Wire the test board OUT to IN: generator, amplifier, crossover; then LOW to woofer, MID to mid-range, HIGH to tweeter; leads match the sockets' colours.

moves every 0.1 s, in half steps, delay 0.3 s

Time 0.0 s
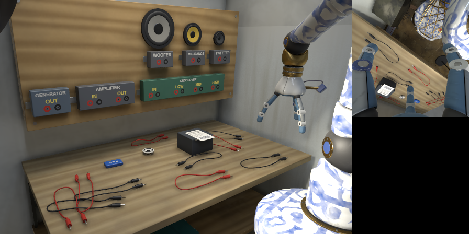C517 R594568467500600499427499431142t500418647i571541647m429541647e600475392

hold
R500494500
R500480500e500482500
R500464500e500464500
R500456500e500456500
R500456500e500458500
R500460500e500458500
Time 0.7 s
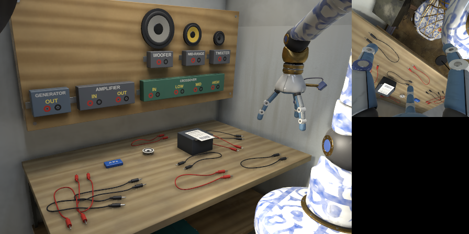C517 R594566467500600499427499431142t500418647i571541647m429541647e600474392

R500474500e500466503
hold
hold
hold
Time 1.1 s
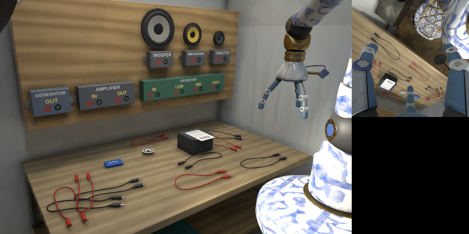C517 R594556467500600499427500431142t500418647i571541647m429541647e600465392

hold
hold
B502500499
B508502497
B518504493
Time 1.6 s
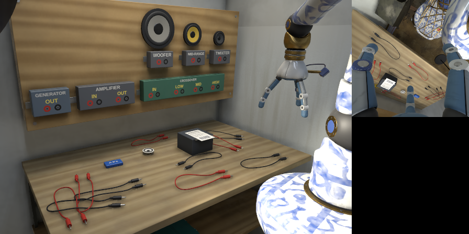C517 R594555467500600499427499431142t500418647i571541647m429541647e600463392

B528507488
B535508485
B540509483
B544509481
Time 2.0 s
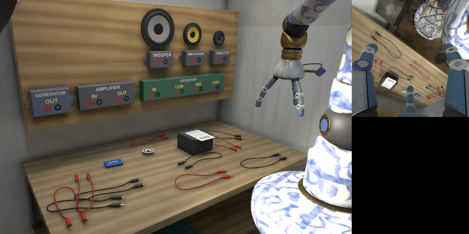C517 R591555470500600499426499432142t500418647i571541647m429541647e597463394

B544510481
B541509483
B537508484
B531507487
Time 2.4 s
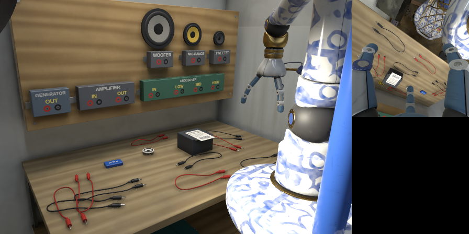C517 R582555480500600499423499436142t500418647i571541647m429541647e584463405

B522505491
B513503495
hold
hold
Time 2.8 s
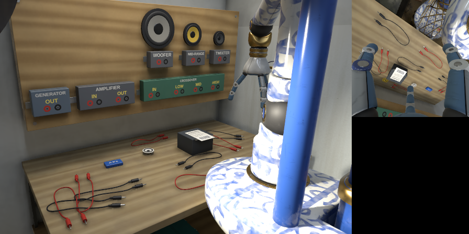C517 R572555492500600499420499440142t500418647i571541647m429541647e571463416

hold
hold
hold
E496507
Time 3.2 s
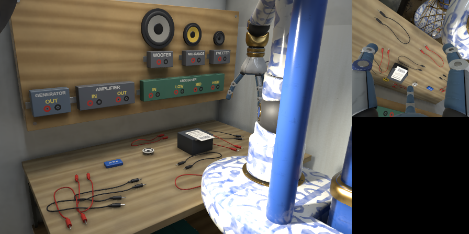C517 R571555493500600499420499440142t500418647i571541647m429541647e569463418

E483528
E465556
E453576
E454575
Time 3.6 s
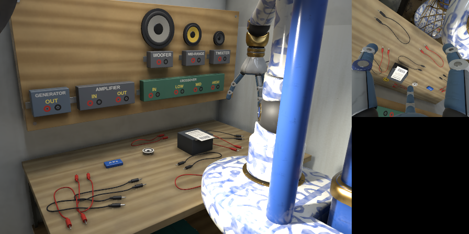C517 R571555493500600499420499440142t500418647i571541647m429541647e569463418

E468553
hold
hold
hold
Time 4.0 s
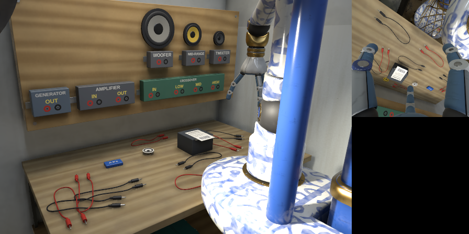C517 R571555493500600499420499440142t500418647i571541647m429541647e569463418

hold
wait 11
R475512501498512499500t500502500i498499500m502499500
R448526501496524500500t500508500i493496500m507496500
R420540502495536502500t500512500i490494500m510494500
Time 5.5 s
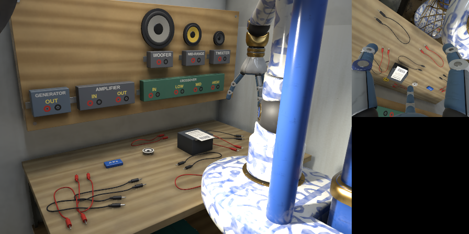C517 R571555493500600499420499440142t500418647i571541647m429541647e569463418

R404548503495546502500t500511500i491495500m509495500
R393550500495550502500t500508500i491495500m509495500
R392548497495552502500t500506500i491495500m509495500
R392546492494552504500t500505500i491495500m509495500
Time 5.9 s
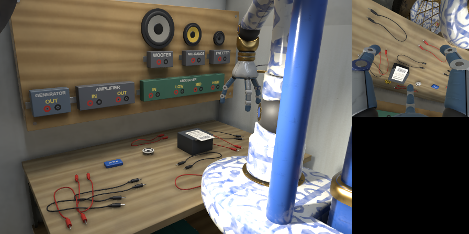C517 R564559493500600497413499450137t500423647i566538647m434538647e568463422

R390546491495552506500t500505500i491495500m509495500
R391542490495554506500t500507500i491495500m509495500
R391538485495554506500t500508500i491494500m509494500
R387536483496556507500t500508500i491494500m510494500
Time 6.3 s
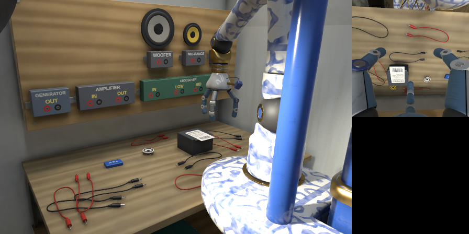C517 R538571492498600492400498491109t500435647i553531647m447531647e566464435

R386534481495556509500t500508499i490494496m510494496
R389530475495556511500t500508500i490494492m510494492
R390526474496556512500t500508500i490494489m510494488
R388526468497560510500t500510497i490494489m510494489
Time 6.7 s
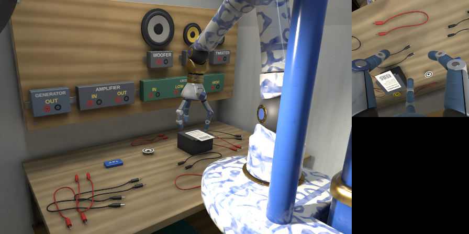C517 R515580489492599491405495531087t500444647i543524647m457524647e560467446

R389528466498562508500t500512492i490495493m510495493
R393528464502562510500t500512489i491495497m509495497
R395528460504564511500t500511489i494497499m506497499
R399526456506564510500t500510493i495497499m505497499
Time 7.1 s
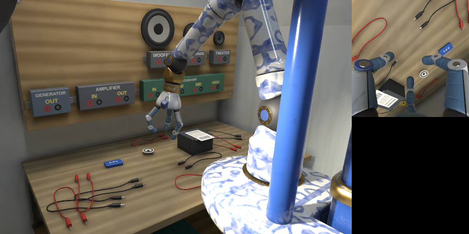C517 R494585484484598493423492564063t500453647i531518638m469517637e550471451

R404524456508564511500t500507497
R410524457510564512500t500506499m502499500
R414526457512562511500t500505500
R413528454513562513500t500499501
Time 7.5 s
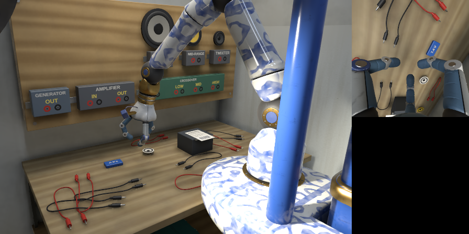C517 R468593475478597505467488593036t500470634i521512633m479512633e535475446

R413530454514562516500t500503500
R414536461515560519500
R413544467516556522500
R433546482513538518500
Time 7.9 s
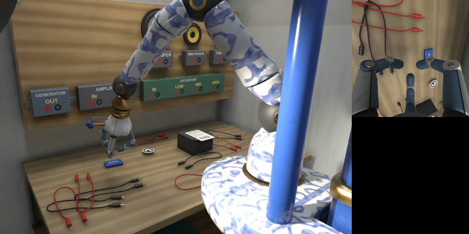C517 R449599466477595523514480597030t500476633i519511632m481511632e517482428

R459540497508520511500
R483522507504508506500
hold
hold
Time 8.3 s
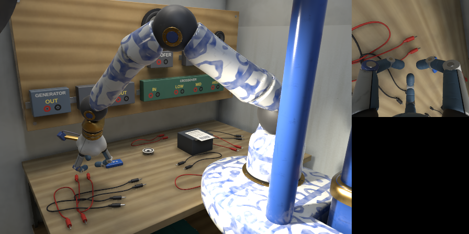C517 R433608460478589540552476582028t500478633i519511632m481511633e502499406

hold
hold
R500500500
R499508506
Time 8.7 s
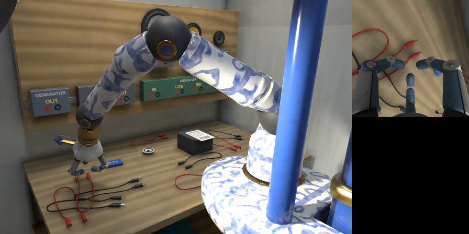C517 R430611460477588542555476580028t500478633i519511632m481511633e499503405

R498524517500502500500
R497536523
R498538526502502501500
R497536523
R495534520
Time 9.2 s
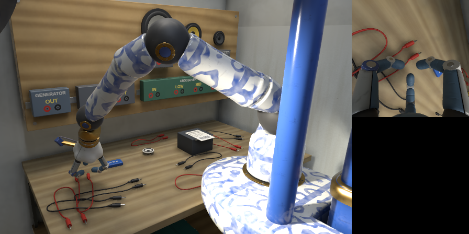C517 R430613462477588543556476579028t500478633i519511632m481511633e498505406

R493530514
R494524512
R497516510
hold
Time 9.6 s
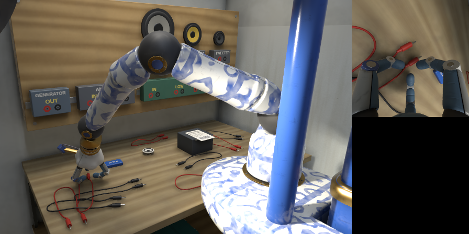C517 R429621467478587544557475579028t500478633i519511632m481511633e494512408

Rt500499501m499500501
Rm498500501
hold
R499510506t500499502m498500502
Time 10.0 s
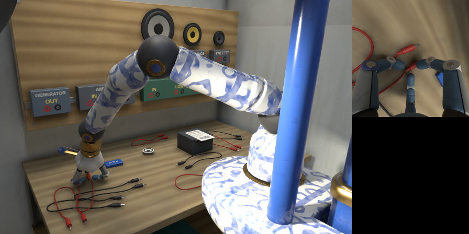C517 R428623468477587543556476579027t500479632i519511632m482511632e493513410

R499508506m497500502
R499506506t500504501i496498500m502498501
Rm503498501
Rt500505500i496498500
Rt500504500i496498500m503498500
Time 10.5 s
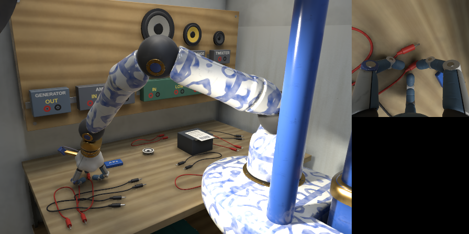C517 R428623468477588542556476579027t500478632i519511632m482511632e493513411

Rt500504500i496498500m504498500
Rt500499500i496497500m504498500
Ri496497500m504498500
Ri496498500m504497500
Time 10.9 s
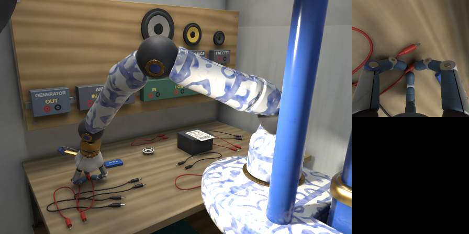C517 R428623468477587543556476579018t500482632i514508632m486509632e493513410

Ri495498500m499500500
Rm499500500
Ri495498500
hold
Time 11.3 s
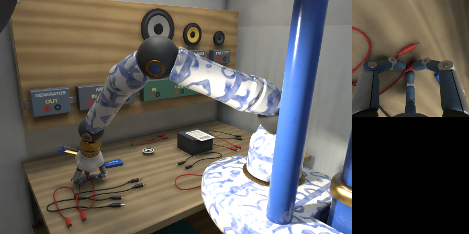C517 R428623469477587543557476579015t500481632i513507632m488507633e493513410

Ri495497500
Rt500502500i498498499m502499499
Rt500504499i496496497m505497497
Rt500505498i495496496m506497496
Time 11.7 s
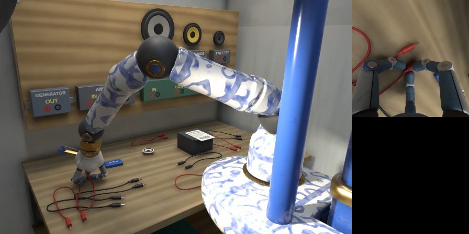C517 R428623469477587543557476579016t500481632i511508633m487507633e493513410

Ri494496497m506496496
Rt500504498i495497498m506496496
Rt500502499i497499500m505497497
Rt500501500
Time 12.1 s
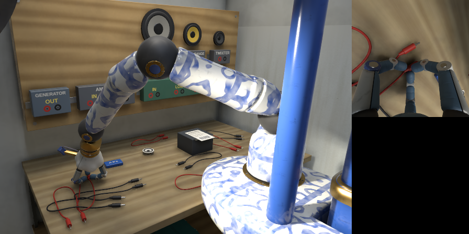C517 R428623469477587543557476579011t500483631i510505630m489507632e493514410

Rt500502500i498500502
Rt500503499i498499501m505497497
R502502501i497499500m506496496
R503494499t500504498i496499500
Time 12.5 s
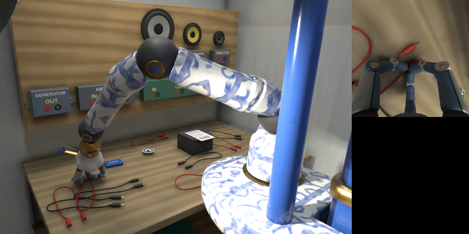C517 R428623469477587543557476579006t500485631i506503628m491506631e493514410

R504484497m506497497
R503474495500500500500t500505498m506497497
R505466491t500503499i498500500m503497498
R505460491t500501500i500501501m502498499
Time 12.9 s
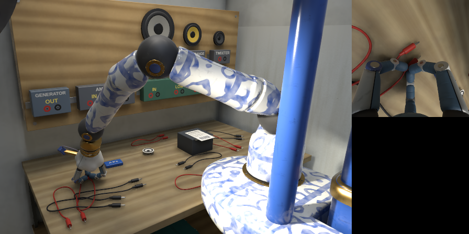C517 R428623469477587543557476579004t500485632i506502628m492505631e493513410

R504468493
R502484496i499501501
hold
R500498500t500502499i498500500
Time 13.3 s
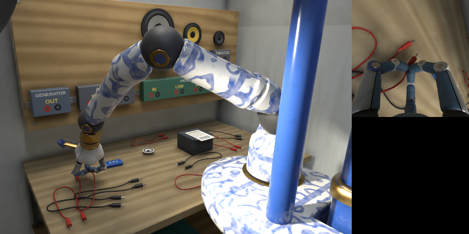C517 R429615467477587543557476579003t500487632i506502630m493505631e496508408

hold
hold
R501472498
R504440497498500499500e523460507
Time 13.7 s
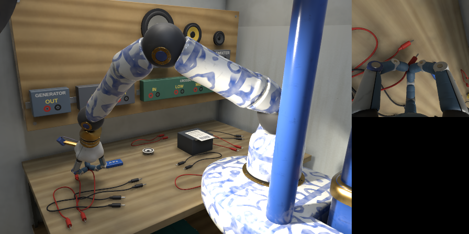C517 R429614467477587543557476579003t500487632i506502631m492505632e497507408

R506412492496498498500i499500500e537440516
R510394489494496495500e548430520
R515384479488494492500i498500499m503497498e556428522
R521384472487492491500t500502499m504497498
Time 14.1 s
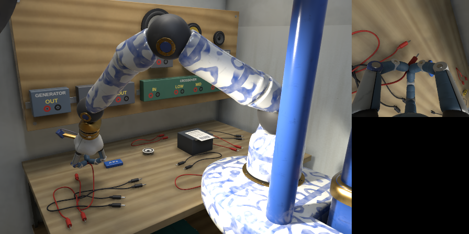C517 R430605466478588542556476579003t500487632i505502631m492505632e499502408

R523386467487492491500t500503498i497499498
R525386463489490495500m505497497
R524388461493490496500t500503499i496499498m505497497
R525390459496490498500m505497497
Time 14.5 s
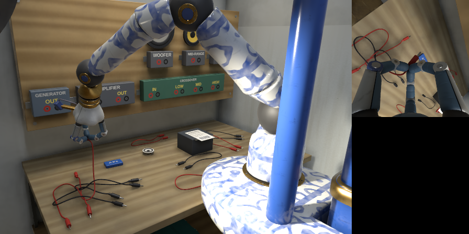C517 R433581461480592534551480584002t500487632i505502631m492505632e511487412

R523392458500490500500t500503502i498500502m503498501
R526390457502492501500t500503502
R526392457505494503500t500504501
R529394456507494504500t500506499
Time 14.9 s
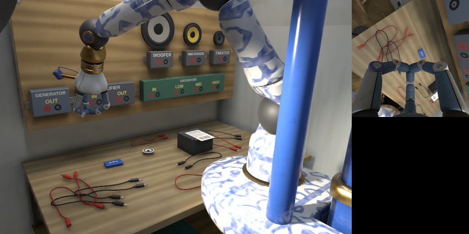C517 R438560453479593529545483588000t500489631i506502631m493503632e525476413

R527406460511498505500t500503497i495498497m505497496
R516448477507500504500t500503497m506497495
R504486493t500503497i495497496m506497496
Rm506497496
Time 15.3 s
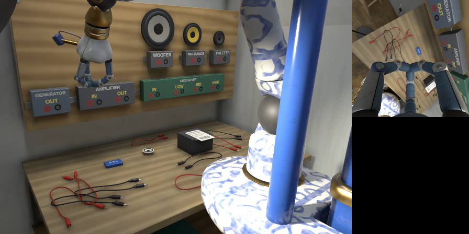C517 R445534443474591532540480589000t500492634i506503634m493504635e540469413

hold
Rm505497496
R496514503500498500500t500502498i498498497m503498497
R491538509500496500500t500496499i505502499m496502498
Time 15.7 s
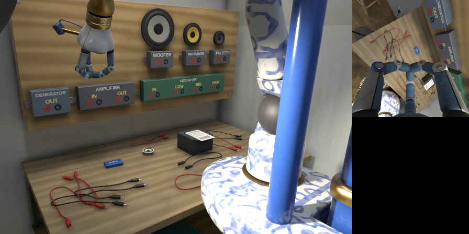C517 R446530441473590534541479589000t500491633i506503634m494503634e544467413

R484564514502494501500t500489500i512507499m489506498
R477590520504492502500t500487501i514508500m487508499
R473604522504490500500t500491500
R469610525504488500500i505503500
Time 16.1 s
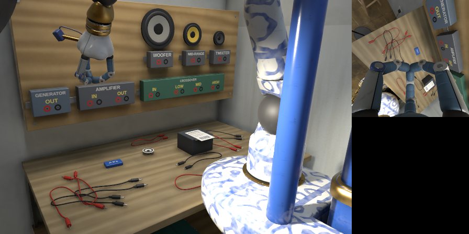C517 R444535442472590533539479590003t500489633i508503632m492504633e542468413

R471608526504488502500
R471606526504486500500m500500501
R470606528507482499500m501500500
R468608533509480500500
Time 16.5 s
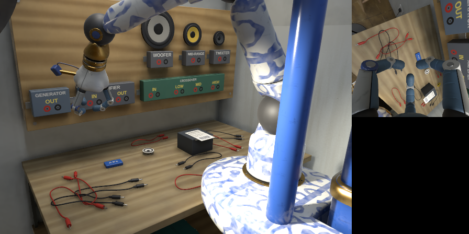C517 R438558447470589534532476592028t500478633i519510632m480511632e533472411

R469606536506474501500
R468606537501466503500
R468604537496462504500
R466604537492464507500
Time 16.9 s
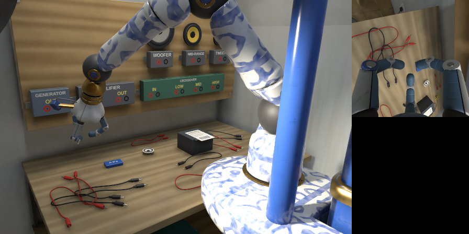C517 R432581454467588535519471594028t500478633i519510632m481511633e519480412

R469590531490472506500
R474564520494484504500
R482538509
R492516503499496502500
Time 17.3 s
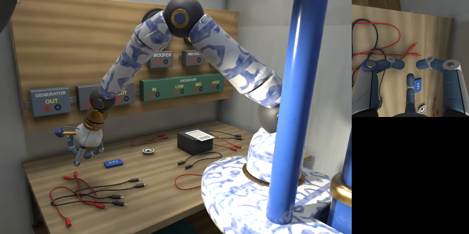C517 R425601460458588524498473596028t500478633i519510632m481511633e508491427

R497502501499498502500
hold
R500500500
R500514500
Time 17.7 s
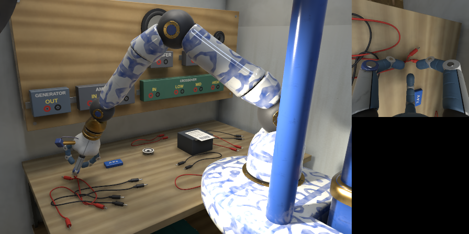C517 R421611463456588518491476597028t500478633i519510632m481511633e503498435

R501542498500498500500
R499554497
R493544501
R492528503
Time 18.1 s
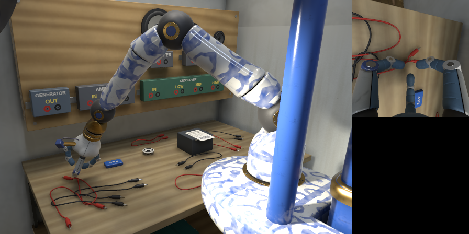C517 R421613463455588518491476597028t500478633i519510632m481511633e503498436

R495522502
R497516501
R492506503
R488502505
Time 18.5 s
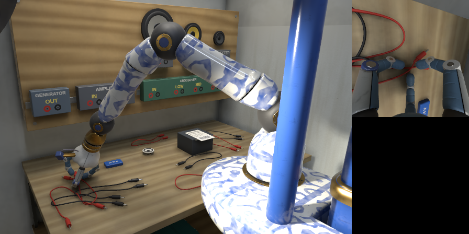C517 R420622463455588517490476597028t500478633i519510632m481511633e499505436

R486502506
R488502505t500499501m499500501
R488502505
R486502506
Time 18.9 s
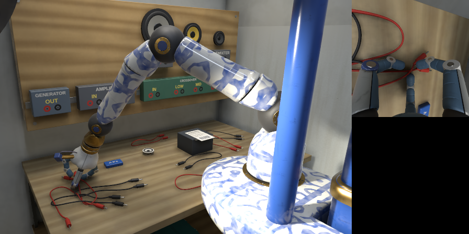C517 R418623463455588517490476597027t500479632i519510632m482511632e498507437

R485504508
R487504507t500498501
R487504507
R488504505
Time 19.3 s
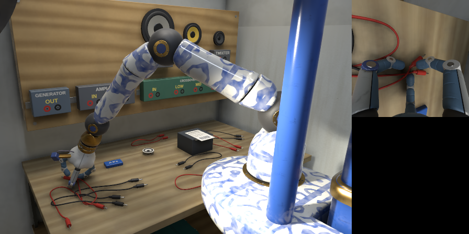C517 R415623464455588517490476597027t500479632i519510632m481511632e497509438

R494506504
R497508501m498500501
Rm498500502
Rt500498502
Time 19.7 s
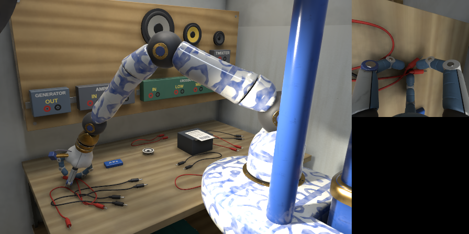C517 R413623465455588517490476597027t500478632i519510632m482511632e496511439

hold
Rm498501502
Rt500504501i496498500m503498501
Rm504498501
Rt500504500i496498500
Rt500504500i496498500m504497500
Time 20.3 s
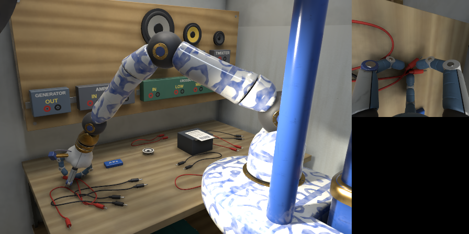C517 R413623465455588517490476597027t500478632i519510632m482511632e496511439

Ri496498500m504497500
R501506503502500501500t500503500i496498500m504497500
Rt500499500i496498500m501499500
Ri496498501m499500500
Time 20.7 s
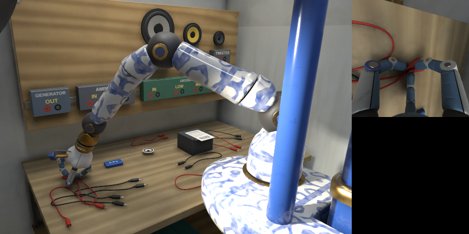C517 R413623465455588517490476597018t500483632i515508632m486509633e496511439

R500506500i496498501
hold
Ri496498501
hold
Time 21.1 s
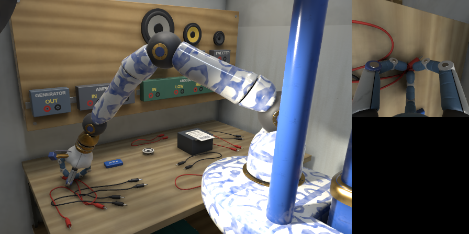C517 R413623465454587518491476597014t500483632i512507632m488507633e496511439

hold
Ri497499502
Ri497499502
hold
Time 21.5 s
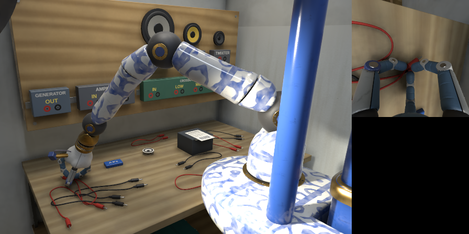C517 R412623465454587518491475596013t500483632i510505631m487507633e496511438

Ri497499502
Ri497499502
hold
Ri498499502
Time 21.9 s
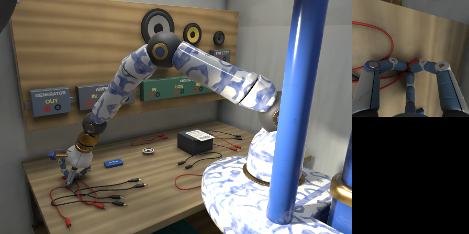C517 R412623465454587518491475596011t500483632i507504631m487508633e496511438

Ri498499503
Rt500502500i501501502m503499499
Rt500504499i500500501m506497497
Rt500505498i499500500m507496496
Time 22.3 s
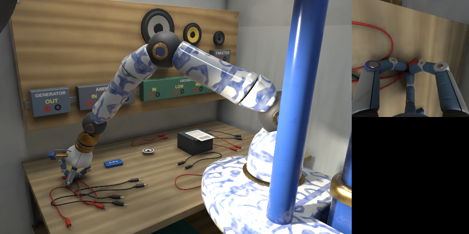C517 R412623465454587518491475596009t500483632i505503630m487508633e496511438

R502502501t500503499i500500501m504497497
R503492499i499500501m504497498
R505482498t500503499m504497498
R505474498t500504498i497499499m505497497
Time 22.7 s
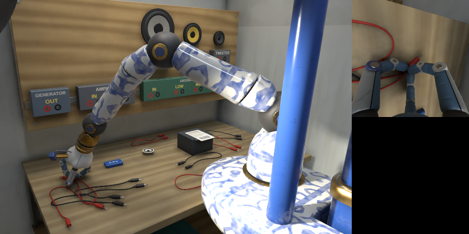C517 R413624465454587518490476596004t500486632i503501628m490507632e496511438

R508466497t500504498i496499498m506497496
R511460496t500504498i495498498m506496496
R508466497t500503501i498500503m503498501
R504484500t500504502i500501503
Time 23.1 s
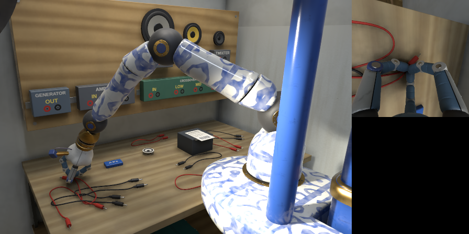C517 R413620465454587518490475596001t500488631i503501629m491505631e497508438

R500496500t500504501m504498501
Rt500506499m505497499
Rt500503498i499500499m503498498
Rt500504497i496498497m505497496
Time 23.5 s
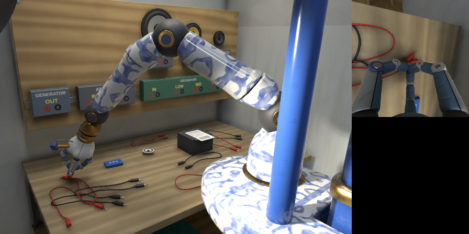C517 R415614464454587518490475596000t500489633i503501632m491505633e500503437

Rt500504497
hold
Rt500499498i502501499m500500498
Rt500491500i510505500m493505499
Rt500487501i515508500m489507499
Rt500489500m490506500
hold
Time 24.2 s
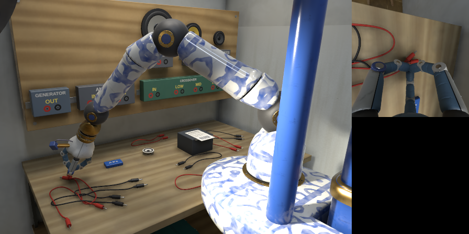C517 R415614464455587518490476596000t500491634i504503633m492504634e500503437

Ri503502500
Rt500500499
R505496498
R520486492
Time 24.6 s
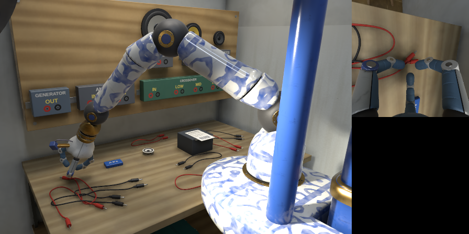C517 R415614464455587518490476596026t500478633i518510632m482510633e500503437

R530478489
R521484493
R508494497
hold
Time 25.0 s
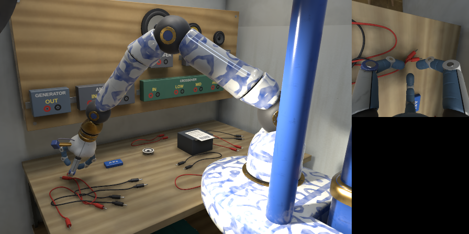C517 R417613464455587518490475596028t500478632i519511632m481511633e501501436

hold
R491514500498502499500
R482530500498504499500
R478536500500506500500
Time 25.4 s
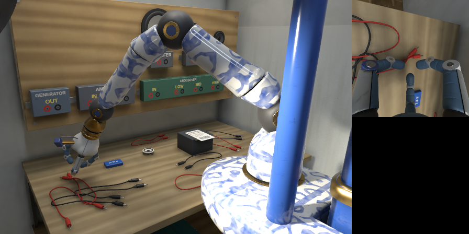C517 R420611463455587518490475596028t500478632i519511632m481511633e503498436

R479534498500506500500
R483530503
R488528505
R494524504
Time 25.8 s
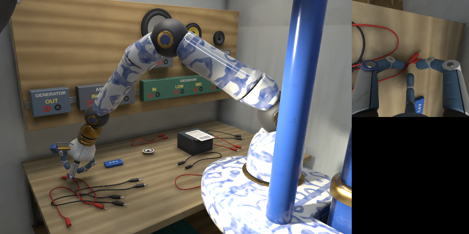C517 R416617462456588518493476597028t500478632i519511632m481511633e500503435

R497520501
R497514505
R493506510
R489504512
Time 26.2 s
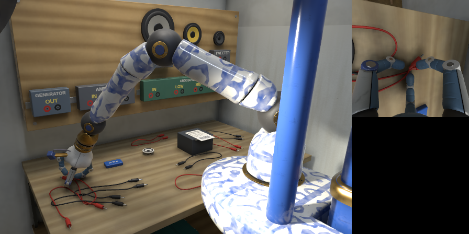C517 R414622463456588519494476597028t500478632i519511632m481511633e496509435

R488506514m499501500
R495508511
R497510505
Rt500501501m499501501
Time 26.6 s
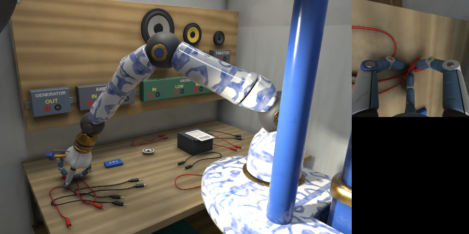C517 R412623465456588518494477597028t500478632i519511632m482510632e495511436

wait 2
Rt500505501i496498500m503498501
hold
Ri496498500
Rt500504500i496498500m503497500
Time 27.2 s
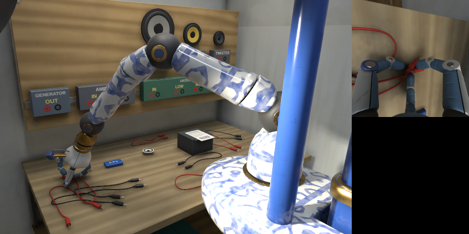C517 R412623465456588518494477597027t500478632i519511632m482511632e495512437

Ri501500500m503498501
Rt500503500i501501500m499500500
Rt500504500
Rm498501501
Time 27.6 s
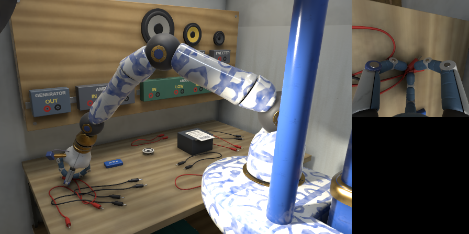C517 R412623465456588518494477597018t500483632i515509632m485509632e495512437

Rt500501501m498500501
Rt500500499i498498499m501498500
Rt500501498i495496497m504496498
Rt500503497i492495495m506495496
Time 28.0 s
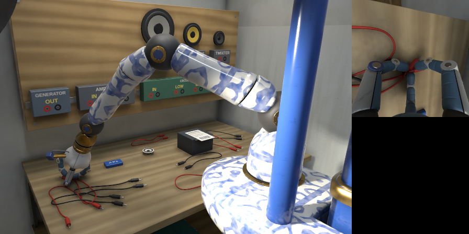C517 R412624465456588519494476597016t500488632i516509632m486509631e495512437

R502500501i494497497
R503492499t500504498i497499500m505496497
R504482500i498499500
R505474498t500502500i500500501m501499501
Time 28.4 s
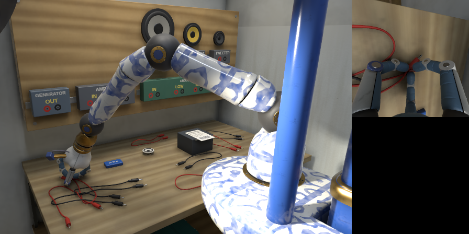C517 R412624466456588519494476597010t500488631i511506629m488508630e495512437

R508466497t500501501i502501502m499500502
R509460496i502501502m500499501
R509466496t500501500i501500501
R505484498m501499500
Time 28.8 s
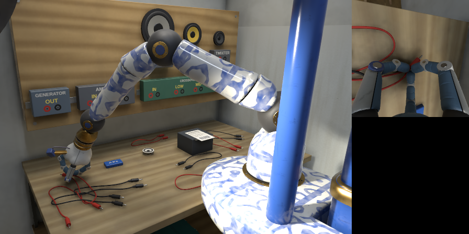C517 R412621465456588519494476597006t500489631i509505629m491506629e496509436

Ri499500500
Rt500502499i499500500
hold
R501488498
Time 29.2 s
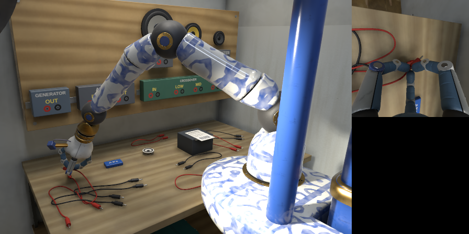C517 R414614464456588519494476597007t500490632i511506630m490506631e499504436

R504468497500500504500t500501500
R510446494499502515500
R520428488495504527500
R527420482493506537500
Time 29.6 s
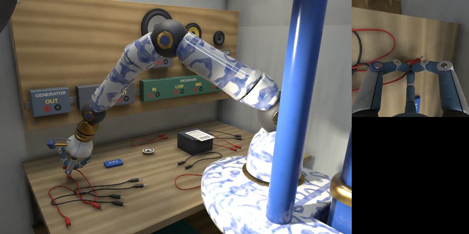C517 R414613464456588519494476597006t500490632i510506630m490506631e499504435

R532420480492506543500t500502499i499499500m502498499
R533420479494506544500
R533420474497506541500i498499499m503498498e554450482
R534420472503508533500t500503498i498499499
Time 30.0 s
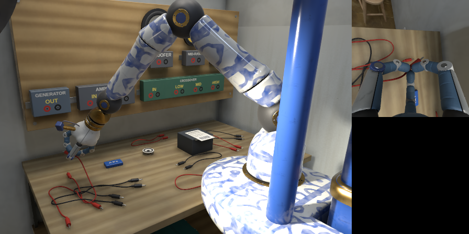C517 R417599462441579518501479598006t500490632i510506630m490506631e509491435

R531420473512510526500i498499499m504497497
R528420476520512517500t500504498i498499499
R527418478528514507500m504497497
R528416480530516499500
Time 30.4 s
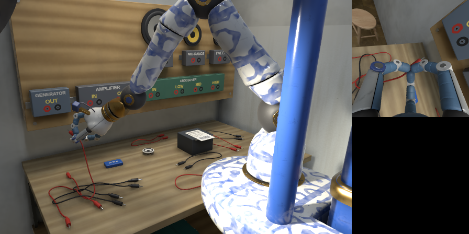C517 R424581457421558520512482598004t500491632i508505630m490506632e521479431

R530416489526516497500i499499500
R533418497521514497500m505496497
R536420505515512496500
R532430507510508498500
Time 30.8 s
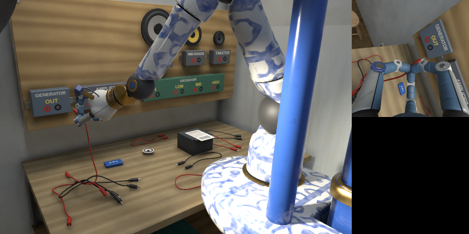C517 R431560452420546539524464590003t500492632i507504629m491507632e532472417

R525446508505504498500
R512468506
R504486502
R500496500500502500500
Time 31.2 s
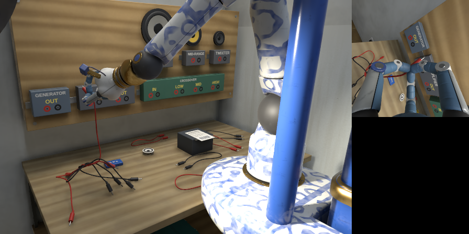C517 R439545454424542549530456584002t500492632i507504629m491506632e547466415

hold
hold
hold
R503482499503496504500
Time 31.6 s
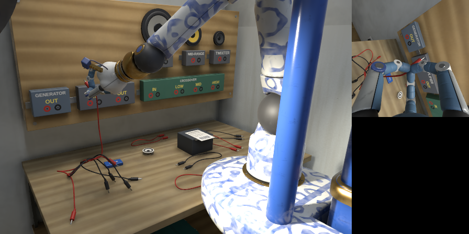C517 R440542454425543550530455584002t500492632i507504629m491506632e551465416

R505462498504492506500
R508444497504490511500
R508432497504488513500
R509424496505488516500
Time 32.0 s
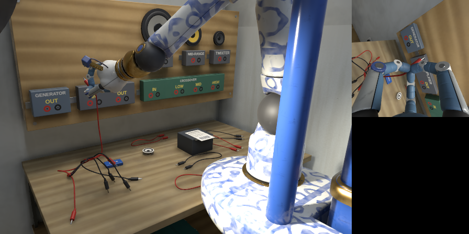C517 R440539454423541549529455584002t500492632i507504629m491506632e552465417

R509424496507488517500
R505424494507490517500
R505424494507492517500
R505424494508492515500
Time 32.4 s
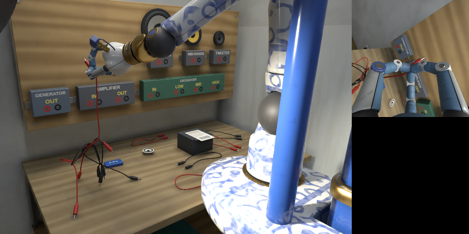C517 R442524453415531543527455585002t500492632i507504629m491506632e563463421

R506426492508492515500
R506426492508492515500e534504522
R506426492508492515500
R506426492508492515500
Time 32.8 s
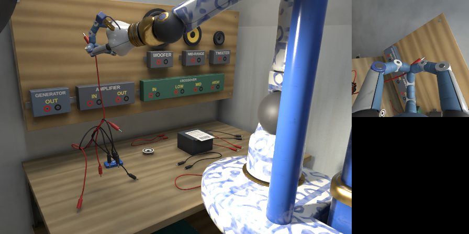C517 R443508452410519539527453584002t500492632i507504629m491506632e573463425

R505428489508492515500
R505442491507494513500
R503462495505496507500
R502478496503498504500
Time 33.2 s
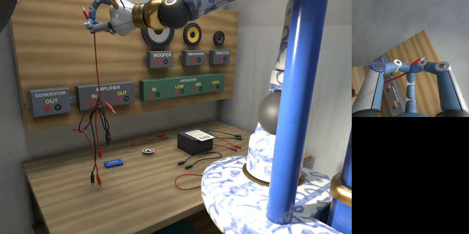C517 R444494450407508535527451583002t500492632i507504629m491506632e580464429

hold
hold
hold
hold
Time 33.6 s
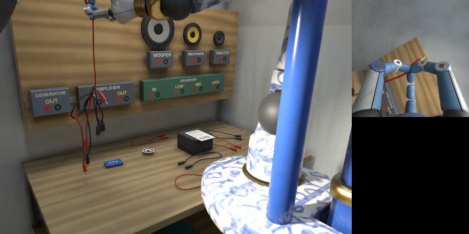C517 R444484448405501532527450582002t500492632i507504629m491506632e583465430

hold
hold
hold
hold
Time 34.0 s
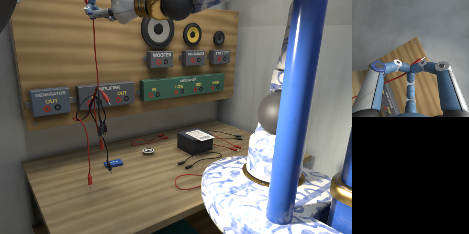C517 R445484448405501532527450582002t500492632i507504629m491506632e583465430

hold
hold
hold
hold
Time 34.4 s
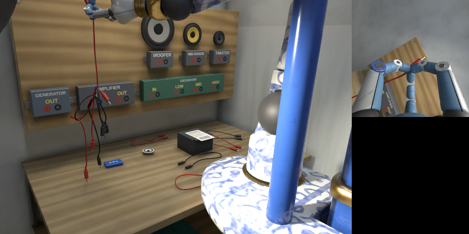C517 R445484448405501532527450582002t500492632i507504629m491506632e583465430

hold
hold
hold
hold
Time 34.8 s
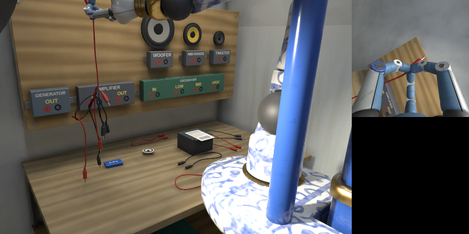C517 R445484448405501532527450582002t500492632i507504629m491506632e583465430

hold
hold
hold
hold
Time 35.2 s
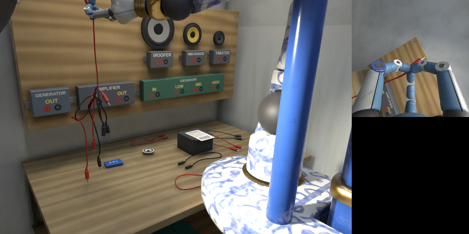C517 R445484448405501532527450582002t500492632i507504629m491506632e583465430

hold
hold
hold
hold
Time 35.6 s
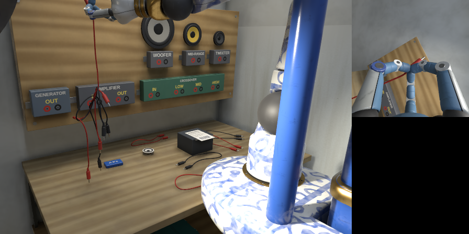C517 R445484448405501532527450582002t500492632i507504629m491506632e583465430

hold
hold
hold
hold
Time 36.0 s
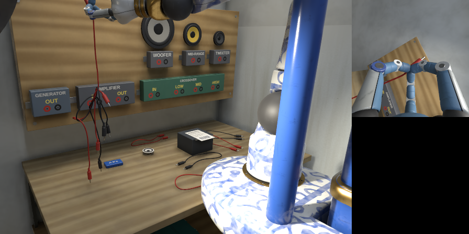C517 R445484448405501532527450582002t500492632i507504629m491506632e583465430

hold
hold
hold
hold
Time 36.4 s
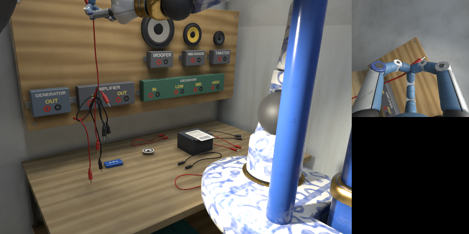C517 R445484448405501532527450582002t500492632i507504629m491506632e583465430

hold
hold
hold
hold
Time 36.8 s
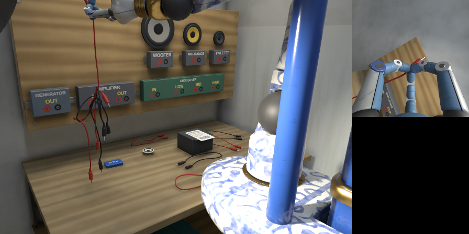C517 R445484448405501532527450582002t500492632i507504629m491506632e583465430

hold
hold
hold
R502502501
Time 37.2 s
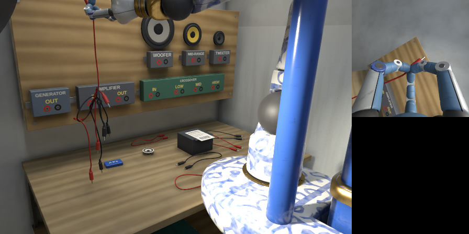C517 R445484448405501532527450582002t500492632i507504629m491506632e583465430

R509518500496500498500
R521538499492498494500
R530562499488498492500
R533578501486498488500
R531584500483498485500e514506516
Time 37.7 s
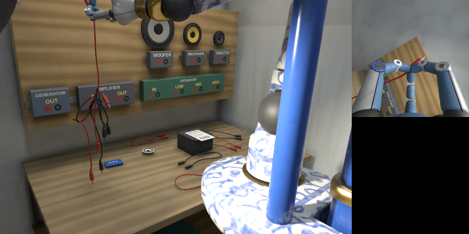C517 R445485449405501532527450582002t500492632i507504629m491506632e584465430

R528588503481500484500e506504514
R521590504481502484500e493500505
R511592505484504483500e478494495
R499592506485508481500e458490486
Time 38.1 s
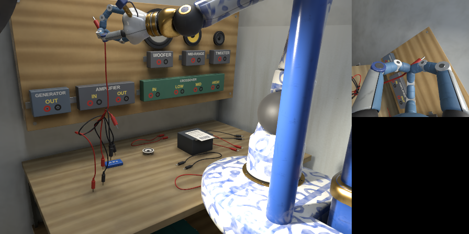C517 R451500448405510530523456587002t500492632i507504629m491506632e588466433

R489590508483510480500
R479588507484510478500
R467586508485510477500
R453578508486510475500
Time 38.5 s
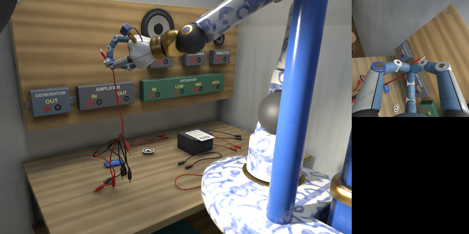C517 R455522449409527530520466592002t500492632i507504629m491506632e583465433

R443572507485508472500
R430560505483504471500
R420548502481500470500
R413538499480502474500
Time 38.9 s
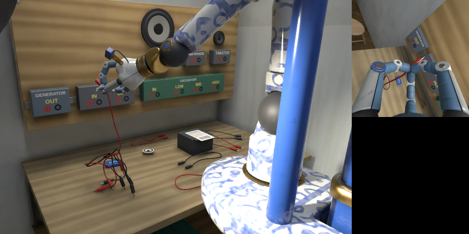C517 R448541451417546533522473594002t500492632i507504629m491506632e564463423

R411532495476508481500e384558423
R413532499475518487500e389568444
R414534510472526493500e393576459
R417528523477526497500
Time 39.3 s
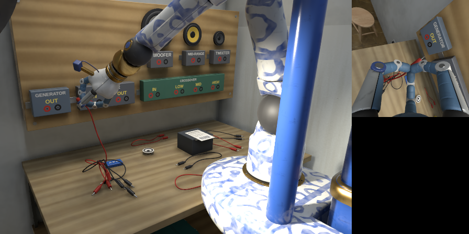C517 R432553452430566527520482596002t500492632i507504629m491506632e540470408

R425522538482520500500
R444512544490512502500
R466502537
R483496520499500502500m504497497
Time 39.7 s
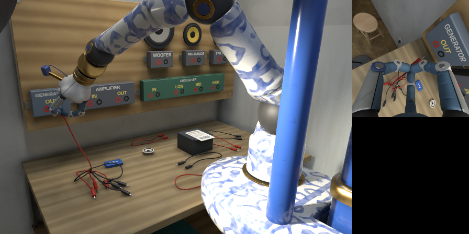C517 R416560452439576524533496594002t500492632i507504629m491506632e516486398

Ri500500501m503497498
Rt500503499
hold
Rt500503498
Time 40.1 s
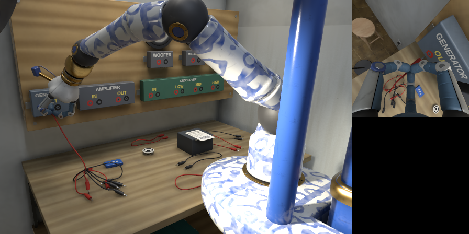C517 R405563460441577524540502592002t500492632i507504629m491506632e507493403

hold
hold
hold
hold
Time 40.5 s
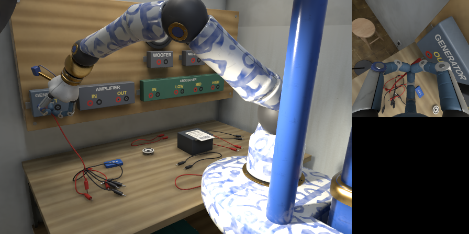C517 R405562461441577524540502592002t500492633i507504630m491507633e507493403

hold
hold
hold
hold
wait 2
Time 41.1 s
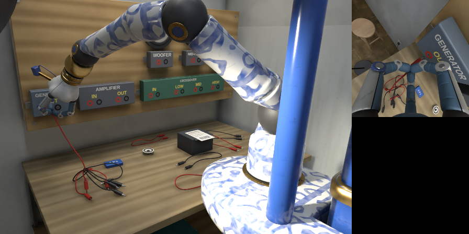C517 R405562461441577524540502592002t500492633i507504630m491507633e507493403

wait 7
R500502509
R498504517
R500504513
hold
hold
hold
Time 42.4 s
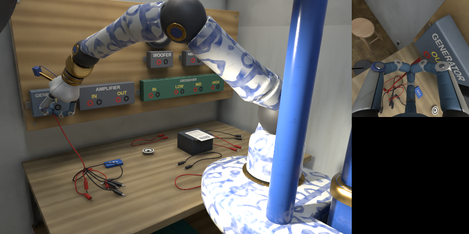C517 R404563463441577524540502592002t500492633i507504630m491507633e507493404

hold
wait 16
R496500503
R496500504
R496498504
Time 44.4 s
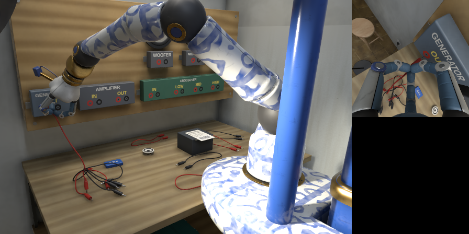C517 R405563463441577524540502592002t500492633i507504630m491507633e507493405

R496498504
R495498506502502501500
R495498506503502504500
R495496506503502504500
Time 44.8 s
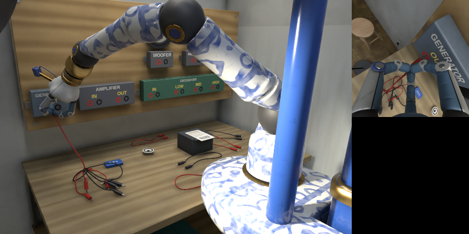C517 R404563463441577524540502592002t500492633i507504630m491507633e506494405

R495496506504502502500
R496498504504502502500t500504498i499499500m504497497
Ri498499499m505497496
Rt500505497m506497496
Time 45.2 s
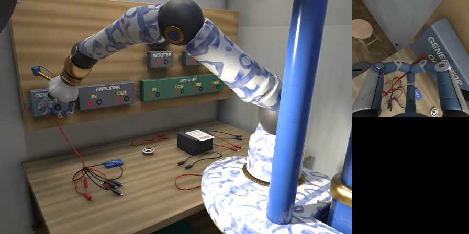C517 R403563464440576526541502591002t500492633i507504630m491506633e506495405

Ri498499499
R498500504502500501500t500506496i497498498m508496495
R497500505508504506500t500509493i493495494m512493491
R498500508515508510500t500511492i490494492m514492489
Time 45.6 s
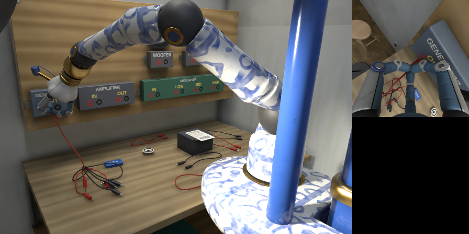C517 R402562465440575527542501591002t500491633i506504630m490505632e505495405

R498500508518510514500
R496498512518510514500t500512492
R495498511513508509500m514491489
R491498513
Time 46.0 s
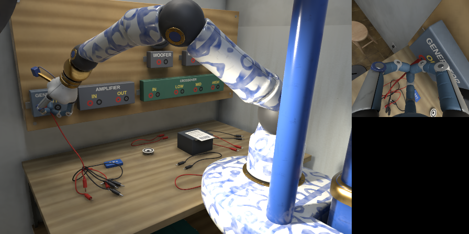C517 R402563465438571533544497590001t500492633i505504630m491506632e506495402

R488502519
R488502523
R488502523
R486502524
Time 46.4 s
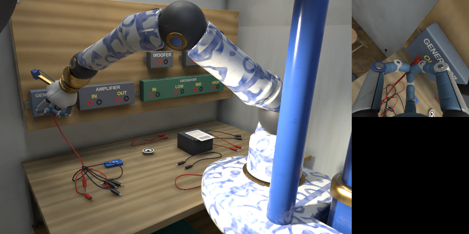C517 R401562466435564542549493587001t500492633i505504630m491505632e506497398

R486504520
R489502517
R495502511
R500500504
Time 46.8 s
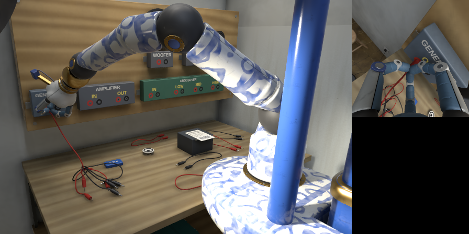C517 R400562467435564542549493587001t500491633i504504629m490505632e505498399

R501500503500500500500
R500500504
hold
hold
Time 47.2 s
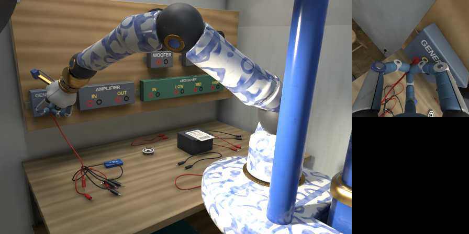C517 R400562467435564542549492587001t500491633i504504629m490505632e505498398

Rt500511492i493495494m514493490
Rt500504495i499498498m507496494
Rt500496498i507502502m499501498
Rt500493499i509504503m496503500
Rt500493501
Rt500495501i507504503
Rt500499501i503502502
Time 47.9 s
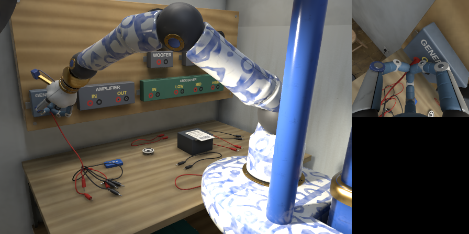C517 R400562468435564542549493587004t500489632i507504629m490505631e505497399

Ri501501501
R510488494501498498500t500495500i506503500m495503500
R526470484503494495500i507504500
R541456476509482487500i505503500m495503500
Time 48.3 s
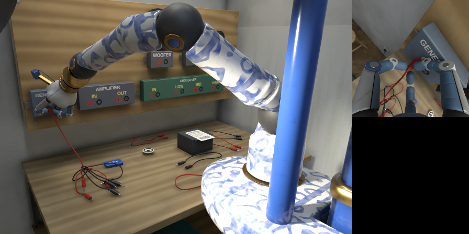C517 R400563468435564542549492587016t500484633i513508633m486508632e505498399

R548454472515466474500t500498500
R541464476522456466500
R532478485523452463500
R523488489523448464500e515480528
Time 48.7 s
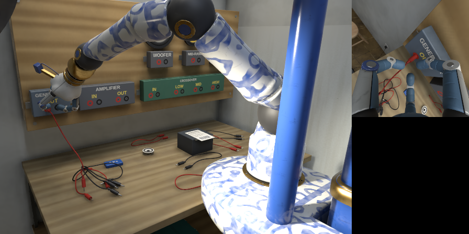C517 R407556464436566539539485591027t500479633i519511633m482511632e510492397

R519494494519444467500e510484534
R516498495518444469500e505486538
R513502496519444471500
R512504495517442475500
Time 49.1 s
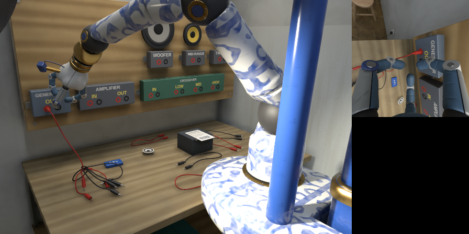C517 R413552460442577528497464593028t500478633i519511633m481511633e517484402

R512508495514440476500
R513512493514440478500
R514516494512438481500
R513518491511438483500
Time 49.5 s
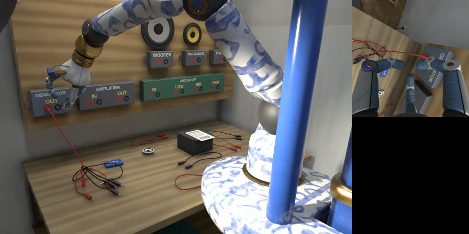C517 R417553458449585515451457576028t500478633i519511633m481511633e518482410

R513522491510436485500
R514532489506436488500e486512529
R513538487505434489500
R515544483505436491500
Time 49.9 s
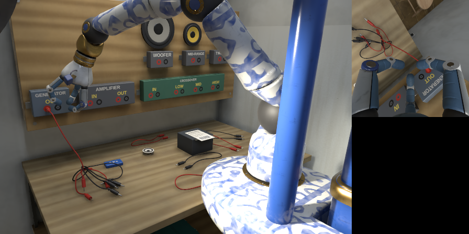C517 R420557456458591501418461541028t500478633i519511633m481511633e517482418

R516552481504434493500
R518556482504434493500
R517556484506434492500
R518550487507436490500
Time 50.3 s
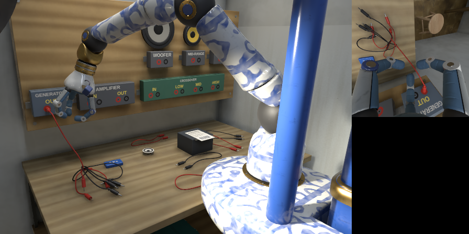C517 R423565452467594487406467496028t500478633i519511633m481511633e514484424

R520548488508436488500
R521546490508436488500
R521544490507436486500e469538504
R521542493505436485500e466542501
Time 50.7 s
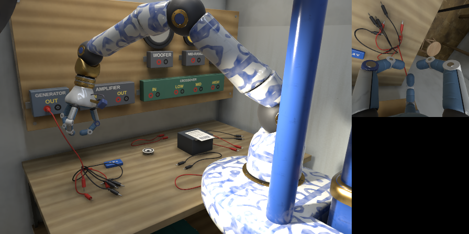C517 R428577449482596478418474450028t500478633i519511633m481511633e509490430

R521542495505436482500
R522538496503438481500
R523540494501438480500
R525542495497438479500
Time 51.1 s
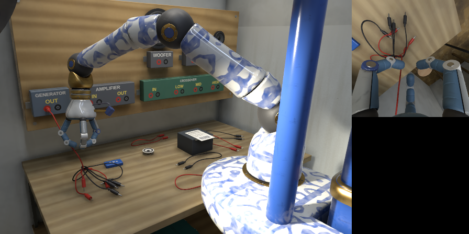C517 R433587447503598479449484416028t500478633i519511633m481511633e503497431

R525544495494438477500
R527550496491440478500
R532558494488442476500
R532558494488450478500
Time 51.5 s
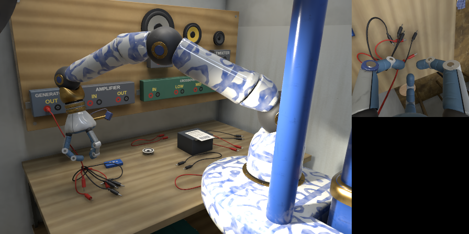C517 R439595446527595486491488401028t500478633i519511633m481511633e496508432

R530552495491468487500
R522536496495484493500
R512516499
hold
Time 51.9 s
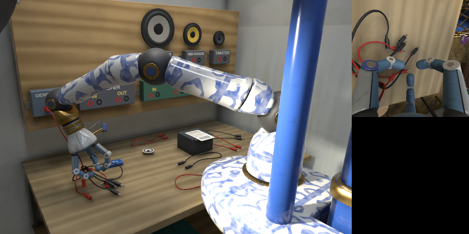C517 R446607446546588492527478406028t500478633i519511633m481511633e491521433

hold
hold
R500514496500496500500
R503528490500492500500
R506534488500492500500e495510484
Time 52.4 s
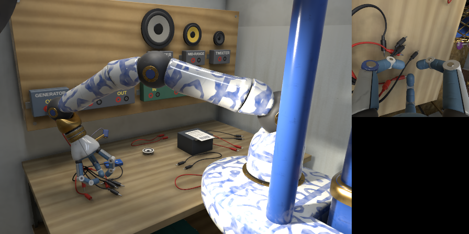C517 R448611445548587493531476408028t500478633i519511633m481511633e490523432

R508532488500494500500
R509530491500496500500
R510530498
R507526499
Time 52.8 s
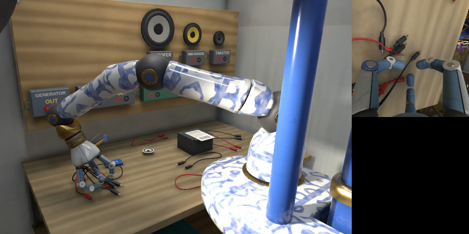C517 R448615444549587495534475409028t500478633i519511633m481511633e489525431

R504520500
R506512501
R511506501t500499500
R513504500500500500500m499499501
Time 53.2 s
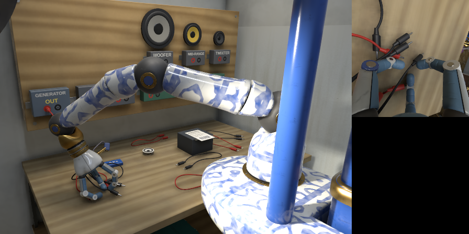C517 R450622443549587496536476410028t500478633i519511633m481511633e489527430

R515504501t500498501
R515504501
R514504503t500498502m498500502
R517506502
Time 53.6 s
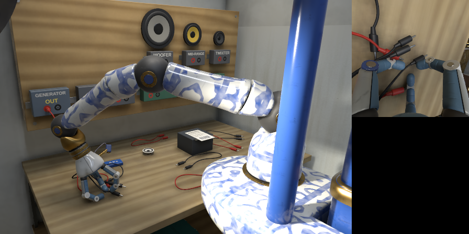C517 R452623443548588496537476410027t500479632i519511632m482511632e489525430

R516506504
R511508501
R506510501t500498502m497500502
hold
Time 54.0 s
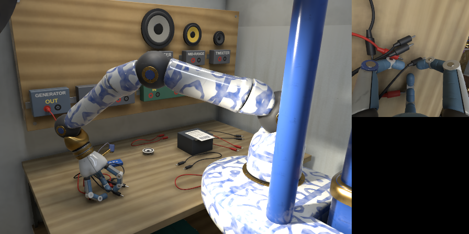C517 R454623443548588496537476410027t500478632i519511632m482511632e490522429

R506510501t500498503i500500501
Rt500497503m497501503
hold
Rm496501503
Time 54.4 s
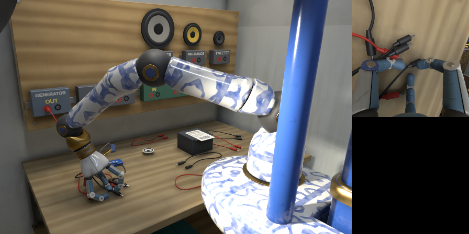C517 R455623443547588496537476410027t500479632i519511632m482511632e490522430

Rt500497503
hold
R506510501499502497500i499499499
R510504503499512497500
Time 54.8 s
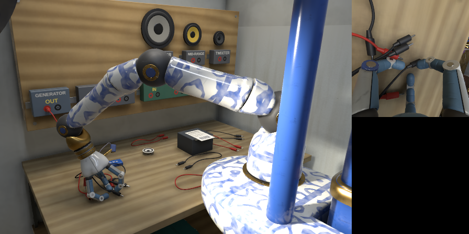C517 R455623443547588496537476410027t500479632i519511633m482511632e490522429

R513500505499524497500t500496504m495501504
R513500505499530497500
R512502504499530497500
R510508503498520499500
R505510503t500499501m499499501
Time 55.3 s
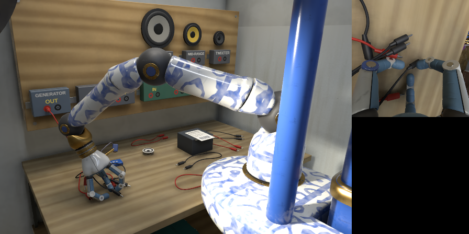C517 R456622443547588492529476407029t500478633i519511633m480511633e490521431

R504512500501502498500m499498500
R504510500t500498501m500497500
R504510500t500498501
hold
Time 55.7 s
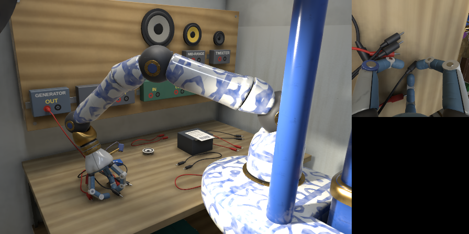C517 R457622444545588485516476404030t500477634i519511632m479513634e491520434

Rm499497500
Rm499497500
Rt500501501i498499500m502496500
Rt500504500i496498500m504496500
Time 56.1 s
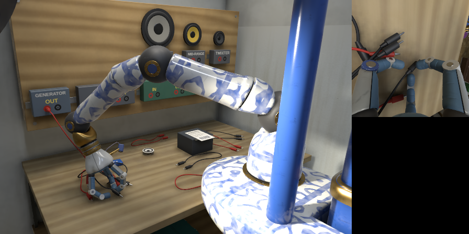C517 R457623444545588486516476404028t500478633i519511632m481512633e491520433

Ri496498500
Rt500503500i498499500m504497500
Rt500503500i501501500m504498500
Rt500503501m504498501
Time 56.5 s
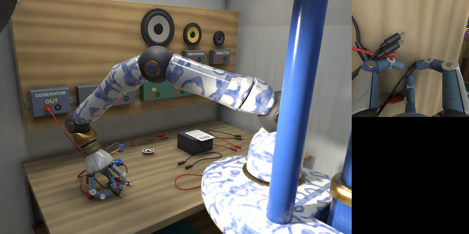C517 R457623444546588486516477404024t500479632i517510632m483510632e491520433

Rt500503501i502501501m500500501
Rt500503501m498500500
Rt500501501
Rt500500499i497498499m503498499
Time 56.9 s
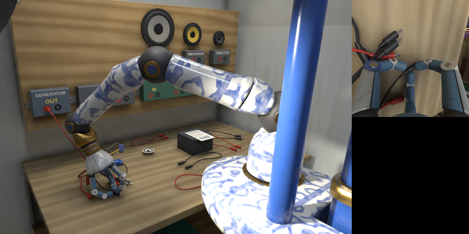C517 R457623444546588486515476404017t500484632i516510632m488508632e491520433

R501502498t500501499i495497498m506496498
R498494499
R496486500t500502499
R496478500t500503498i496498498m504497497
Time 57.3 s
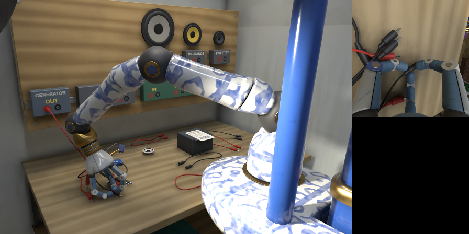C517 R457623444546588486515476404016t500486632i517510632m488508632e491520433

R493470501m504497497e503490495
R491462500e504488493
R491460500t500503499e504486496
R495474502
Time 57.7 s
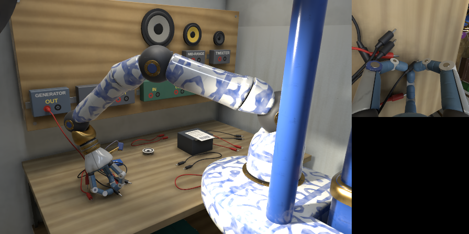C517 R457621444546588486515476404011t500485632i513508631m491506632e491519433

hold
hold
R500500500
hold
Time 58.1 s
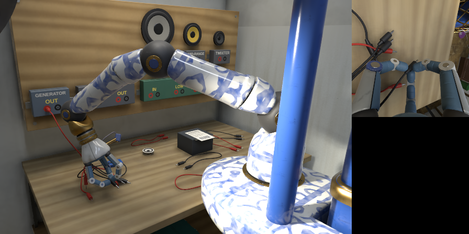C517 R455614444546588485515476404010t500486631i512507630m492506632e492516432

hold
hold
R524484514497494492500
R546468528496488485500
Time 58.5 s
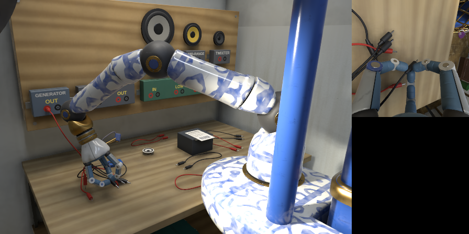C517 R455613444546588485515476404010t500486632i512507630m492507632e492517432

R555462532497486480500
R555462532497484480500t500504498i498499499m504496497
R555462532495484479500i497498499m505495496
R555462532496486478500
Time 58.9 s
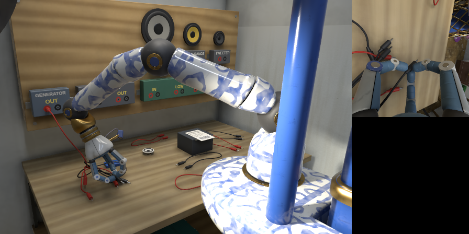C517 R458611446550585486517474405010t500486632i512507630m492507632e493514434

R555464532497486479500e505488498
R554464532497486480500t500504497
R553474529497488487500
R548486524500490496500t500504498i499500500m504496497
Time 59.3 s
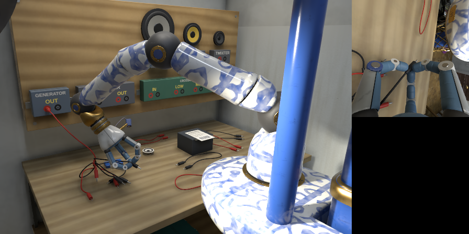C517 R472602454565576490524468408008t500486632i511507630m492506632e496511436

R546490523501492498500t500503499i501500501m503496498
R546490523501492498500m503496497
R546492525501492498500i501500500
R548492524500494500500
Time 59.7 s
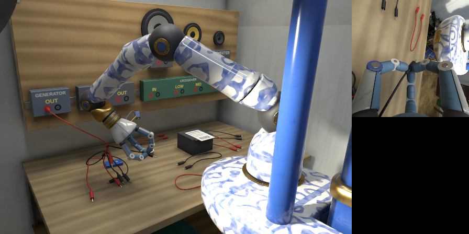C517 R483596461572570495529464411008t500487631i511506630m492506632e499505436

R548490524500494500500t500501499i501501501m501497499
R548490524500492500500i501501501
R546492523501492498500e518476496
R546492525500492500500e518478496
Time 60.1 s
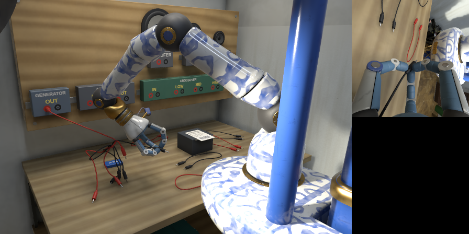C517 R493594466572569499533464413009t500486632i512507630m492506632e503499437

R546490525500492500500
R548490524500494500500
R548490524501494498500t500503499i499500499m503497498
R548492524501492498500t500502499i500500499m502498498
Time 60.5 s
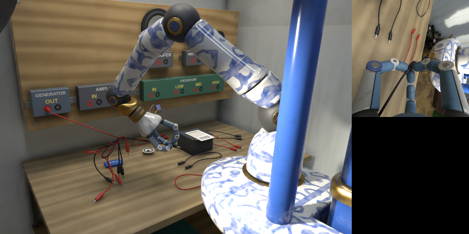C517 R503592471572569503538464415010t500486631i512507631m491506632e507493437

R546492523500492500500
R545490523500494500500i501500500
R527494514500496500500
R509498505
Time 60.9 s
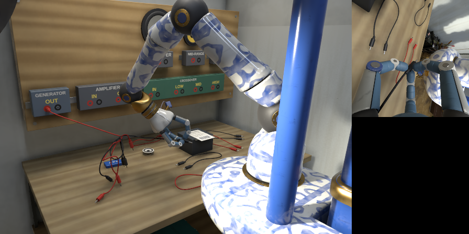C517 R513590477572569507542464417010t500486631i512507630m491506632e512488438

hold
hold
hold
hold
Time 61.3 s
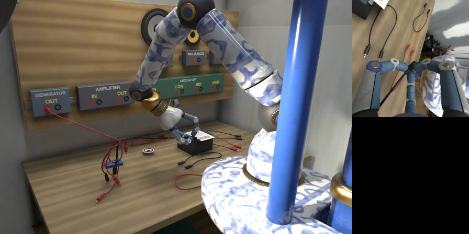C517 R519589480572569509545463419010t500486631i513507630m491506632e516486439

hold
hold
hold
hold
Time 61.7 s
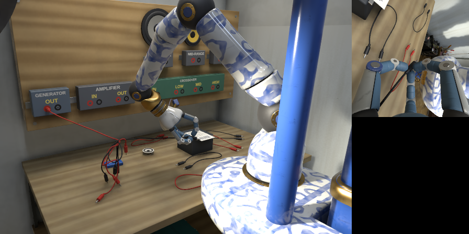C517 R519589480572569509545463419010t500486631i513507630m491506632e516486438

hold
hold
R521498513500498500500
R540498523
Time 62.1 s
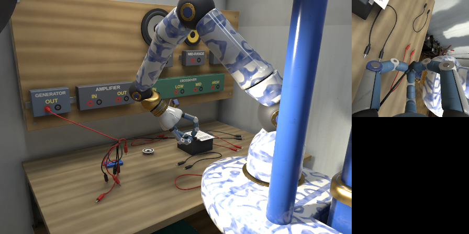C517 R519589480572569509545463419010t500486631i513507630m491506632e515486438

R551496528502496501500e516486504
R548496529502496501500e517486502
R549496527500496500500e517488506
R551496528500496500500
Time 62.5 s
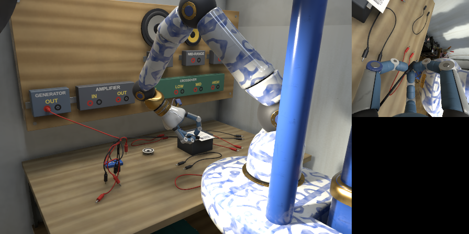C517 R523589482572569509546463419010t500486631i513507630m491506632e517485439

R549496527500496500500
R548496529500496500500
R548496529501496498500
R549496527501496498500
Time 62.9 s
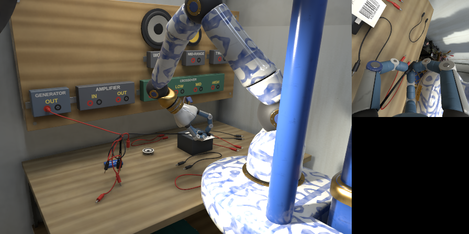C517 R534588489571570512549464420010t500486631i513507630m491506632e521482441

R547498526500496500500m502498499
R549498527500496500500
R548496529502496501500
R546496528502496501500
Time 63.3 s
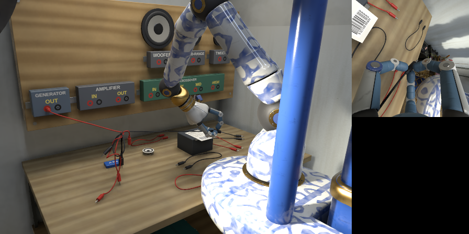C517 R543588494571569513550464422010t500486631i513507630m491506632e525480443

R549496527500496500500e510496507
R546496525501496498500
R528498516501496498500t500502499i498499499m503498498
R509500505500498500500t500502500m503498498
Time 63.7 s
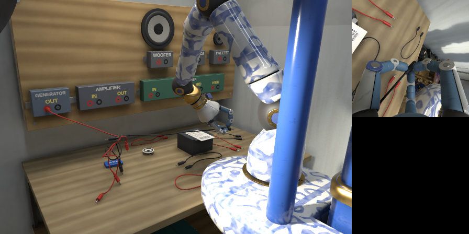C517 R554587501570570516553464423010t500486631i513507630m491506632e529478446

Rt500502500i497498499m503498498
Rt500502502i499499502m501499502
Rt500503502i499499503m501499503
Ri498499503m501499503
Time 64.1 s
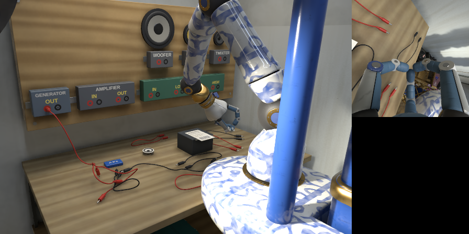C517 R561587504570569517554464424007t500488630i512507630m493504630e530478447

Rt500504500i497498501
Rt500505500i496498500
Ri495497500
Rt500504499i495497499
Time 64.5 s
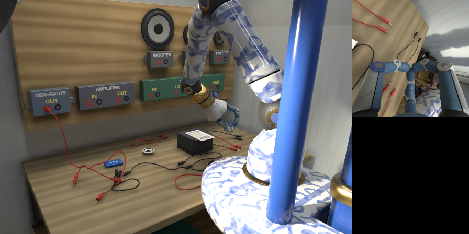C517 R561587504570569517554464424003t500490633i511506632m495503632e530478447

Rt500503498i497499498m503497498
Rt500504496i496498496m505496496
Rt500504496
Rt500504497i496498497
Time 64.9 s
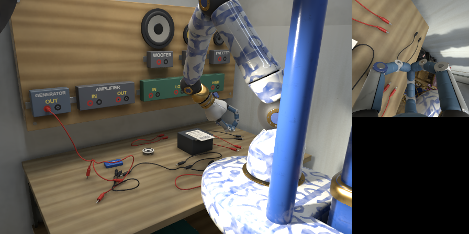C517 R561587504570569517554464424000t500493634i508504634m494504634e530478447

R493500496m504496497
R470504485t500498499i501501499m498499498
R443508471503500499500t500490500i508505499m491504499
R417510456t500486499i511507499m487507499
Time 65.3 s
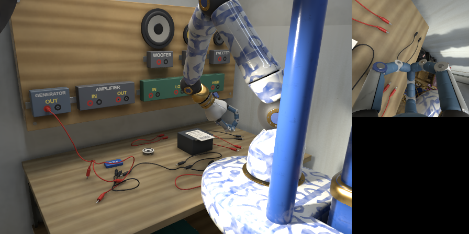C517 R561587504570569517554464424000t500493633i508504633m495504634e530478447

R400510445502498501500i510506500m488506500
R394510444501498503500e467514468
R392508443500496504500e467514468
R392506443499494506500t500499500m499501500e472512470
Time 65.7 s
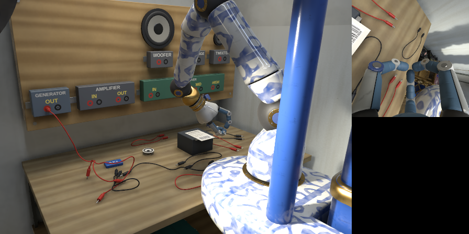C517 R549588498570569518554465424013t500485633i513507632m489507632e526479444

R392504443497494510500e478510473
R393500446495492513500
R390496447495488515500
R390494447495488515500
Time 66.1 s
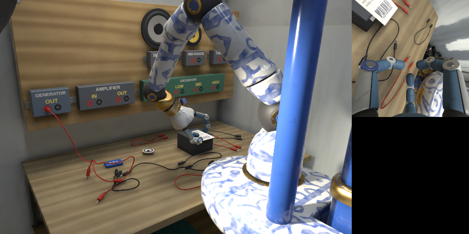C517 R526590486568570522558467426027t500478632i519511632m481511632e519482437

R389496449495488515500
R391498449495490515500e476518481
R392498452493492514500e471524483
R389500453494494512500
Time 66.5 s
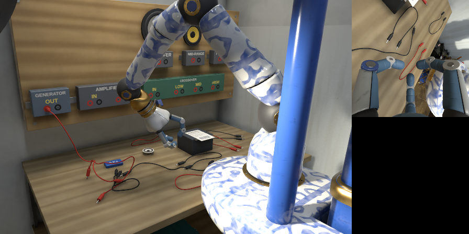C517 R505590476560576524566470431028t500478633i519511632m481511632e516484432

R387504454493496510500
R387506454493498510500
R396506458494500508500
R421506469495502506500
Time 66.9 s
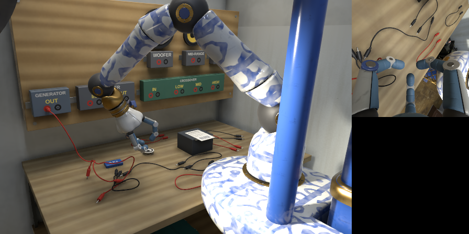C517 R478589463550583524573474437028t500478633i519511632m481511632e509489428

R448504483496502504500
R475502492
hold
hold
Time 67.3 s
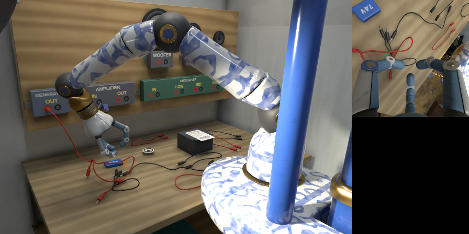C517 R457591454546586521575475438028t500478633i519511632m481511632e500501428

hold
hold
R498500499501514507500
R497502496503530513500
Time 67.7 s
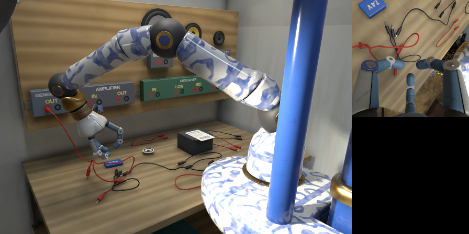C517 R453591453545587519575475438028t500478633i519511632m481511632e498503428

R496504494503548517500e507490504
R494506490502560519500
R492506489500564518500
R495506493498566517500
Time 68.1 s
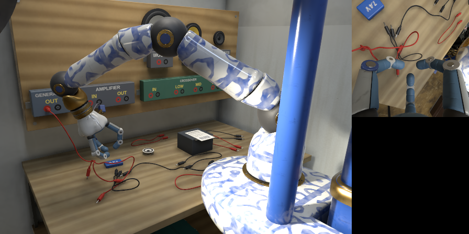C517 R453591453543589517571478433028t500478633i519511632m481511632e499502429

R495506493497568514500
R495504493495566511500
R493504492494566508500e508492511
R495504493493568505500e507492508
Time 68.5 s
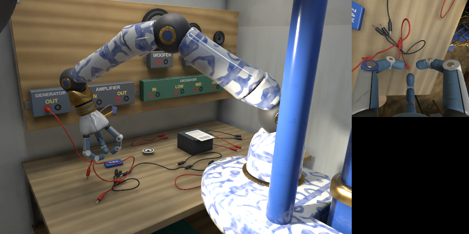C517 R451593450534594498531487406028t500478633i519511632m481511632e501500431

R495506493492568503500
R498506495491566500500
R498506495489566499500
R496506494490566497500
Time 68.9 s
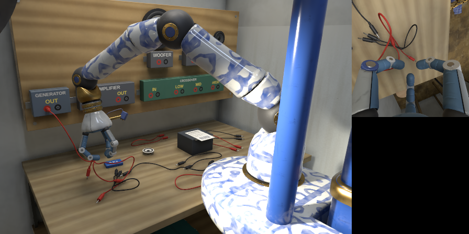C517 R450594447522595480482484403028t500478633i519511632m481511632e503498434

R499508493490568497500
R502510492490568497500e513482500
R504510493489566499500e515482496
R502514492489566499500
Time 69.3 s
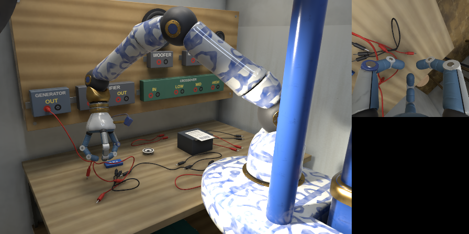C517 R448596446509594466438479425028t500478633i519511632m481511632e505496437

R503524490487568498500
R503536490487564498500
R503546490489546499500
R500548491494524499500
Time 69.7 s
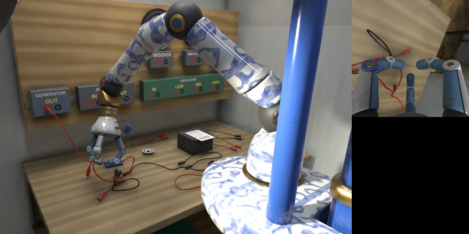C517 R448598444494591459411476461028t500478633i519511632m481511632e509492436

R500530496497510501500
hold
hold
hold
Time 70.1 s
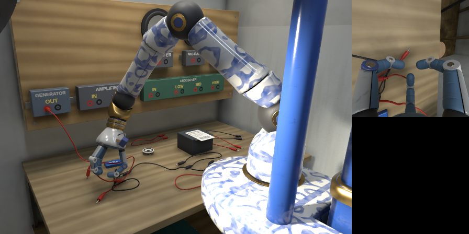C517 R448608441478588457403476502028t500478633i519511632m481511632e508493439

R496534494500502500500
R496566487500506500500
R496566489e472536506
R498546495
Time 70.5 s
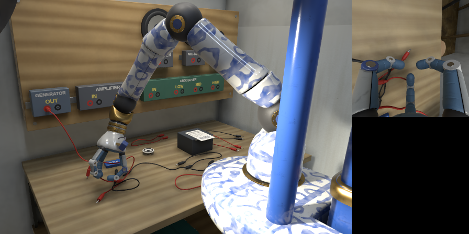C517 R448609441477587457403476504028t500478633i519511632m481511632e508493439

R497530496
R499522497
hold
R499510497m499500501
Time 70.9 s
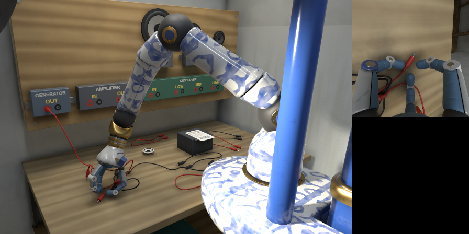C517 R447621439476587458403476506028t500478633i519511632m481511632e503500441

Rm499499501
Rt500498502
hold
R499508497m498499501
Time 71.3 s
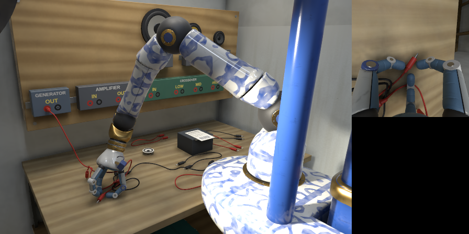C517 R447623439476588459403476506027t500479631i519511632m482512632e502501441

Rt500501502i498499500m501498501
Rt500504501i496498500m503497500
R499508497
Rt500504500i496498500m504497500
Rt500503500i496498500m503497500
Rt500503500i496498500m504497500
R500506496t500504500i501500500m504496500
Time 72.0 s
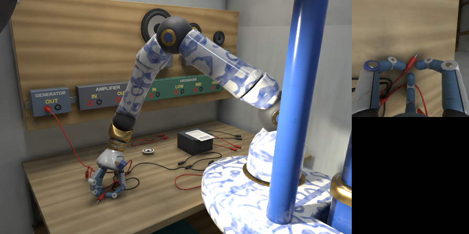C517 R447623439476588459403476506022t500482632i516510632m483511632e502501441

Rt500498500i501500500
Rm504496500
Rm504496500
Rm504496500
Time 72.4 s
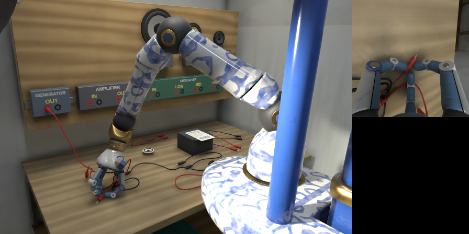C517 R447623439475588459403476506016t500485632i513509633m486510633e502501441

Rm504496499
Rm504496499
Rm504496499
Rm504496500
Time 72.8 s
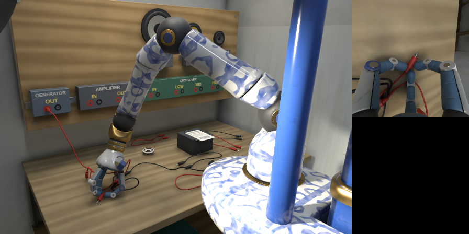C517 R447623439475588459403476506015t500484631i515509633m489508633e502502441

Rm504496500
Rm504496500
Rm504496499
Rt500501501i498498499m502497498
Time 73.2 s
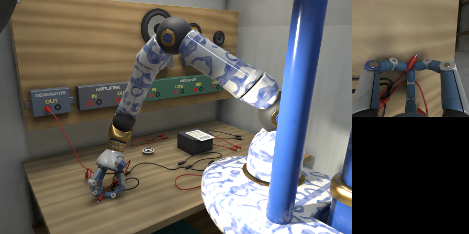C517 R447623439476588459403476506012t500484631i515509633m493505633e502502441

Rt500503499i495496497m504496495
Rt500506498i492495495m506495493
hold
hold
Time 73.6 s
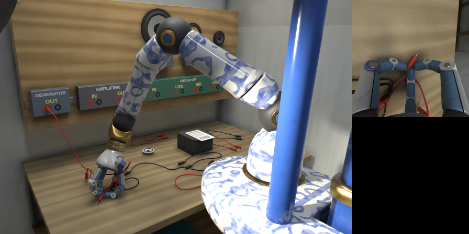C517 R447623439476588459403476506010t500484631i515509633m496504634e502502441

R499496497m505495496
R501486498
R503476499i497496498m504496497
R502468501t500504499i497497499m503496498
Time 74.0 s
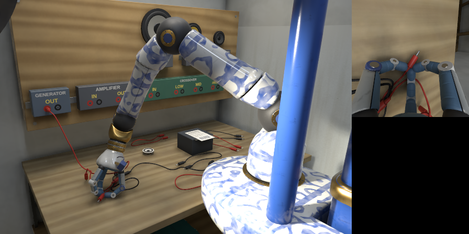C517 R447623439476588458403476506005t500485631i510508631m498503631e502502441

R501462503t500504498
R501460503
R501474503t500505498
R500490500
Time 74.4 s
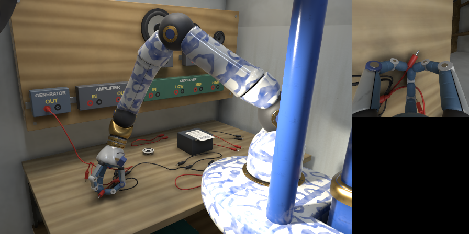C517 R447620439476587458403476506005t500485632i511507631m498503631e504499440

R500498500
hold
hold
R505504480500492500500
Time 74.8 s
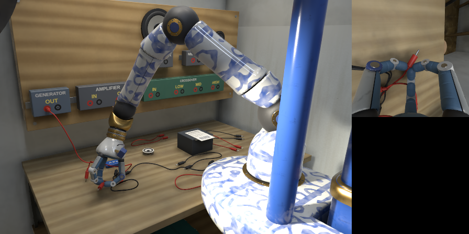C517 R447613439476587458403476506005t500485633i510507632m498503632e506495439

R513506457501480498500
R527508438503466499500
R542510430503454499500e495496470
R559510436500444500500e497496474
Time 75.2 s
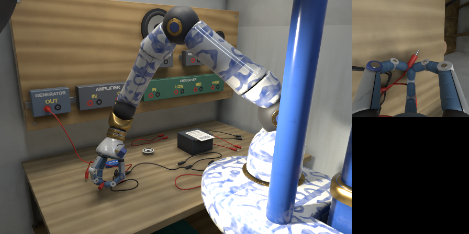C517 R448614438477587457403476504005t500485633i510507632m498503632e506495439

R573508454500440500500
R583506477501436498500
R588504499503434499500m504496497
R588504517501434498500t500505497i496497497
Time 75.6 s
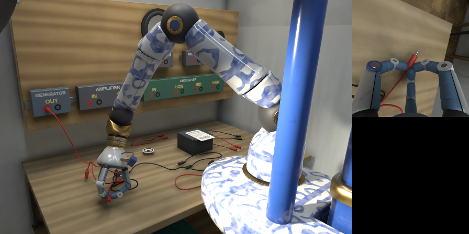C517 R457616424491588454407476472005t500485633i510507632m498503632e506494434

R587502533501434498500m504495496
R581500543501438498500
R578498549499444497500e507494504
R577494552500448496500
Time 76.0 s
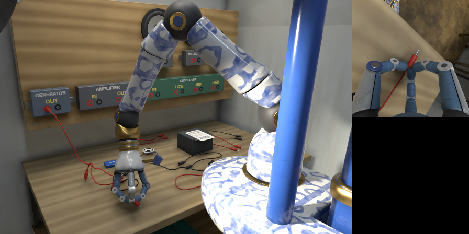C517 R476617422513589455431476432005t500485633i511507632m499503632e507492434

R576490558500450496500
R571488563501456498500
R570486565501462498500
R568480561502468496500
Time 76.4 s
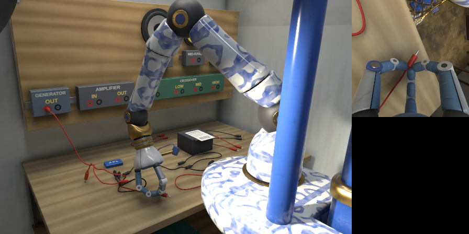C517 R494616433531588465465476409005t500485633i511507632m499503632e510490435

R569476559500472496500e521480506
R571474558498474495500e524480505
R572472557498478495500
R573468555501480494500
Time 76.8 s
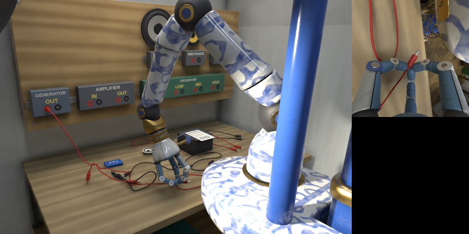C517 R508614444540588474490476404005t500485633i510507632m499503632e515487439

R572466552501482494500
R558472541498488495500
R540482527500492496500
R521490513i497497498m504496497
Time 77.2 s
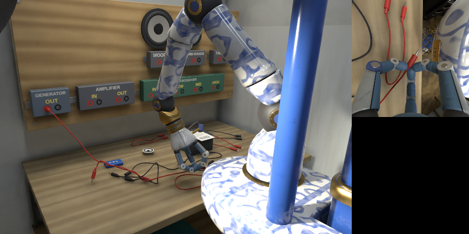C517 R525607458547586481508474404005t500485633i510507632m499503632e521482441

Rt500504498m503496498
hold
hold
hold
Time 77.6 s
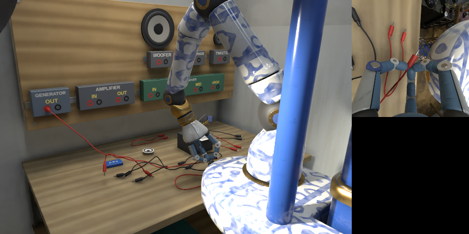C517 R534603464550585484514474405005t500485633i511507632m499503632e526479442

hold
hold
hold
hold
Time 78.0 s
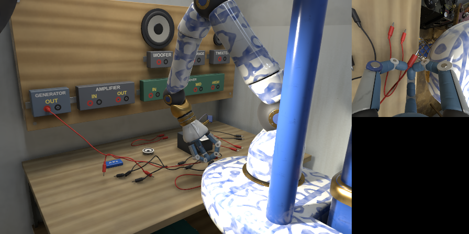C517 R534603464551585484514474405005t500485633i511507632m499503632e526479442

hold
hold
hold
hold
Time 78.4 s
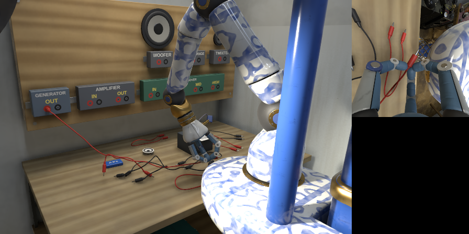C517 R534603464551585484514474405005t500485633i511507632m499503632e526479442

hold
R518500509
R534500517498498499500
R541500521
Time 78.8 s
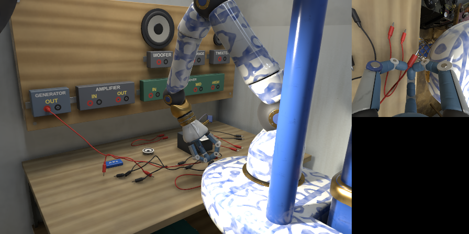C517 R534603464551585484514474405005t500485633i511507632m499503632e526479442

R541500521501498498500e503500508
R541500521e501500507
R541500521501498498500e506500510
R541500521
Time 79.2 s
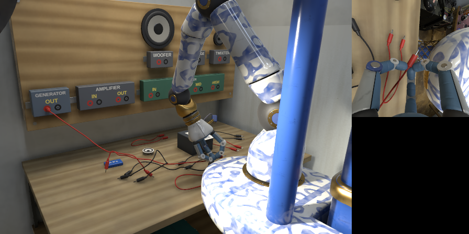C517 R540603467551584484515473405005t500485633i511507632m499503632e528478444

R539500520499498497500
R539500520
R541500521
R542500519501498498500
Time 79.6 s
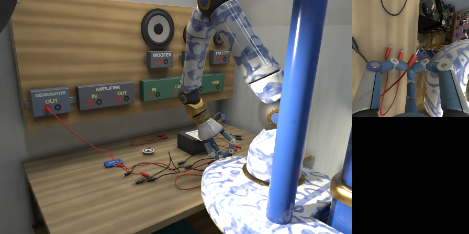C517 R548603471552584484516473405005t500485633i511507632m499503633e529478446

R540500518
R539500520
R537500519499498497500
R523498512
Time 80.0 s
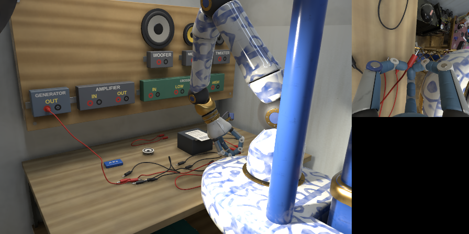C517 R556603476553583484516472405005t500485633i511507632m499503633e531478450

hold
hold
R500500500
R499502502
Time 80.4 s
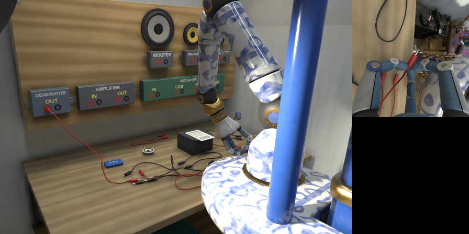C517 R565603480554583485517471406005t500485633i511507632m499503633e533479453

R488508514503490499500
R478516529504480497500e465520498
R467526539508468497500e454526494
R462534548513462502500e456528494
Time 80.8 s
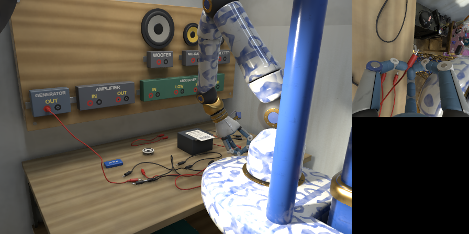C517 R565603480554583485517472406005t500485633i511507632m499503633e533479453

R471540557504462509500t500505497m503496497e481524520
R485544560493468514500t500506497i496497497m504496496e516520553
R495542545491478513500i495497497m505495496e527516558
R499538524493488510500e519516546
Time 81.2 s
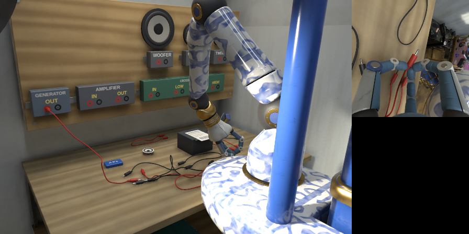C517 R558608489557582501536476410005t500485633i511507632m499503633e524484452

R501532507e503520530
R502528501i496497497m504496496e492518516
R500520500t500505497i497497498m503496497
R500514500
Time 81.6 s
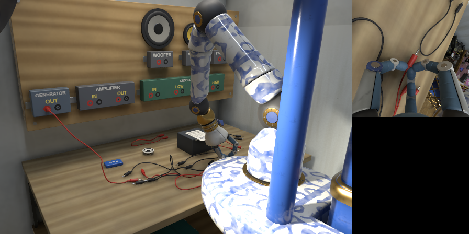C517 R556618498549587505553475419005t500485634i511507632m499503633e527488463

hold
hold
hold
hold
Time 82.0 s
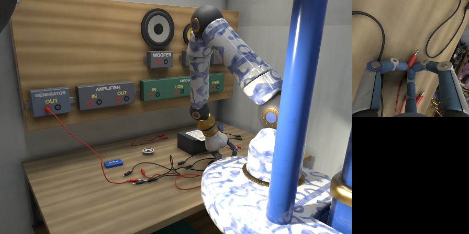C517 R556623498549587505553475419005t500485634i511507632m499503633e526492466

Rt500502498i499499499m498499499
Rt500497499i504502500m489504500
Rt500493499i508504500m483508500
Ri508504500m483508500
hold
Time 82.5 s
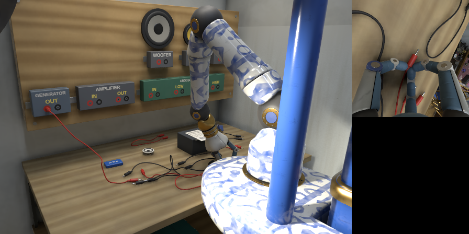C517 R556623498548587505553475419005t500485634i511507632m499503633e525492466

Rt500498500
Rm495502501
R497498501t500499500
R489486499
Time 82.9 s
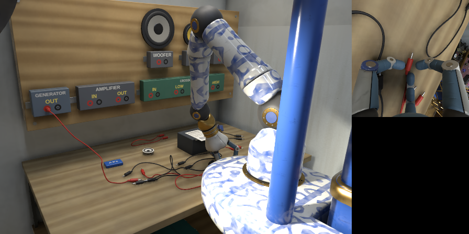C517 R556623498548587505553475419026t500479632i518511632m483510632e526492466

R481470497m498500501
R477462497m501499500
R477462497m502499500
R477464497t500501500m503499500
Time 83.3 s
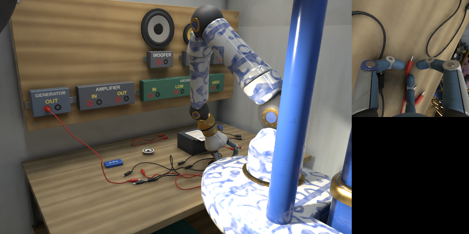C517 R555621498548587505553475419030t500478632i519511632m479512632e526491465

R479466498
R487478500
hold
R500500500
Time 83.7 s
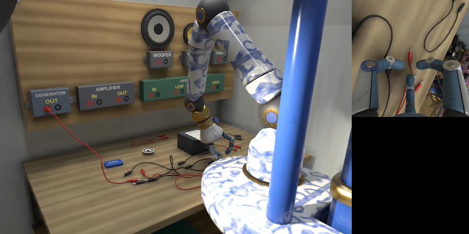C517 R550613498548587505553476419029t500478632i519511632m480511632e529485460

hold
R496500498
R474498489
R448494478500498500500
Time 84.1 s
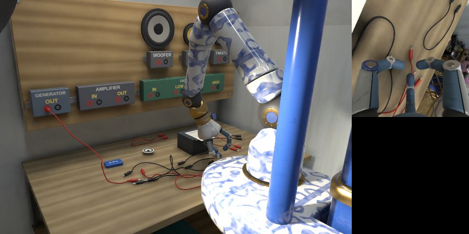C517 R548611498548587505553475419028t500478632i519511632m481511633e530484459

R420490468499494502500
R402488459497492501500
R394486453497492501500e468504466
R395486451497490501500
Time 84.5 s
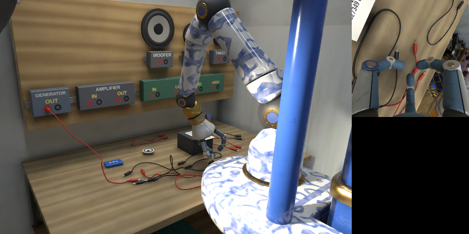C517 R541610494548587506554475420028t500478632i519511632m481511633e529484457

R395484451499488502500
R395482451501486503500
R396480449501484503500
R397480450501484503500
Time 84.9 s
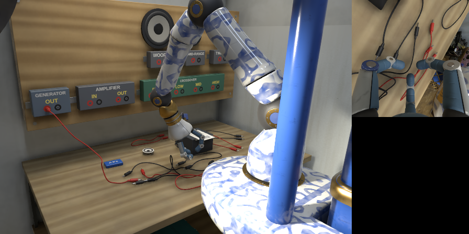C517 R518607484548588508560475424028t500478632i519511632m481511633e523484450

R396484452502484501500e464520469
R394490453500484500500e457530469
R393496455500486500500
R394504457500488500500
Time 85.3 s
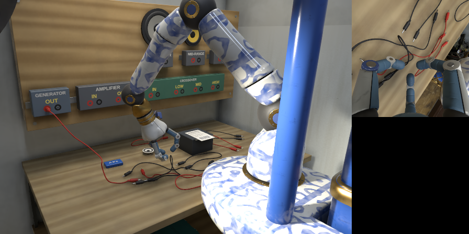C517 R495602474545588515569477432028t500478632i519511632m481511633e517486443

R396516461500488500500
R404530465500488500500
R438542480500492500500
R479544496500496500500
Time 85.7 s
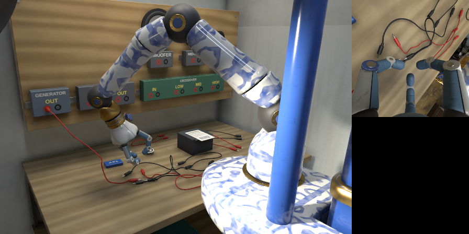C517 R472602464544588520575476439028t500478632i519511632m481511633e507494438

R500528504
R501510503
hold
hold
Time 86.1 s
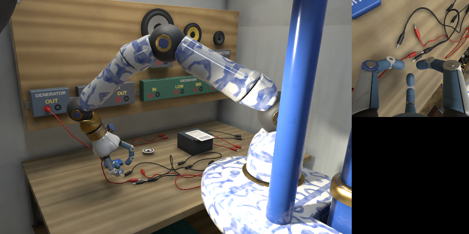C517 R461610461544587522578475443028t500478632i519511632m481511633e498506436

R516528508500510500500
R530556515500520500500
R528556516500516500500e491522509
R521540508
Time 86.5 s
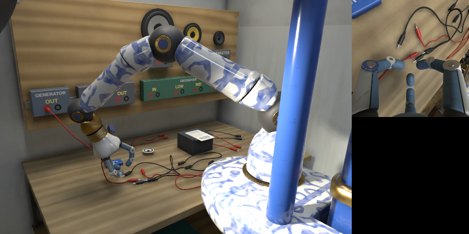C517 R461611461543587522578475443028t500478632i519511632m481511633e498507436

R515526505
R511520505
R505510503
R506510501500500500500t500498501
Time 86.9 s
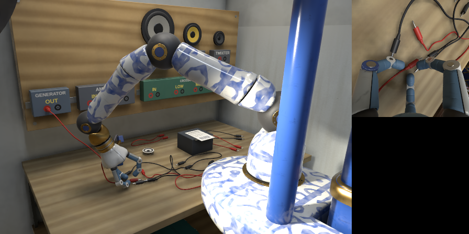C517 R467622463546587518572475436028t500478632i519511632m481511633e496511438

Rt500498502m498499502
hold
Rt500501502i498499500m500499502
Rt500503501i496498500m502498501
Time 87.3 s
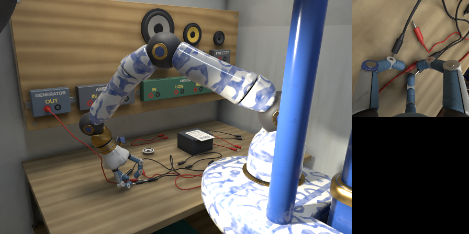C517 R467623464544588518573477436027t500479631i519511632m483511631e496511439

Rt500504501m502497501
Ri496497500m502497501
Rt500503501i496497500m502497501
Rt500503501m503497501
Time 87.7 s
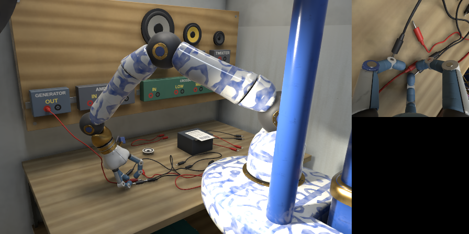C517 R467623464544588518573477436022t500481631i517510632m484510631e496511439

Rt500503501i496498501m503498501
Rt500503501m503498501
Rt500504501m499500501
Rt500504500i496498501m499500500
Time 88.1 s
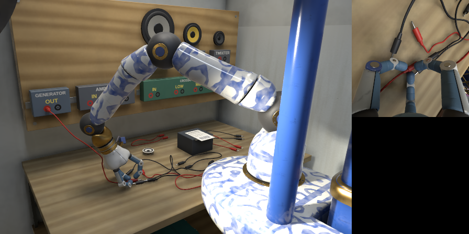C517 R468623464545588518573476435015t500485632i515509632m488508632e496511439

Rt500499500
hold
Rt500502499i499497499m503498499
Rt500505498i497496498m505497497
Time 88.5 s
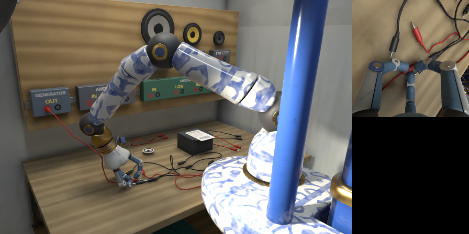C517 R468623464545587518573476435013t500488633i514510632m488508633e496511439

R500506500
R500498500m504496497
R498490499t500504498i497498500m505495497
R495478497t500504497m505494496
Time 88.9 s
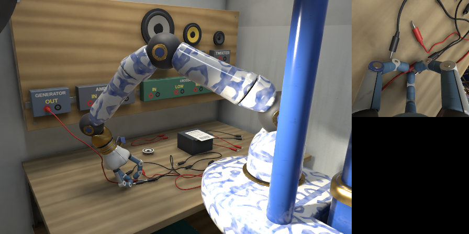C517 R468623464545587518573476436011t500488632i514508631m489508632e496512439

R493470496t500503499i498499500m503497498
R490462497t500501499i500500501m501498499
R490460497t500502499i499500500m503498498
R495474497t500503499i498499500m504497498
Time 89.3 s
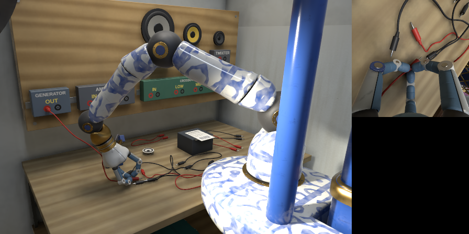C517 R467620463545587518573476436006t500490632i511506630m491506631e496510439

Rt500503498i498499499
R500500500m504497497
Rt500503498
R500496500
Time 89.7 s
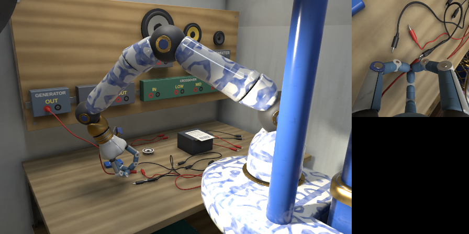C517 R466614463545588518573476436005t500491632i510505630m491506632e498507438

R502472496503506504500
R505444494509516509500
R512418486515532519500m504497497
R515402479520544528500
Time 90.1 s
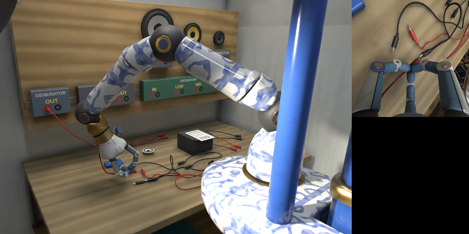C517 R465613463545588518572476435005t500491632i509505630m491506632e498507438

R518402478520552531500
R516408477519556530500t500504498
R513418479517556529500i499499500m505496497
R513426479515556528500i498499500
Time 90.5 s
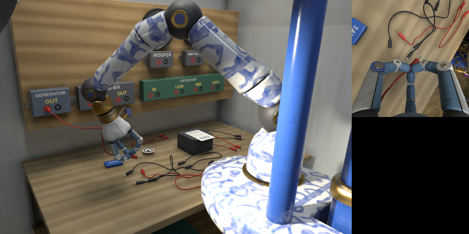C517 R468595459534592519555496417005t500491632i509505630m491506632e508492434

R511434483515558528500e558458469
R506442488513558527500t500505497e550468472
R500448491512558524500
R498454495511558523500i499500500m505495496
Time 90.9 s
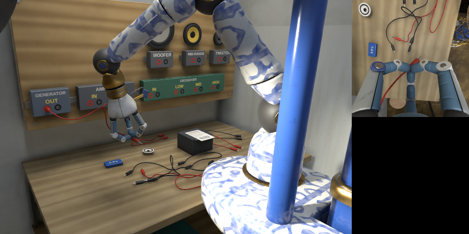C517 R470578455521596519514516402004t500491633i509505630m491507633e523477427

R497460496510560525500
R495464497510558525500
R492466498510558525500
R490470502508560524500
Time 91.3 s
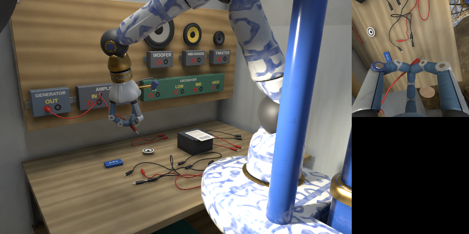C517 R470567453511597521468523408002t500492632i507504629m492507633e533471422

R489474504508560524500
R487478503507560526500
R487480504504560527500
R486482506504560527500
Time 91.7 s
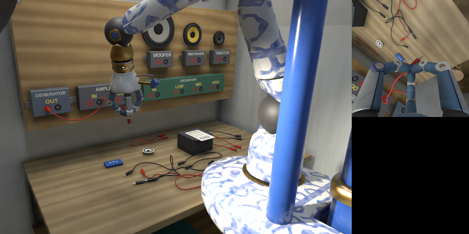C517 R468560453503597525428519434002t500492633i507504629m492507633e539469420

R483484507504560527500
R483484507504558527500
R485486508502558528500
R484490510501558530500
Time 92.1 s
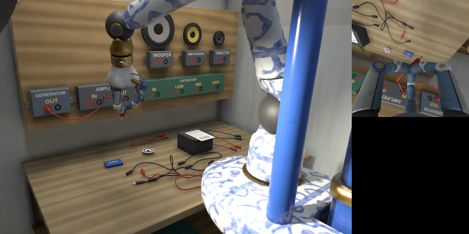C517 R465556454496595529404504473002t500492633i507504629m492507633e542468419

R481492511503560530500
R480494512503560530500
R479496514500558531500e490504484
R478500516499556533500
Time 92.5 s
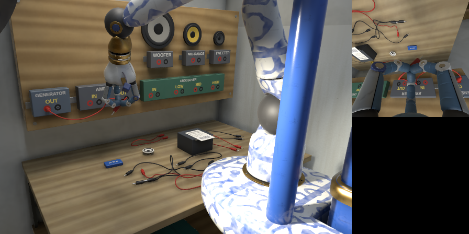C517 R461554456490593534403483517002t500492633i507504629m492507633e542468418

R477502515501556534500
R478506518501556534500
R476510521498556535500
R473512522498556535500
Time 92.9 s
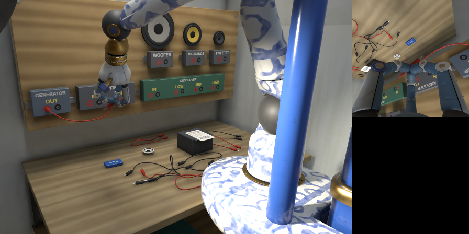C517 R456553460485590540426463555002t500492633i507504629m492507633e540469415

R472516524499554538500
R471518526500552540500
R469520531498552539500
R463520537497552541500
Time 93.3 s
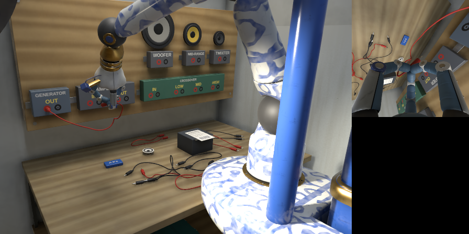C517 R450555465481586547467449579002t500492633i507504629m492507633e535471412

R456522547497552541500
R451520556498548539500
R456514556499532529500
R466508545498516517500
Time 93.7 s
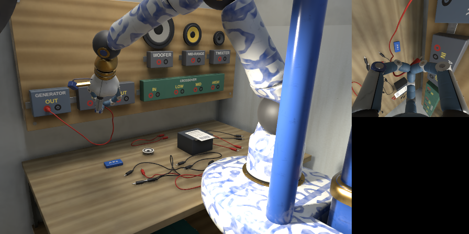C517 R443560472476580555515447584002t500492633i507504629m492507633e527476407

R482502527
Rt500504498i500500501
Rt500503498i501500501m504496497
R502500501502500501500
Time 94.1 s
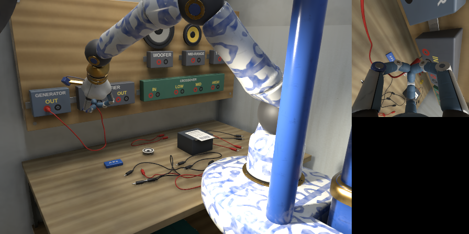C517 R434562483474577559542454578002t500492633i507504629m492507633e516484407

hold
hold
hold
hold
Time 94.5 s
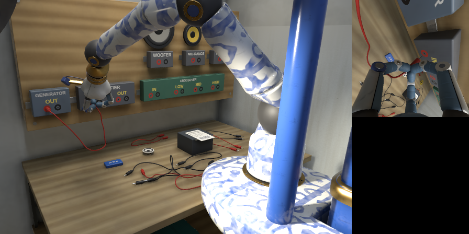C517 R434562483474576559542454578002t500492633i507504629m492507633e515484407

R500500504
R498502508
R497504510
R495502509
R496498507
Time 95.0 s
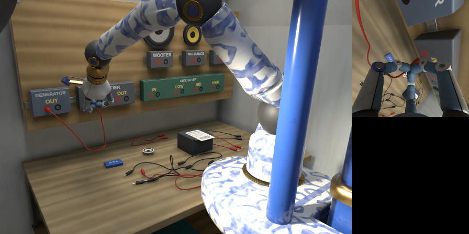C517 R434562483474576559542454578002t500492633i507504629m492507633e515485408

R497498505
R496498504
R495498506
R495498506
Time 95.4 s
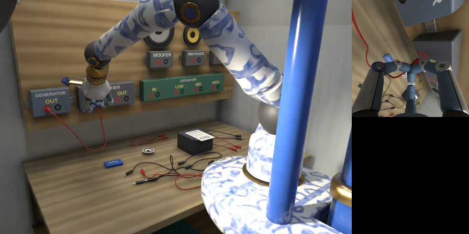C517 R433563485474576559542454578002t500492633i507504629m492507633e514485409

R495498506
hold
Rt500505497i499499500m505495496
Rm506495496
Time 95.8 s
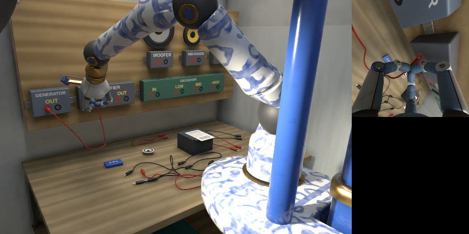C517 R432563486474576559542454578003t500492633i507504630m492507633e513486410

hold
hold
hold
Rm506495495
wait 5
R498500504505498503500t500508495i496497497m510493492
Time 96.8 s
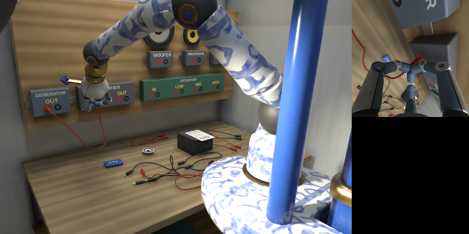C517 R431562487474576559542454578002t500491633i507504630m491507633e513486410

R498500504510498507500t500512492i491495493m514490488
R497500505513498509500
R496500507513498509500m515489487
R495500509
R494500512
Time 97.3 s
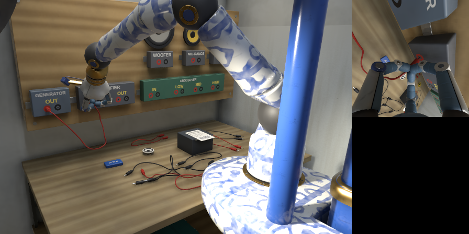C517 R431562487471573562543451576001t500492633i505504629m492507633e513486408

R490500515
R488502519
R487502521
R487504521
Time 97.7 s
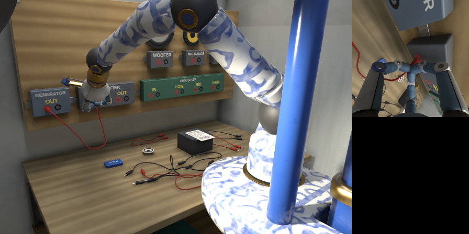C517 R431562488468569565543449574001t500492633i505504629m491507633e512488405

hold
hold
R495500511
R501500503
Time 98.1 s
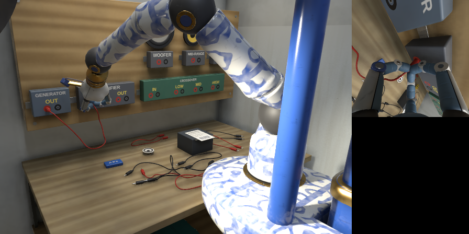C517 R430562489469569565543449574001t500492633i505504629m491507633e511489406

R501500503
hold
hold
Rt500510493i493495495m513490489
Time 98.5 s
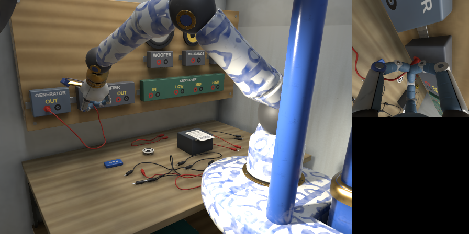C517 R430562489468569565544449574001t500492633i505504629m492507633e511488405

Rt500504496i499499499m506494494
Rt500496499i506502502m498499498
Rt500493500i508504504m495501500
Rt500493500i507504503m494502500
R500500500t500494501i507504504
Rt500498500m498501500
Ri502501501
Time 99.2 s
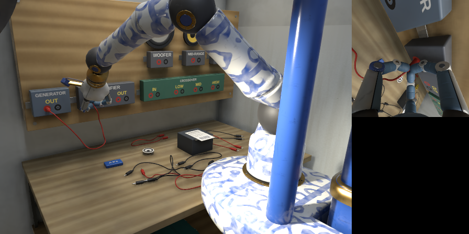C517 R430562489468569565544449574005t500488632i508504629m490506632e511488405

R507488490500498500500t500496500i505503500m496502500
R517470475500496500500t500495500i505503500m495503500
R544464466499486502500t500495500
R578474465497468501500
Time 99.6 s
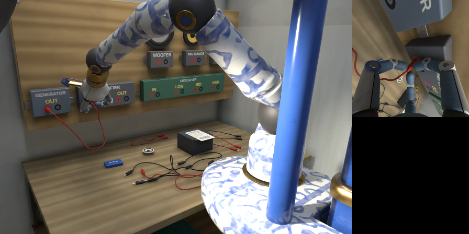C517 R430562489468569565544449574016t500483633i514508633m486508632e511488405

R602506480496452500500
R606546498496444503500
R598576505499440502500
R588584499503440499500
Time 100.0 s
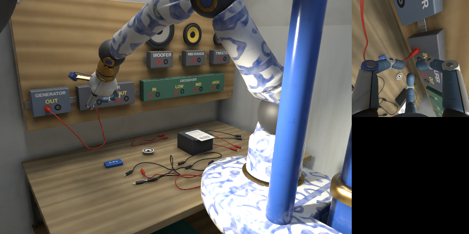C517 R436557483462569562537450578027t500478633i518511633m482510632e525478404

R579588486500440491500e508496573
R572594469496440482500
R567598460491442473500
R573594458487444469500
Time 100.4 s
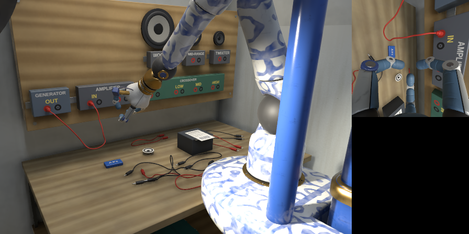C517 R457568482440568541503451587028t500478632i519511633m481511632e540468420

R571592457482446469500
R560594456481448470500e429546543
R539588464485458477500e423554533
R512572477489476486500
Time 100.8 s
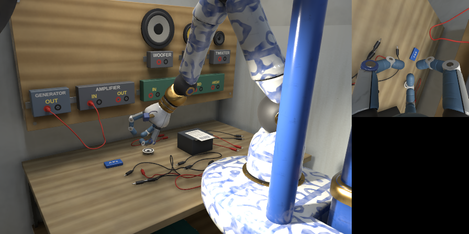C517 R472587474438578512460456580028t500478632i519511633m481511632e535471431

R499546488494490495500
R497520496
hold
hold
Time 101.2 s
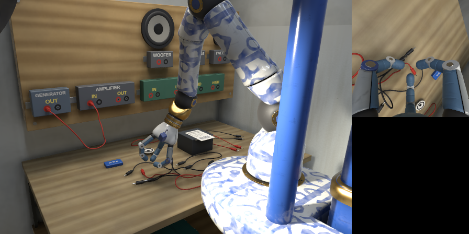C517 R483608464454587483428475565028t500478632i519511633m481511632e521481438

R488516496503484499500
R476532495503468499500
R471538495500462500500
R474536494500466500500
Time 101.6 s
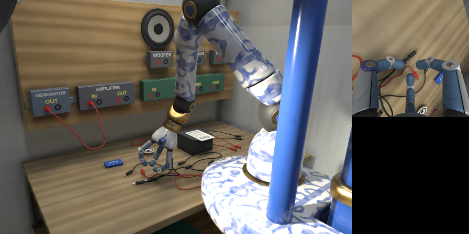C517 R483610464455587481427476564028t500478632i519511633m481511632e519483439

R479534492500480500500
R481532488500492500500
R487526491
R492520494
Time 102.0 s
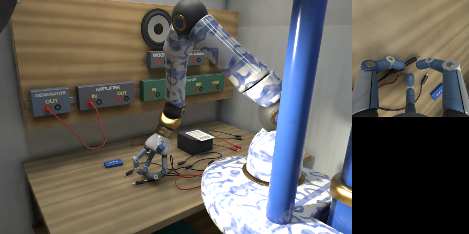C517 R478617462461588472414476546028t500478632i519511633m481511632e511491443

R497510496
Rm499500501
Rt500499502
Rm498499502
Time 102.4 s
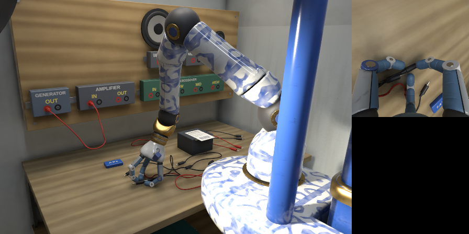C517 R475623460463588470412476540027t500479631i519511633m482511632e507496443

Rt500501502i497498500m500498502
Rt500504501i495497499m502497501
Rt500504501m503497501
Ri495497500m503497501
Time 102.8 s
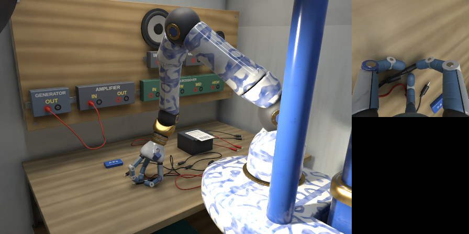C517 R475623460463588470411477540026t500479631i519511633m482512632e507496443

Rt500503501i500500501m503497501
Rt500503501m503497500
R497506501t500503501i500501500m504497500
Rt500504500m499500500
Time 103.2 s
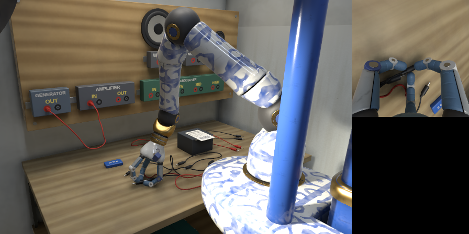C517 R475623460463588470411477540018t500483632i515508632m486509632e507496443

Rt500500499i497499499m501498499
Rt500501498i494498497m504497497
R497504501
R501496503
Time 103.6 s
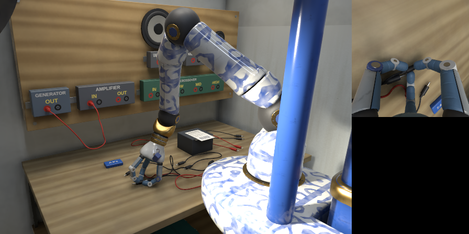C517 R475623460463588470412476540014t500486632i515508632m488508632e507496443

R503486504i497500500
R504478504
R506470505t500502500m502497498
R508464506t500501500
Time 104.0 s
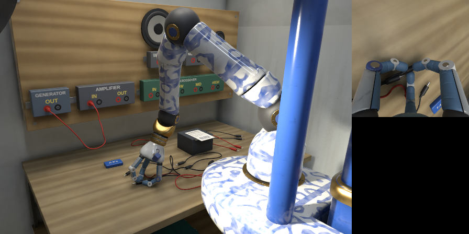C517 R475623460463588470412476540012t500486631i512506630m488508632e507496443

R508460506i499499499m502497498
R504474504i500500501m501498499
R502492501
Ri500500501
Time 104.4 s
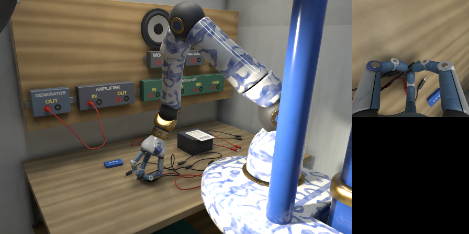C517 R476617461463588470412476540011t500486631i511506630m489508632e511491442

Rt500502500i499500500m502497499
hold
Rt500503499i499499499m503497498
Rt500502499
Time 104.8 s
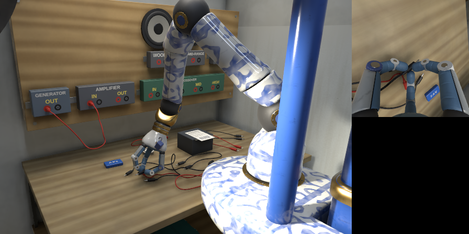C517 R476614462463588470412476540011t500486632i511506631m489507632e513489441

R500502500
R496518496
R492532494499500502500
R490538493e474530507
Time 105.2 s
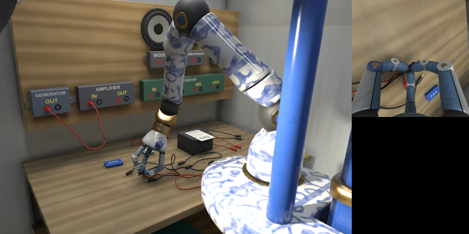C517 R477614462463588470412476540010t500486632i510506630m489507633e513489441

R492536494
R496522494
hold
hold
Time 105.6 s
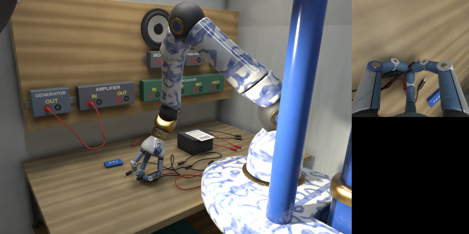C517 R475620461462587470412476540010t500486632i510505630m489507633e509493443

hold
Rt500501499m502498498
Rt500501500m501499500
Rt500499500i501500500m499500500
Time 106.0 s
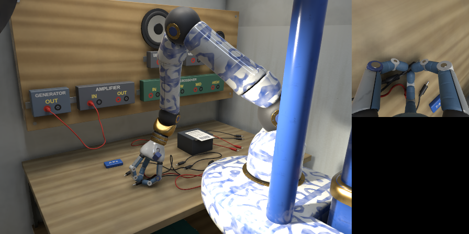C517 R475623460462587470412476540010t500486632i510505630m489507633e507495443

Rt500498500i502501500m498501500
Rt500497500
Rt500497500i503502500m497501500
Rt500494500i506504501m494503500
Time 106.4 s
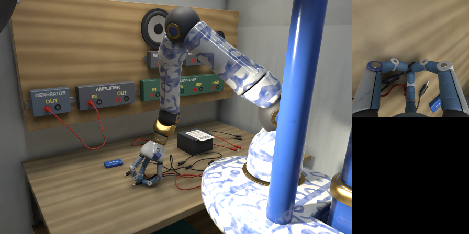C517 R475622460462587470412476540011t500486632i510505630m488508633e507495443

Ri506504502
Ri505503502
Ri503502501m498501500
hold
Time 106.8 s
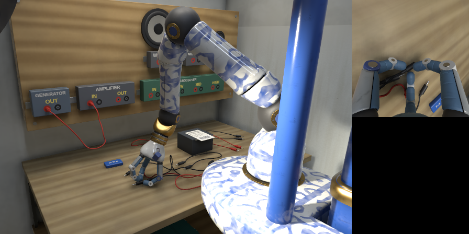C517 R475622460462587470412476540018t500482632i513507630m485509633e507495443

hold
R503494504
R512474511
R522454518
R527444522
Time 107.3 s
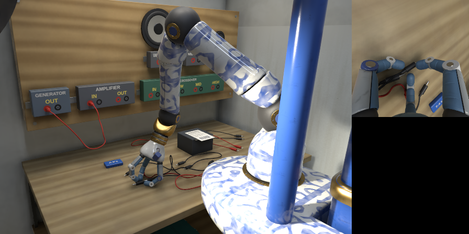C517 R475622460462587470412476540027t500478632i518510632m481511633e507495443

R523450521
R514470512
hold
hold
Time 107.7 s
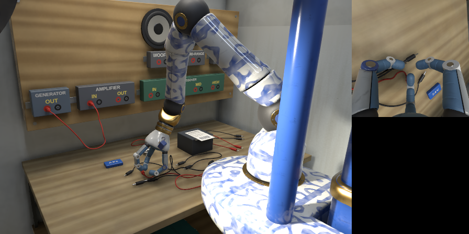C517 R479613464462587470412475541027t500478632i519511632m481511633e513489443

hold
R486530488501500498500
R473560478
R473558478
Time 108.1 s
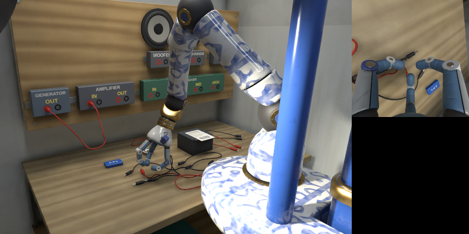C517 R480610465462587470412476541027t500478632i519511632m481511633e515487442

R483540485500502500500
R489526490
R491520491
R496510496
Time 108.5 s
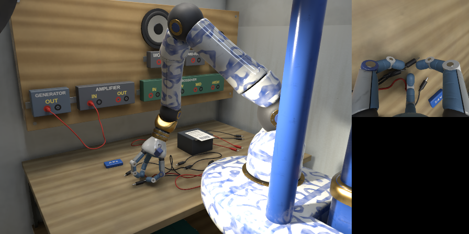C517 R476620461463588470412476540027t500478632i519511632m481511633e510493443

hold
Rt500498502m498499501
hold
Rt500502502i498499500m500498501
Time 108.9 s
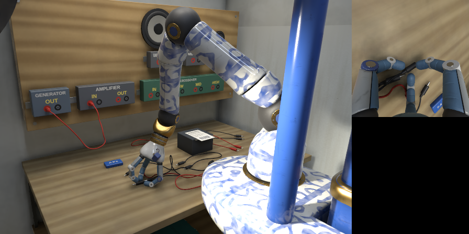C517 R475623460463588470412477541026t500479631i519511632m482512632e507495444

Rt500504501i496498500m502497501
hold
Rt500503501i496498500m503497501
Rt500503501i496498500m503497501
Rt500503501m503497501
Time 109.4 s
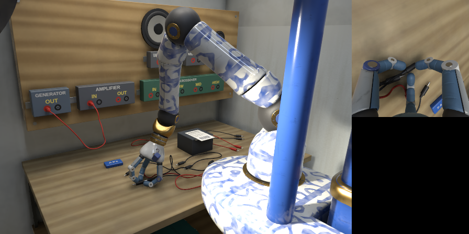C517 R475623460463588470412477541021t500482631i516509632m484510632e507495443

Rt500503501i497498501m503497501
R500506500t500501501i497497501m499500501
Rt500498500m499500500
Ri496497501
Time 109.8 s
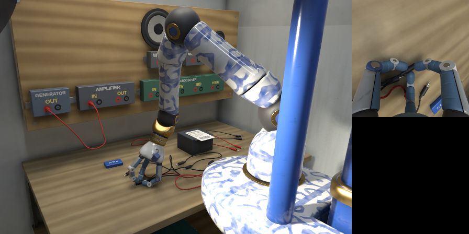C517 R474623460463588470412477541014t500485632i514509632m487508632e507496443

hold
hold
Rt500501500i500499500m501500500
Rt500503499i497497499m504498498
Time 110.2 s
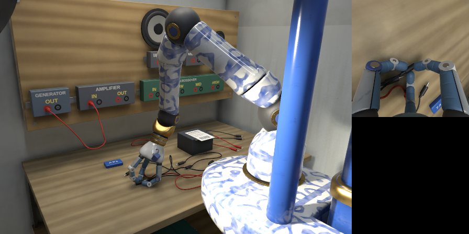C517 R474623460462588470412476541015t500484632i513508632m487508633e507496444

Rt500505498i495496497m506496496
Rt500505497i493495496m507496495
hold
R502498501i495497499m507496496
R504488502i498499502m506495496
R506478505i501501504
R508470506t500503498i503502503m504495496e513482488
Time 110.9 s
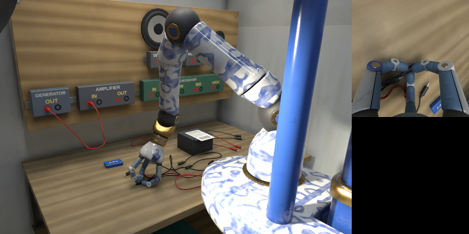C517 R474623460462588470412476541010t500487631i510506629m488508632e507496444

R508462506
R507462504i501501501m503494497
R504474504i499500500
hold
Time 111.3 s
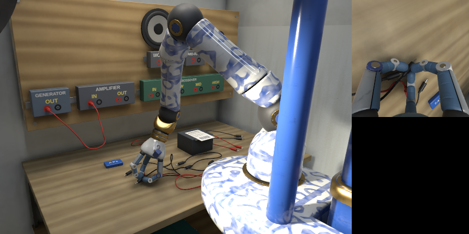C517 R475619461462588470412476541008t500486632i509505631m490508632e509493442

hold
hold
R486510488500506500500
R469518477500510500500t500503499i501500501m502494497
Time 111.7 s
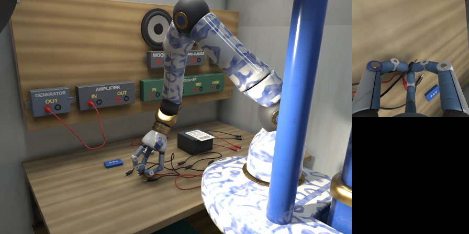C517 R476614461462588470412476541009t500486632i509506631m489507632e513489441

R462520474500512500500
R464520477499512502500m502495497
R479522485499508502500t500502499i500499499m502497498
R492522494m502498498
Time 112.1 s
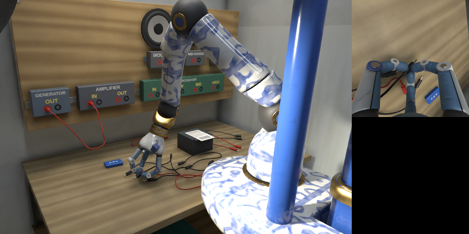C517 R474615460462588471413477544009t500486632i509506631m489507632e511490439

R500518500i500500499
R502514501t500501499
R500506500m500499500
R500502500t500499500m499500500
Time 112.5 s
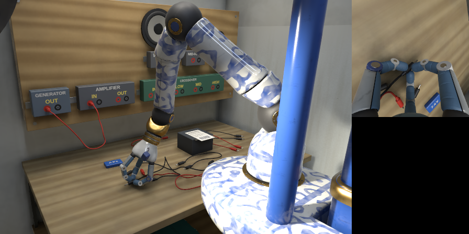C517 R468621456460588474416476549010t500486632i510506631m488507632e508493439

Rt500498500i501501500
Rt500498500i502501501m498501500
Rt500497500i503502501m497501500
Rt500495500i506503501m494503500
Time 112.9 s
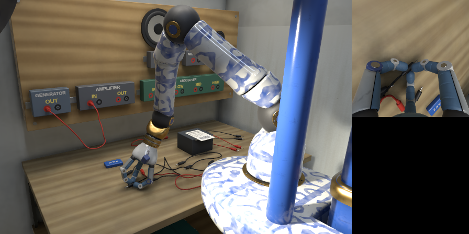C517 R468623456459588474416476549010t500486632i510506631m488507633e507495439

Rt500495500i507504501m494503500
hold
hold
Ri502501500
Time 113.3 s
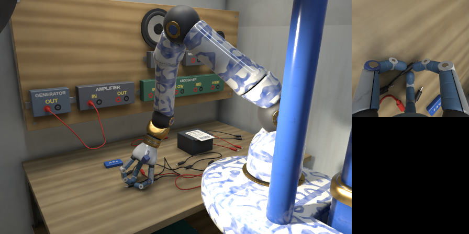C517 R468623456459588474416476549017t500482632i513508632m485508633e507495439

hold
hold
hold
R512498508500508500500
R521498513502512501500
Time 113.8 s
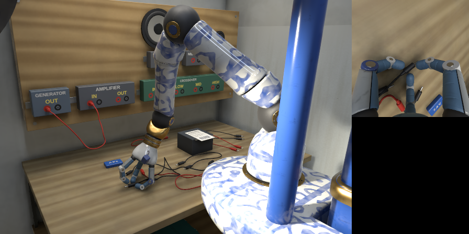C517 R468623456459588474416476549027t500478632i519511632m481511633e507495439

R513502509502508501500
R502508501
R496508498
R496508498t500499501
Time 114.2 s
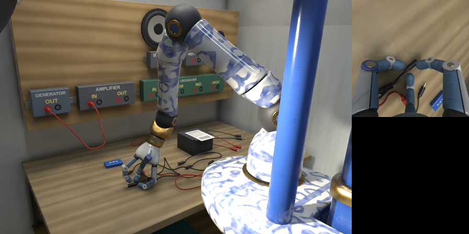C517 R471622458458588476419476554028t500478632i519511632m481511633e508494440

hold
Rm499500501
R496508498t500499502
hold
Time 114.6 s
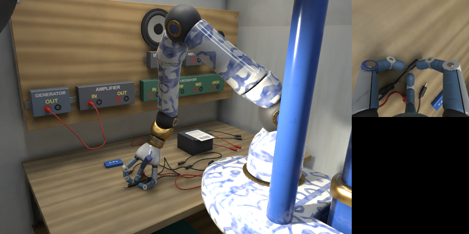C517 R471623458458588477419476554027t500479631i519511632m482511632e507494440

Rt500502502i498499501m501499502
Rt500504501i496498500m503498501
hold
Rt500504501i496497500m503497501
Rt500503501i496497500m503497500
Rt500503500i496497500m504497500
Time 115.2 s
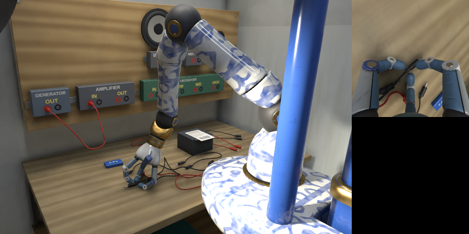C517 R471623457459588477419476554024t500481632i517510633m483511632e507494440

Rt500504500m504497500
Ri496498500m504498500
Rt500504500i496499501m504498500
Rt500499500m499500500
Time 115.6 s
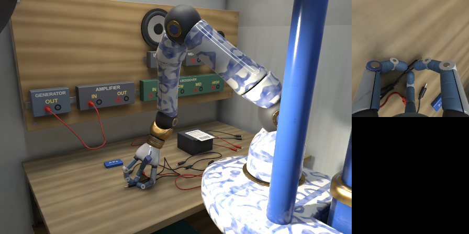C517 R470623457458588476419476554015t500485632i514508632m487508632e507494440

Rm499500500
Ri495499500
Rt500502499i498500499m503498498
Rt500504499i495499498m506497497
Rt500504499m506497497
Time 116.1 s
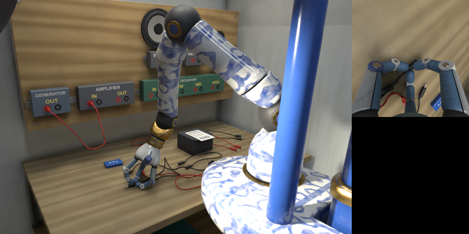C517 R470623457457587476419475554012t500487632i514507632m489506633e507494440

Rt500504498i496498499m505497497
R498504499m505496496
R500496500t500505497i497498500m506495495
R500488500i497498500m507495494
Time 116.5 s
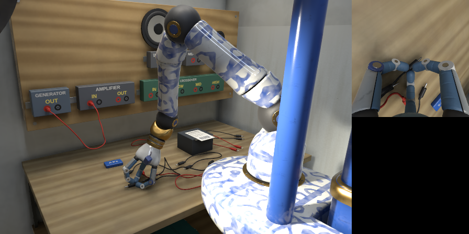C517 R470623457458587477420475554008t500488632i511507630m490506632e507495440

R502478501i497499499m506496496e510486489
R504470502t500503498i498499500m505497497e513480487
R504462502
R503460504
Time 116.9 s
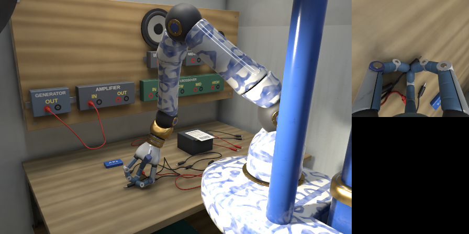C517 R470622457458588477419476554005t500489632i509505629m491506632e508494440

R504474502
hold
hold
hold
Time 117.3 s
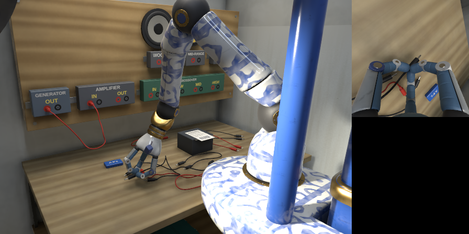C517 R471615458458588477420475554003t500490632i507504629m492506632e512488437

R495472497497502505500
R486444493496502512500t500503499m504496497
R471426481492506529500i501501501
R455416473485512544500
R454414479475524541500i500500501
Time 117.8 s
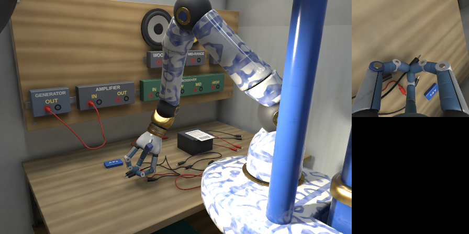C517 R471611458456587476420475555003t500490632i507504629m492506632e515486437

R462416487465534534500e531478500
R474424498459540519500t500504498i499499500m505495496
R484432505453542508500m506495496
R491434509451542500500
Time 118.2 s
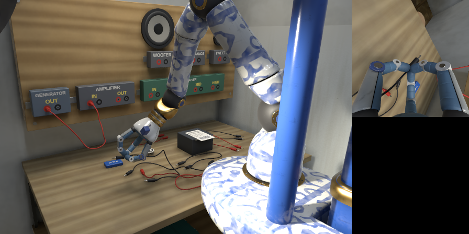C517 R462594453434570474434463566003t500490632i507504629m492506633e524478437

R494434504450540497500i499500500
R493426487450538497500
R489414468449536499500
R488410444456528502500
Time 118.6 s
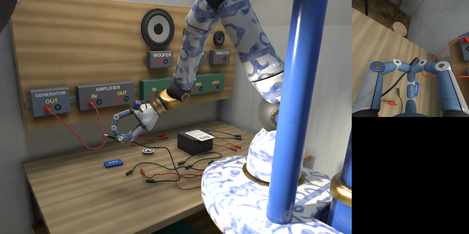C517 R457578454421556476462485591002t500490632i507504629m492506633e533473436

R484414429464518504500
R481418419471512508500
R478422415476508508500
R460436428477514502500
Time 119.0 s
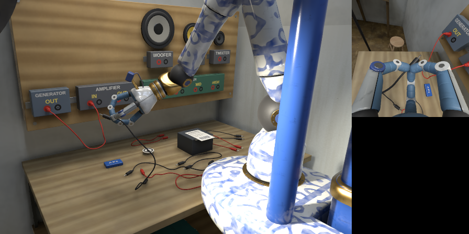C517 R455560447415549479487519597002t500490633i507504629m492506633e548466429

R438452451477522497500
R424490500479530492500
R423528546484534487500
R428552576491534487500
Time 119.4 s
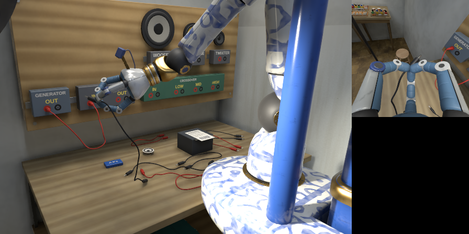C517 R449544430412542478495538592002t500490633i507504630m492506633e561463423

R435558584495532488500e410526506
R438556587496532489500
R438554587497530492500
R438548592500526496500e423538533
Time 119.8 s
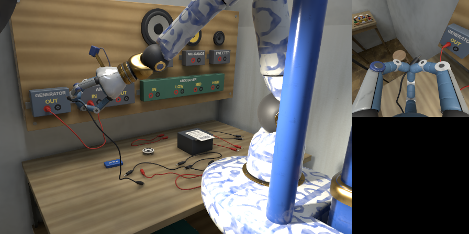C517 R435546434412546491517548586002t500490633i507504630m493506633e549466424

R440542593500524496500e433542549
R451528578499516497500e451536545
R468516555500508500500e469526534
R484506532e486514520
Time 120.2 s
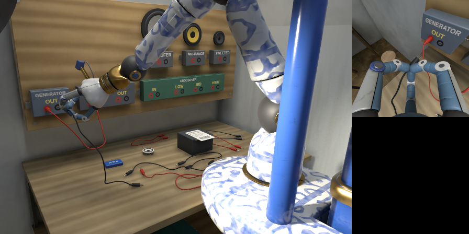C517 R419559455416553510540549578002t500490633i507504630m493506633e531473428

Re495504506
Rt500503498i500500501m504496496
hold
hold
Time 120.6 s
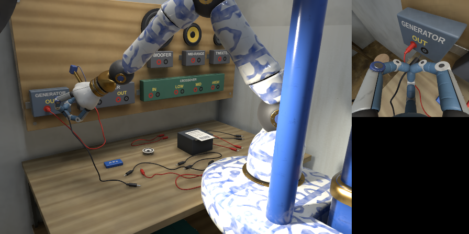C517 R412563466418554516547549574002t500490633i507504630m493506633e524479435

hold
hold
hold
hold
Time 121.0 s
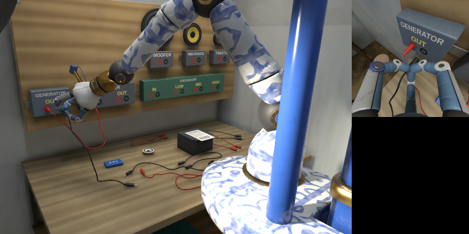C517 R411563467418554516547549574002t500490633i507504630m492506633e523478435

R498500504
R495498506
R494498508
R496500507e501504512
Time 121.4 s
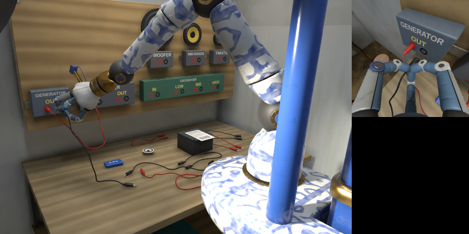C517 R411563467417554516547549574002t500490633i507504630m492506633e523478435

R496500507e500504513
R496498507e501502512
R496500507e500502509
R496500504e498504508
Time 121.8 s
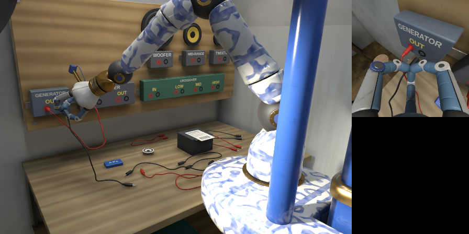C517 R410563469418554516547549574002t500490633i507504630m492506633e523479437

R495500506e499504506
R495498506e497502505
Re498502504
R498500504t500504498i499500500m506495496
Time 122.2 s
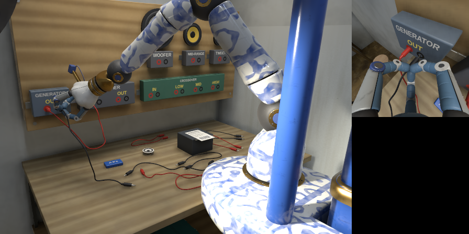C517 R409563470418554516547549574002t500490633i507503630m492506633e523480439

hold
Rt500505497m507495495
hold
Ri499499499
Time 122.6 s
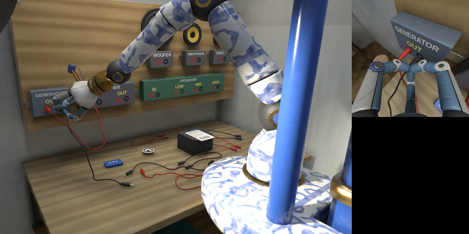C517 R409563470417554516546549574002t500490633i506503630m492506633e523480440

hold
hold
R499504502504506502500t500506497i497499499m508494494
R498504504509512505500t500509494i493496495m512491490
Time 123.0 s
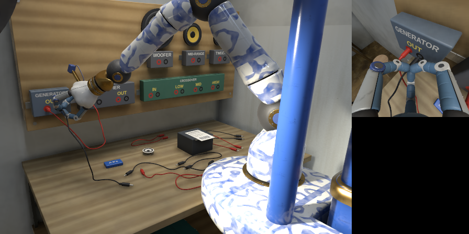C517 R409563470417554516546549574002t500490633i506503630m492506633e523480440

R496504503512514508500t500510494m513490489
R499500506510512507500t500508495i494497496m511491491
R497498510507508504500t500509494m512491490
R494498512i494497495
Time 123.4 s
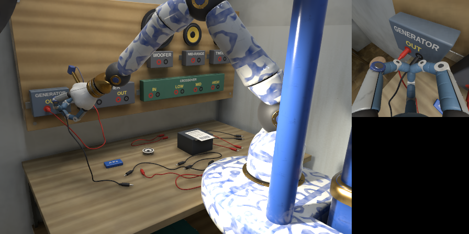C517 R409563471417551523549547573001t500491633i506503630m492507634e520481434

R490500515t500510493i493496494m513490488
R488502519t500511493i491495493m515489487
R486504518t500512492m515489486
R486504518i491495493
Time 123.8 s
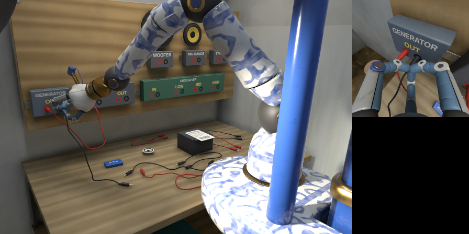C517 R408563471417548528551545573001t500491632i506503630m492507634e517482427

hold
hold
R495504511
R500502504
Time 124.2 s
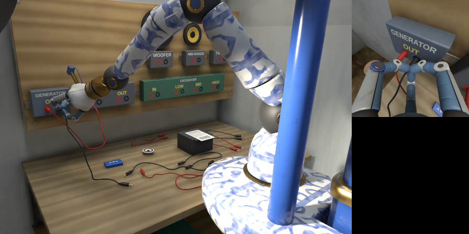C517 R407563472417548528551545573001t500491632i505503629m492507633e517482428

R500502504
hold
R499502506
hold
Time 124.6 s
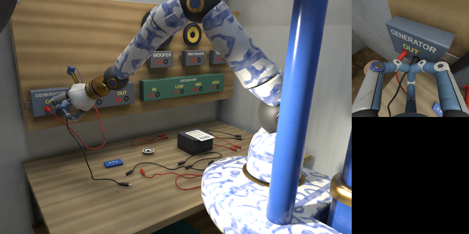C517 R408563472417548529551545573001t500491632i505503629m492507633e517482427

Rt500511493m515489487
Rt500507495i495497496m510492491
Rt500500498i502501500m501497496
Rt500495500i507504503m495501499
Rt500494500i508505503m494502499
Rt500494501m494502500
Rt500497501m497501501
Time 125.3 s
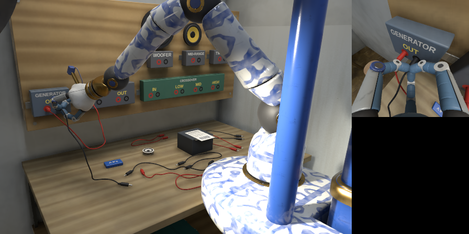C517 R408563472417548529551545573001t500490632i506503629m492506633e517482427

hold
R504498497t500498500i504502501m498501500
R521484490504498497500t500494500i508505501m495503500
R544468480508494493500t500495500i506504501
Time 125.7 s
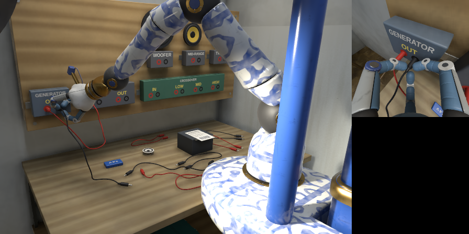C517 R407563473417548529551545573015t500484633i513507632m486508632e517482428

R565452464521486481500i503502500
R577448454534478468500
R574454450542470461500
R565462452543466459500
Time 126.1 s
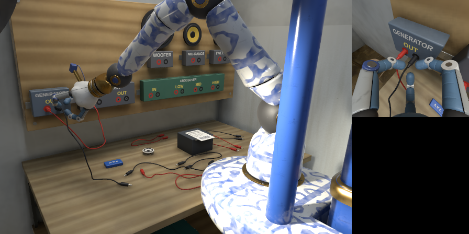C517 R412560471418549528551542575025t500479633i519511633m483510633e522478426

R556470456541464458500
R550474458540464457500
R548474459539462459500
R543478459536460460500
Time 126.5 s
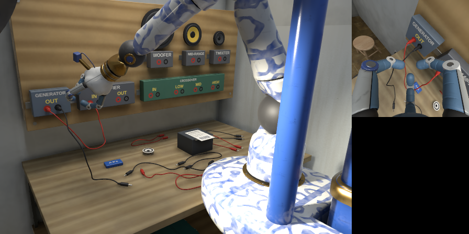C517 R428550461426561528539506592027t500478633i519511633m481511633e539469420

R542482461534456459500
R540486462532454458500
R539490464530452459500
R538494465527450460500
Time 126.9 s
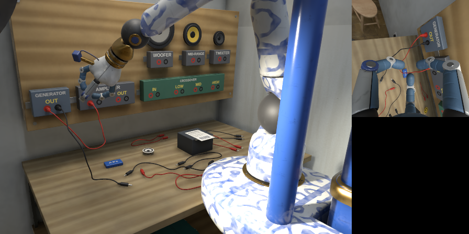C517 R438546452437573528509471595027t500478633i519511633m481511633e550465421

R539500468523448463500
R535504471523446464500
R534506472520446465500
R533510474517444466500
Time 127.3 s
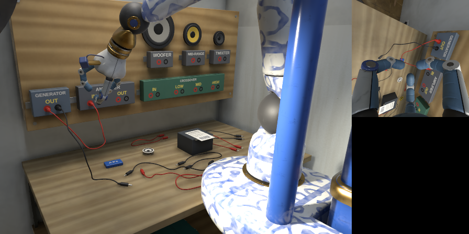C517 R447544444451583526465454582027t500478633i519511633m481511633e555464421

R532516476516442468500
R531520478514442469500
R531524478513440471500
R530528481510440471500
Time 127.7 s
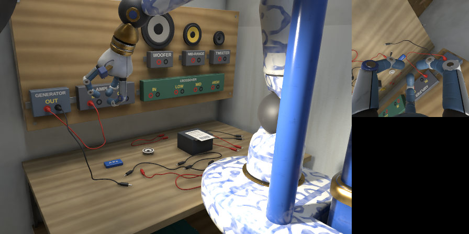C517 R456545438463591521426458552027t500478633i519511633m481511633e556464420

R529532483507438472500
R526534484505438476500
R527538487503438477500
R526542488500436478500
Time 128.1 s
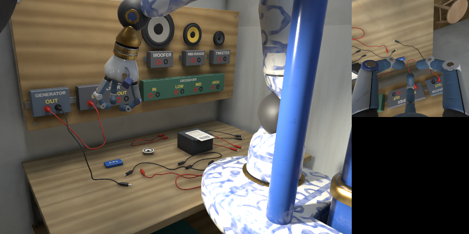C517 R463551433475596516404474509027t500478633i519511633m481511633e555464420

R522542491499436479500
R521542495498436481500
R517542497497434480500
R513540502497436480500
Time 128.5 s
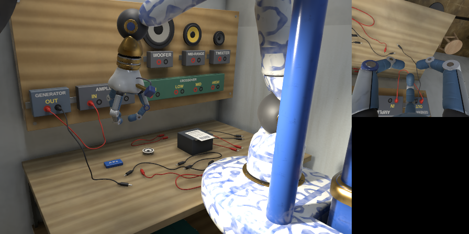C517 R469559430486599509408491463027t500478633i519511633m481511633e552465421

R508538506496436482500
R505538512493436483500
R500536518491436482500
R492536525492436480500
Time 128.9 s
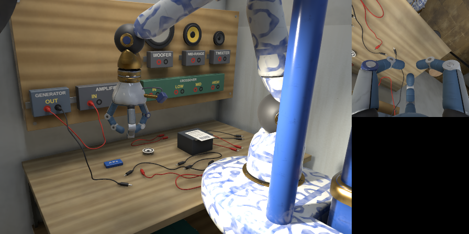C517 R473568429498600503435501424027t500478633i519511633m481511633e546467423

R483534534490436479500
R473532545489438477500
R459530560489438477500e415558535
R449530570488438474500
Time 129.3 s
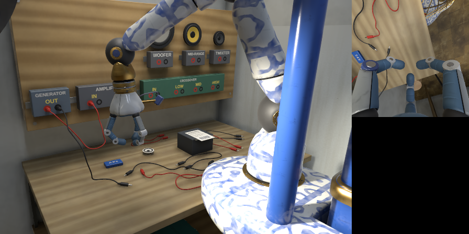C517 R474575432509600499472502404027t500478633i519511633m481511633e535471427

R444536575487442473500
R445546573486446475500
R460550556488460480500
R480544530494478490500
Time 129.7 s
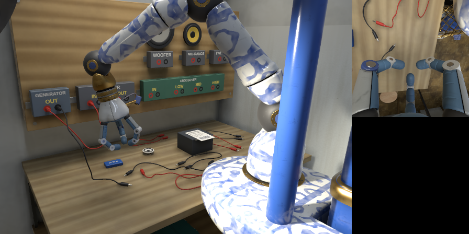C517 R467582443527596499519494402027t500478633i519511633m481511633e517483436

R491528513499490497500
R496510503500496500500
R500500500
hold
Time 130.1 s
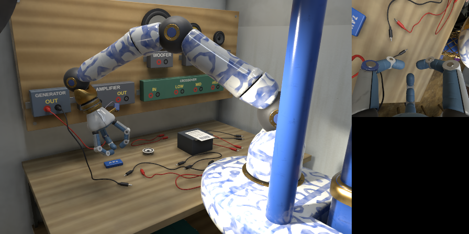C517 R457592457544590502549478416027t500478633i519511633m481511633e503502443

hold
hold
R508512488501504503500
R516530477502506505500
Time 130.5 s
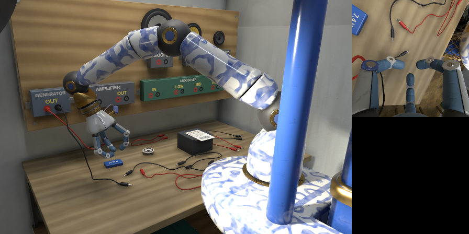C517 R457594457544590503550478417027t500478633i519511633m481511633e502503443

R520546461500498509500
R516554454496488512500
R500552482497486505500
R484546519500488496500
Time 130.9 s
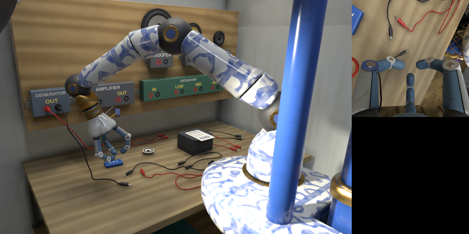C517 R458597455542591502549479415027t500478633i519511633m481511633e503502443

R477530537502496492500
R482512536502500492500
R492502521501502494500
hold
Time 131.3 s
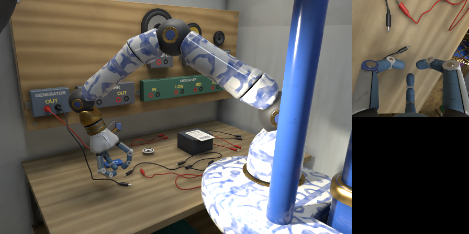C517 R459608451540592505557480420027t500478633i519511633m481511633e501505442

hold
hold
R510532503502502501500
R519562503
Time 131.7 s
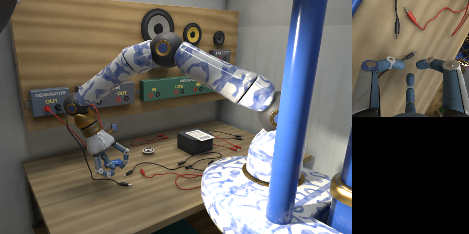C517 R456609456544590505555477420027t500478633i519511633m481511633e498511444

R519562503
R514544503
R511530501
R506520501
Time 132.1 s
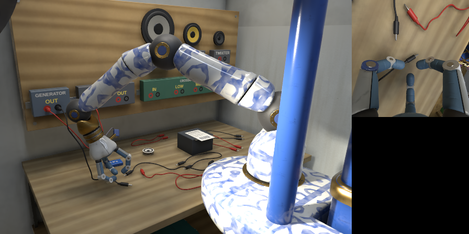C517 R458616456544590505554478419027t500478633i519511633m481511633e497513445

hold
R504508500
Rt500499501m498500501
hold
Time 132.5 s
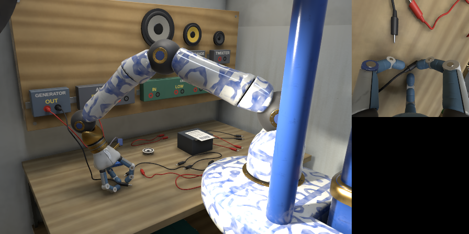C517 R460623457544590505554478419027t500479632i519511633m482511632e496516445

Rt500498502
Rm497500502
Rt500501502i498499500m500499502
Rt500504501i496497500m502498501
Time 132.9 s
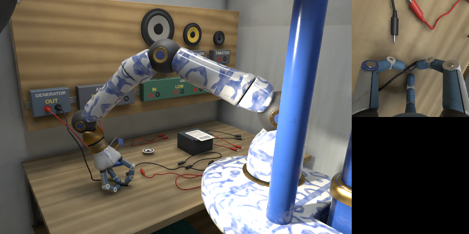C517 R460623457543590505554479419026t500479631i519511633m482511631e496516446

hold
Rt500503501i496497500m503497501
Rt500503501i496498500m503498501
Rt500503501m503498501
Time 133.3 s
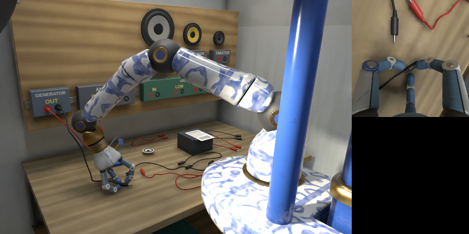C517 R460623457543590505554479419024t500481632i518510632m483511632e496515446

Rt500503501m503497501
Rt500499500m504497500
Rm504497500
Rt500499500i500500501m500499500
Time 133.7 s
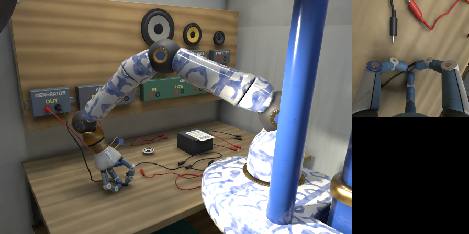C517 R461623457544590505554478419017t500485632i517510632m487508632e496516446

Rt500503499i497499499m502499498
Rt500504498i495498497m504498496
R500504500i495497498
R500496500
R501486498t500503499m504496497e502488492
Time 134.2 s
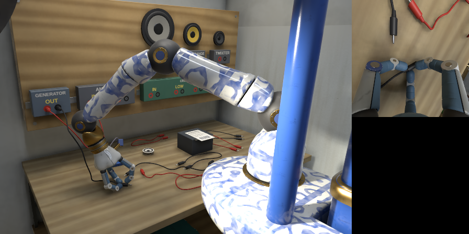C517 R461623457544590505554478419015t500485632i517509632m489506633e496516446

R508478488m505495496
R516476477t500502499m502496498
R527478464i500500501m501498500
R528482458t500502499i499500500m501498500
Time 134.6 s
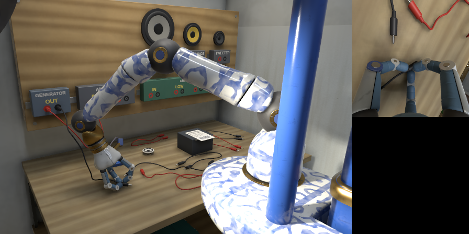C517 R461622457544590505554478419010t500487632i513507630m490507632e496515445

R519488471i500500501m500499500
R507496490
Rm501498499
Rt500502499m502498499
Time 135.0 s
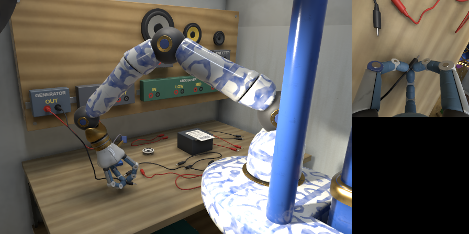C517 R466618450543590505554479419009t500487632i512507630m491505632e499507442

hold
R500494500499502502500
R504470502500508504500
R508444506500518509500
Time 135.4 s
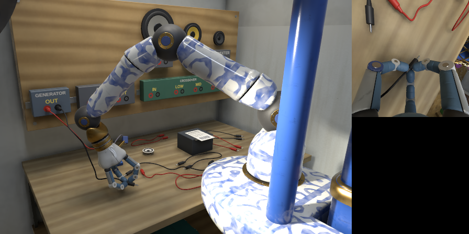C517 R467617449544590505554478419009t500487632i512507631m491505632e499506441

R512424511500536518500t500503498i498499499m503498498
R519418516498550526500
R520424519497558528500
R518436518495562524500t500504498i498499499m503497498
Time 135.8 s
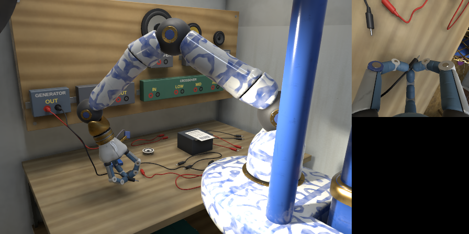C517 R467611449540591503550480415009t500488632i512507631m491505632e503501442

R509446518496564521500t500503499
R504454518498562517500i499500500e552460490
R498460517496564516500e543468486
R495464515497564514500t500504498i499499499m504497497e539474489
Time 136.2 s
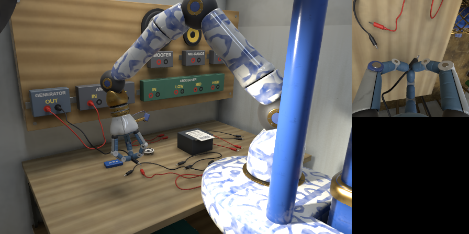C517 R470597452522597490520486403008t500488632i512507631m492506632e520484445

R494468517495564513500t500503499i499499500e538476492
R493470519494564512500t500503498
R490470520491566513500t500503498
R489472517489564512500t500504498i498499499m505496497
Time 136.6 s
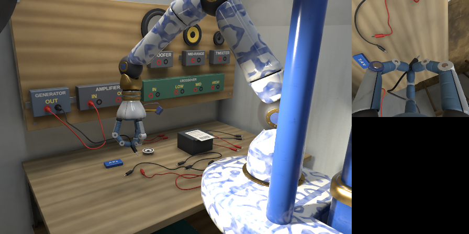C517 R470587455500598482468483407007t500488632i511506630m492506632e530476442

R487474516487564512500
R486476515486562511500t500505497i497499499m506495496
R486478515483562512500
R487478518480562512500i497499499
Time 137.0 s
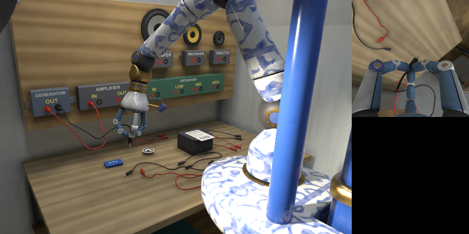C517 R467581459483597481434475429007t500488633i511506631m492506632e537472441

R487478518478560512500
R485478517478560513500
R484478514476560512500
R486480515471560512500
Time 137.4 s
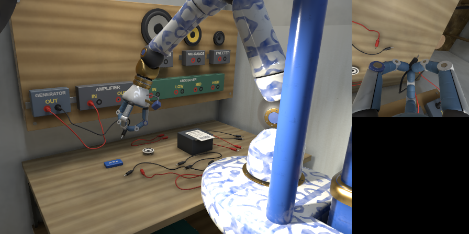C517 R463575463464592482411461477006t500489633i510506630m492506633e542470439

R485480517471558512500
R486482515469556513500
R487484513467556512500
R486484515467556512500
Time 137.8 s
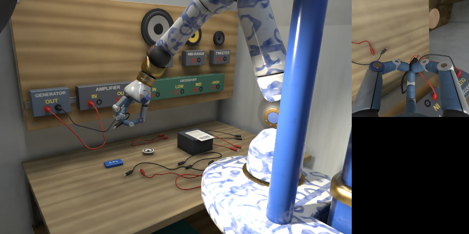C517 R459571466449585485415454525006t500488633i510506630m492506633e545469439

R487484516466554514500
R488486514464552513500
R488488514461552514500
R487490513461552514500
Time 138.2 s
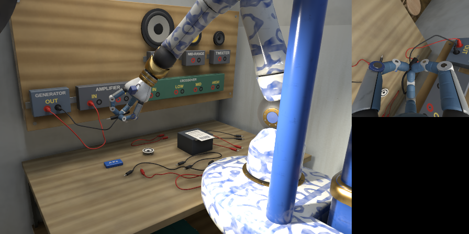C517 R456567470437577490440459568006t500488633i510506630m492506633e547468439

R488492514463552515500
R489492512461552514500
R490494511461552514500
R489498512461552516500
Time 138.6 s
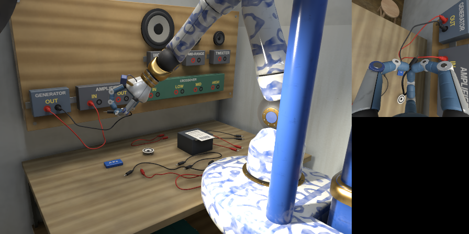C517 R453564473427568497476478595006t500488633i510506630m492506633e548468439

R487500516460550518500
R484500519461550519500
R478498529461548520500
R471498539462546521500
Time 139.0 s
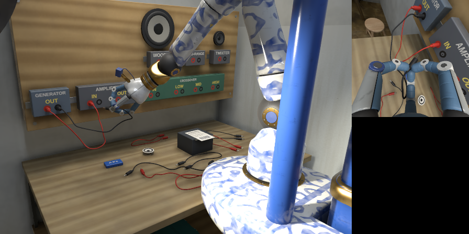C517 R450563476421561508516507599006t500488633i510506630m492506633e548468439

R468500546473532518500
R470500541486516511500
R482498527493508505500t500505497i499499500m505496496
Rt500504497
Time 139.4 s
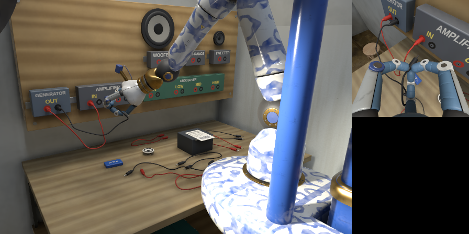C517 R445563483418554520545539580006t500488633i510506630m492506633e544470441

Ri500499500m504496497
hold
hold
hold
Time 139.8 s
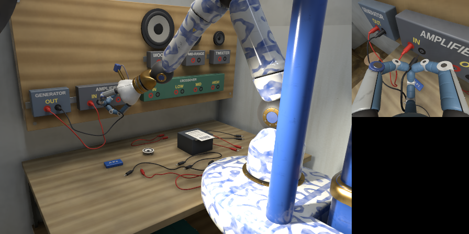C517 R441563489417551523549547573006t500489633i510506630m492506633e540472444

hold
R496498504504506502500
R492496507505512503500
R493496505
hold
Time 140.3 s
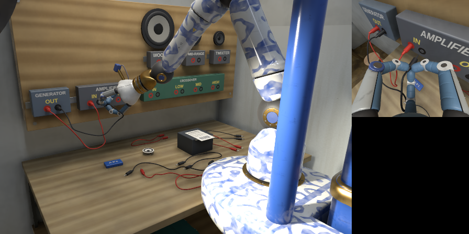C517 R441563489417551524550547573006t500488633i510506630m492506633e540472444

hold
hold
R499500502
R498502504
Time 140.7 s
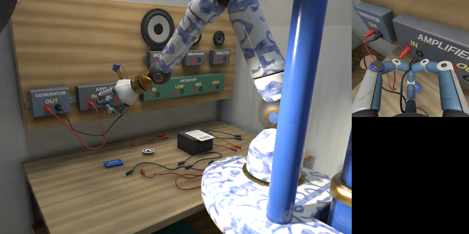C517 R440562490418550528553546572006t500488633i510506630m492506633e539472442

R498502504
R496500503
R496498504
R495500506
R495500506
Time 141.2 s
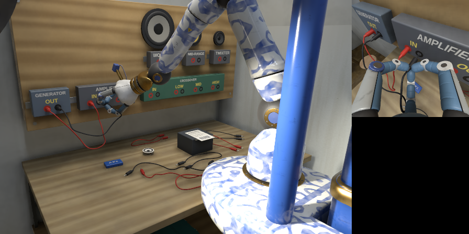C517 R439562490418550528553546572006t500488633i510506630m492506633e538472442

R495500506
hold
hold
Rt500505497i498499500m506495496
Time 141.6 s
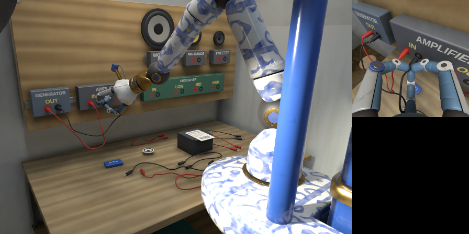C517 R438562491418550528553546572006t500489633i510506630m492506633e537473443

Ri498499499
Rt500507496i496498498m508494494
R497500505500502500500t500510493i492496495m512492490
R498500508502502501500t500512491i490494492m515490487
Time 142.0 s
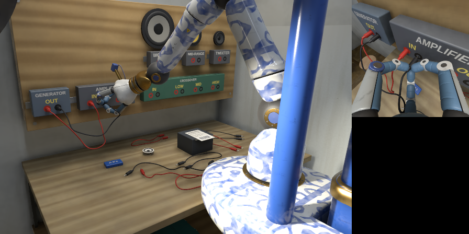C517 R438562492418550528552546572006t500488633i510505630m492506633e537473443

R495500511
R494500512t500512492i493496495
R490500515
R489502517
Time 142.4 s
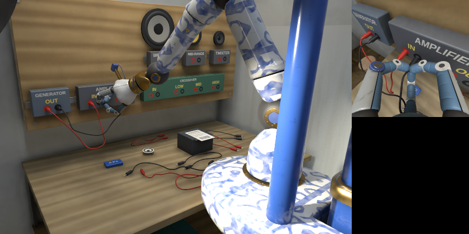C517 R438562492418549529553545572002t500490633i506503628m493506633e537473443

R486502520
R488502519
R486502518
R489502517
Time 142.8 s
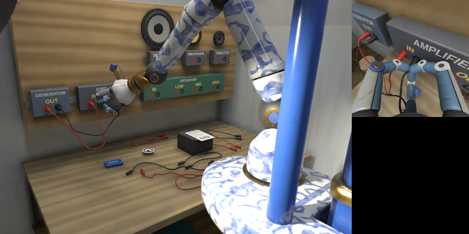C517 R436562493418549529553545572002t500490633i506503627m493507633e536474444

R495500511
R500500504
R502500505
R502500505
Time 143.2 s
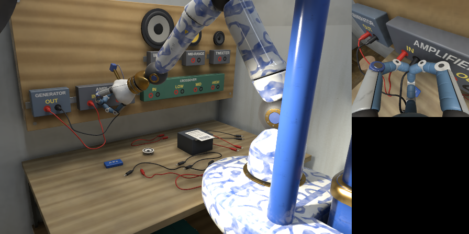C517 R436562493418549529553545572002t500490633i506503627m493507632e536474445

hold
hold
Rt500511492i494498496m513490489
Rt500505495i499501500m506494494
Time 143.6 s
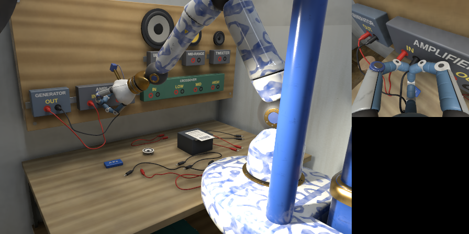C517 R436562493418549529553545572002t500490633i506502628m493506633e536474444

Rt500498499i505504504m497499499
Rt500495500i507505505m494501500
Rt500495500i507505504m493502500
Rt500496500i506504504
Rt500499499m498501500
Rt500501500
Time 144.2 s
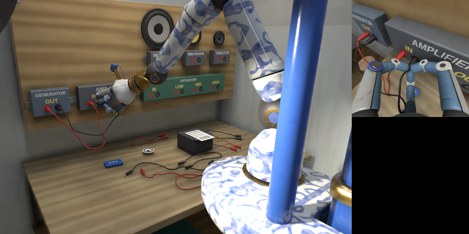C517 R437562494418549529553545572009t500486633i510506631m490506632e536474444

R511492496t500495500i506504500m496503500
R530478490498500499500t500490500i512507500m491505500
R558472482496500494500i509505500
R585476478493500487500
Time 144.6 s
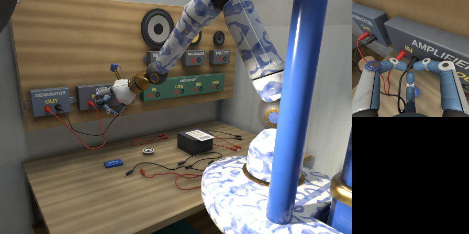C517 R437562494418549529553545572015t500484632i513508633m486508632e536474444

R594500483488500478500i501500500
R594532491484500470500
R582558510489500463500
R568572534503496459500
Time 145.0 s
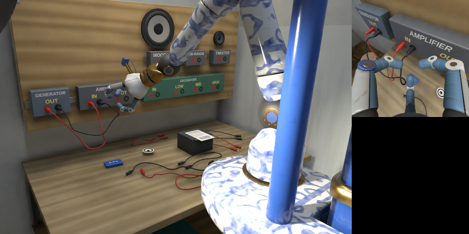C517 R451558490421555528556545570036t500474632i523513633m478513632e547468439

R553578551516490459500
R538578566524486461500
R527576572531482462500
R519576577536482464500
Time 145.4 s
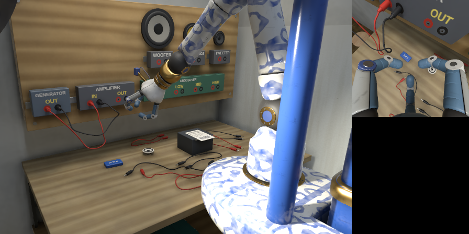C517 R468571494439575525565529570036t500474632i523513633m477513632e553467441

R518580576537484472500
R515580577538486479500
R509578576541488489500
R502582571544492498500e508594614
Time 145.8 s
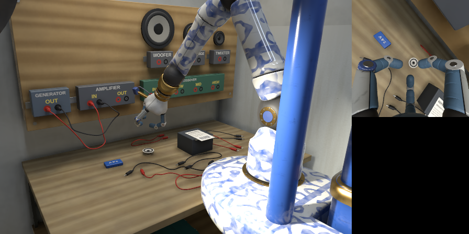C517 R474588510456582537558495581036t500474632i523513633m477513632e544474452

R501572561539496506500e501596595
R499558542531496509500
R500534522521498508500
R500514509
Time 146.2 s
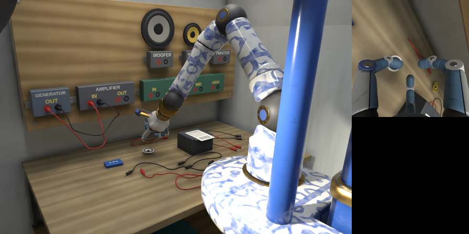C517 R476605527458571556551467579036t500474632i523513633m477513632e545490477

hold
R500500500
hold
R493502505498500499500t500501500i499500500m501500500
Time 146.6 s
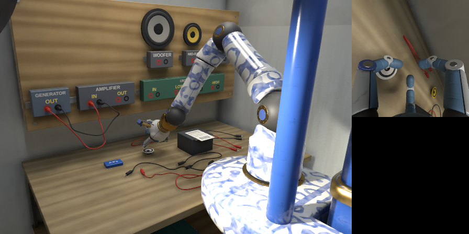C517 R475611532454562564552461576036t500474632i523513633m477513632e545502487

R478508513494500495500t500504499i496498498m504498498
R468512520490500493500t500503500i498499500m502499500
R463512520488500492500t500501500i499499500m501499500
R469512520490500493500t500502500i497498499m503498499
R479514519t500499500i499500500m501500500
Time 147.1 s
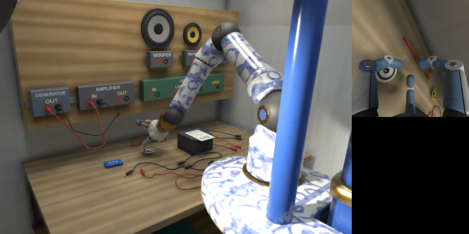C517 R473612533455564563551461576034t500475632i522513632m478513632e543503486

R486516520t500501500i497498499m503498499
R487516521t500499501i501501501m499501501
R487518518
R487518518
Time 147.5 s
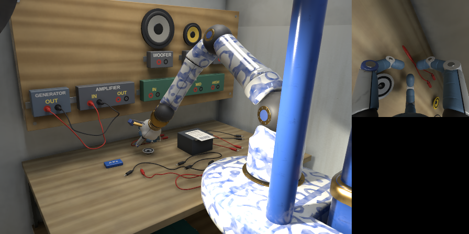C517 R467615537458570558550464579028t500478632i519511632m481511631e537505485

R490514515
R494506508501500503500
hold
hold
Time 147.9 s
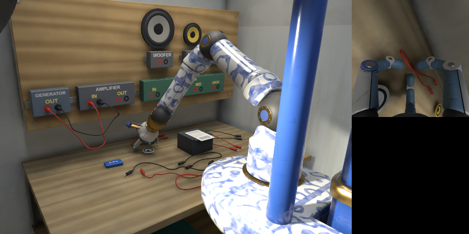C517 R464619541458570558550464579030t500477633i520512632m480512632e534510487

Rt500505500i496497500m504498500
hold
Rt500505500m504498500
Rt500504500i496498500m504497500
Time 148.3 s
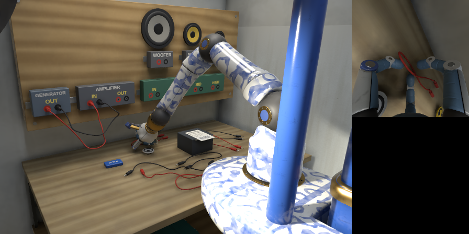C517 R463620542458569558550464579030t500477633i520512632m480512632e534511488

Rt500504500i496498500m504497500
Rt500504500i496498500m504497500
Rt500504500i496498500m504498500
Rt500504500i496498500m504498500
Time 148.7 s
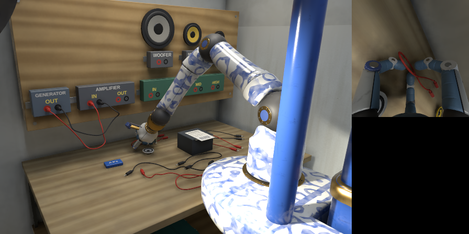C517 R463620542458569558550464579020t500483633i516509632m484509632e535511488

Rt500504500i496498500m504498500
Rt500505500i496497500m504498500
Rt500505500i496497500m504498500
Rt500505500i496497500m504497500
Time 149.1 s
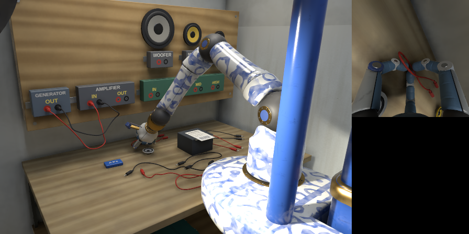C517 R463620542458569558550464579009t500488633i511506633m489506632e535511488

R506490496t500504500i496498500m504497500
R517476488502500501500t500503498i496498498m503498498
R532468480504500502500t500504497i495497497m504497497
R545468473504500502500t500506495i493496494m507496494
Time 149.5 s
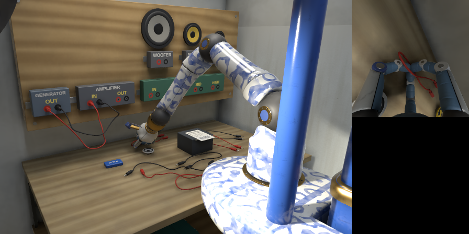C517 R463620542458569559550464579000t500493634i507504633m493504633e535511488

R540478478i492496494
R519490489t500507496m507496495
hold
hold
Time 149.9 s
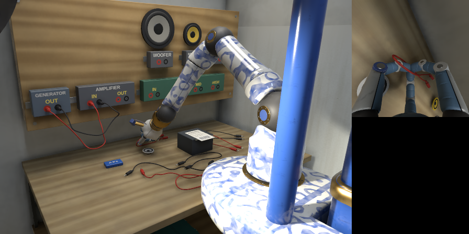C517 R468615539457568560550463578000t500493634i507504634m493504634e540505487

R516496499
R534490499500498500500
R549478496
R556470490
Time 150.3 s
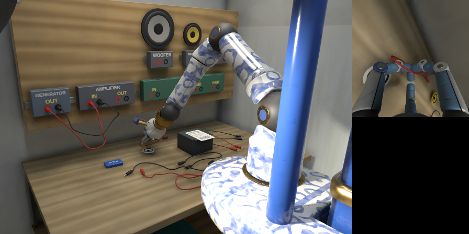C517 R472613537457567560551463578000t500494634i507505634m494504633e542503486

R556464481
R551462474498502499500
R547466461496506498500
R540474451494510495500
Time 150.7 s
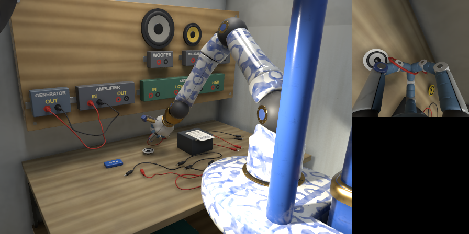C517 R481609536456567560550463578000t500494634i507505634m494504633e550498485

R533482443492512494500e500460460
R527488438491514495500e495466462
R522494435491514495500
R516500432489516495500
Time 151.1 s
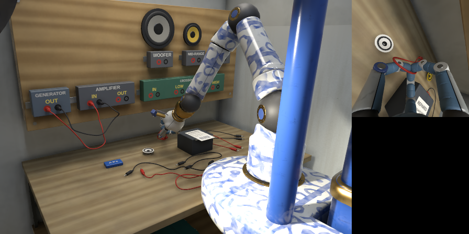C517 R492602528460569560552464577000t500494634i507505634m494504633e555487478

R513502430489518495500
R512504432489518495500
R507504445492514494500
R505504464496510496500
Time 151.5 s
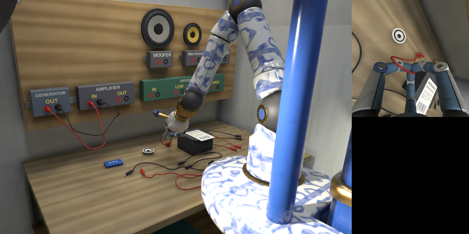C517 R497600514468574559559467574000t500494634i507505634m494504633e553481469

R503502481496506498500
hold
hold
R500500500
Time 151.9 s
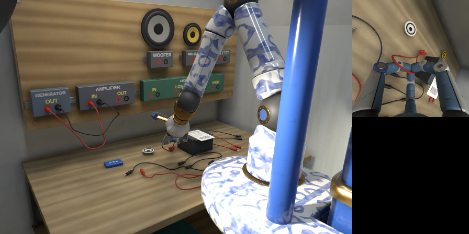C517 R500601502477578558566469569000t500494634i507505634m494504633e548478463

hold
R500498500
R500482504502496501500
R500462509505490503500
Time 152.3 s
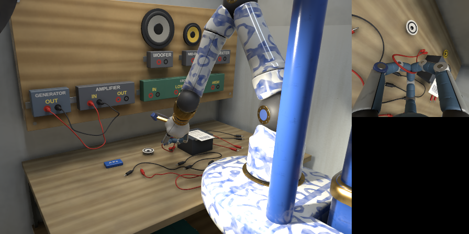C517 R500601501478579557566469568000t500494634i507505634m494504633e548478463

R500444513507486504500
R499432520509484505500
R498426526509482505500
R496424529509482505500
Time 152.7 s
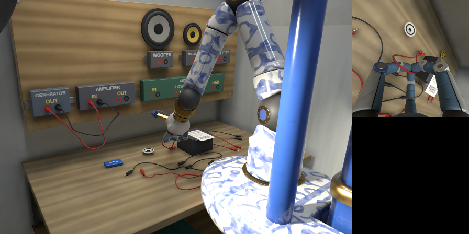C517 R500598502476578557565469569000t500494634i507505634m494504633e551475460

R494426533507482504500
R492428534507484504500
R494426530509488505500
R495428522508492506500
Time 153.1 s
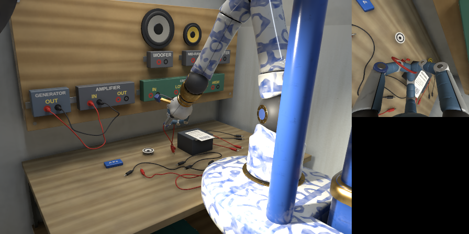C517 R499582508465573559556466576000t500494634i507505634m495504633e559468447

R496442516
R497460510504498502500
R497478505
R500494500
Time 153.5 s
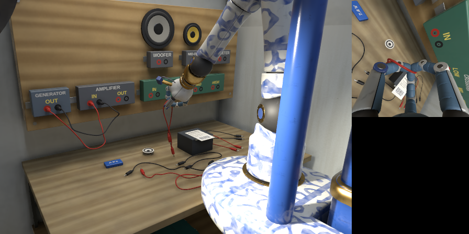C517 R497566514457569559550463579000t500494634i507505634m495504633e563465436

hold
hold
hold
hold
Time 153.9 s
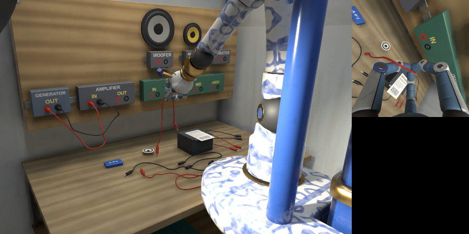C517 R497560515456567560549463579000t500494634i507505634m495504633e564464432

hold
hold
hold
hold
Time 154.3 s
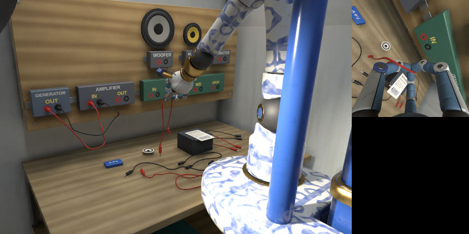C517 R497561515456567560549463578000t500494634i507505634m495504633e564464432

hold
hold
hold
hold
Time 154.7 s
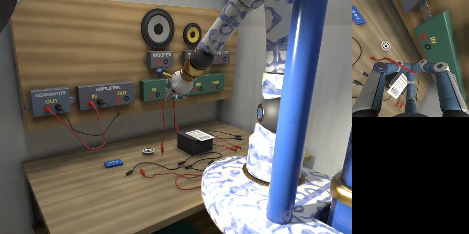C517 R497561515456567560549463578000t500494634i507505634m495504633e564464432

hold
hold
hold
hold
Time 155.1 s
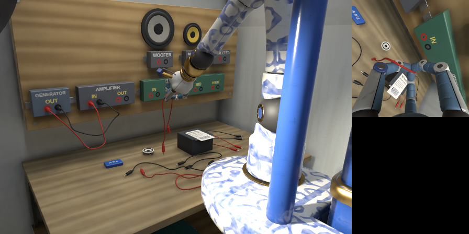C517 R497561515456567560549463578000t500494634i507505634m495504633e564464432

hold
hold
hold
hold
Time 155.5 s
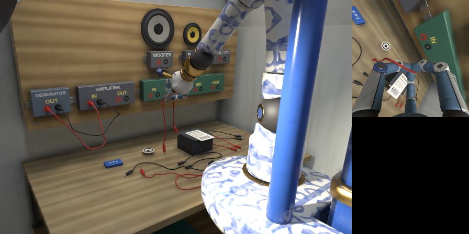C517 R497561515456567560549463578000t500494634i507505634m495504633e564464432

hold
hold
hold
hold
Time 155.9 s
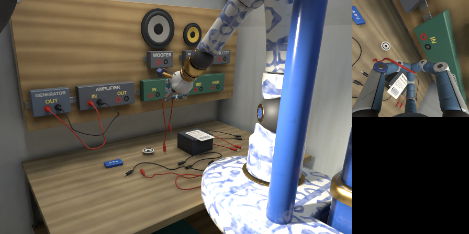C517 R497561515456567560549463578000t500494634i507505634m495504633e564464432

R496512516498496499500t500508494i490493492m508494493
R494528533496492498500t500513489i483489484m515490485
R494554539494486495500t500519483i476485474m522486476
R496574529492482494500t500520482i475485472m523485474
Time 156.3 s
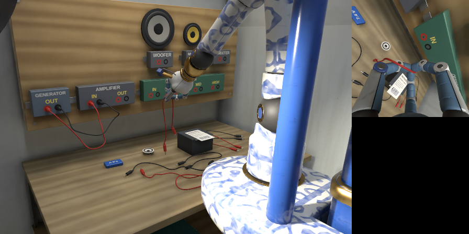C517 R497561515456567560549463578000t500494634i507505634m495504633e564464432

R503582508492484494500i476486474
R509584487491486491500i477486475m523486475
R515582470490486488500t500508492i486491486m513491486
R519578463488488487500t500487501i507504500m492503500
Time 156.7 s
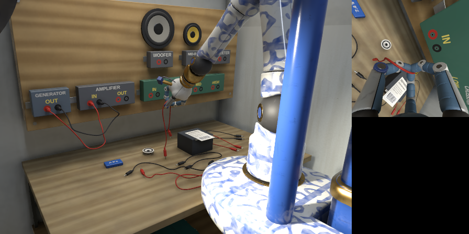C517 R496572522453571552540465584000t500495633i505504633m495504632e565468449

R523572454487490487500t500476504i524513505m476513505
R524566447486490484500t500472505i525515505m475515506
R529562443487490482500
R530560441487490482500
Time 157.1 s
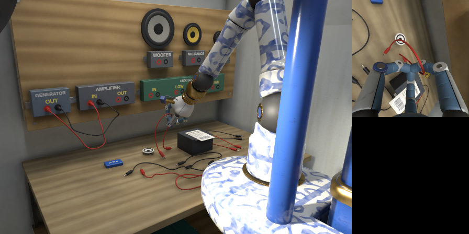C517 R499590516454578542529468590000t500492632i506503632m494503631e566474462

R530556437485490481500
R530550437483490480500
R525540446487492482500
R520530456491494487500
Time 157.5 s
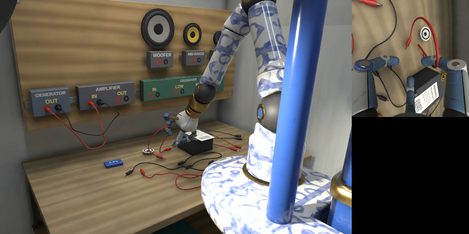C517 R505604504461587531518474595053t500465637i530517637m470517637e561477466

R512516477495496493500
hold
R500500500
hold
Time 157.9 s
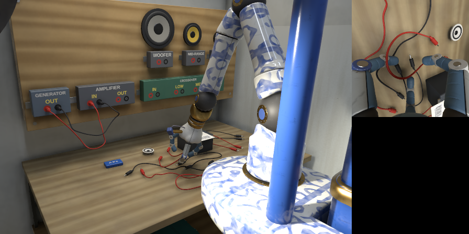C517 R511613492471593520509482598055t500464637i531518637m469518637e555478466

hold
hold
hold
hold
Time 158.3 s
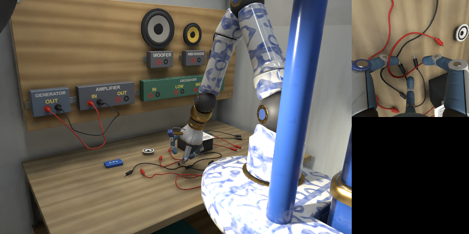C517 R511614491472594519509483598055t500464637i531518637m469518637e554478466

R501500498498500499500
R507500486495500493500
R511496474493500487500
R509480473
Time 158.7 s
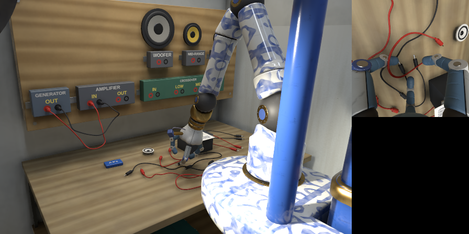C517 R511614491472594519509483598055t500464637i531518637m469518637e554478466

R505460482
R497442496504500506500
R490434506506500510500
R493456510505500507500
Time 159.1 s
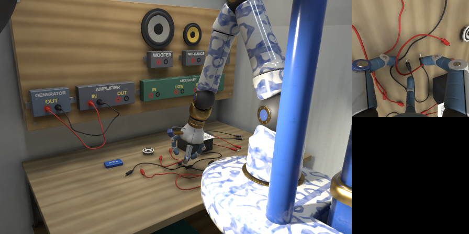C517 R513611486477596516508486599055t500464637i531518637m469518637e550475460

R496486504
hold
hold
hold
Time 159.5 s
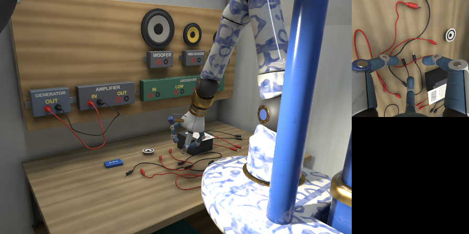C517 R512600487472594519509483598055t500464637i531518637m469518637e557469450

R487498507493514501500t500502498i498499497m502499497
R473498513487528500500t500509495i493496495m507496495
R458498517485542499500t500512496i490494496m510494496
R449498521483554498500i490495498m509494497
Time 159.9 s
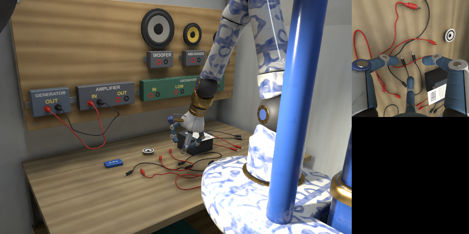C517 R512600487472594519509483598055t500464637i531518637m469518637e557469450

R445500524489560499500i495497499m505497499
R444506521498562499500i497498500m503498500
R451512513510560498500t500502500
R455516509522558496500
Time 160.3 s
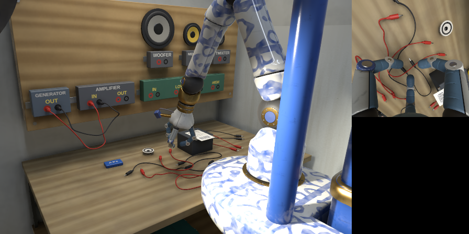C517 R502600491479597516543495590032t500476633i521512633m479512633e545471447

R462522508534554495500
R470528510538546495500
R482536518530530497500
R494540521516512499500
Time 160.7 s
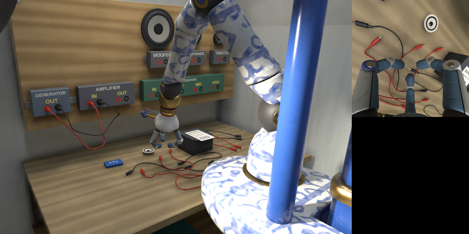C517 R492603495492595531577486562028t500478633i519511633m481511633e524478435

R501528516
R503510504
hold
R503500499500500500500
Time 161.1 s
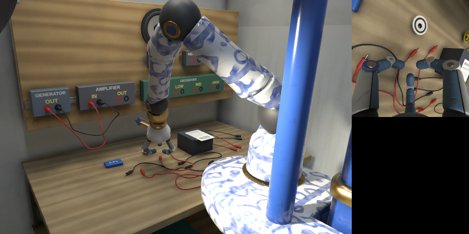C517 R489610499501588548587476543028t500478633i519511633m481511633e505493419

hold
R500500500
R502516510500494500500
R507546530500482500500
R507558539502480501500
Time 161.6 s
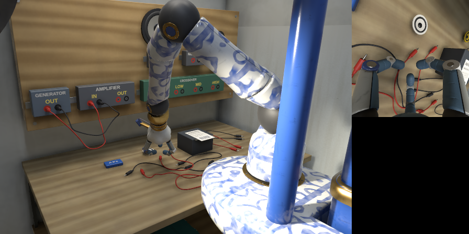C517 R490611499501588548587476543028t500478633i519511633m481511633e505493419

R503548530
R500532518499496502500
R498522513
R500514509
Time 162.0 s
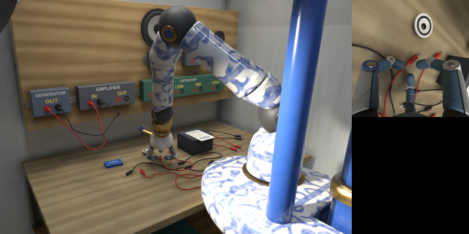C517 R490620505496587549582475552028t500478633i519511633m481511633e504496431

hold
Rt500499501
Rt500498501
Rm498500501
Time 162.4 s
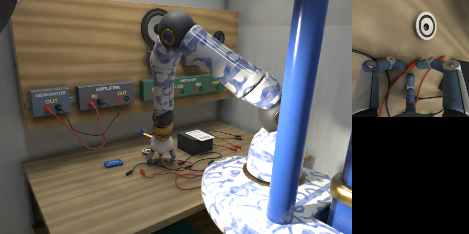C517 R490623507495588548582476553027t500479632i519511633m482511632e503498437

Rt500503501i496498500m503497501
Rt500504501
Ri496498500
Rt500503501i496498500m503497501
Rt500503501i500501500m503497501
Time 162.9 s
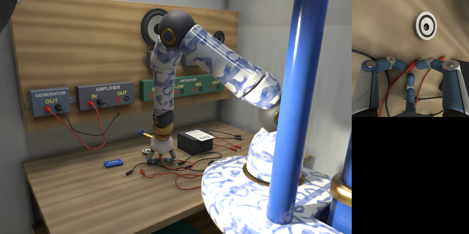C517 R490623507494588548582477553024t500480632i518510633m484510632e504498438

Rt500503501i501501500m503497501
Rt500504500i501501500m504497500
Rt500499500m504497500
Rm504497500
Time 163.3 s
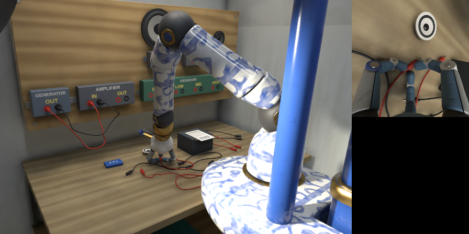C517 R490623507494588548582476553016t500485632i515509632m488508632e504498438

Rt500501500i499499499m501499499
Rt500503499i496498498m502498497
Ri495497498
R500500500
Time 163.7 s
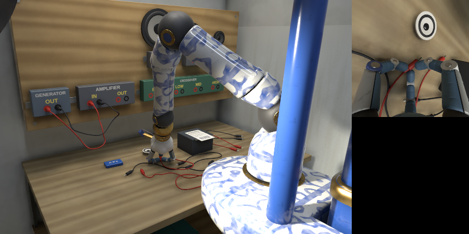C517 R490624507495588548582476553013t500486631i516509632m492505633e503498438

R501492498t500503499i498499500m503497498
R500482496i499499500m504497497
R501474494i498499499m503497498
R502466492t500501500i500500501m502498499
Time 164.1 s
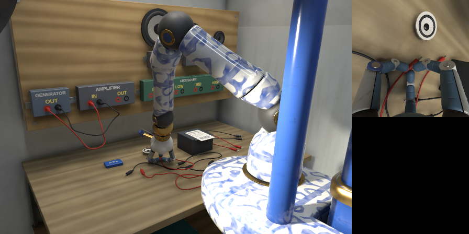C517 R490623507495588548582476553009t500487631i513507630m491505631e503498438

R503460490
R500466491i501501501
R500484496t500502500i499500500
hold
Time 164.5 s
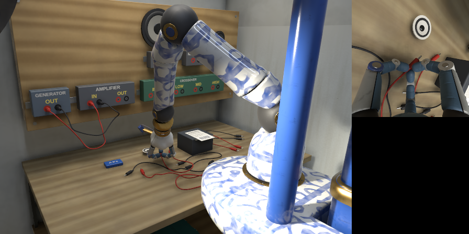C517 R490617506495587548582476553007t500488631i512507630m492505632e505495434

hold
hold
Rt500502499m503497498
hold
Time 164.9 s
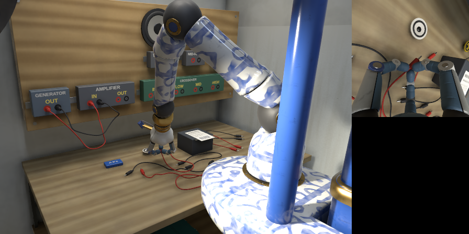C517 R490614505495587548582476553007t500489632i512507631m492505632e507492431

hold
Rm503498498
hold
R500498500i499499500m504497498
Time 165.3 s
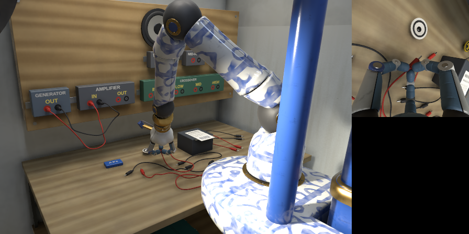C517 R490614505495587548582476553006t500489632i511507631m492505632e507492431

R500480496t500503498m504497497
R500452491501498498500e523470471
R499420479502496496500t500503499m504497497e540454448
R498396468503496495500i498499499m505496496e553446426
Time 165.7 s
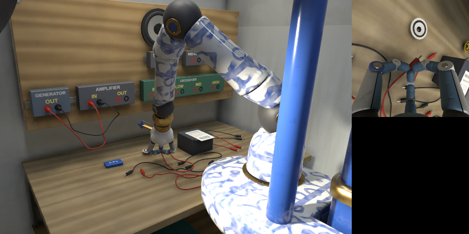C517 R490613505495587548582476553006t500489632i511506631m492505633e507492431

R498384459504494493500t500504498e563448415
R498382456505494491500i497498499m506495496e568454418
R497382453505494491500m506495495
R496386451505492491500
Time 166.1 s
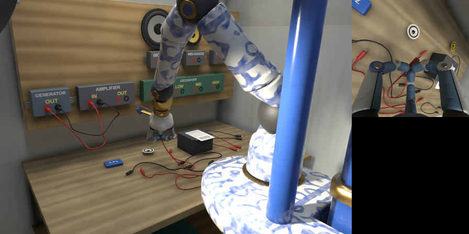C517 R490595500495587549579473555005t500489632i510506630m493506633e515483421

R494386445505492491500t500505498m506495495
R491388442504494493500
R485394436504496493500
R481398432503496495500
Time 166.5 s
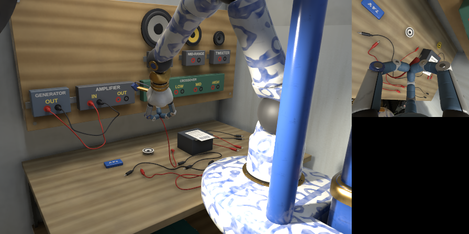C517 R490570489497586551574467559003t500490632i508504629m493506633e532473406

R474402424e556490481
R470408418501498498500e548490498
R464420412500498500500e533492501
R456430406499498502500e519496498
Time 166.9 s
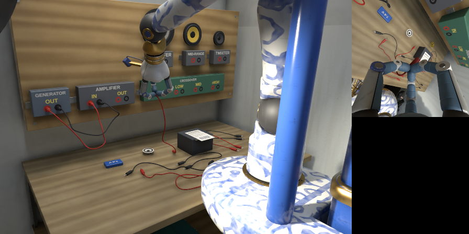C517 R486547475498585553570464561002t500491633i508504629m493507634e548469398

R446448403502490505500e507500495
R436468405503480508500e505500498
R433508437507468508500e501500503
R435554483513458509500e491502500
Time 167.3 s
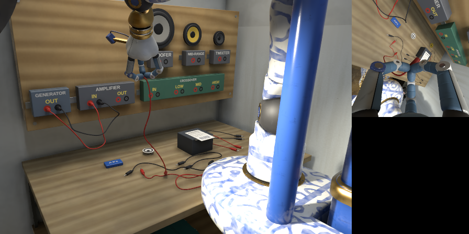C517 R479532459497584554570464562002t500491633i508504629m493506634e557467397

R452576534511462505500
R474576574507476499500
R491570598503486495500
R499566609501492494500
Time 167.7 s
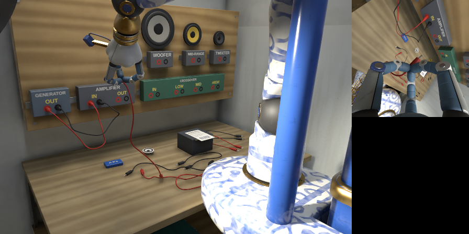C517 R465534447480580556557463573002t500491633i508504629m493507634e556467397

R501560613500494496500
R499556614499496493500
R491550614499498493500
R483546617500498496500
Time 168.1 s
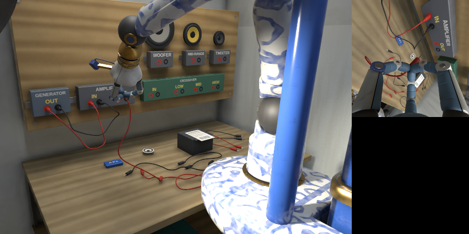C517 R462551468476579556546458578002t500491633i508504629m493506634e546469399

R481534600499498497500
R480518571
R485506539500498500500
hold
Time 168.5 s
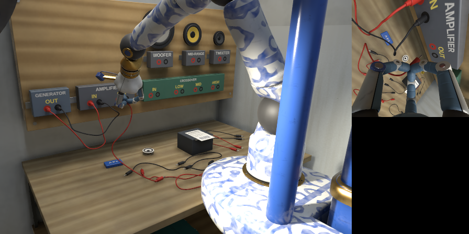C517 R459561492479581555543457579002t500491633i508504629m493506634e530474409

Rm505494496
Rt500503498i500500501
hold
hold
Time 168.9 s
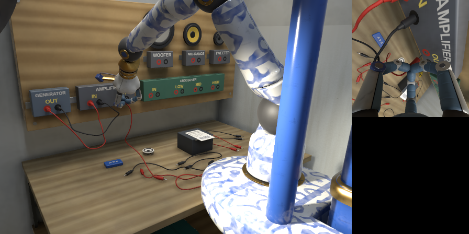C517 R456563499479581555542457580002t500491633i508504629m493506634e524477416

Rt500504498
hold
hold
hold
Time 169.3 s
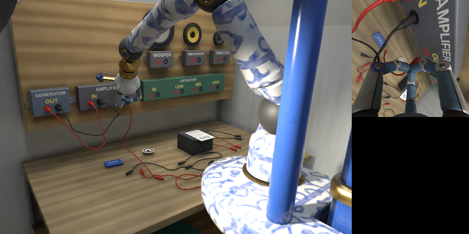C517 R456563499479581555542457580002t500490633i508504630m493506634e524477416

R499498502
R497496505
R498496508
R498496508
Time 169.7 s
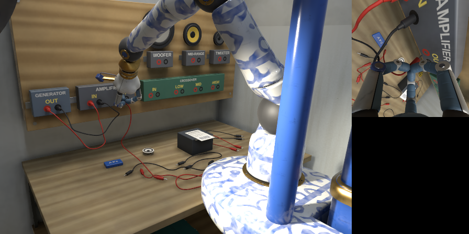C517 R456563499479581555542457580002t500491633i508504630m493506634e524477416

R496498507
R495500506
R495500506
R495500506
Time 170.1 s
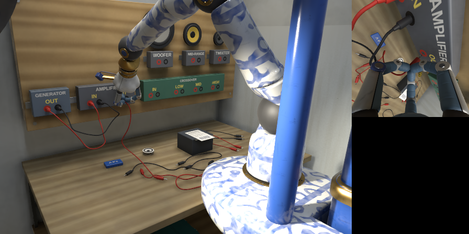C517 R456562501479581555542457580002t500491633i508504630m493506634e523477416

R496500504
R496500504502500501500
R495500506
hold
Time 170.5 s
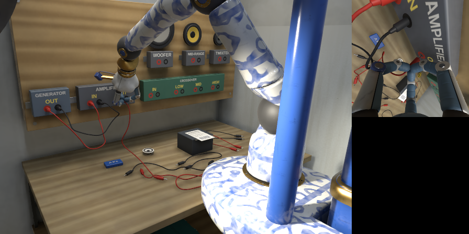C517 R455562502479581555542457580002t500491633i508504630m493506634e522478417

R496500503t500505497i499500500m507494495
hold
Rt500505496i498499499m508494494
Rt500506496
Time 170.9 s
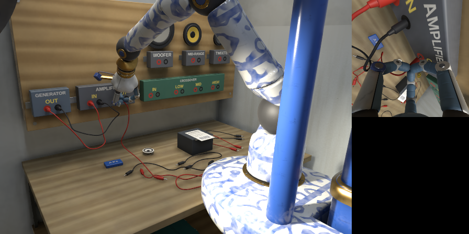C517 R454562503479580556542456579002t500490634i508504630m493506634e521478418

Rt500505497
Rt500504498i501501501m505495496
Rt500503498
hold
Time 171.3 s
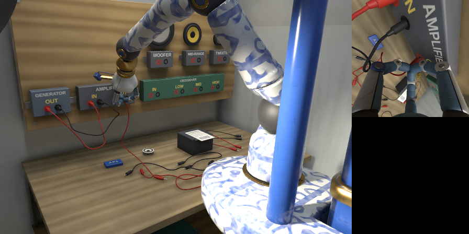C517 R454562503479580556542456579002t500491633i507504630m493506634e521478418

R500500500503500504500t500505497i499500500m507494495
R499500502510498507500t500507495i496498497m510492492
R499500502517496511500t500508494i494497496m511491491
R498500504520494514500i495497497
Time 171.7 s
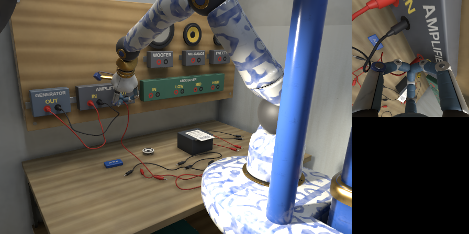C517 R454562503479580556543456579002t500491634i508504630m493506634e521478418

R496502503518494513500t500509494i494497496m513491490
R494500508t500510493i493496495m514490488
R491500513504500502500t500511492i492496494m516489487
R487502516t500512491i491495492m517488485
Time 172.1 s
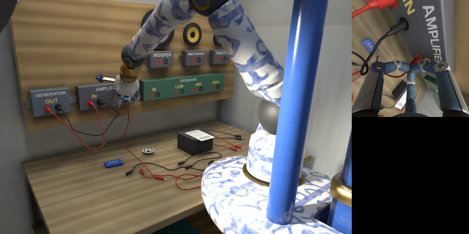C517 R454562503470571564544451575001t500491634i506503630m493506634e521479412

R487504516t500513491i491495492
R489502517
R487504521
R486504520
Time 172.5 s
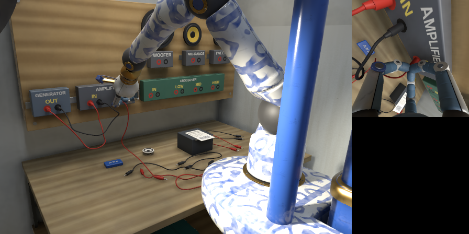C517 R453562505469569566545450574001t500491633i506503630m493506634e519481410

R487502516
R493502510
R498500504
hold
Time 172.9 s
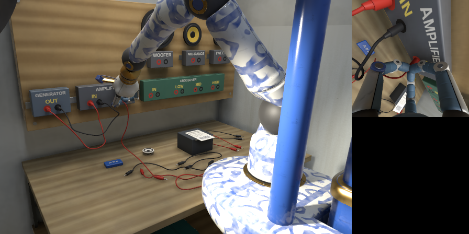C517 R452562505469569566545450574001t500490633i505503629m492506634e519481411

R497500505
hold
hold
Rt500512491i492496493m517489486
Rt500507494i496498496m510492491
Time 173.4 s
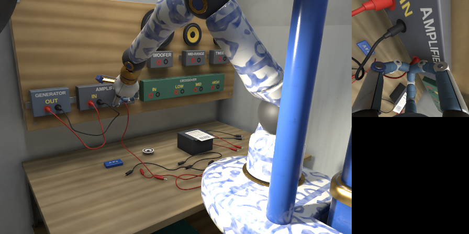C517 R452562505469568566545450574001t500491634i505503630m492506634e519481410

Rt500499497i504503500m500498496
Rt500494499i508505503m495502499
Rt500494500m494502499
Rt500494501m494503500
Rt500498500m497501500
hold
R503494495t500497500i505503500m497502500
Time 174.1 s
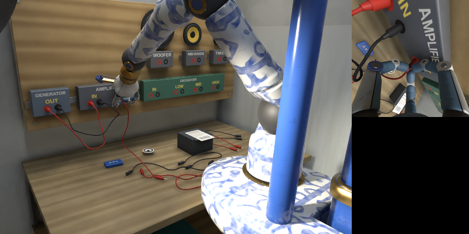C517 R452562505469568566545450574010t500486632i511506632m489507632e519481410

R511474479500496496500t500494500i508505500m495503500
R521454463499488488500i506504500
R527446455498474472500i503502500
R526454457497462458500
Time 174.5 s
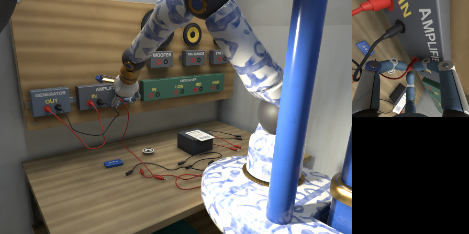C517 R452562505469568566545450574015t500484632i513507632m486508632e519480410

R521468468498456452500
R517482480496452451500
R513494488494450454500
R512498490492446458500
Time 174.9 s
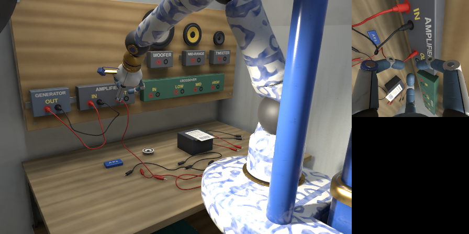C517 R457552496470575559521444580028t500478632i519511632m481511632e533472412

R512502490491444460500
R514504489491444460500
R516508490491444464500
R517510488489442465500
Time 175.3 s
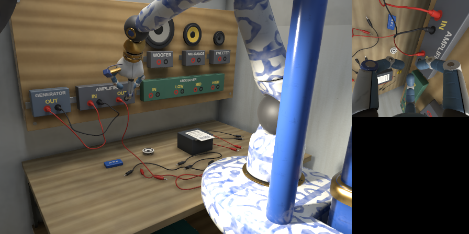C517 R460550492478585547471448581028t500478632i519511632m481511632e538469420

R521512486488442467500
R522516484487442469500
R524518483488440471500
R526520484487440473500
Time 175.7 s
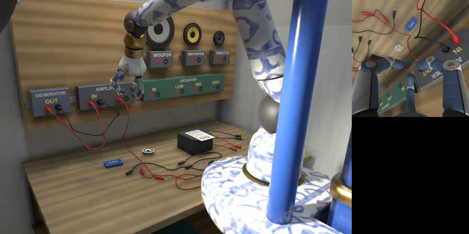C517 R464552489485593533428467561028t500478632i519511632m481511632e538469426

R530522481484440474500
R528524480483440476500
R525528481482438478500
R524530483482438478500
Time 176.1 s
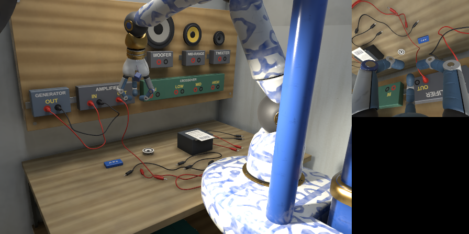C517 R469555485494598521405488530028t500478632i519511632m481511632e537470429

R522528484481438479500e478512513
R517530484480438481500
R514532485480438483500
R513534487479438485500
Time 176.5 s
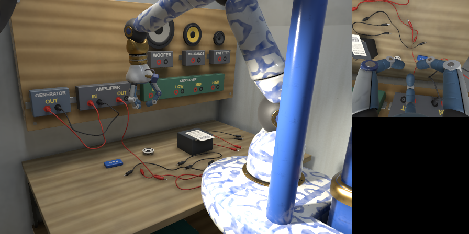C517 R475561481505600507401506484028t500478632i519511632m481511632e535472433

R511534488478438486500
R509536487476438486500
R508536488476438486500
R507538490475440487500
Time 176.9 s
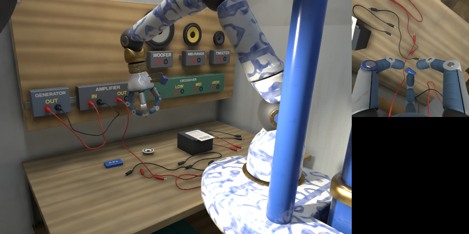C517 R479569477519598497424512436028t500478632i519511632m481511632e530475437

R505540489474440489500
R503546490471440490500
R503552490469442491500
R505558491471448492500
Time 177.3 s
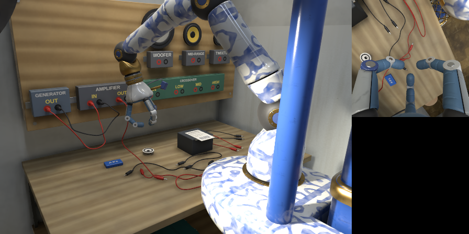C517 R482577474532594490463503407028t500478632i519511632m481511632e523480442

R504556493476462495500e469538518
R503546495486478497500
R502524496
R502506501
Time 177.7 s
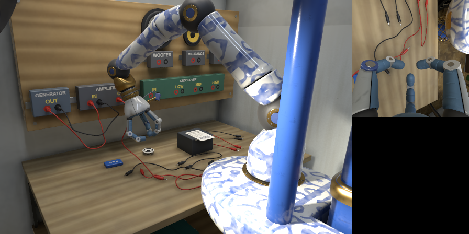C517 R483588472544589486504482402028t500478632i519511632m481511632e516489449

hold
R500498500500500500500
R503502499502496501500t500496500i503502500m496502500
R513508496507482504500t500491500i508505500m491505500
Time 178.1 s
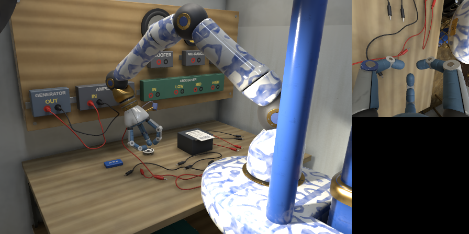C517 R483594471546587484514476404028t500478632i519511632m481511632e513492450

R522512491512468506500t500488504i513507506m487507506
R529518492520454505500t500486511i515509513m485509513
R530522495523444503500t500486513i513507513m487508513
R527522496526438502500
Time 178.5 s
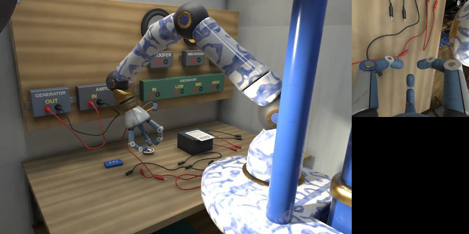C517 R484595471546588489519478404035t500474632i522513632m478513632e514491449

R526526502526438502500
R534538513522442500500
R541550521516450499500
R535548524507470499500t500499500
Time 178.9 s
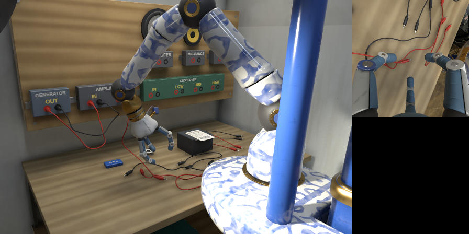C517 R490599471543589516551491414070t500458644i537522645m462522645e517484439

R525538522503488499500
R512522513
R503506504
hold
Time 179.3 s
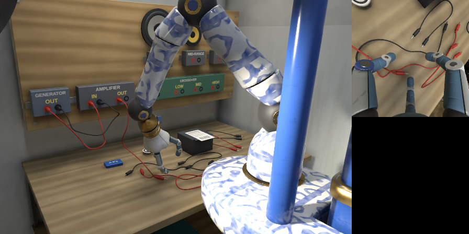C517 R498609475530585543581501441074t500456646i539522647m461523647e515484434

hold
R504510509
R511520514
R508522511
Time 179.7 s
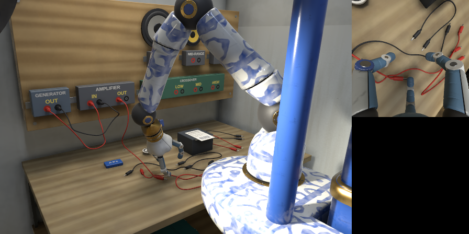C517 R499611477530585544582501442074t500455647i539522647m461523647e514486434

R502518505
R490510511
R480504521
R469502534m498499500
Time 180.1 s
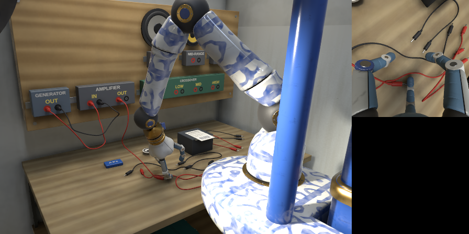C517 R500615479530585544582501442074t500455647i539522647m461523647e512488435

R460500545m497498501e488520519
R457500550
R461500550m497498501
R468502542m496497501
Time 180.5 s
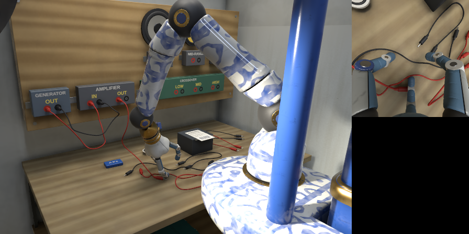C517 R495616484530585544581501442073t500455647i539522647m463524646e510490438

R478500529
R489492512
R500482500m496498500
R505468494m499500500
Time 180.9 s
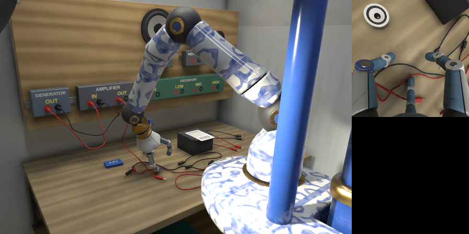C517 R488616494530585543581501442073t500455647i539522647m463523647e508495444

R505460494m501501499
R504472497m502502500
R501490498
hold
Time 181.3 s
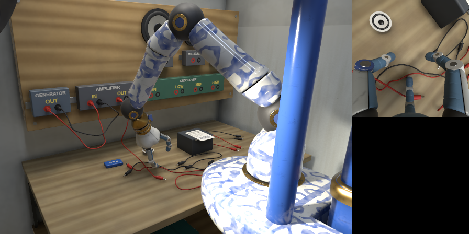C517 R488611494530585544582501442074t500455647i539522647m459521647e510493444

hold
R507502486496512503500t500503498i498499498m503498498
R514502469491526504500t500508492i493496491m507496491
R520504452487540503500t500511489i489494487m510494487
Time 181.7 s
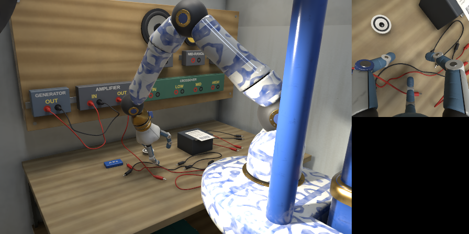C517 R488609494530585544582501442074t500455647i539522647m461523647e512490443

R520506438484550501500t500511488i490494488m510494488
R509506428482554500500t500509493i491495494m509495493
R493504429481554497500i491495498m509495498
R473504451476554495500t500503499i495497499m505497499
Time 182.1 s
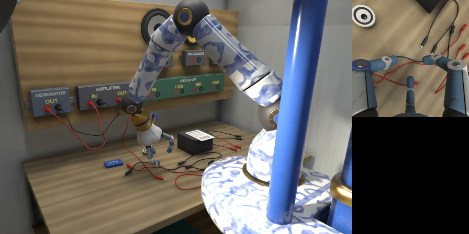C517 R491609485536588531567499426053t500465638i530517637m470517637e513490444

R456504476474550494500t500503500i495497500m505497500
R459502493479540494500t500506500
R470502498484528496500t500500499i495497498m505497498
R486502502492516498500t500505496i489494494m511494494
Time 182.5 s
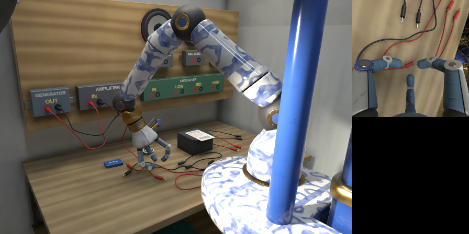C517 R488610472545589502533485407035t500472633i521512633m479512633e512493448

Rt500500499i499499499m501499499
R500500500t500506498i496497497m505497497
Rt500501502i506503503m494503503
hold
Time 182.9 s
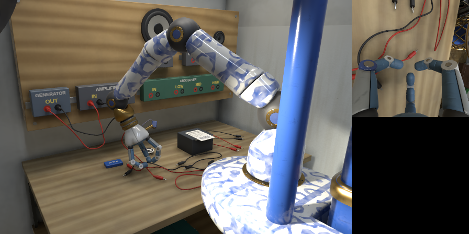C517 R483611471547587486516476404025t500475632i516509631m484509631e509501455

Ri505503503
hold
hold
R513530496e492508498
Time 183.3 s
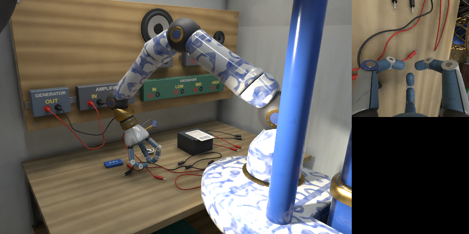C517 R483611471547587485515476404024t500479632i517509631m483509631e509501455

R525558490499498502500e488516501
R525556490
R521538495
R515526496
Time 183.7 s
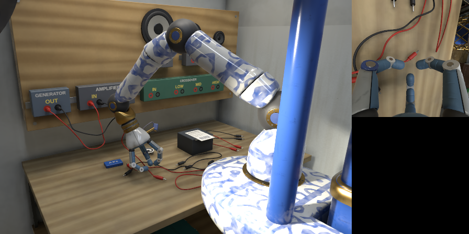C517 R485615470547587485516476404028t500478632i519511632m481511632e508502455

R511520496
R505512498
hold
Rt500499502m498500502
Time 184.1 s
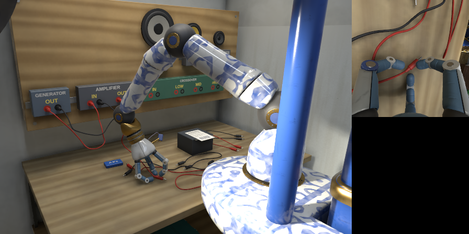C517 R489623469546588486516476404027t500479631i519511632m482511632e507505456

hold
Rt500501502i498499500m500499502
Rt500504502i496498500m502498502
hold
Rt500503501i496498500m502497501
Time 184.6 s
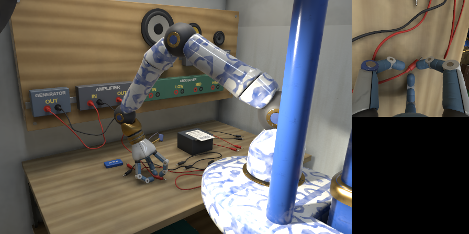C517 R489623469545588486517477404026t500479631i519511632m482511631e507505456

R504508496t500503501i496498500m503497501
Rt500503501m503497501
Rt500503501i496498501m503497501
Rt500503501m503497501
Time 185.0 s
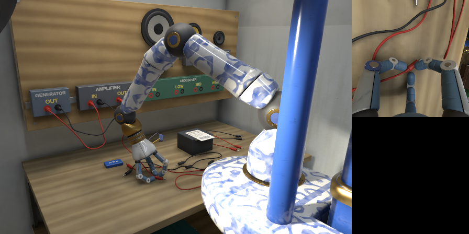C517 R489623469545588486517477404019t500483632i516509632m486509632e507505456

Rt500499500m504497500
Ri496498501m500499500
Rt500501500i499500500m501499499
Rt500504498i496499498m504498497
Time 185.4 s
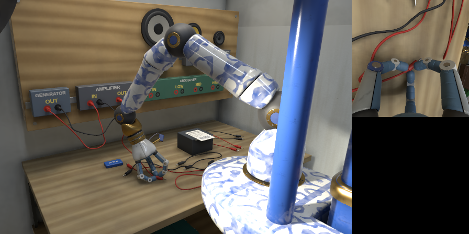C517 R489623469546588486516476404012t500487633i515508632m490506633e507505456

Ri495499498
R501498498m504497497
R502490496m504496497
R508480488t500503499i498498500m504496497
R516474477i500499501m503498499
R524476465i499499500m504498498
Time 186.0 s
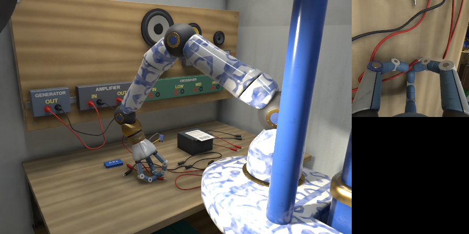C517 R489623469546588486516476404008t500488631i511507630m491506632e507505456

R529482461t500503499i498499499m504497497
R521490472m504497497
hold
Rm505496497
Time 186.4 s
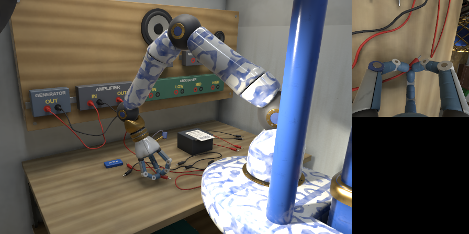C517 R493618463546588486517476404006t500489632i510506630m492506632e509499454

Rt500503498
hold
Ri499500500
hold
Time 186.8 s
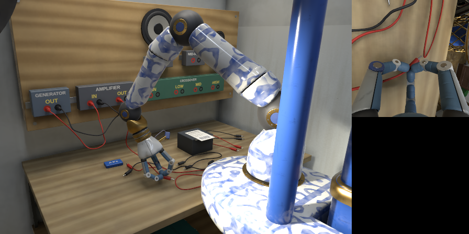C517 R495617461546588486516476404005t500489632i509505629m492506633e511496452

hold
hold
hold
hold
R499476502502512501500
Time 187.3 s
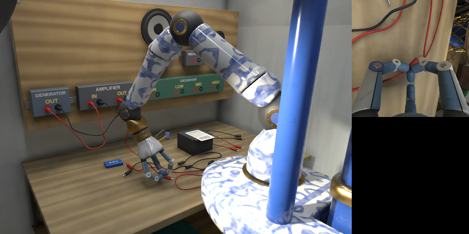C517 R495617461546588486516476404004t500489632i509505629m492505633e511497452

R498454508505528503500
R498448513508544502500t500503499i500500501
R496452516511558501500m504497497
R495460518510566498500e523476498
R497466519508566497500e520484501
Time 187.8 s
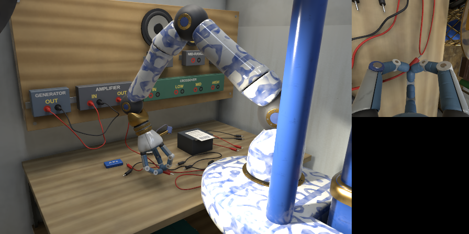C517 R495611462543589482503479402004t500489632i509505629m492505633e514493452

R496470521506566496500t500503498e520486505
R497472519503566495500e521488508
R498470521502568496500e521488508
R497470523502568496500
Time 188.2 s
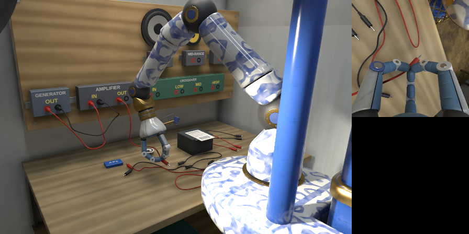C517 R493603465532590471457486411004t500490632i509505630m492506633e519488452

R499466524499566497500i499499500m505496496
R502464528497566501500i499500501m504496497
R504462531496566504500
R505458534494566508500
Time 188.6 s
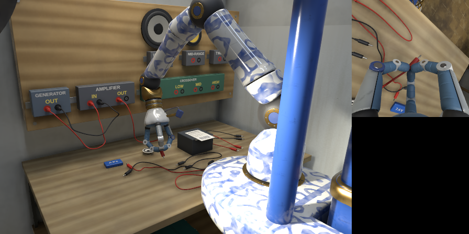C517 R492596469517590460418490443004t500490632i509505630m492506633e524485453

R507454535494564512500
R510452539492564516500
R511450541490564520500
R510454543488562519500
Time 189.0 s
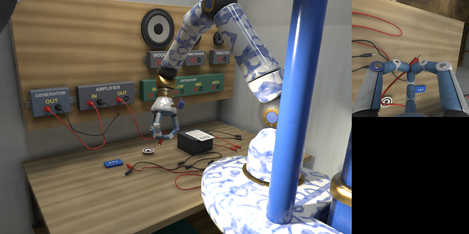C517 R492588476491589454402485490004t500490632i508505630m492506633e533480455

R509460540487562512500
R507464539486564506500
R504468536485564504500
R503472533481564502500t500504498i499499500m505496496
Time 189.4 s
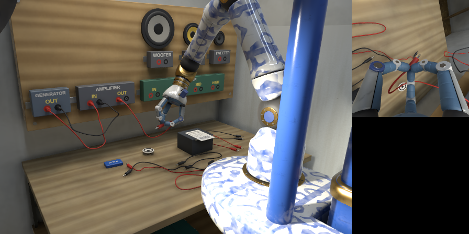C517 R493577485459582460411474538004t500490632i508505630m492506634e544474454

R502478532479564501500i498499499m506495495
R502480532480564499500t500505497
R501482530479562498500
R499484529479562498500
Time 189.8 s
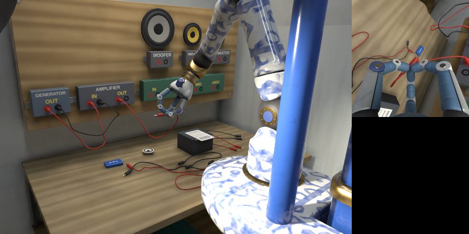C517 R493571492443578473436479574004t500490633i508505630m492506634e550471450

R499486529478562500500m506494495
R498486530479564503500
R496488534477562506500
R492486538475562510500
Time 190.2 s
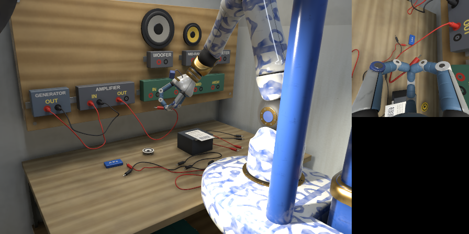C517 R493567500435576489477494597002t500490633i507504629m493506633e553469446

R485486548476562512500
R479488554478558513500e483504503
R476492553483540512500
R473494545491522509500
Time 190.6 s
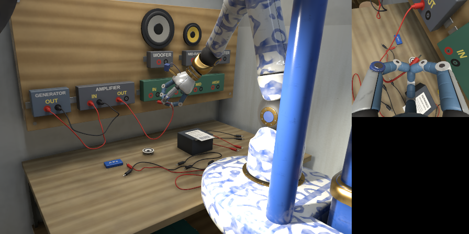C517 R492564508432573507523512596002t500490633i507504629m493506633e555468443

R484498528498510504500
Rm505495495
Rt500503499i501501502m504496497
hold
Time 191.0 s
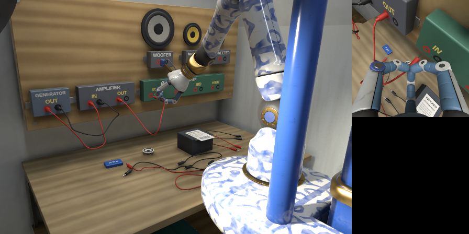C517 R486563520431569520551528582002t500490633i507504629m493506633e550469446

Ri501501501
Rt500503498
Rt500504498i499500500m505495496
R496498504
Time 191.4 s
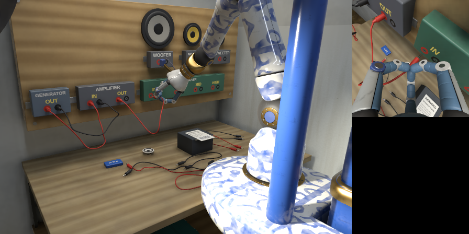C517 R486563520431569521551527582003t500490633i507504630m493506634e550470446

R492496507
R491496509t500503498
R494496508i500500501
R496498507
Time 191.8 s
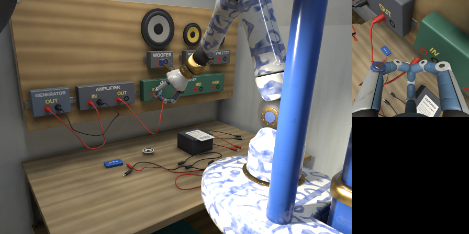C517 R485562521431569521551527582002t500491633i507504630m493507634e550470447

R497500505
R496500504t500504497i499499499m506494495
R495500506
R493502505
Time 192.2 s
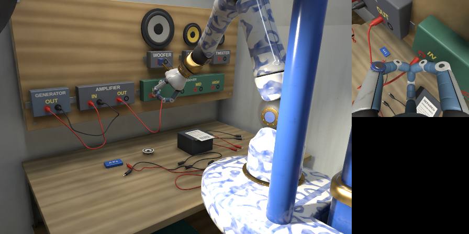C517 R484562523431569520551527582002t500491633i507504631m493507634e549470448

R493502505
hold
Rt500505497m507494495
Ri498499499m507494494
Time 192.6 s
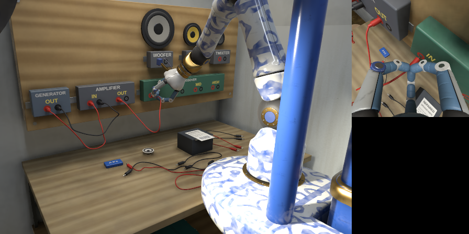C517 R483562523431569520551527582002t500491633i507504630m493506634e548471449

Rm508494494
hold
hold
Ri499500500m506494495
Rt500504497m506495495
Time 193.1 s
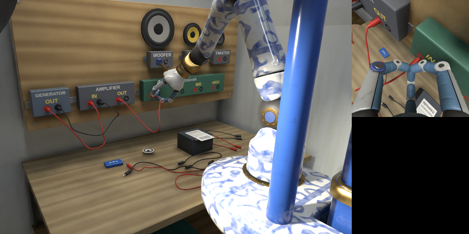C517 R482562524431569520551527582002t500491633i507503630m493506634e547471449

R500500500502502501500t500505496m507494494
R499500502508506506500t500508495i495498497m510492492
R497500501514510512500t500509494i494497496m512491490
R499500502516514513500
R498502504515512510500t500508495i495498497m511492491
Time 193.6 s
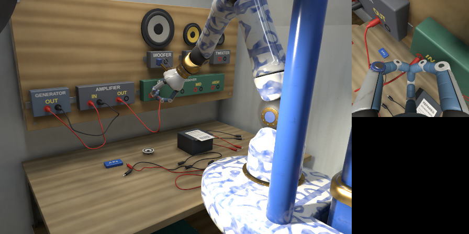C517 R482562524430568522552526581002t500491633i507504630m493506634e548471449

R495502509511508505500t500509494i494497496m512491490
R492500512t500510493i493496494m514490488
R488500514t500511492i492495493m515489487
R486502518t500512491i491495492m516488485
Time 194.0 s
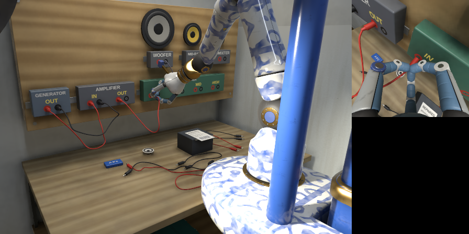C517 R482562524428559535557522579001t500491633i506503630m493506634e549470447

R484504519
R484504519m516489486
hold
R487504516
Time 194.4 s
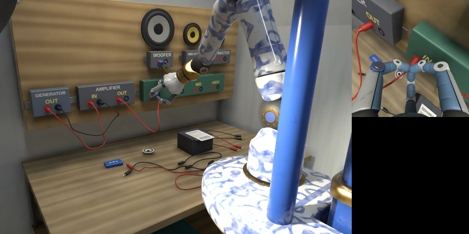C517 R481562525428559536557521579001t500491633i505503629m492506634e548470448

R493502510
R498500504
R499500502
hold
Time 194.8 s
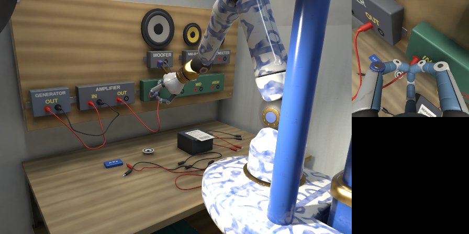C517 R481562526428559536557521579001t500490632i505502629m492506633e548471448

hold
Rt500512492
Rt500507495i496498497m510492491
Rt500499498i503502501m501498496
Rt500494500i508505503m495501499
Rt500494500m494502499
Rt500494501i507505503m493502500
Rt500498501i503502502m497501501
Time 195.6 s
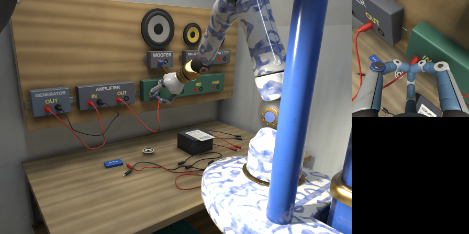C517 R481562526428559537557521579001t500490632i506503630m492506633e549470447

hold
R505496498t500497500i503502500m497502500
R521482490t500494500i506503500m495503500
R542468483498502499500
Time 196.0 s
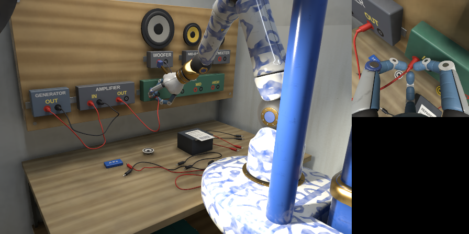C517 R481562526428559537557521579016t500484633i513508632m486508632e548470448

R572466478495508493500
R593480480492516485500
R598512489488524478500
R592544500483532476500
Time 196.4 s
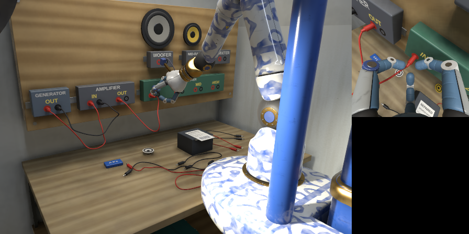C517 R486559524428559537558521579025t500479633i518510633m482510633e552468444

R576566509479542480500
R561580513474552489500
R544584511472556497500
R532584507472556502500
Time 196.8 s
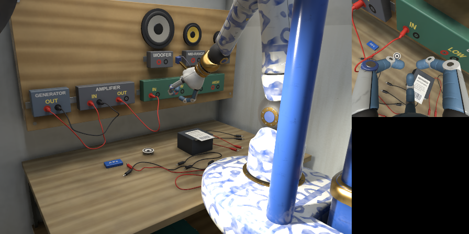C517 R506561522443571542573519566028t500478633i519511633m481511633e561465436

R527584496475556501500
R526580480480554495500
R529574452487546482500
R533564425491534469500e484506505
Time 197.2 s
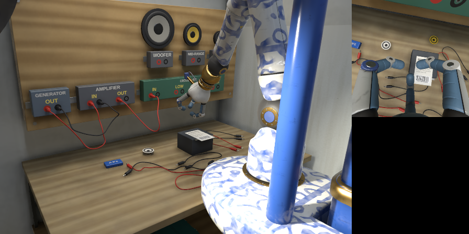C517 R517579524464582545592526528028t500478633i519511633m481511633e554468443

R534550407494520459500e490502497
R534542401494510454500
R534548401495504453500
R536554415495502457500
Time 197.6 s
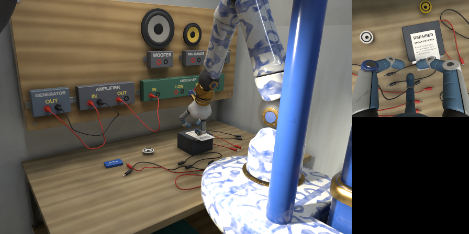C517 R524595515489589544599515493028t500478633i519511633m481511633e548470447

R531552453496500469500
R520544483497500483500
R511526496
hold
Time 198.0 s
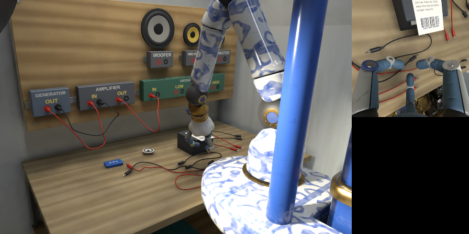C517 R533605495521589541598483487028t500478633i519511633m481511633e539473446

hold
hold
R506530519498504499500
R511558535498506499500
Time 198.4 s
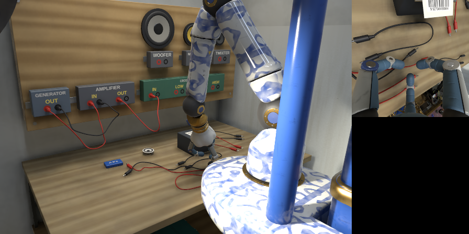C517 R536610493527587540596476488028t500478633i519511633m481511633e532478449

R512558533500504500500
R512540520
R510526512
R506518510
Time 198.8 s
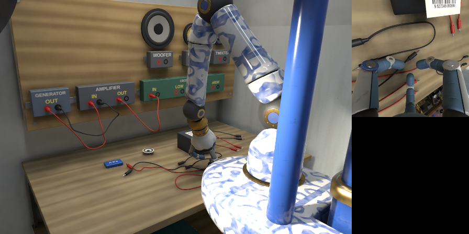C517 R537617496529588539596475485028t500478633i519511633m481511633e528483455

R504510504
hold
hold
hold
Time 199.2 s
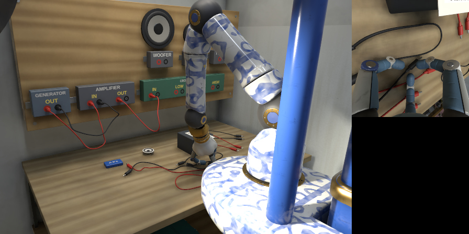C517 R539623499529587539596475485028t500478632i519511633m481511632e524488459

Rm499500501
hold
hold
hold
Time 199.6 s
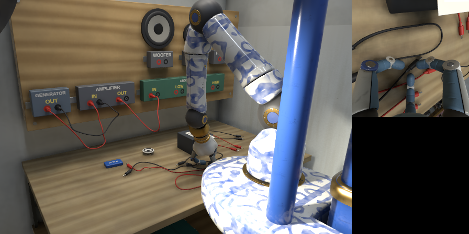C517 R539623499528588539596476485028t500478632i519511633m482511632e524488459

Rm498500502
Rt500500502
hold
hold
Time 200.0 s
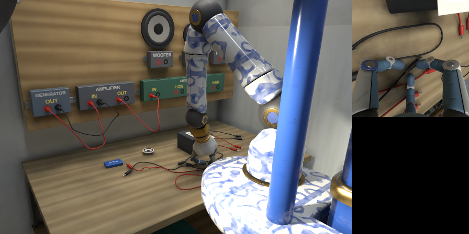C517 R539623499528588539596476485028t500478632i519511633m482511632e524488459

Rt500505501i495498500m503498501
hold
Rt500502500i495497500m504497500
Rt500498500i495497500m504497500
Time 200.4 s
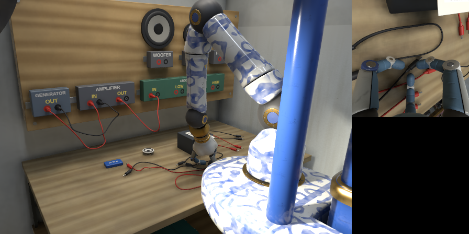C517 R539623499527588539596477485028t500478632i519511633m482511632e524488459

Ri496497500m504497500
Ri500500499m504497500
Ri500501500m504497500
Rm504497500
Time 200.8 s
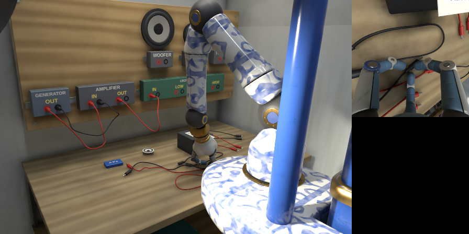C517 R539623499528588539596476485020t500481632i514508633m485510632e524488459

Rm504497500
Rm504497500
Rt500501501i499499500m501499499
Rt500504500i496497498m503497497
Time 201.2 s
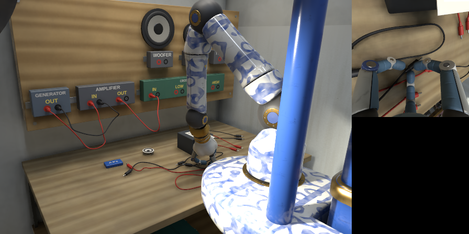C517 R539623500528588539596476485017t500480631i514508632m490507633e524488459

Rt500506499i493496496m506496495
Rt500506498i492496496m506496495
Rt500505498m506496496
hold
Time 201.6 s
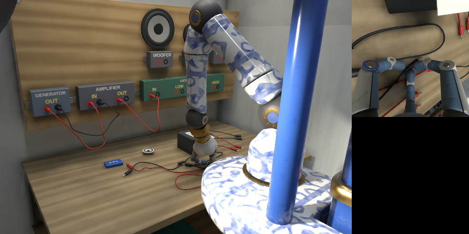C517 R539623500528588539596476485015t500480632i514508632m492506633e524488459

R502502501
R501494498t500504499i497499500
R499484497m505497497
R496476494t500505498i496499499
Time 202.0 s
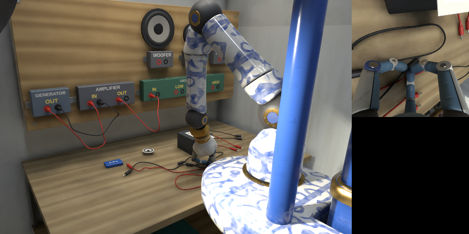C517 R539623500528588539596476485006t500484631i508504628m494504630e524489460

R495468493m505496496
R493462492i496498498m506496496
R495466493t500504498
R498482495i496498498m506495496
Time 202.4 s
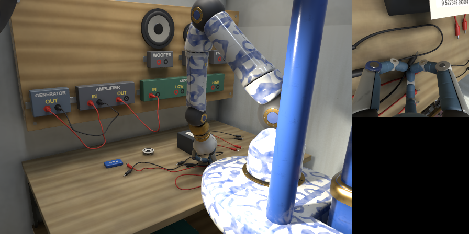C517 R539621499528587539596476485004t500485631i508504629m495504631e525486457

Rt500505498
hold
hold
hold
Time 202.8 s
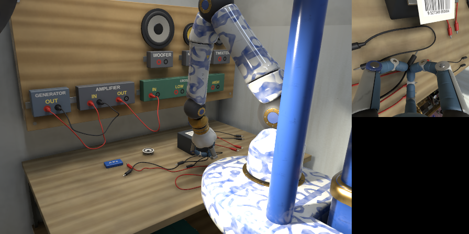C517 R538614498529587539596476485004t500486632i508504630m495504631e530481453

hold
hold
hold
hold
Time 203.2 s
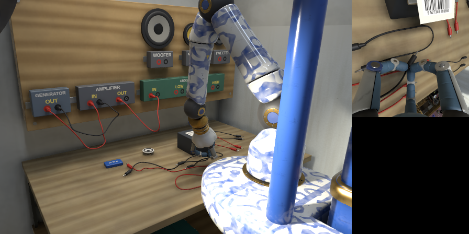C517 R538614498529587539596475485003t500486632i508504630m495504632e530481453

R495470497499498502500
R488440492501496503500
R479412485504492504500m506495496
R468394479506488505500i496499498
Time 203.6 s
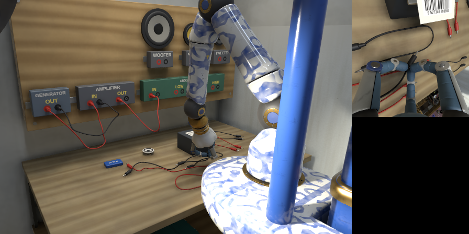C517 R538614498529587539596475485003t500486632i508504630m495504632e530481453

R463386472508486506500m505496496
R461386471510486507500t500504498
R457386469511484505500
R457386469509484505500
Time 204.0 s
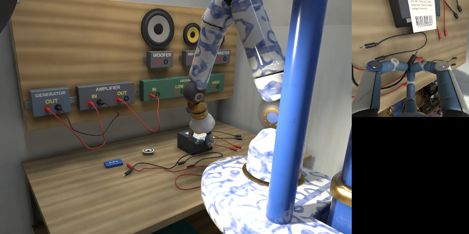C517 R533596495523587543597479490003t500486632i508504631m495504632e545469441

R455386468511484505500
R453390469510484507500
R450392466511484510500
R449394463510484512500
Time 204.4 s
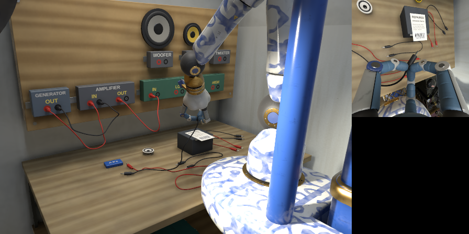C517 R524572489513584552599484500003t500486632i508504631m495504632e565463423

R447398460511482514500
R442402455511482519500
R436408450510482525500
R432416443509482531500
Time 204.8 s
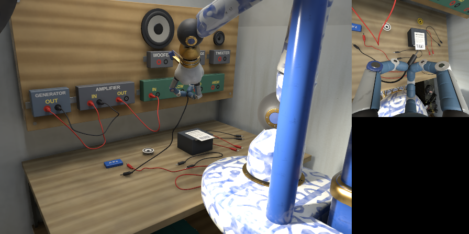C517 R513548481500580560599491512003t500486632i508504631m495504632e580464412

R426430438507482539500
R421444431503480547500
R416460426500478549500
R414476427496476552500
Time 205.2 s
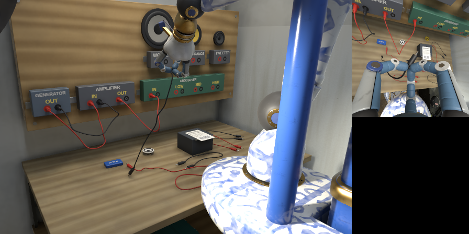C517 R501530472482575564597504523003t500486632i508504631m495504632e589466408

R414508432485474546500
R423540448477470537500
R449572499477470520500
R477590549484472505500
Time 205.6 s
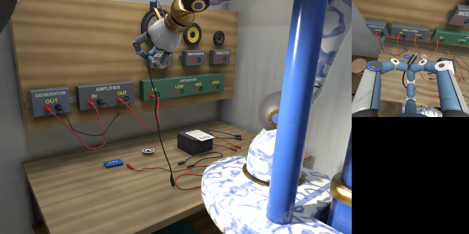C517 R483518457449562560586535537003t500486632i508504631m495504632e594468405

R494592582492478498500
R505588597498482495500
R508582603503484495500
R510576608505486494500
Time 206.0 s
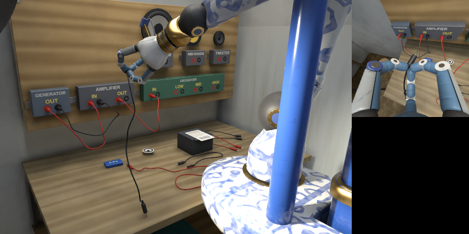C517 R468530452426556537567558547003t500486632i508504631m495504632e587465409

R508568607505488494500
R504564607505490494500
R495560612506490496500
R488550608506492496500
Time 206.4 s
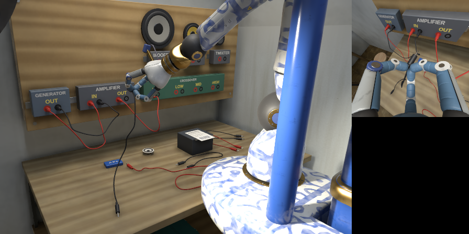C517 R469548473424559528563555555003t500486632i508504631m495504632e571463421

R483534588504494497500e427528555
R479516559
R486504529502500501500
hold
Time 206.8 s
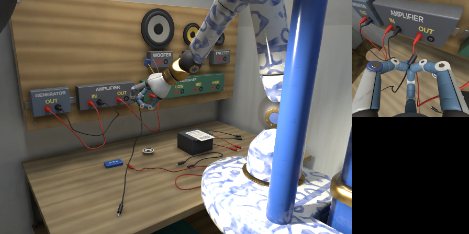C517 R468560494424560524560551561003t500486632i508504631m495504632e551467436

hold
hold
hold
hold
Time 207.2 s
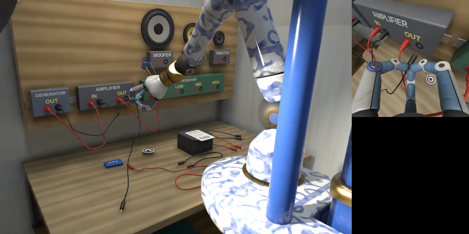C517 R465563505424561523559550563003t500486632i508504631m495504632e544470440

hold
hold
hold
hold
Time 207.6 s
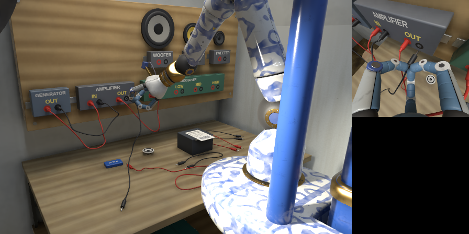C517 R465563504424560523559550563003t500486632i508504631m495504632e545470440

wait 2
R492500503
R486500506
R489500504
hold
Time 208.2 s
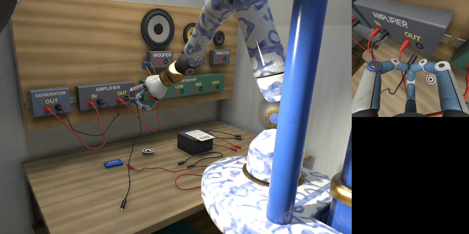C517 R465563504424560523559550563003t500486632i508504631m495504632e545469440

hold
hold
hold
hold
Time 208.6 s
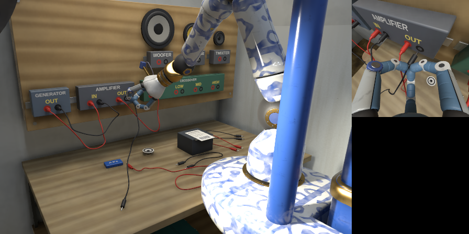C517 R463563505424560523559550563003t500486632i508504631m495504632e543470441

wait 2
R498498504
R497498505
R497498505
R497498505
R496498507
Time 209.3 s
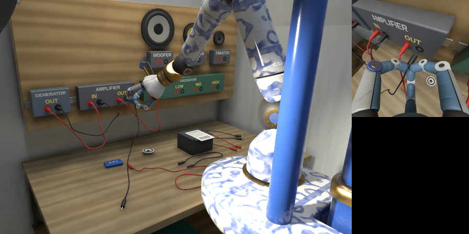C517 R462563505424560523559550563003t500486632i508504631m495504632e543470441

R496500507
R496500507
R495502509
R495502506
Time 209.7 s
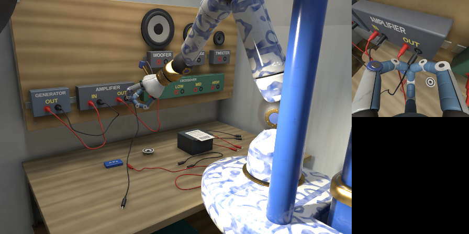C517 R462563507424560523559550563003t500486632i508504631m495504632e543471442

hold
hold
hold
hold
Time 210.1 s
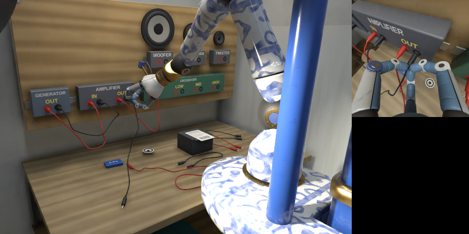C517 R461563508424560523559550563003t500486632i508504631m495505632e542471442

R497500501505504503500t500507496i493497495m510493493
R496500503508508506500t500510493i488494491m514490488
R496498504508510506500
R496498504508508506500t500511493
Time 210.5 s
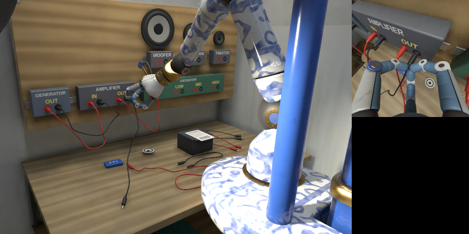C517 R461563508424560523559550563003t500486632i508504631m495505632e542471442

R494500508507506504500i488496491
R492502512m514489488
R490500515
R488502514i490498493m511489490
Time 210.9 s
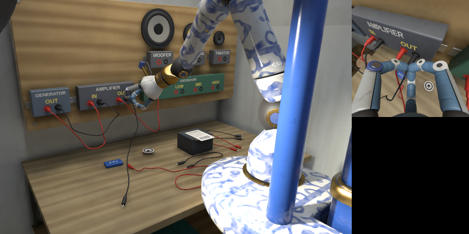C517 R460563508423555531560549563001t500487632i506500630m496505632e541471441

R486504515i489498492m511489490
R486504515m512489490
R486506515
hold
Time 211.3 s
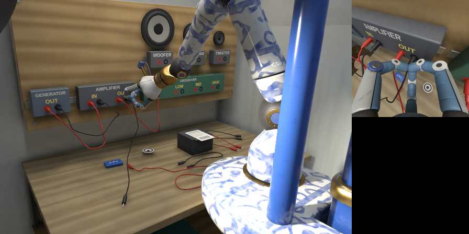C517 R459563510423555533561548563000t500488631i506499630m498506631e540472441

R494504508
R499502502
R500502500
Rt500510494
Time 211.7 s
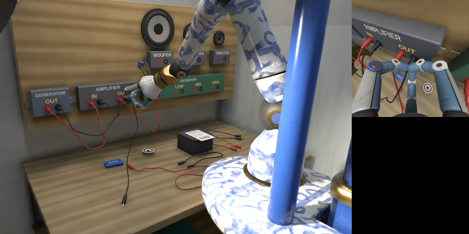C517 R459563510423554533561548563000t500488631i506499629m498505630e539472442

hold
Ri488498492
Ri489497492m512490490
Rt500507496i493499495m507493493
Rt500501499i501504500m497499499
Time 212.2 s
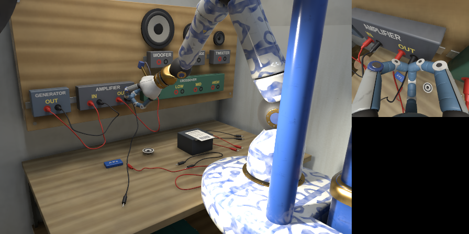C517 R459563510423554533561548563000t500488632i506499630m498505631e540471441

Rt500497500i507507502m490503501
Rt500496501i507507503m489503502
Ri505506503m491502502
Rt500497501i502504501m495501501
Rt500499500m498500500
R503496499t500498500i502502500m497501500
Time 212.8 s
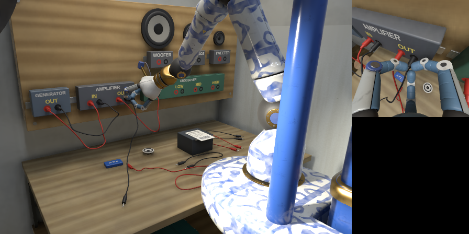C517 R459563510423555533561548563011t500485632i512505632m490508632e540472441

R519480489503496499500t500494500i506504500m494503500
R535460480509490496500
R536450469522474488500t500496500
R525448463532458480500
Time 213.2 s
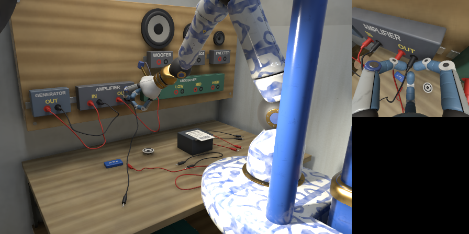C517 R459563510423555533561548563016t500483632i513508632m487508632e540471441

R508458466539450480500
R495470470540446482500
R484480474541446485500
R481484475541448485500
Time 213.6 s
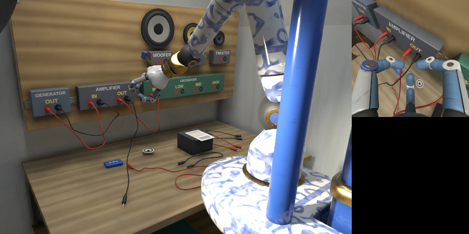C517 R466553504422556527551533579028t500478632i519511632m481511632e551467435

R480490472540446487500
R481494470538444488500
R487500464536444487500
R489506454534442486500
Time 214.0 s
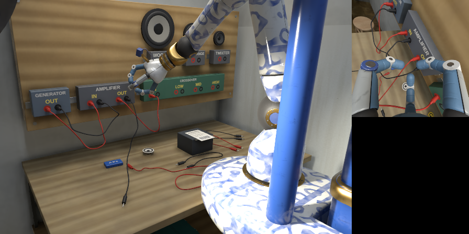C517 R463548496421560512512496599028t500478632i519511632m481511633e553466434

R493514447529442483500
R498522443524440479500
R505532433516438477500
R508540426510438476500
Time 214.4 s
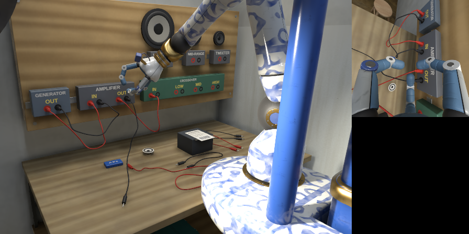C517 R460549487425566496469471591028t500478632i519511632m481511633e551466435

R514550420505438473500
R516558419498438472500
R516564420497436476500
R511572425496434482500e431532517
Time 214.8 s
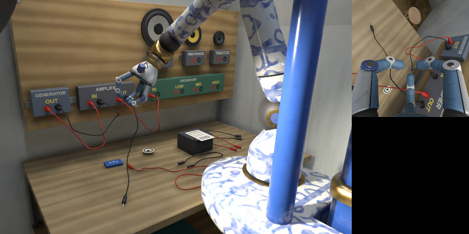C517 R462556472445579474428470562028t500478632i519511632m481511633e547468436

R508580435496432489500
R502588447498432495500
R497596465503434504500
R492602476507434513500
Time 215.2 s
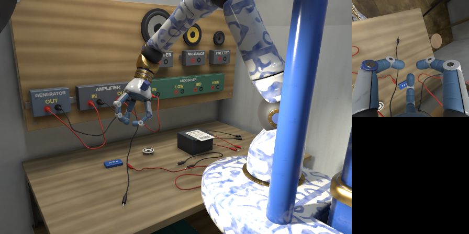C517 R466571454476585453403484520028t500478632i519511632m481511633e535473439

R490608479508438515500
R489612477506444514500
R494590477504464509500
R499560479504484504500e472528497
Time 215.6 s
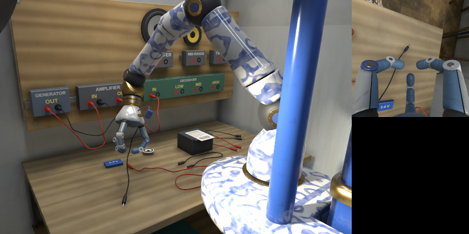C517 R466593447498586449407480471028t500478632i519511632m481511633e520483444

R502530487e486512493
R500508496501500503500e497502496
hold
R501498503500500500500
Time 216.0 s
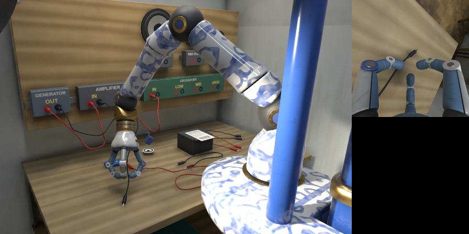C517 R466610442505587451417476449028t500478632i519511632m481511633e510494447

hold
hold
R505530482500512500500
R507558468502522501500
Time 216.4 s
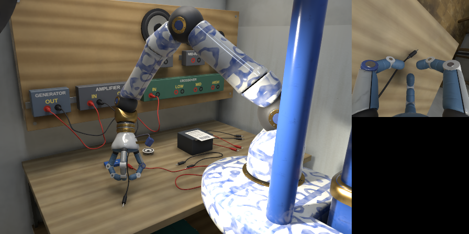C517 R466610442504587452417476449028t500478632i519511632m481511633e510494447

R506556470502518501500
R503538477
R501526485
R499520488
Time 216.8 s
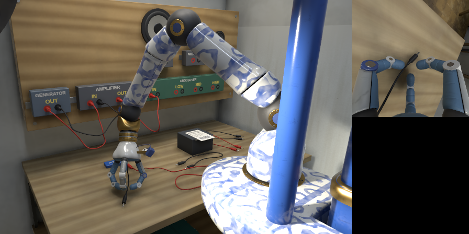C517 R466618438500588452413476457028t500478632i519511632m481511633e509496447

R501510494
R500508496
Rt500499502
hold
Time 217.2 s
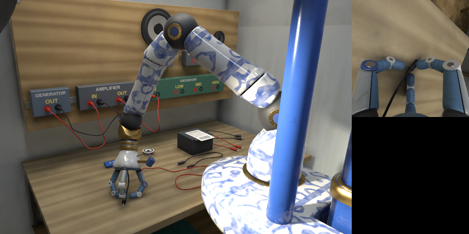C517 R467623435499588452412476459027t500479631i519511632m482511632e507499448

Rt500502502i498499500m501498501
Rt500504502i496497500m503497501
hold
Rt500503501i496497500m503497501
Rt500503501i496498500m503497501
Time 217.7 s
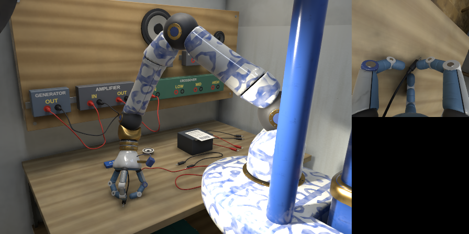C517 R467623436499588453412477458026t500479631i519511632m482512632e506499447

Ri496498500m503497500
Rt500503500i496498500m504497500
Rt500504500m504497500
Rt500499500i496499501m500500501
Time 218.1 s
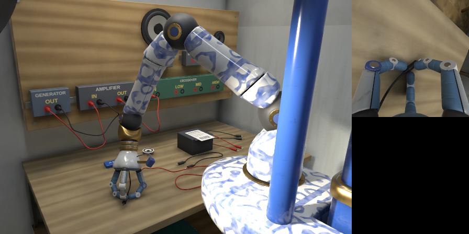C517 R467623435499588453412477458017t500484632i515508632m486508632e506499447

Rm499500500
Ri498500501
Rt500503499i498500499m504498498
R500506500t500505498i496499498m506497496
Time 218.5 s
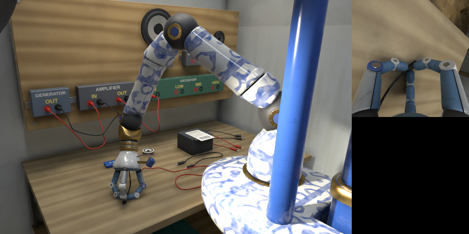C517 R467623435499588452412476459013t500486633i515507632m489506633e507499448

R499498502m506497497
R498488504i495498499m505496497
R499478506m505495496
R501470507i497499499m503496498
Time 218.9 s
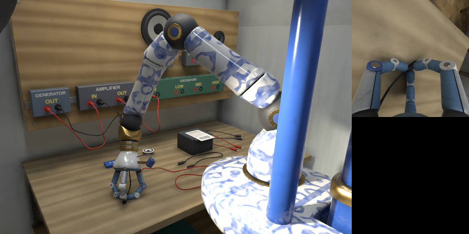C517 R467623435499588452412476459012t500486632i514507631m490507632e507499448

R502464510t500501500i500500501m502498499
R501460512
R501474507
Rt500502500
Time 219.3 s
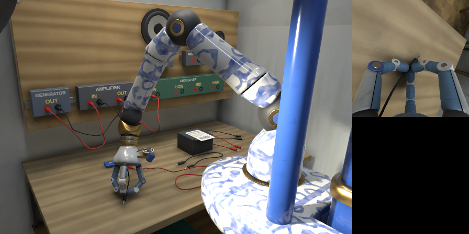C517 R467619436499588452412476459006t500488631i510506630m492505631e508496447

hold
hold
R501472503500506500500t500502499i499500499m503498498
R500442509500514500500i499500500e530460481
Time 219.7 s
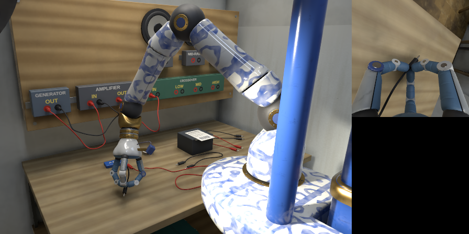C517 R467614437499588452412476458006t500488632i510506631m492505632e511493446

R500412518501530503500e553440475
R499396524502544505500e572430473
R502388532498552508500m503497498e583432473
R502388537494558508500t500502499i499499499m504497498
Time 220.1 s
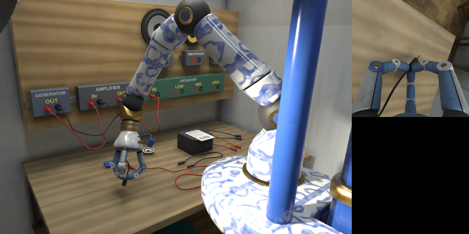C517 R466606439494588453409476466006t500489632i510506631m492506632e514489445

R508396542490562506500t500503499i498499499m504496497
R516404548489562508500t500503498m505496496
R525414557487562507500t500504498i497498499
R533426564484562505500m506496496
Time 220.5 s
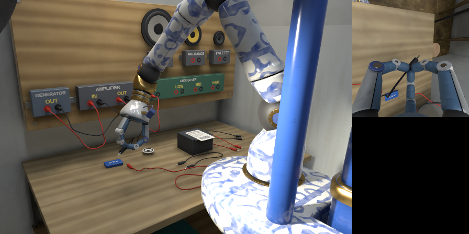C517 R466582446471586458405470505005t500489632i510506631m492506633e531475439

R544438572482562504500
R555448577482560504500t500504498
R561458583481560506500
R565468584479558505500
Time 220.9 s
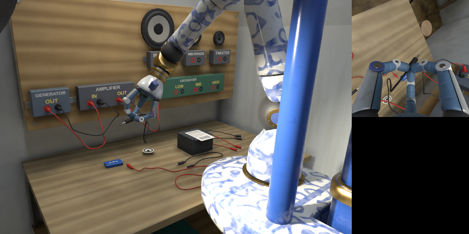C517 R471564459450581469419469551003t500489632i507504630m493506633e549467434

R562478585479558505500
R555486582479558507500
R546494577477560506500
R539502574475560505500
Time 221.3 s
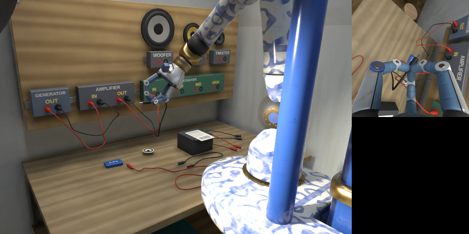C517 R484555478436575483452477585002t500490632i507504630m493506633e560464431

R532510570477558506500
R525516566478558509500
R517522564477558511500
R510526568477558511500
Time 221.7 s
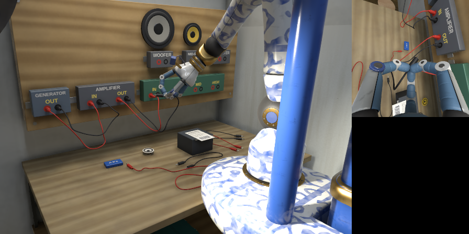C517 R493554495428570501495494600002t500490632i507504630m493506633e562464432

R499528578478556513500
R488526586481552515500
R480518575487534512500
R477508551495516506500e462518530
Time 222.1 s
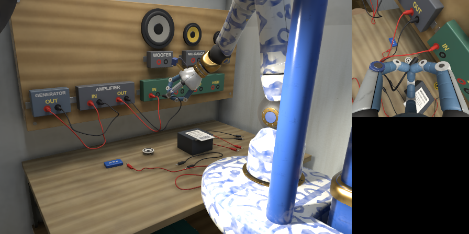C517 R496559511428566520537513592002t500490632i507504630m493506633e559465437

R483502525
hold
R499498502502500501500i500500501m504495497
hold
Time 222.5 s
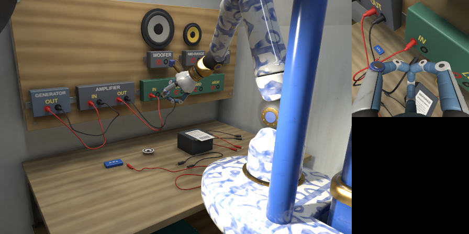C517 R493562524429564529554524581002t500490632i507504630m493506633e550469446

hold
R496498503m505495496
R495496509
R495498511
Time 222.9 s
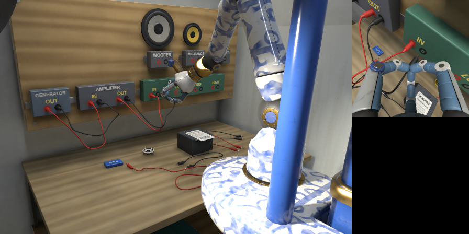C517 R492562525428563530554523581002t500490632i507504630m493506633e549470446

R495500509
R495500506
R496500504
R496500504
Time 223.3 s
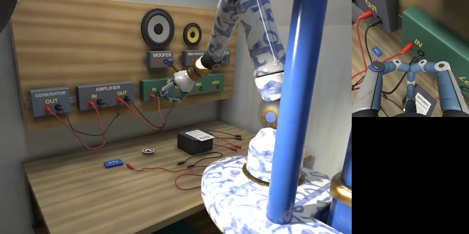C517 R491562527428563530554523581002t500490632i507504630m493506633e549470447

R493500505
R493498505
R494498504
R494498504t500504498i499500500
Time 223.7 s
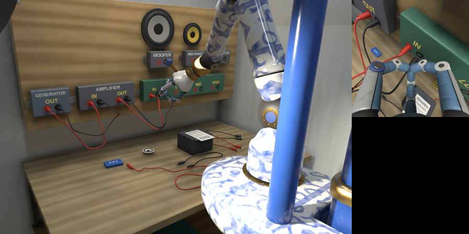C517 R490562528428563530554523581002t500490633i507504630m493506633e548471448

Ri499500499m506495495
Rt500505497m507495495
hold
R498500504502502501500t500506496i497499498m509494493
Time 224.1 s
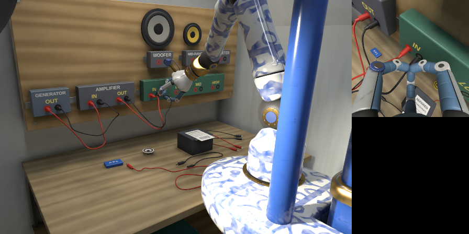C517 R489562529429563530554523581002t500490633i506503630m492506634e547471448

R497500505506504505500t500509494i493496495m513491490
R495500506510508507500t500511493i491495493m515490487
R493500510508506506500i491495493
R492498512t500511492m516489487
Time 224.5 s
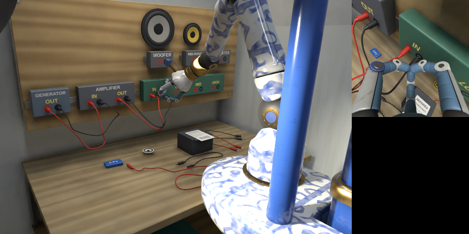C517 R489562529428562531555523580002t500490633i506503630m492506633e547471448

R490500515
R487502516
R484502519
R485502517
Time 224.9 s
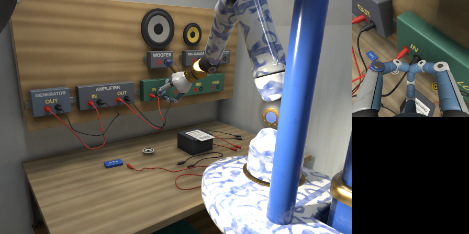C517 R489562530427559536557521580001t500490632i505503629m492506633e547471448

R485502517
R486502515
R491500509
R496498503
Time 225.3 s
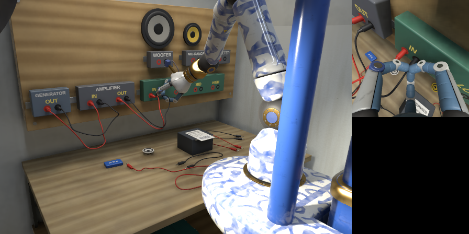C517 R488562531427559536557521580001t500490632i505502629m492505633e546472449

R497498501
hold
hold
Rt500510493i493497494m514491488
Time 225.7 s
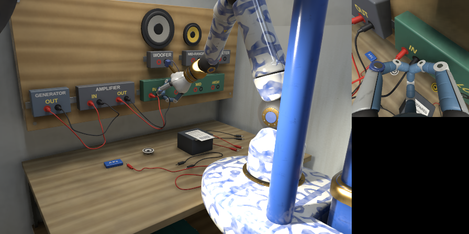C517 R488562531427559536557521579001t500490633i505502629m492505633e547472449

Rt500504496i499500498m507495493
Rt500497499i506504502m498500498
Rt500495500i508505503m495502499
Rt500494501m494502500
R500500500t500496501i505503503m495502501
Rt500499500
Rm499500500
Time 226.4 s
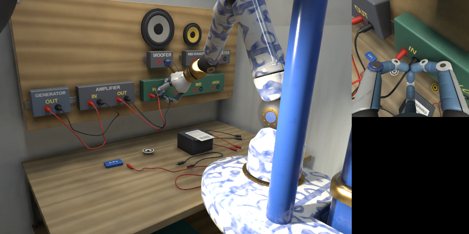C517 R488562531427558536557521580009t500487632i510506631m489507632e547472449

R512492495t500495500i506503500m496502500
R529476488498502499500t500494500i508505500m495503500
R555470476491508495500i506503500
R581480465482518491500i502502500
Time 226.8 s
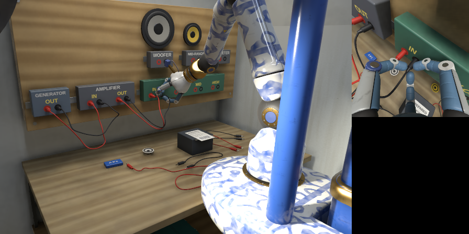C517 R488562531427558536557521580015t500484632i513507633m486508633e546472449

R591506463473528486500t500499500
R587540466467538481500
R574568468465542476500
R566580466469542473500
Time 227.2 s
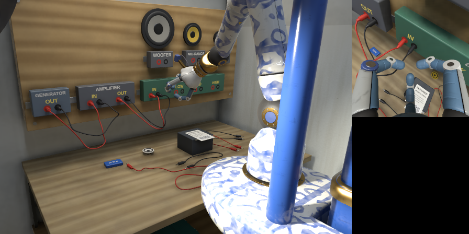C517 R501558525433565537565526572028t500479632i519511633m481511633e555467441

R560586461472542470500i500499500
R552588455477538466500
R549590448481536461500
R548588441486538461500
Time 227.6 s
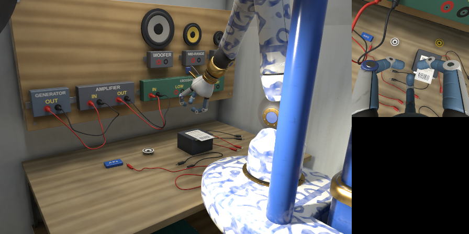C517 R518573518457583537587526542028t500478632i519512633m481511633e559465437

R548578437493542461500e372536465
R549566433497546461500e343556434
R551558434506548461500e336580417
R554558442514548464500e346600420
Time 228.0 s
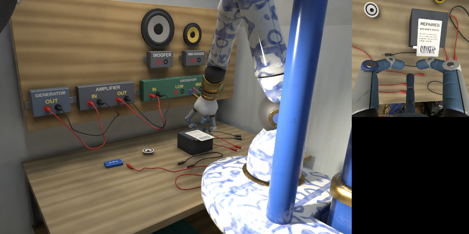C517 R530591506490594532599505514028t500478632i519511633m481511633e547468437

R550556463514538473500
R538550488508522484500
R524536501504510493500
R510516503
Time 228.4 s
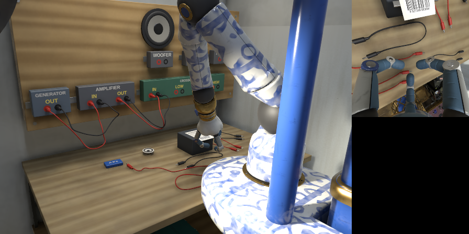C517 R542604493527590535596480479028t500478632i519511633m481511633e516483422

hold
hold
R500500500
R502506505500508500500
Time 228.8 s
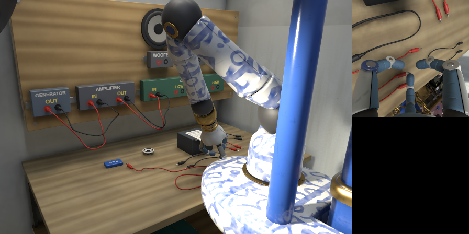C517 R547610493534587535593475472028t500478632i519511633m481511633e506492424

R505516516500522500500
R510522525500532500500
R512524526500536500500
R512524526499538502500
R512524526499536502500
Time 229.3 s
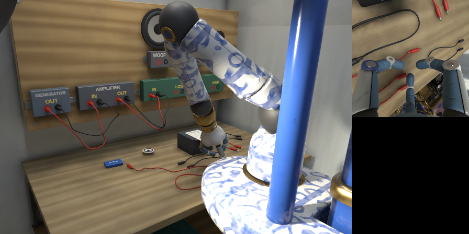C517 R547612494536587533590476465028t500478632i519511633m481511633e503495425

R513528522500528500500
R514530512
R515528505
R513522505
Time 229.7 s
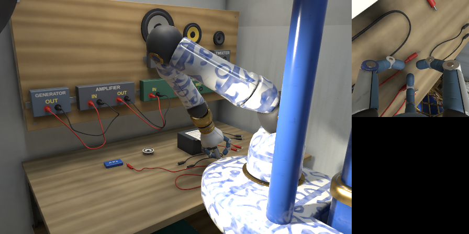C517 R550617499543587522579476444028t500478632i519511633m481511633e496508432

R507514504
R505510503
hold
Rt500499502
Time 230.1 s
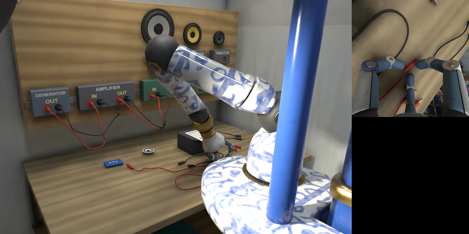C517 R553623501545587519574476437027t500479632i519511633m482511632e495513438

Rm498499502
Rt500504501i496498500m502497501
hold
Rt500504501i495498500m503497501
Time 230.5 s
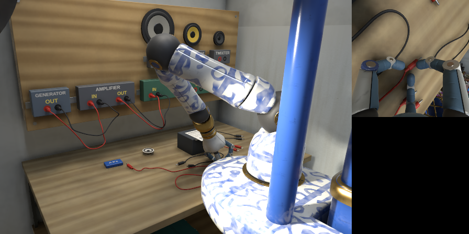C517 R553623501544588519574477437027t500479631i519511633m482511631e496512439

Rt500503501i495498500m503497501
Rt500503501i496497500m503497501
Rt500503501i496497500m503497501
Rt500504501m504497501
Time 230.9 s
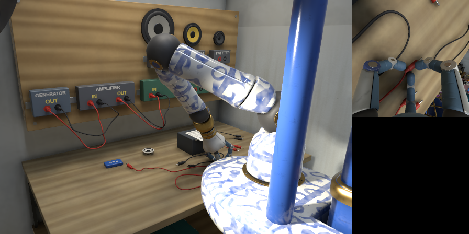C517 R553623502544588519574477437020t500482632i516509633m485510632e496512439

Rt500504500i496498501m504497500
Rt500504500m500500499
Rt500499500
Rt500499500
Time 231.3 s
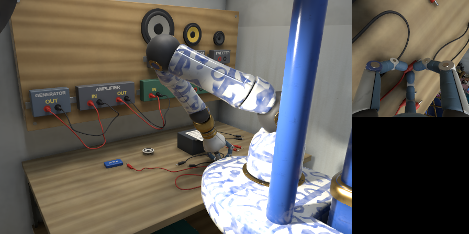C517 R553623502544588519574476437013t500485633i513507631m489507633e495513439

Ri497498502
Rt500502500i500500501m501499500
R501508498t500504498i497499499m504497498
R499504497
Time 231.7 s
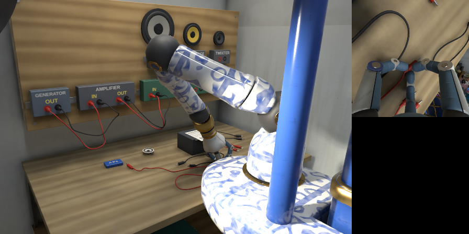C517 R553623502545587519574476437011t500486633i511506631m489507632e495513439

R499494497
R497484496t500504498i497498499m504497497
R495476497t500504498i497498499m505497497
R492468498t500502499i499499500m502498498
R488460496t500503499i499499500m503498498
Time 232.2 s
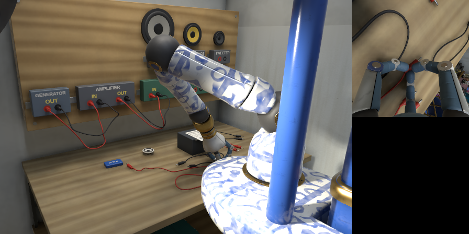C517 R553623502545587519574476437007t500488632i510506630m491506631e495513438

R491466495i499499500m504497498
R496484498m504497497
Rt500503498i498499500
Rm504497497
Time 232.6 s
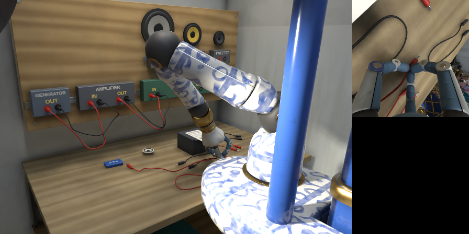C517 R551616501545587519574476437005t500489632i508504629m491506632e495510433

hold
R504486502497496501500
R509462505492488503500
R519450512484472505500t500503499
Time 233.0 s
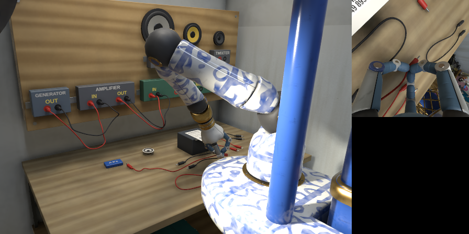C517 R551614501545587519574476437003t500489632i507503629m491506632e496509431

R529456519476454508500m503497498
R535464524473444513500
R532470525474440516500t500504498m504496497
R526468520479440523500i499499500m505496497
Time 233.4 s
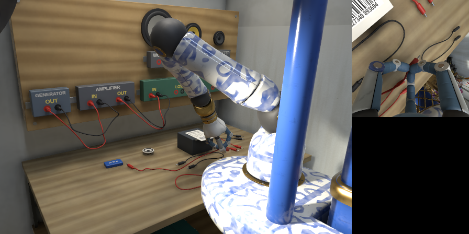C517 R552607502541590518581474447003t500489632i506503629m492506632e501501433

R518460518488444532500m506495496
R501450516495446540500
R477444515502448544500i498499500
R449440521508448542500
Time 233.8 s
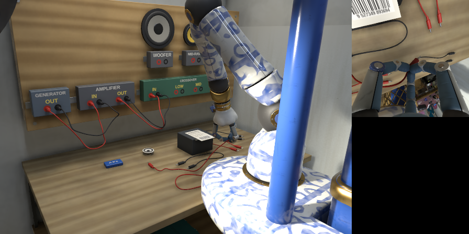C517 R558601506522597514597479491002t500490632i506503629m492506632e525481446

R424438526514444539500
R408438532520444532500
R401440535526446529500
R402438542534450526500
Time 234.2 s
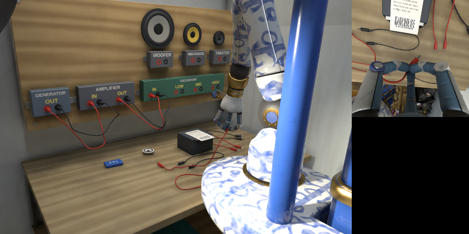C517 R554591510490598516596506526002t500490633i506503630m492506633e553468445

R411434551542456523500
R421438563546466521500
R427448577546476516500
R436462578535486511500
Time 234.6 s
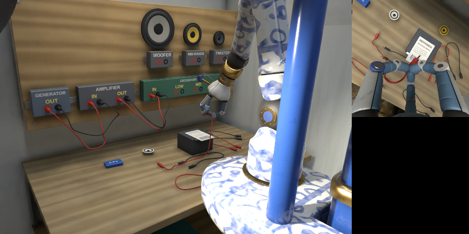C517 R532575519458588523572517568002t500490633i506503630m492506633e559467443

R451482562520494505500
R468496537
R485502517
Rm505496496
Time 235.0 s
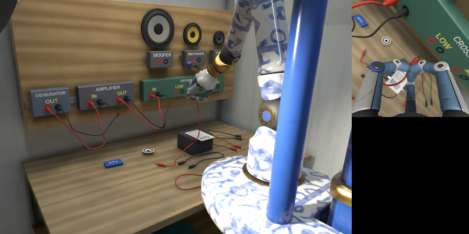C517 R516563534443573538556500583002t500490633i506503630m492506633e558468446

R498502499501500503500t500504498i499500500m504496497
hold
hold
hold
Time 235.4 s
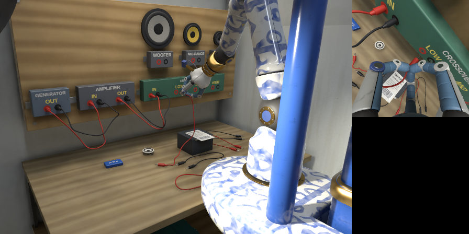C517 R512562540442571540555498583002t500490633i506503630m492506633e555469449

R495500502
R490500506
R489500508
R492500507
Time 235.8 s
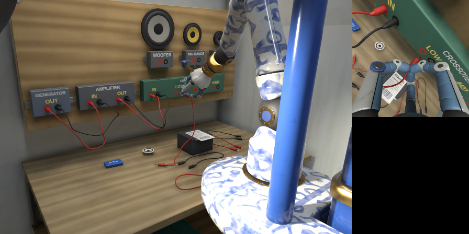C517 R512562540441570540555498583002t500490633i506503630m492506633e556470450

R495498506
R496498507e487504503
R496500507e487504503
R495500506
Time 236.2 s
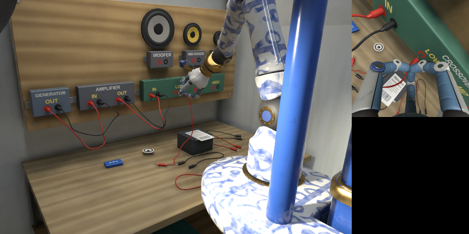C517 R510562541441570540555498583002t500490633i506503630m492506633e554470451

R496498507
R496498507
hold
Rt500505497m506496496
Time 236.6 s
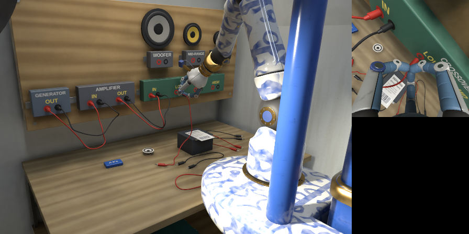C517 R509562542441570540555498583002t500490633i505503630m492506633e553471451

Ri498499499m507495495
hold
hold
hold
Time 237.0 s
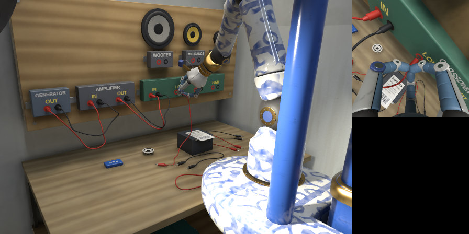C517 R509562543441570540555498583002t500490633i505503630m491506633e552471452

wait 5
R496502504505502503500
R496504507510504507500t500508495i495497496m510493492
R495502511508504506500t500511492i491494493m515491488
R492502512t500512492i490494492m515490487
R491500513t500512492
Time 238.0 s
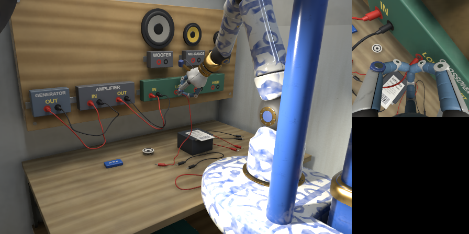C517 R508562543441569541555498583002t500490633i505503630m491506633e552471452

R487502516
R486504520
R487506518
R487506518
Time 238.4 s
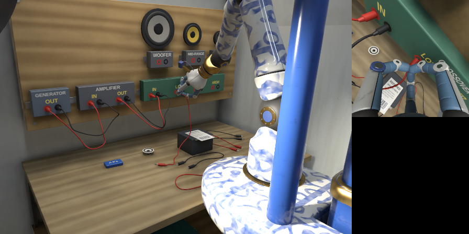C517 R508562544440566545557496582001t500490633i504503629m491506633e552471453

R487506516
R494504508
R499502502
R499502502
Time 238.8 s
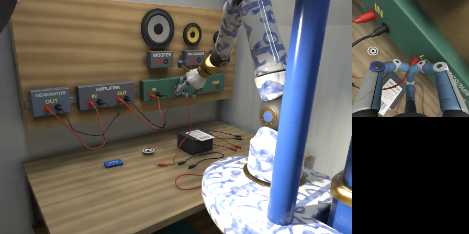C517 R507562545440566545557496582001t500490632i504502629m491506633e552472453

hold
hold
Rt500510492i493495493m514491488
Rt500504496i499499498m507495494
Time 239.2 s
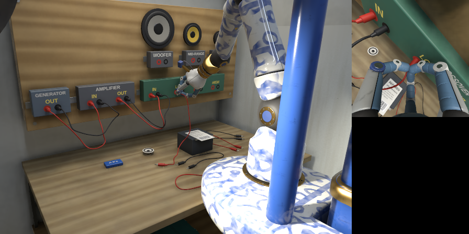C517 R507562545440566545557496582001t500490633i504503630m491506633e552472453

Rt500497499i506503502m499500498
Rt500495500i509505503m495502499
Rt500494501
Ri508505504m495502501
Rt500498500i504502502m498501501
R501500498i501501501
R509490491t500495500i506504501m496503500
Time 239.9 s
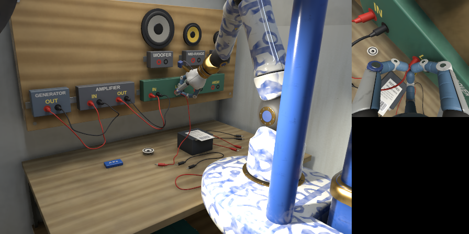C517 R507562545440566545557496582011t500486632i511506631m488507632e552472453

R522474480501500498500t500494500i507504500m495503500
R536470455501494494500i505503500
R546482427501486489500
R542512412503480486500
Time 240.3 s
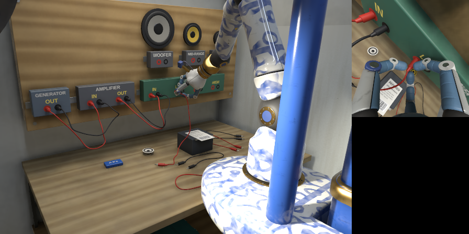C517 R508562545440566545557496582017t500483633i514508633m486508633e553471452

R526546408503476481500
R514568411501474480500
R507576411498472481500
R500576411495472484500
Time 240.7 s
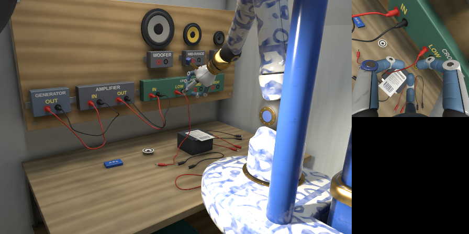C517 R516559531441569541549491586028t500478633i519511633m481511633e561466441

R496576411492472485500
R491576412489470486500
R484576416488466489500
R473574433493460487500
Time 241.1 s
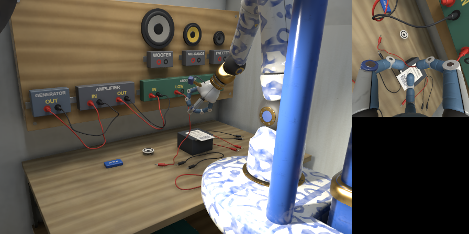C517 R518574511443576530530485594028t500478633i519511633m481511633e561465439

R460570460505450485500
R447570489517446484500
R438570511522446487500
R444564519519458489500
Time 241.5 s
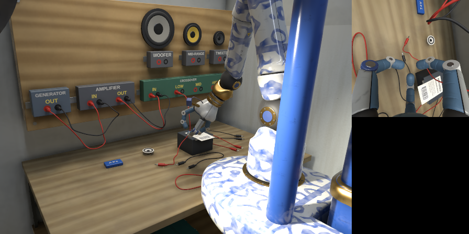C517 R515591493445583511504489599028t500478633i519511633m481511633e555468446

R458554512512478495500
R477536506505492498500
R492514503
hold
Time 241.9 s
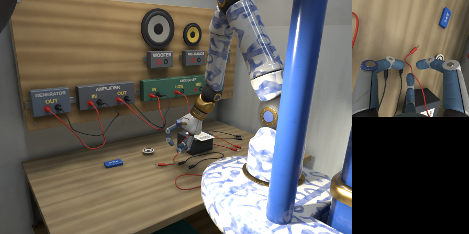C517 R503606493452588503466478591028t500478633i519511633m481511633e542477458

hold
R499500502
R490516502
R474544503501502503500
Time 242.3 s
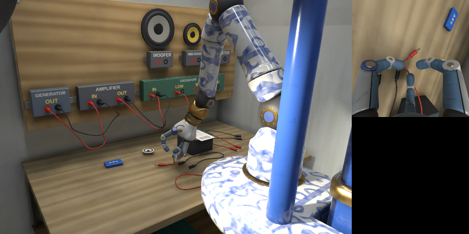C517 R500611494452588503462476589028t500478633i519511633m481511633e538481461

R467556503
R473548504
R481532502
R487522500
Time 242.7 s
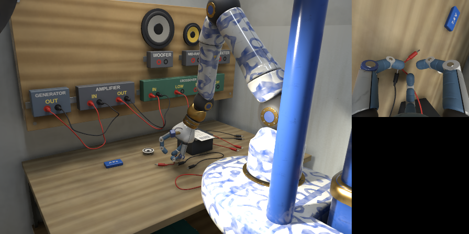C517 R498615494452587504463476590028t500478633i519511633m481511633e535484464

R491514500
hold
hold
Rt500499502
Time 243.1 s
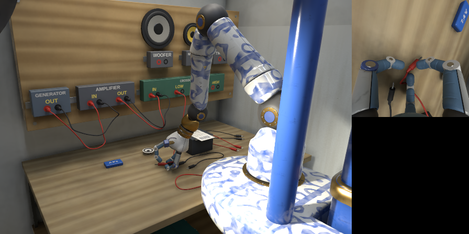C517 R493623494452587504463475590028t500478632i519511633m481511632e530491468

Rt500502502i498499500m501499501
Rt500505501i496497500m503498501
hold
Rt500504501i496497500m504497501
Rt500503500i495498500m504497500
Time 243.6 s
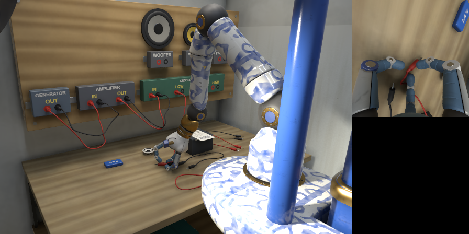C517 R493623494452588504463476590027t500479632i519511633m481511632e529491468

Rt500503500i500501500m504497500
Rt500504500i501501500m504497500
Rm504497500
Rt500504501m504496500
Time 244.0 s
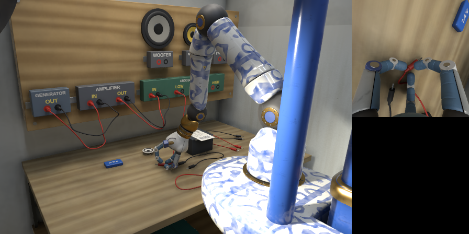C517 R493623494452588504463475590019t500484632i515508633m484511633e529491468

Rt500499500m504496500
hold
Rm504496499
Rm504496500
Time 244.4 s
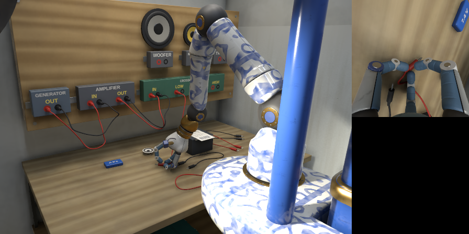C517 R493623495452587505463475590014t500487632i515509632m487509633e529491468

Rm504496500
Rt500501500i498499499m501497498
Rt500503499i495497498m504496496
R499504497
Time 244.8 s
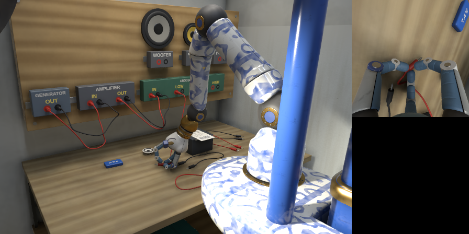C517 R493623495452587505463475590012t500487632i515509632m491507633e529491468

R501496498m504496496
R504488497t500503499i496498499m505495496
R505478498t500504498m505495496
R509470500t500502499i499500500m503497498
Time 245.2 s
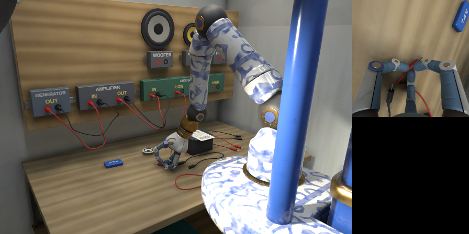C517 R493623495451587504463475590010t500488632i514508631m492507633e529491468

R509464500
R509462500t500503499m504496497
R507474499t500502499m503497498
Ri501500501
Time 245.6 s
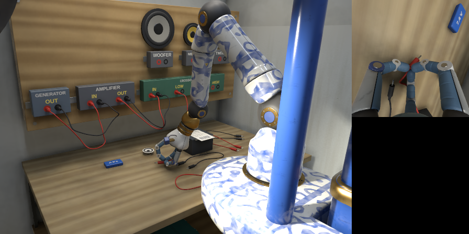C517 R493620494451587504463475590005t500489632i510505630m493506632e532488466

Ri500500501
hold
hold
Rt500503499m504496497
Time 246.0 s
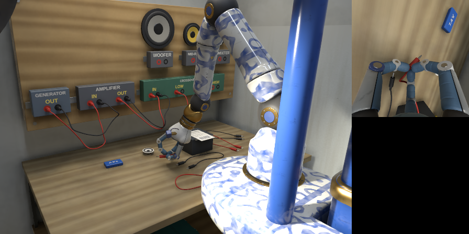C517 R495614494451587504463475590005t500489632i510506630m493506633e535484463

Ri499499499
Rt500504498i498499499m505496496
hold
R503494499
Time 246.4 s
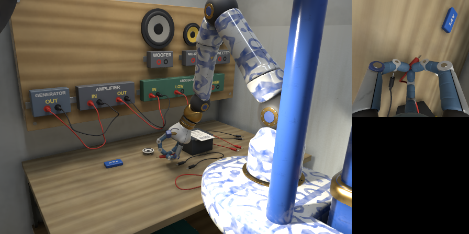C517 R495614494451587504463475590005t500489632i510506631m493506633e535484463

R511474492496504503500
R526456484490512506500
R557456466479526514500
R576458460472538520500
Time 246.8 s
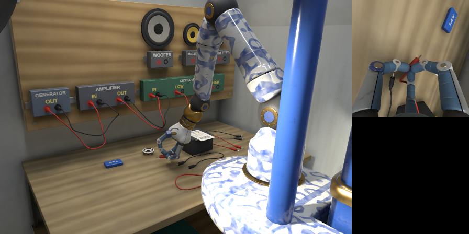C517 R495613494451587504463475590004t500490632i509505630m493506633e535483463

R568432481475540519500
R549406509478536516500t500504498i498499500m506495496
R534394526482532513500m506495495
R522390536487528512500
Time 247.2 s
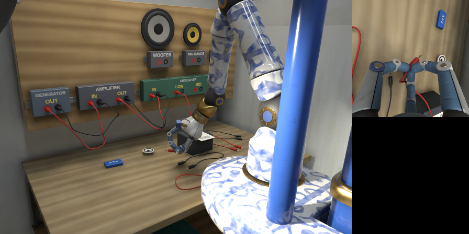C517 R506604488444583502482485597004t500490632i509505630m493506633e546476458

R513390540490526511500t500505497m506494495
R507390544490526511500
R500390545488526510500
R493392546487526512500
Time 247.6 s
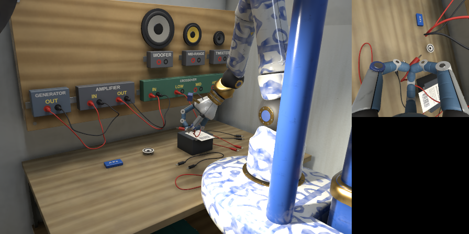C517 R513582492437577507508497600003t500490633i508504629m493506633e560467443

R481392546487528512500
R471398548487528512500
R458404548487528513500
R446410553485528512500
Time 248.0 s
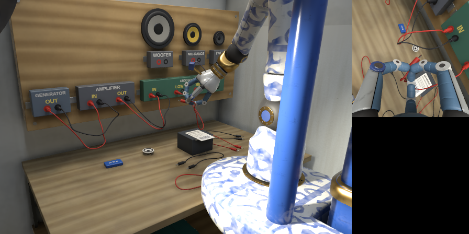C517 R514558502433573513527507596002t500490633i508504630m493506633e568463430

R440424561486524511500
R437440567488520510500
R448466559495512506500
R465486543500506504500
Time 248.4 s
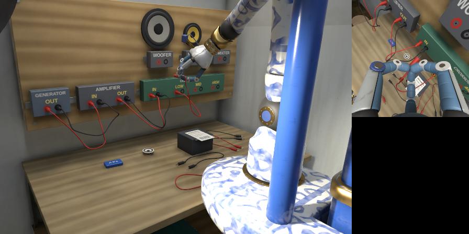C517 R505537513431570520545519587002t500490633i508504630m493506633e568463428

R482496522
hold
Rt500504498i501501501m505495496
hold
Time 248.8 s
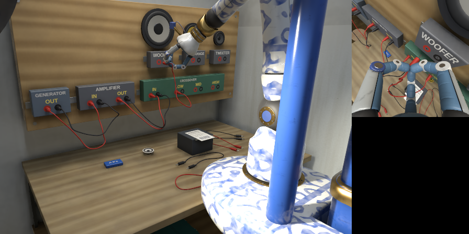C517 R494529525431568523552526581002t500490633i508504630m493506633e562465436

hold
hold
hold
hold
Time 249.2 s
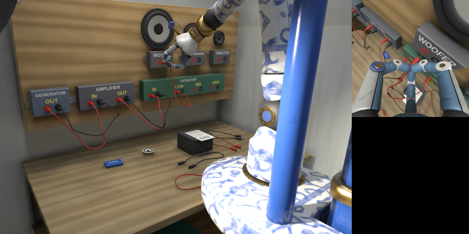C517 R493529526430568523552526581003t500491633i508505630m493507634e562465437

R498500504
R495500506
R494500508
R494498508
R494498508
R495500506
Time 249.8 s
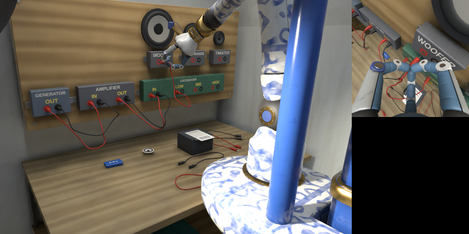C517 R493529527430568523552526581003t500491633i508505630m493507634e561465438

R497500505
R497500505
R496498507
R495498506
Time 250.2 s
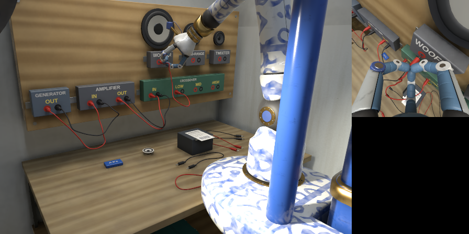C517 R491529528430568523552526581003t500491633i508505630m493507634e560466439

R497500505i499500500
Rt500504497m506494495
Rt500505497i498499500m507494495
Ri499499499m507494494
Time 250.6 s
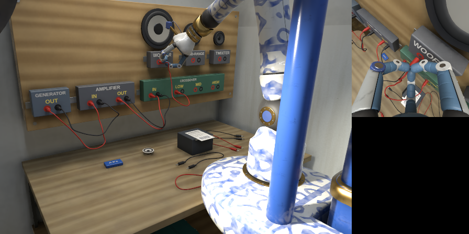C517 R491528529430568523552526581003t500490633i508505630m493506634e559466440

R499500502500502500500t500506496i497498498m509493493
R496502503504506504500t500510494i493496495m513490489
R496502504512510508500t500512492i491495493m515489486
R497502505515510510500m516488486
R498502504515510510500i491495493
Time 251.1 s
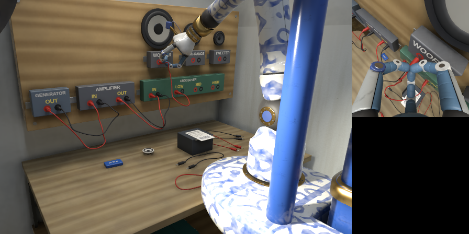C517 R491528530430568524553526581002t500490633i507504630m493506634e559466440

R496502507508508506500
R492500512
R489502517
R487504518502500501500
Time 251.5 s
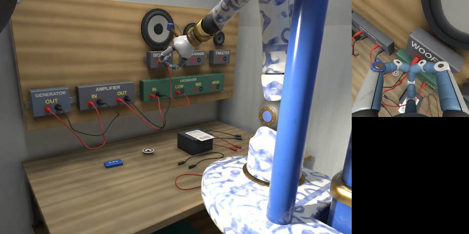C517 R490529530428559536557522579001t500491633i506503629m493507634e562465436

R487504516
R486504520
hold
R487506518
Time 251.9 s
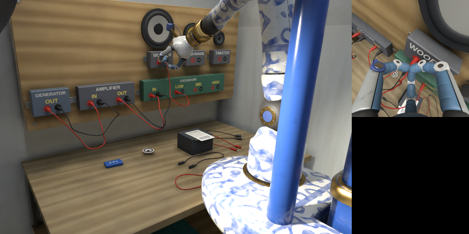C517 R489529531428559536557522579001t500491633i506503629m493507634e561465437

R492504512
R498502504
hold
R498502504
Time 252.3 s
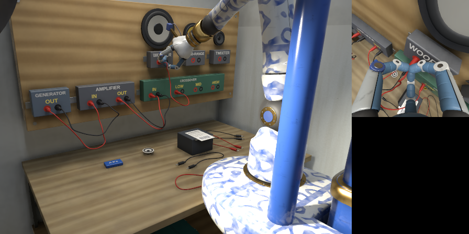C517 R489529532428559536557522579001t500490633i505502629m493506634e561465438

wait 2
Rt500511492i493497494m515490487
Rt500505496i499500498m507494493
Rt500497499i505504502m497500498
Rt500494500i508505503m494502499
R498502504t500494500m493502499
Rt500495500i506504503
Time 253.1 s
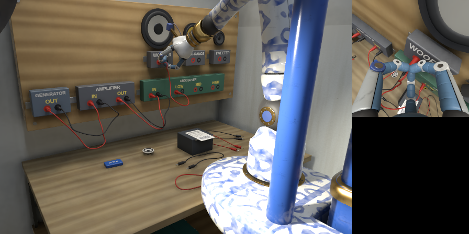C517 R489529532428559537557522579001t500490633i506502630m493506634e561465437

Rt500499500i502502501m498501500
hold
R512492495t500495500i506504500m495503500
R531478487501498498500t500494500i508505500
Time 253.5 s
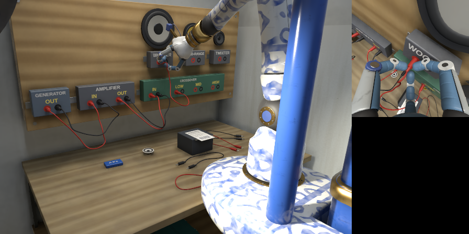C517 R489529532428559537557522579014t500484632i513507632m487508632e561465437

R557472475505490494500i506503500
R582482465513480488500i502501500
R599506463518472482500
R602534466522464480500
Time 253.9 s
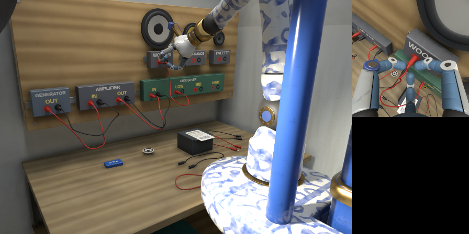C517 R492527531428559537557521579023t500480632i517510632m483510632e563465435

R596556470524456479500
R588570473522452478500
R581576469518450478500
R574584464512448477500
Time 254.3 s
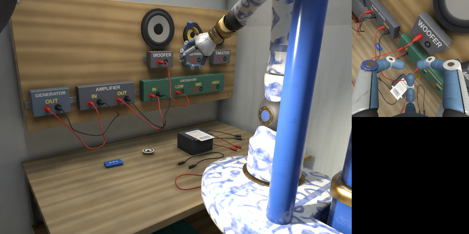C517 R509526524428562532545507589028t500478632i519511632m482511632e569463428

R562586457500446478500
R552592450489442481500
R539596450486442484500
R524600452487442487500e467534588
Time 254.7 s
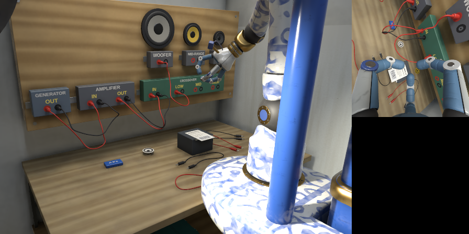C517 R529544516430569514507486599028t500478632i519511632m481511632e569464434

R510606458494444490500
R496610469506444492500
R486610479519448494500
R474610489530450497500
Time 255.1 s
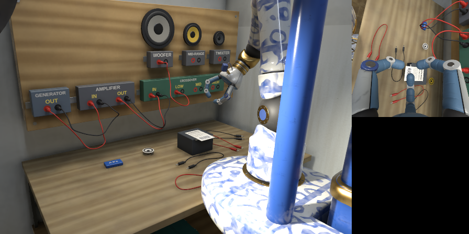C517 R538564504439577481464495593028t500478632i519511632m481511632e564469451

R465608494534454499500
R462608492532460498500
R465592489523472498500
R474566489514486498500
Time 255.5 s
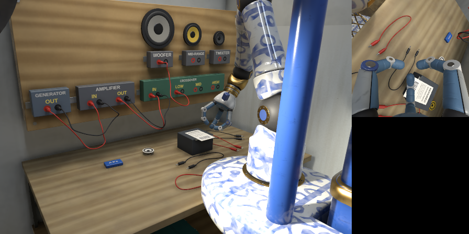C517 R536588499452582469431486571028t500478632i519511632m481511632e557477465

R484540492507494499500
hold
hold
hold
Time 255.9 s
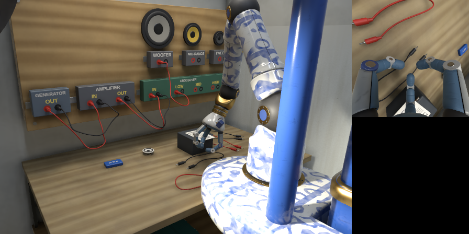C517 R529608497459587473417476550028t500478632i519511632m481511632e553484473

Rm499500500
R494510499m498500501
R485526495
R475540492496500500500
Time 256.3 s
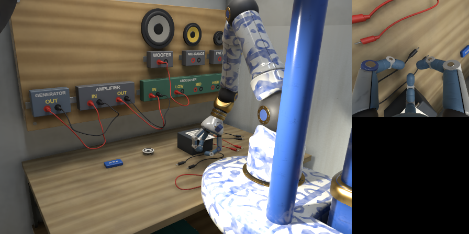C517 R528610497459588475416475549028t500478632i519511632m482511632e552484473

R473542495494500499500
R479534492m500501500
R481532488e484524519
R487530491e486520515
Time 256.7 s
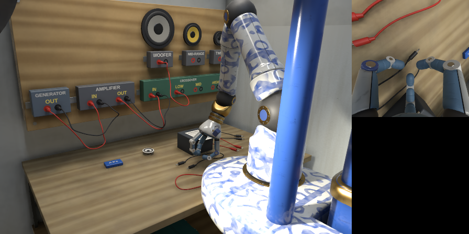C517 R525615495459588475417475549028t500478632i519511632m481511633e551487476

R490522493
R494514495m500499500
hold
Rt500499502
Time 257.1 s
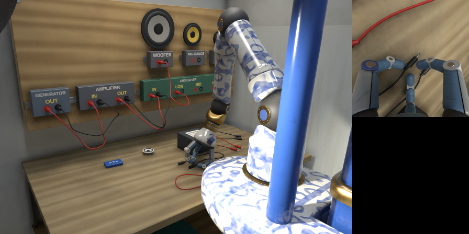C517 R522622494460587473416477550029t500478632i519511632m481511633e547492480

Rm498498502
Rt500498503
Rt500503502i496498500m502497501
hold
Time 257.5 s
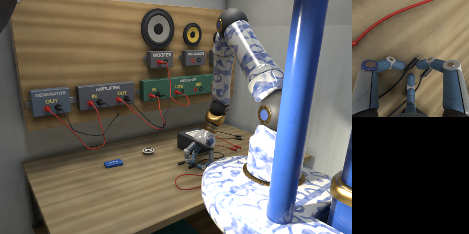C517 R521623493461588473416477550027t500479631i519511632m483512631e547492480

Rt500503501i496498500m502497501
R494510499t500503501i496498500m502497501
Ri496498500m502497501
Rt500503501m503497501
Rt500503501i496498501m503498501
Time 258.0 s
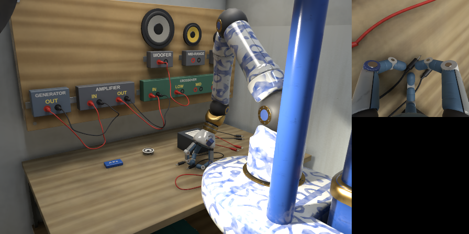C517 R521623493461588473416478550020t500482631i516509632m485510631e547493480

Rt500503501m503497501
Rt500498501m503497500
Rm504497500
Rt500499501i500500501m500499500
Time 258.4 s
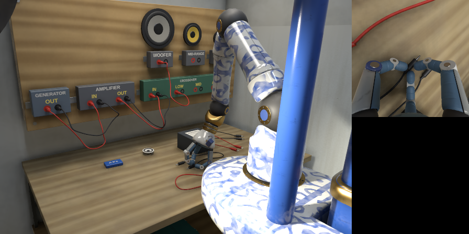C517 R521623493460588473416477550015t500485632i515508632m488508632e547493480

Rt500502500i497499499m502499498
Rt500503499i496498498m504498497
hold
R499504502
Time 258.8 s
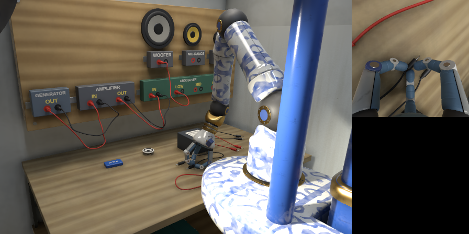C517 R521623493459587473416477550012t500485632i515508632m491505633e547493480

R501496503i498499501
R503484504t500503499i498500501m504496497
R505474503t500504498i498500500
R507466504t500502500m501497499
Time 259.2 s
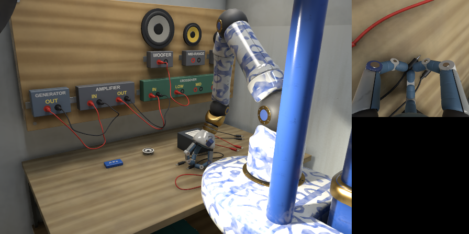C517 R521623493460588473416477550009t500486631i512506629m492505632e547493480

R509460505i499500500m502498499
R508466506
R504484502
Rt500502499i500499500
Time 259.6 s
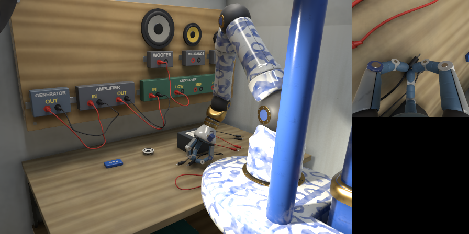C517 R522617494459588474417476550006t500487631i511506630m493505632e548489477

R500500500
hold
R500484500499504502500
R503456499497508501500
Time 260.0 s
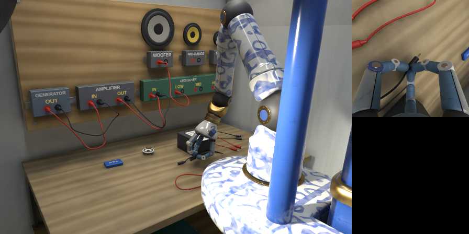C517 R523614494460587473417476550006t500488632i510506630m493505632e549487475

R507424495494520504500t500501500i500500501
R510396489489536508500t500502500
R514382485486546511500t500502499i499500500m503497497
R517376484480552512500t500503499i498499499m504497497
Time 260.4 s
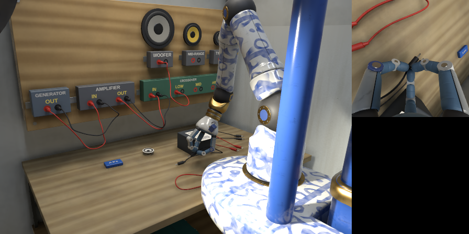C517 R523608494458587474419477554006t500488632i511506630m493505632e550484472

R519376485478554513500t500503498i497499498m505496496
R521376486474552512500t500504498
R523376489474546507500i497499499m506496496
R526374493474544503500
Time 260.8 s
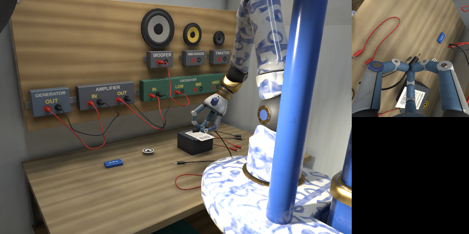C517 R526582491444581483445479581005t500488632i510505630m493505633e559470453

R529376497474540498500
R530378499474538494500
R535384506473542491500
R539390515473550486500
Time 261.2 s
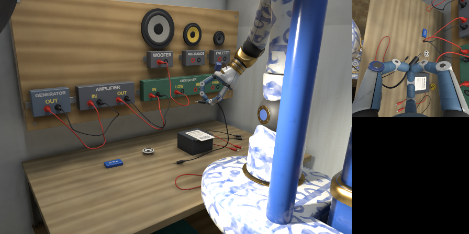C517 R531555490436576490477494597003t500489632i508505629m494505633e570463430

R538428535476554486500
R530480560481558488500
R517528582487554495500
R500556594494542504500
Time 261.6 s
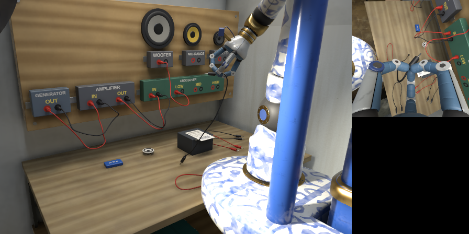C517 R539532492441580497511513599003t500489632i508505629m494505633e575463416

R485572600500530509500
R476578600503524513500
R469578596502520514500
R463576596504518515500
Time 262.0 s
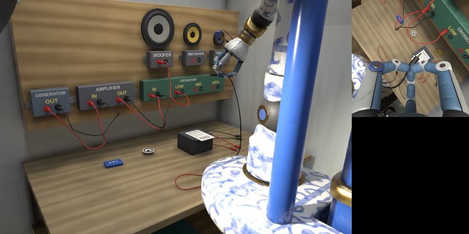C517 R541538510443581509544521587003t500489632i508505629m494505633e572463424

R451570592504514513500
R435562588503512513500
R431546570502510510500
R438526547
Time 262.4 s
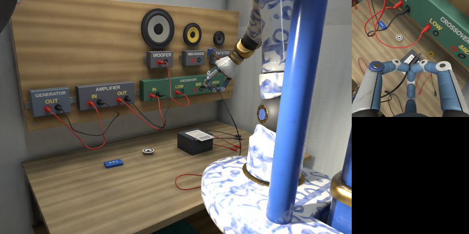C517 R535552528437576517553526581003t500489632i508505629m494505633e566467446

R457510523504504502500
R480502508504502502500
hold
R500500500t500503499i500500501m504496497
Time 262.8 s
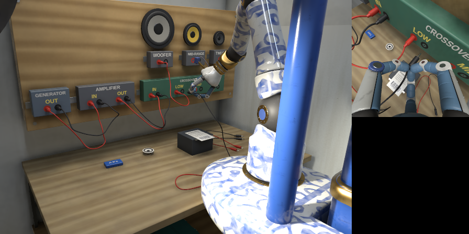C517 R520562544434572521556529578003t500489632i508505629m494505633e560474461

hold
hold
hold
hold
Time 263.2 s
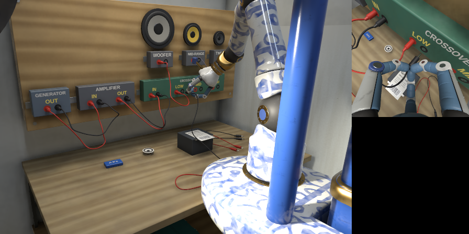C517 R519562544433571522556529577003t500489632i508505630m494505633e560475462

hold
hold
hold
R496500503
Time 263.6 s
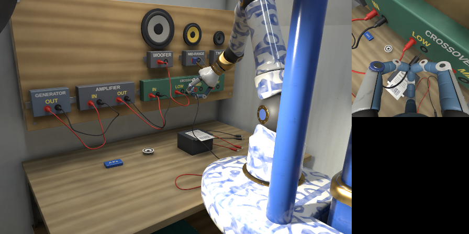C517 R519563544433571522556528577003t500489633i508505630m494506633e560475462

R495498506
R494498508
R494498508
R494500508
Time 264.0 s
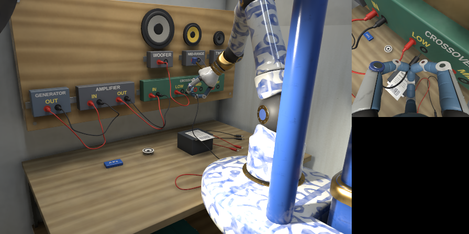C517 R518563545433571522556528577003t500489633i508505630m494506633e560475462

R495500506
R497500505
R497500505
R495500506
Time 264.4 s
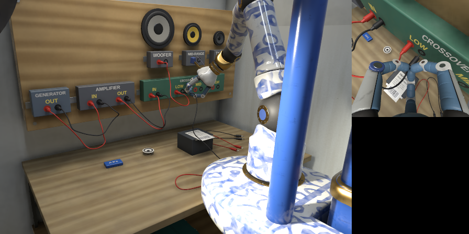C517 R517563546433571522556528578003t500489633i508505630m494506633e559475463

R495500506
R496500504
Rt500504498i499499500m506495496
Ri498499499m506495495
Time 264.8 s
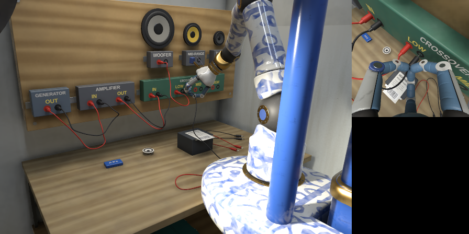C517 R516563547433571522556529577003t500489633i508504630m493505634e559476464

Rt500505497
R498500504502502501500t500506496i497498498m508494493
R498500504508506506500t500509494i493496495m513491489
R496500504515510510500t500511492i490495492m515490486
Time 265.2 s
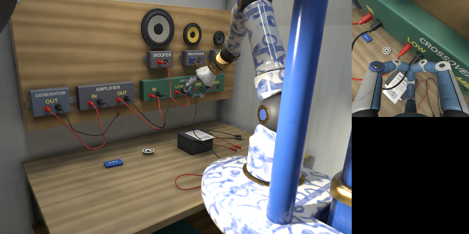C517 R516563548433571522556529577003t500489633i507504630m493505634e558476464

R495502506517512511500
R495502506516512513500t500511493
R495500509512508508500
R494500512
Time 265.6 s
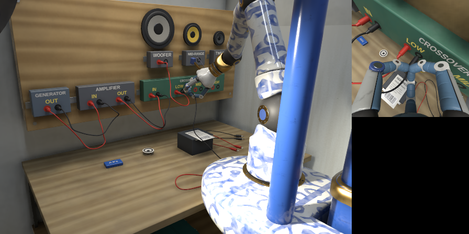C517 R515563548431566531559526577001t500490632i506502629m494506633e560475463

R488500514
R487502518
R484504519
R487504518
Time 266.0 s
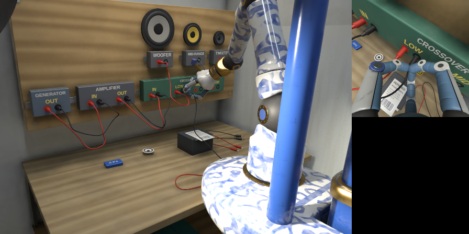C517 R515562549430561538561524576001t500490632i506502629m493506633e561475462

R486504520
R487504518
R493502510
R498500504
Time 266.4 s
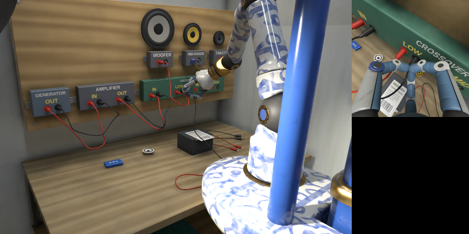C517 R514563550430561538561524576001t500489631i506502628m493506633e560475463

R498500504
hold
hold
Rt500509494i493497495m514490488
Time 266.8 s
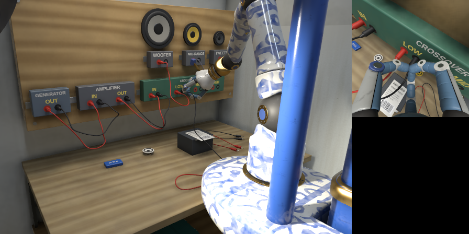C517 R514562550430560538561524576001t500490632i506502628m493506633e560475462

Rt500504497i498500499m506494493
Rt500497500i505504503m497500498
Rt500495501i507506504m493502499
Rt500495502m493502500
Rt500496501i507505504m494502501
R500500500t500499501i503502502m498501501
Ri502501501
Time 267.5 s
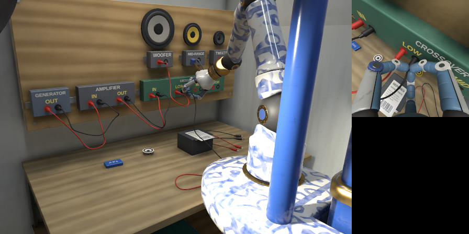C517 R514562550430560538561524576005t500487631i508504629m491506632e560475462

R512490495500498500500t500495500i506503501m496502500
R530472481502496496500t500494499i509504500m495503500
R548462466508484488500i506503500
R561460450517464480500i502501500
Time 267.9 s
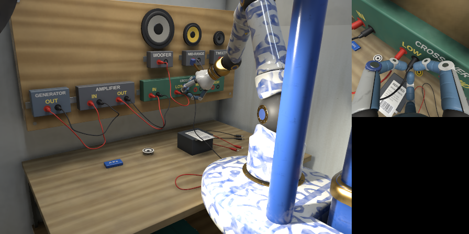C517 R514563550430560538561524575015t500484633i513508632m486508633e560475462

R560474447520450474500t500499500
R551490452522444473500
R540504457524440474500
R531510460523436476500
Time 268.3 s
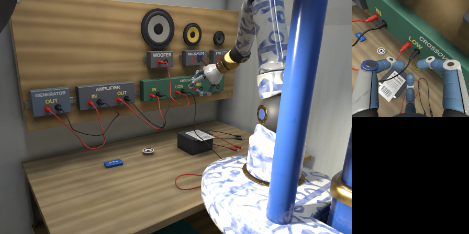C517 R523556544430564533552513584028t500478632i520511633m481511633e564471455

R528516463522436480500
R527522464522436482500
R527526464522436484500
R526528466521436486500
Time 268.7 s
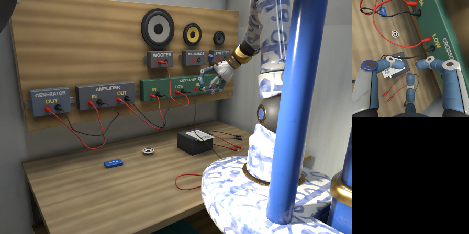C517 R532556533432572516512490599028t500478632i519511633m481511633e567470454

R524530470521436486500
R523536471520436488500
R522542473518436487500
R519546476516436486500e485514521
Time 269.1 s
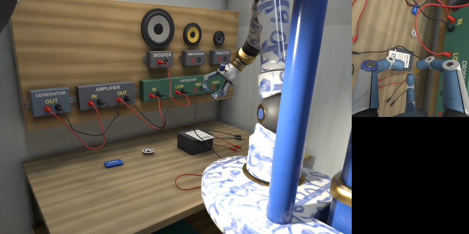C517 R539561525438578497464475590028t500478632i519511633m481511633e568471457

R516550477517434484500
R513552479514434485500
R513550479512436486500
R512548481511434488500
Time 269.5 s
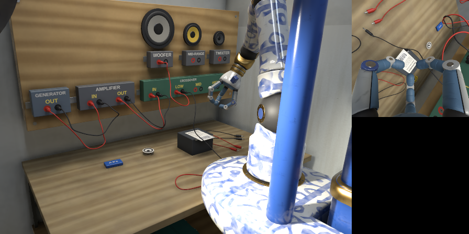C517 R544570519451585482425469558028t500478632i519511633m481511633e567474461

R510546480508434488500
R507544481506434488500
R505542480504434488500
R503542481500432491500
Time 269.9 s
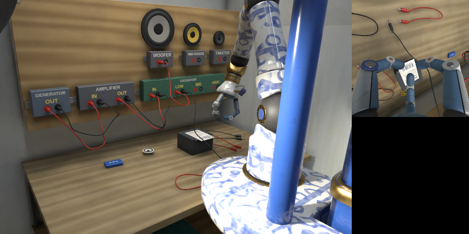C517 R547581514471591471404473512028t500478632i519511633m481511633e564477466

R505544480496432491500
R504544479493434492500
R505550476488434492500
R509560473486434493500
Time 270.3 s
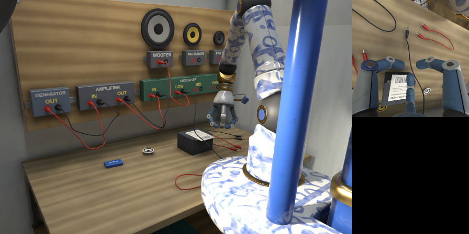C517 R550591510494593465410480462028t500478632i519511633m481511633e559480470

R512562472485446495500
R511556474490466497500
R510540480496484498500
R505516491498494499500
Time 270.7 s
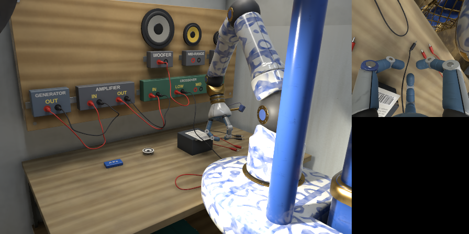C517 R552602504519590460438479424028t500478632i519511633m481511633e553486476

hold
hold
R506530483502494501500
R512558468502488501500e483518512
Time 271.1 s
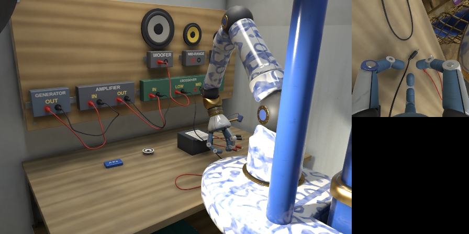C517 R554611500527587459451476416028t500478632i519511633m481511633e551491479

R513556471
R512540481
R511526488
R507518490
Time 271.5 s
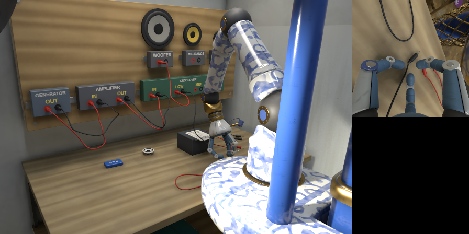C517 R556617497528587461455476414028t500478632i519511633m481511633e549493481

R504510493
Rt500499502
Rm498500502
hold
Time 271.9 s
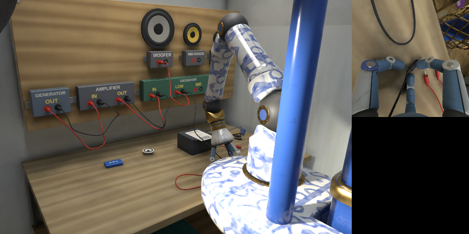C517 R558623494528588462456476413027t500479631i519511633m482511631e548495483

Rt500499503m497500503
hold
Rt500498503
Rt500498503m496500503
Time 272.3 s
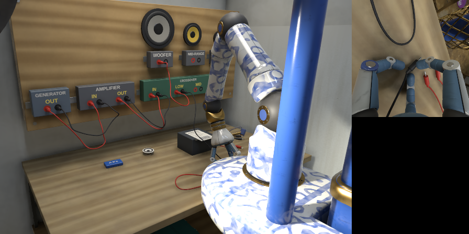C517 R558623494528588462456477413026t500479631i519511633m483511631e548495483

hold
Rt500500503i498499500m499499503
Rt500503502i495498500m502498502
Rt500504501m503498501
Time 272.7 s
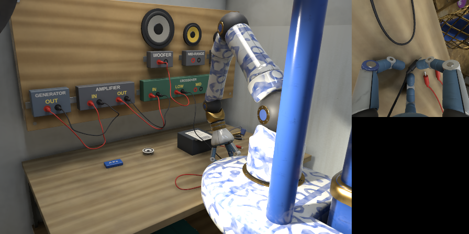C517 R558623494528588462456477413026t500479632i519511633m482511632e548495483

Rt500503501i498499500m503497501
Rt500503501i501500500m503497501
R501508498t500503501m503497501
Rt500503501m503497501
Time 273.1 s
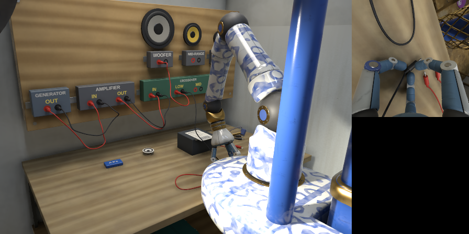C517 R558623494528588462456477413020t500482632i516510633m485510632e548495483

Rt500503501m499499501
Rt500503501
Rt500500499i498499499m501498499
Rt500501498i495497497m504496497
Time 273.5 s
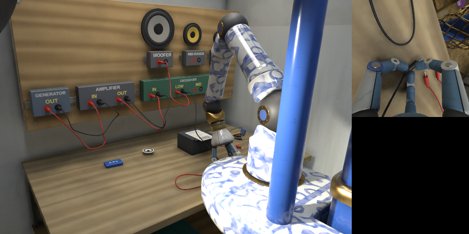C517 R558623494528588462456477413015t500486632i516510632m489508632e548495483

R501498498
R499490502i496497499
R496480504500498500500t500502499i499499500
R495472506t500501500
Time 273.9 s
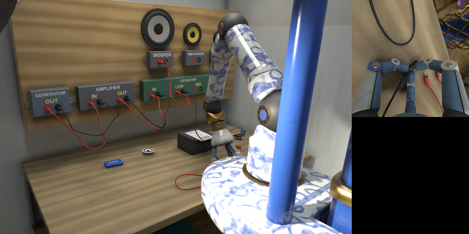C517 R558623494528588461456476414013t500487631i516510631m489507632e548495483

R495464506i501500501m501499500
R494460508i500500501
R497472505
R499490502t500501500
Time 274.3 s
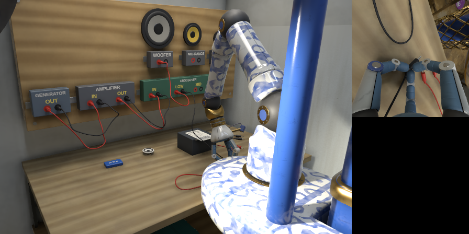C517 R557619495529588462457476413008t500488631i512507630m492506631e549493481

Rm502498499
Rt500502500
R500496500500502500500
R499476502502510501500
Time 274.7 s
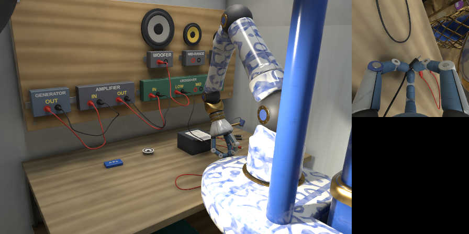C517 R556614496529588462457476413008t500488631i513507631m492506631e550490478

R498452504504520502500m502498499
R496440504506538505500
R495440506507554508500i499500500
R494446508507562508500t500502499i498499500m503498498
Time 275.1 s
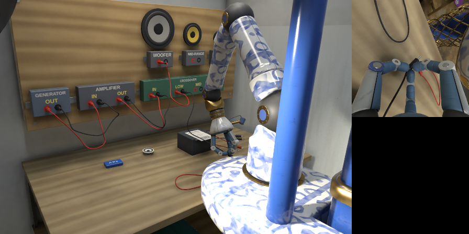C517 R556612496527588461454477414008t500489632i512507631m492506632e551488477

R489450508504566509500m503497498
R485448508503566508500t500503498i498499499m504497497
R481440511501566507500t500504498i498499498
R478432512500566509500i498498498m505496496
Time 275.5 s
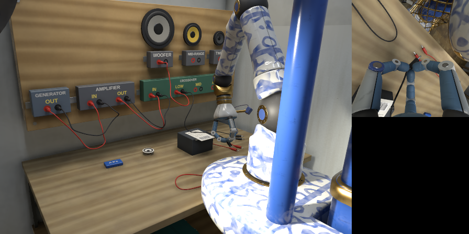C517 R554599497509591460427478435007t500489632i512507631m492506632e558480470

R474424512500566509500
R470416511499564511500
R465412511498564513500
R462408512495564513500
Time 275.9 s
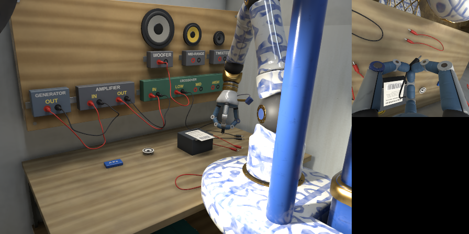C517 R548584500481592465405474483005t500490632i510505629m492506632e563475462

R460406513495564515500
R459408515491562518500
R459416515487562518500
R460424518485562517500
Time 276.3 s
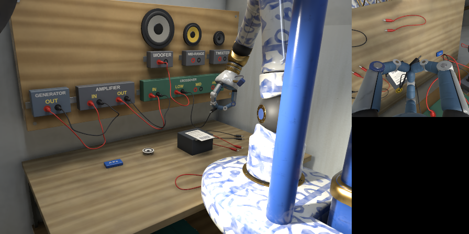C517 R540565503459589478411466530004t500490632i509505629m492506632e567468449

R461432516482560518500
R461440519479560519500
R460448522475560519500
R461460520473556518500
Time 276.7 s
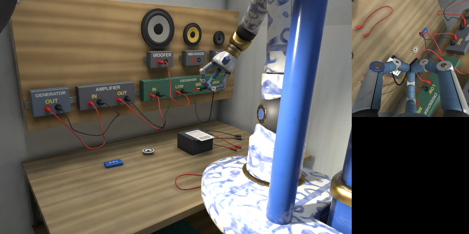C517 R530547507442582493439462569004t500490632i509505629m492506632e568465437

R461466523472556520500
R463474524470556519500
R462480526469556518500
R461484529468554520500
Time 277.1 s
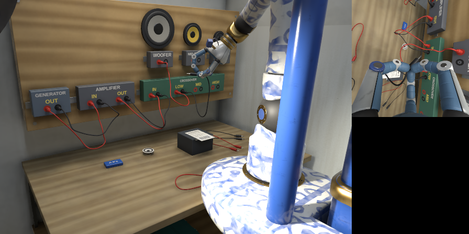C517 R523537511434575505474471592004t500490632i509505629m492506632e569464431

R457484532467554521500
R451486545466552523500
R443488554468548524500
R450492555478534518500
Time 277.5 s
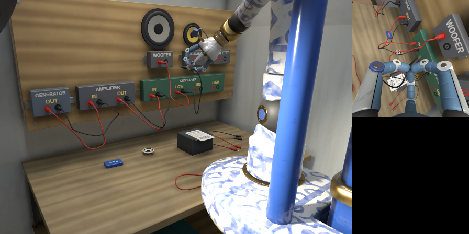C517 R513532518428567518522497598004t500490632i509505629m492506632e569464430

R461494545488518510500
R478496527
hold
R500500500502502501500t500502499i501501502m504496498
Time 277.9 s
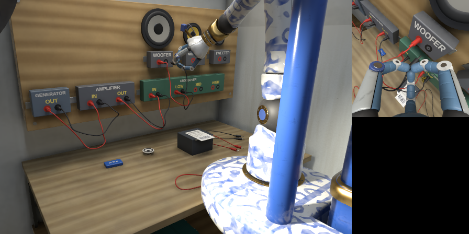C517 R502529529426562526548521585004t500490632i509505629m492506632e566465436

hold
hold
Rt500503499i500500501
hold
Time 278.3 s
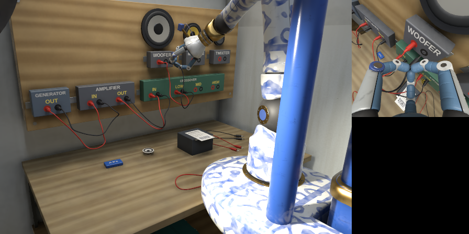C517 R500529531426561528550522584005t500490632i509505630m492506633e565465439

R497498505495500497500
R495496511492502494500t500504498i499500499m504496496
R495498511494502495500
hold
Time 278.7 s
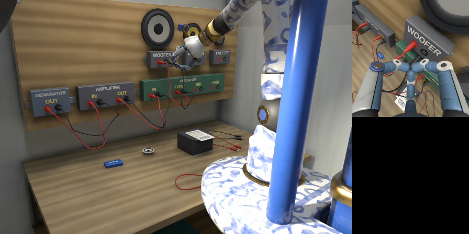C517 R500529531426561528550522584005t500490633i510505631m492506633e565465439

hold
hold
hold
hold
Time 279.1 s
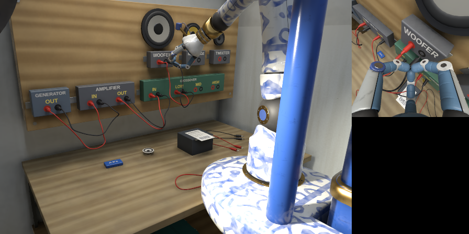C517 R499529533428565526551524582004t500490633i509506630m492506633e564466441

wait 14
R497500501
R495500502
R495500502
R496500503
R497500505
R496498507
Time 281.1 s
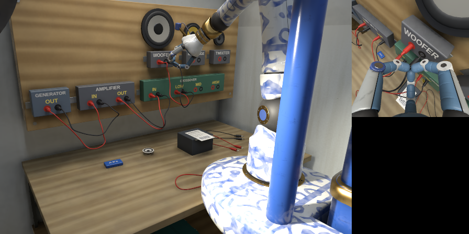C517 R498529533428565526551524582004t500490633i509505630m492506633e563466441

R496498507
R496498507
Rt500502498i500500501m504496497
hold
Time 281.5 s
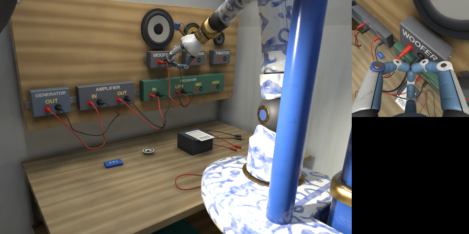C517 R498529534428565526551524582004t500490633i509505630m492506633e563466442

Rt500503498
Rt500504498i499499499m505496496
Rt500505497i497498498m507495495
R496500503504504504500t500509495i493496495m511492491
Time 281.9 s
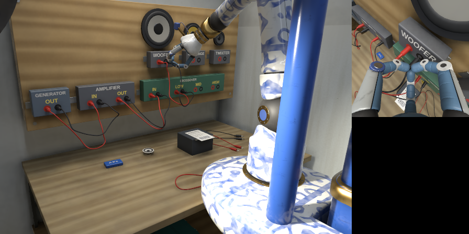C517 R497529535428565526551524582005t500490633i509505631m492506633e563466443

R498500504508508506500t500511492i490494492m515490487
R497500505512508508500t500511492i492495494
R497502505512508508500t500511492m515489487
R496500507507506504500i493496495
R492500512
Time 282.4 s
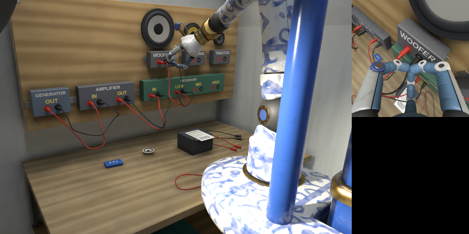C517 R497529535427561531553523581001t500491632i506503628m492507633e563466442

R488502514
R487502516
R487504518
R487502518
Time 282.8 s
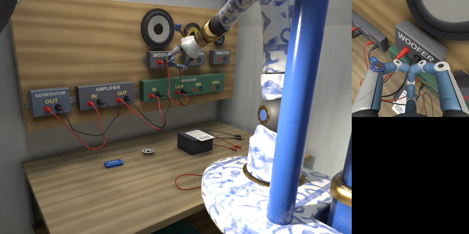C517 R497529536427558535555521581001t500491632i505503628m492507633e564466440

R487504518
R487504516
R493502510
R498500504
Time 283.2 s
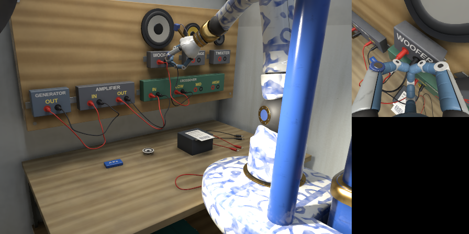C517 R496529537427558535555521581001t500490632i505502628m492506633e563466442

R499500502
hold
hold
Rt500510493i494497495m514491488
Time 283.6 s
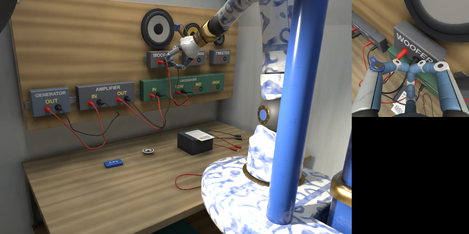C517 R496529537427558535555521581001t500490632i505502628m492506633e563466441

Rt500504496i500500499m506495494
Rt500497499i506504503m498500498
Rt500494500i508505504m495502500
Rt500494501m494502500
Ri506504503m494502501
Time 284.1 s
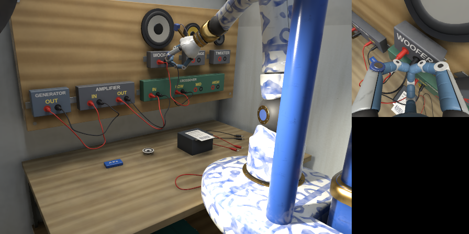C517 R496529537427558535555521581001t500490632i505503629m492506633e563466441

R500500500m498501500
Rt500501500
R513492496501498498500t500495500i506503501m496502500
R535476489502494496500t500494500i508504501m495503500
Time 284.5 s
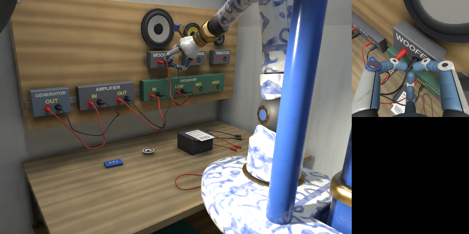C517 R496529537427558535555521581014t500484633i512507632m487508632e563466441

R557472484508482488500i505503500
R573486488516462477500
R575506498521448472500
R566522507522442473500
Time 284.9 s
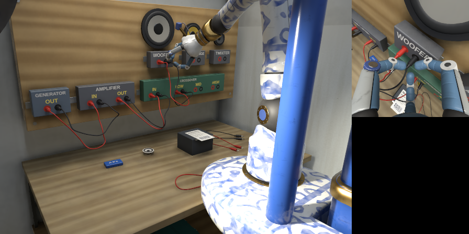C517 R498528536427558535555520581020t500482633i516509633m485509632e564465439

R556534513523440476500
R546544515522438480500
R545548514521438481500
R545550514519438485500
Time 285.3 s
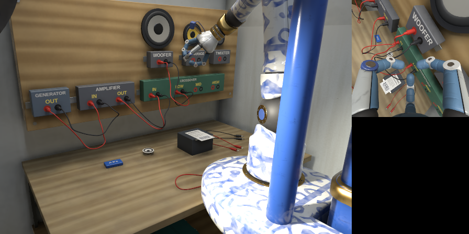C517 R514527534429567519525498597028t500478633i519511632m481511632e566466443

R544552511520436488500
R545556509522436488500
R546560506521436490500
R547562504519436489500
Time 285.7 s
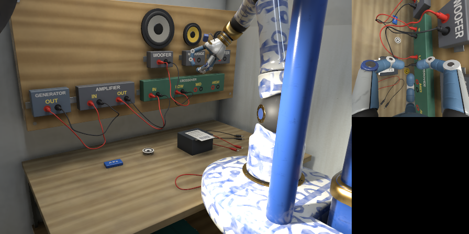C517 R525537537434575498478482596028t500478633i519511632m481511632e567472458

R547566501519436489500
R547572497519436489500
R549576491518436487500
R549576491516436486500
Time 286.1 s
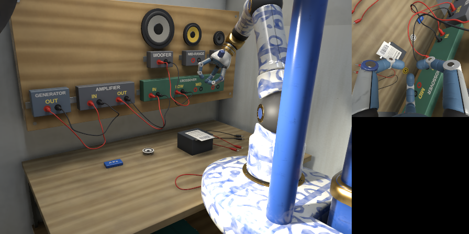C517 R535550538445581481435472570028t500478633i519511632m481511632e568480471

R548576493515436488500
R547576499513434487500e487524525
R544570502513434488500e485526526
R539568506510434489500
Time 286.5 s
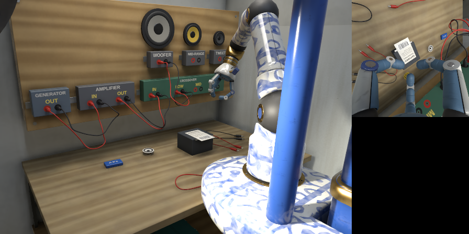C517 R546566536464588469408472528028t500478633i519511632m481511632e569486478

R540566509506434492500
R540566514504432493500
R539564515502434492500
R537562516499434493500
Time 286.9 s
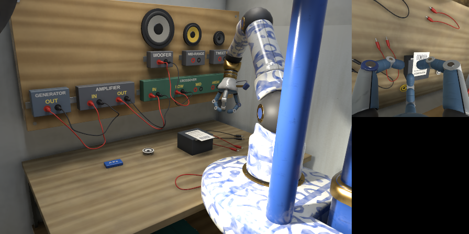C517 R555580536484592465404477484028t500478633i519511632m481511632e567492484

R537562519496432494500
R537560521492434494500
R530552520491442495500
R521538515493456496500
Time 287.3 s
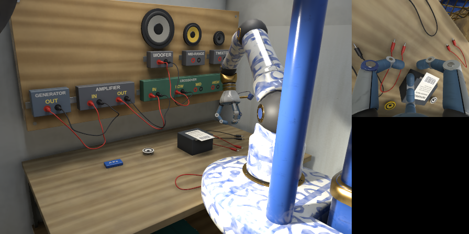C517 R566596540509593464427482434028t500478633i519511632m481511632e566500490

R513522509497474496500
R505510503499488497500
hold
hold
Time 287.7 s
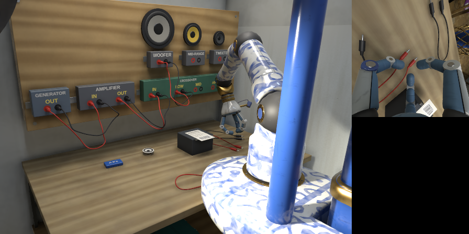C517 R573607544527590466460478411028t500478633i519511632m481511632e564510495

hold
R497532501502488501500
R497566501502476501500
R501564498500482500500
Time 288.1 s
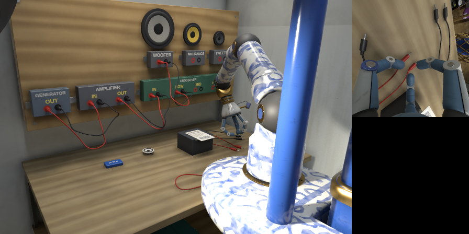C517 R574609544529590467465478409028t500478633i519511632m481511632e564510496

R504546497
R504532497
R501522498
R501512498
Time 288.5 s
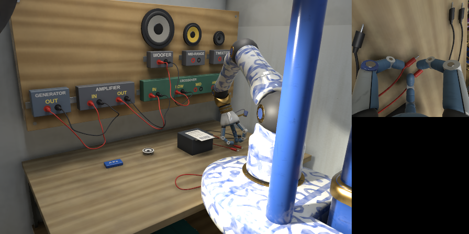C517 R574620544533590470475478406028t500478633i519511632m481511632e563515497

hold
hold
Rt500504501i496497500m502497501
hold
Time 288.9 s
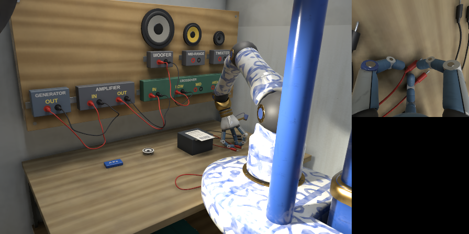C517 R575623544532590471475479405027t500479631i519511632m482512631e563517498

Rt500504501i496498500m502497501
Rt500503501i496498500m503497501
Rt500503501i496498501m503498501
Rt500503501m503498501
Rt500504500i497498501m504497500
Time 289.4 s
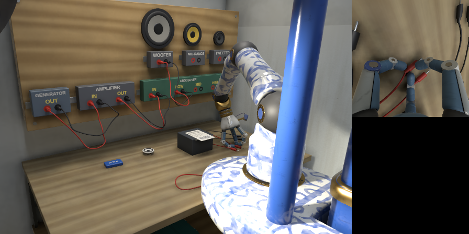C517 R574623544532590471475479406020t500483632i517509632m485510632e563517498

Rt500504500i497498502m504497500
Rt500500499m502499500
Ri497499502m500500499
Rt500499499i497499502
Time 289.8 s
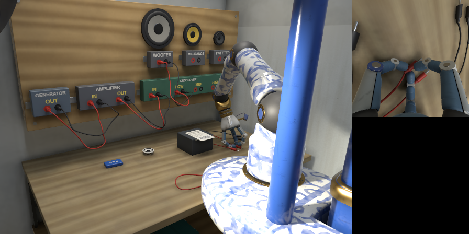C517 R575623544533590471475478406013t500486633i514508631m488507633e563517498

hold
Ri498499502
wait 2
Ri498499503
Ri502501503
Rt500502499i500500501m503498498
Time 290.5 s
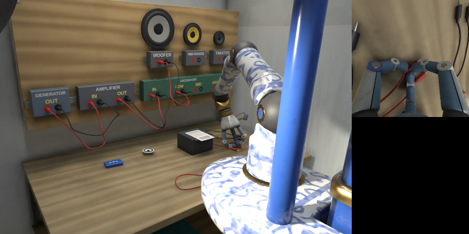C517 R575623544533590471475479406009t500486632i509506629m488507632e563517498

Rt500504498i498499500m506496497
Rt500504498i497498500m506496497
R500500500
R500492500t500505497i497498501m506496496
R499482502t500506497m506496495
R497474501t500505498m504496497
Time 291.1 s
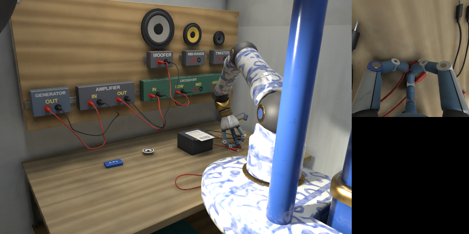C517 R574623544533590471475479406007t500487632i508505628m490507632e563517498

R496466503t500503499m503497498
R496458504
R496466503t500503498m504496497
R497484501
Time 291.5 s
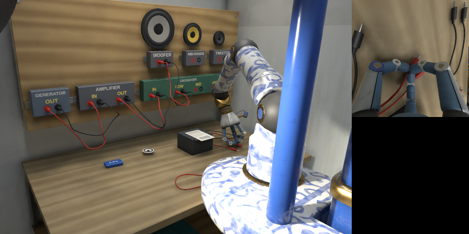C517 R574619544533590471475479406002t500489632i506503629m492506632e563515498

hold
hold
hold
R507470499508510497500
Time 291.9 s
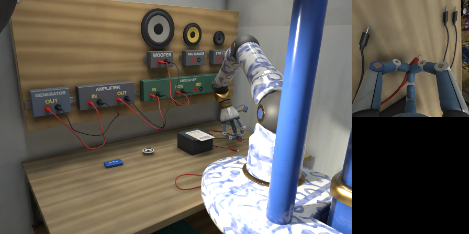C517 R573614545532590471475479406002t500489632i506503629m492506632e563512496

R514438498518524496500t500503499i500500501
R523408494529538492500m503497498
R530390495534548490500e498412441
R531378496535554493500i499500500m504496497e499416435
R531376496534556495500
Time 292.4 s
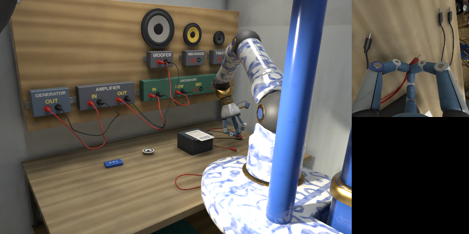C517 R575607545532591474467485407002t500489632i506503629m492506632e563506493

R531380496535556497500t500504497i498499499m505496496
R530384495534556499500
R528386494532558503500
R527392496532558507500
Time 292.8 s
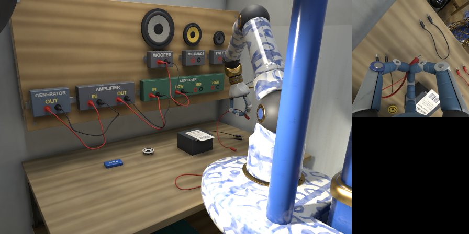C517 R581582544529595487434510426002t500490632i506503630m492506633e564487479

R524398497531558509500
R524404497528560512500
R522412496526560515500
R520422497524558519500
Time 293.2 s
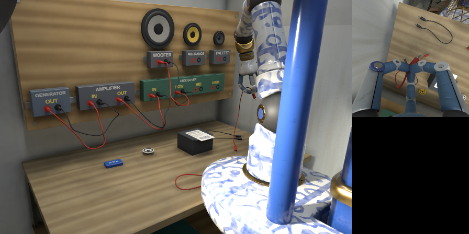C517 R587558543524597501409523465002t500490632i506503630m492506633e566476465

R514434494520558523500
R509446496517558529500
R504460500513558531500
R498472504511558535500
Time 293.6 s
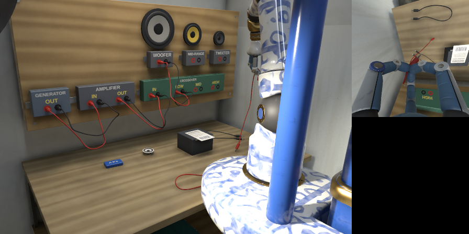C517 R592539543516598511402514513002t500490632i506503630m492506633e569471456

R486488511510554539500
R474502520509552540500
R453524535508546542500
R435544548510540543500
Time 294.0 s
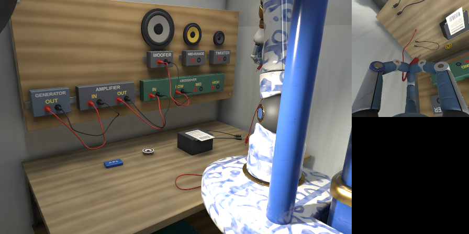C517 R592529543500598518417490554002t500490632i506503630m492506633e571469453

R424560553511528539500
R417568552513522536500
R411574543510528534500
R410572526503538535500
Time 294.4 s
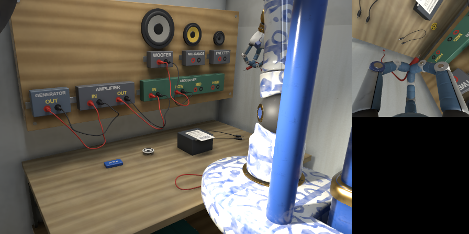C517 R582534550478593528448464578002t500490632i506503630m492506633e572470455

R414566501495546536500
R424554482491552536500
R434540467486554533500
R439532460481556533500
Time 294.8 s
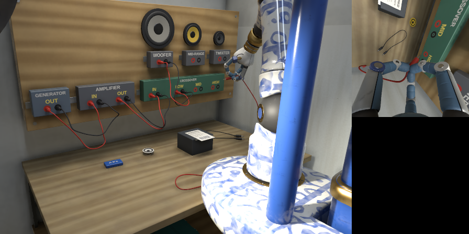C517 R563548560463584540478450584002t500490632i506503630m492506633e570472458

R435530469481556533500
R429528484482552531500
R437520509486534522500
R454510524493518510500
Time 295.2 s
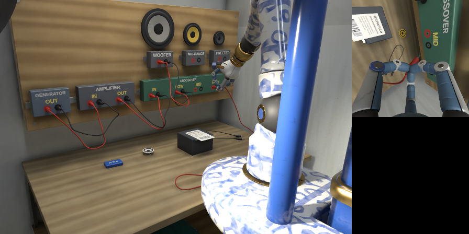C517 R549557555460579547520458588002t500490632i506503630m492506633e567470453

R477504520
R492498507t500503498i500500501m503496497
hold
hold
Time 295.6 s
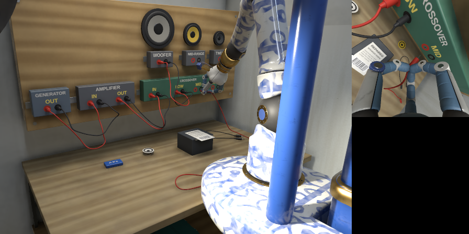C517 R535563555461577550555475580002t500490632i506503630m492506633e562471454

hold
R494498504499500502500
R487498507
R489500508
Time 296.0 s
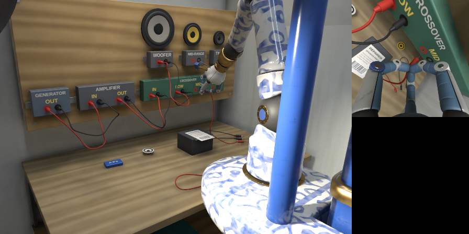C517 R534562556462577551555475579002t500490632i506503630m492506633e562471455

R494500508
R496498507
R495498506
R495500506
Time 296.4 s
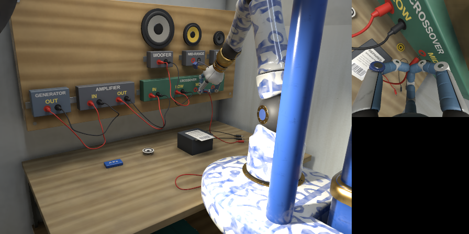C517 R532562557461577550556476580002t500490632i506503630m492506633e561471456

R496502507
R497502505
R497500505
R497500505
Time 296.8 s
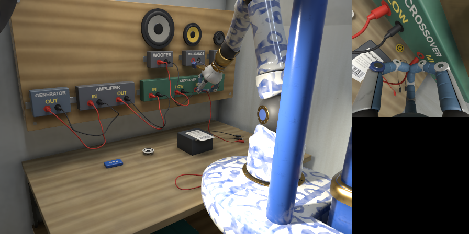C517 R531562558461577550556476580002t500490632i506503630m492506633e560472457

Rt500504498i499499500m505496497
Rm505496496
Ri498499499m506496496
R499500502504500502500t500506496i496498498m507495494
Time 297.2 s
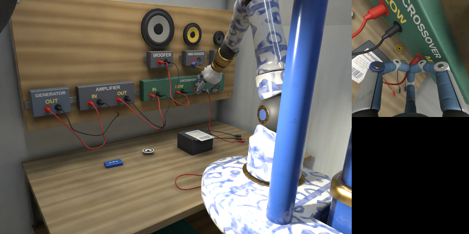C517 R531562559461577550556476580002t500490632i506503630m491506633e560473458

R498500504512500508500t500509494i492496495m511492491
R499500506517500511500t500511492i490495492m514491488
R498500508512500508500t500508495i494497496m510493492
R495500511t500509494i493496495m511492491
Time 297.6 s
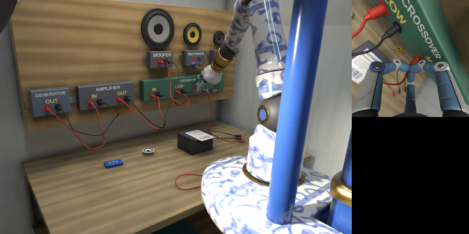C517 R530563559461577551556476579002t500490633i505503630m492506633e560473458

R491502513502500501500t500510494i492496494m513492490
R490502515t500511493i491495493m514491489
R489504517t500511492i490495492m515491487
R487504521
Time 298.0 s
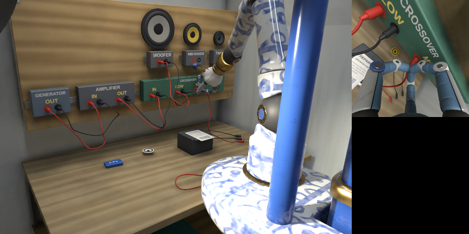C517 R530562560457570557557473577001t500490633i505503630m492506633e564472458

R488504519m515491488
hold
R495504509
R501502503
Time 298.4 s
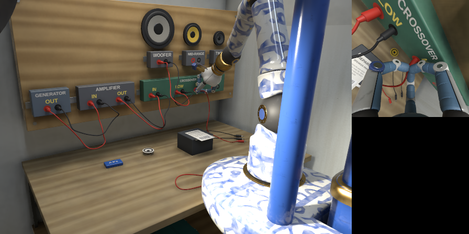C517 R529562561457570557557472577001t500490632i504502629m491506633e564473460

R502502501
hold
hold
hold
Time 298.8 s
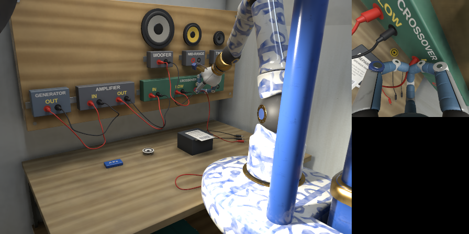C517 R529562561456570557557472577001t500489632i504502629m491505633e564473459

Rt500510494i492496494m513492489
Rt500504497i499499499m506495494
Rt500497499i506504502m498500498
Rt500495500i509505503m495502499
Rt500495501i509505503m494502500
Rt500496501i508505504
Rt500499501i503502502m498501501
hold
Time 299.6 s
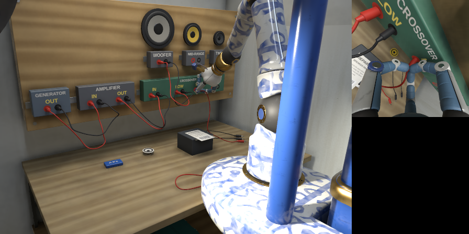C517 R530562562457570557557472577005t500487631i507504629m490506632e564473459

R506490492499502502500t500495500i506503500m496503500
R518472478496504503500t500494500i507505500m495503500
R536462460488512505500i505503500
R557466444475524510500
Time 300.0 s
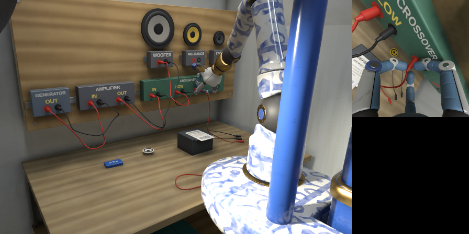C517 R529562562457570557557472577016t500484633i513508633m486508633e564473459

R565484443465536516500
R561508450460544518500
R555528463459548515500
R551536470460550513500
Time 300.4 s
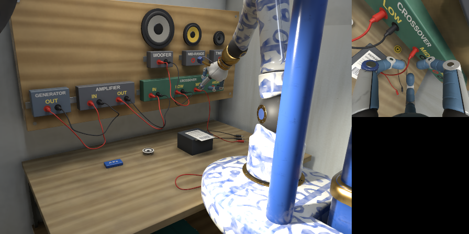C517 R537556554459573555566482573027t500478633i519511633m481511633e565468450

R551542474463552511500
R550546481465554507500
R549552487466556501500
R551556497470556494500
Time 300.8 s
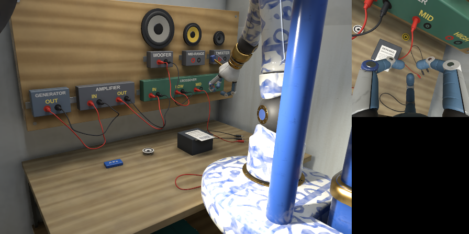C517 R549561544467583545588509547028t500478633i519511633m481511633e565467446

R550560507475556487500
R546566521479556480500e431542561
R537568530483558476500
R523566534487558473500
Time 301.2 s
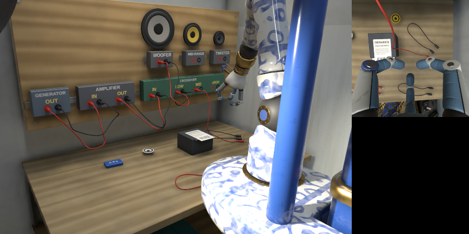C517 R561572541482592534598517505028t500478633i519511633m481511633e561470452

R511562537491558473500
R502562541494560472500
R496568543497558471500
R501580543501556471500
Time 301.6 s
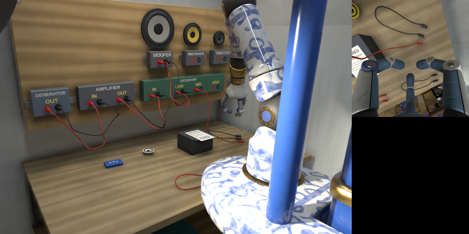C517 R570586546509597522593500462028t500478633i519511633m481511633e545481466

R507580535503544477500
R512564520503524486500
R513540509503510495500
R505518503
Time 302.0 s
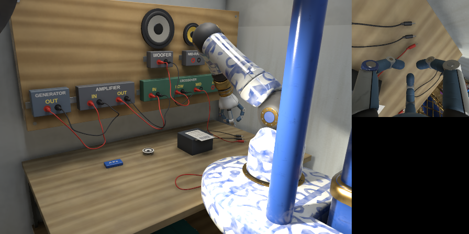C517 R572601555537593509565481427028t500478633i519511633m481511633e526507480

hold
hold
R500498500
hold
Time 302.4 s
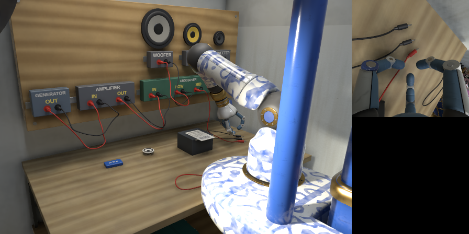C517 R574610558544590505555478419028t500478633i519511633m481511633e524519485

hold
R500498500
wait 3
R509516500502492496500
R517532502501482494500
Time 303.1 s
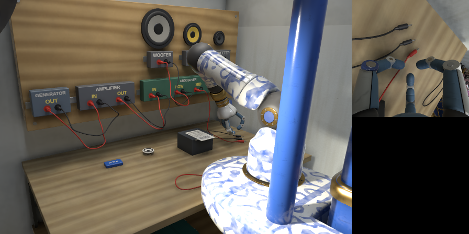C517 R574610558543590505555478420028t500478633i519511633m481511633e524519485

R519538503502478492500
R520538501502480492500
R519536503502486496500
R518534505
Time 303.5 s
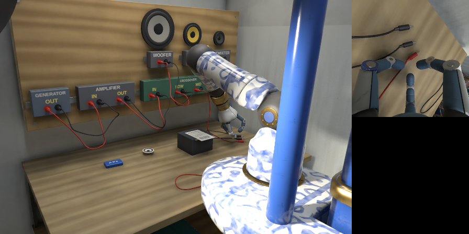C517 R576614558545589509561477424028t500478633i519511633m481511633e524520485

R513526505
R510520503
R506510501
hold
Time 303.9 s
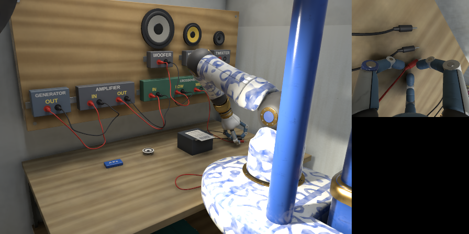C517 R580621559547587514567476429028t500478633i519511633m481511633e524523487

hold
Rt500504501i496498500m503498501
hold
Rt500504501i496497500m503498501
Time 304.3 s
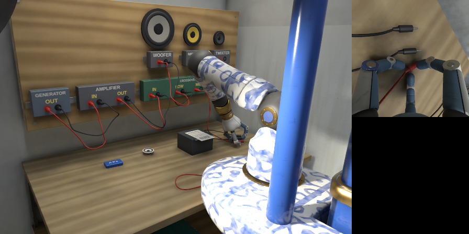C517 R581623559546588514567476430027t500479632i519511633m482511631e525524488

Rt500503501i496497500m503497501
Rt500503501i501500500m503497501
R503506499t500503501i501501500m503497501
Rt500504500m504497500
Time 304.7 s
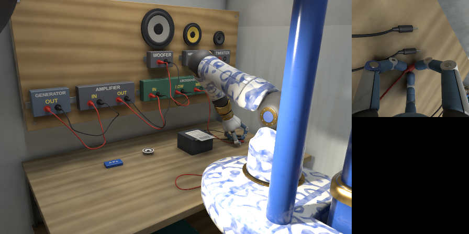C517 R581623559546588514567476429019t500483632i516509633m486509632e525524488

Rt500504500
Rt500499500i499499500m500499500
Rt500500499i495497498m502497498
Rt500501498i494497497m503496497
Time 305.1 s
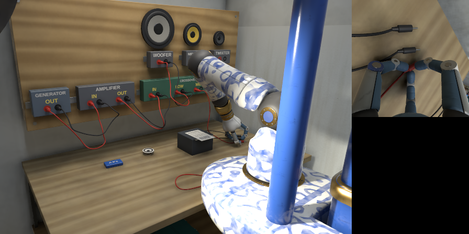C517 R581623559546588514567476429014t500487632i516509632m489507632e525525488

Rt500502499
R502500501t500503499i497498499m504497497
R502490501t500504498m505496496
R505482494m506495496
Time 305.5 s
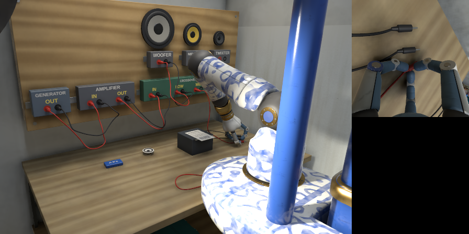C517 R581623559546587514567476429012t500487632i514508631m490507632e525525488

R511476483i498499500m503497498
R521476472t500501500i500500501m501498500
R529478461
R525486463i499500500m503498498
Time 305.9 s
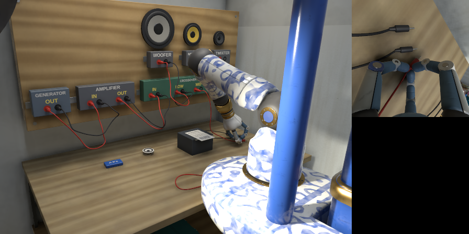C517 R582621558546587514567476429007t500489631i511506630m492506631e525523487

R512494481t500502500m502498499
hold
hold
Rt500502499m503497498
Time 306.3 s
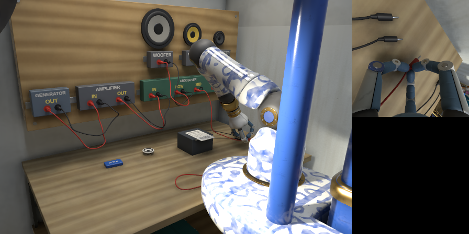C517 R587617551546587514567476429006t500489632i511506631m492506632e526516485

hold
hold
hold
hold
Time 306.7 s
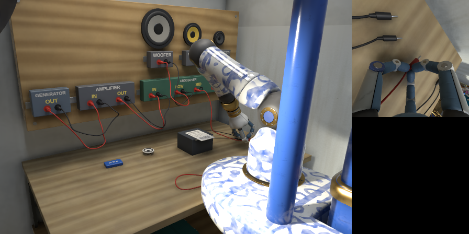C517 R587617551546587514567476429006t500489632i510506630m492506632e526516485

R500496500
R497472501497496501500
R491444500496488503500
R475420501494470508500i500500501
R460404504491452513500m502498498
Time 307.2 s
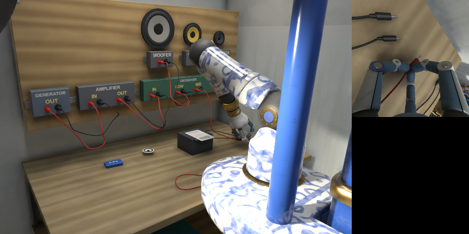C517 R587616551546587514567476430006t500489632i510506630m492506632e526515485

R453402503491442513500m503497498
R452404502493438514500t500503499i499499500
R449402499497438514500t500503498i498499499m504497497
R451400495499438515500t500504498m505496496
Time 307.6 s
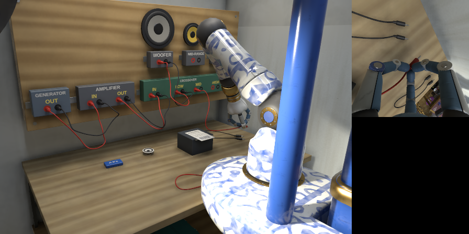C517 R580599552535591520585478451006t500489632i510506631m492506632e531500478

R451396491502438514500i497498498m506496496
R450396488507440513500
R449398485512440513500
R447398485514438512500t500505497
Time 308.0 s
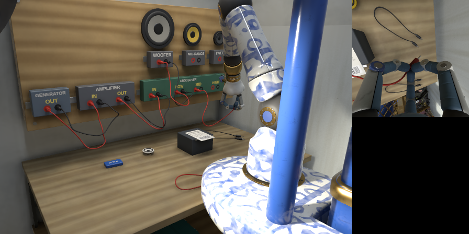C517 R568578552513594531599487496005t500490632i509506630m492506633e545480465

R446402484516440508500
R443408485517440506500
R440414485521440504500
R438420489523442503500
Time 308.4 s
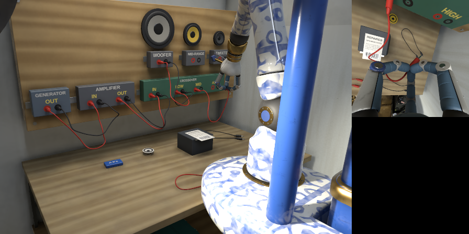C517 R556555549490591540591493540002t500491632i507504629m493506633e559469449

R427424503526444502500
R423434519526450502500
R437460531517470502500
R458482535506486501500
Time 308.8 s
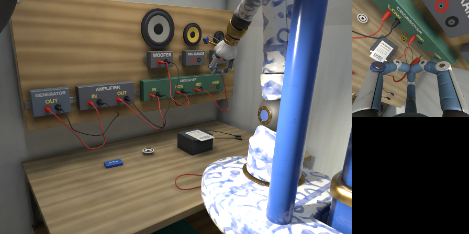C517 R544539546471585545570486570002t500491632i507504629m493507633e565465439

R478494522
R494500508502500501500t500503499i501501502m504495497
hold
Rt500503498i501500501
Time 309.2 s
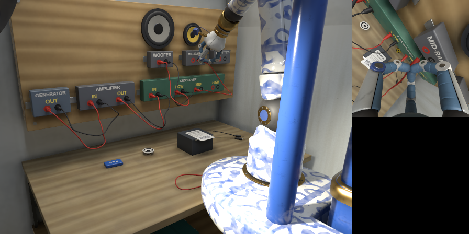C517 R531529552459579546550477583002t500491632i507504629m493507633e563466443

Ri500500501
hold
hold
R496500504
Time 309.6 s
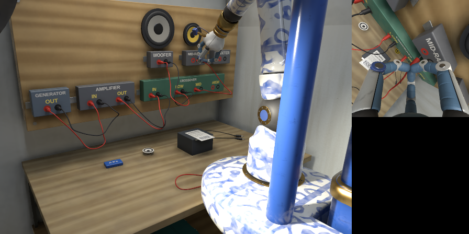C517 R530529553459578547550477583002t500491633i508504630m493507634e563467443

R494498508
R493498510
R494500508
R495502506
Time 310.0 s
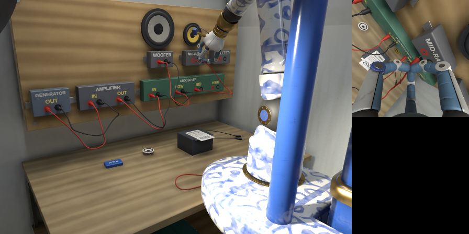C517 R529529553459578547550477583002t500491633i507504630m493506634e563467444

R496500504
R496498504
R495498506
R495498506
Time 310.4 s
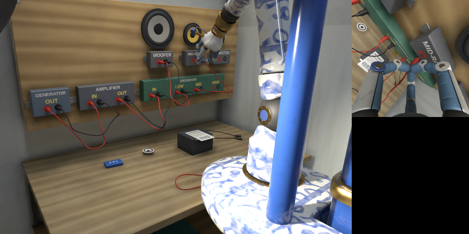C517 R528529555459578547550477583002t500491633i507504630m493506634e562467445

R496500504
R496500503
R496500503
Rt500505497i499500499m506495495
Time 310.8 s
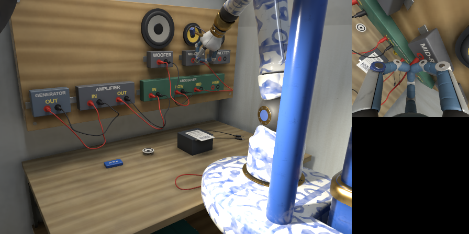C517 R527529556459578547550476583002t500491633i507504630m492506634e561468446

Ri499499499
R499500502502500501500t500506496i497498498m508494493
R496500503506500505500t500510493i493496495m512491489
R496502503512500508500t500512492i491495493m515490487
R498502504513500509500m515489487
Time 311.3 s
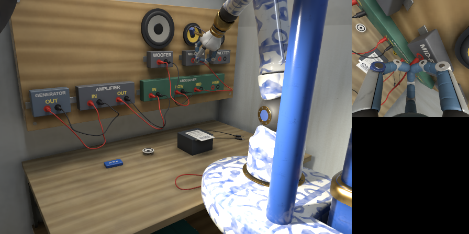C517 R527529556459578547550476583002t500491633i507504630m492506634e561468447

R498500504513502509500
R496500507508502506500i491495493
R492500512
R490500515
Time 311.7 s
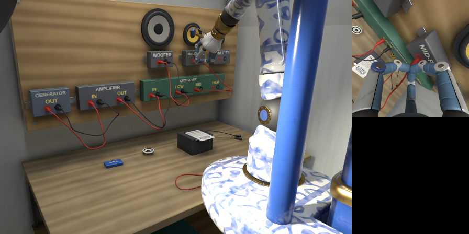C517 R526529557455573552552473581001t500491633i506503629m493507633e563467445

R487502516
R487504516
R487504518
R488504519
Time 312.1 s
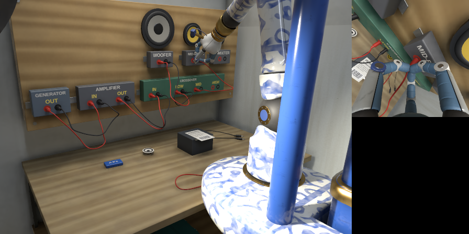C517 R526529558454569555553472580001t500491633i505503629m492507634e563467445

hold
R493502510
R498502504
R499500502
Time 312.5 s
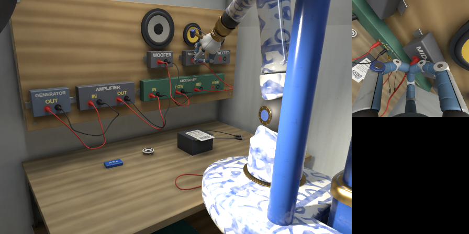C517 R525529558454570555553472580001t500490633i505502629m492506633e562467446

hold
hold
Rt500511492i493496494m514490488
Rt500504496i499500498m507495493
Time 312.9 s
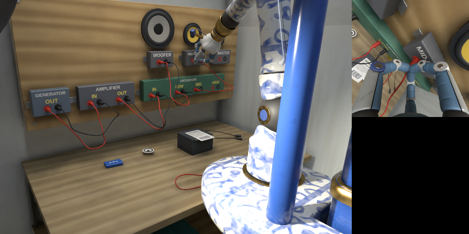C517 R525529558454569555553472580001t500490633i505503629m492506633e563467445

Rt500497499i506504502m498500498
Rt500494500i508505503m494502499
Rt500494500
Rm495502501
Rt500499500m498501500
hold
R508490493t500495500i505503500m496503500
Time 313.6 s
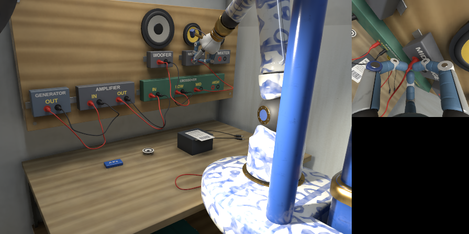C517 R525529559454569555553472580013t500485633i512507632m487507632e563467445

R522470478498502499500t500494500i506504500m495503500
R549458464494512499500
R580460457489528499500
R603482460486542497500
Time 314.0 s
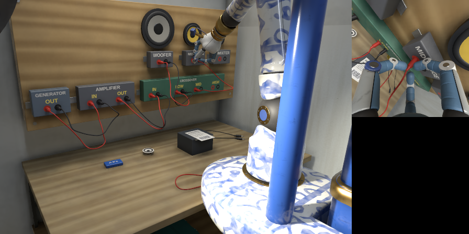C517 R526527557454570555553472580019t500482633i515509632m485509632e563467444

R611512471481554497500
R610538486478562500500
R607558496475564501500
R602572502470564503500
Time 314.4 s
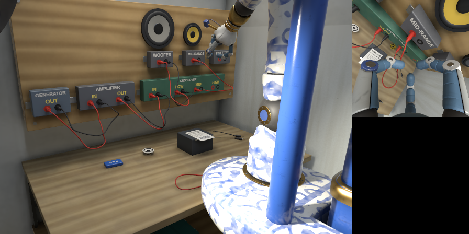C517 R545522549468575558570478567027t500478632i519511632m481511632e568464433

R594578509465562503500
R587586515462560503500
R578594519461558503500
R562602524465558498500
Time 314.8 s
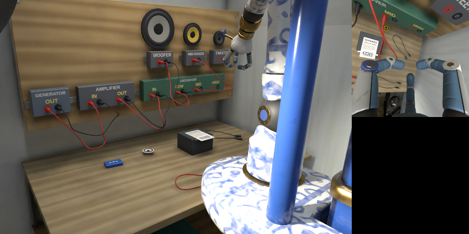C517 R568535548492586551594489532028t500478633i519511632m481511632e568464435

R543610531472558493500
R523618534483556489500
R505620538492554485500
R492618538500550482500
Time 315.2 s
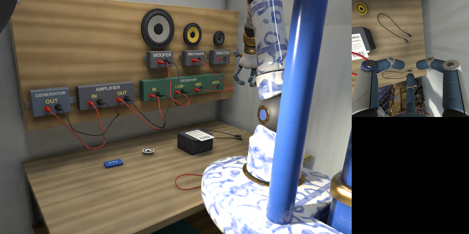C517 R584556552509596525599493491028t500478632i519511632m481511632e562472456

R482620540506546479500
R475620541511544479500
R468620542515542479500
R469604536516534481500
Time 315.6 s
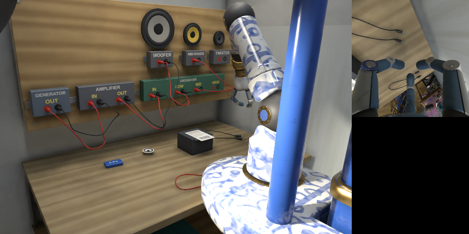C517 R585578558525596513589483458028t500478633i519511632m481511632e551488477

R475574528514522485500
R485544517511512492500
R492520507
R497504501503500499500
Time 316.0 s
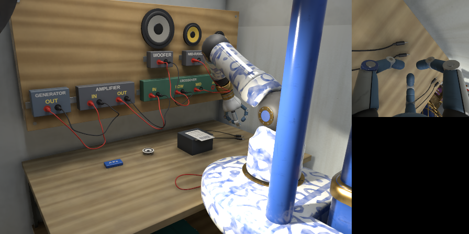C517 R580605567545589510566475430028t500478633i519511632m481511632e537512489

hold
R500498500500500500500
R500498500
hold
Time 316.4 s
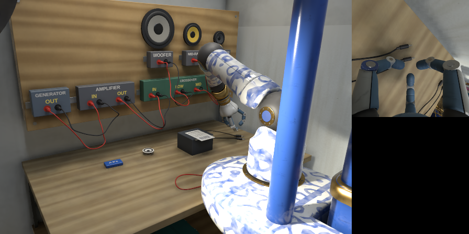C517 R579609569547587512563476426028t500478633i519511632m481511632e533518490

hold
hold
hold
R507534504497510505500
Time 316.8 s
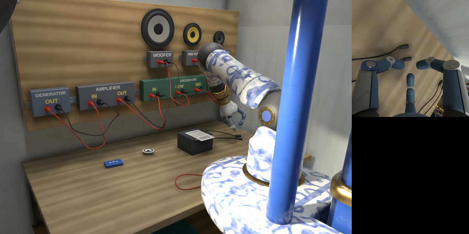C517 R579609569547587512563476426028t500478633i519511632m481511632e533518490

R515568505497518510500
R515566505498514508500
R506546501
R503530499
R502522501
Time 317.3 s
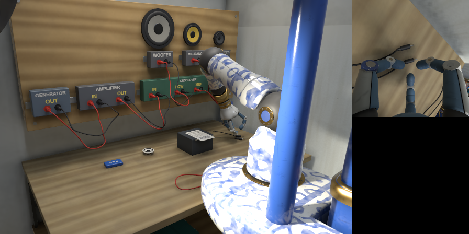C517 R580616569545589507559477422028t500478633i519511632m481511632e536524494

R502512501
hold
R503508499t500499501m499500501
hold
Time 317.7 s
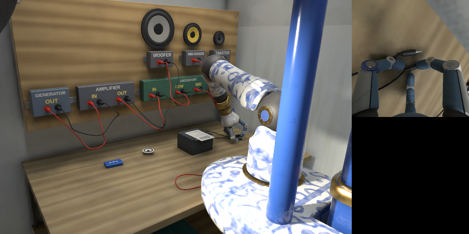C517 R581623570544590506557478421027t500479632i519511632m482511632e538529496

Rt500502501i498499500m500498501
Rt500504501i496497500m503497501
Rt500504501
Rt500504501i496497501m503497501
Rt500504500i496498500m503497500
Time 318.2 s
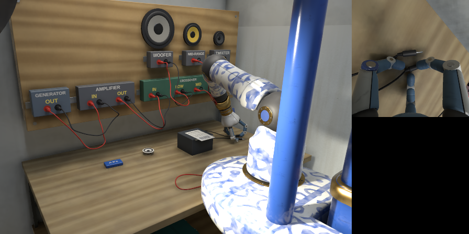C517 R581623570543590507557479421026t500479632i519511632m482511632e538529496

Ri496498500m504497500
Rt500504500i500500499m504497500
Rt500504500m499500500
Rt500504500
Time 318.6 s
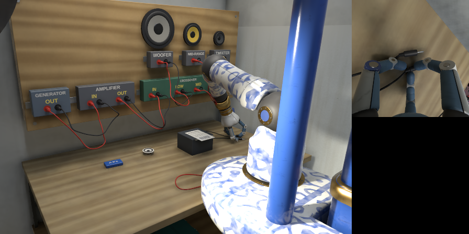C517 R581623570543590507557479421017t500483632i515508633m486508632e538529496

Rt500499500i499501500m500500501
Rt500501499i496499499m503498499
Rt500502498i495498497m505497497
Rm505497498
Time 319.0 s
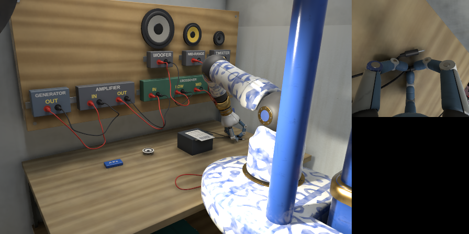C517 R581623570543590507557478421014t500486632i515508632m487507632e538529496

R501498498
R499488497t500503499i495499498m505497498
R499478497
R496468498i497499500m503499498
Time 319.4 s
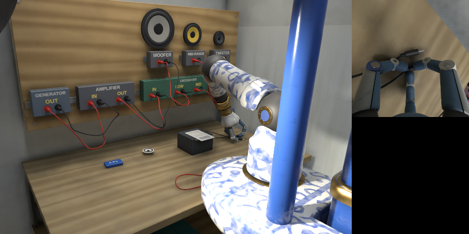C517 R581624570543590507557478421013t500486632i514506631m488507632e538529496

R494462499t500501500i500500501m501499499
R494460499i500500501m502499499
R498472499t500502500i499500500m503498499
Rt500503499i498499499m504498498
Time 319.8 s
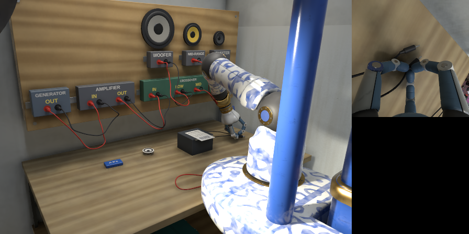C517 R581619569544590506557478421006t500488631i510505629m491505631e538526495

Rt500502499i498499500m503498498
Ri499500501m502498499
Rt500502499i499500500m503498498
Rt500503499i498499500m504497498
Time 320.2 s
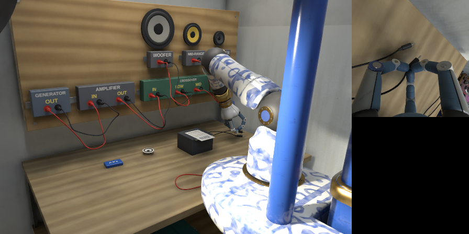C517 R580614569544590506557478421005t500488632i509505630m492505632e537523494

Ri498499499m505497497
R498502499t500504498
Ri498499499
R500500500
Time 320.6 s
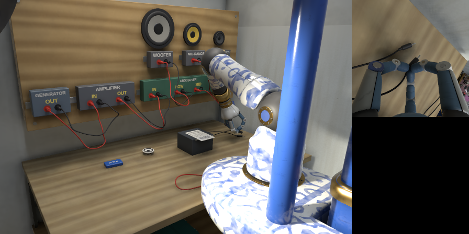C517 R580614569544590506557478421005t500489632i508505630m492505632e537523494

hold
hold
R505472494501494507500
R509440487503486513500
R515410479503478517500
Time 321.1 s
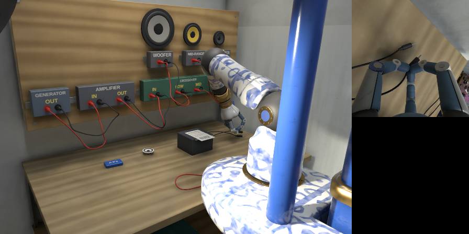C517 R580614569544590506557478421003t500489632i507504629m492506632e537523494

R520390474503472521500
R522382471503470524500t500504498m505496496
R522380469506468523500
R524382470507468521500
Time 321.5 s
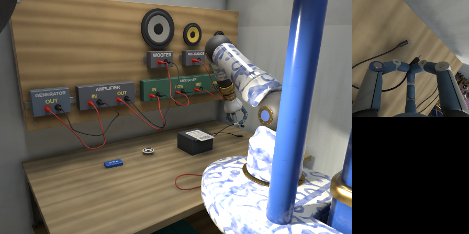C517 R581603567535593511566484427002t500489632i507504629m492506632e541509489

R524380470507468521500
R525380468510466521500
R525384468511466519500
R528384467512464515500
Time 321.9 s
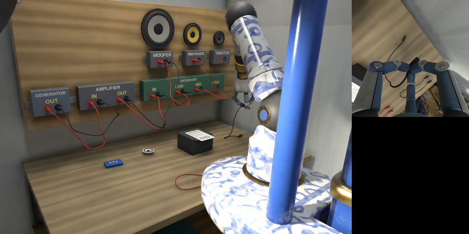C517 R585578561515596522583500444002t500490632i507504630m492506632e555486475

R530386468513462513500
R532386463515458510500
R535396457514454507500
R532432451511448501500
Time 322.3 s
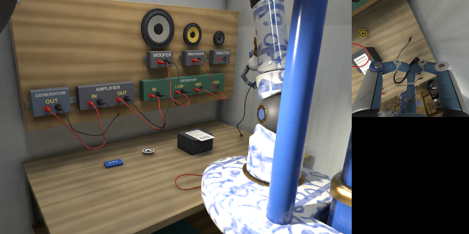C517 R590552554495595532594515468002t500490632i507504630m492506632e567473460

R519476445501442498500
R486530448487446504500
R453572456475454514500
R434592467470464519500
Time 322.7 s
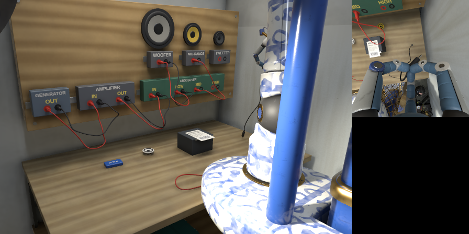C517 R596532545479590537598521504002t500490632i507504629m492506632e574468449

R428594475473470522500
R422592485480470526500
R419584501490470529500
R418566530511468528500
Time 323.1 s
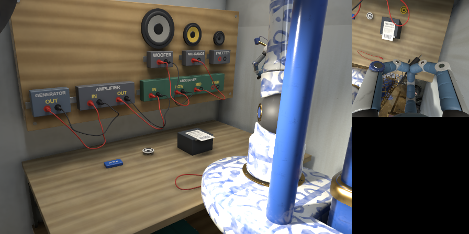C517 R590541535464592518591529531002t500490632i507504630m492506632e576470454

R420544556533468528500
R426520575549474523500
R430502586558480518500
R422494584554486514500
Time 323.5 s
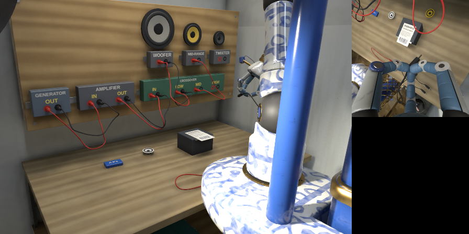C517 R570561535444583499571549550002t500490632i507504630m492506632e577477466

R417494575543490508500
R426496552527496505500
R444496530513500502500
R470496514
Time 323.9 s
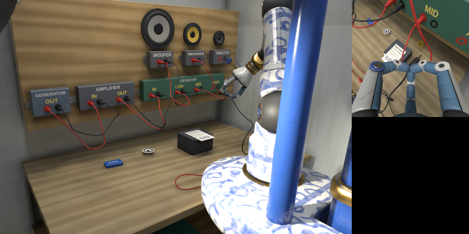C517 R553563552431571516554535577002t500490632i507504630m492506632e578481472

Ri499499500m504496497
R499498502502500501500t500503499i500500501
R500498500502500501500
hold
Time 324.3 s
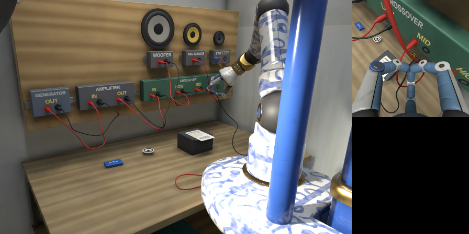C517 R541563560430567523552526582002t500490632i507504629m492506632e575483474

Rt500503498i499499500
hold
hold
R500500500
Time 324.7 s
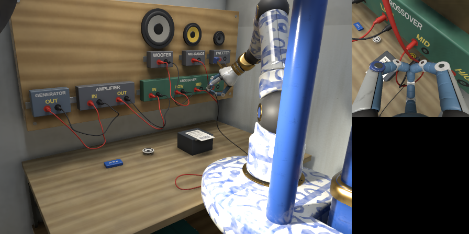C517 R541562560429567524552526582002t500490633i507504630m492506633e575483474

hold
hold
hold
hold
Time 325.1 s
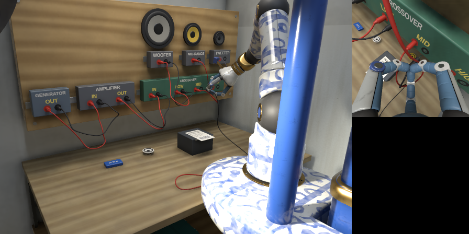C517 R541562560429567524552526582002t500490633i507504630m492506633e575483474

R497498505
R493496510
R493496510
R494498508
R495500506
R496500504
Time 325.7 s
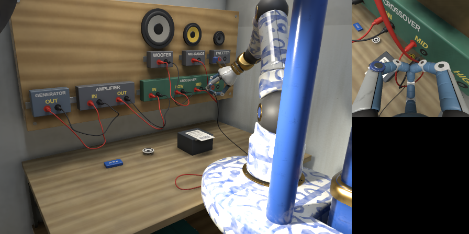C517 R540562561429567523551526582002t500490633i506504630m492506633e575483475

R497500505
R496500507
R496500507
R496500507
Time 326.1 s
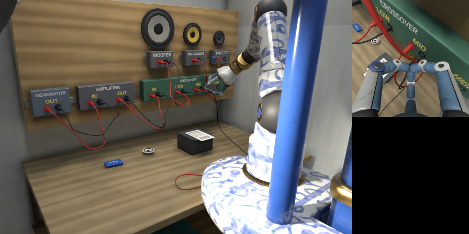C517 R539562563429567523551526582002t500490633i506504630m492506633e574484475

hold
R496500503t500504497i499500499m506496496
Ri498499499
Rt500505497m506495496
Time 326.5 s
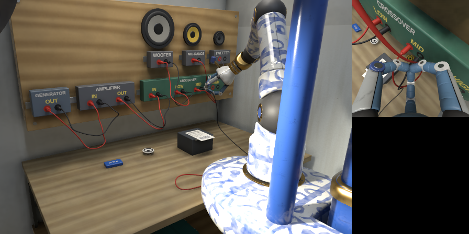C517 R538562564429567523551526582002t500490633i506503630m492506633e574485476

R498498504502502501500t500506496i497498498m508494494
R496500503506506505500t500509494i493496495m512492491
R496500504510508507500t500511492i490495492m515491487
R497500505513510509500
R495502506513510509500
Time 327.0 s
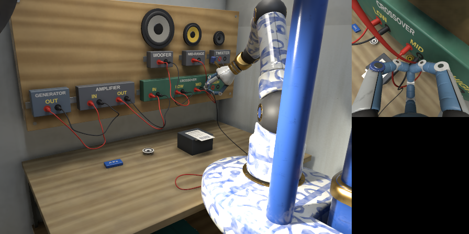C517 R538562564429566525552525582001t500490633i506503630m492505633e574485476

R494502508508508506500t500511492
R492498512
R488500514
R486502515
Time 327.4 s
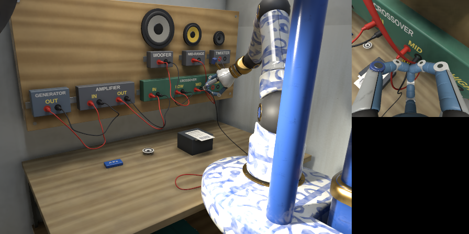C517 R537562565427559535556522580001t500490633i505502629m492505633e576483474

R482502518
R480502521
R485504517
R487504513
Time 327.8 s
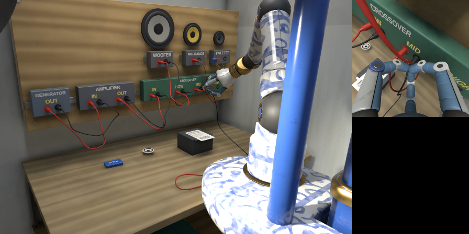C517 R537562566427559536557522580001t500490632i505502629m492506633e576483475

R494502508
R499500502
R500500500
hold
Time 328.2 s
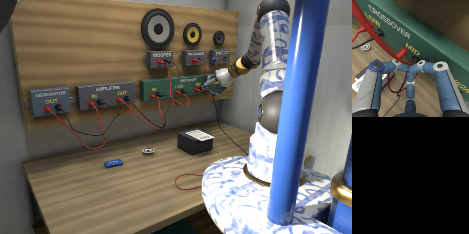C517 R536562566427559536557522580001t500489632i505502628m492505633e576484475

hold
Rt500510494i493496495m513491489
Rt500504497i499500499m506495494
Rt500497499i506504502m498500498
Rt500495500i508505503m495502499
Rt500494500i508505503m494502500
Rt500496501i507504504m494502501
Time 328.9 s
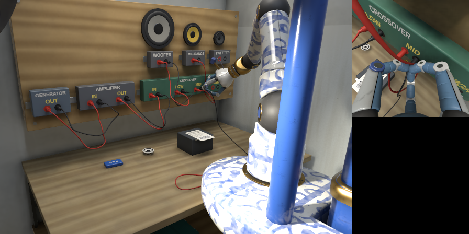C517 R536562566427559536557522580001t500490632i505502629m492506633e576483475

Rt500499501i503502502m498501501
hold
R509498491
R523500471
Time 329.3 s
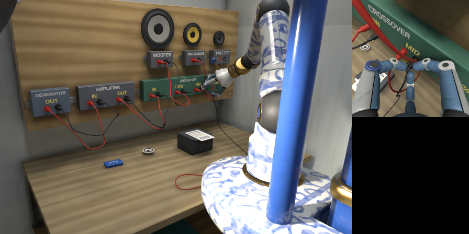C517 R536562566427559536557522579015t500484632i513507632m486508632e576483475

R536500455t500495500i505503500m496503500
R540500451t500494500m494503500
R542500452m493503500
R540500453m497501500
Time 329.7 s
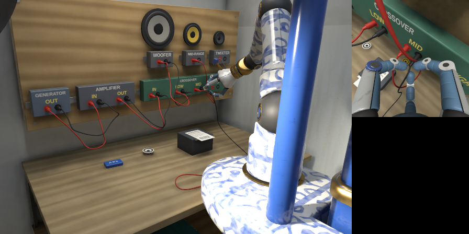C517 R539562563427558536557522579016t500484633i514508633m486508633e577482473

R530500463
hold
R504500497
hold
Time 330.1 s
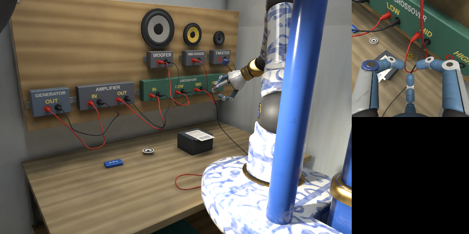C517 R547562553427558536557521579027t500479633i518511633m480511633e580477466

R500498500
hold
R502500496501498498500
R520500483508490493500
R542502465516478486500
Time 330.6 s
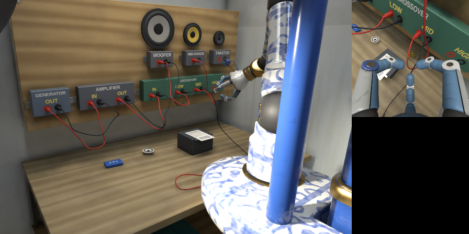C517 R549562551427558536557522579028t500478633i519511633m481511633e580477465

R562504448523466476500
R571504439528458472500
R573504440531452471500
R569508443529450470500
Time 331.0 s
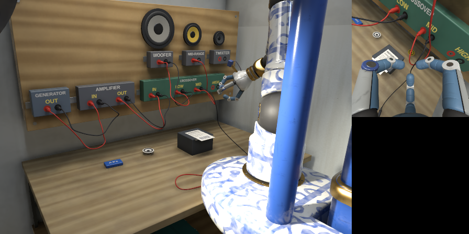C517 R554562547428560534551513585028t500478633i519511633m481511633e581476463

R558508451529450470500
R552508455528448472500
R548510459525446472500
R542510465523444471500
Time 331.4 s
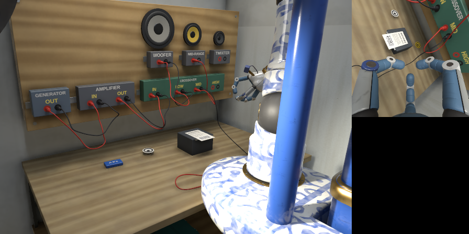C517 R569564535431568525520485597028t500478633i519511633m481511633e585474458

R534510472522444473500
R529510474522444475500
R524510479519442476500
R518510482518442478500
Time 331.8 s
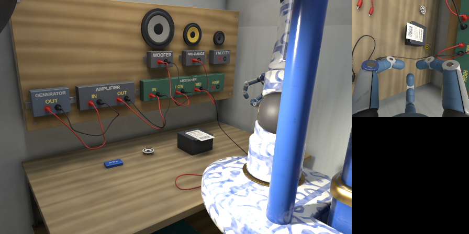C517 R579566525439578514477465591028t500478633i519511633m481511633e586473456

R513512487517440480500
R510512489514440480500
R506514492512440481500
R503514495511440483500
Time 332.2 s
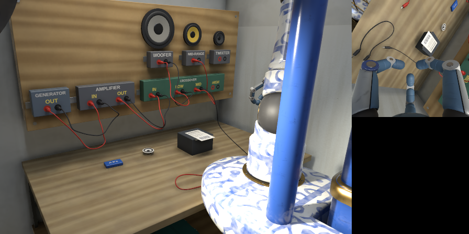C517 R585569520449586503436460565028t500478633i519511633m481511633e586473456

R502516496507440486500
R502518496505438487500
R498520499505436487500
R497520501505438487500
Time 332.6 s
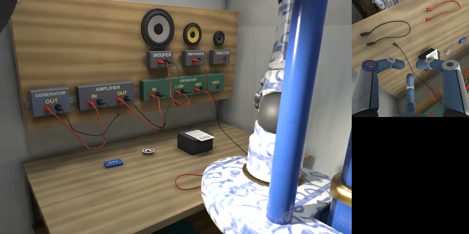C517 R587572518462592492410465525028t500478633i519511633m481511633e585473458

R495522502501438489500
R492526503499436488500
R488530505496436489500
R485534508496438489500
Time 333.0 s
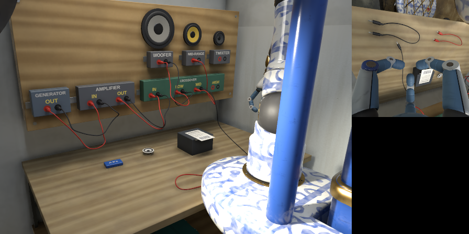C517 R588576517478596481406474479028t500478633i519511633m481511633e584475461

R482538513495438488500
R476544517494438486500
R469554522491440482500
R465562525489440481500
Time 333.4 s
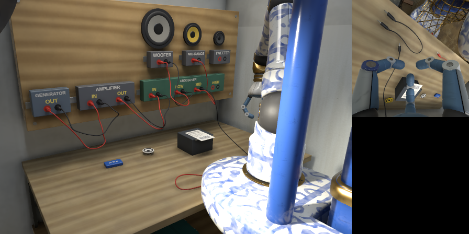C517 R586583518496596473424479438028t500478633i519511633m481511633e581478467

R465574525488440480500
R472584520487444482500
R487574509488462487500
R502556496495480493500
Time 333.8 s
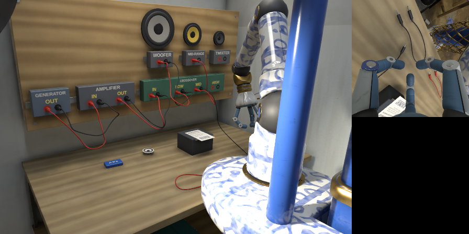C517 R581594523521593470458481411028t500478633i519511633m481511633e574486478

R506530496
hold
R501500498500500500500
hold
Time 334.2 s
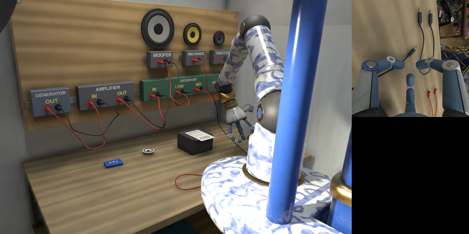C517 R578609525539587471484475404028t500478633i519511633m481511633e567497487

R501504498
R512530490500502500500
R523554480500504500500
R525554481
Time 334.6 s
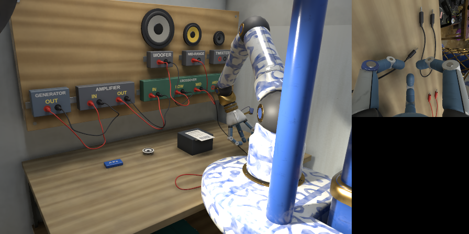C517 R579611525539587471485476404028t500478633i519511633m481511633e567497488

R519540485
R513528488
R508518493
R504510496t500499500
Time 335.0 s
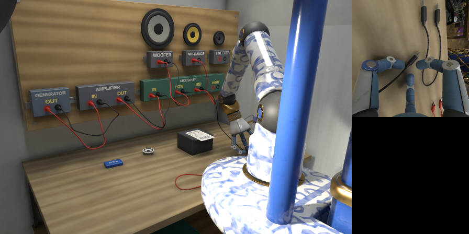C517 R583621521539587470483475405028t500478633i519511633m481511633e568501491

R504510497
hold
Rt500498502
Rt500501502i497498500m500499502
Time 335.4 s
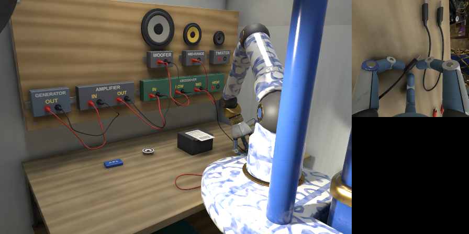C517 R584623520539588471483476404026t500479631i519511633m482511631e569502491

Rt500503502i495497500m502498502
Rt500503502
Rt500503501i495497500m502497501
Rt500503501m503497501
Rt500503501i496498501m503497501
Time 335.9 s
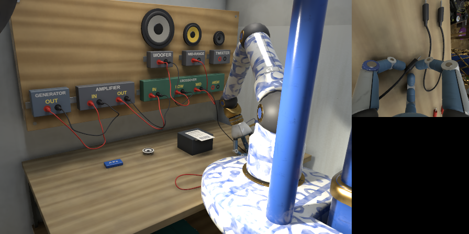C517 R584623521539588472483477404023t500481631i517509633m484511631e569502491

Rt500504501i496498501m503497501
Rt500499500m504497500
Ri496498501m504497500
Rm500499500
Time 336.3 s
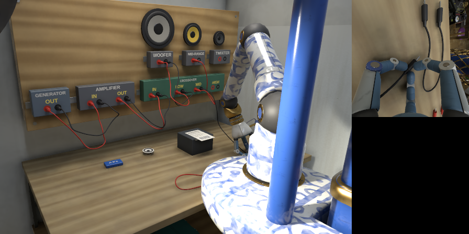C517 R584623520539587471483476404014t500485632i514507632m487508632e569502491

hold
R500508500
Rt500502499i499500501m504498498
Rt500504498i497499499m506497496
R500506500
R497498501t500502499i498500501m505497497
R497488501t500502499
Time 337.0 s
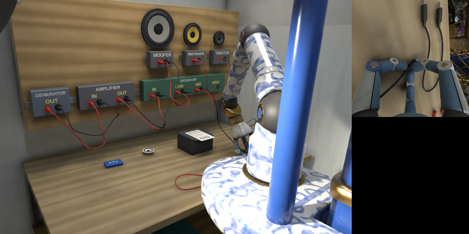C517 R584623520539587471483476404011t500485632i511506630m489506633e569503492

R496478503t500503499i498499501m504496497
R493472505i498499499m504497497
R492464507t500501500i500500501m502498499
R492460507t500502500
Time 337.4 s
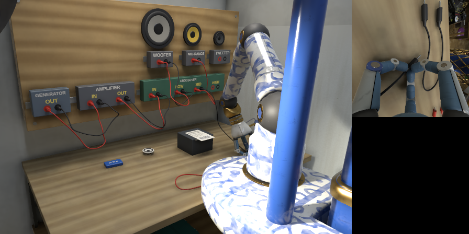C517 R584623520539587471483476405007t500486631i510505630m492505632e569502491

R494474504i500500501
R497492501m503497498
hold
hold
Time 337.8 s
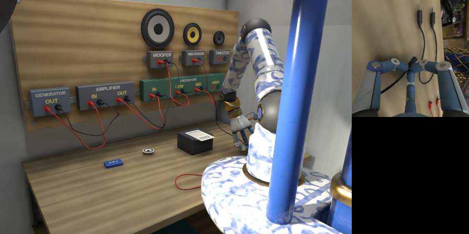C517 R582615521539587471483476404005t500487632i509505631m493505632e569498488

R503474499504510502500
R507448499507522504500t500502499m503497498
R512436499512540508500
R516440499514554512500
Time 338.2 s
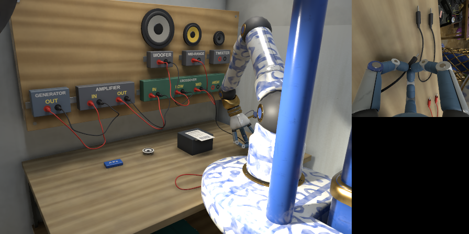C517 R582614522539587471483476404005t500487632i509505631m493505632e569497488

R517446497513562513500i499499500
R517452497510564512500i499500500
R513454500506564510500
R510456503504564509500t500503498i498499499m504497497
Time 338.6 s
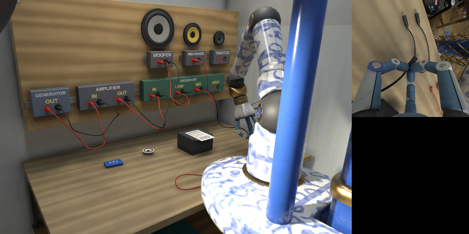C517 R583604521529591470463481409005t500487632i509505631m493505633e574489481

R505454503504564509500
R502450505504566509500m504496497
R495450506502564510500t500504498m505496496
R491448509500564509500i497499498
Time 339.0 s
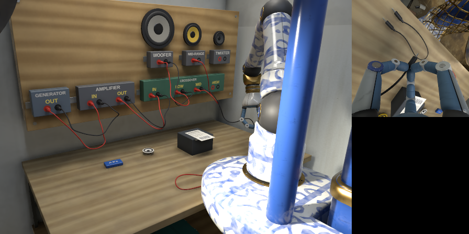C517 R586592521503595468423482439004t500487632i508505631m493505633e580485476

R486446511498564508500m506495495
R481444511498564508500i498499499m505495496
R478442513497564510500t500504498
R475440514495564511500i497499499
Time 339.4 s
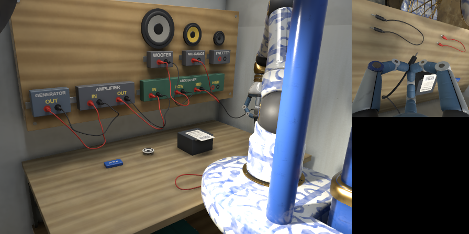C517 R584581523483595474404478482003t500488632i507504631m494506633e583481470

R474440516495564511500m506495495
R470440516494564512500t500504498i497499498
R467442517490562515500
R469444518487562516500
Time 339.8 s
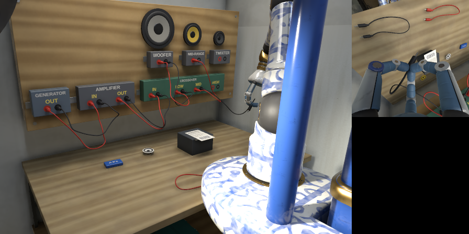C517 R579568526467593484408472529003t500488632i507504631m494506633e582476464

R468446520487562518500
R465448520486562520500
R464452522483560520500
R464454522480558521500
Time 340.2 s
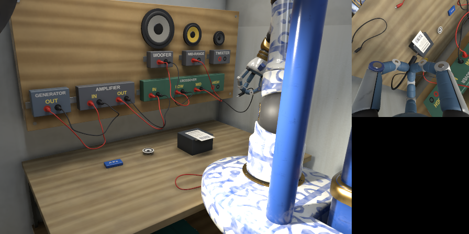C517 R573557530455589495431469565003t500489632i507503631m494506633e580473458

R463458524478558520500
R461460525478556522500
R458464526477556524500
R460468527477556524500
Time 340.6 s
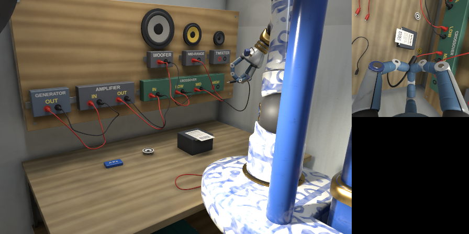C517 R564544535443582509478474594002t500489632i507503631m494506633e578471454

R455470531474554525500
R450470537472552528500
R443470550472550528500
R440472557475546528500
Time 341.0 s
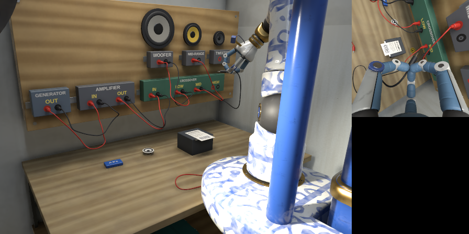C517 R555537541437575521522491597002t500489632i507503631m494506633e576469452

R446482553483532520500
R460492543493516510500
R480498526498506504500
Ri498499499m505494496
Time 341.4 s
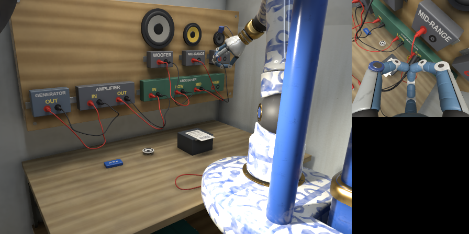C517 R542530552432567530555519581002t500489632i507503631m494506633e573470454

Rt500502499i500501500m504495497
hold
R500500500
hold
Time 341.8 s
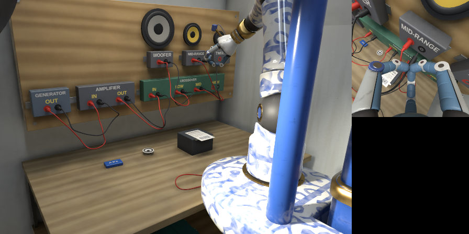C517 R537529558432565532560524576002t500489632i507503631m494506633e572472458

hold
hold
R496498504498508499500
R491496509498514499500
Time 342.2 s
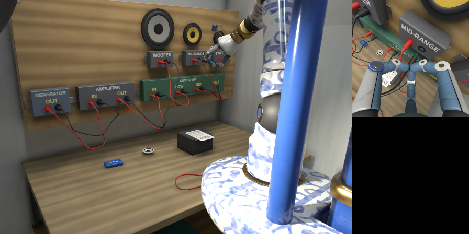C517 R537529558432565533560524576003t500488633i508504631m494506634e572472458

R492496507498510499500
hold
hold
hold
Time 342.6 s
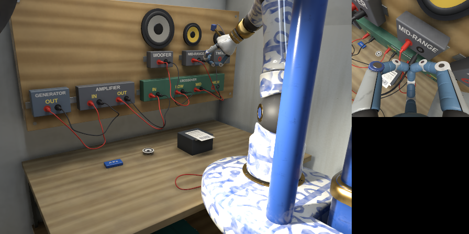C517 R536529559434566536564525573003t500488633i508504631m494506634e571472457

hold
hold
R499500502
R498500504
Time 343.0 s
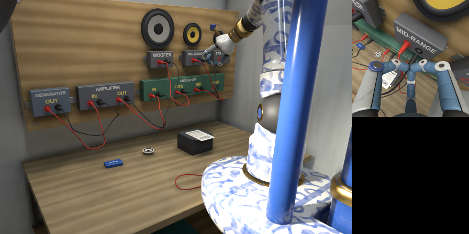C517 R536528559434566536565525572003t500488633i508504631m494506634e571472457

R497500505
R496500504
R496500504
R496500504
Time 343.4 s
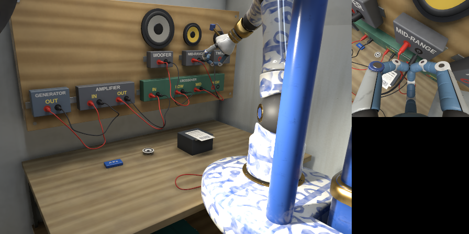C517 R536529560434566536565525572003t500488633i508504631m494506634e571472457

R495500506
R493498505
hold
hold
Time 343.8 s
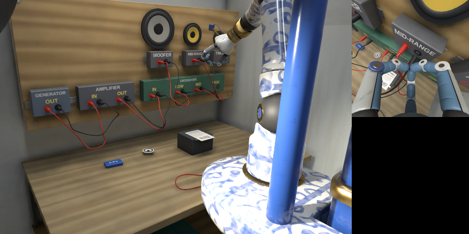C517 R535529561434566536565525572003t500488633i508504631m494506634e571472458

Rt500503498i498500499
Ri498499499m505495496
R499500502502502501500t500505497i496498498m507494494
R496502503505504503500t500508495i492496494m511492490
R495502506507504504500t500511493i489494491m515490486
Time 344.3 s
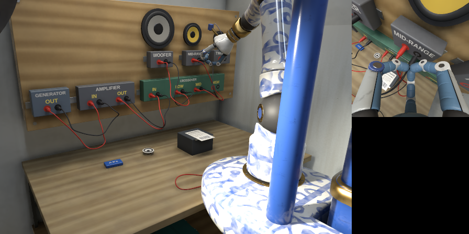C517 R534528561434566536565525572003t500489632i507504631m493505634e570472459

R494502508504502504500
R493500510m515489486
R492500512502500501500
R489502512
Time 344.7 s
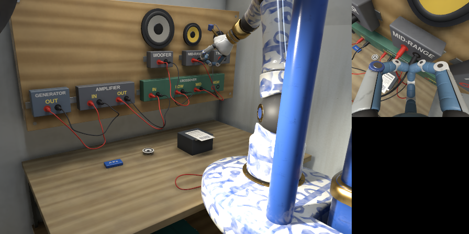C517 R534529562434564540566524571001t500489632i506502630m494506634e571472458

R487502512
R488504514
R488504514
R487504518
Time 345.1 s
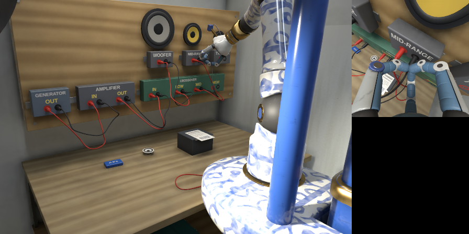C517 R533529563434563540566524572001t500489632i505502629m493506634e571472459

R487504518
R487504516500502500500
R494502508
R499502502
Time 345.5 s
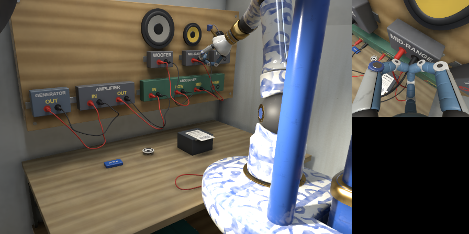C517 R532529564434563540566523572001t500489631i505501629m493505634e570473460

R499500502
hold
hold
R498502504
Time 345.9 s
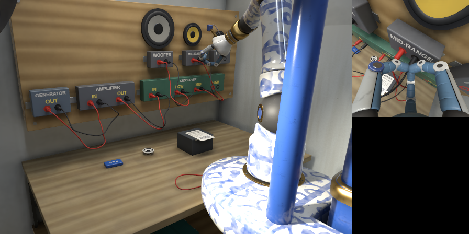C517 R532529563434563541566523571001t500489632i505501629m493506634e570472459

Rt500507496i494498496m511492490
Rt500501499i502503501m501498496
Rt500496500i507506503m494502498
Rt500495501i508506503m493502499
Rt500495501i507505503m493502500
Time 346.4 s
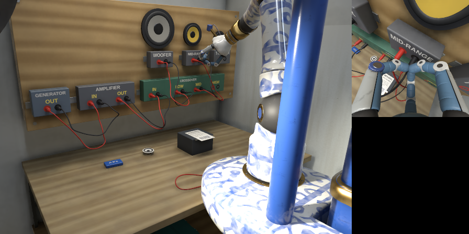C517 R532529563434563541566523571001t500489632i505501629m493506634e570472459

Rt500498501m497501501
hold
R504496497t500498500i503502500m498501500
R517482484502496496500t500494500i505503500m495503500
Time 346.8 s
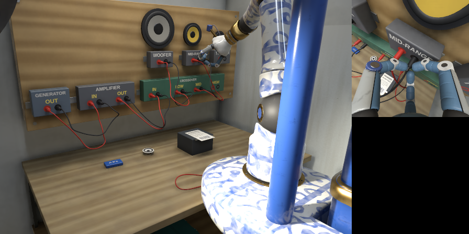C517 R532529564434563541566523571013t500485632i512507632m487507632e570472459

R534470468506490492500i505503500
R549470447515478479500
R555480431523464467500
R547494425526456462500
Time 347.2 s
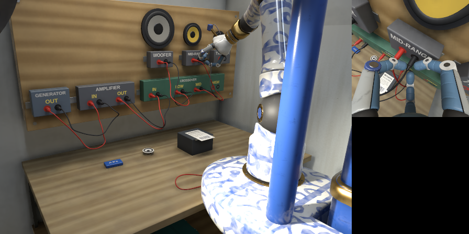C517 R534527563434563540566522572020t500482633i516509632m485509632e571472457

R538508430525454459500
R530518437524452461500
R526524439522448462500
R524528440521446463500
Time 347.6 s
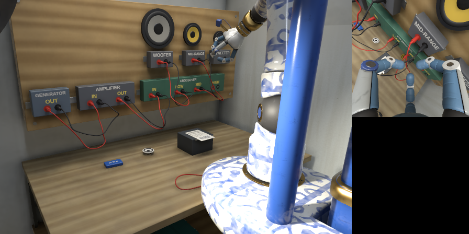C517 R543523551438569537553502585027t500478633i519511633m481511633e572467446

R521528441520446465500
R518530442517446466500
R516532446516444468500
R513532448515444470500
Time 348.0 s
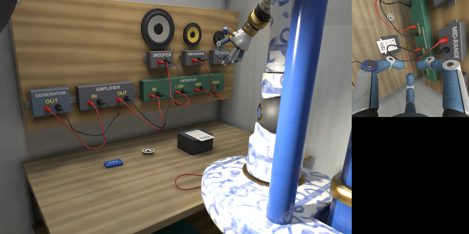C517 R550528537446579530516474595028t500478633i519511633m481511633e572465438

R508532448514442469500
R506534449512440472500
R504536453509440473500
R501536453508440475500
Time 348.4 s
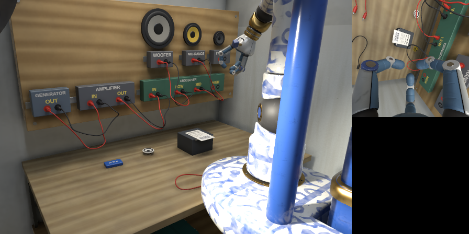C517 R555535523457588521464461585028t500478633i519511633m481511633e571464431

R497536453507438477500
R493536456505436480500
R491538460503436481500
R489540463502438483500
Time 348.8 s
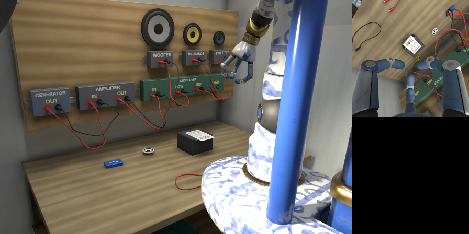C517 R556543512467594512424466556028t500478633i519511633m481511633e571463426

R485542463501436485500
R482542464500436487500
R480542465497436487500
R479544467496434489500
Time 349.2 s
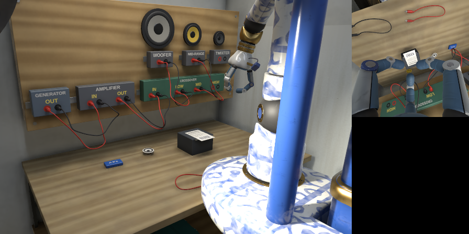C517 R555552503477597502403477512028t500478633i519511633m481511633e570463425

R478544469496436489500
R478544469498436490500
R479544471497436492500
R478544473496436491500
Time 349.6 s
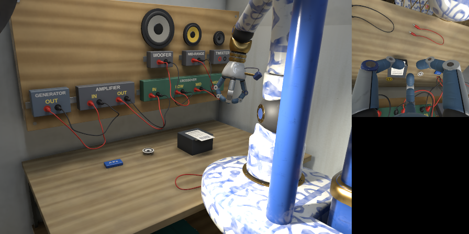C517 R551561495487599492408485464028t500478633i519511633m481511633e569463427

R479546476496434491500
R479546476498436490500
R479548476498436490500
R479548480497436487500
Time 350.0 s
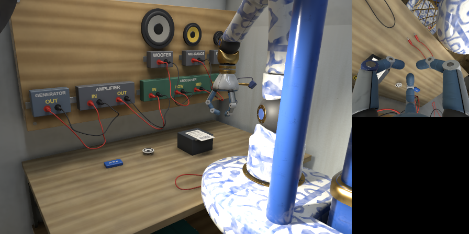C517 R547571488500599486435490425028t500478633i519511633m481511633e567464432

R479548485498436486500
R479548485499436484500
R480550486500438482500
R481552488498438481500
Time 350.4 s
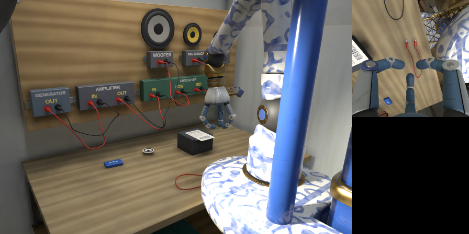C517 R543580483512598487471491405028t500478633i519511633m481511633e563465438

R483556489496440478500
R487564491493440474500e440540561
R495570493492444476500
R504566496493458483500
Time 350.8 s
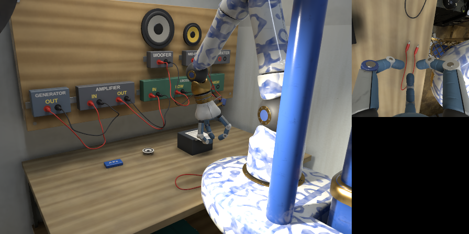C517 R539591481529595496518490402028t500478633i519511633m481511633e555469447

R510552498496478489500
R509530500498490495500
hold
hold
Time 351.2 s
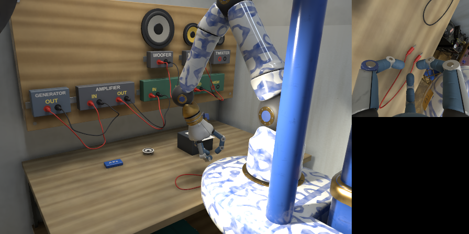C517 R538605479545589507554478419028t500478633i519511633m481511633e542478459

hold
R517528506502502501500
R531556509502504501500
R529556508
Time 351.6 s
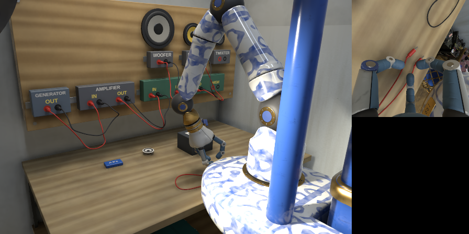C517 R539611479548587509559475423028t500478633i519511633m481511633e539481462

R522540505
R515528501
R511520501
R506510501
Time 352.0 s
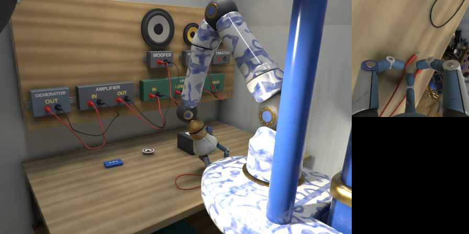C517 R544619481548587508558476422028t500478633i519511633m481511633e535487467

hold
Rm498500502
Rt500499502m497500502
Rt500501502i497498500m500499502
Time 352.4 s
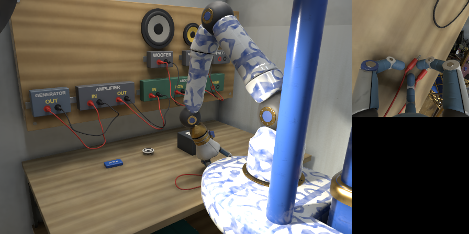C517 R546623481547588509558477422026t500479631i519511633m483511631e534489469

Rt500504502i496497500m502498502
Ri496497500
Rt500503501i495497500m502497501
Rt500503501m503497501
Rt500503501i495498500m503497501
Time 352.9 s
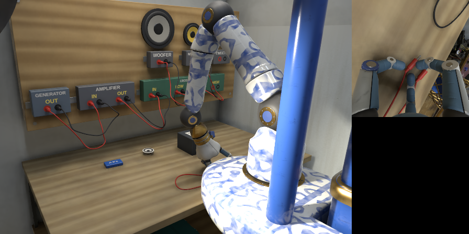C517 R546623481547588509558477422023t500481631i517510633m484511631e534489469

Rt500503501m503497501
Rt500498500m504497500
Rm504497500
Rm504497500
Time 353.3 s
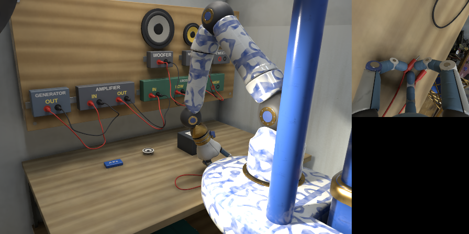C517 R547623481548587509558476422015t500485632i515508632m488508632e534489469

Rm499500500
R499508502499500502500t500499501
Rt500501500i497500499m503498498
Rt500503499i495498498m506497497
R500506500
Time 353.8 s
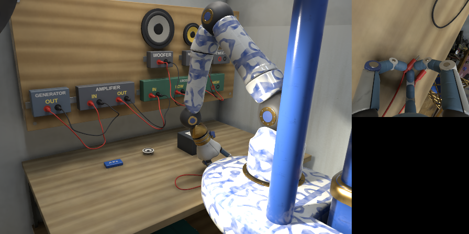C517 R547623481548587509558476422013t500483632i515507632m491505633e534489469

R499498502
R497488501m505496496
R494478499t500504499i497499500m505495496
R492470498t500503499i498499499m504497497
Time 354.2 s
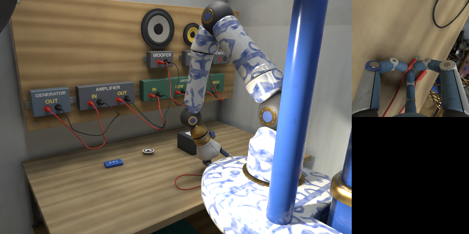C517 R547623481547588509558476422011t500485631i514507630m492506632e534489469

R492464498t500502499i499500500m503497498
R492462498t500503499i498499499m504496497
R494474499
Rt500501500i500500501m503497498
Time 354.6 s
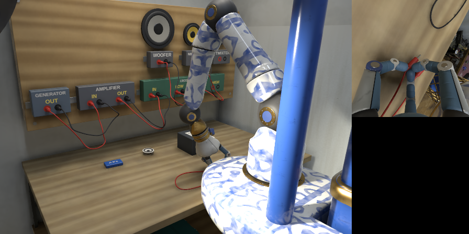C517 R545619481547588509558476422006t500486631i510506630m494505632e536486467

Rt500501500i500500501
Rt500502500
hold
R502496501500502500500
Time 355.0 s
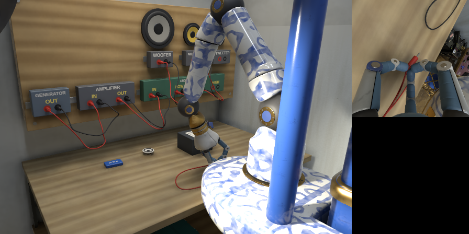C517 R544614481547588509558476422005t500487631i509505629m494504632e539482464

R505476507504510504500
R512456515510522507500
R525450526514538512500m503497498
R534454535518552518500
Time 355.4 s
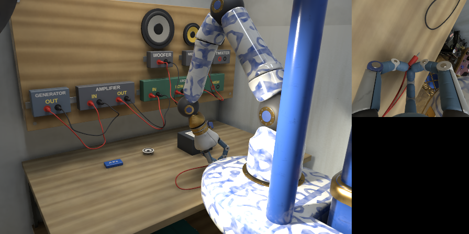C517 R544614481547588508558476422005t500487632i509505631m494504633e540482464

R537460541519558521500
R539464542520560519500
R537468541518562518500
R540470540516562517500
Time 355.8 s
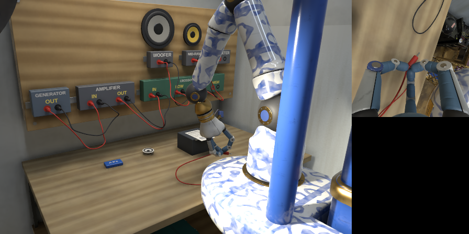C517 R549604486541591506536489407005t500487632i509505631m494504633e550474457

R539468542514560516500t500503499i498499500m504496497
R541462543513560518500t500503498i498499499m505496496
R545456545513562518500t500504498i497499499
R546448546512562517500i497498499m506495495
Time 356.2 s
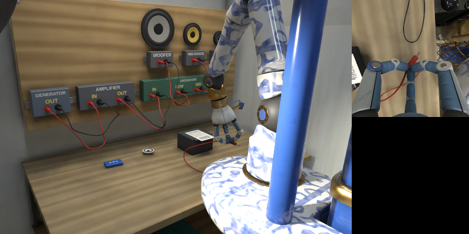C517 R557597495529596502491505401005t500487632i509505631m494504633e560470453

R549440549511562519500i497498499
R551432550512560522500t500504498
R554420552512558522500m507495495
R556414553512558522500
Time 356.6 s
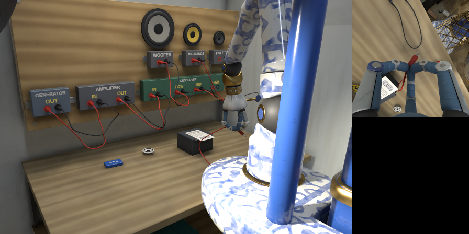C517 R565587505516599500446509416003t500487632i508505630m495505633e567468448

R550420552511558523500
R540434549508558524500
R531450545503560521500
R522462540498562521500
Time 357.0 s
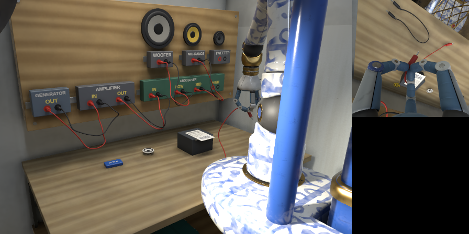C517 R576571516501600505414503449003t500488633i508504631m495505634e572466444

R517472538496562521500
R513480536495562522500
R508488533493562523500
R504492531489562521500
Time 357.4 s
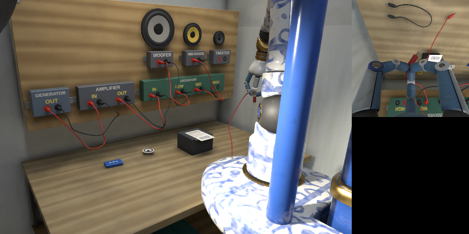C517 R583559526487599510401488492003t500488633i508504631m495505634e575467446

R503496530487560521500
R499500529487560521500
R499504529486560520500
R497506528483558520500
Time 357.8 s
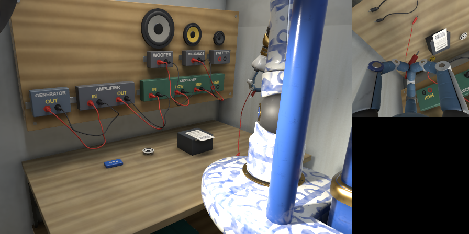C517 R584556534477597513412474539003t500488632i508504631m495505634e577470452

R495506529480560521500
R493506528480560521500
R490506529482558522500
R488506528481558524500
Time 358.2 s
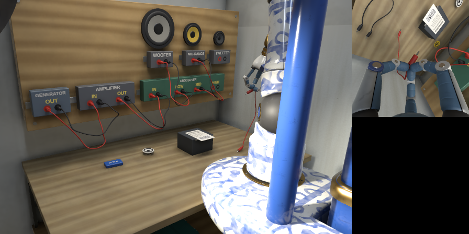C517 R584556540469594513442470576003t500488632i508504631m495505634e578473459

R486508529478558525500
R482508531478556525500
R477510533478554527500
R469510534478554529500
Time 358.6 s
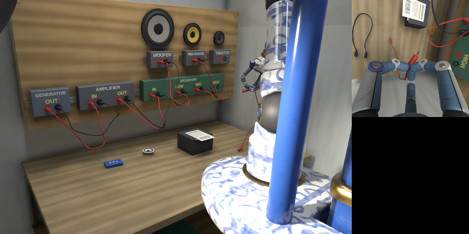C517 R581557546460590515486478597003t500488632i508504631m495505634e579476465

R461514536479554532500
R450516542478550534500
R436516555479546537500
R431514566481540533500
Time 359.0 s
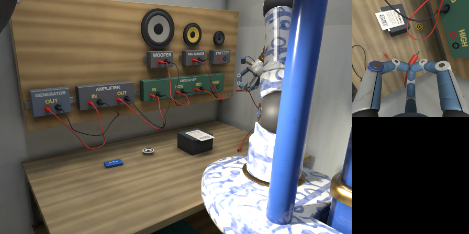C517 R576559554449584518529497596003t500488632i508504631m495505634e579481471

R442508561489526521500
R459504546496512512500
R478500525
Rt500504498
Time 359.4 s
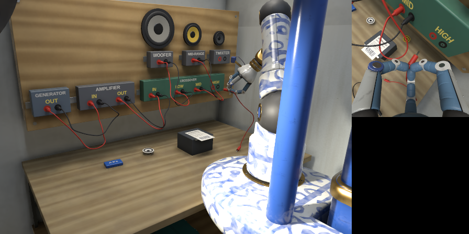C517 R563562565437574525558523578003t500488632i508503631m495505634e578487478

R498498499t500503498i498500499m505495495
hold
R500500500
hold
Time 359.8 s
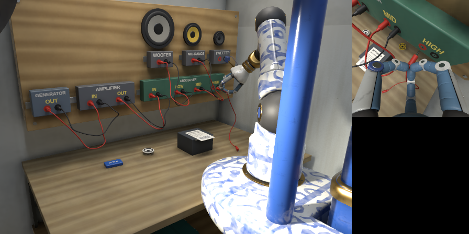C517 R557563572435571526561528575003t500488632i508503631m495505634e577490482

hold
hold
hold
hold
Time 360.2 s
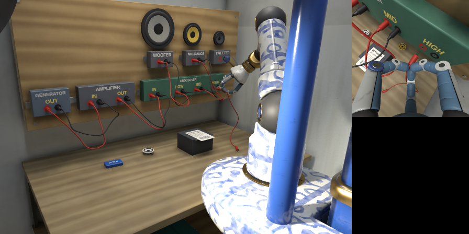C517 R557563572435571527560527575003t500488632i508504631m495505634e577490482

hold
hold
hold
hold
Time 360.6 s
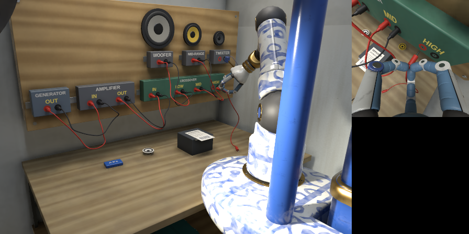C517 R557563572435571527560527575003t500488632i508504631m495505634e577490482

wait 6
R497498505
R495498511
R493498510
R494498508
R496500507
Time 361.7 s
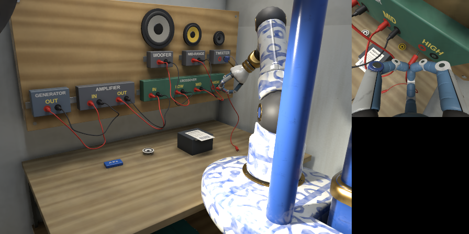C517 R557563573435571527561527575003t500488632i508503631m495505634e577490482

R497500505
R496500504
R494498504
R493498505
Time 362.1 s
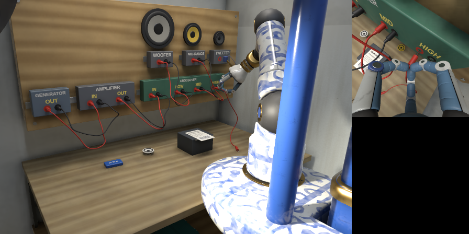C517 R556563574435571527560527575003t500488632i508503631m495505634e577492483

R493498505
hold
Rt500504498i497500499m506495495
R497500501
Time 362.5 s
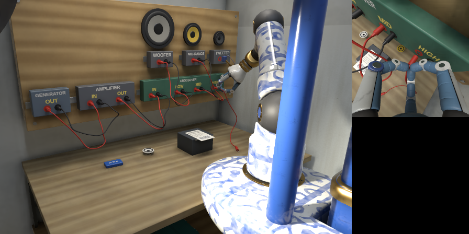C517 R554562575435571527560527575003t500488632i508503631m495505634e576492484

Ri496499498m507494494
R497500501502502501500t500506497i495498497m509493493
R496500503506506505500t500509495i491496494m513491489
R496500504512508508500t500511493i489495492m516490486
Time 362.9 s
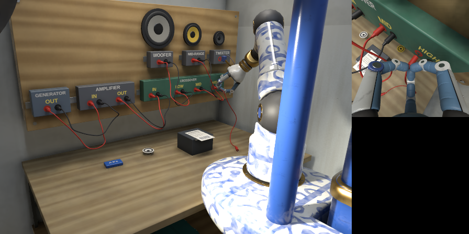C517 R554562575435571527560527575003t500488632i508503631m495505634e576492484

R493502505515510510500i489495491m516489485
R492502507514510512500t500511492
R494500508i489496492
R491500513504502502500
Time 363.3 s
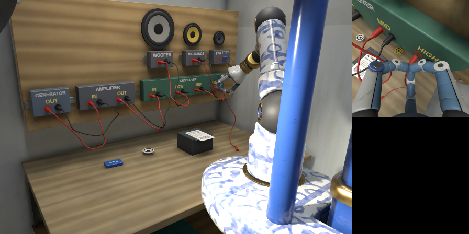C517 R554562576433567533562526574001t500489632i507502630m495505634e577491482

R486502515
R483502516
R482504518
R485504517
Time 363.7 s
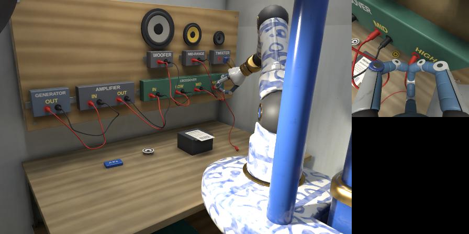C517 R553563577432562539564524573001t500489632i506501629m494505634e578489481

hold
hold
R491502509
R496500503
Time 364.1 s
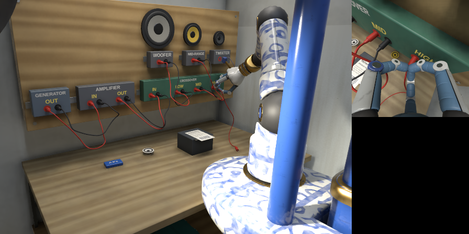C517 R552563578432562539564524573001t500488632i506500629m494505634e578490482

R497500501
hold
hold
Rt500510494i492498494m515490487
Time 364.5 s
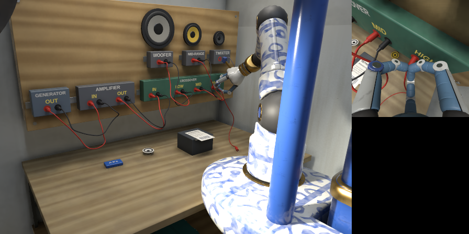C517 R552562578432562539564524573001t500488632i506500629m494505634e578490481

Rt500505497i498502498m507495492
Rt500499500i505506502m497501497
Rt500496500i507507503m493503498
Rt500495501i507506503m492502499
Rt500496501
Rt500499501m497501501
hold
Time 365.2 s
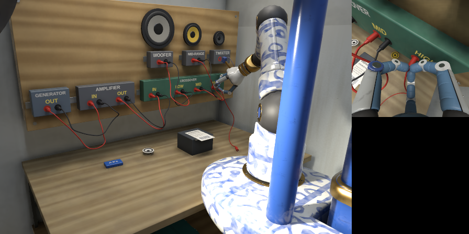C517 R552562578432562539564524573006t500487632i508504630m492506632e578490481

R511490492500498500500t500495500i505503500m496503500
R528474480501496498500t500494500i506503500m495503500
R548464462507484490500
R562464439514466480500
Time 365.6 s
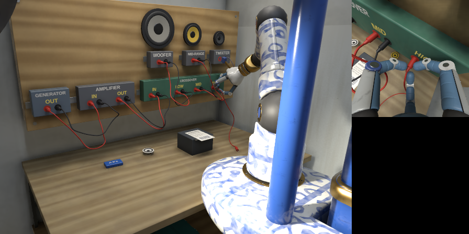C517 R552563578432562539564524573016t500484633i513508632m486508633e578490481

R562480431520454474500
R553498430522446473500
R541512436524440474500e510496494
R535522439523438476500
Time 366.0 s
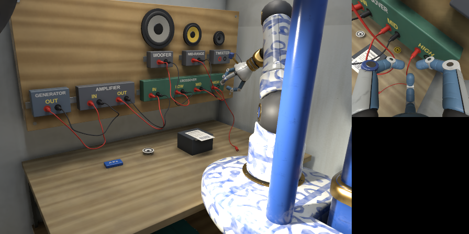C517 R561556570432565535556515581027t500478633i519511632m481511633e581485476

R529528443522438478500
R529532443521436481500
R529536443520436483500
R525538446517436484500
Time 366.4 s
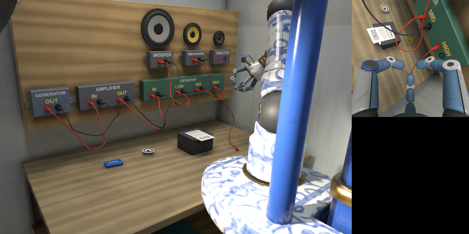C517 R570557557433571522524494597028t500478633i519511632m481511633e584483473

R523542446516434486500
R522546448515434488500
R520548447512434490500
R517550448508432493500
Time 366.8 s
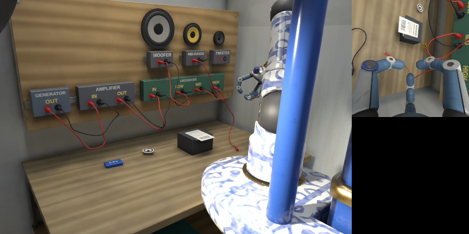C517 R577565543438579501471476593028t500478633i519511632m481511633e586484474

R515554456507432495500
R511558465507432495500
R501560480507432495500
R492560498504432496500
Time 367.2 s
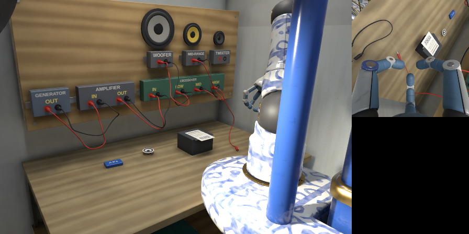C517 R582576531448583481429471564028t500478633i519511632m481511633e588486476

R483564516504432496500
R474566534504434496500
R464568554503434495500
R458570570502434492500
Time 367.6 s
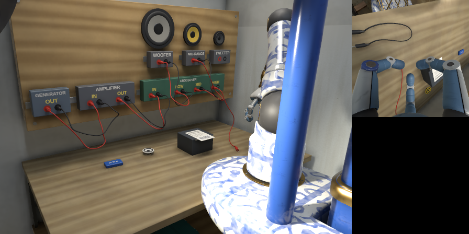C517 R583587525463586464408470525028t500478633i519511632m481511633e586493482

R457562572502444492500
R466544559501460494500
R479526537502478496500
R490510515501492498500
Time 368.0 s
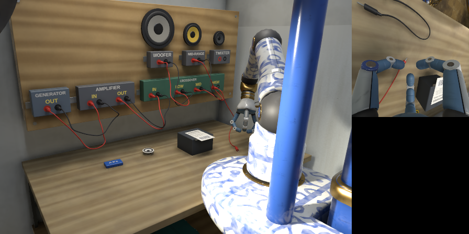C517 R578602534486587453407473477028t500478633i519511632m481511633e578510495

hold
R500500500502500501500
R500500500
hold
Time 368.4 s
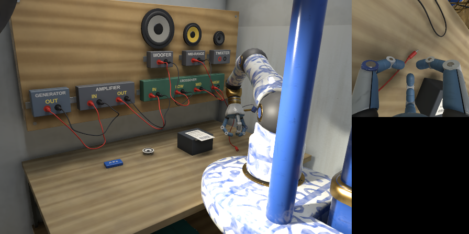C517 R572610545502587451415476453028t500478633i519511632m481511633e572523501

R499514493500506500500
R498544477500514500500
R497556470500516500500
R498548472
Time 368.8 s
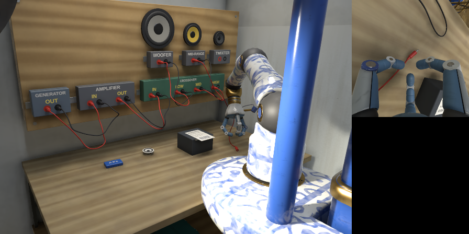C517 R572610545502587451415476453028t500478633i519511632m481511633e572523501

R500532482
R499522488
R499514493
R498508495
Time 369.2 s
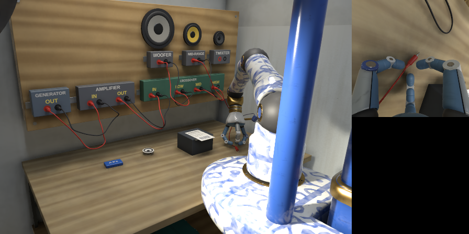C517 R572620539498587451412476460028t500478633i519511632m481511633e573523501

hold
hold
Rt500504501i496498500m503498501
hold
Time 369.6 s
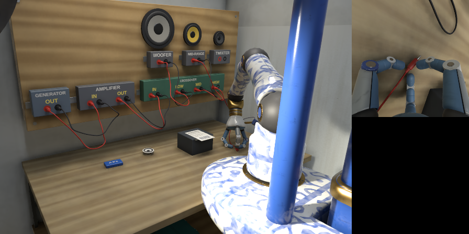C517 R572623538498588452411476460027t500479632i519511632m482511632e574523501

Rt500504501i496498500
R499506497t500503501i496498500m503498501
Rt500503501i500501500m503497501
Rt500503501m503497501
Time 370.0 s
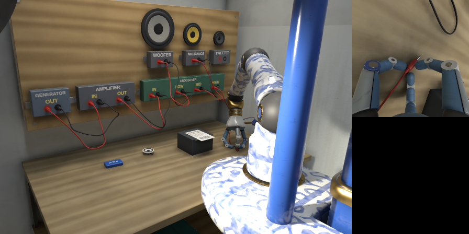C517 R572623538498588452411476460020t500482632i516509632m485510632e574522501

Rt500504500m503497500
Rt500498500m504497500
hold
Rt500501500i499498499m501499499
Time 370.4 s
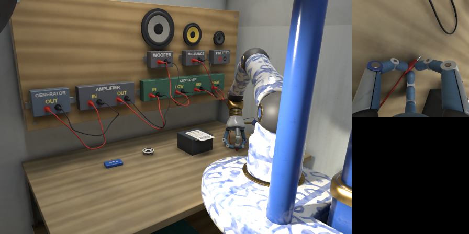C517 R572623538498588452411476460014t500486632i516510632m489507632e573523501

Rt500503499i496497498m503498497
hold
R501498498
R498490499t500503499i497499500m503497498
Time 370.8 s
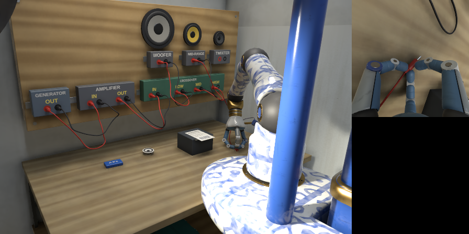C517 R572623538498588452411476460013t500486631i516509632m491506632e573523501

R503482495t500504498m504497497
R513476484t500502499i499500500m501498499
R522476471t500501500
R530478459t500501500m502498499
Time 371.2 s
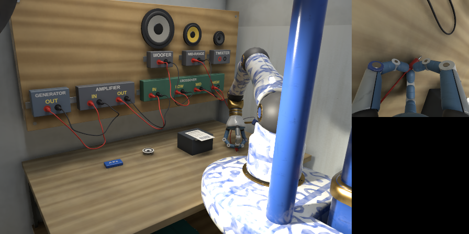C517 R572622537498587451412476460008t500488631i512507630m492505631e574522500

R525484463e507460481
R513492482500500500500e499482493
hold
hold
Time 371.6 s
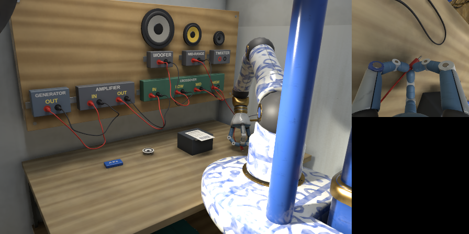C517 R577617530498588452411476460007t500489631i512507630m492506631e576514497

hold
hold
R499472502502506501500
R500442504504516500500i500500501
R497418510507536499500m501498499
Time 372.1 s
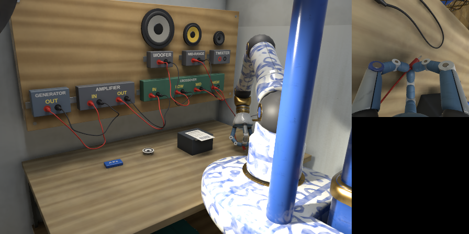C517 R578617529498588452411476460007t500489631i512507630m492505632e576511496

R495410515510554498500
R495410520509562500500
R495414520508566502500i500500499m502498498
R494414526506566501500t500502499i499499499m503498498
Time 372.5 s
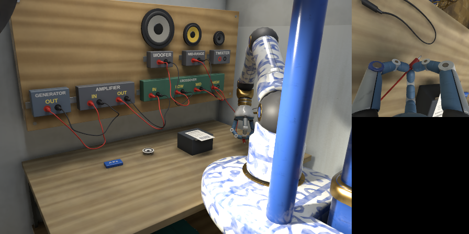C517 R577606531492589456407478472007t500489631i512507631m492505632e577504492

R494410530506564501500t500503499
R492404534506564501500t500502499
R493398537508566502500t500503499i499499500m503497498
R489396539508564502500
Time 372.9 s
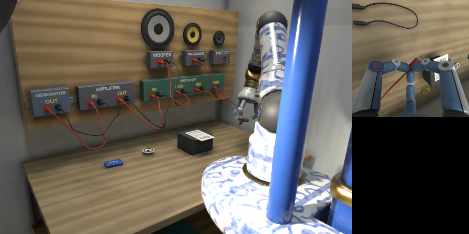C517 R575587536474592470404479517007t500489631i512507630m492505632e579492483

R490396542507564504500t500502499
R490402542506564505500t500503499i499499500m504497497
R493408541507566508500i498499500m504496497
R494418539504566511500t500504498i498499499m505496496
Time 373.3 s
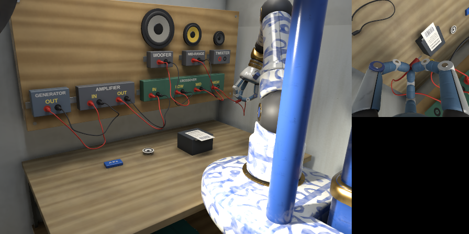C517 R573566544464593491423476559006t500490632i511506630m492506632e578483474

R494430538503564513500i498499499
R495442536499564515500i498499499m506495496
R494452533498562517500
R496460534497562519500
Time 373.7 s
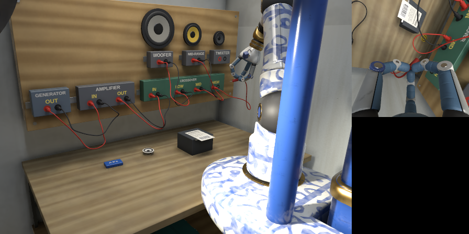C517 R571546554461591513461471587005t500490632i510505630m492506633e576478468

R494468535496560521500
R485472546495560524500
R476474560495556524500
R470484559498538517500
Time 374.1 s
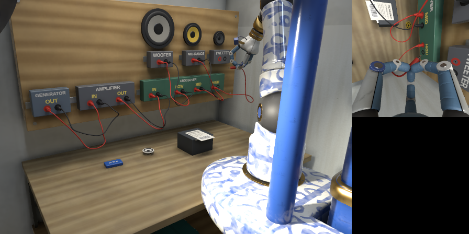C517 R570535561461587529503470595004t500490632i509505629m492506633e574476464

R470492545501518507500
R481498524501506503500
R494500508t500503498i500500501m504496497
hold
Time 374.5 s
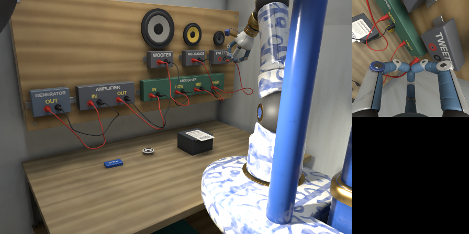C517 R565529574462582542548479585004t500490632i509505629m492506633e572478468

hold
hold
hold
hold
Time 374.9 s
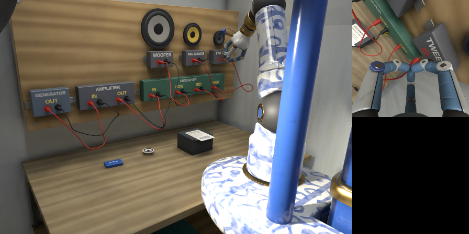C517 R563529577462582543551479584004t500490632i509505630m492506633e571480470

hold
R498496504
R496492507
R495494509
R494498508
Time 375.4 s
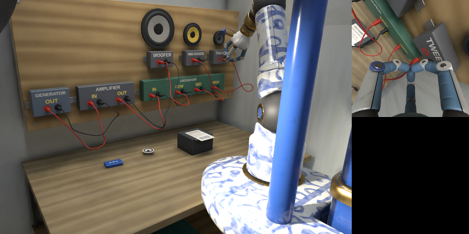C517 R563529577462582543550479584004t500490632i509505630m492506633e571479470

R494500508
R495500506
R496500504
R496500504502500501500
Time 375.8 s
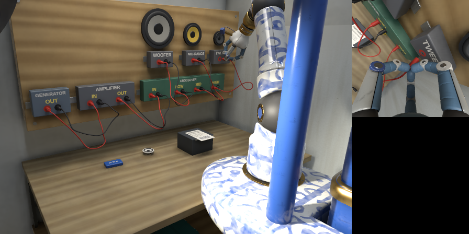C517 R562528579462582543550479584004t500490632i509505630m492506633e571481472

R495502506
R493502505
hold
Rt500504498m505496496
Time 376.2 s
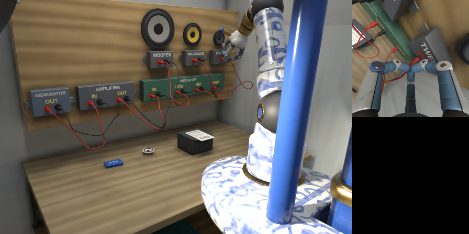C517 R561528580462582544551479584004t500490632i509505630m492506633e571481473

Ri499500500
Rt500505497i498499499m506495495
hold
hold
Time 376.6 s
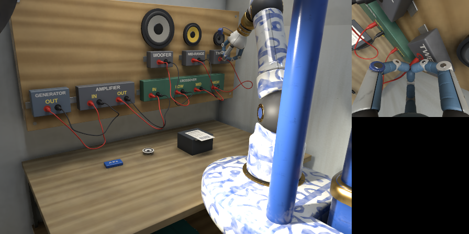C517 R560528581462581544551479584004t500490633i509505630m492506633e570482473

R499502502508502506500t500506497i497498499m508494494
R498502504517502511500t500510494i493496495m512492490
R499502502521502513500t500512492i491495493m515490487
R501502503518502513500
R496500507512500508500t500510493i494496495m514490488
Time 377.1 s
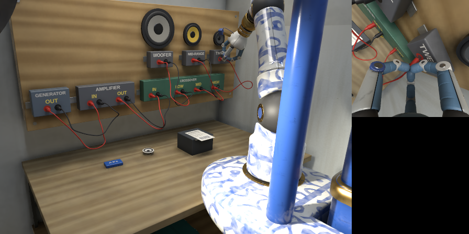C517 R560529581461580546551478583003t500490633i508504629m492506633e571481472

R492500512t500509494i495497496m512490489
R488502514502500501500t500510493i494496495m513489488
R487502518t500511493i492496494m515488487
R483504521
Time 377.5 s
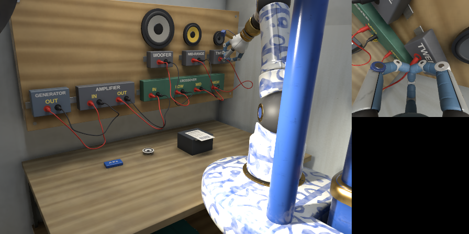C517 R560529582455570555554472579001t500491632i506503629m493507633e573478468

R482506522m515489487
R482506522
hold
R487504513
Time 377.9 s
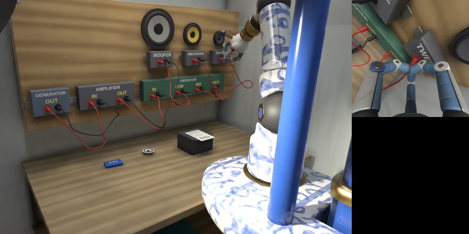C517 R560528582455569556554472579001t500490632i506503628m493506633e573478468

R492502507
R493502505
hold
hold
R489504508
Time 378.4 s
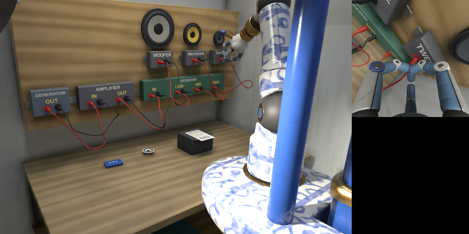C517 R560528582455569556554472579001t500490632i506503628m493506633e573478468

R489506508
R487506512
R483506516
R480506521
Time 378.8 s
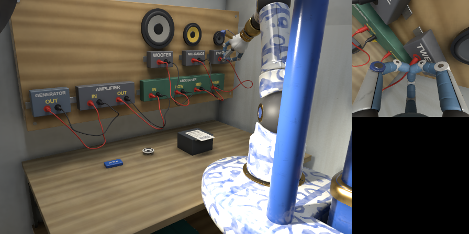C517 R560528582455569556554472579001t500491632i506503629m493507633e573478468

R479508523
R483508521
R484508519
R490506511
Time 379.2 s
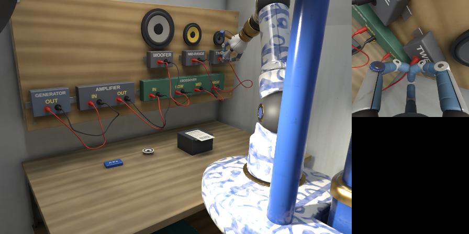C517 R559529583455569556554472579001t500490632i505503628m493506633e573478469

R496504503
R497502501
hold
hold
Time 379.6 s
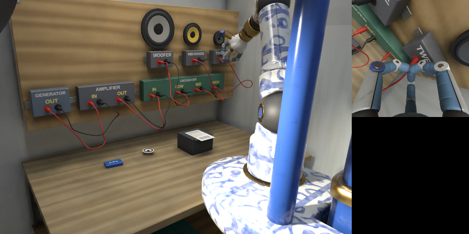C517 R559529583455569556555472579001t500490632i506503628m493507633e573478468

Rt500510493i494497495m513490488
Rt500504497i499500499m506494494
Rt500496499i505503502m497499498
Rt500494500i508505503m494501499
Rt500493501i507504504m493501500
Ri507504504m493501501
Rt500499501m498501501
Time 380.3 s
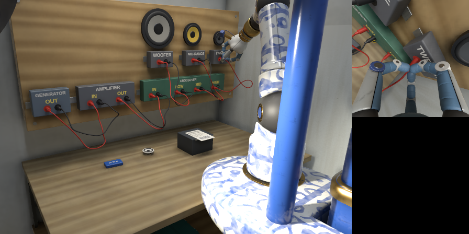C517 R559529583455569556554472579002t500490632i507504629m492507633e573478468

Ri501501501
R506490492t500495500i506504501m496503500
R518472478498500499500t500494500i508505501m495503500
R532458454495504497500i506503500
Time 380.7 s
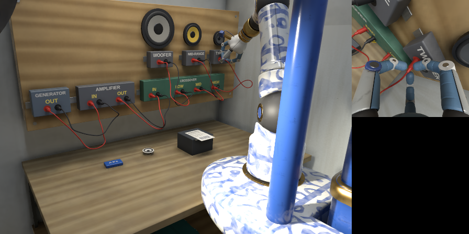C517 R558529583454569556554472579016t500484633i513507632m485508633e573478468

R548458428491512495500i502501500
R553480413487520495500
R553514408480528495500
R552544414475534496500
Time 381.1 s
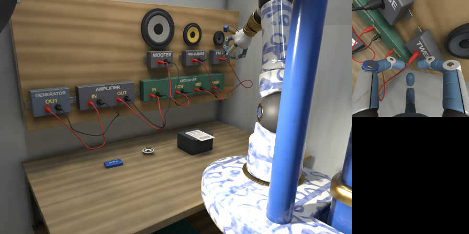C517 R562524578456570555555473579027t500479633i520511633m482511633e573475464

R555564422470540503500
R558574430469544509500
R559578436467548512500
R560582439467550512500
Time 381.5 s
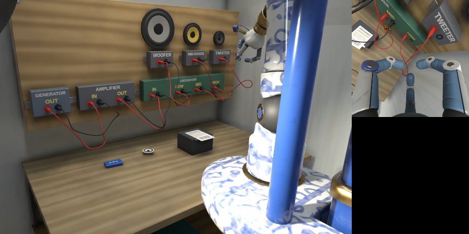C517 R575528557470580553572482568028t500478633i519511633m481511633e572467448

R559582445469550513500
R557586446470552511500
R552588446472552506500
R544590444475552501500
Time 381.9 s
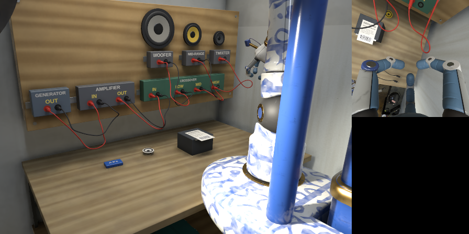C517 R588545543479588542592503539028t500478633i519511633m481511633e573466444

R538592443479554494500
R527594442485552486500
R518596442491550478500
R509598442495548470500e450512524
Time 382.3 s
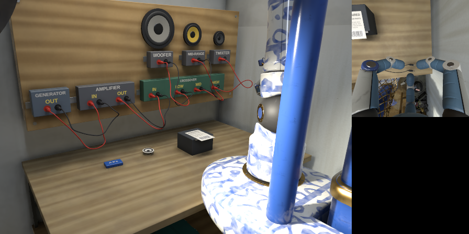C517 R598562532488594532599511505028t500478633i519511633m481511633e573467447

R501600445499544466500e419524544
R499604448505540464500
R505606455508534466500
R513592471507526472500
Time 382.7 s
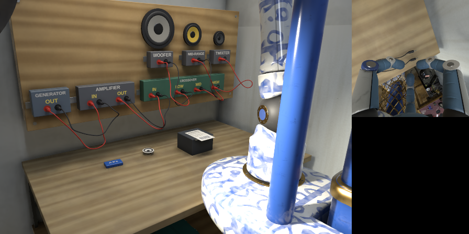C517 R604586518516596523592493463028t500478633i519511633m481511633e567469451

R516570486505514482500
R512544495502506492500
R505520498
hold
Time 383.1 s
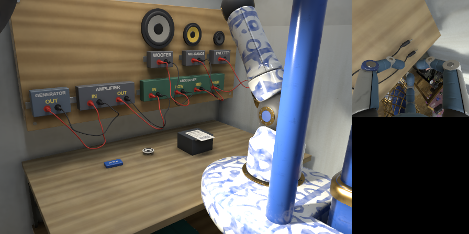C517 R607606509542588521578477442028t500478633i519511633m481511633e548481467

R500500500
hold
R509516505500494500500
R522544509500482500500
R528556512500480500500
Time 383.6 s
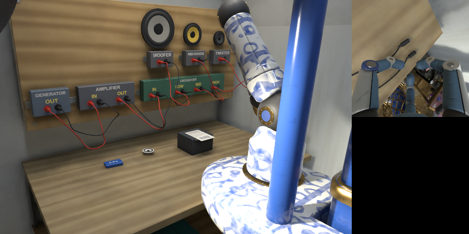C517 R608610509544587521577476441028t500478633i519511633m481511633e546486473

R523548512
R513534509
R511524505
R507514504
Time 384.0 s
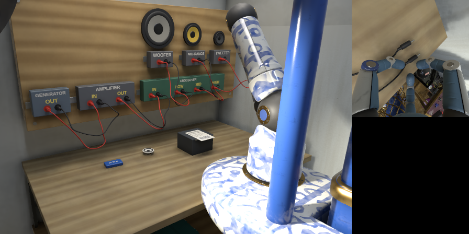C517 R612618511542587524582475448028t500478633i519511633m481511633e555490480

Rt500499500
R505508503500500500500
hold
Rt500499501
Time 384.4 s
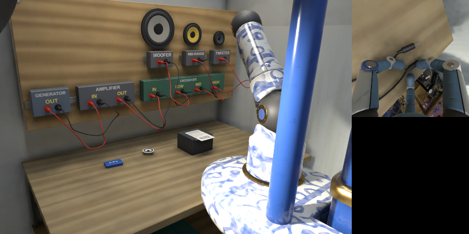C517 R614623512541587525583476449027t500479632i519511633m482511632e559493484

Rt500504501i495497500m503498501
hold
Rt500504501m503497501
Rt500504501i495497500m503497501
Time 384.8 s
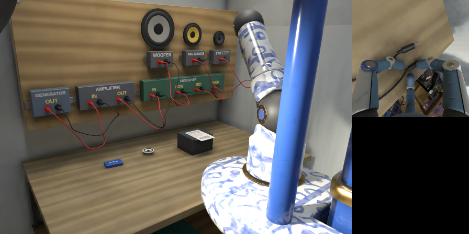C517 R614623512540588526583477449027t500478632i519511633m482511632e561493484

R505506498i495497500m503497501
Rt500504500m504497500
Rt500505500i495497500m505497500
Rt500505500m500500499
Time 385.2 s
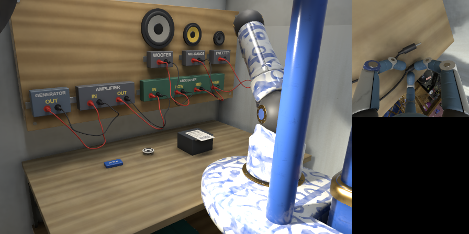C517 R614623512540588526583477449019t500481632i515509633m485509632e561493484

Rt500505500
Rt500505500i494498500m500501499
Rt500502500
Rt500499499
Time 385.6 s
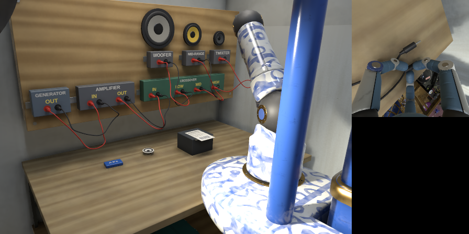C517 R614623512541587526583476449013t500486633i514507633m488506633e560493484

Rt500499499i497499499
Rt500503498i496498498m503498498
Rt500506497i493497496m506497496
Rt500507496i491496495m507496495
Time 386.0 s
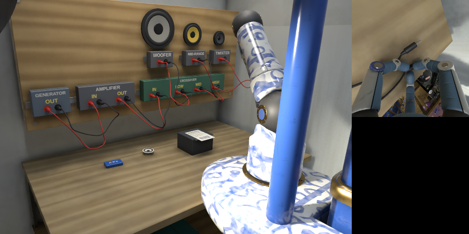C517 R614623512541587526583476449011t500489633i513507633m487507633e560493484

R499502497
R497492496i495497498
R497482496
R496474496t500504498i500499501m504496497
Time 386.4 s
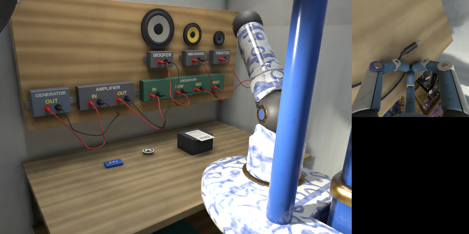C517 R614623512541587526583476449008t500489633i510506630m488508632e560493484

R493468496i501500501m503497498
R491460495
R492466494i500499501
R496484498
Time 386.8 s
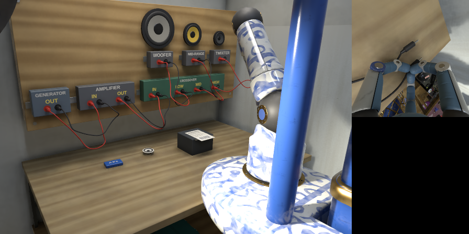C517 R614620512541587526583476449003t500491632i506504628m490507631e559490481

hold
hold
hold
hold
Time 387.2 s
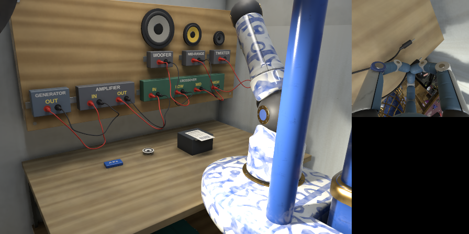C517 R612614511541588526583476449003t500491632i506504629m490507632e556486476

hold
hold
hold
hold
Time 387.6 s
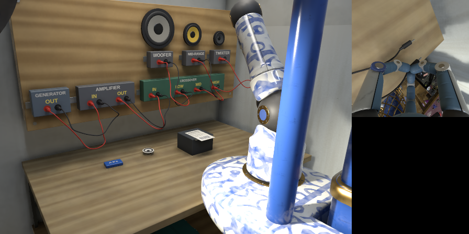C517 R612614511541588525583476449003t500491632i506504629m490507632e556486476

hold
hold
hold
hold
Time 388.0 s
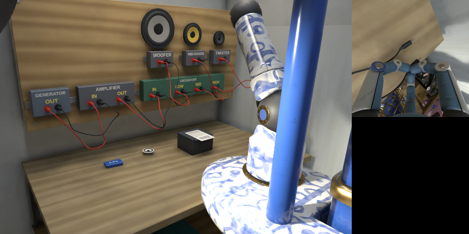C517 R612614511541587525583476449003t500491632i506504629m490507632e556486476

hold
hold
hold
hold
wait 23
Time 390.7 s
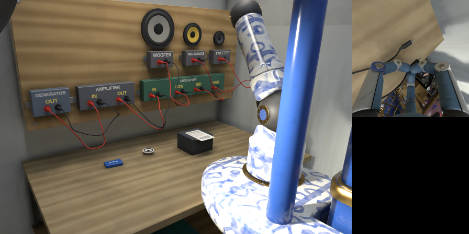C517 R612614511541587525583476449003t500492632i506504629m490507632e556486476

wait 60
R498472504498496504500
R493442510495490506500
R485418521491480513500t500503498m503497498
R477406536486470522500
R476400544487460529500t500504498i499499500m504496497
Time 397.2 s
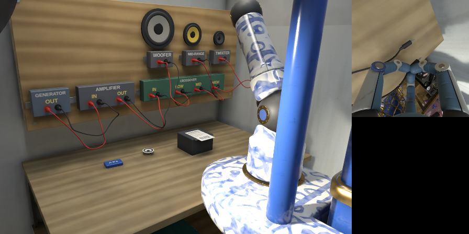C517 R612613511541588525583476450003t500492632i506504629m490507632e557484474

R474396547490454533500
R472398546494452538500
R470404545500452540500m505496497
R471416544506450541500i498499499
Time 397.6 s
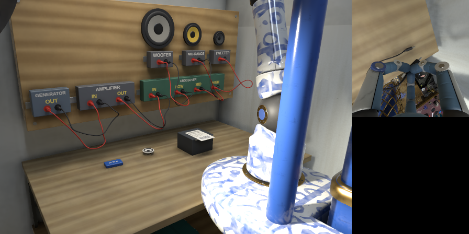C517 R607593518521595525595487471003t500492632i506504629m490507632e568471457

R470432541512450542500
R469452543517448538500
R468470546521448533500
R462484553525448531500
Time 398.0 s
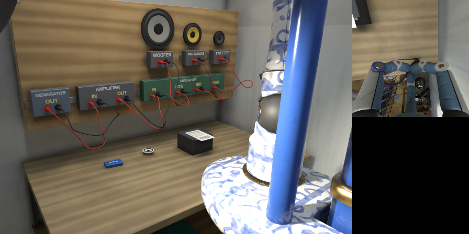C517 R600573527486596525599513506002t500492633i506504630m490507632e579469450

R458490562528450528500
R450494578532452525500
R441496591533456523500
R440498597530464520500
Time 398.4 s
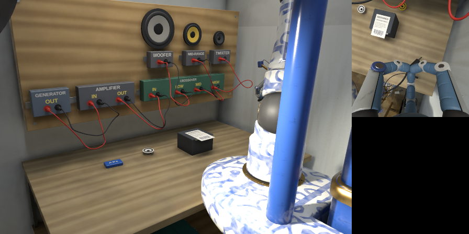C517 R591565537454585526584532545002t500492633i506504630m491507632e587473457

R437498598528472516500
R433498596525480513500
R430500590520486510500
R440500570514492507500
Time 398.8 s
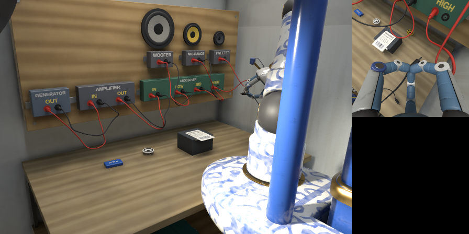C517 R579563555433570524558530575002t500492633i506504630m491507632e594485471

R456500547
R478500522
Ri499499500m504496497
R499500502i500499500m503497497
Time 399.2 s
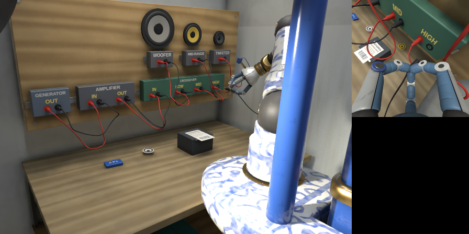C517 R565562573425562524546523586002t500492633i506504630m490507632e594497483

R500498500502500501500
hold
hold
hold
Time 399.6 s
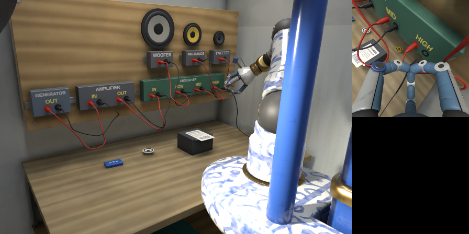C517 R562562576425561525546522586002t500492633i506504630m490507632e593499485

R500500500
hold
hold
hold
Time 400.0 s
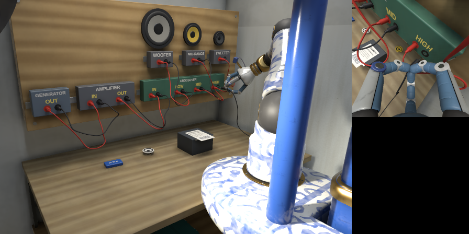C517 R562562576425560525546522586002t500492633i506504630m490507632e593499485

R496498504
R493498510
R493498510
R494500508
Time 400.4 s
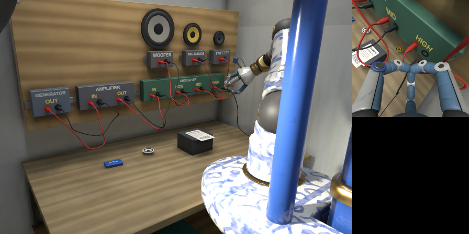C517 R562562576425560525546522586002t500492633i506504630m490507632e593499485

R495500506
R495500506
R495500506
R495500506
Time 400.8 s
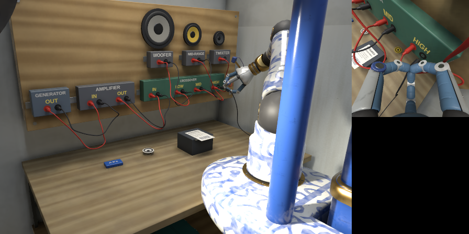C517 R561562578425561525546522586002t500492633i506504630m490507632e592500486

R495500506
R496500507
hold
Ri499499500m504496497
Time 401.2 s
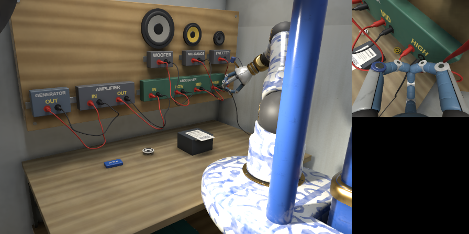C517 R560562580425561525546522586002t500492633i506504630m490507632e592501487

R497500501m505496497
Rt500505497i498498499
hold
Rt500506496i497498498m506495495
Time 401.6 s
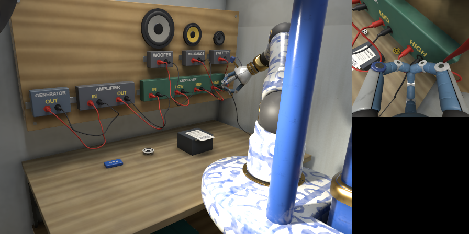C517 R559562580425561525546522586002t500492633i506504630m490507632e592502488

R498502504506506505500t500509494i493495495m511492492
R497502505513512509500t500511492i490494492m513491489
R496500507510510507500t500510493i492495494m512492491
R493500510t500511492i491494493m513491489
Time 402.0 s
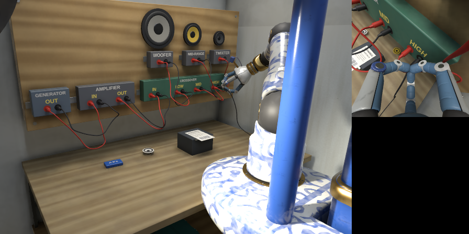C517 R559562580425561525546522586002t500492633i506504630m490507632e592502488

R488500514t500512491i491494492
R486502515
R486504515
R486504515
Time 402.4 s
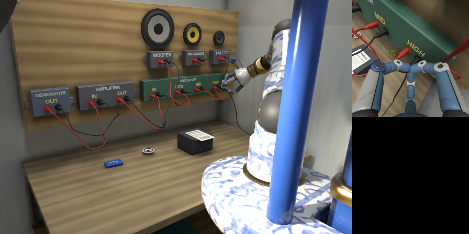C517 R559562582424555533551519584001t500492633i505504630m491507632e593499486

R485504517
R487504516
R494502508
R499502502
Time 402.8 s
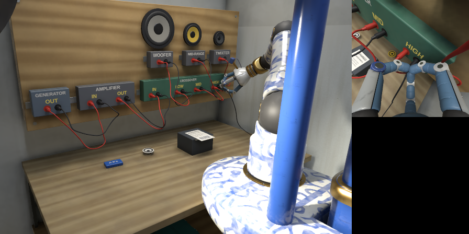C517 R558562582424555533550519584001t500491632i504503629m490506632e593500486

R500502500
hold
hold
Rt500511493i493495494m512492490
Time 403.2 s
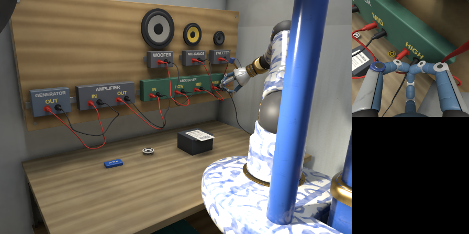C517 R558562582424555534550519584001t500491633i504503629m490506632e593500486

Rt500504496i500498499m506495495
Rt500496499i507503502m499500499
Rt500493500i509504503m496501500
Rt500493500
Rt500495501i507504504
Rt500499500
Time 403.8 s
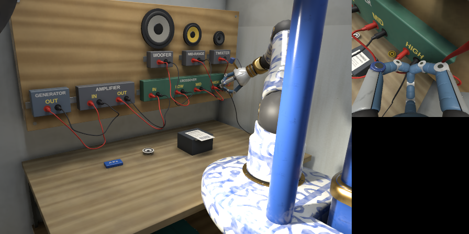C517 R558562582424555534551519584002t500490632i505504629m490506632e593500486

Ri501501501
R510498489t500495500i506503500m495503500
R525496468t500494500i508504500m494504500
R547492443502498496500i506503500
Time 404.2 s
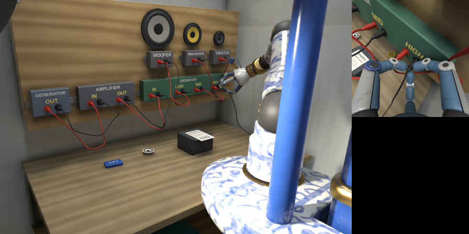C517 R558562583424555533550519584015t500484633i513508633m487507632e593500486

R564492422503494495500i502501500
R575494410505490491500
R577498405509486487500
R575502406515478479500
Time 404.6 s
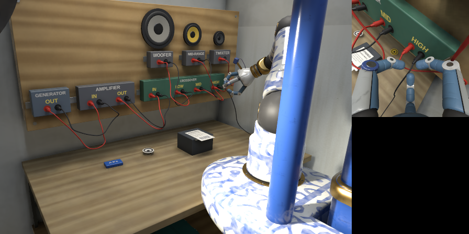C517 R563561576424555534551518584027t500479633i519511633m482511632e595495481

R571508413520468470500
R558514429523458464500
R542518447524452461500
R531520464523450463500
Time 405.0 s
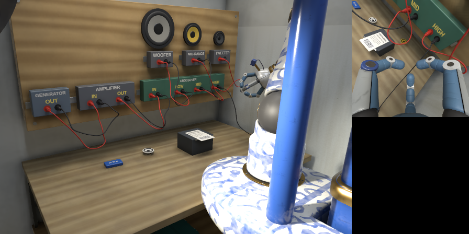C517 R580561556427560531543506590028t500478632i519511633m481511632e600486469

R525520472523448464500
R525518477522444466500
R524516479520444470500
R522514482516444472500
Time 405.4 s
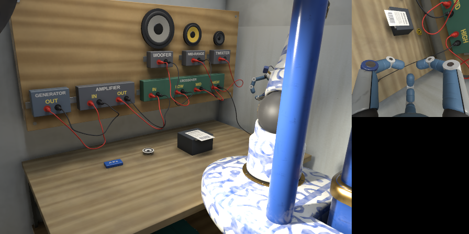C517 R590565544436574521510481598028t500478632i519511633m481511632e600482464

R522512484514442473500
R522512484513440475500
R522510487512438477500
R522508488510438480500
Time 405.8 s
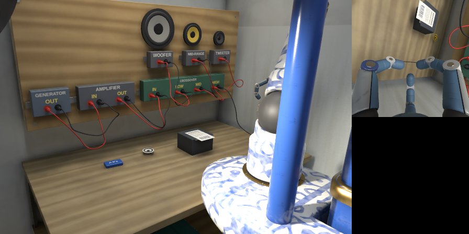C517 R596569539447585509464468588028t500478632i519511633m481511632e599482465

R521508490506438483500
R520510492504436484500e504514513
R515510492503436486500
R512510495502434487500
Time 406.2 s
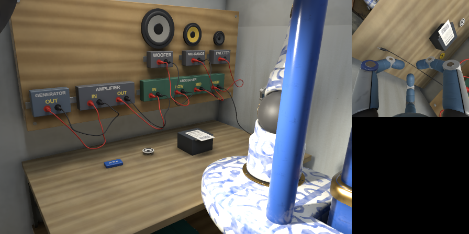C517 R601572535461592496425470559028t500478632i519511633m481511632e599483467

R506514496500436487500
R504516497497436487500
R499516497495436488500
R493518501492436489500
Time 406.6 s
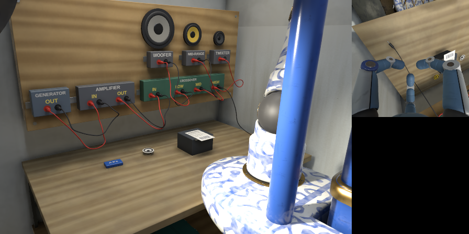C517 R605574533474595485405477521028t500478632i519511633m481511632e599486470

R487520503489436490500
R485522504488436492500
R485524504486436493500
R482530504481438493500
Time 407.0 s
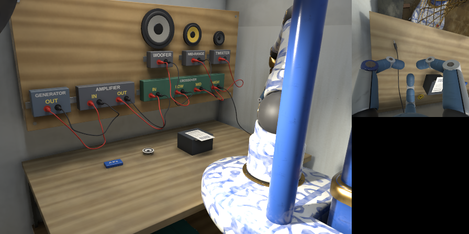C517 R606578533494596473407485468028t500478632i519511633m481511632e596489475

R480540503479438494500
R485546504480448495500
R490548502486466497500
R495538502492482498500
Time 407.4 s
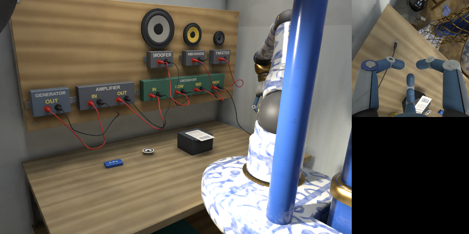C517 R603583533515592464431483430028t500478632i519511633m481511632e592493481

hold
R498502499500498500500
hold
R500500500
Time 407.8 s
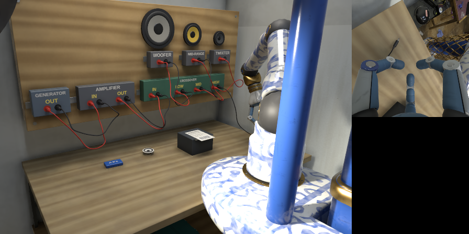C517 R601592534528587460453476415028t500478632i519511633m481511632e588500487

R513508500498494504500
R535520497496484512500
R547544501497472510500
R548570506504460502500
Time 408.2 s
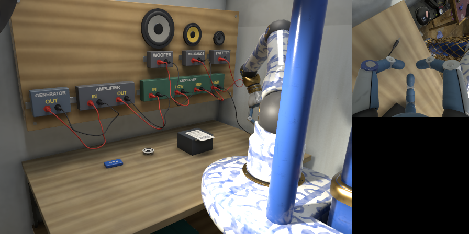C517 R601593534528587460454476415028t500478632i519511633m481511632e588500487

R528572516506456496500
R495550522505464491500
R479526519505476491500
R484510510
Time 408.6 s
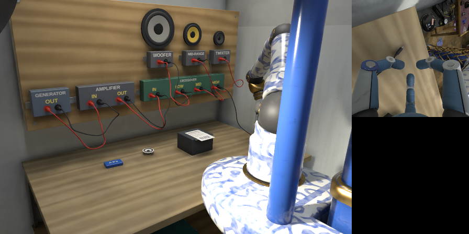C517 R610602534531588464473472408028t500478632i519511633m481511632e593503488

hold
R500498500500500500500
R500498500
hold
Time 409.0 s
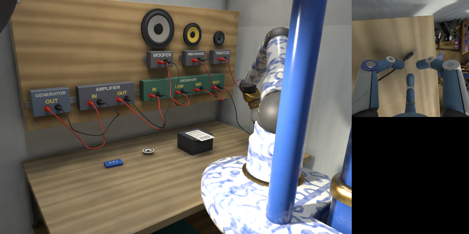C517 R608610538541587473489476404028t500478632i519511633m481511632e590505490

R506518496
R515548492500504500500
R519562489
R516552490500502500500
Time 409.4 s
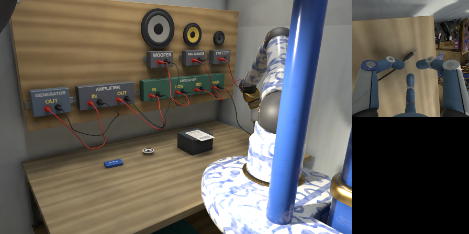C517 R608609538541587473489476404028t500478632i519511633m481511632e590505490

R511536492
R507524495
R504514497
R502508496
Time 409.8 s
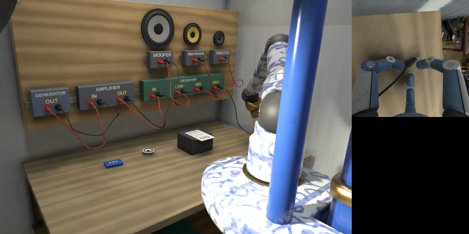C517 R611619536540587472487475404028t500478632i519511633m481511632e591511493

hold
Rt500499502m499499502
Rm498499502
Rt500504502i496498500m502497502
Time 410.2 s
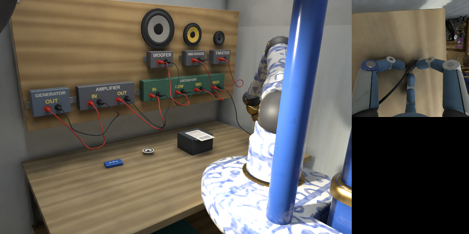C517 R612623536540587473487476404027t500479631i519511633m482512631e592512494

Rt500504501m503497501
Ri496498500
Rt500503501i496497500m503497501
Rt500503501i496497500m503497501
Rt500503501i496498500m503497501
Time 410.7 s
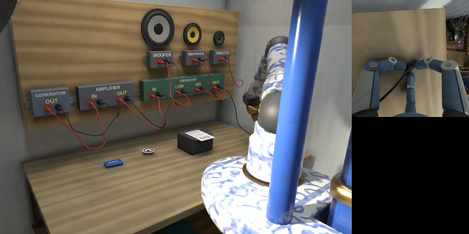C517 R612623536540588473487476404020t500482632i516509633m485510632e592512494

Rt500504500i495498500m504497500
Rt500499500m504497500
Rm500499500
hold
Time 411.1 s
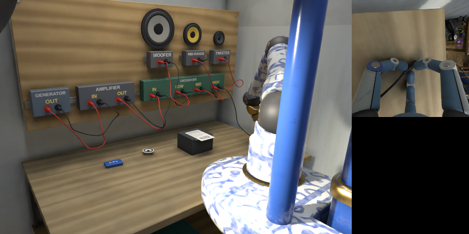C517 R613623535540587473487476404014t500486633i515508632m488507633e592512494

R500508500m499500499
hold
Rt500502499i497500499m503498498
Rt500503498i494498497m506497497
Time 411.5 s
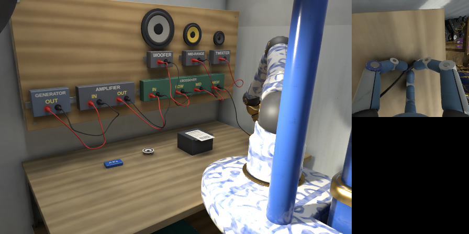C517 R613623535541587473487476404014t500485632i515507632m489506633e592512494

R498502499
R497492501t500503499
R497482501t500504498m505496496
R497474501i497498499m504497497
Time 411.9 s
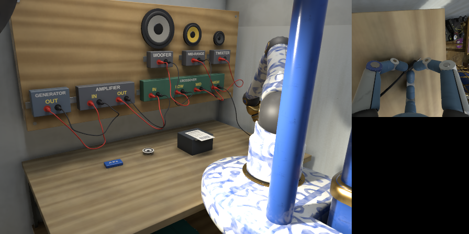C517 R613623535540587473487476404012t500486632i513507631m490506632e592513494

R496466503t500501500i500500501m502498499
R494460504e504480488
R494464504t500501500
hold
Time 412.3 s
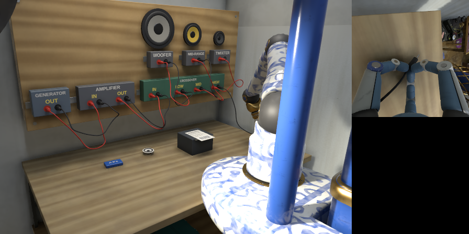C517 R612620536540587473487476404005t500488631i509505629m493505631e592511493

hold
R500500500
hold
R500486500502506501500m502498499
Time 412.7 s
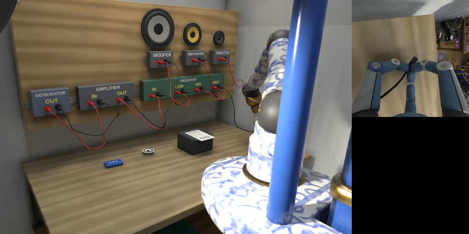C517 R611614536540587473487476404006t500487631i509505630m493505632e592507491

R503462499507516504500
R505444498513530509500
R507442499520548514500
R509448500520560519500
R510454498517564520500t500502499i499500500m502498498
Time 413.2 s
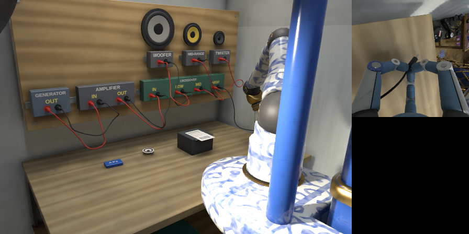C517 R611610536538588472482478404006t500487631i509505630m493505632e592505489

R510458498513564518500m503497498
R507458499510564516500t500503499i498499499m503497497
R502456501508566515500i499499500m503497498
R499452502504566513500t500502499
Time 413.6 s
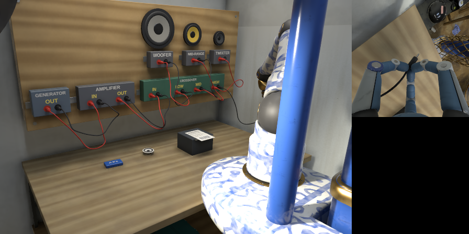C517 R612599536515595474447486417005t500487631i509505630m493505632e599498482

R495446502504568511500t500503499
R489442504501566507500i499499500m504497497
R483436503500566504500t500504498i498499499m504496496
R479430505498568504500i497499499m505495496
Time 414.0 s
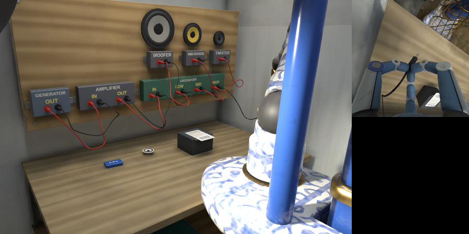C517 R612589536493597479415483451005t500488632i509505630m493505633e603494477

R477426506499570502500t500504498
R472424506497568501500i498499499
R470422507497568501500
R468422511497568501500
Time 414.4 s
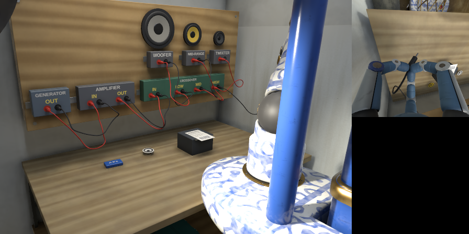C517 R609577537482597485402481492003t500489632i508504630m493506633e601488472

R466424514498566504500
R467428517496568507500
R469436522496568512500
R469444525495566515500
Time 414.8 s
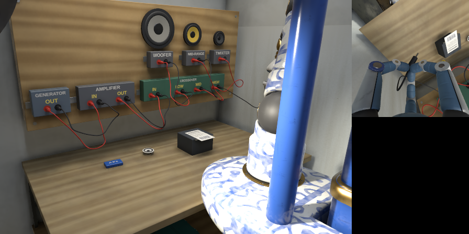C517 R603561539477597495411481542003t500489632i507504630m493506633e594481466

R469448529495564520500
R471456535493564523500
R472462537491562527500
R472468542489560530500
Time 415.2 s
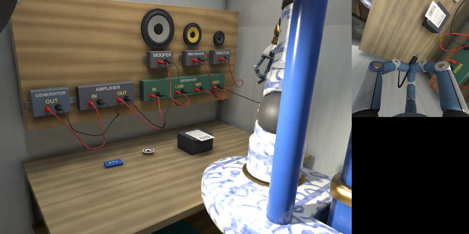C517 R595544544470595507449478583003t500489632i507504630m493506633e590477463

R472476546489556535500
R472482551487554538500
R473484554484554541500
R470486559480552544500
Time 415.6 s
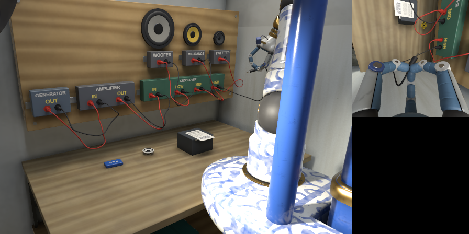C517 R589536552460590516491479597003t500489632i507504630m493506633e590479465

R464488567480548544500
R456488579479546546500
R455490576481536537500
R461494563488522523500
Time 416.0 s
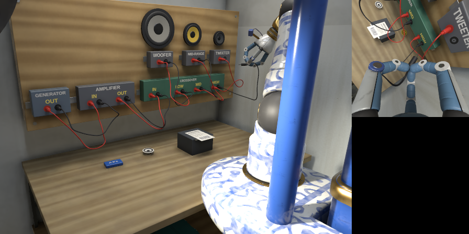C517 R581531565442578526539498592003t500489632i507504630m493506633e592484471

R473498540497510510500
R487500516
Rm505495496
Rt500502499i501501500m503496497
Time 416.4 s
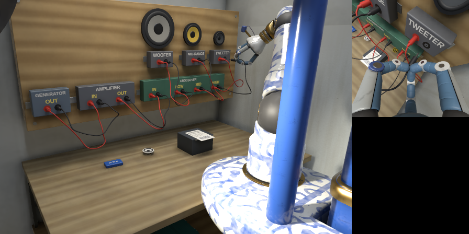C517 R573529579432567531558522579003t500489632i507504630m493506633e593495482

Ri501501501
R500498500
hold
hold
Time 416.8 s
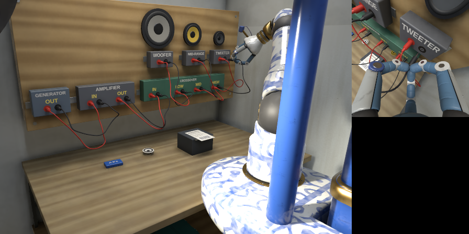C517 R570529582431565533559524577003t500489632i507504630m493506633e592496483

hold
R499498506t500503499i499500500m504496497
R497498510
R495500511
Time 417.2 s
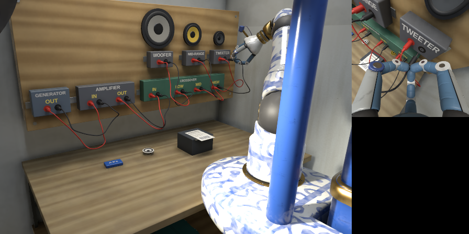C517 R570529582431565533559523577003t500489632i508504631m493506633e592496483

R494500508m503496497
R494498508
R495498506
R496500504
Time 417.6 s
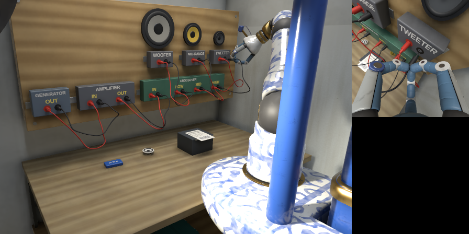C517 R570529584431565533559523577003t500489633i508504631m493506633e592498485

R494500504499500502500
R493498505
R493498505
hold
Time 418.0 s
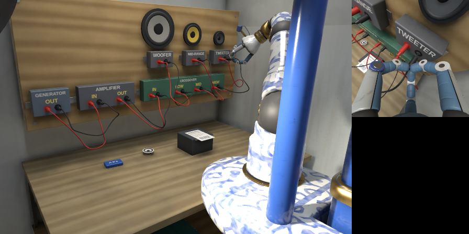C517 R568529585431565533559523577003t500489633i507504631m493506633e591500487

hold
R497500501t500503498i499499499m505495496
Rt500504498i498499499m506495496
hold
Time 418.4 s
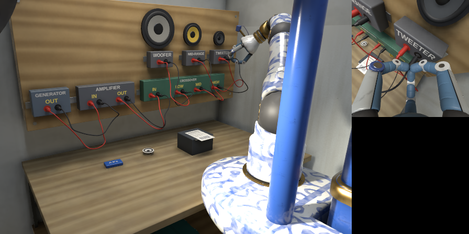C517 R567528586431565533559524577003t500489633i507504631m493506633e591502488

R499500502502500501500t500506497i496498498m508494494
R498500504505504503500t500509494i492496494m513491489
R496500504508506506500t500511492i490494491m515489486
R493500505506504505500i490495492m516489486
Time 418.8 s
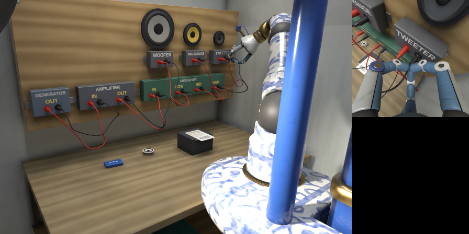C517 R567528586431564533559524577002t500489633i507504630m493506634e591501488

R490502511504502502500t500511492
R488504514
R487502513
R486504515
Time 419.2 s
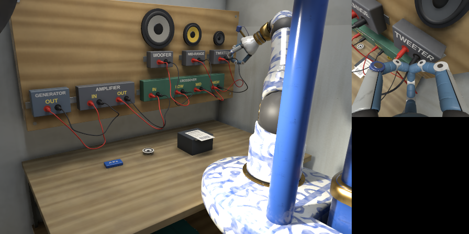C517 R566528587430561538561523576001t500490632i505502629m493506634e591498485

R485504517
R485506517
hold
R493504510
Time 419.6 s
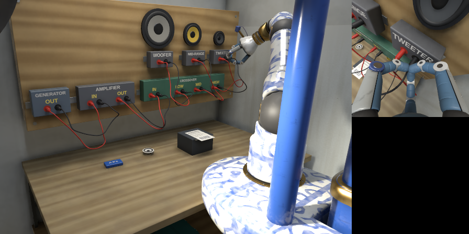C517 R566528588430561538561522576001t500489632i505502629m492505633e591499486

R496502503
R497502501
hold
hold
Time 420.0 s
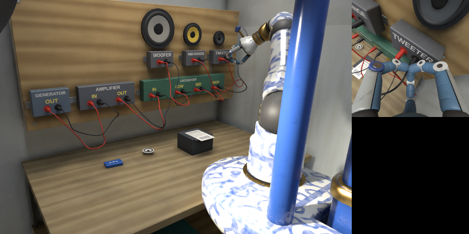C517 R566528588430561538561522576001t500489632i505501629m492505633e591499486

hold
Rm516490486
Rt500508495i495498496m511492490
Rt500501498i502502501m502498496
Rt500496500i508506503m495502499
Rt500495500i509506503m494502499
Rt500495501i509506504m493502500
Ri505504503m496501501
Ri502501501m499501500
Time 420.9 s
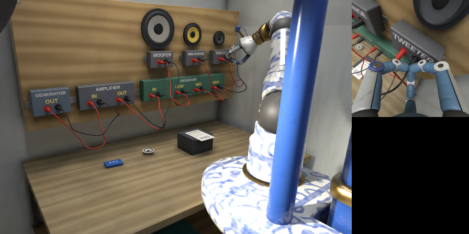C517 R565529588430561538561522576002t500489632i506502629m492506633e591498485

R503496499t500498500i504502501m498502500
R516480490t500492500i509505500m493504500
R528458476500502496500t500487500i516509500m489507500
R517438453502506483500t500484503i516509503m485508504
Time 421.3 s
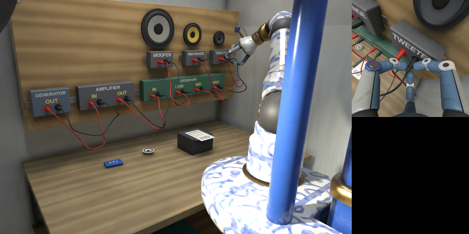C517 R565529588430561538561522576016t500484632i513508632m486508633e591498485

R501432431504510475500t500485507i513507507m486508507
R503450414504516484500i507504506
R521480410501516503500
R558506422498504517500i500500501
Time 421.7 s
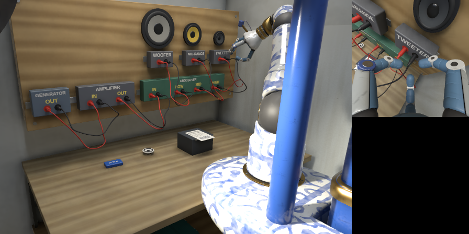C517 R569523585432562539563520575036t500474633i524514633m479512633e590491480

R586520436495490522500
R582522457495482515500
R555518472496482504500
R526512484497488501500
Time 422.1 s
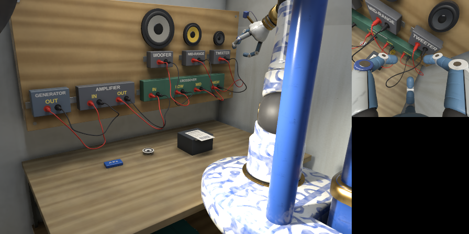C517 R575515565439564547570516569060t500462640i533519639m467519639e587475459

hold
R502500501
hold
hold
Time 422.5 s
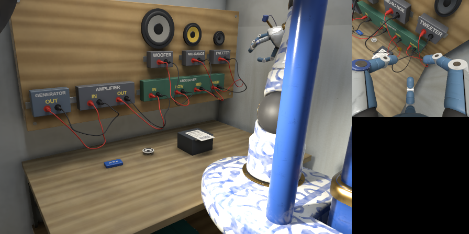C517 R587518558430560539561522576060t500462640i533519639m467519639e595478461

hold
hold
hold
hold
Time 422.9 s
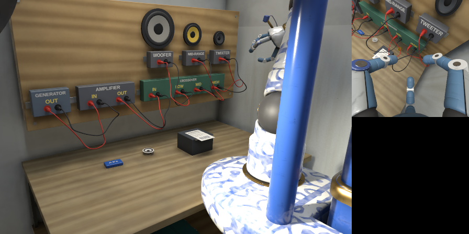C517 R587519558430560538561523576060t500462640i533519639m467519639e595478461

hold
hold
hold
hold
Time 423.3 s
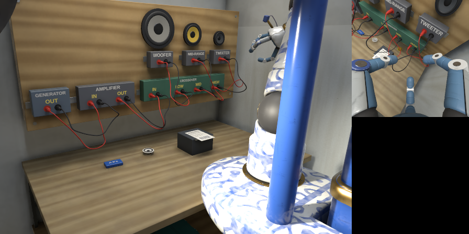C517 R587519558430560538561523576060t500462640i533519639m467519639e595478461

hold
hold
hold
hold
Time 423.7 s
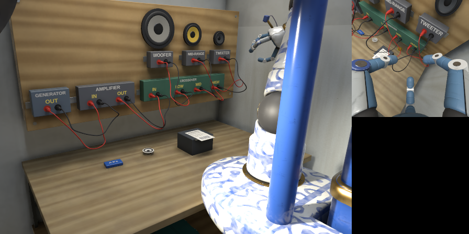C517 R587519558430560538561523576060t500462640i533519639m467519639e595478461

done
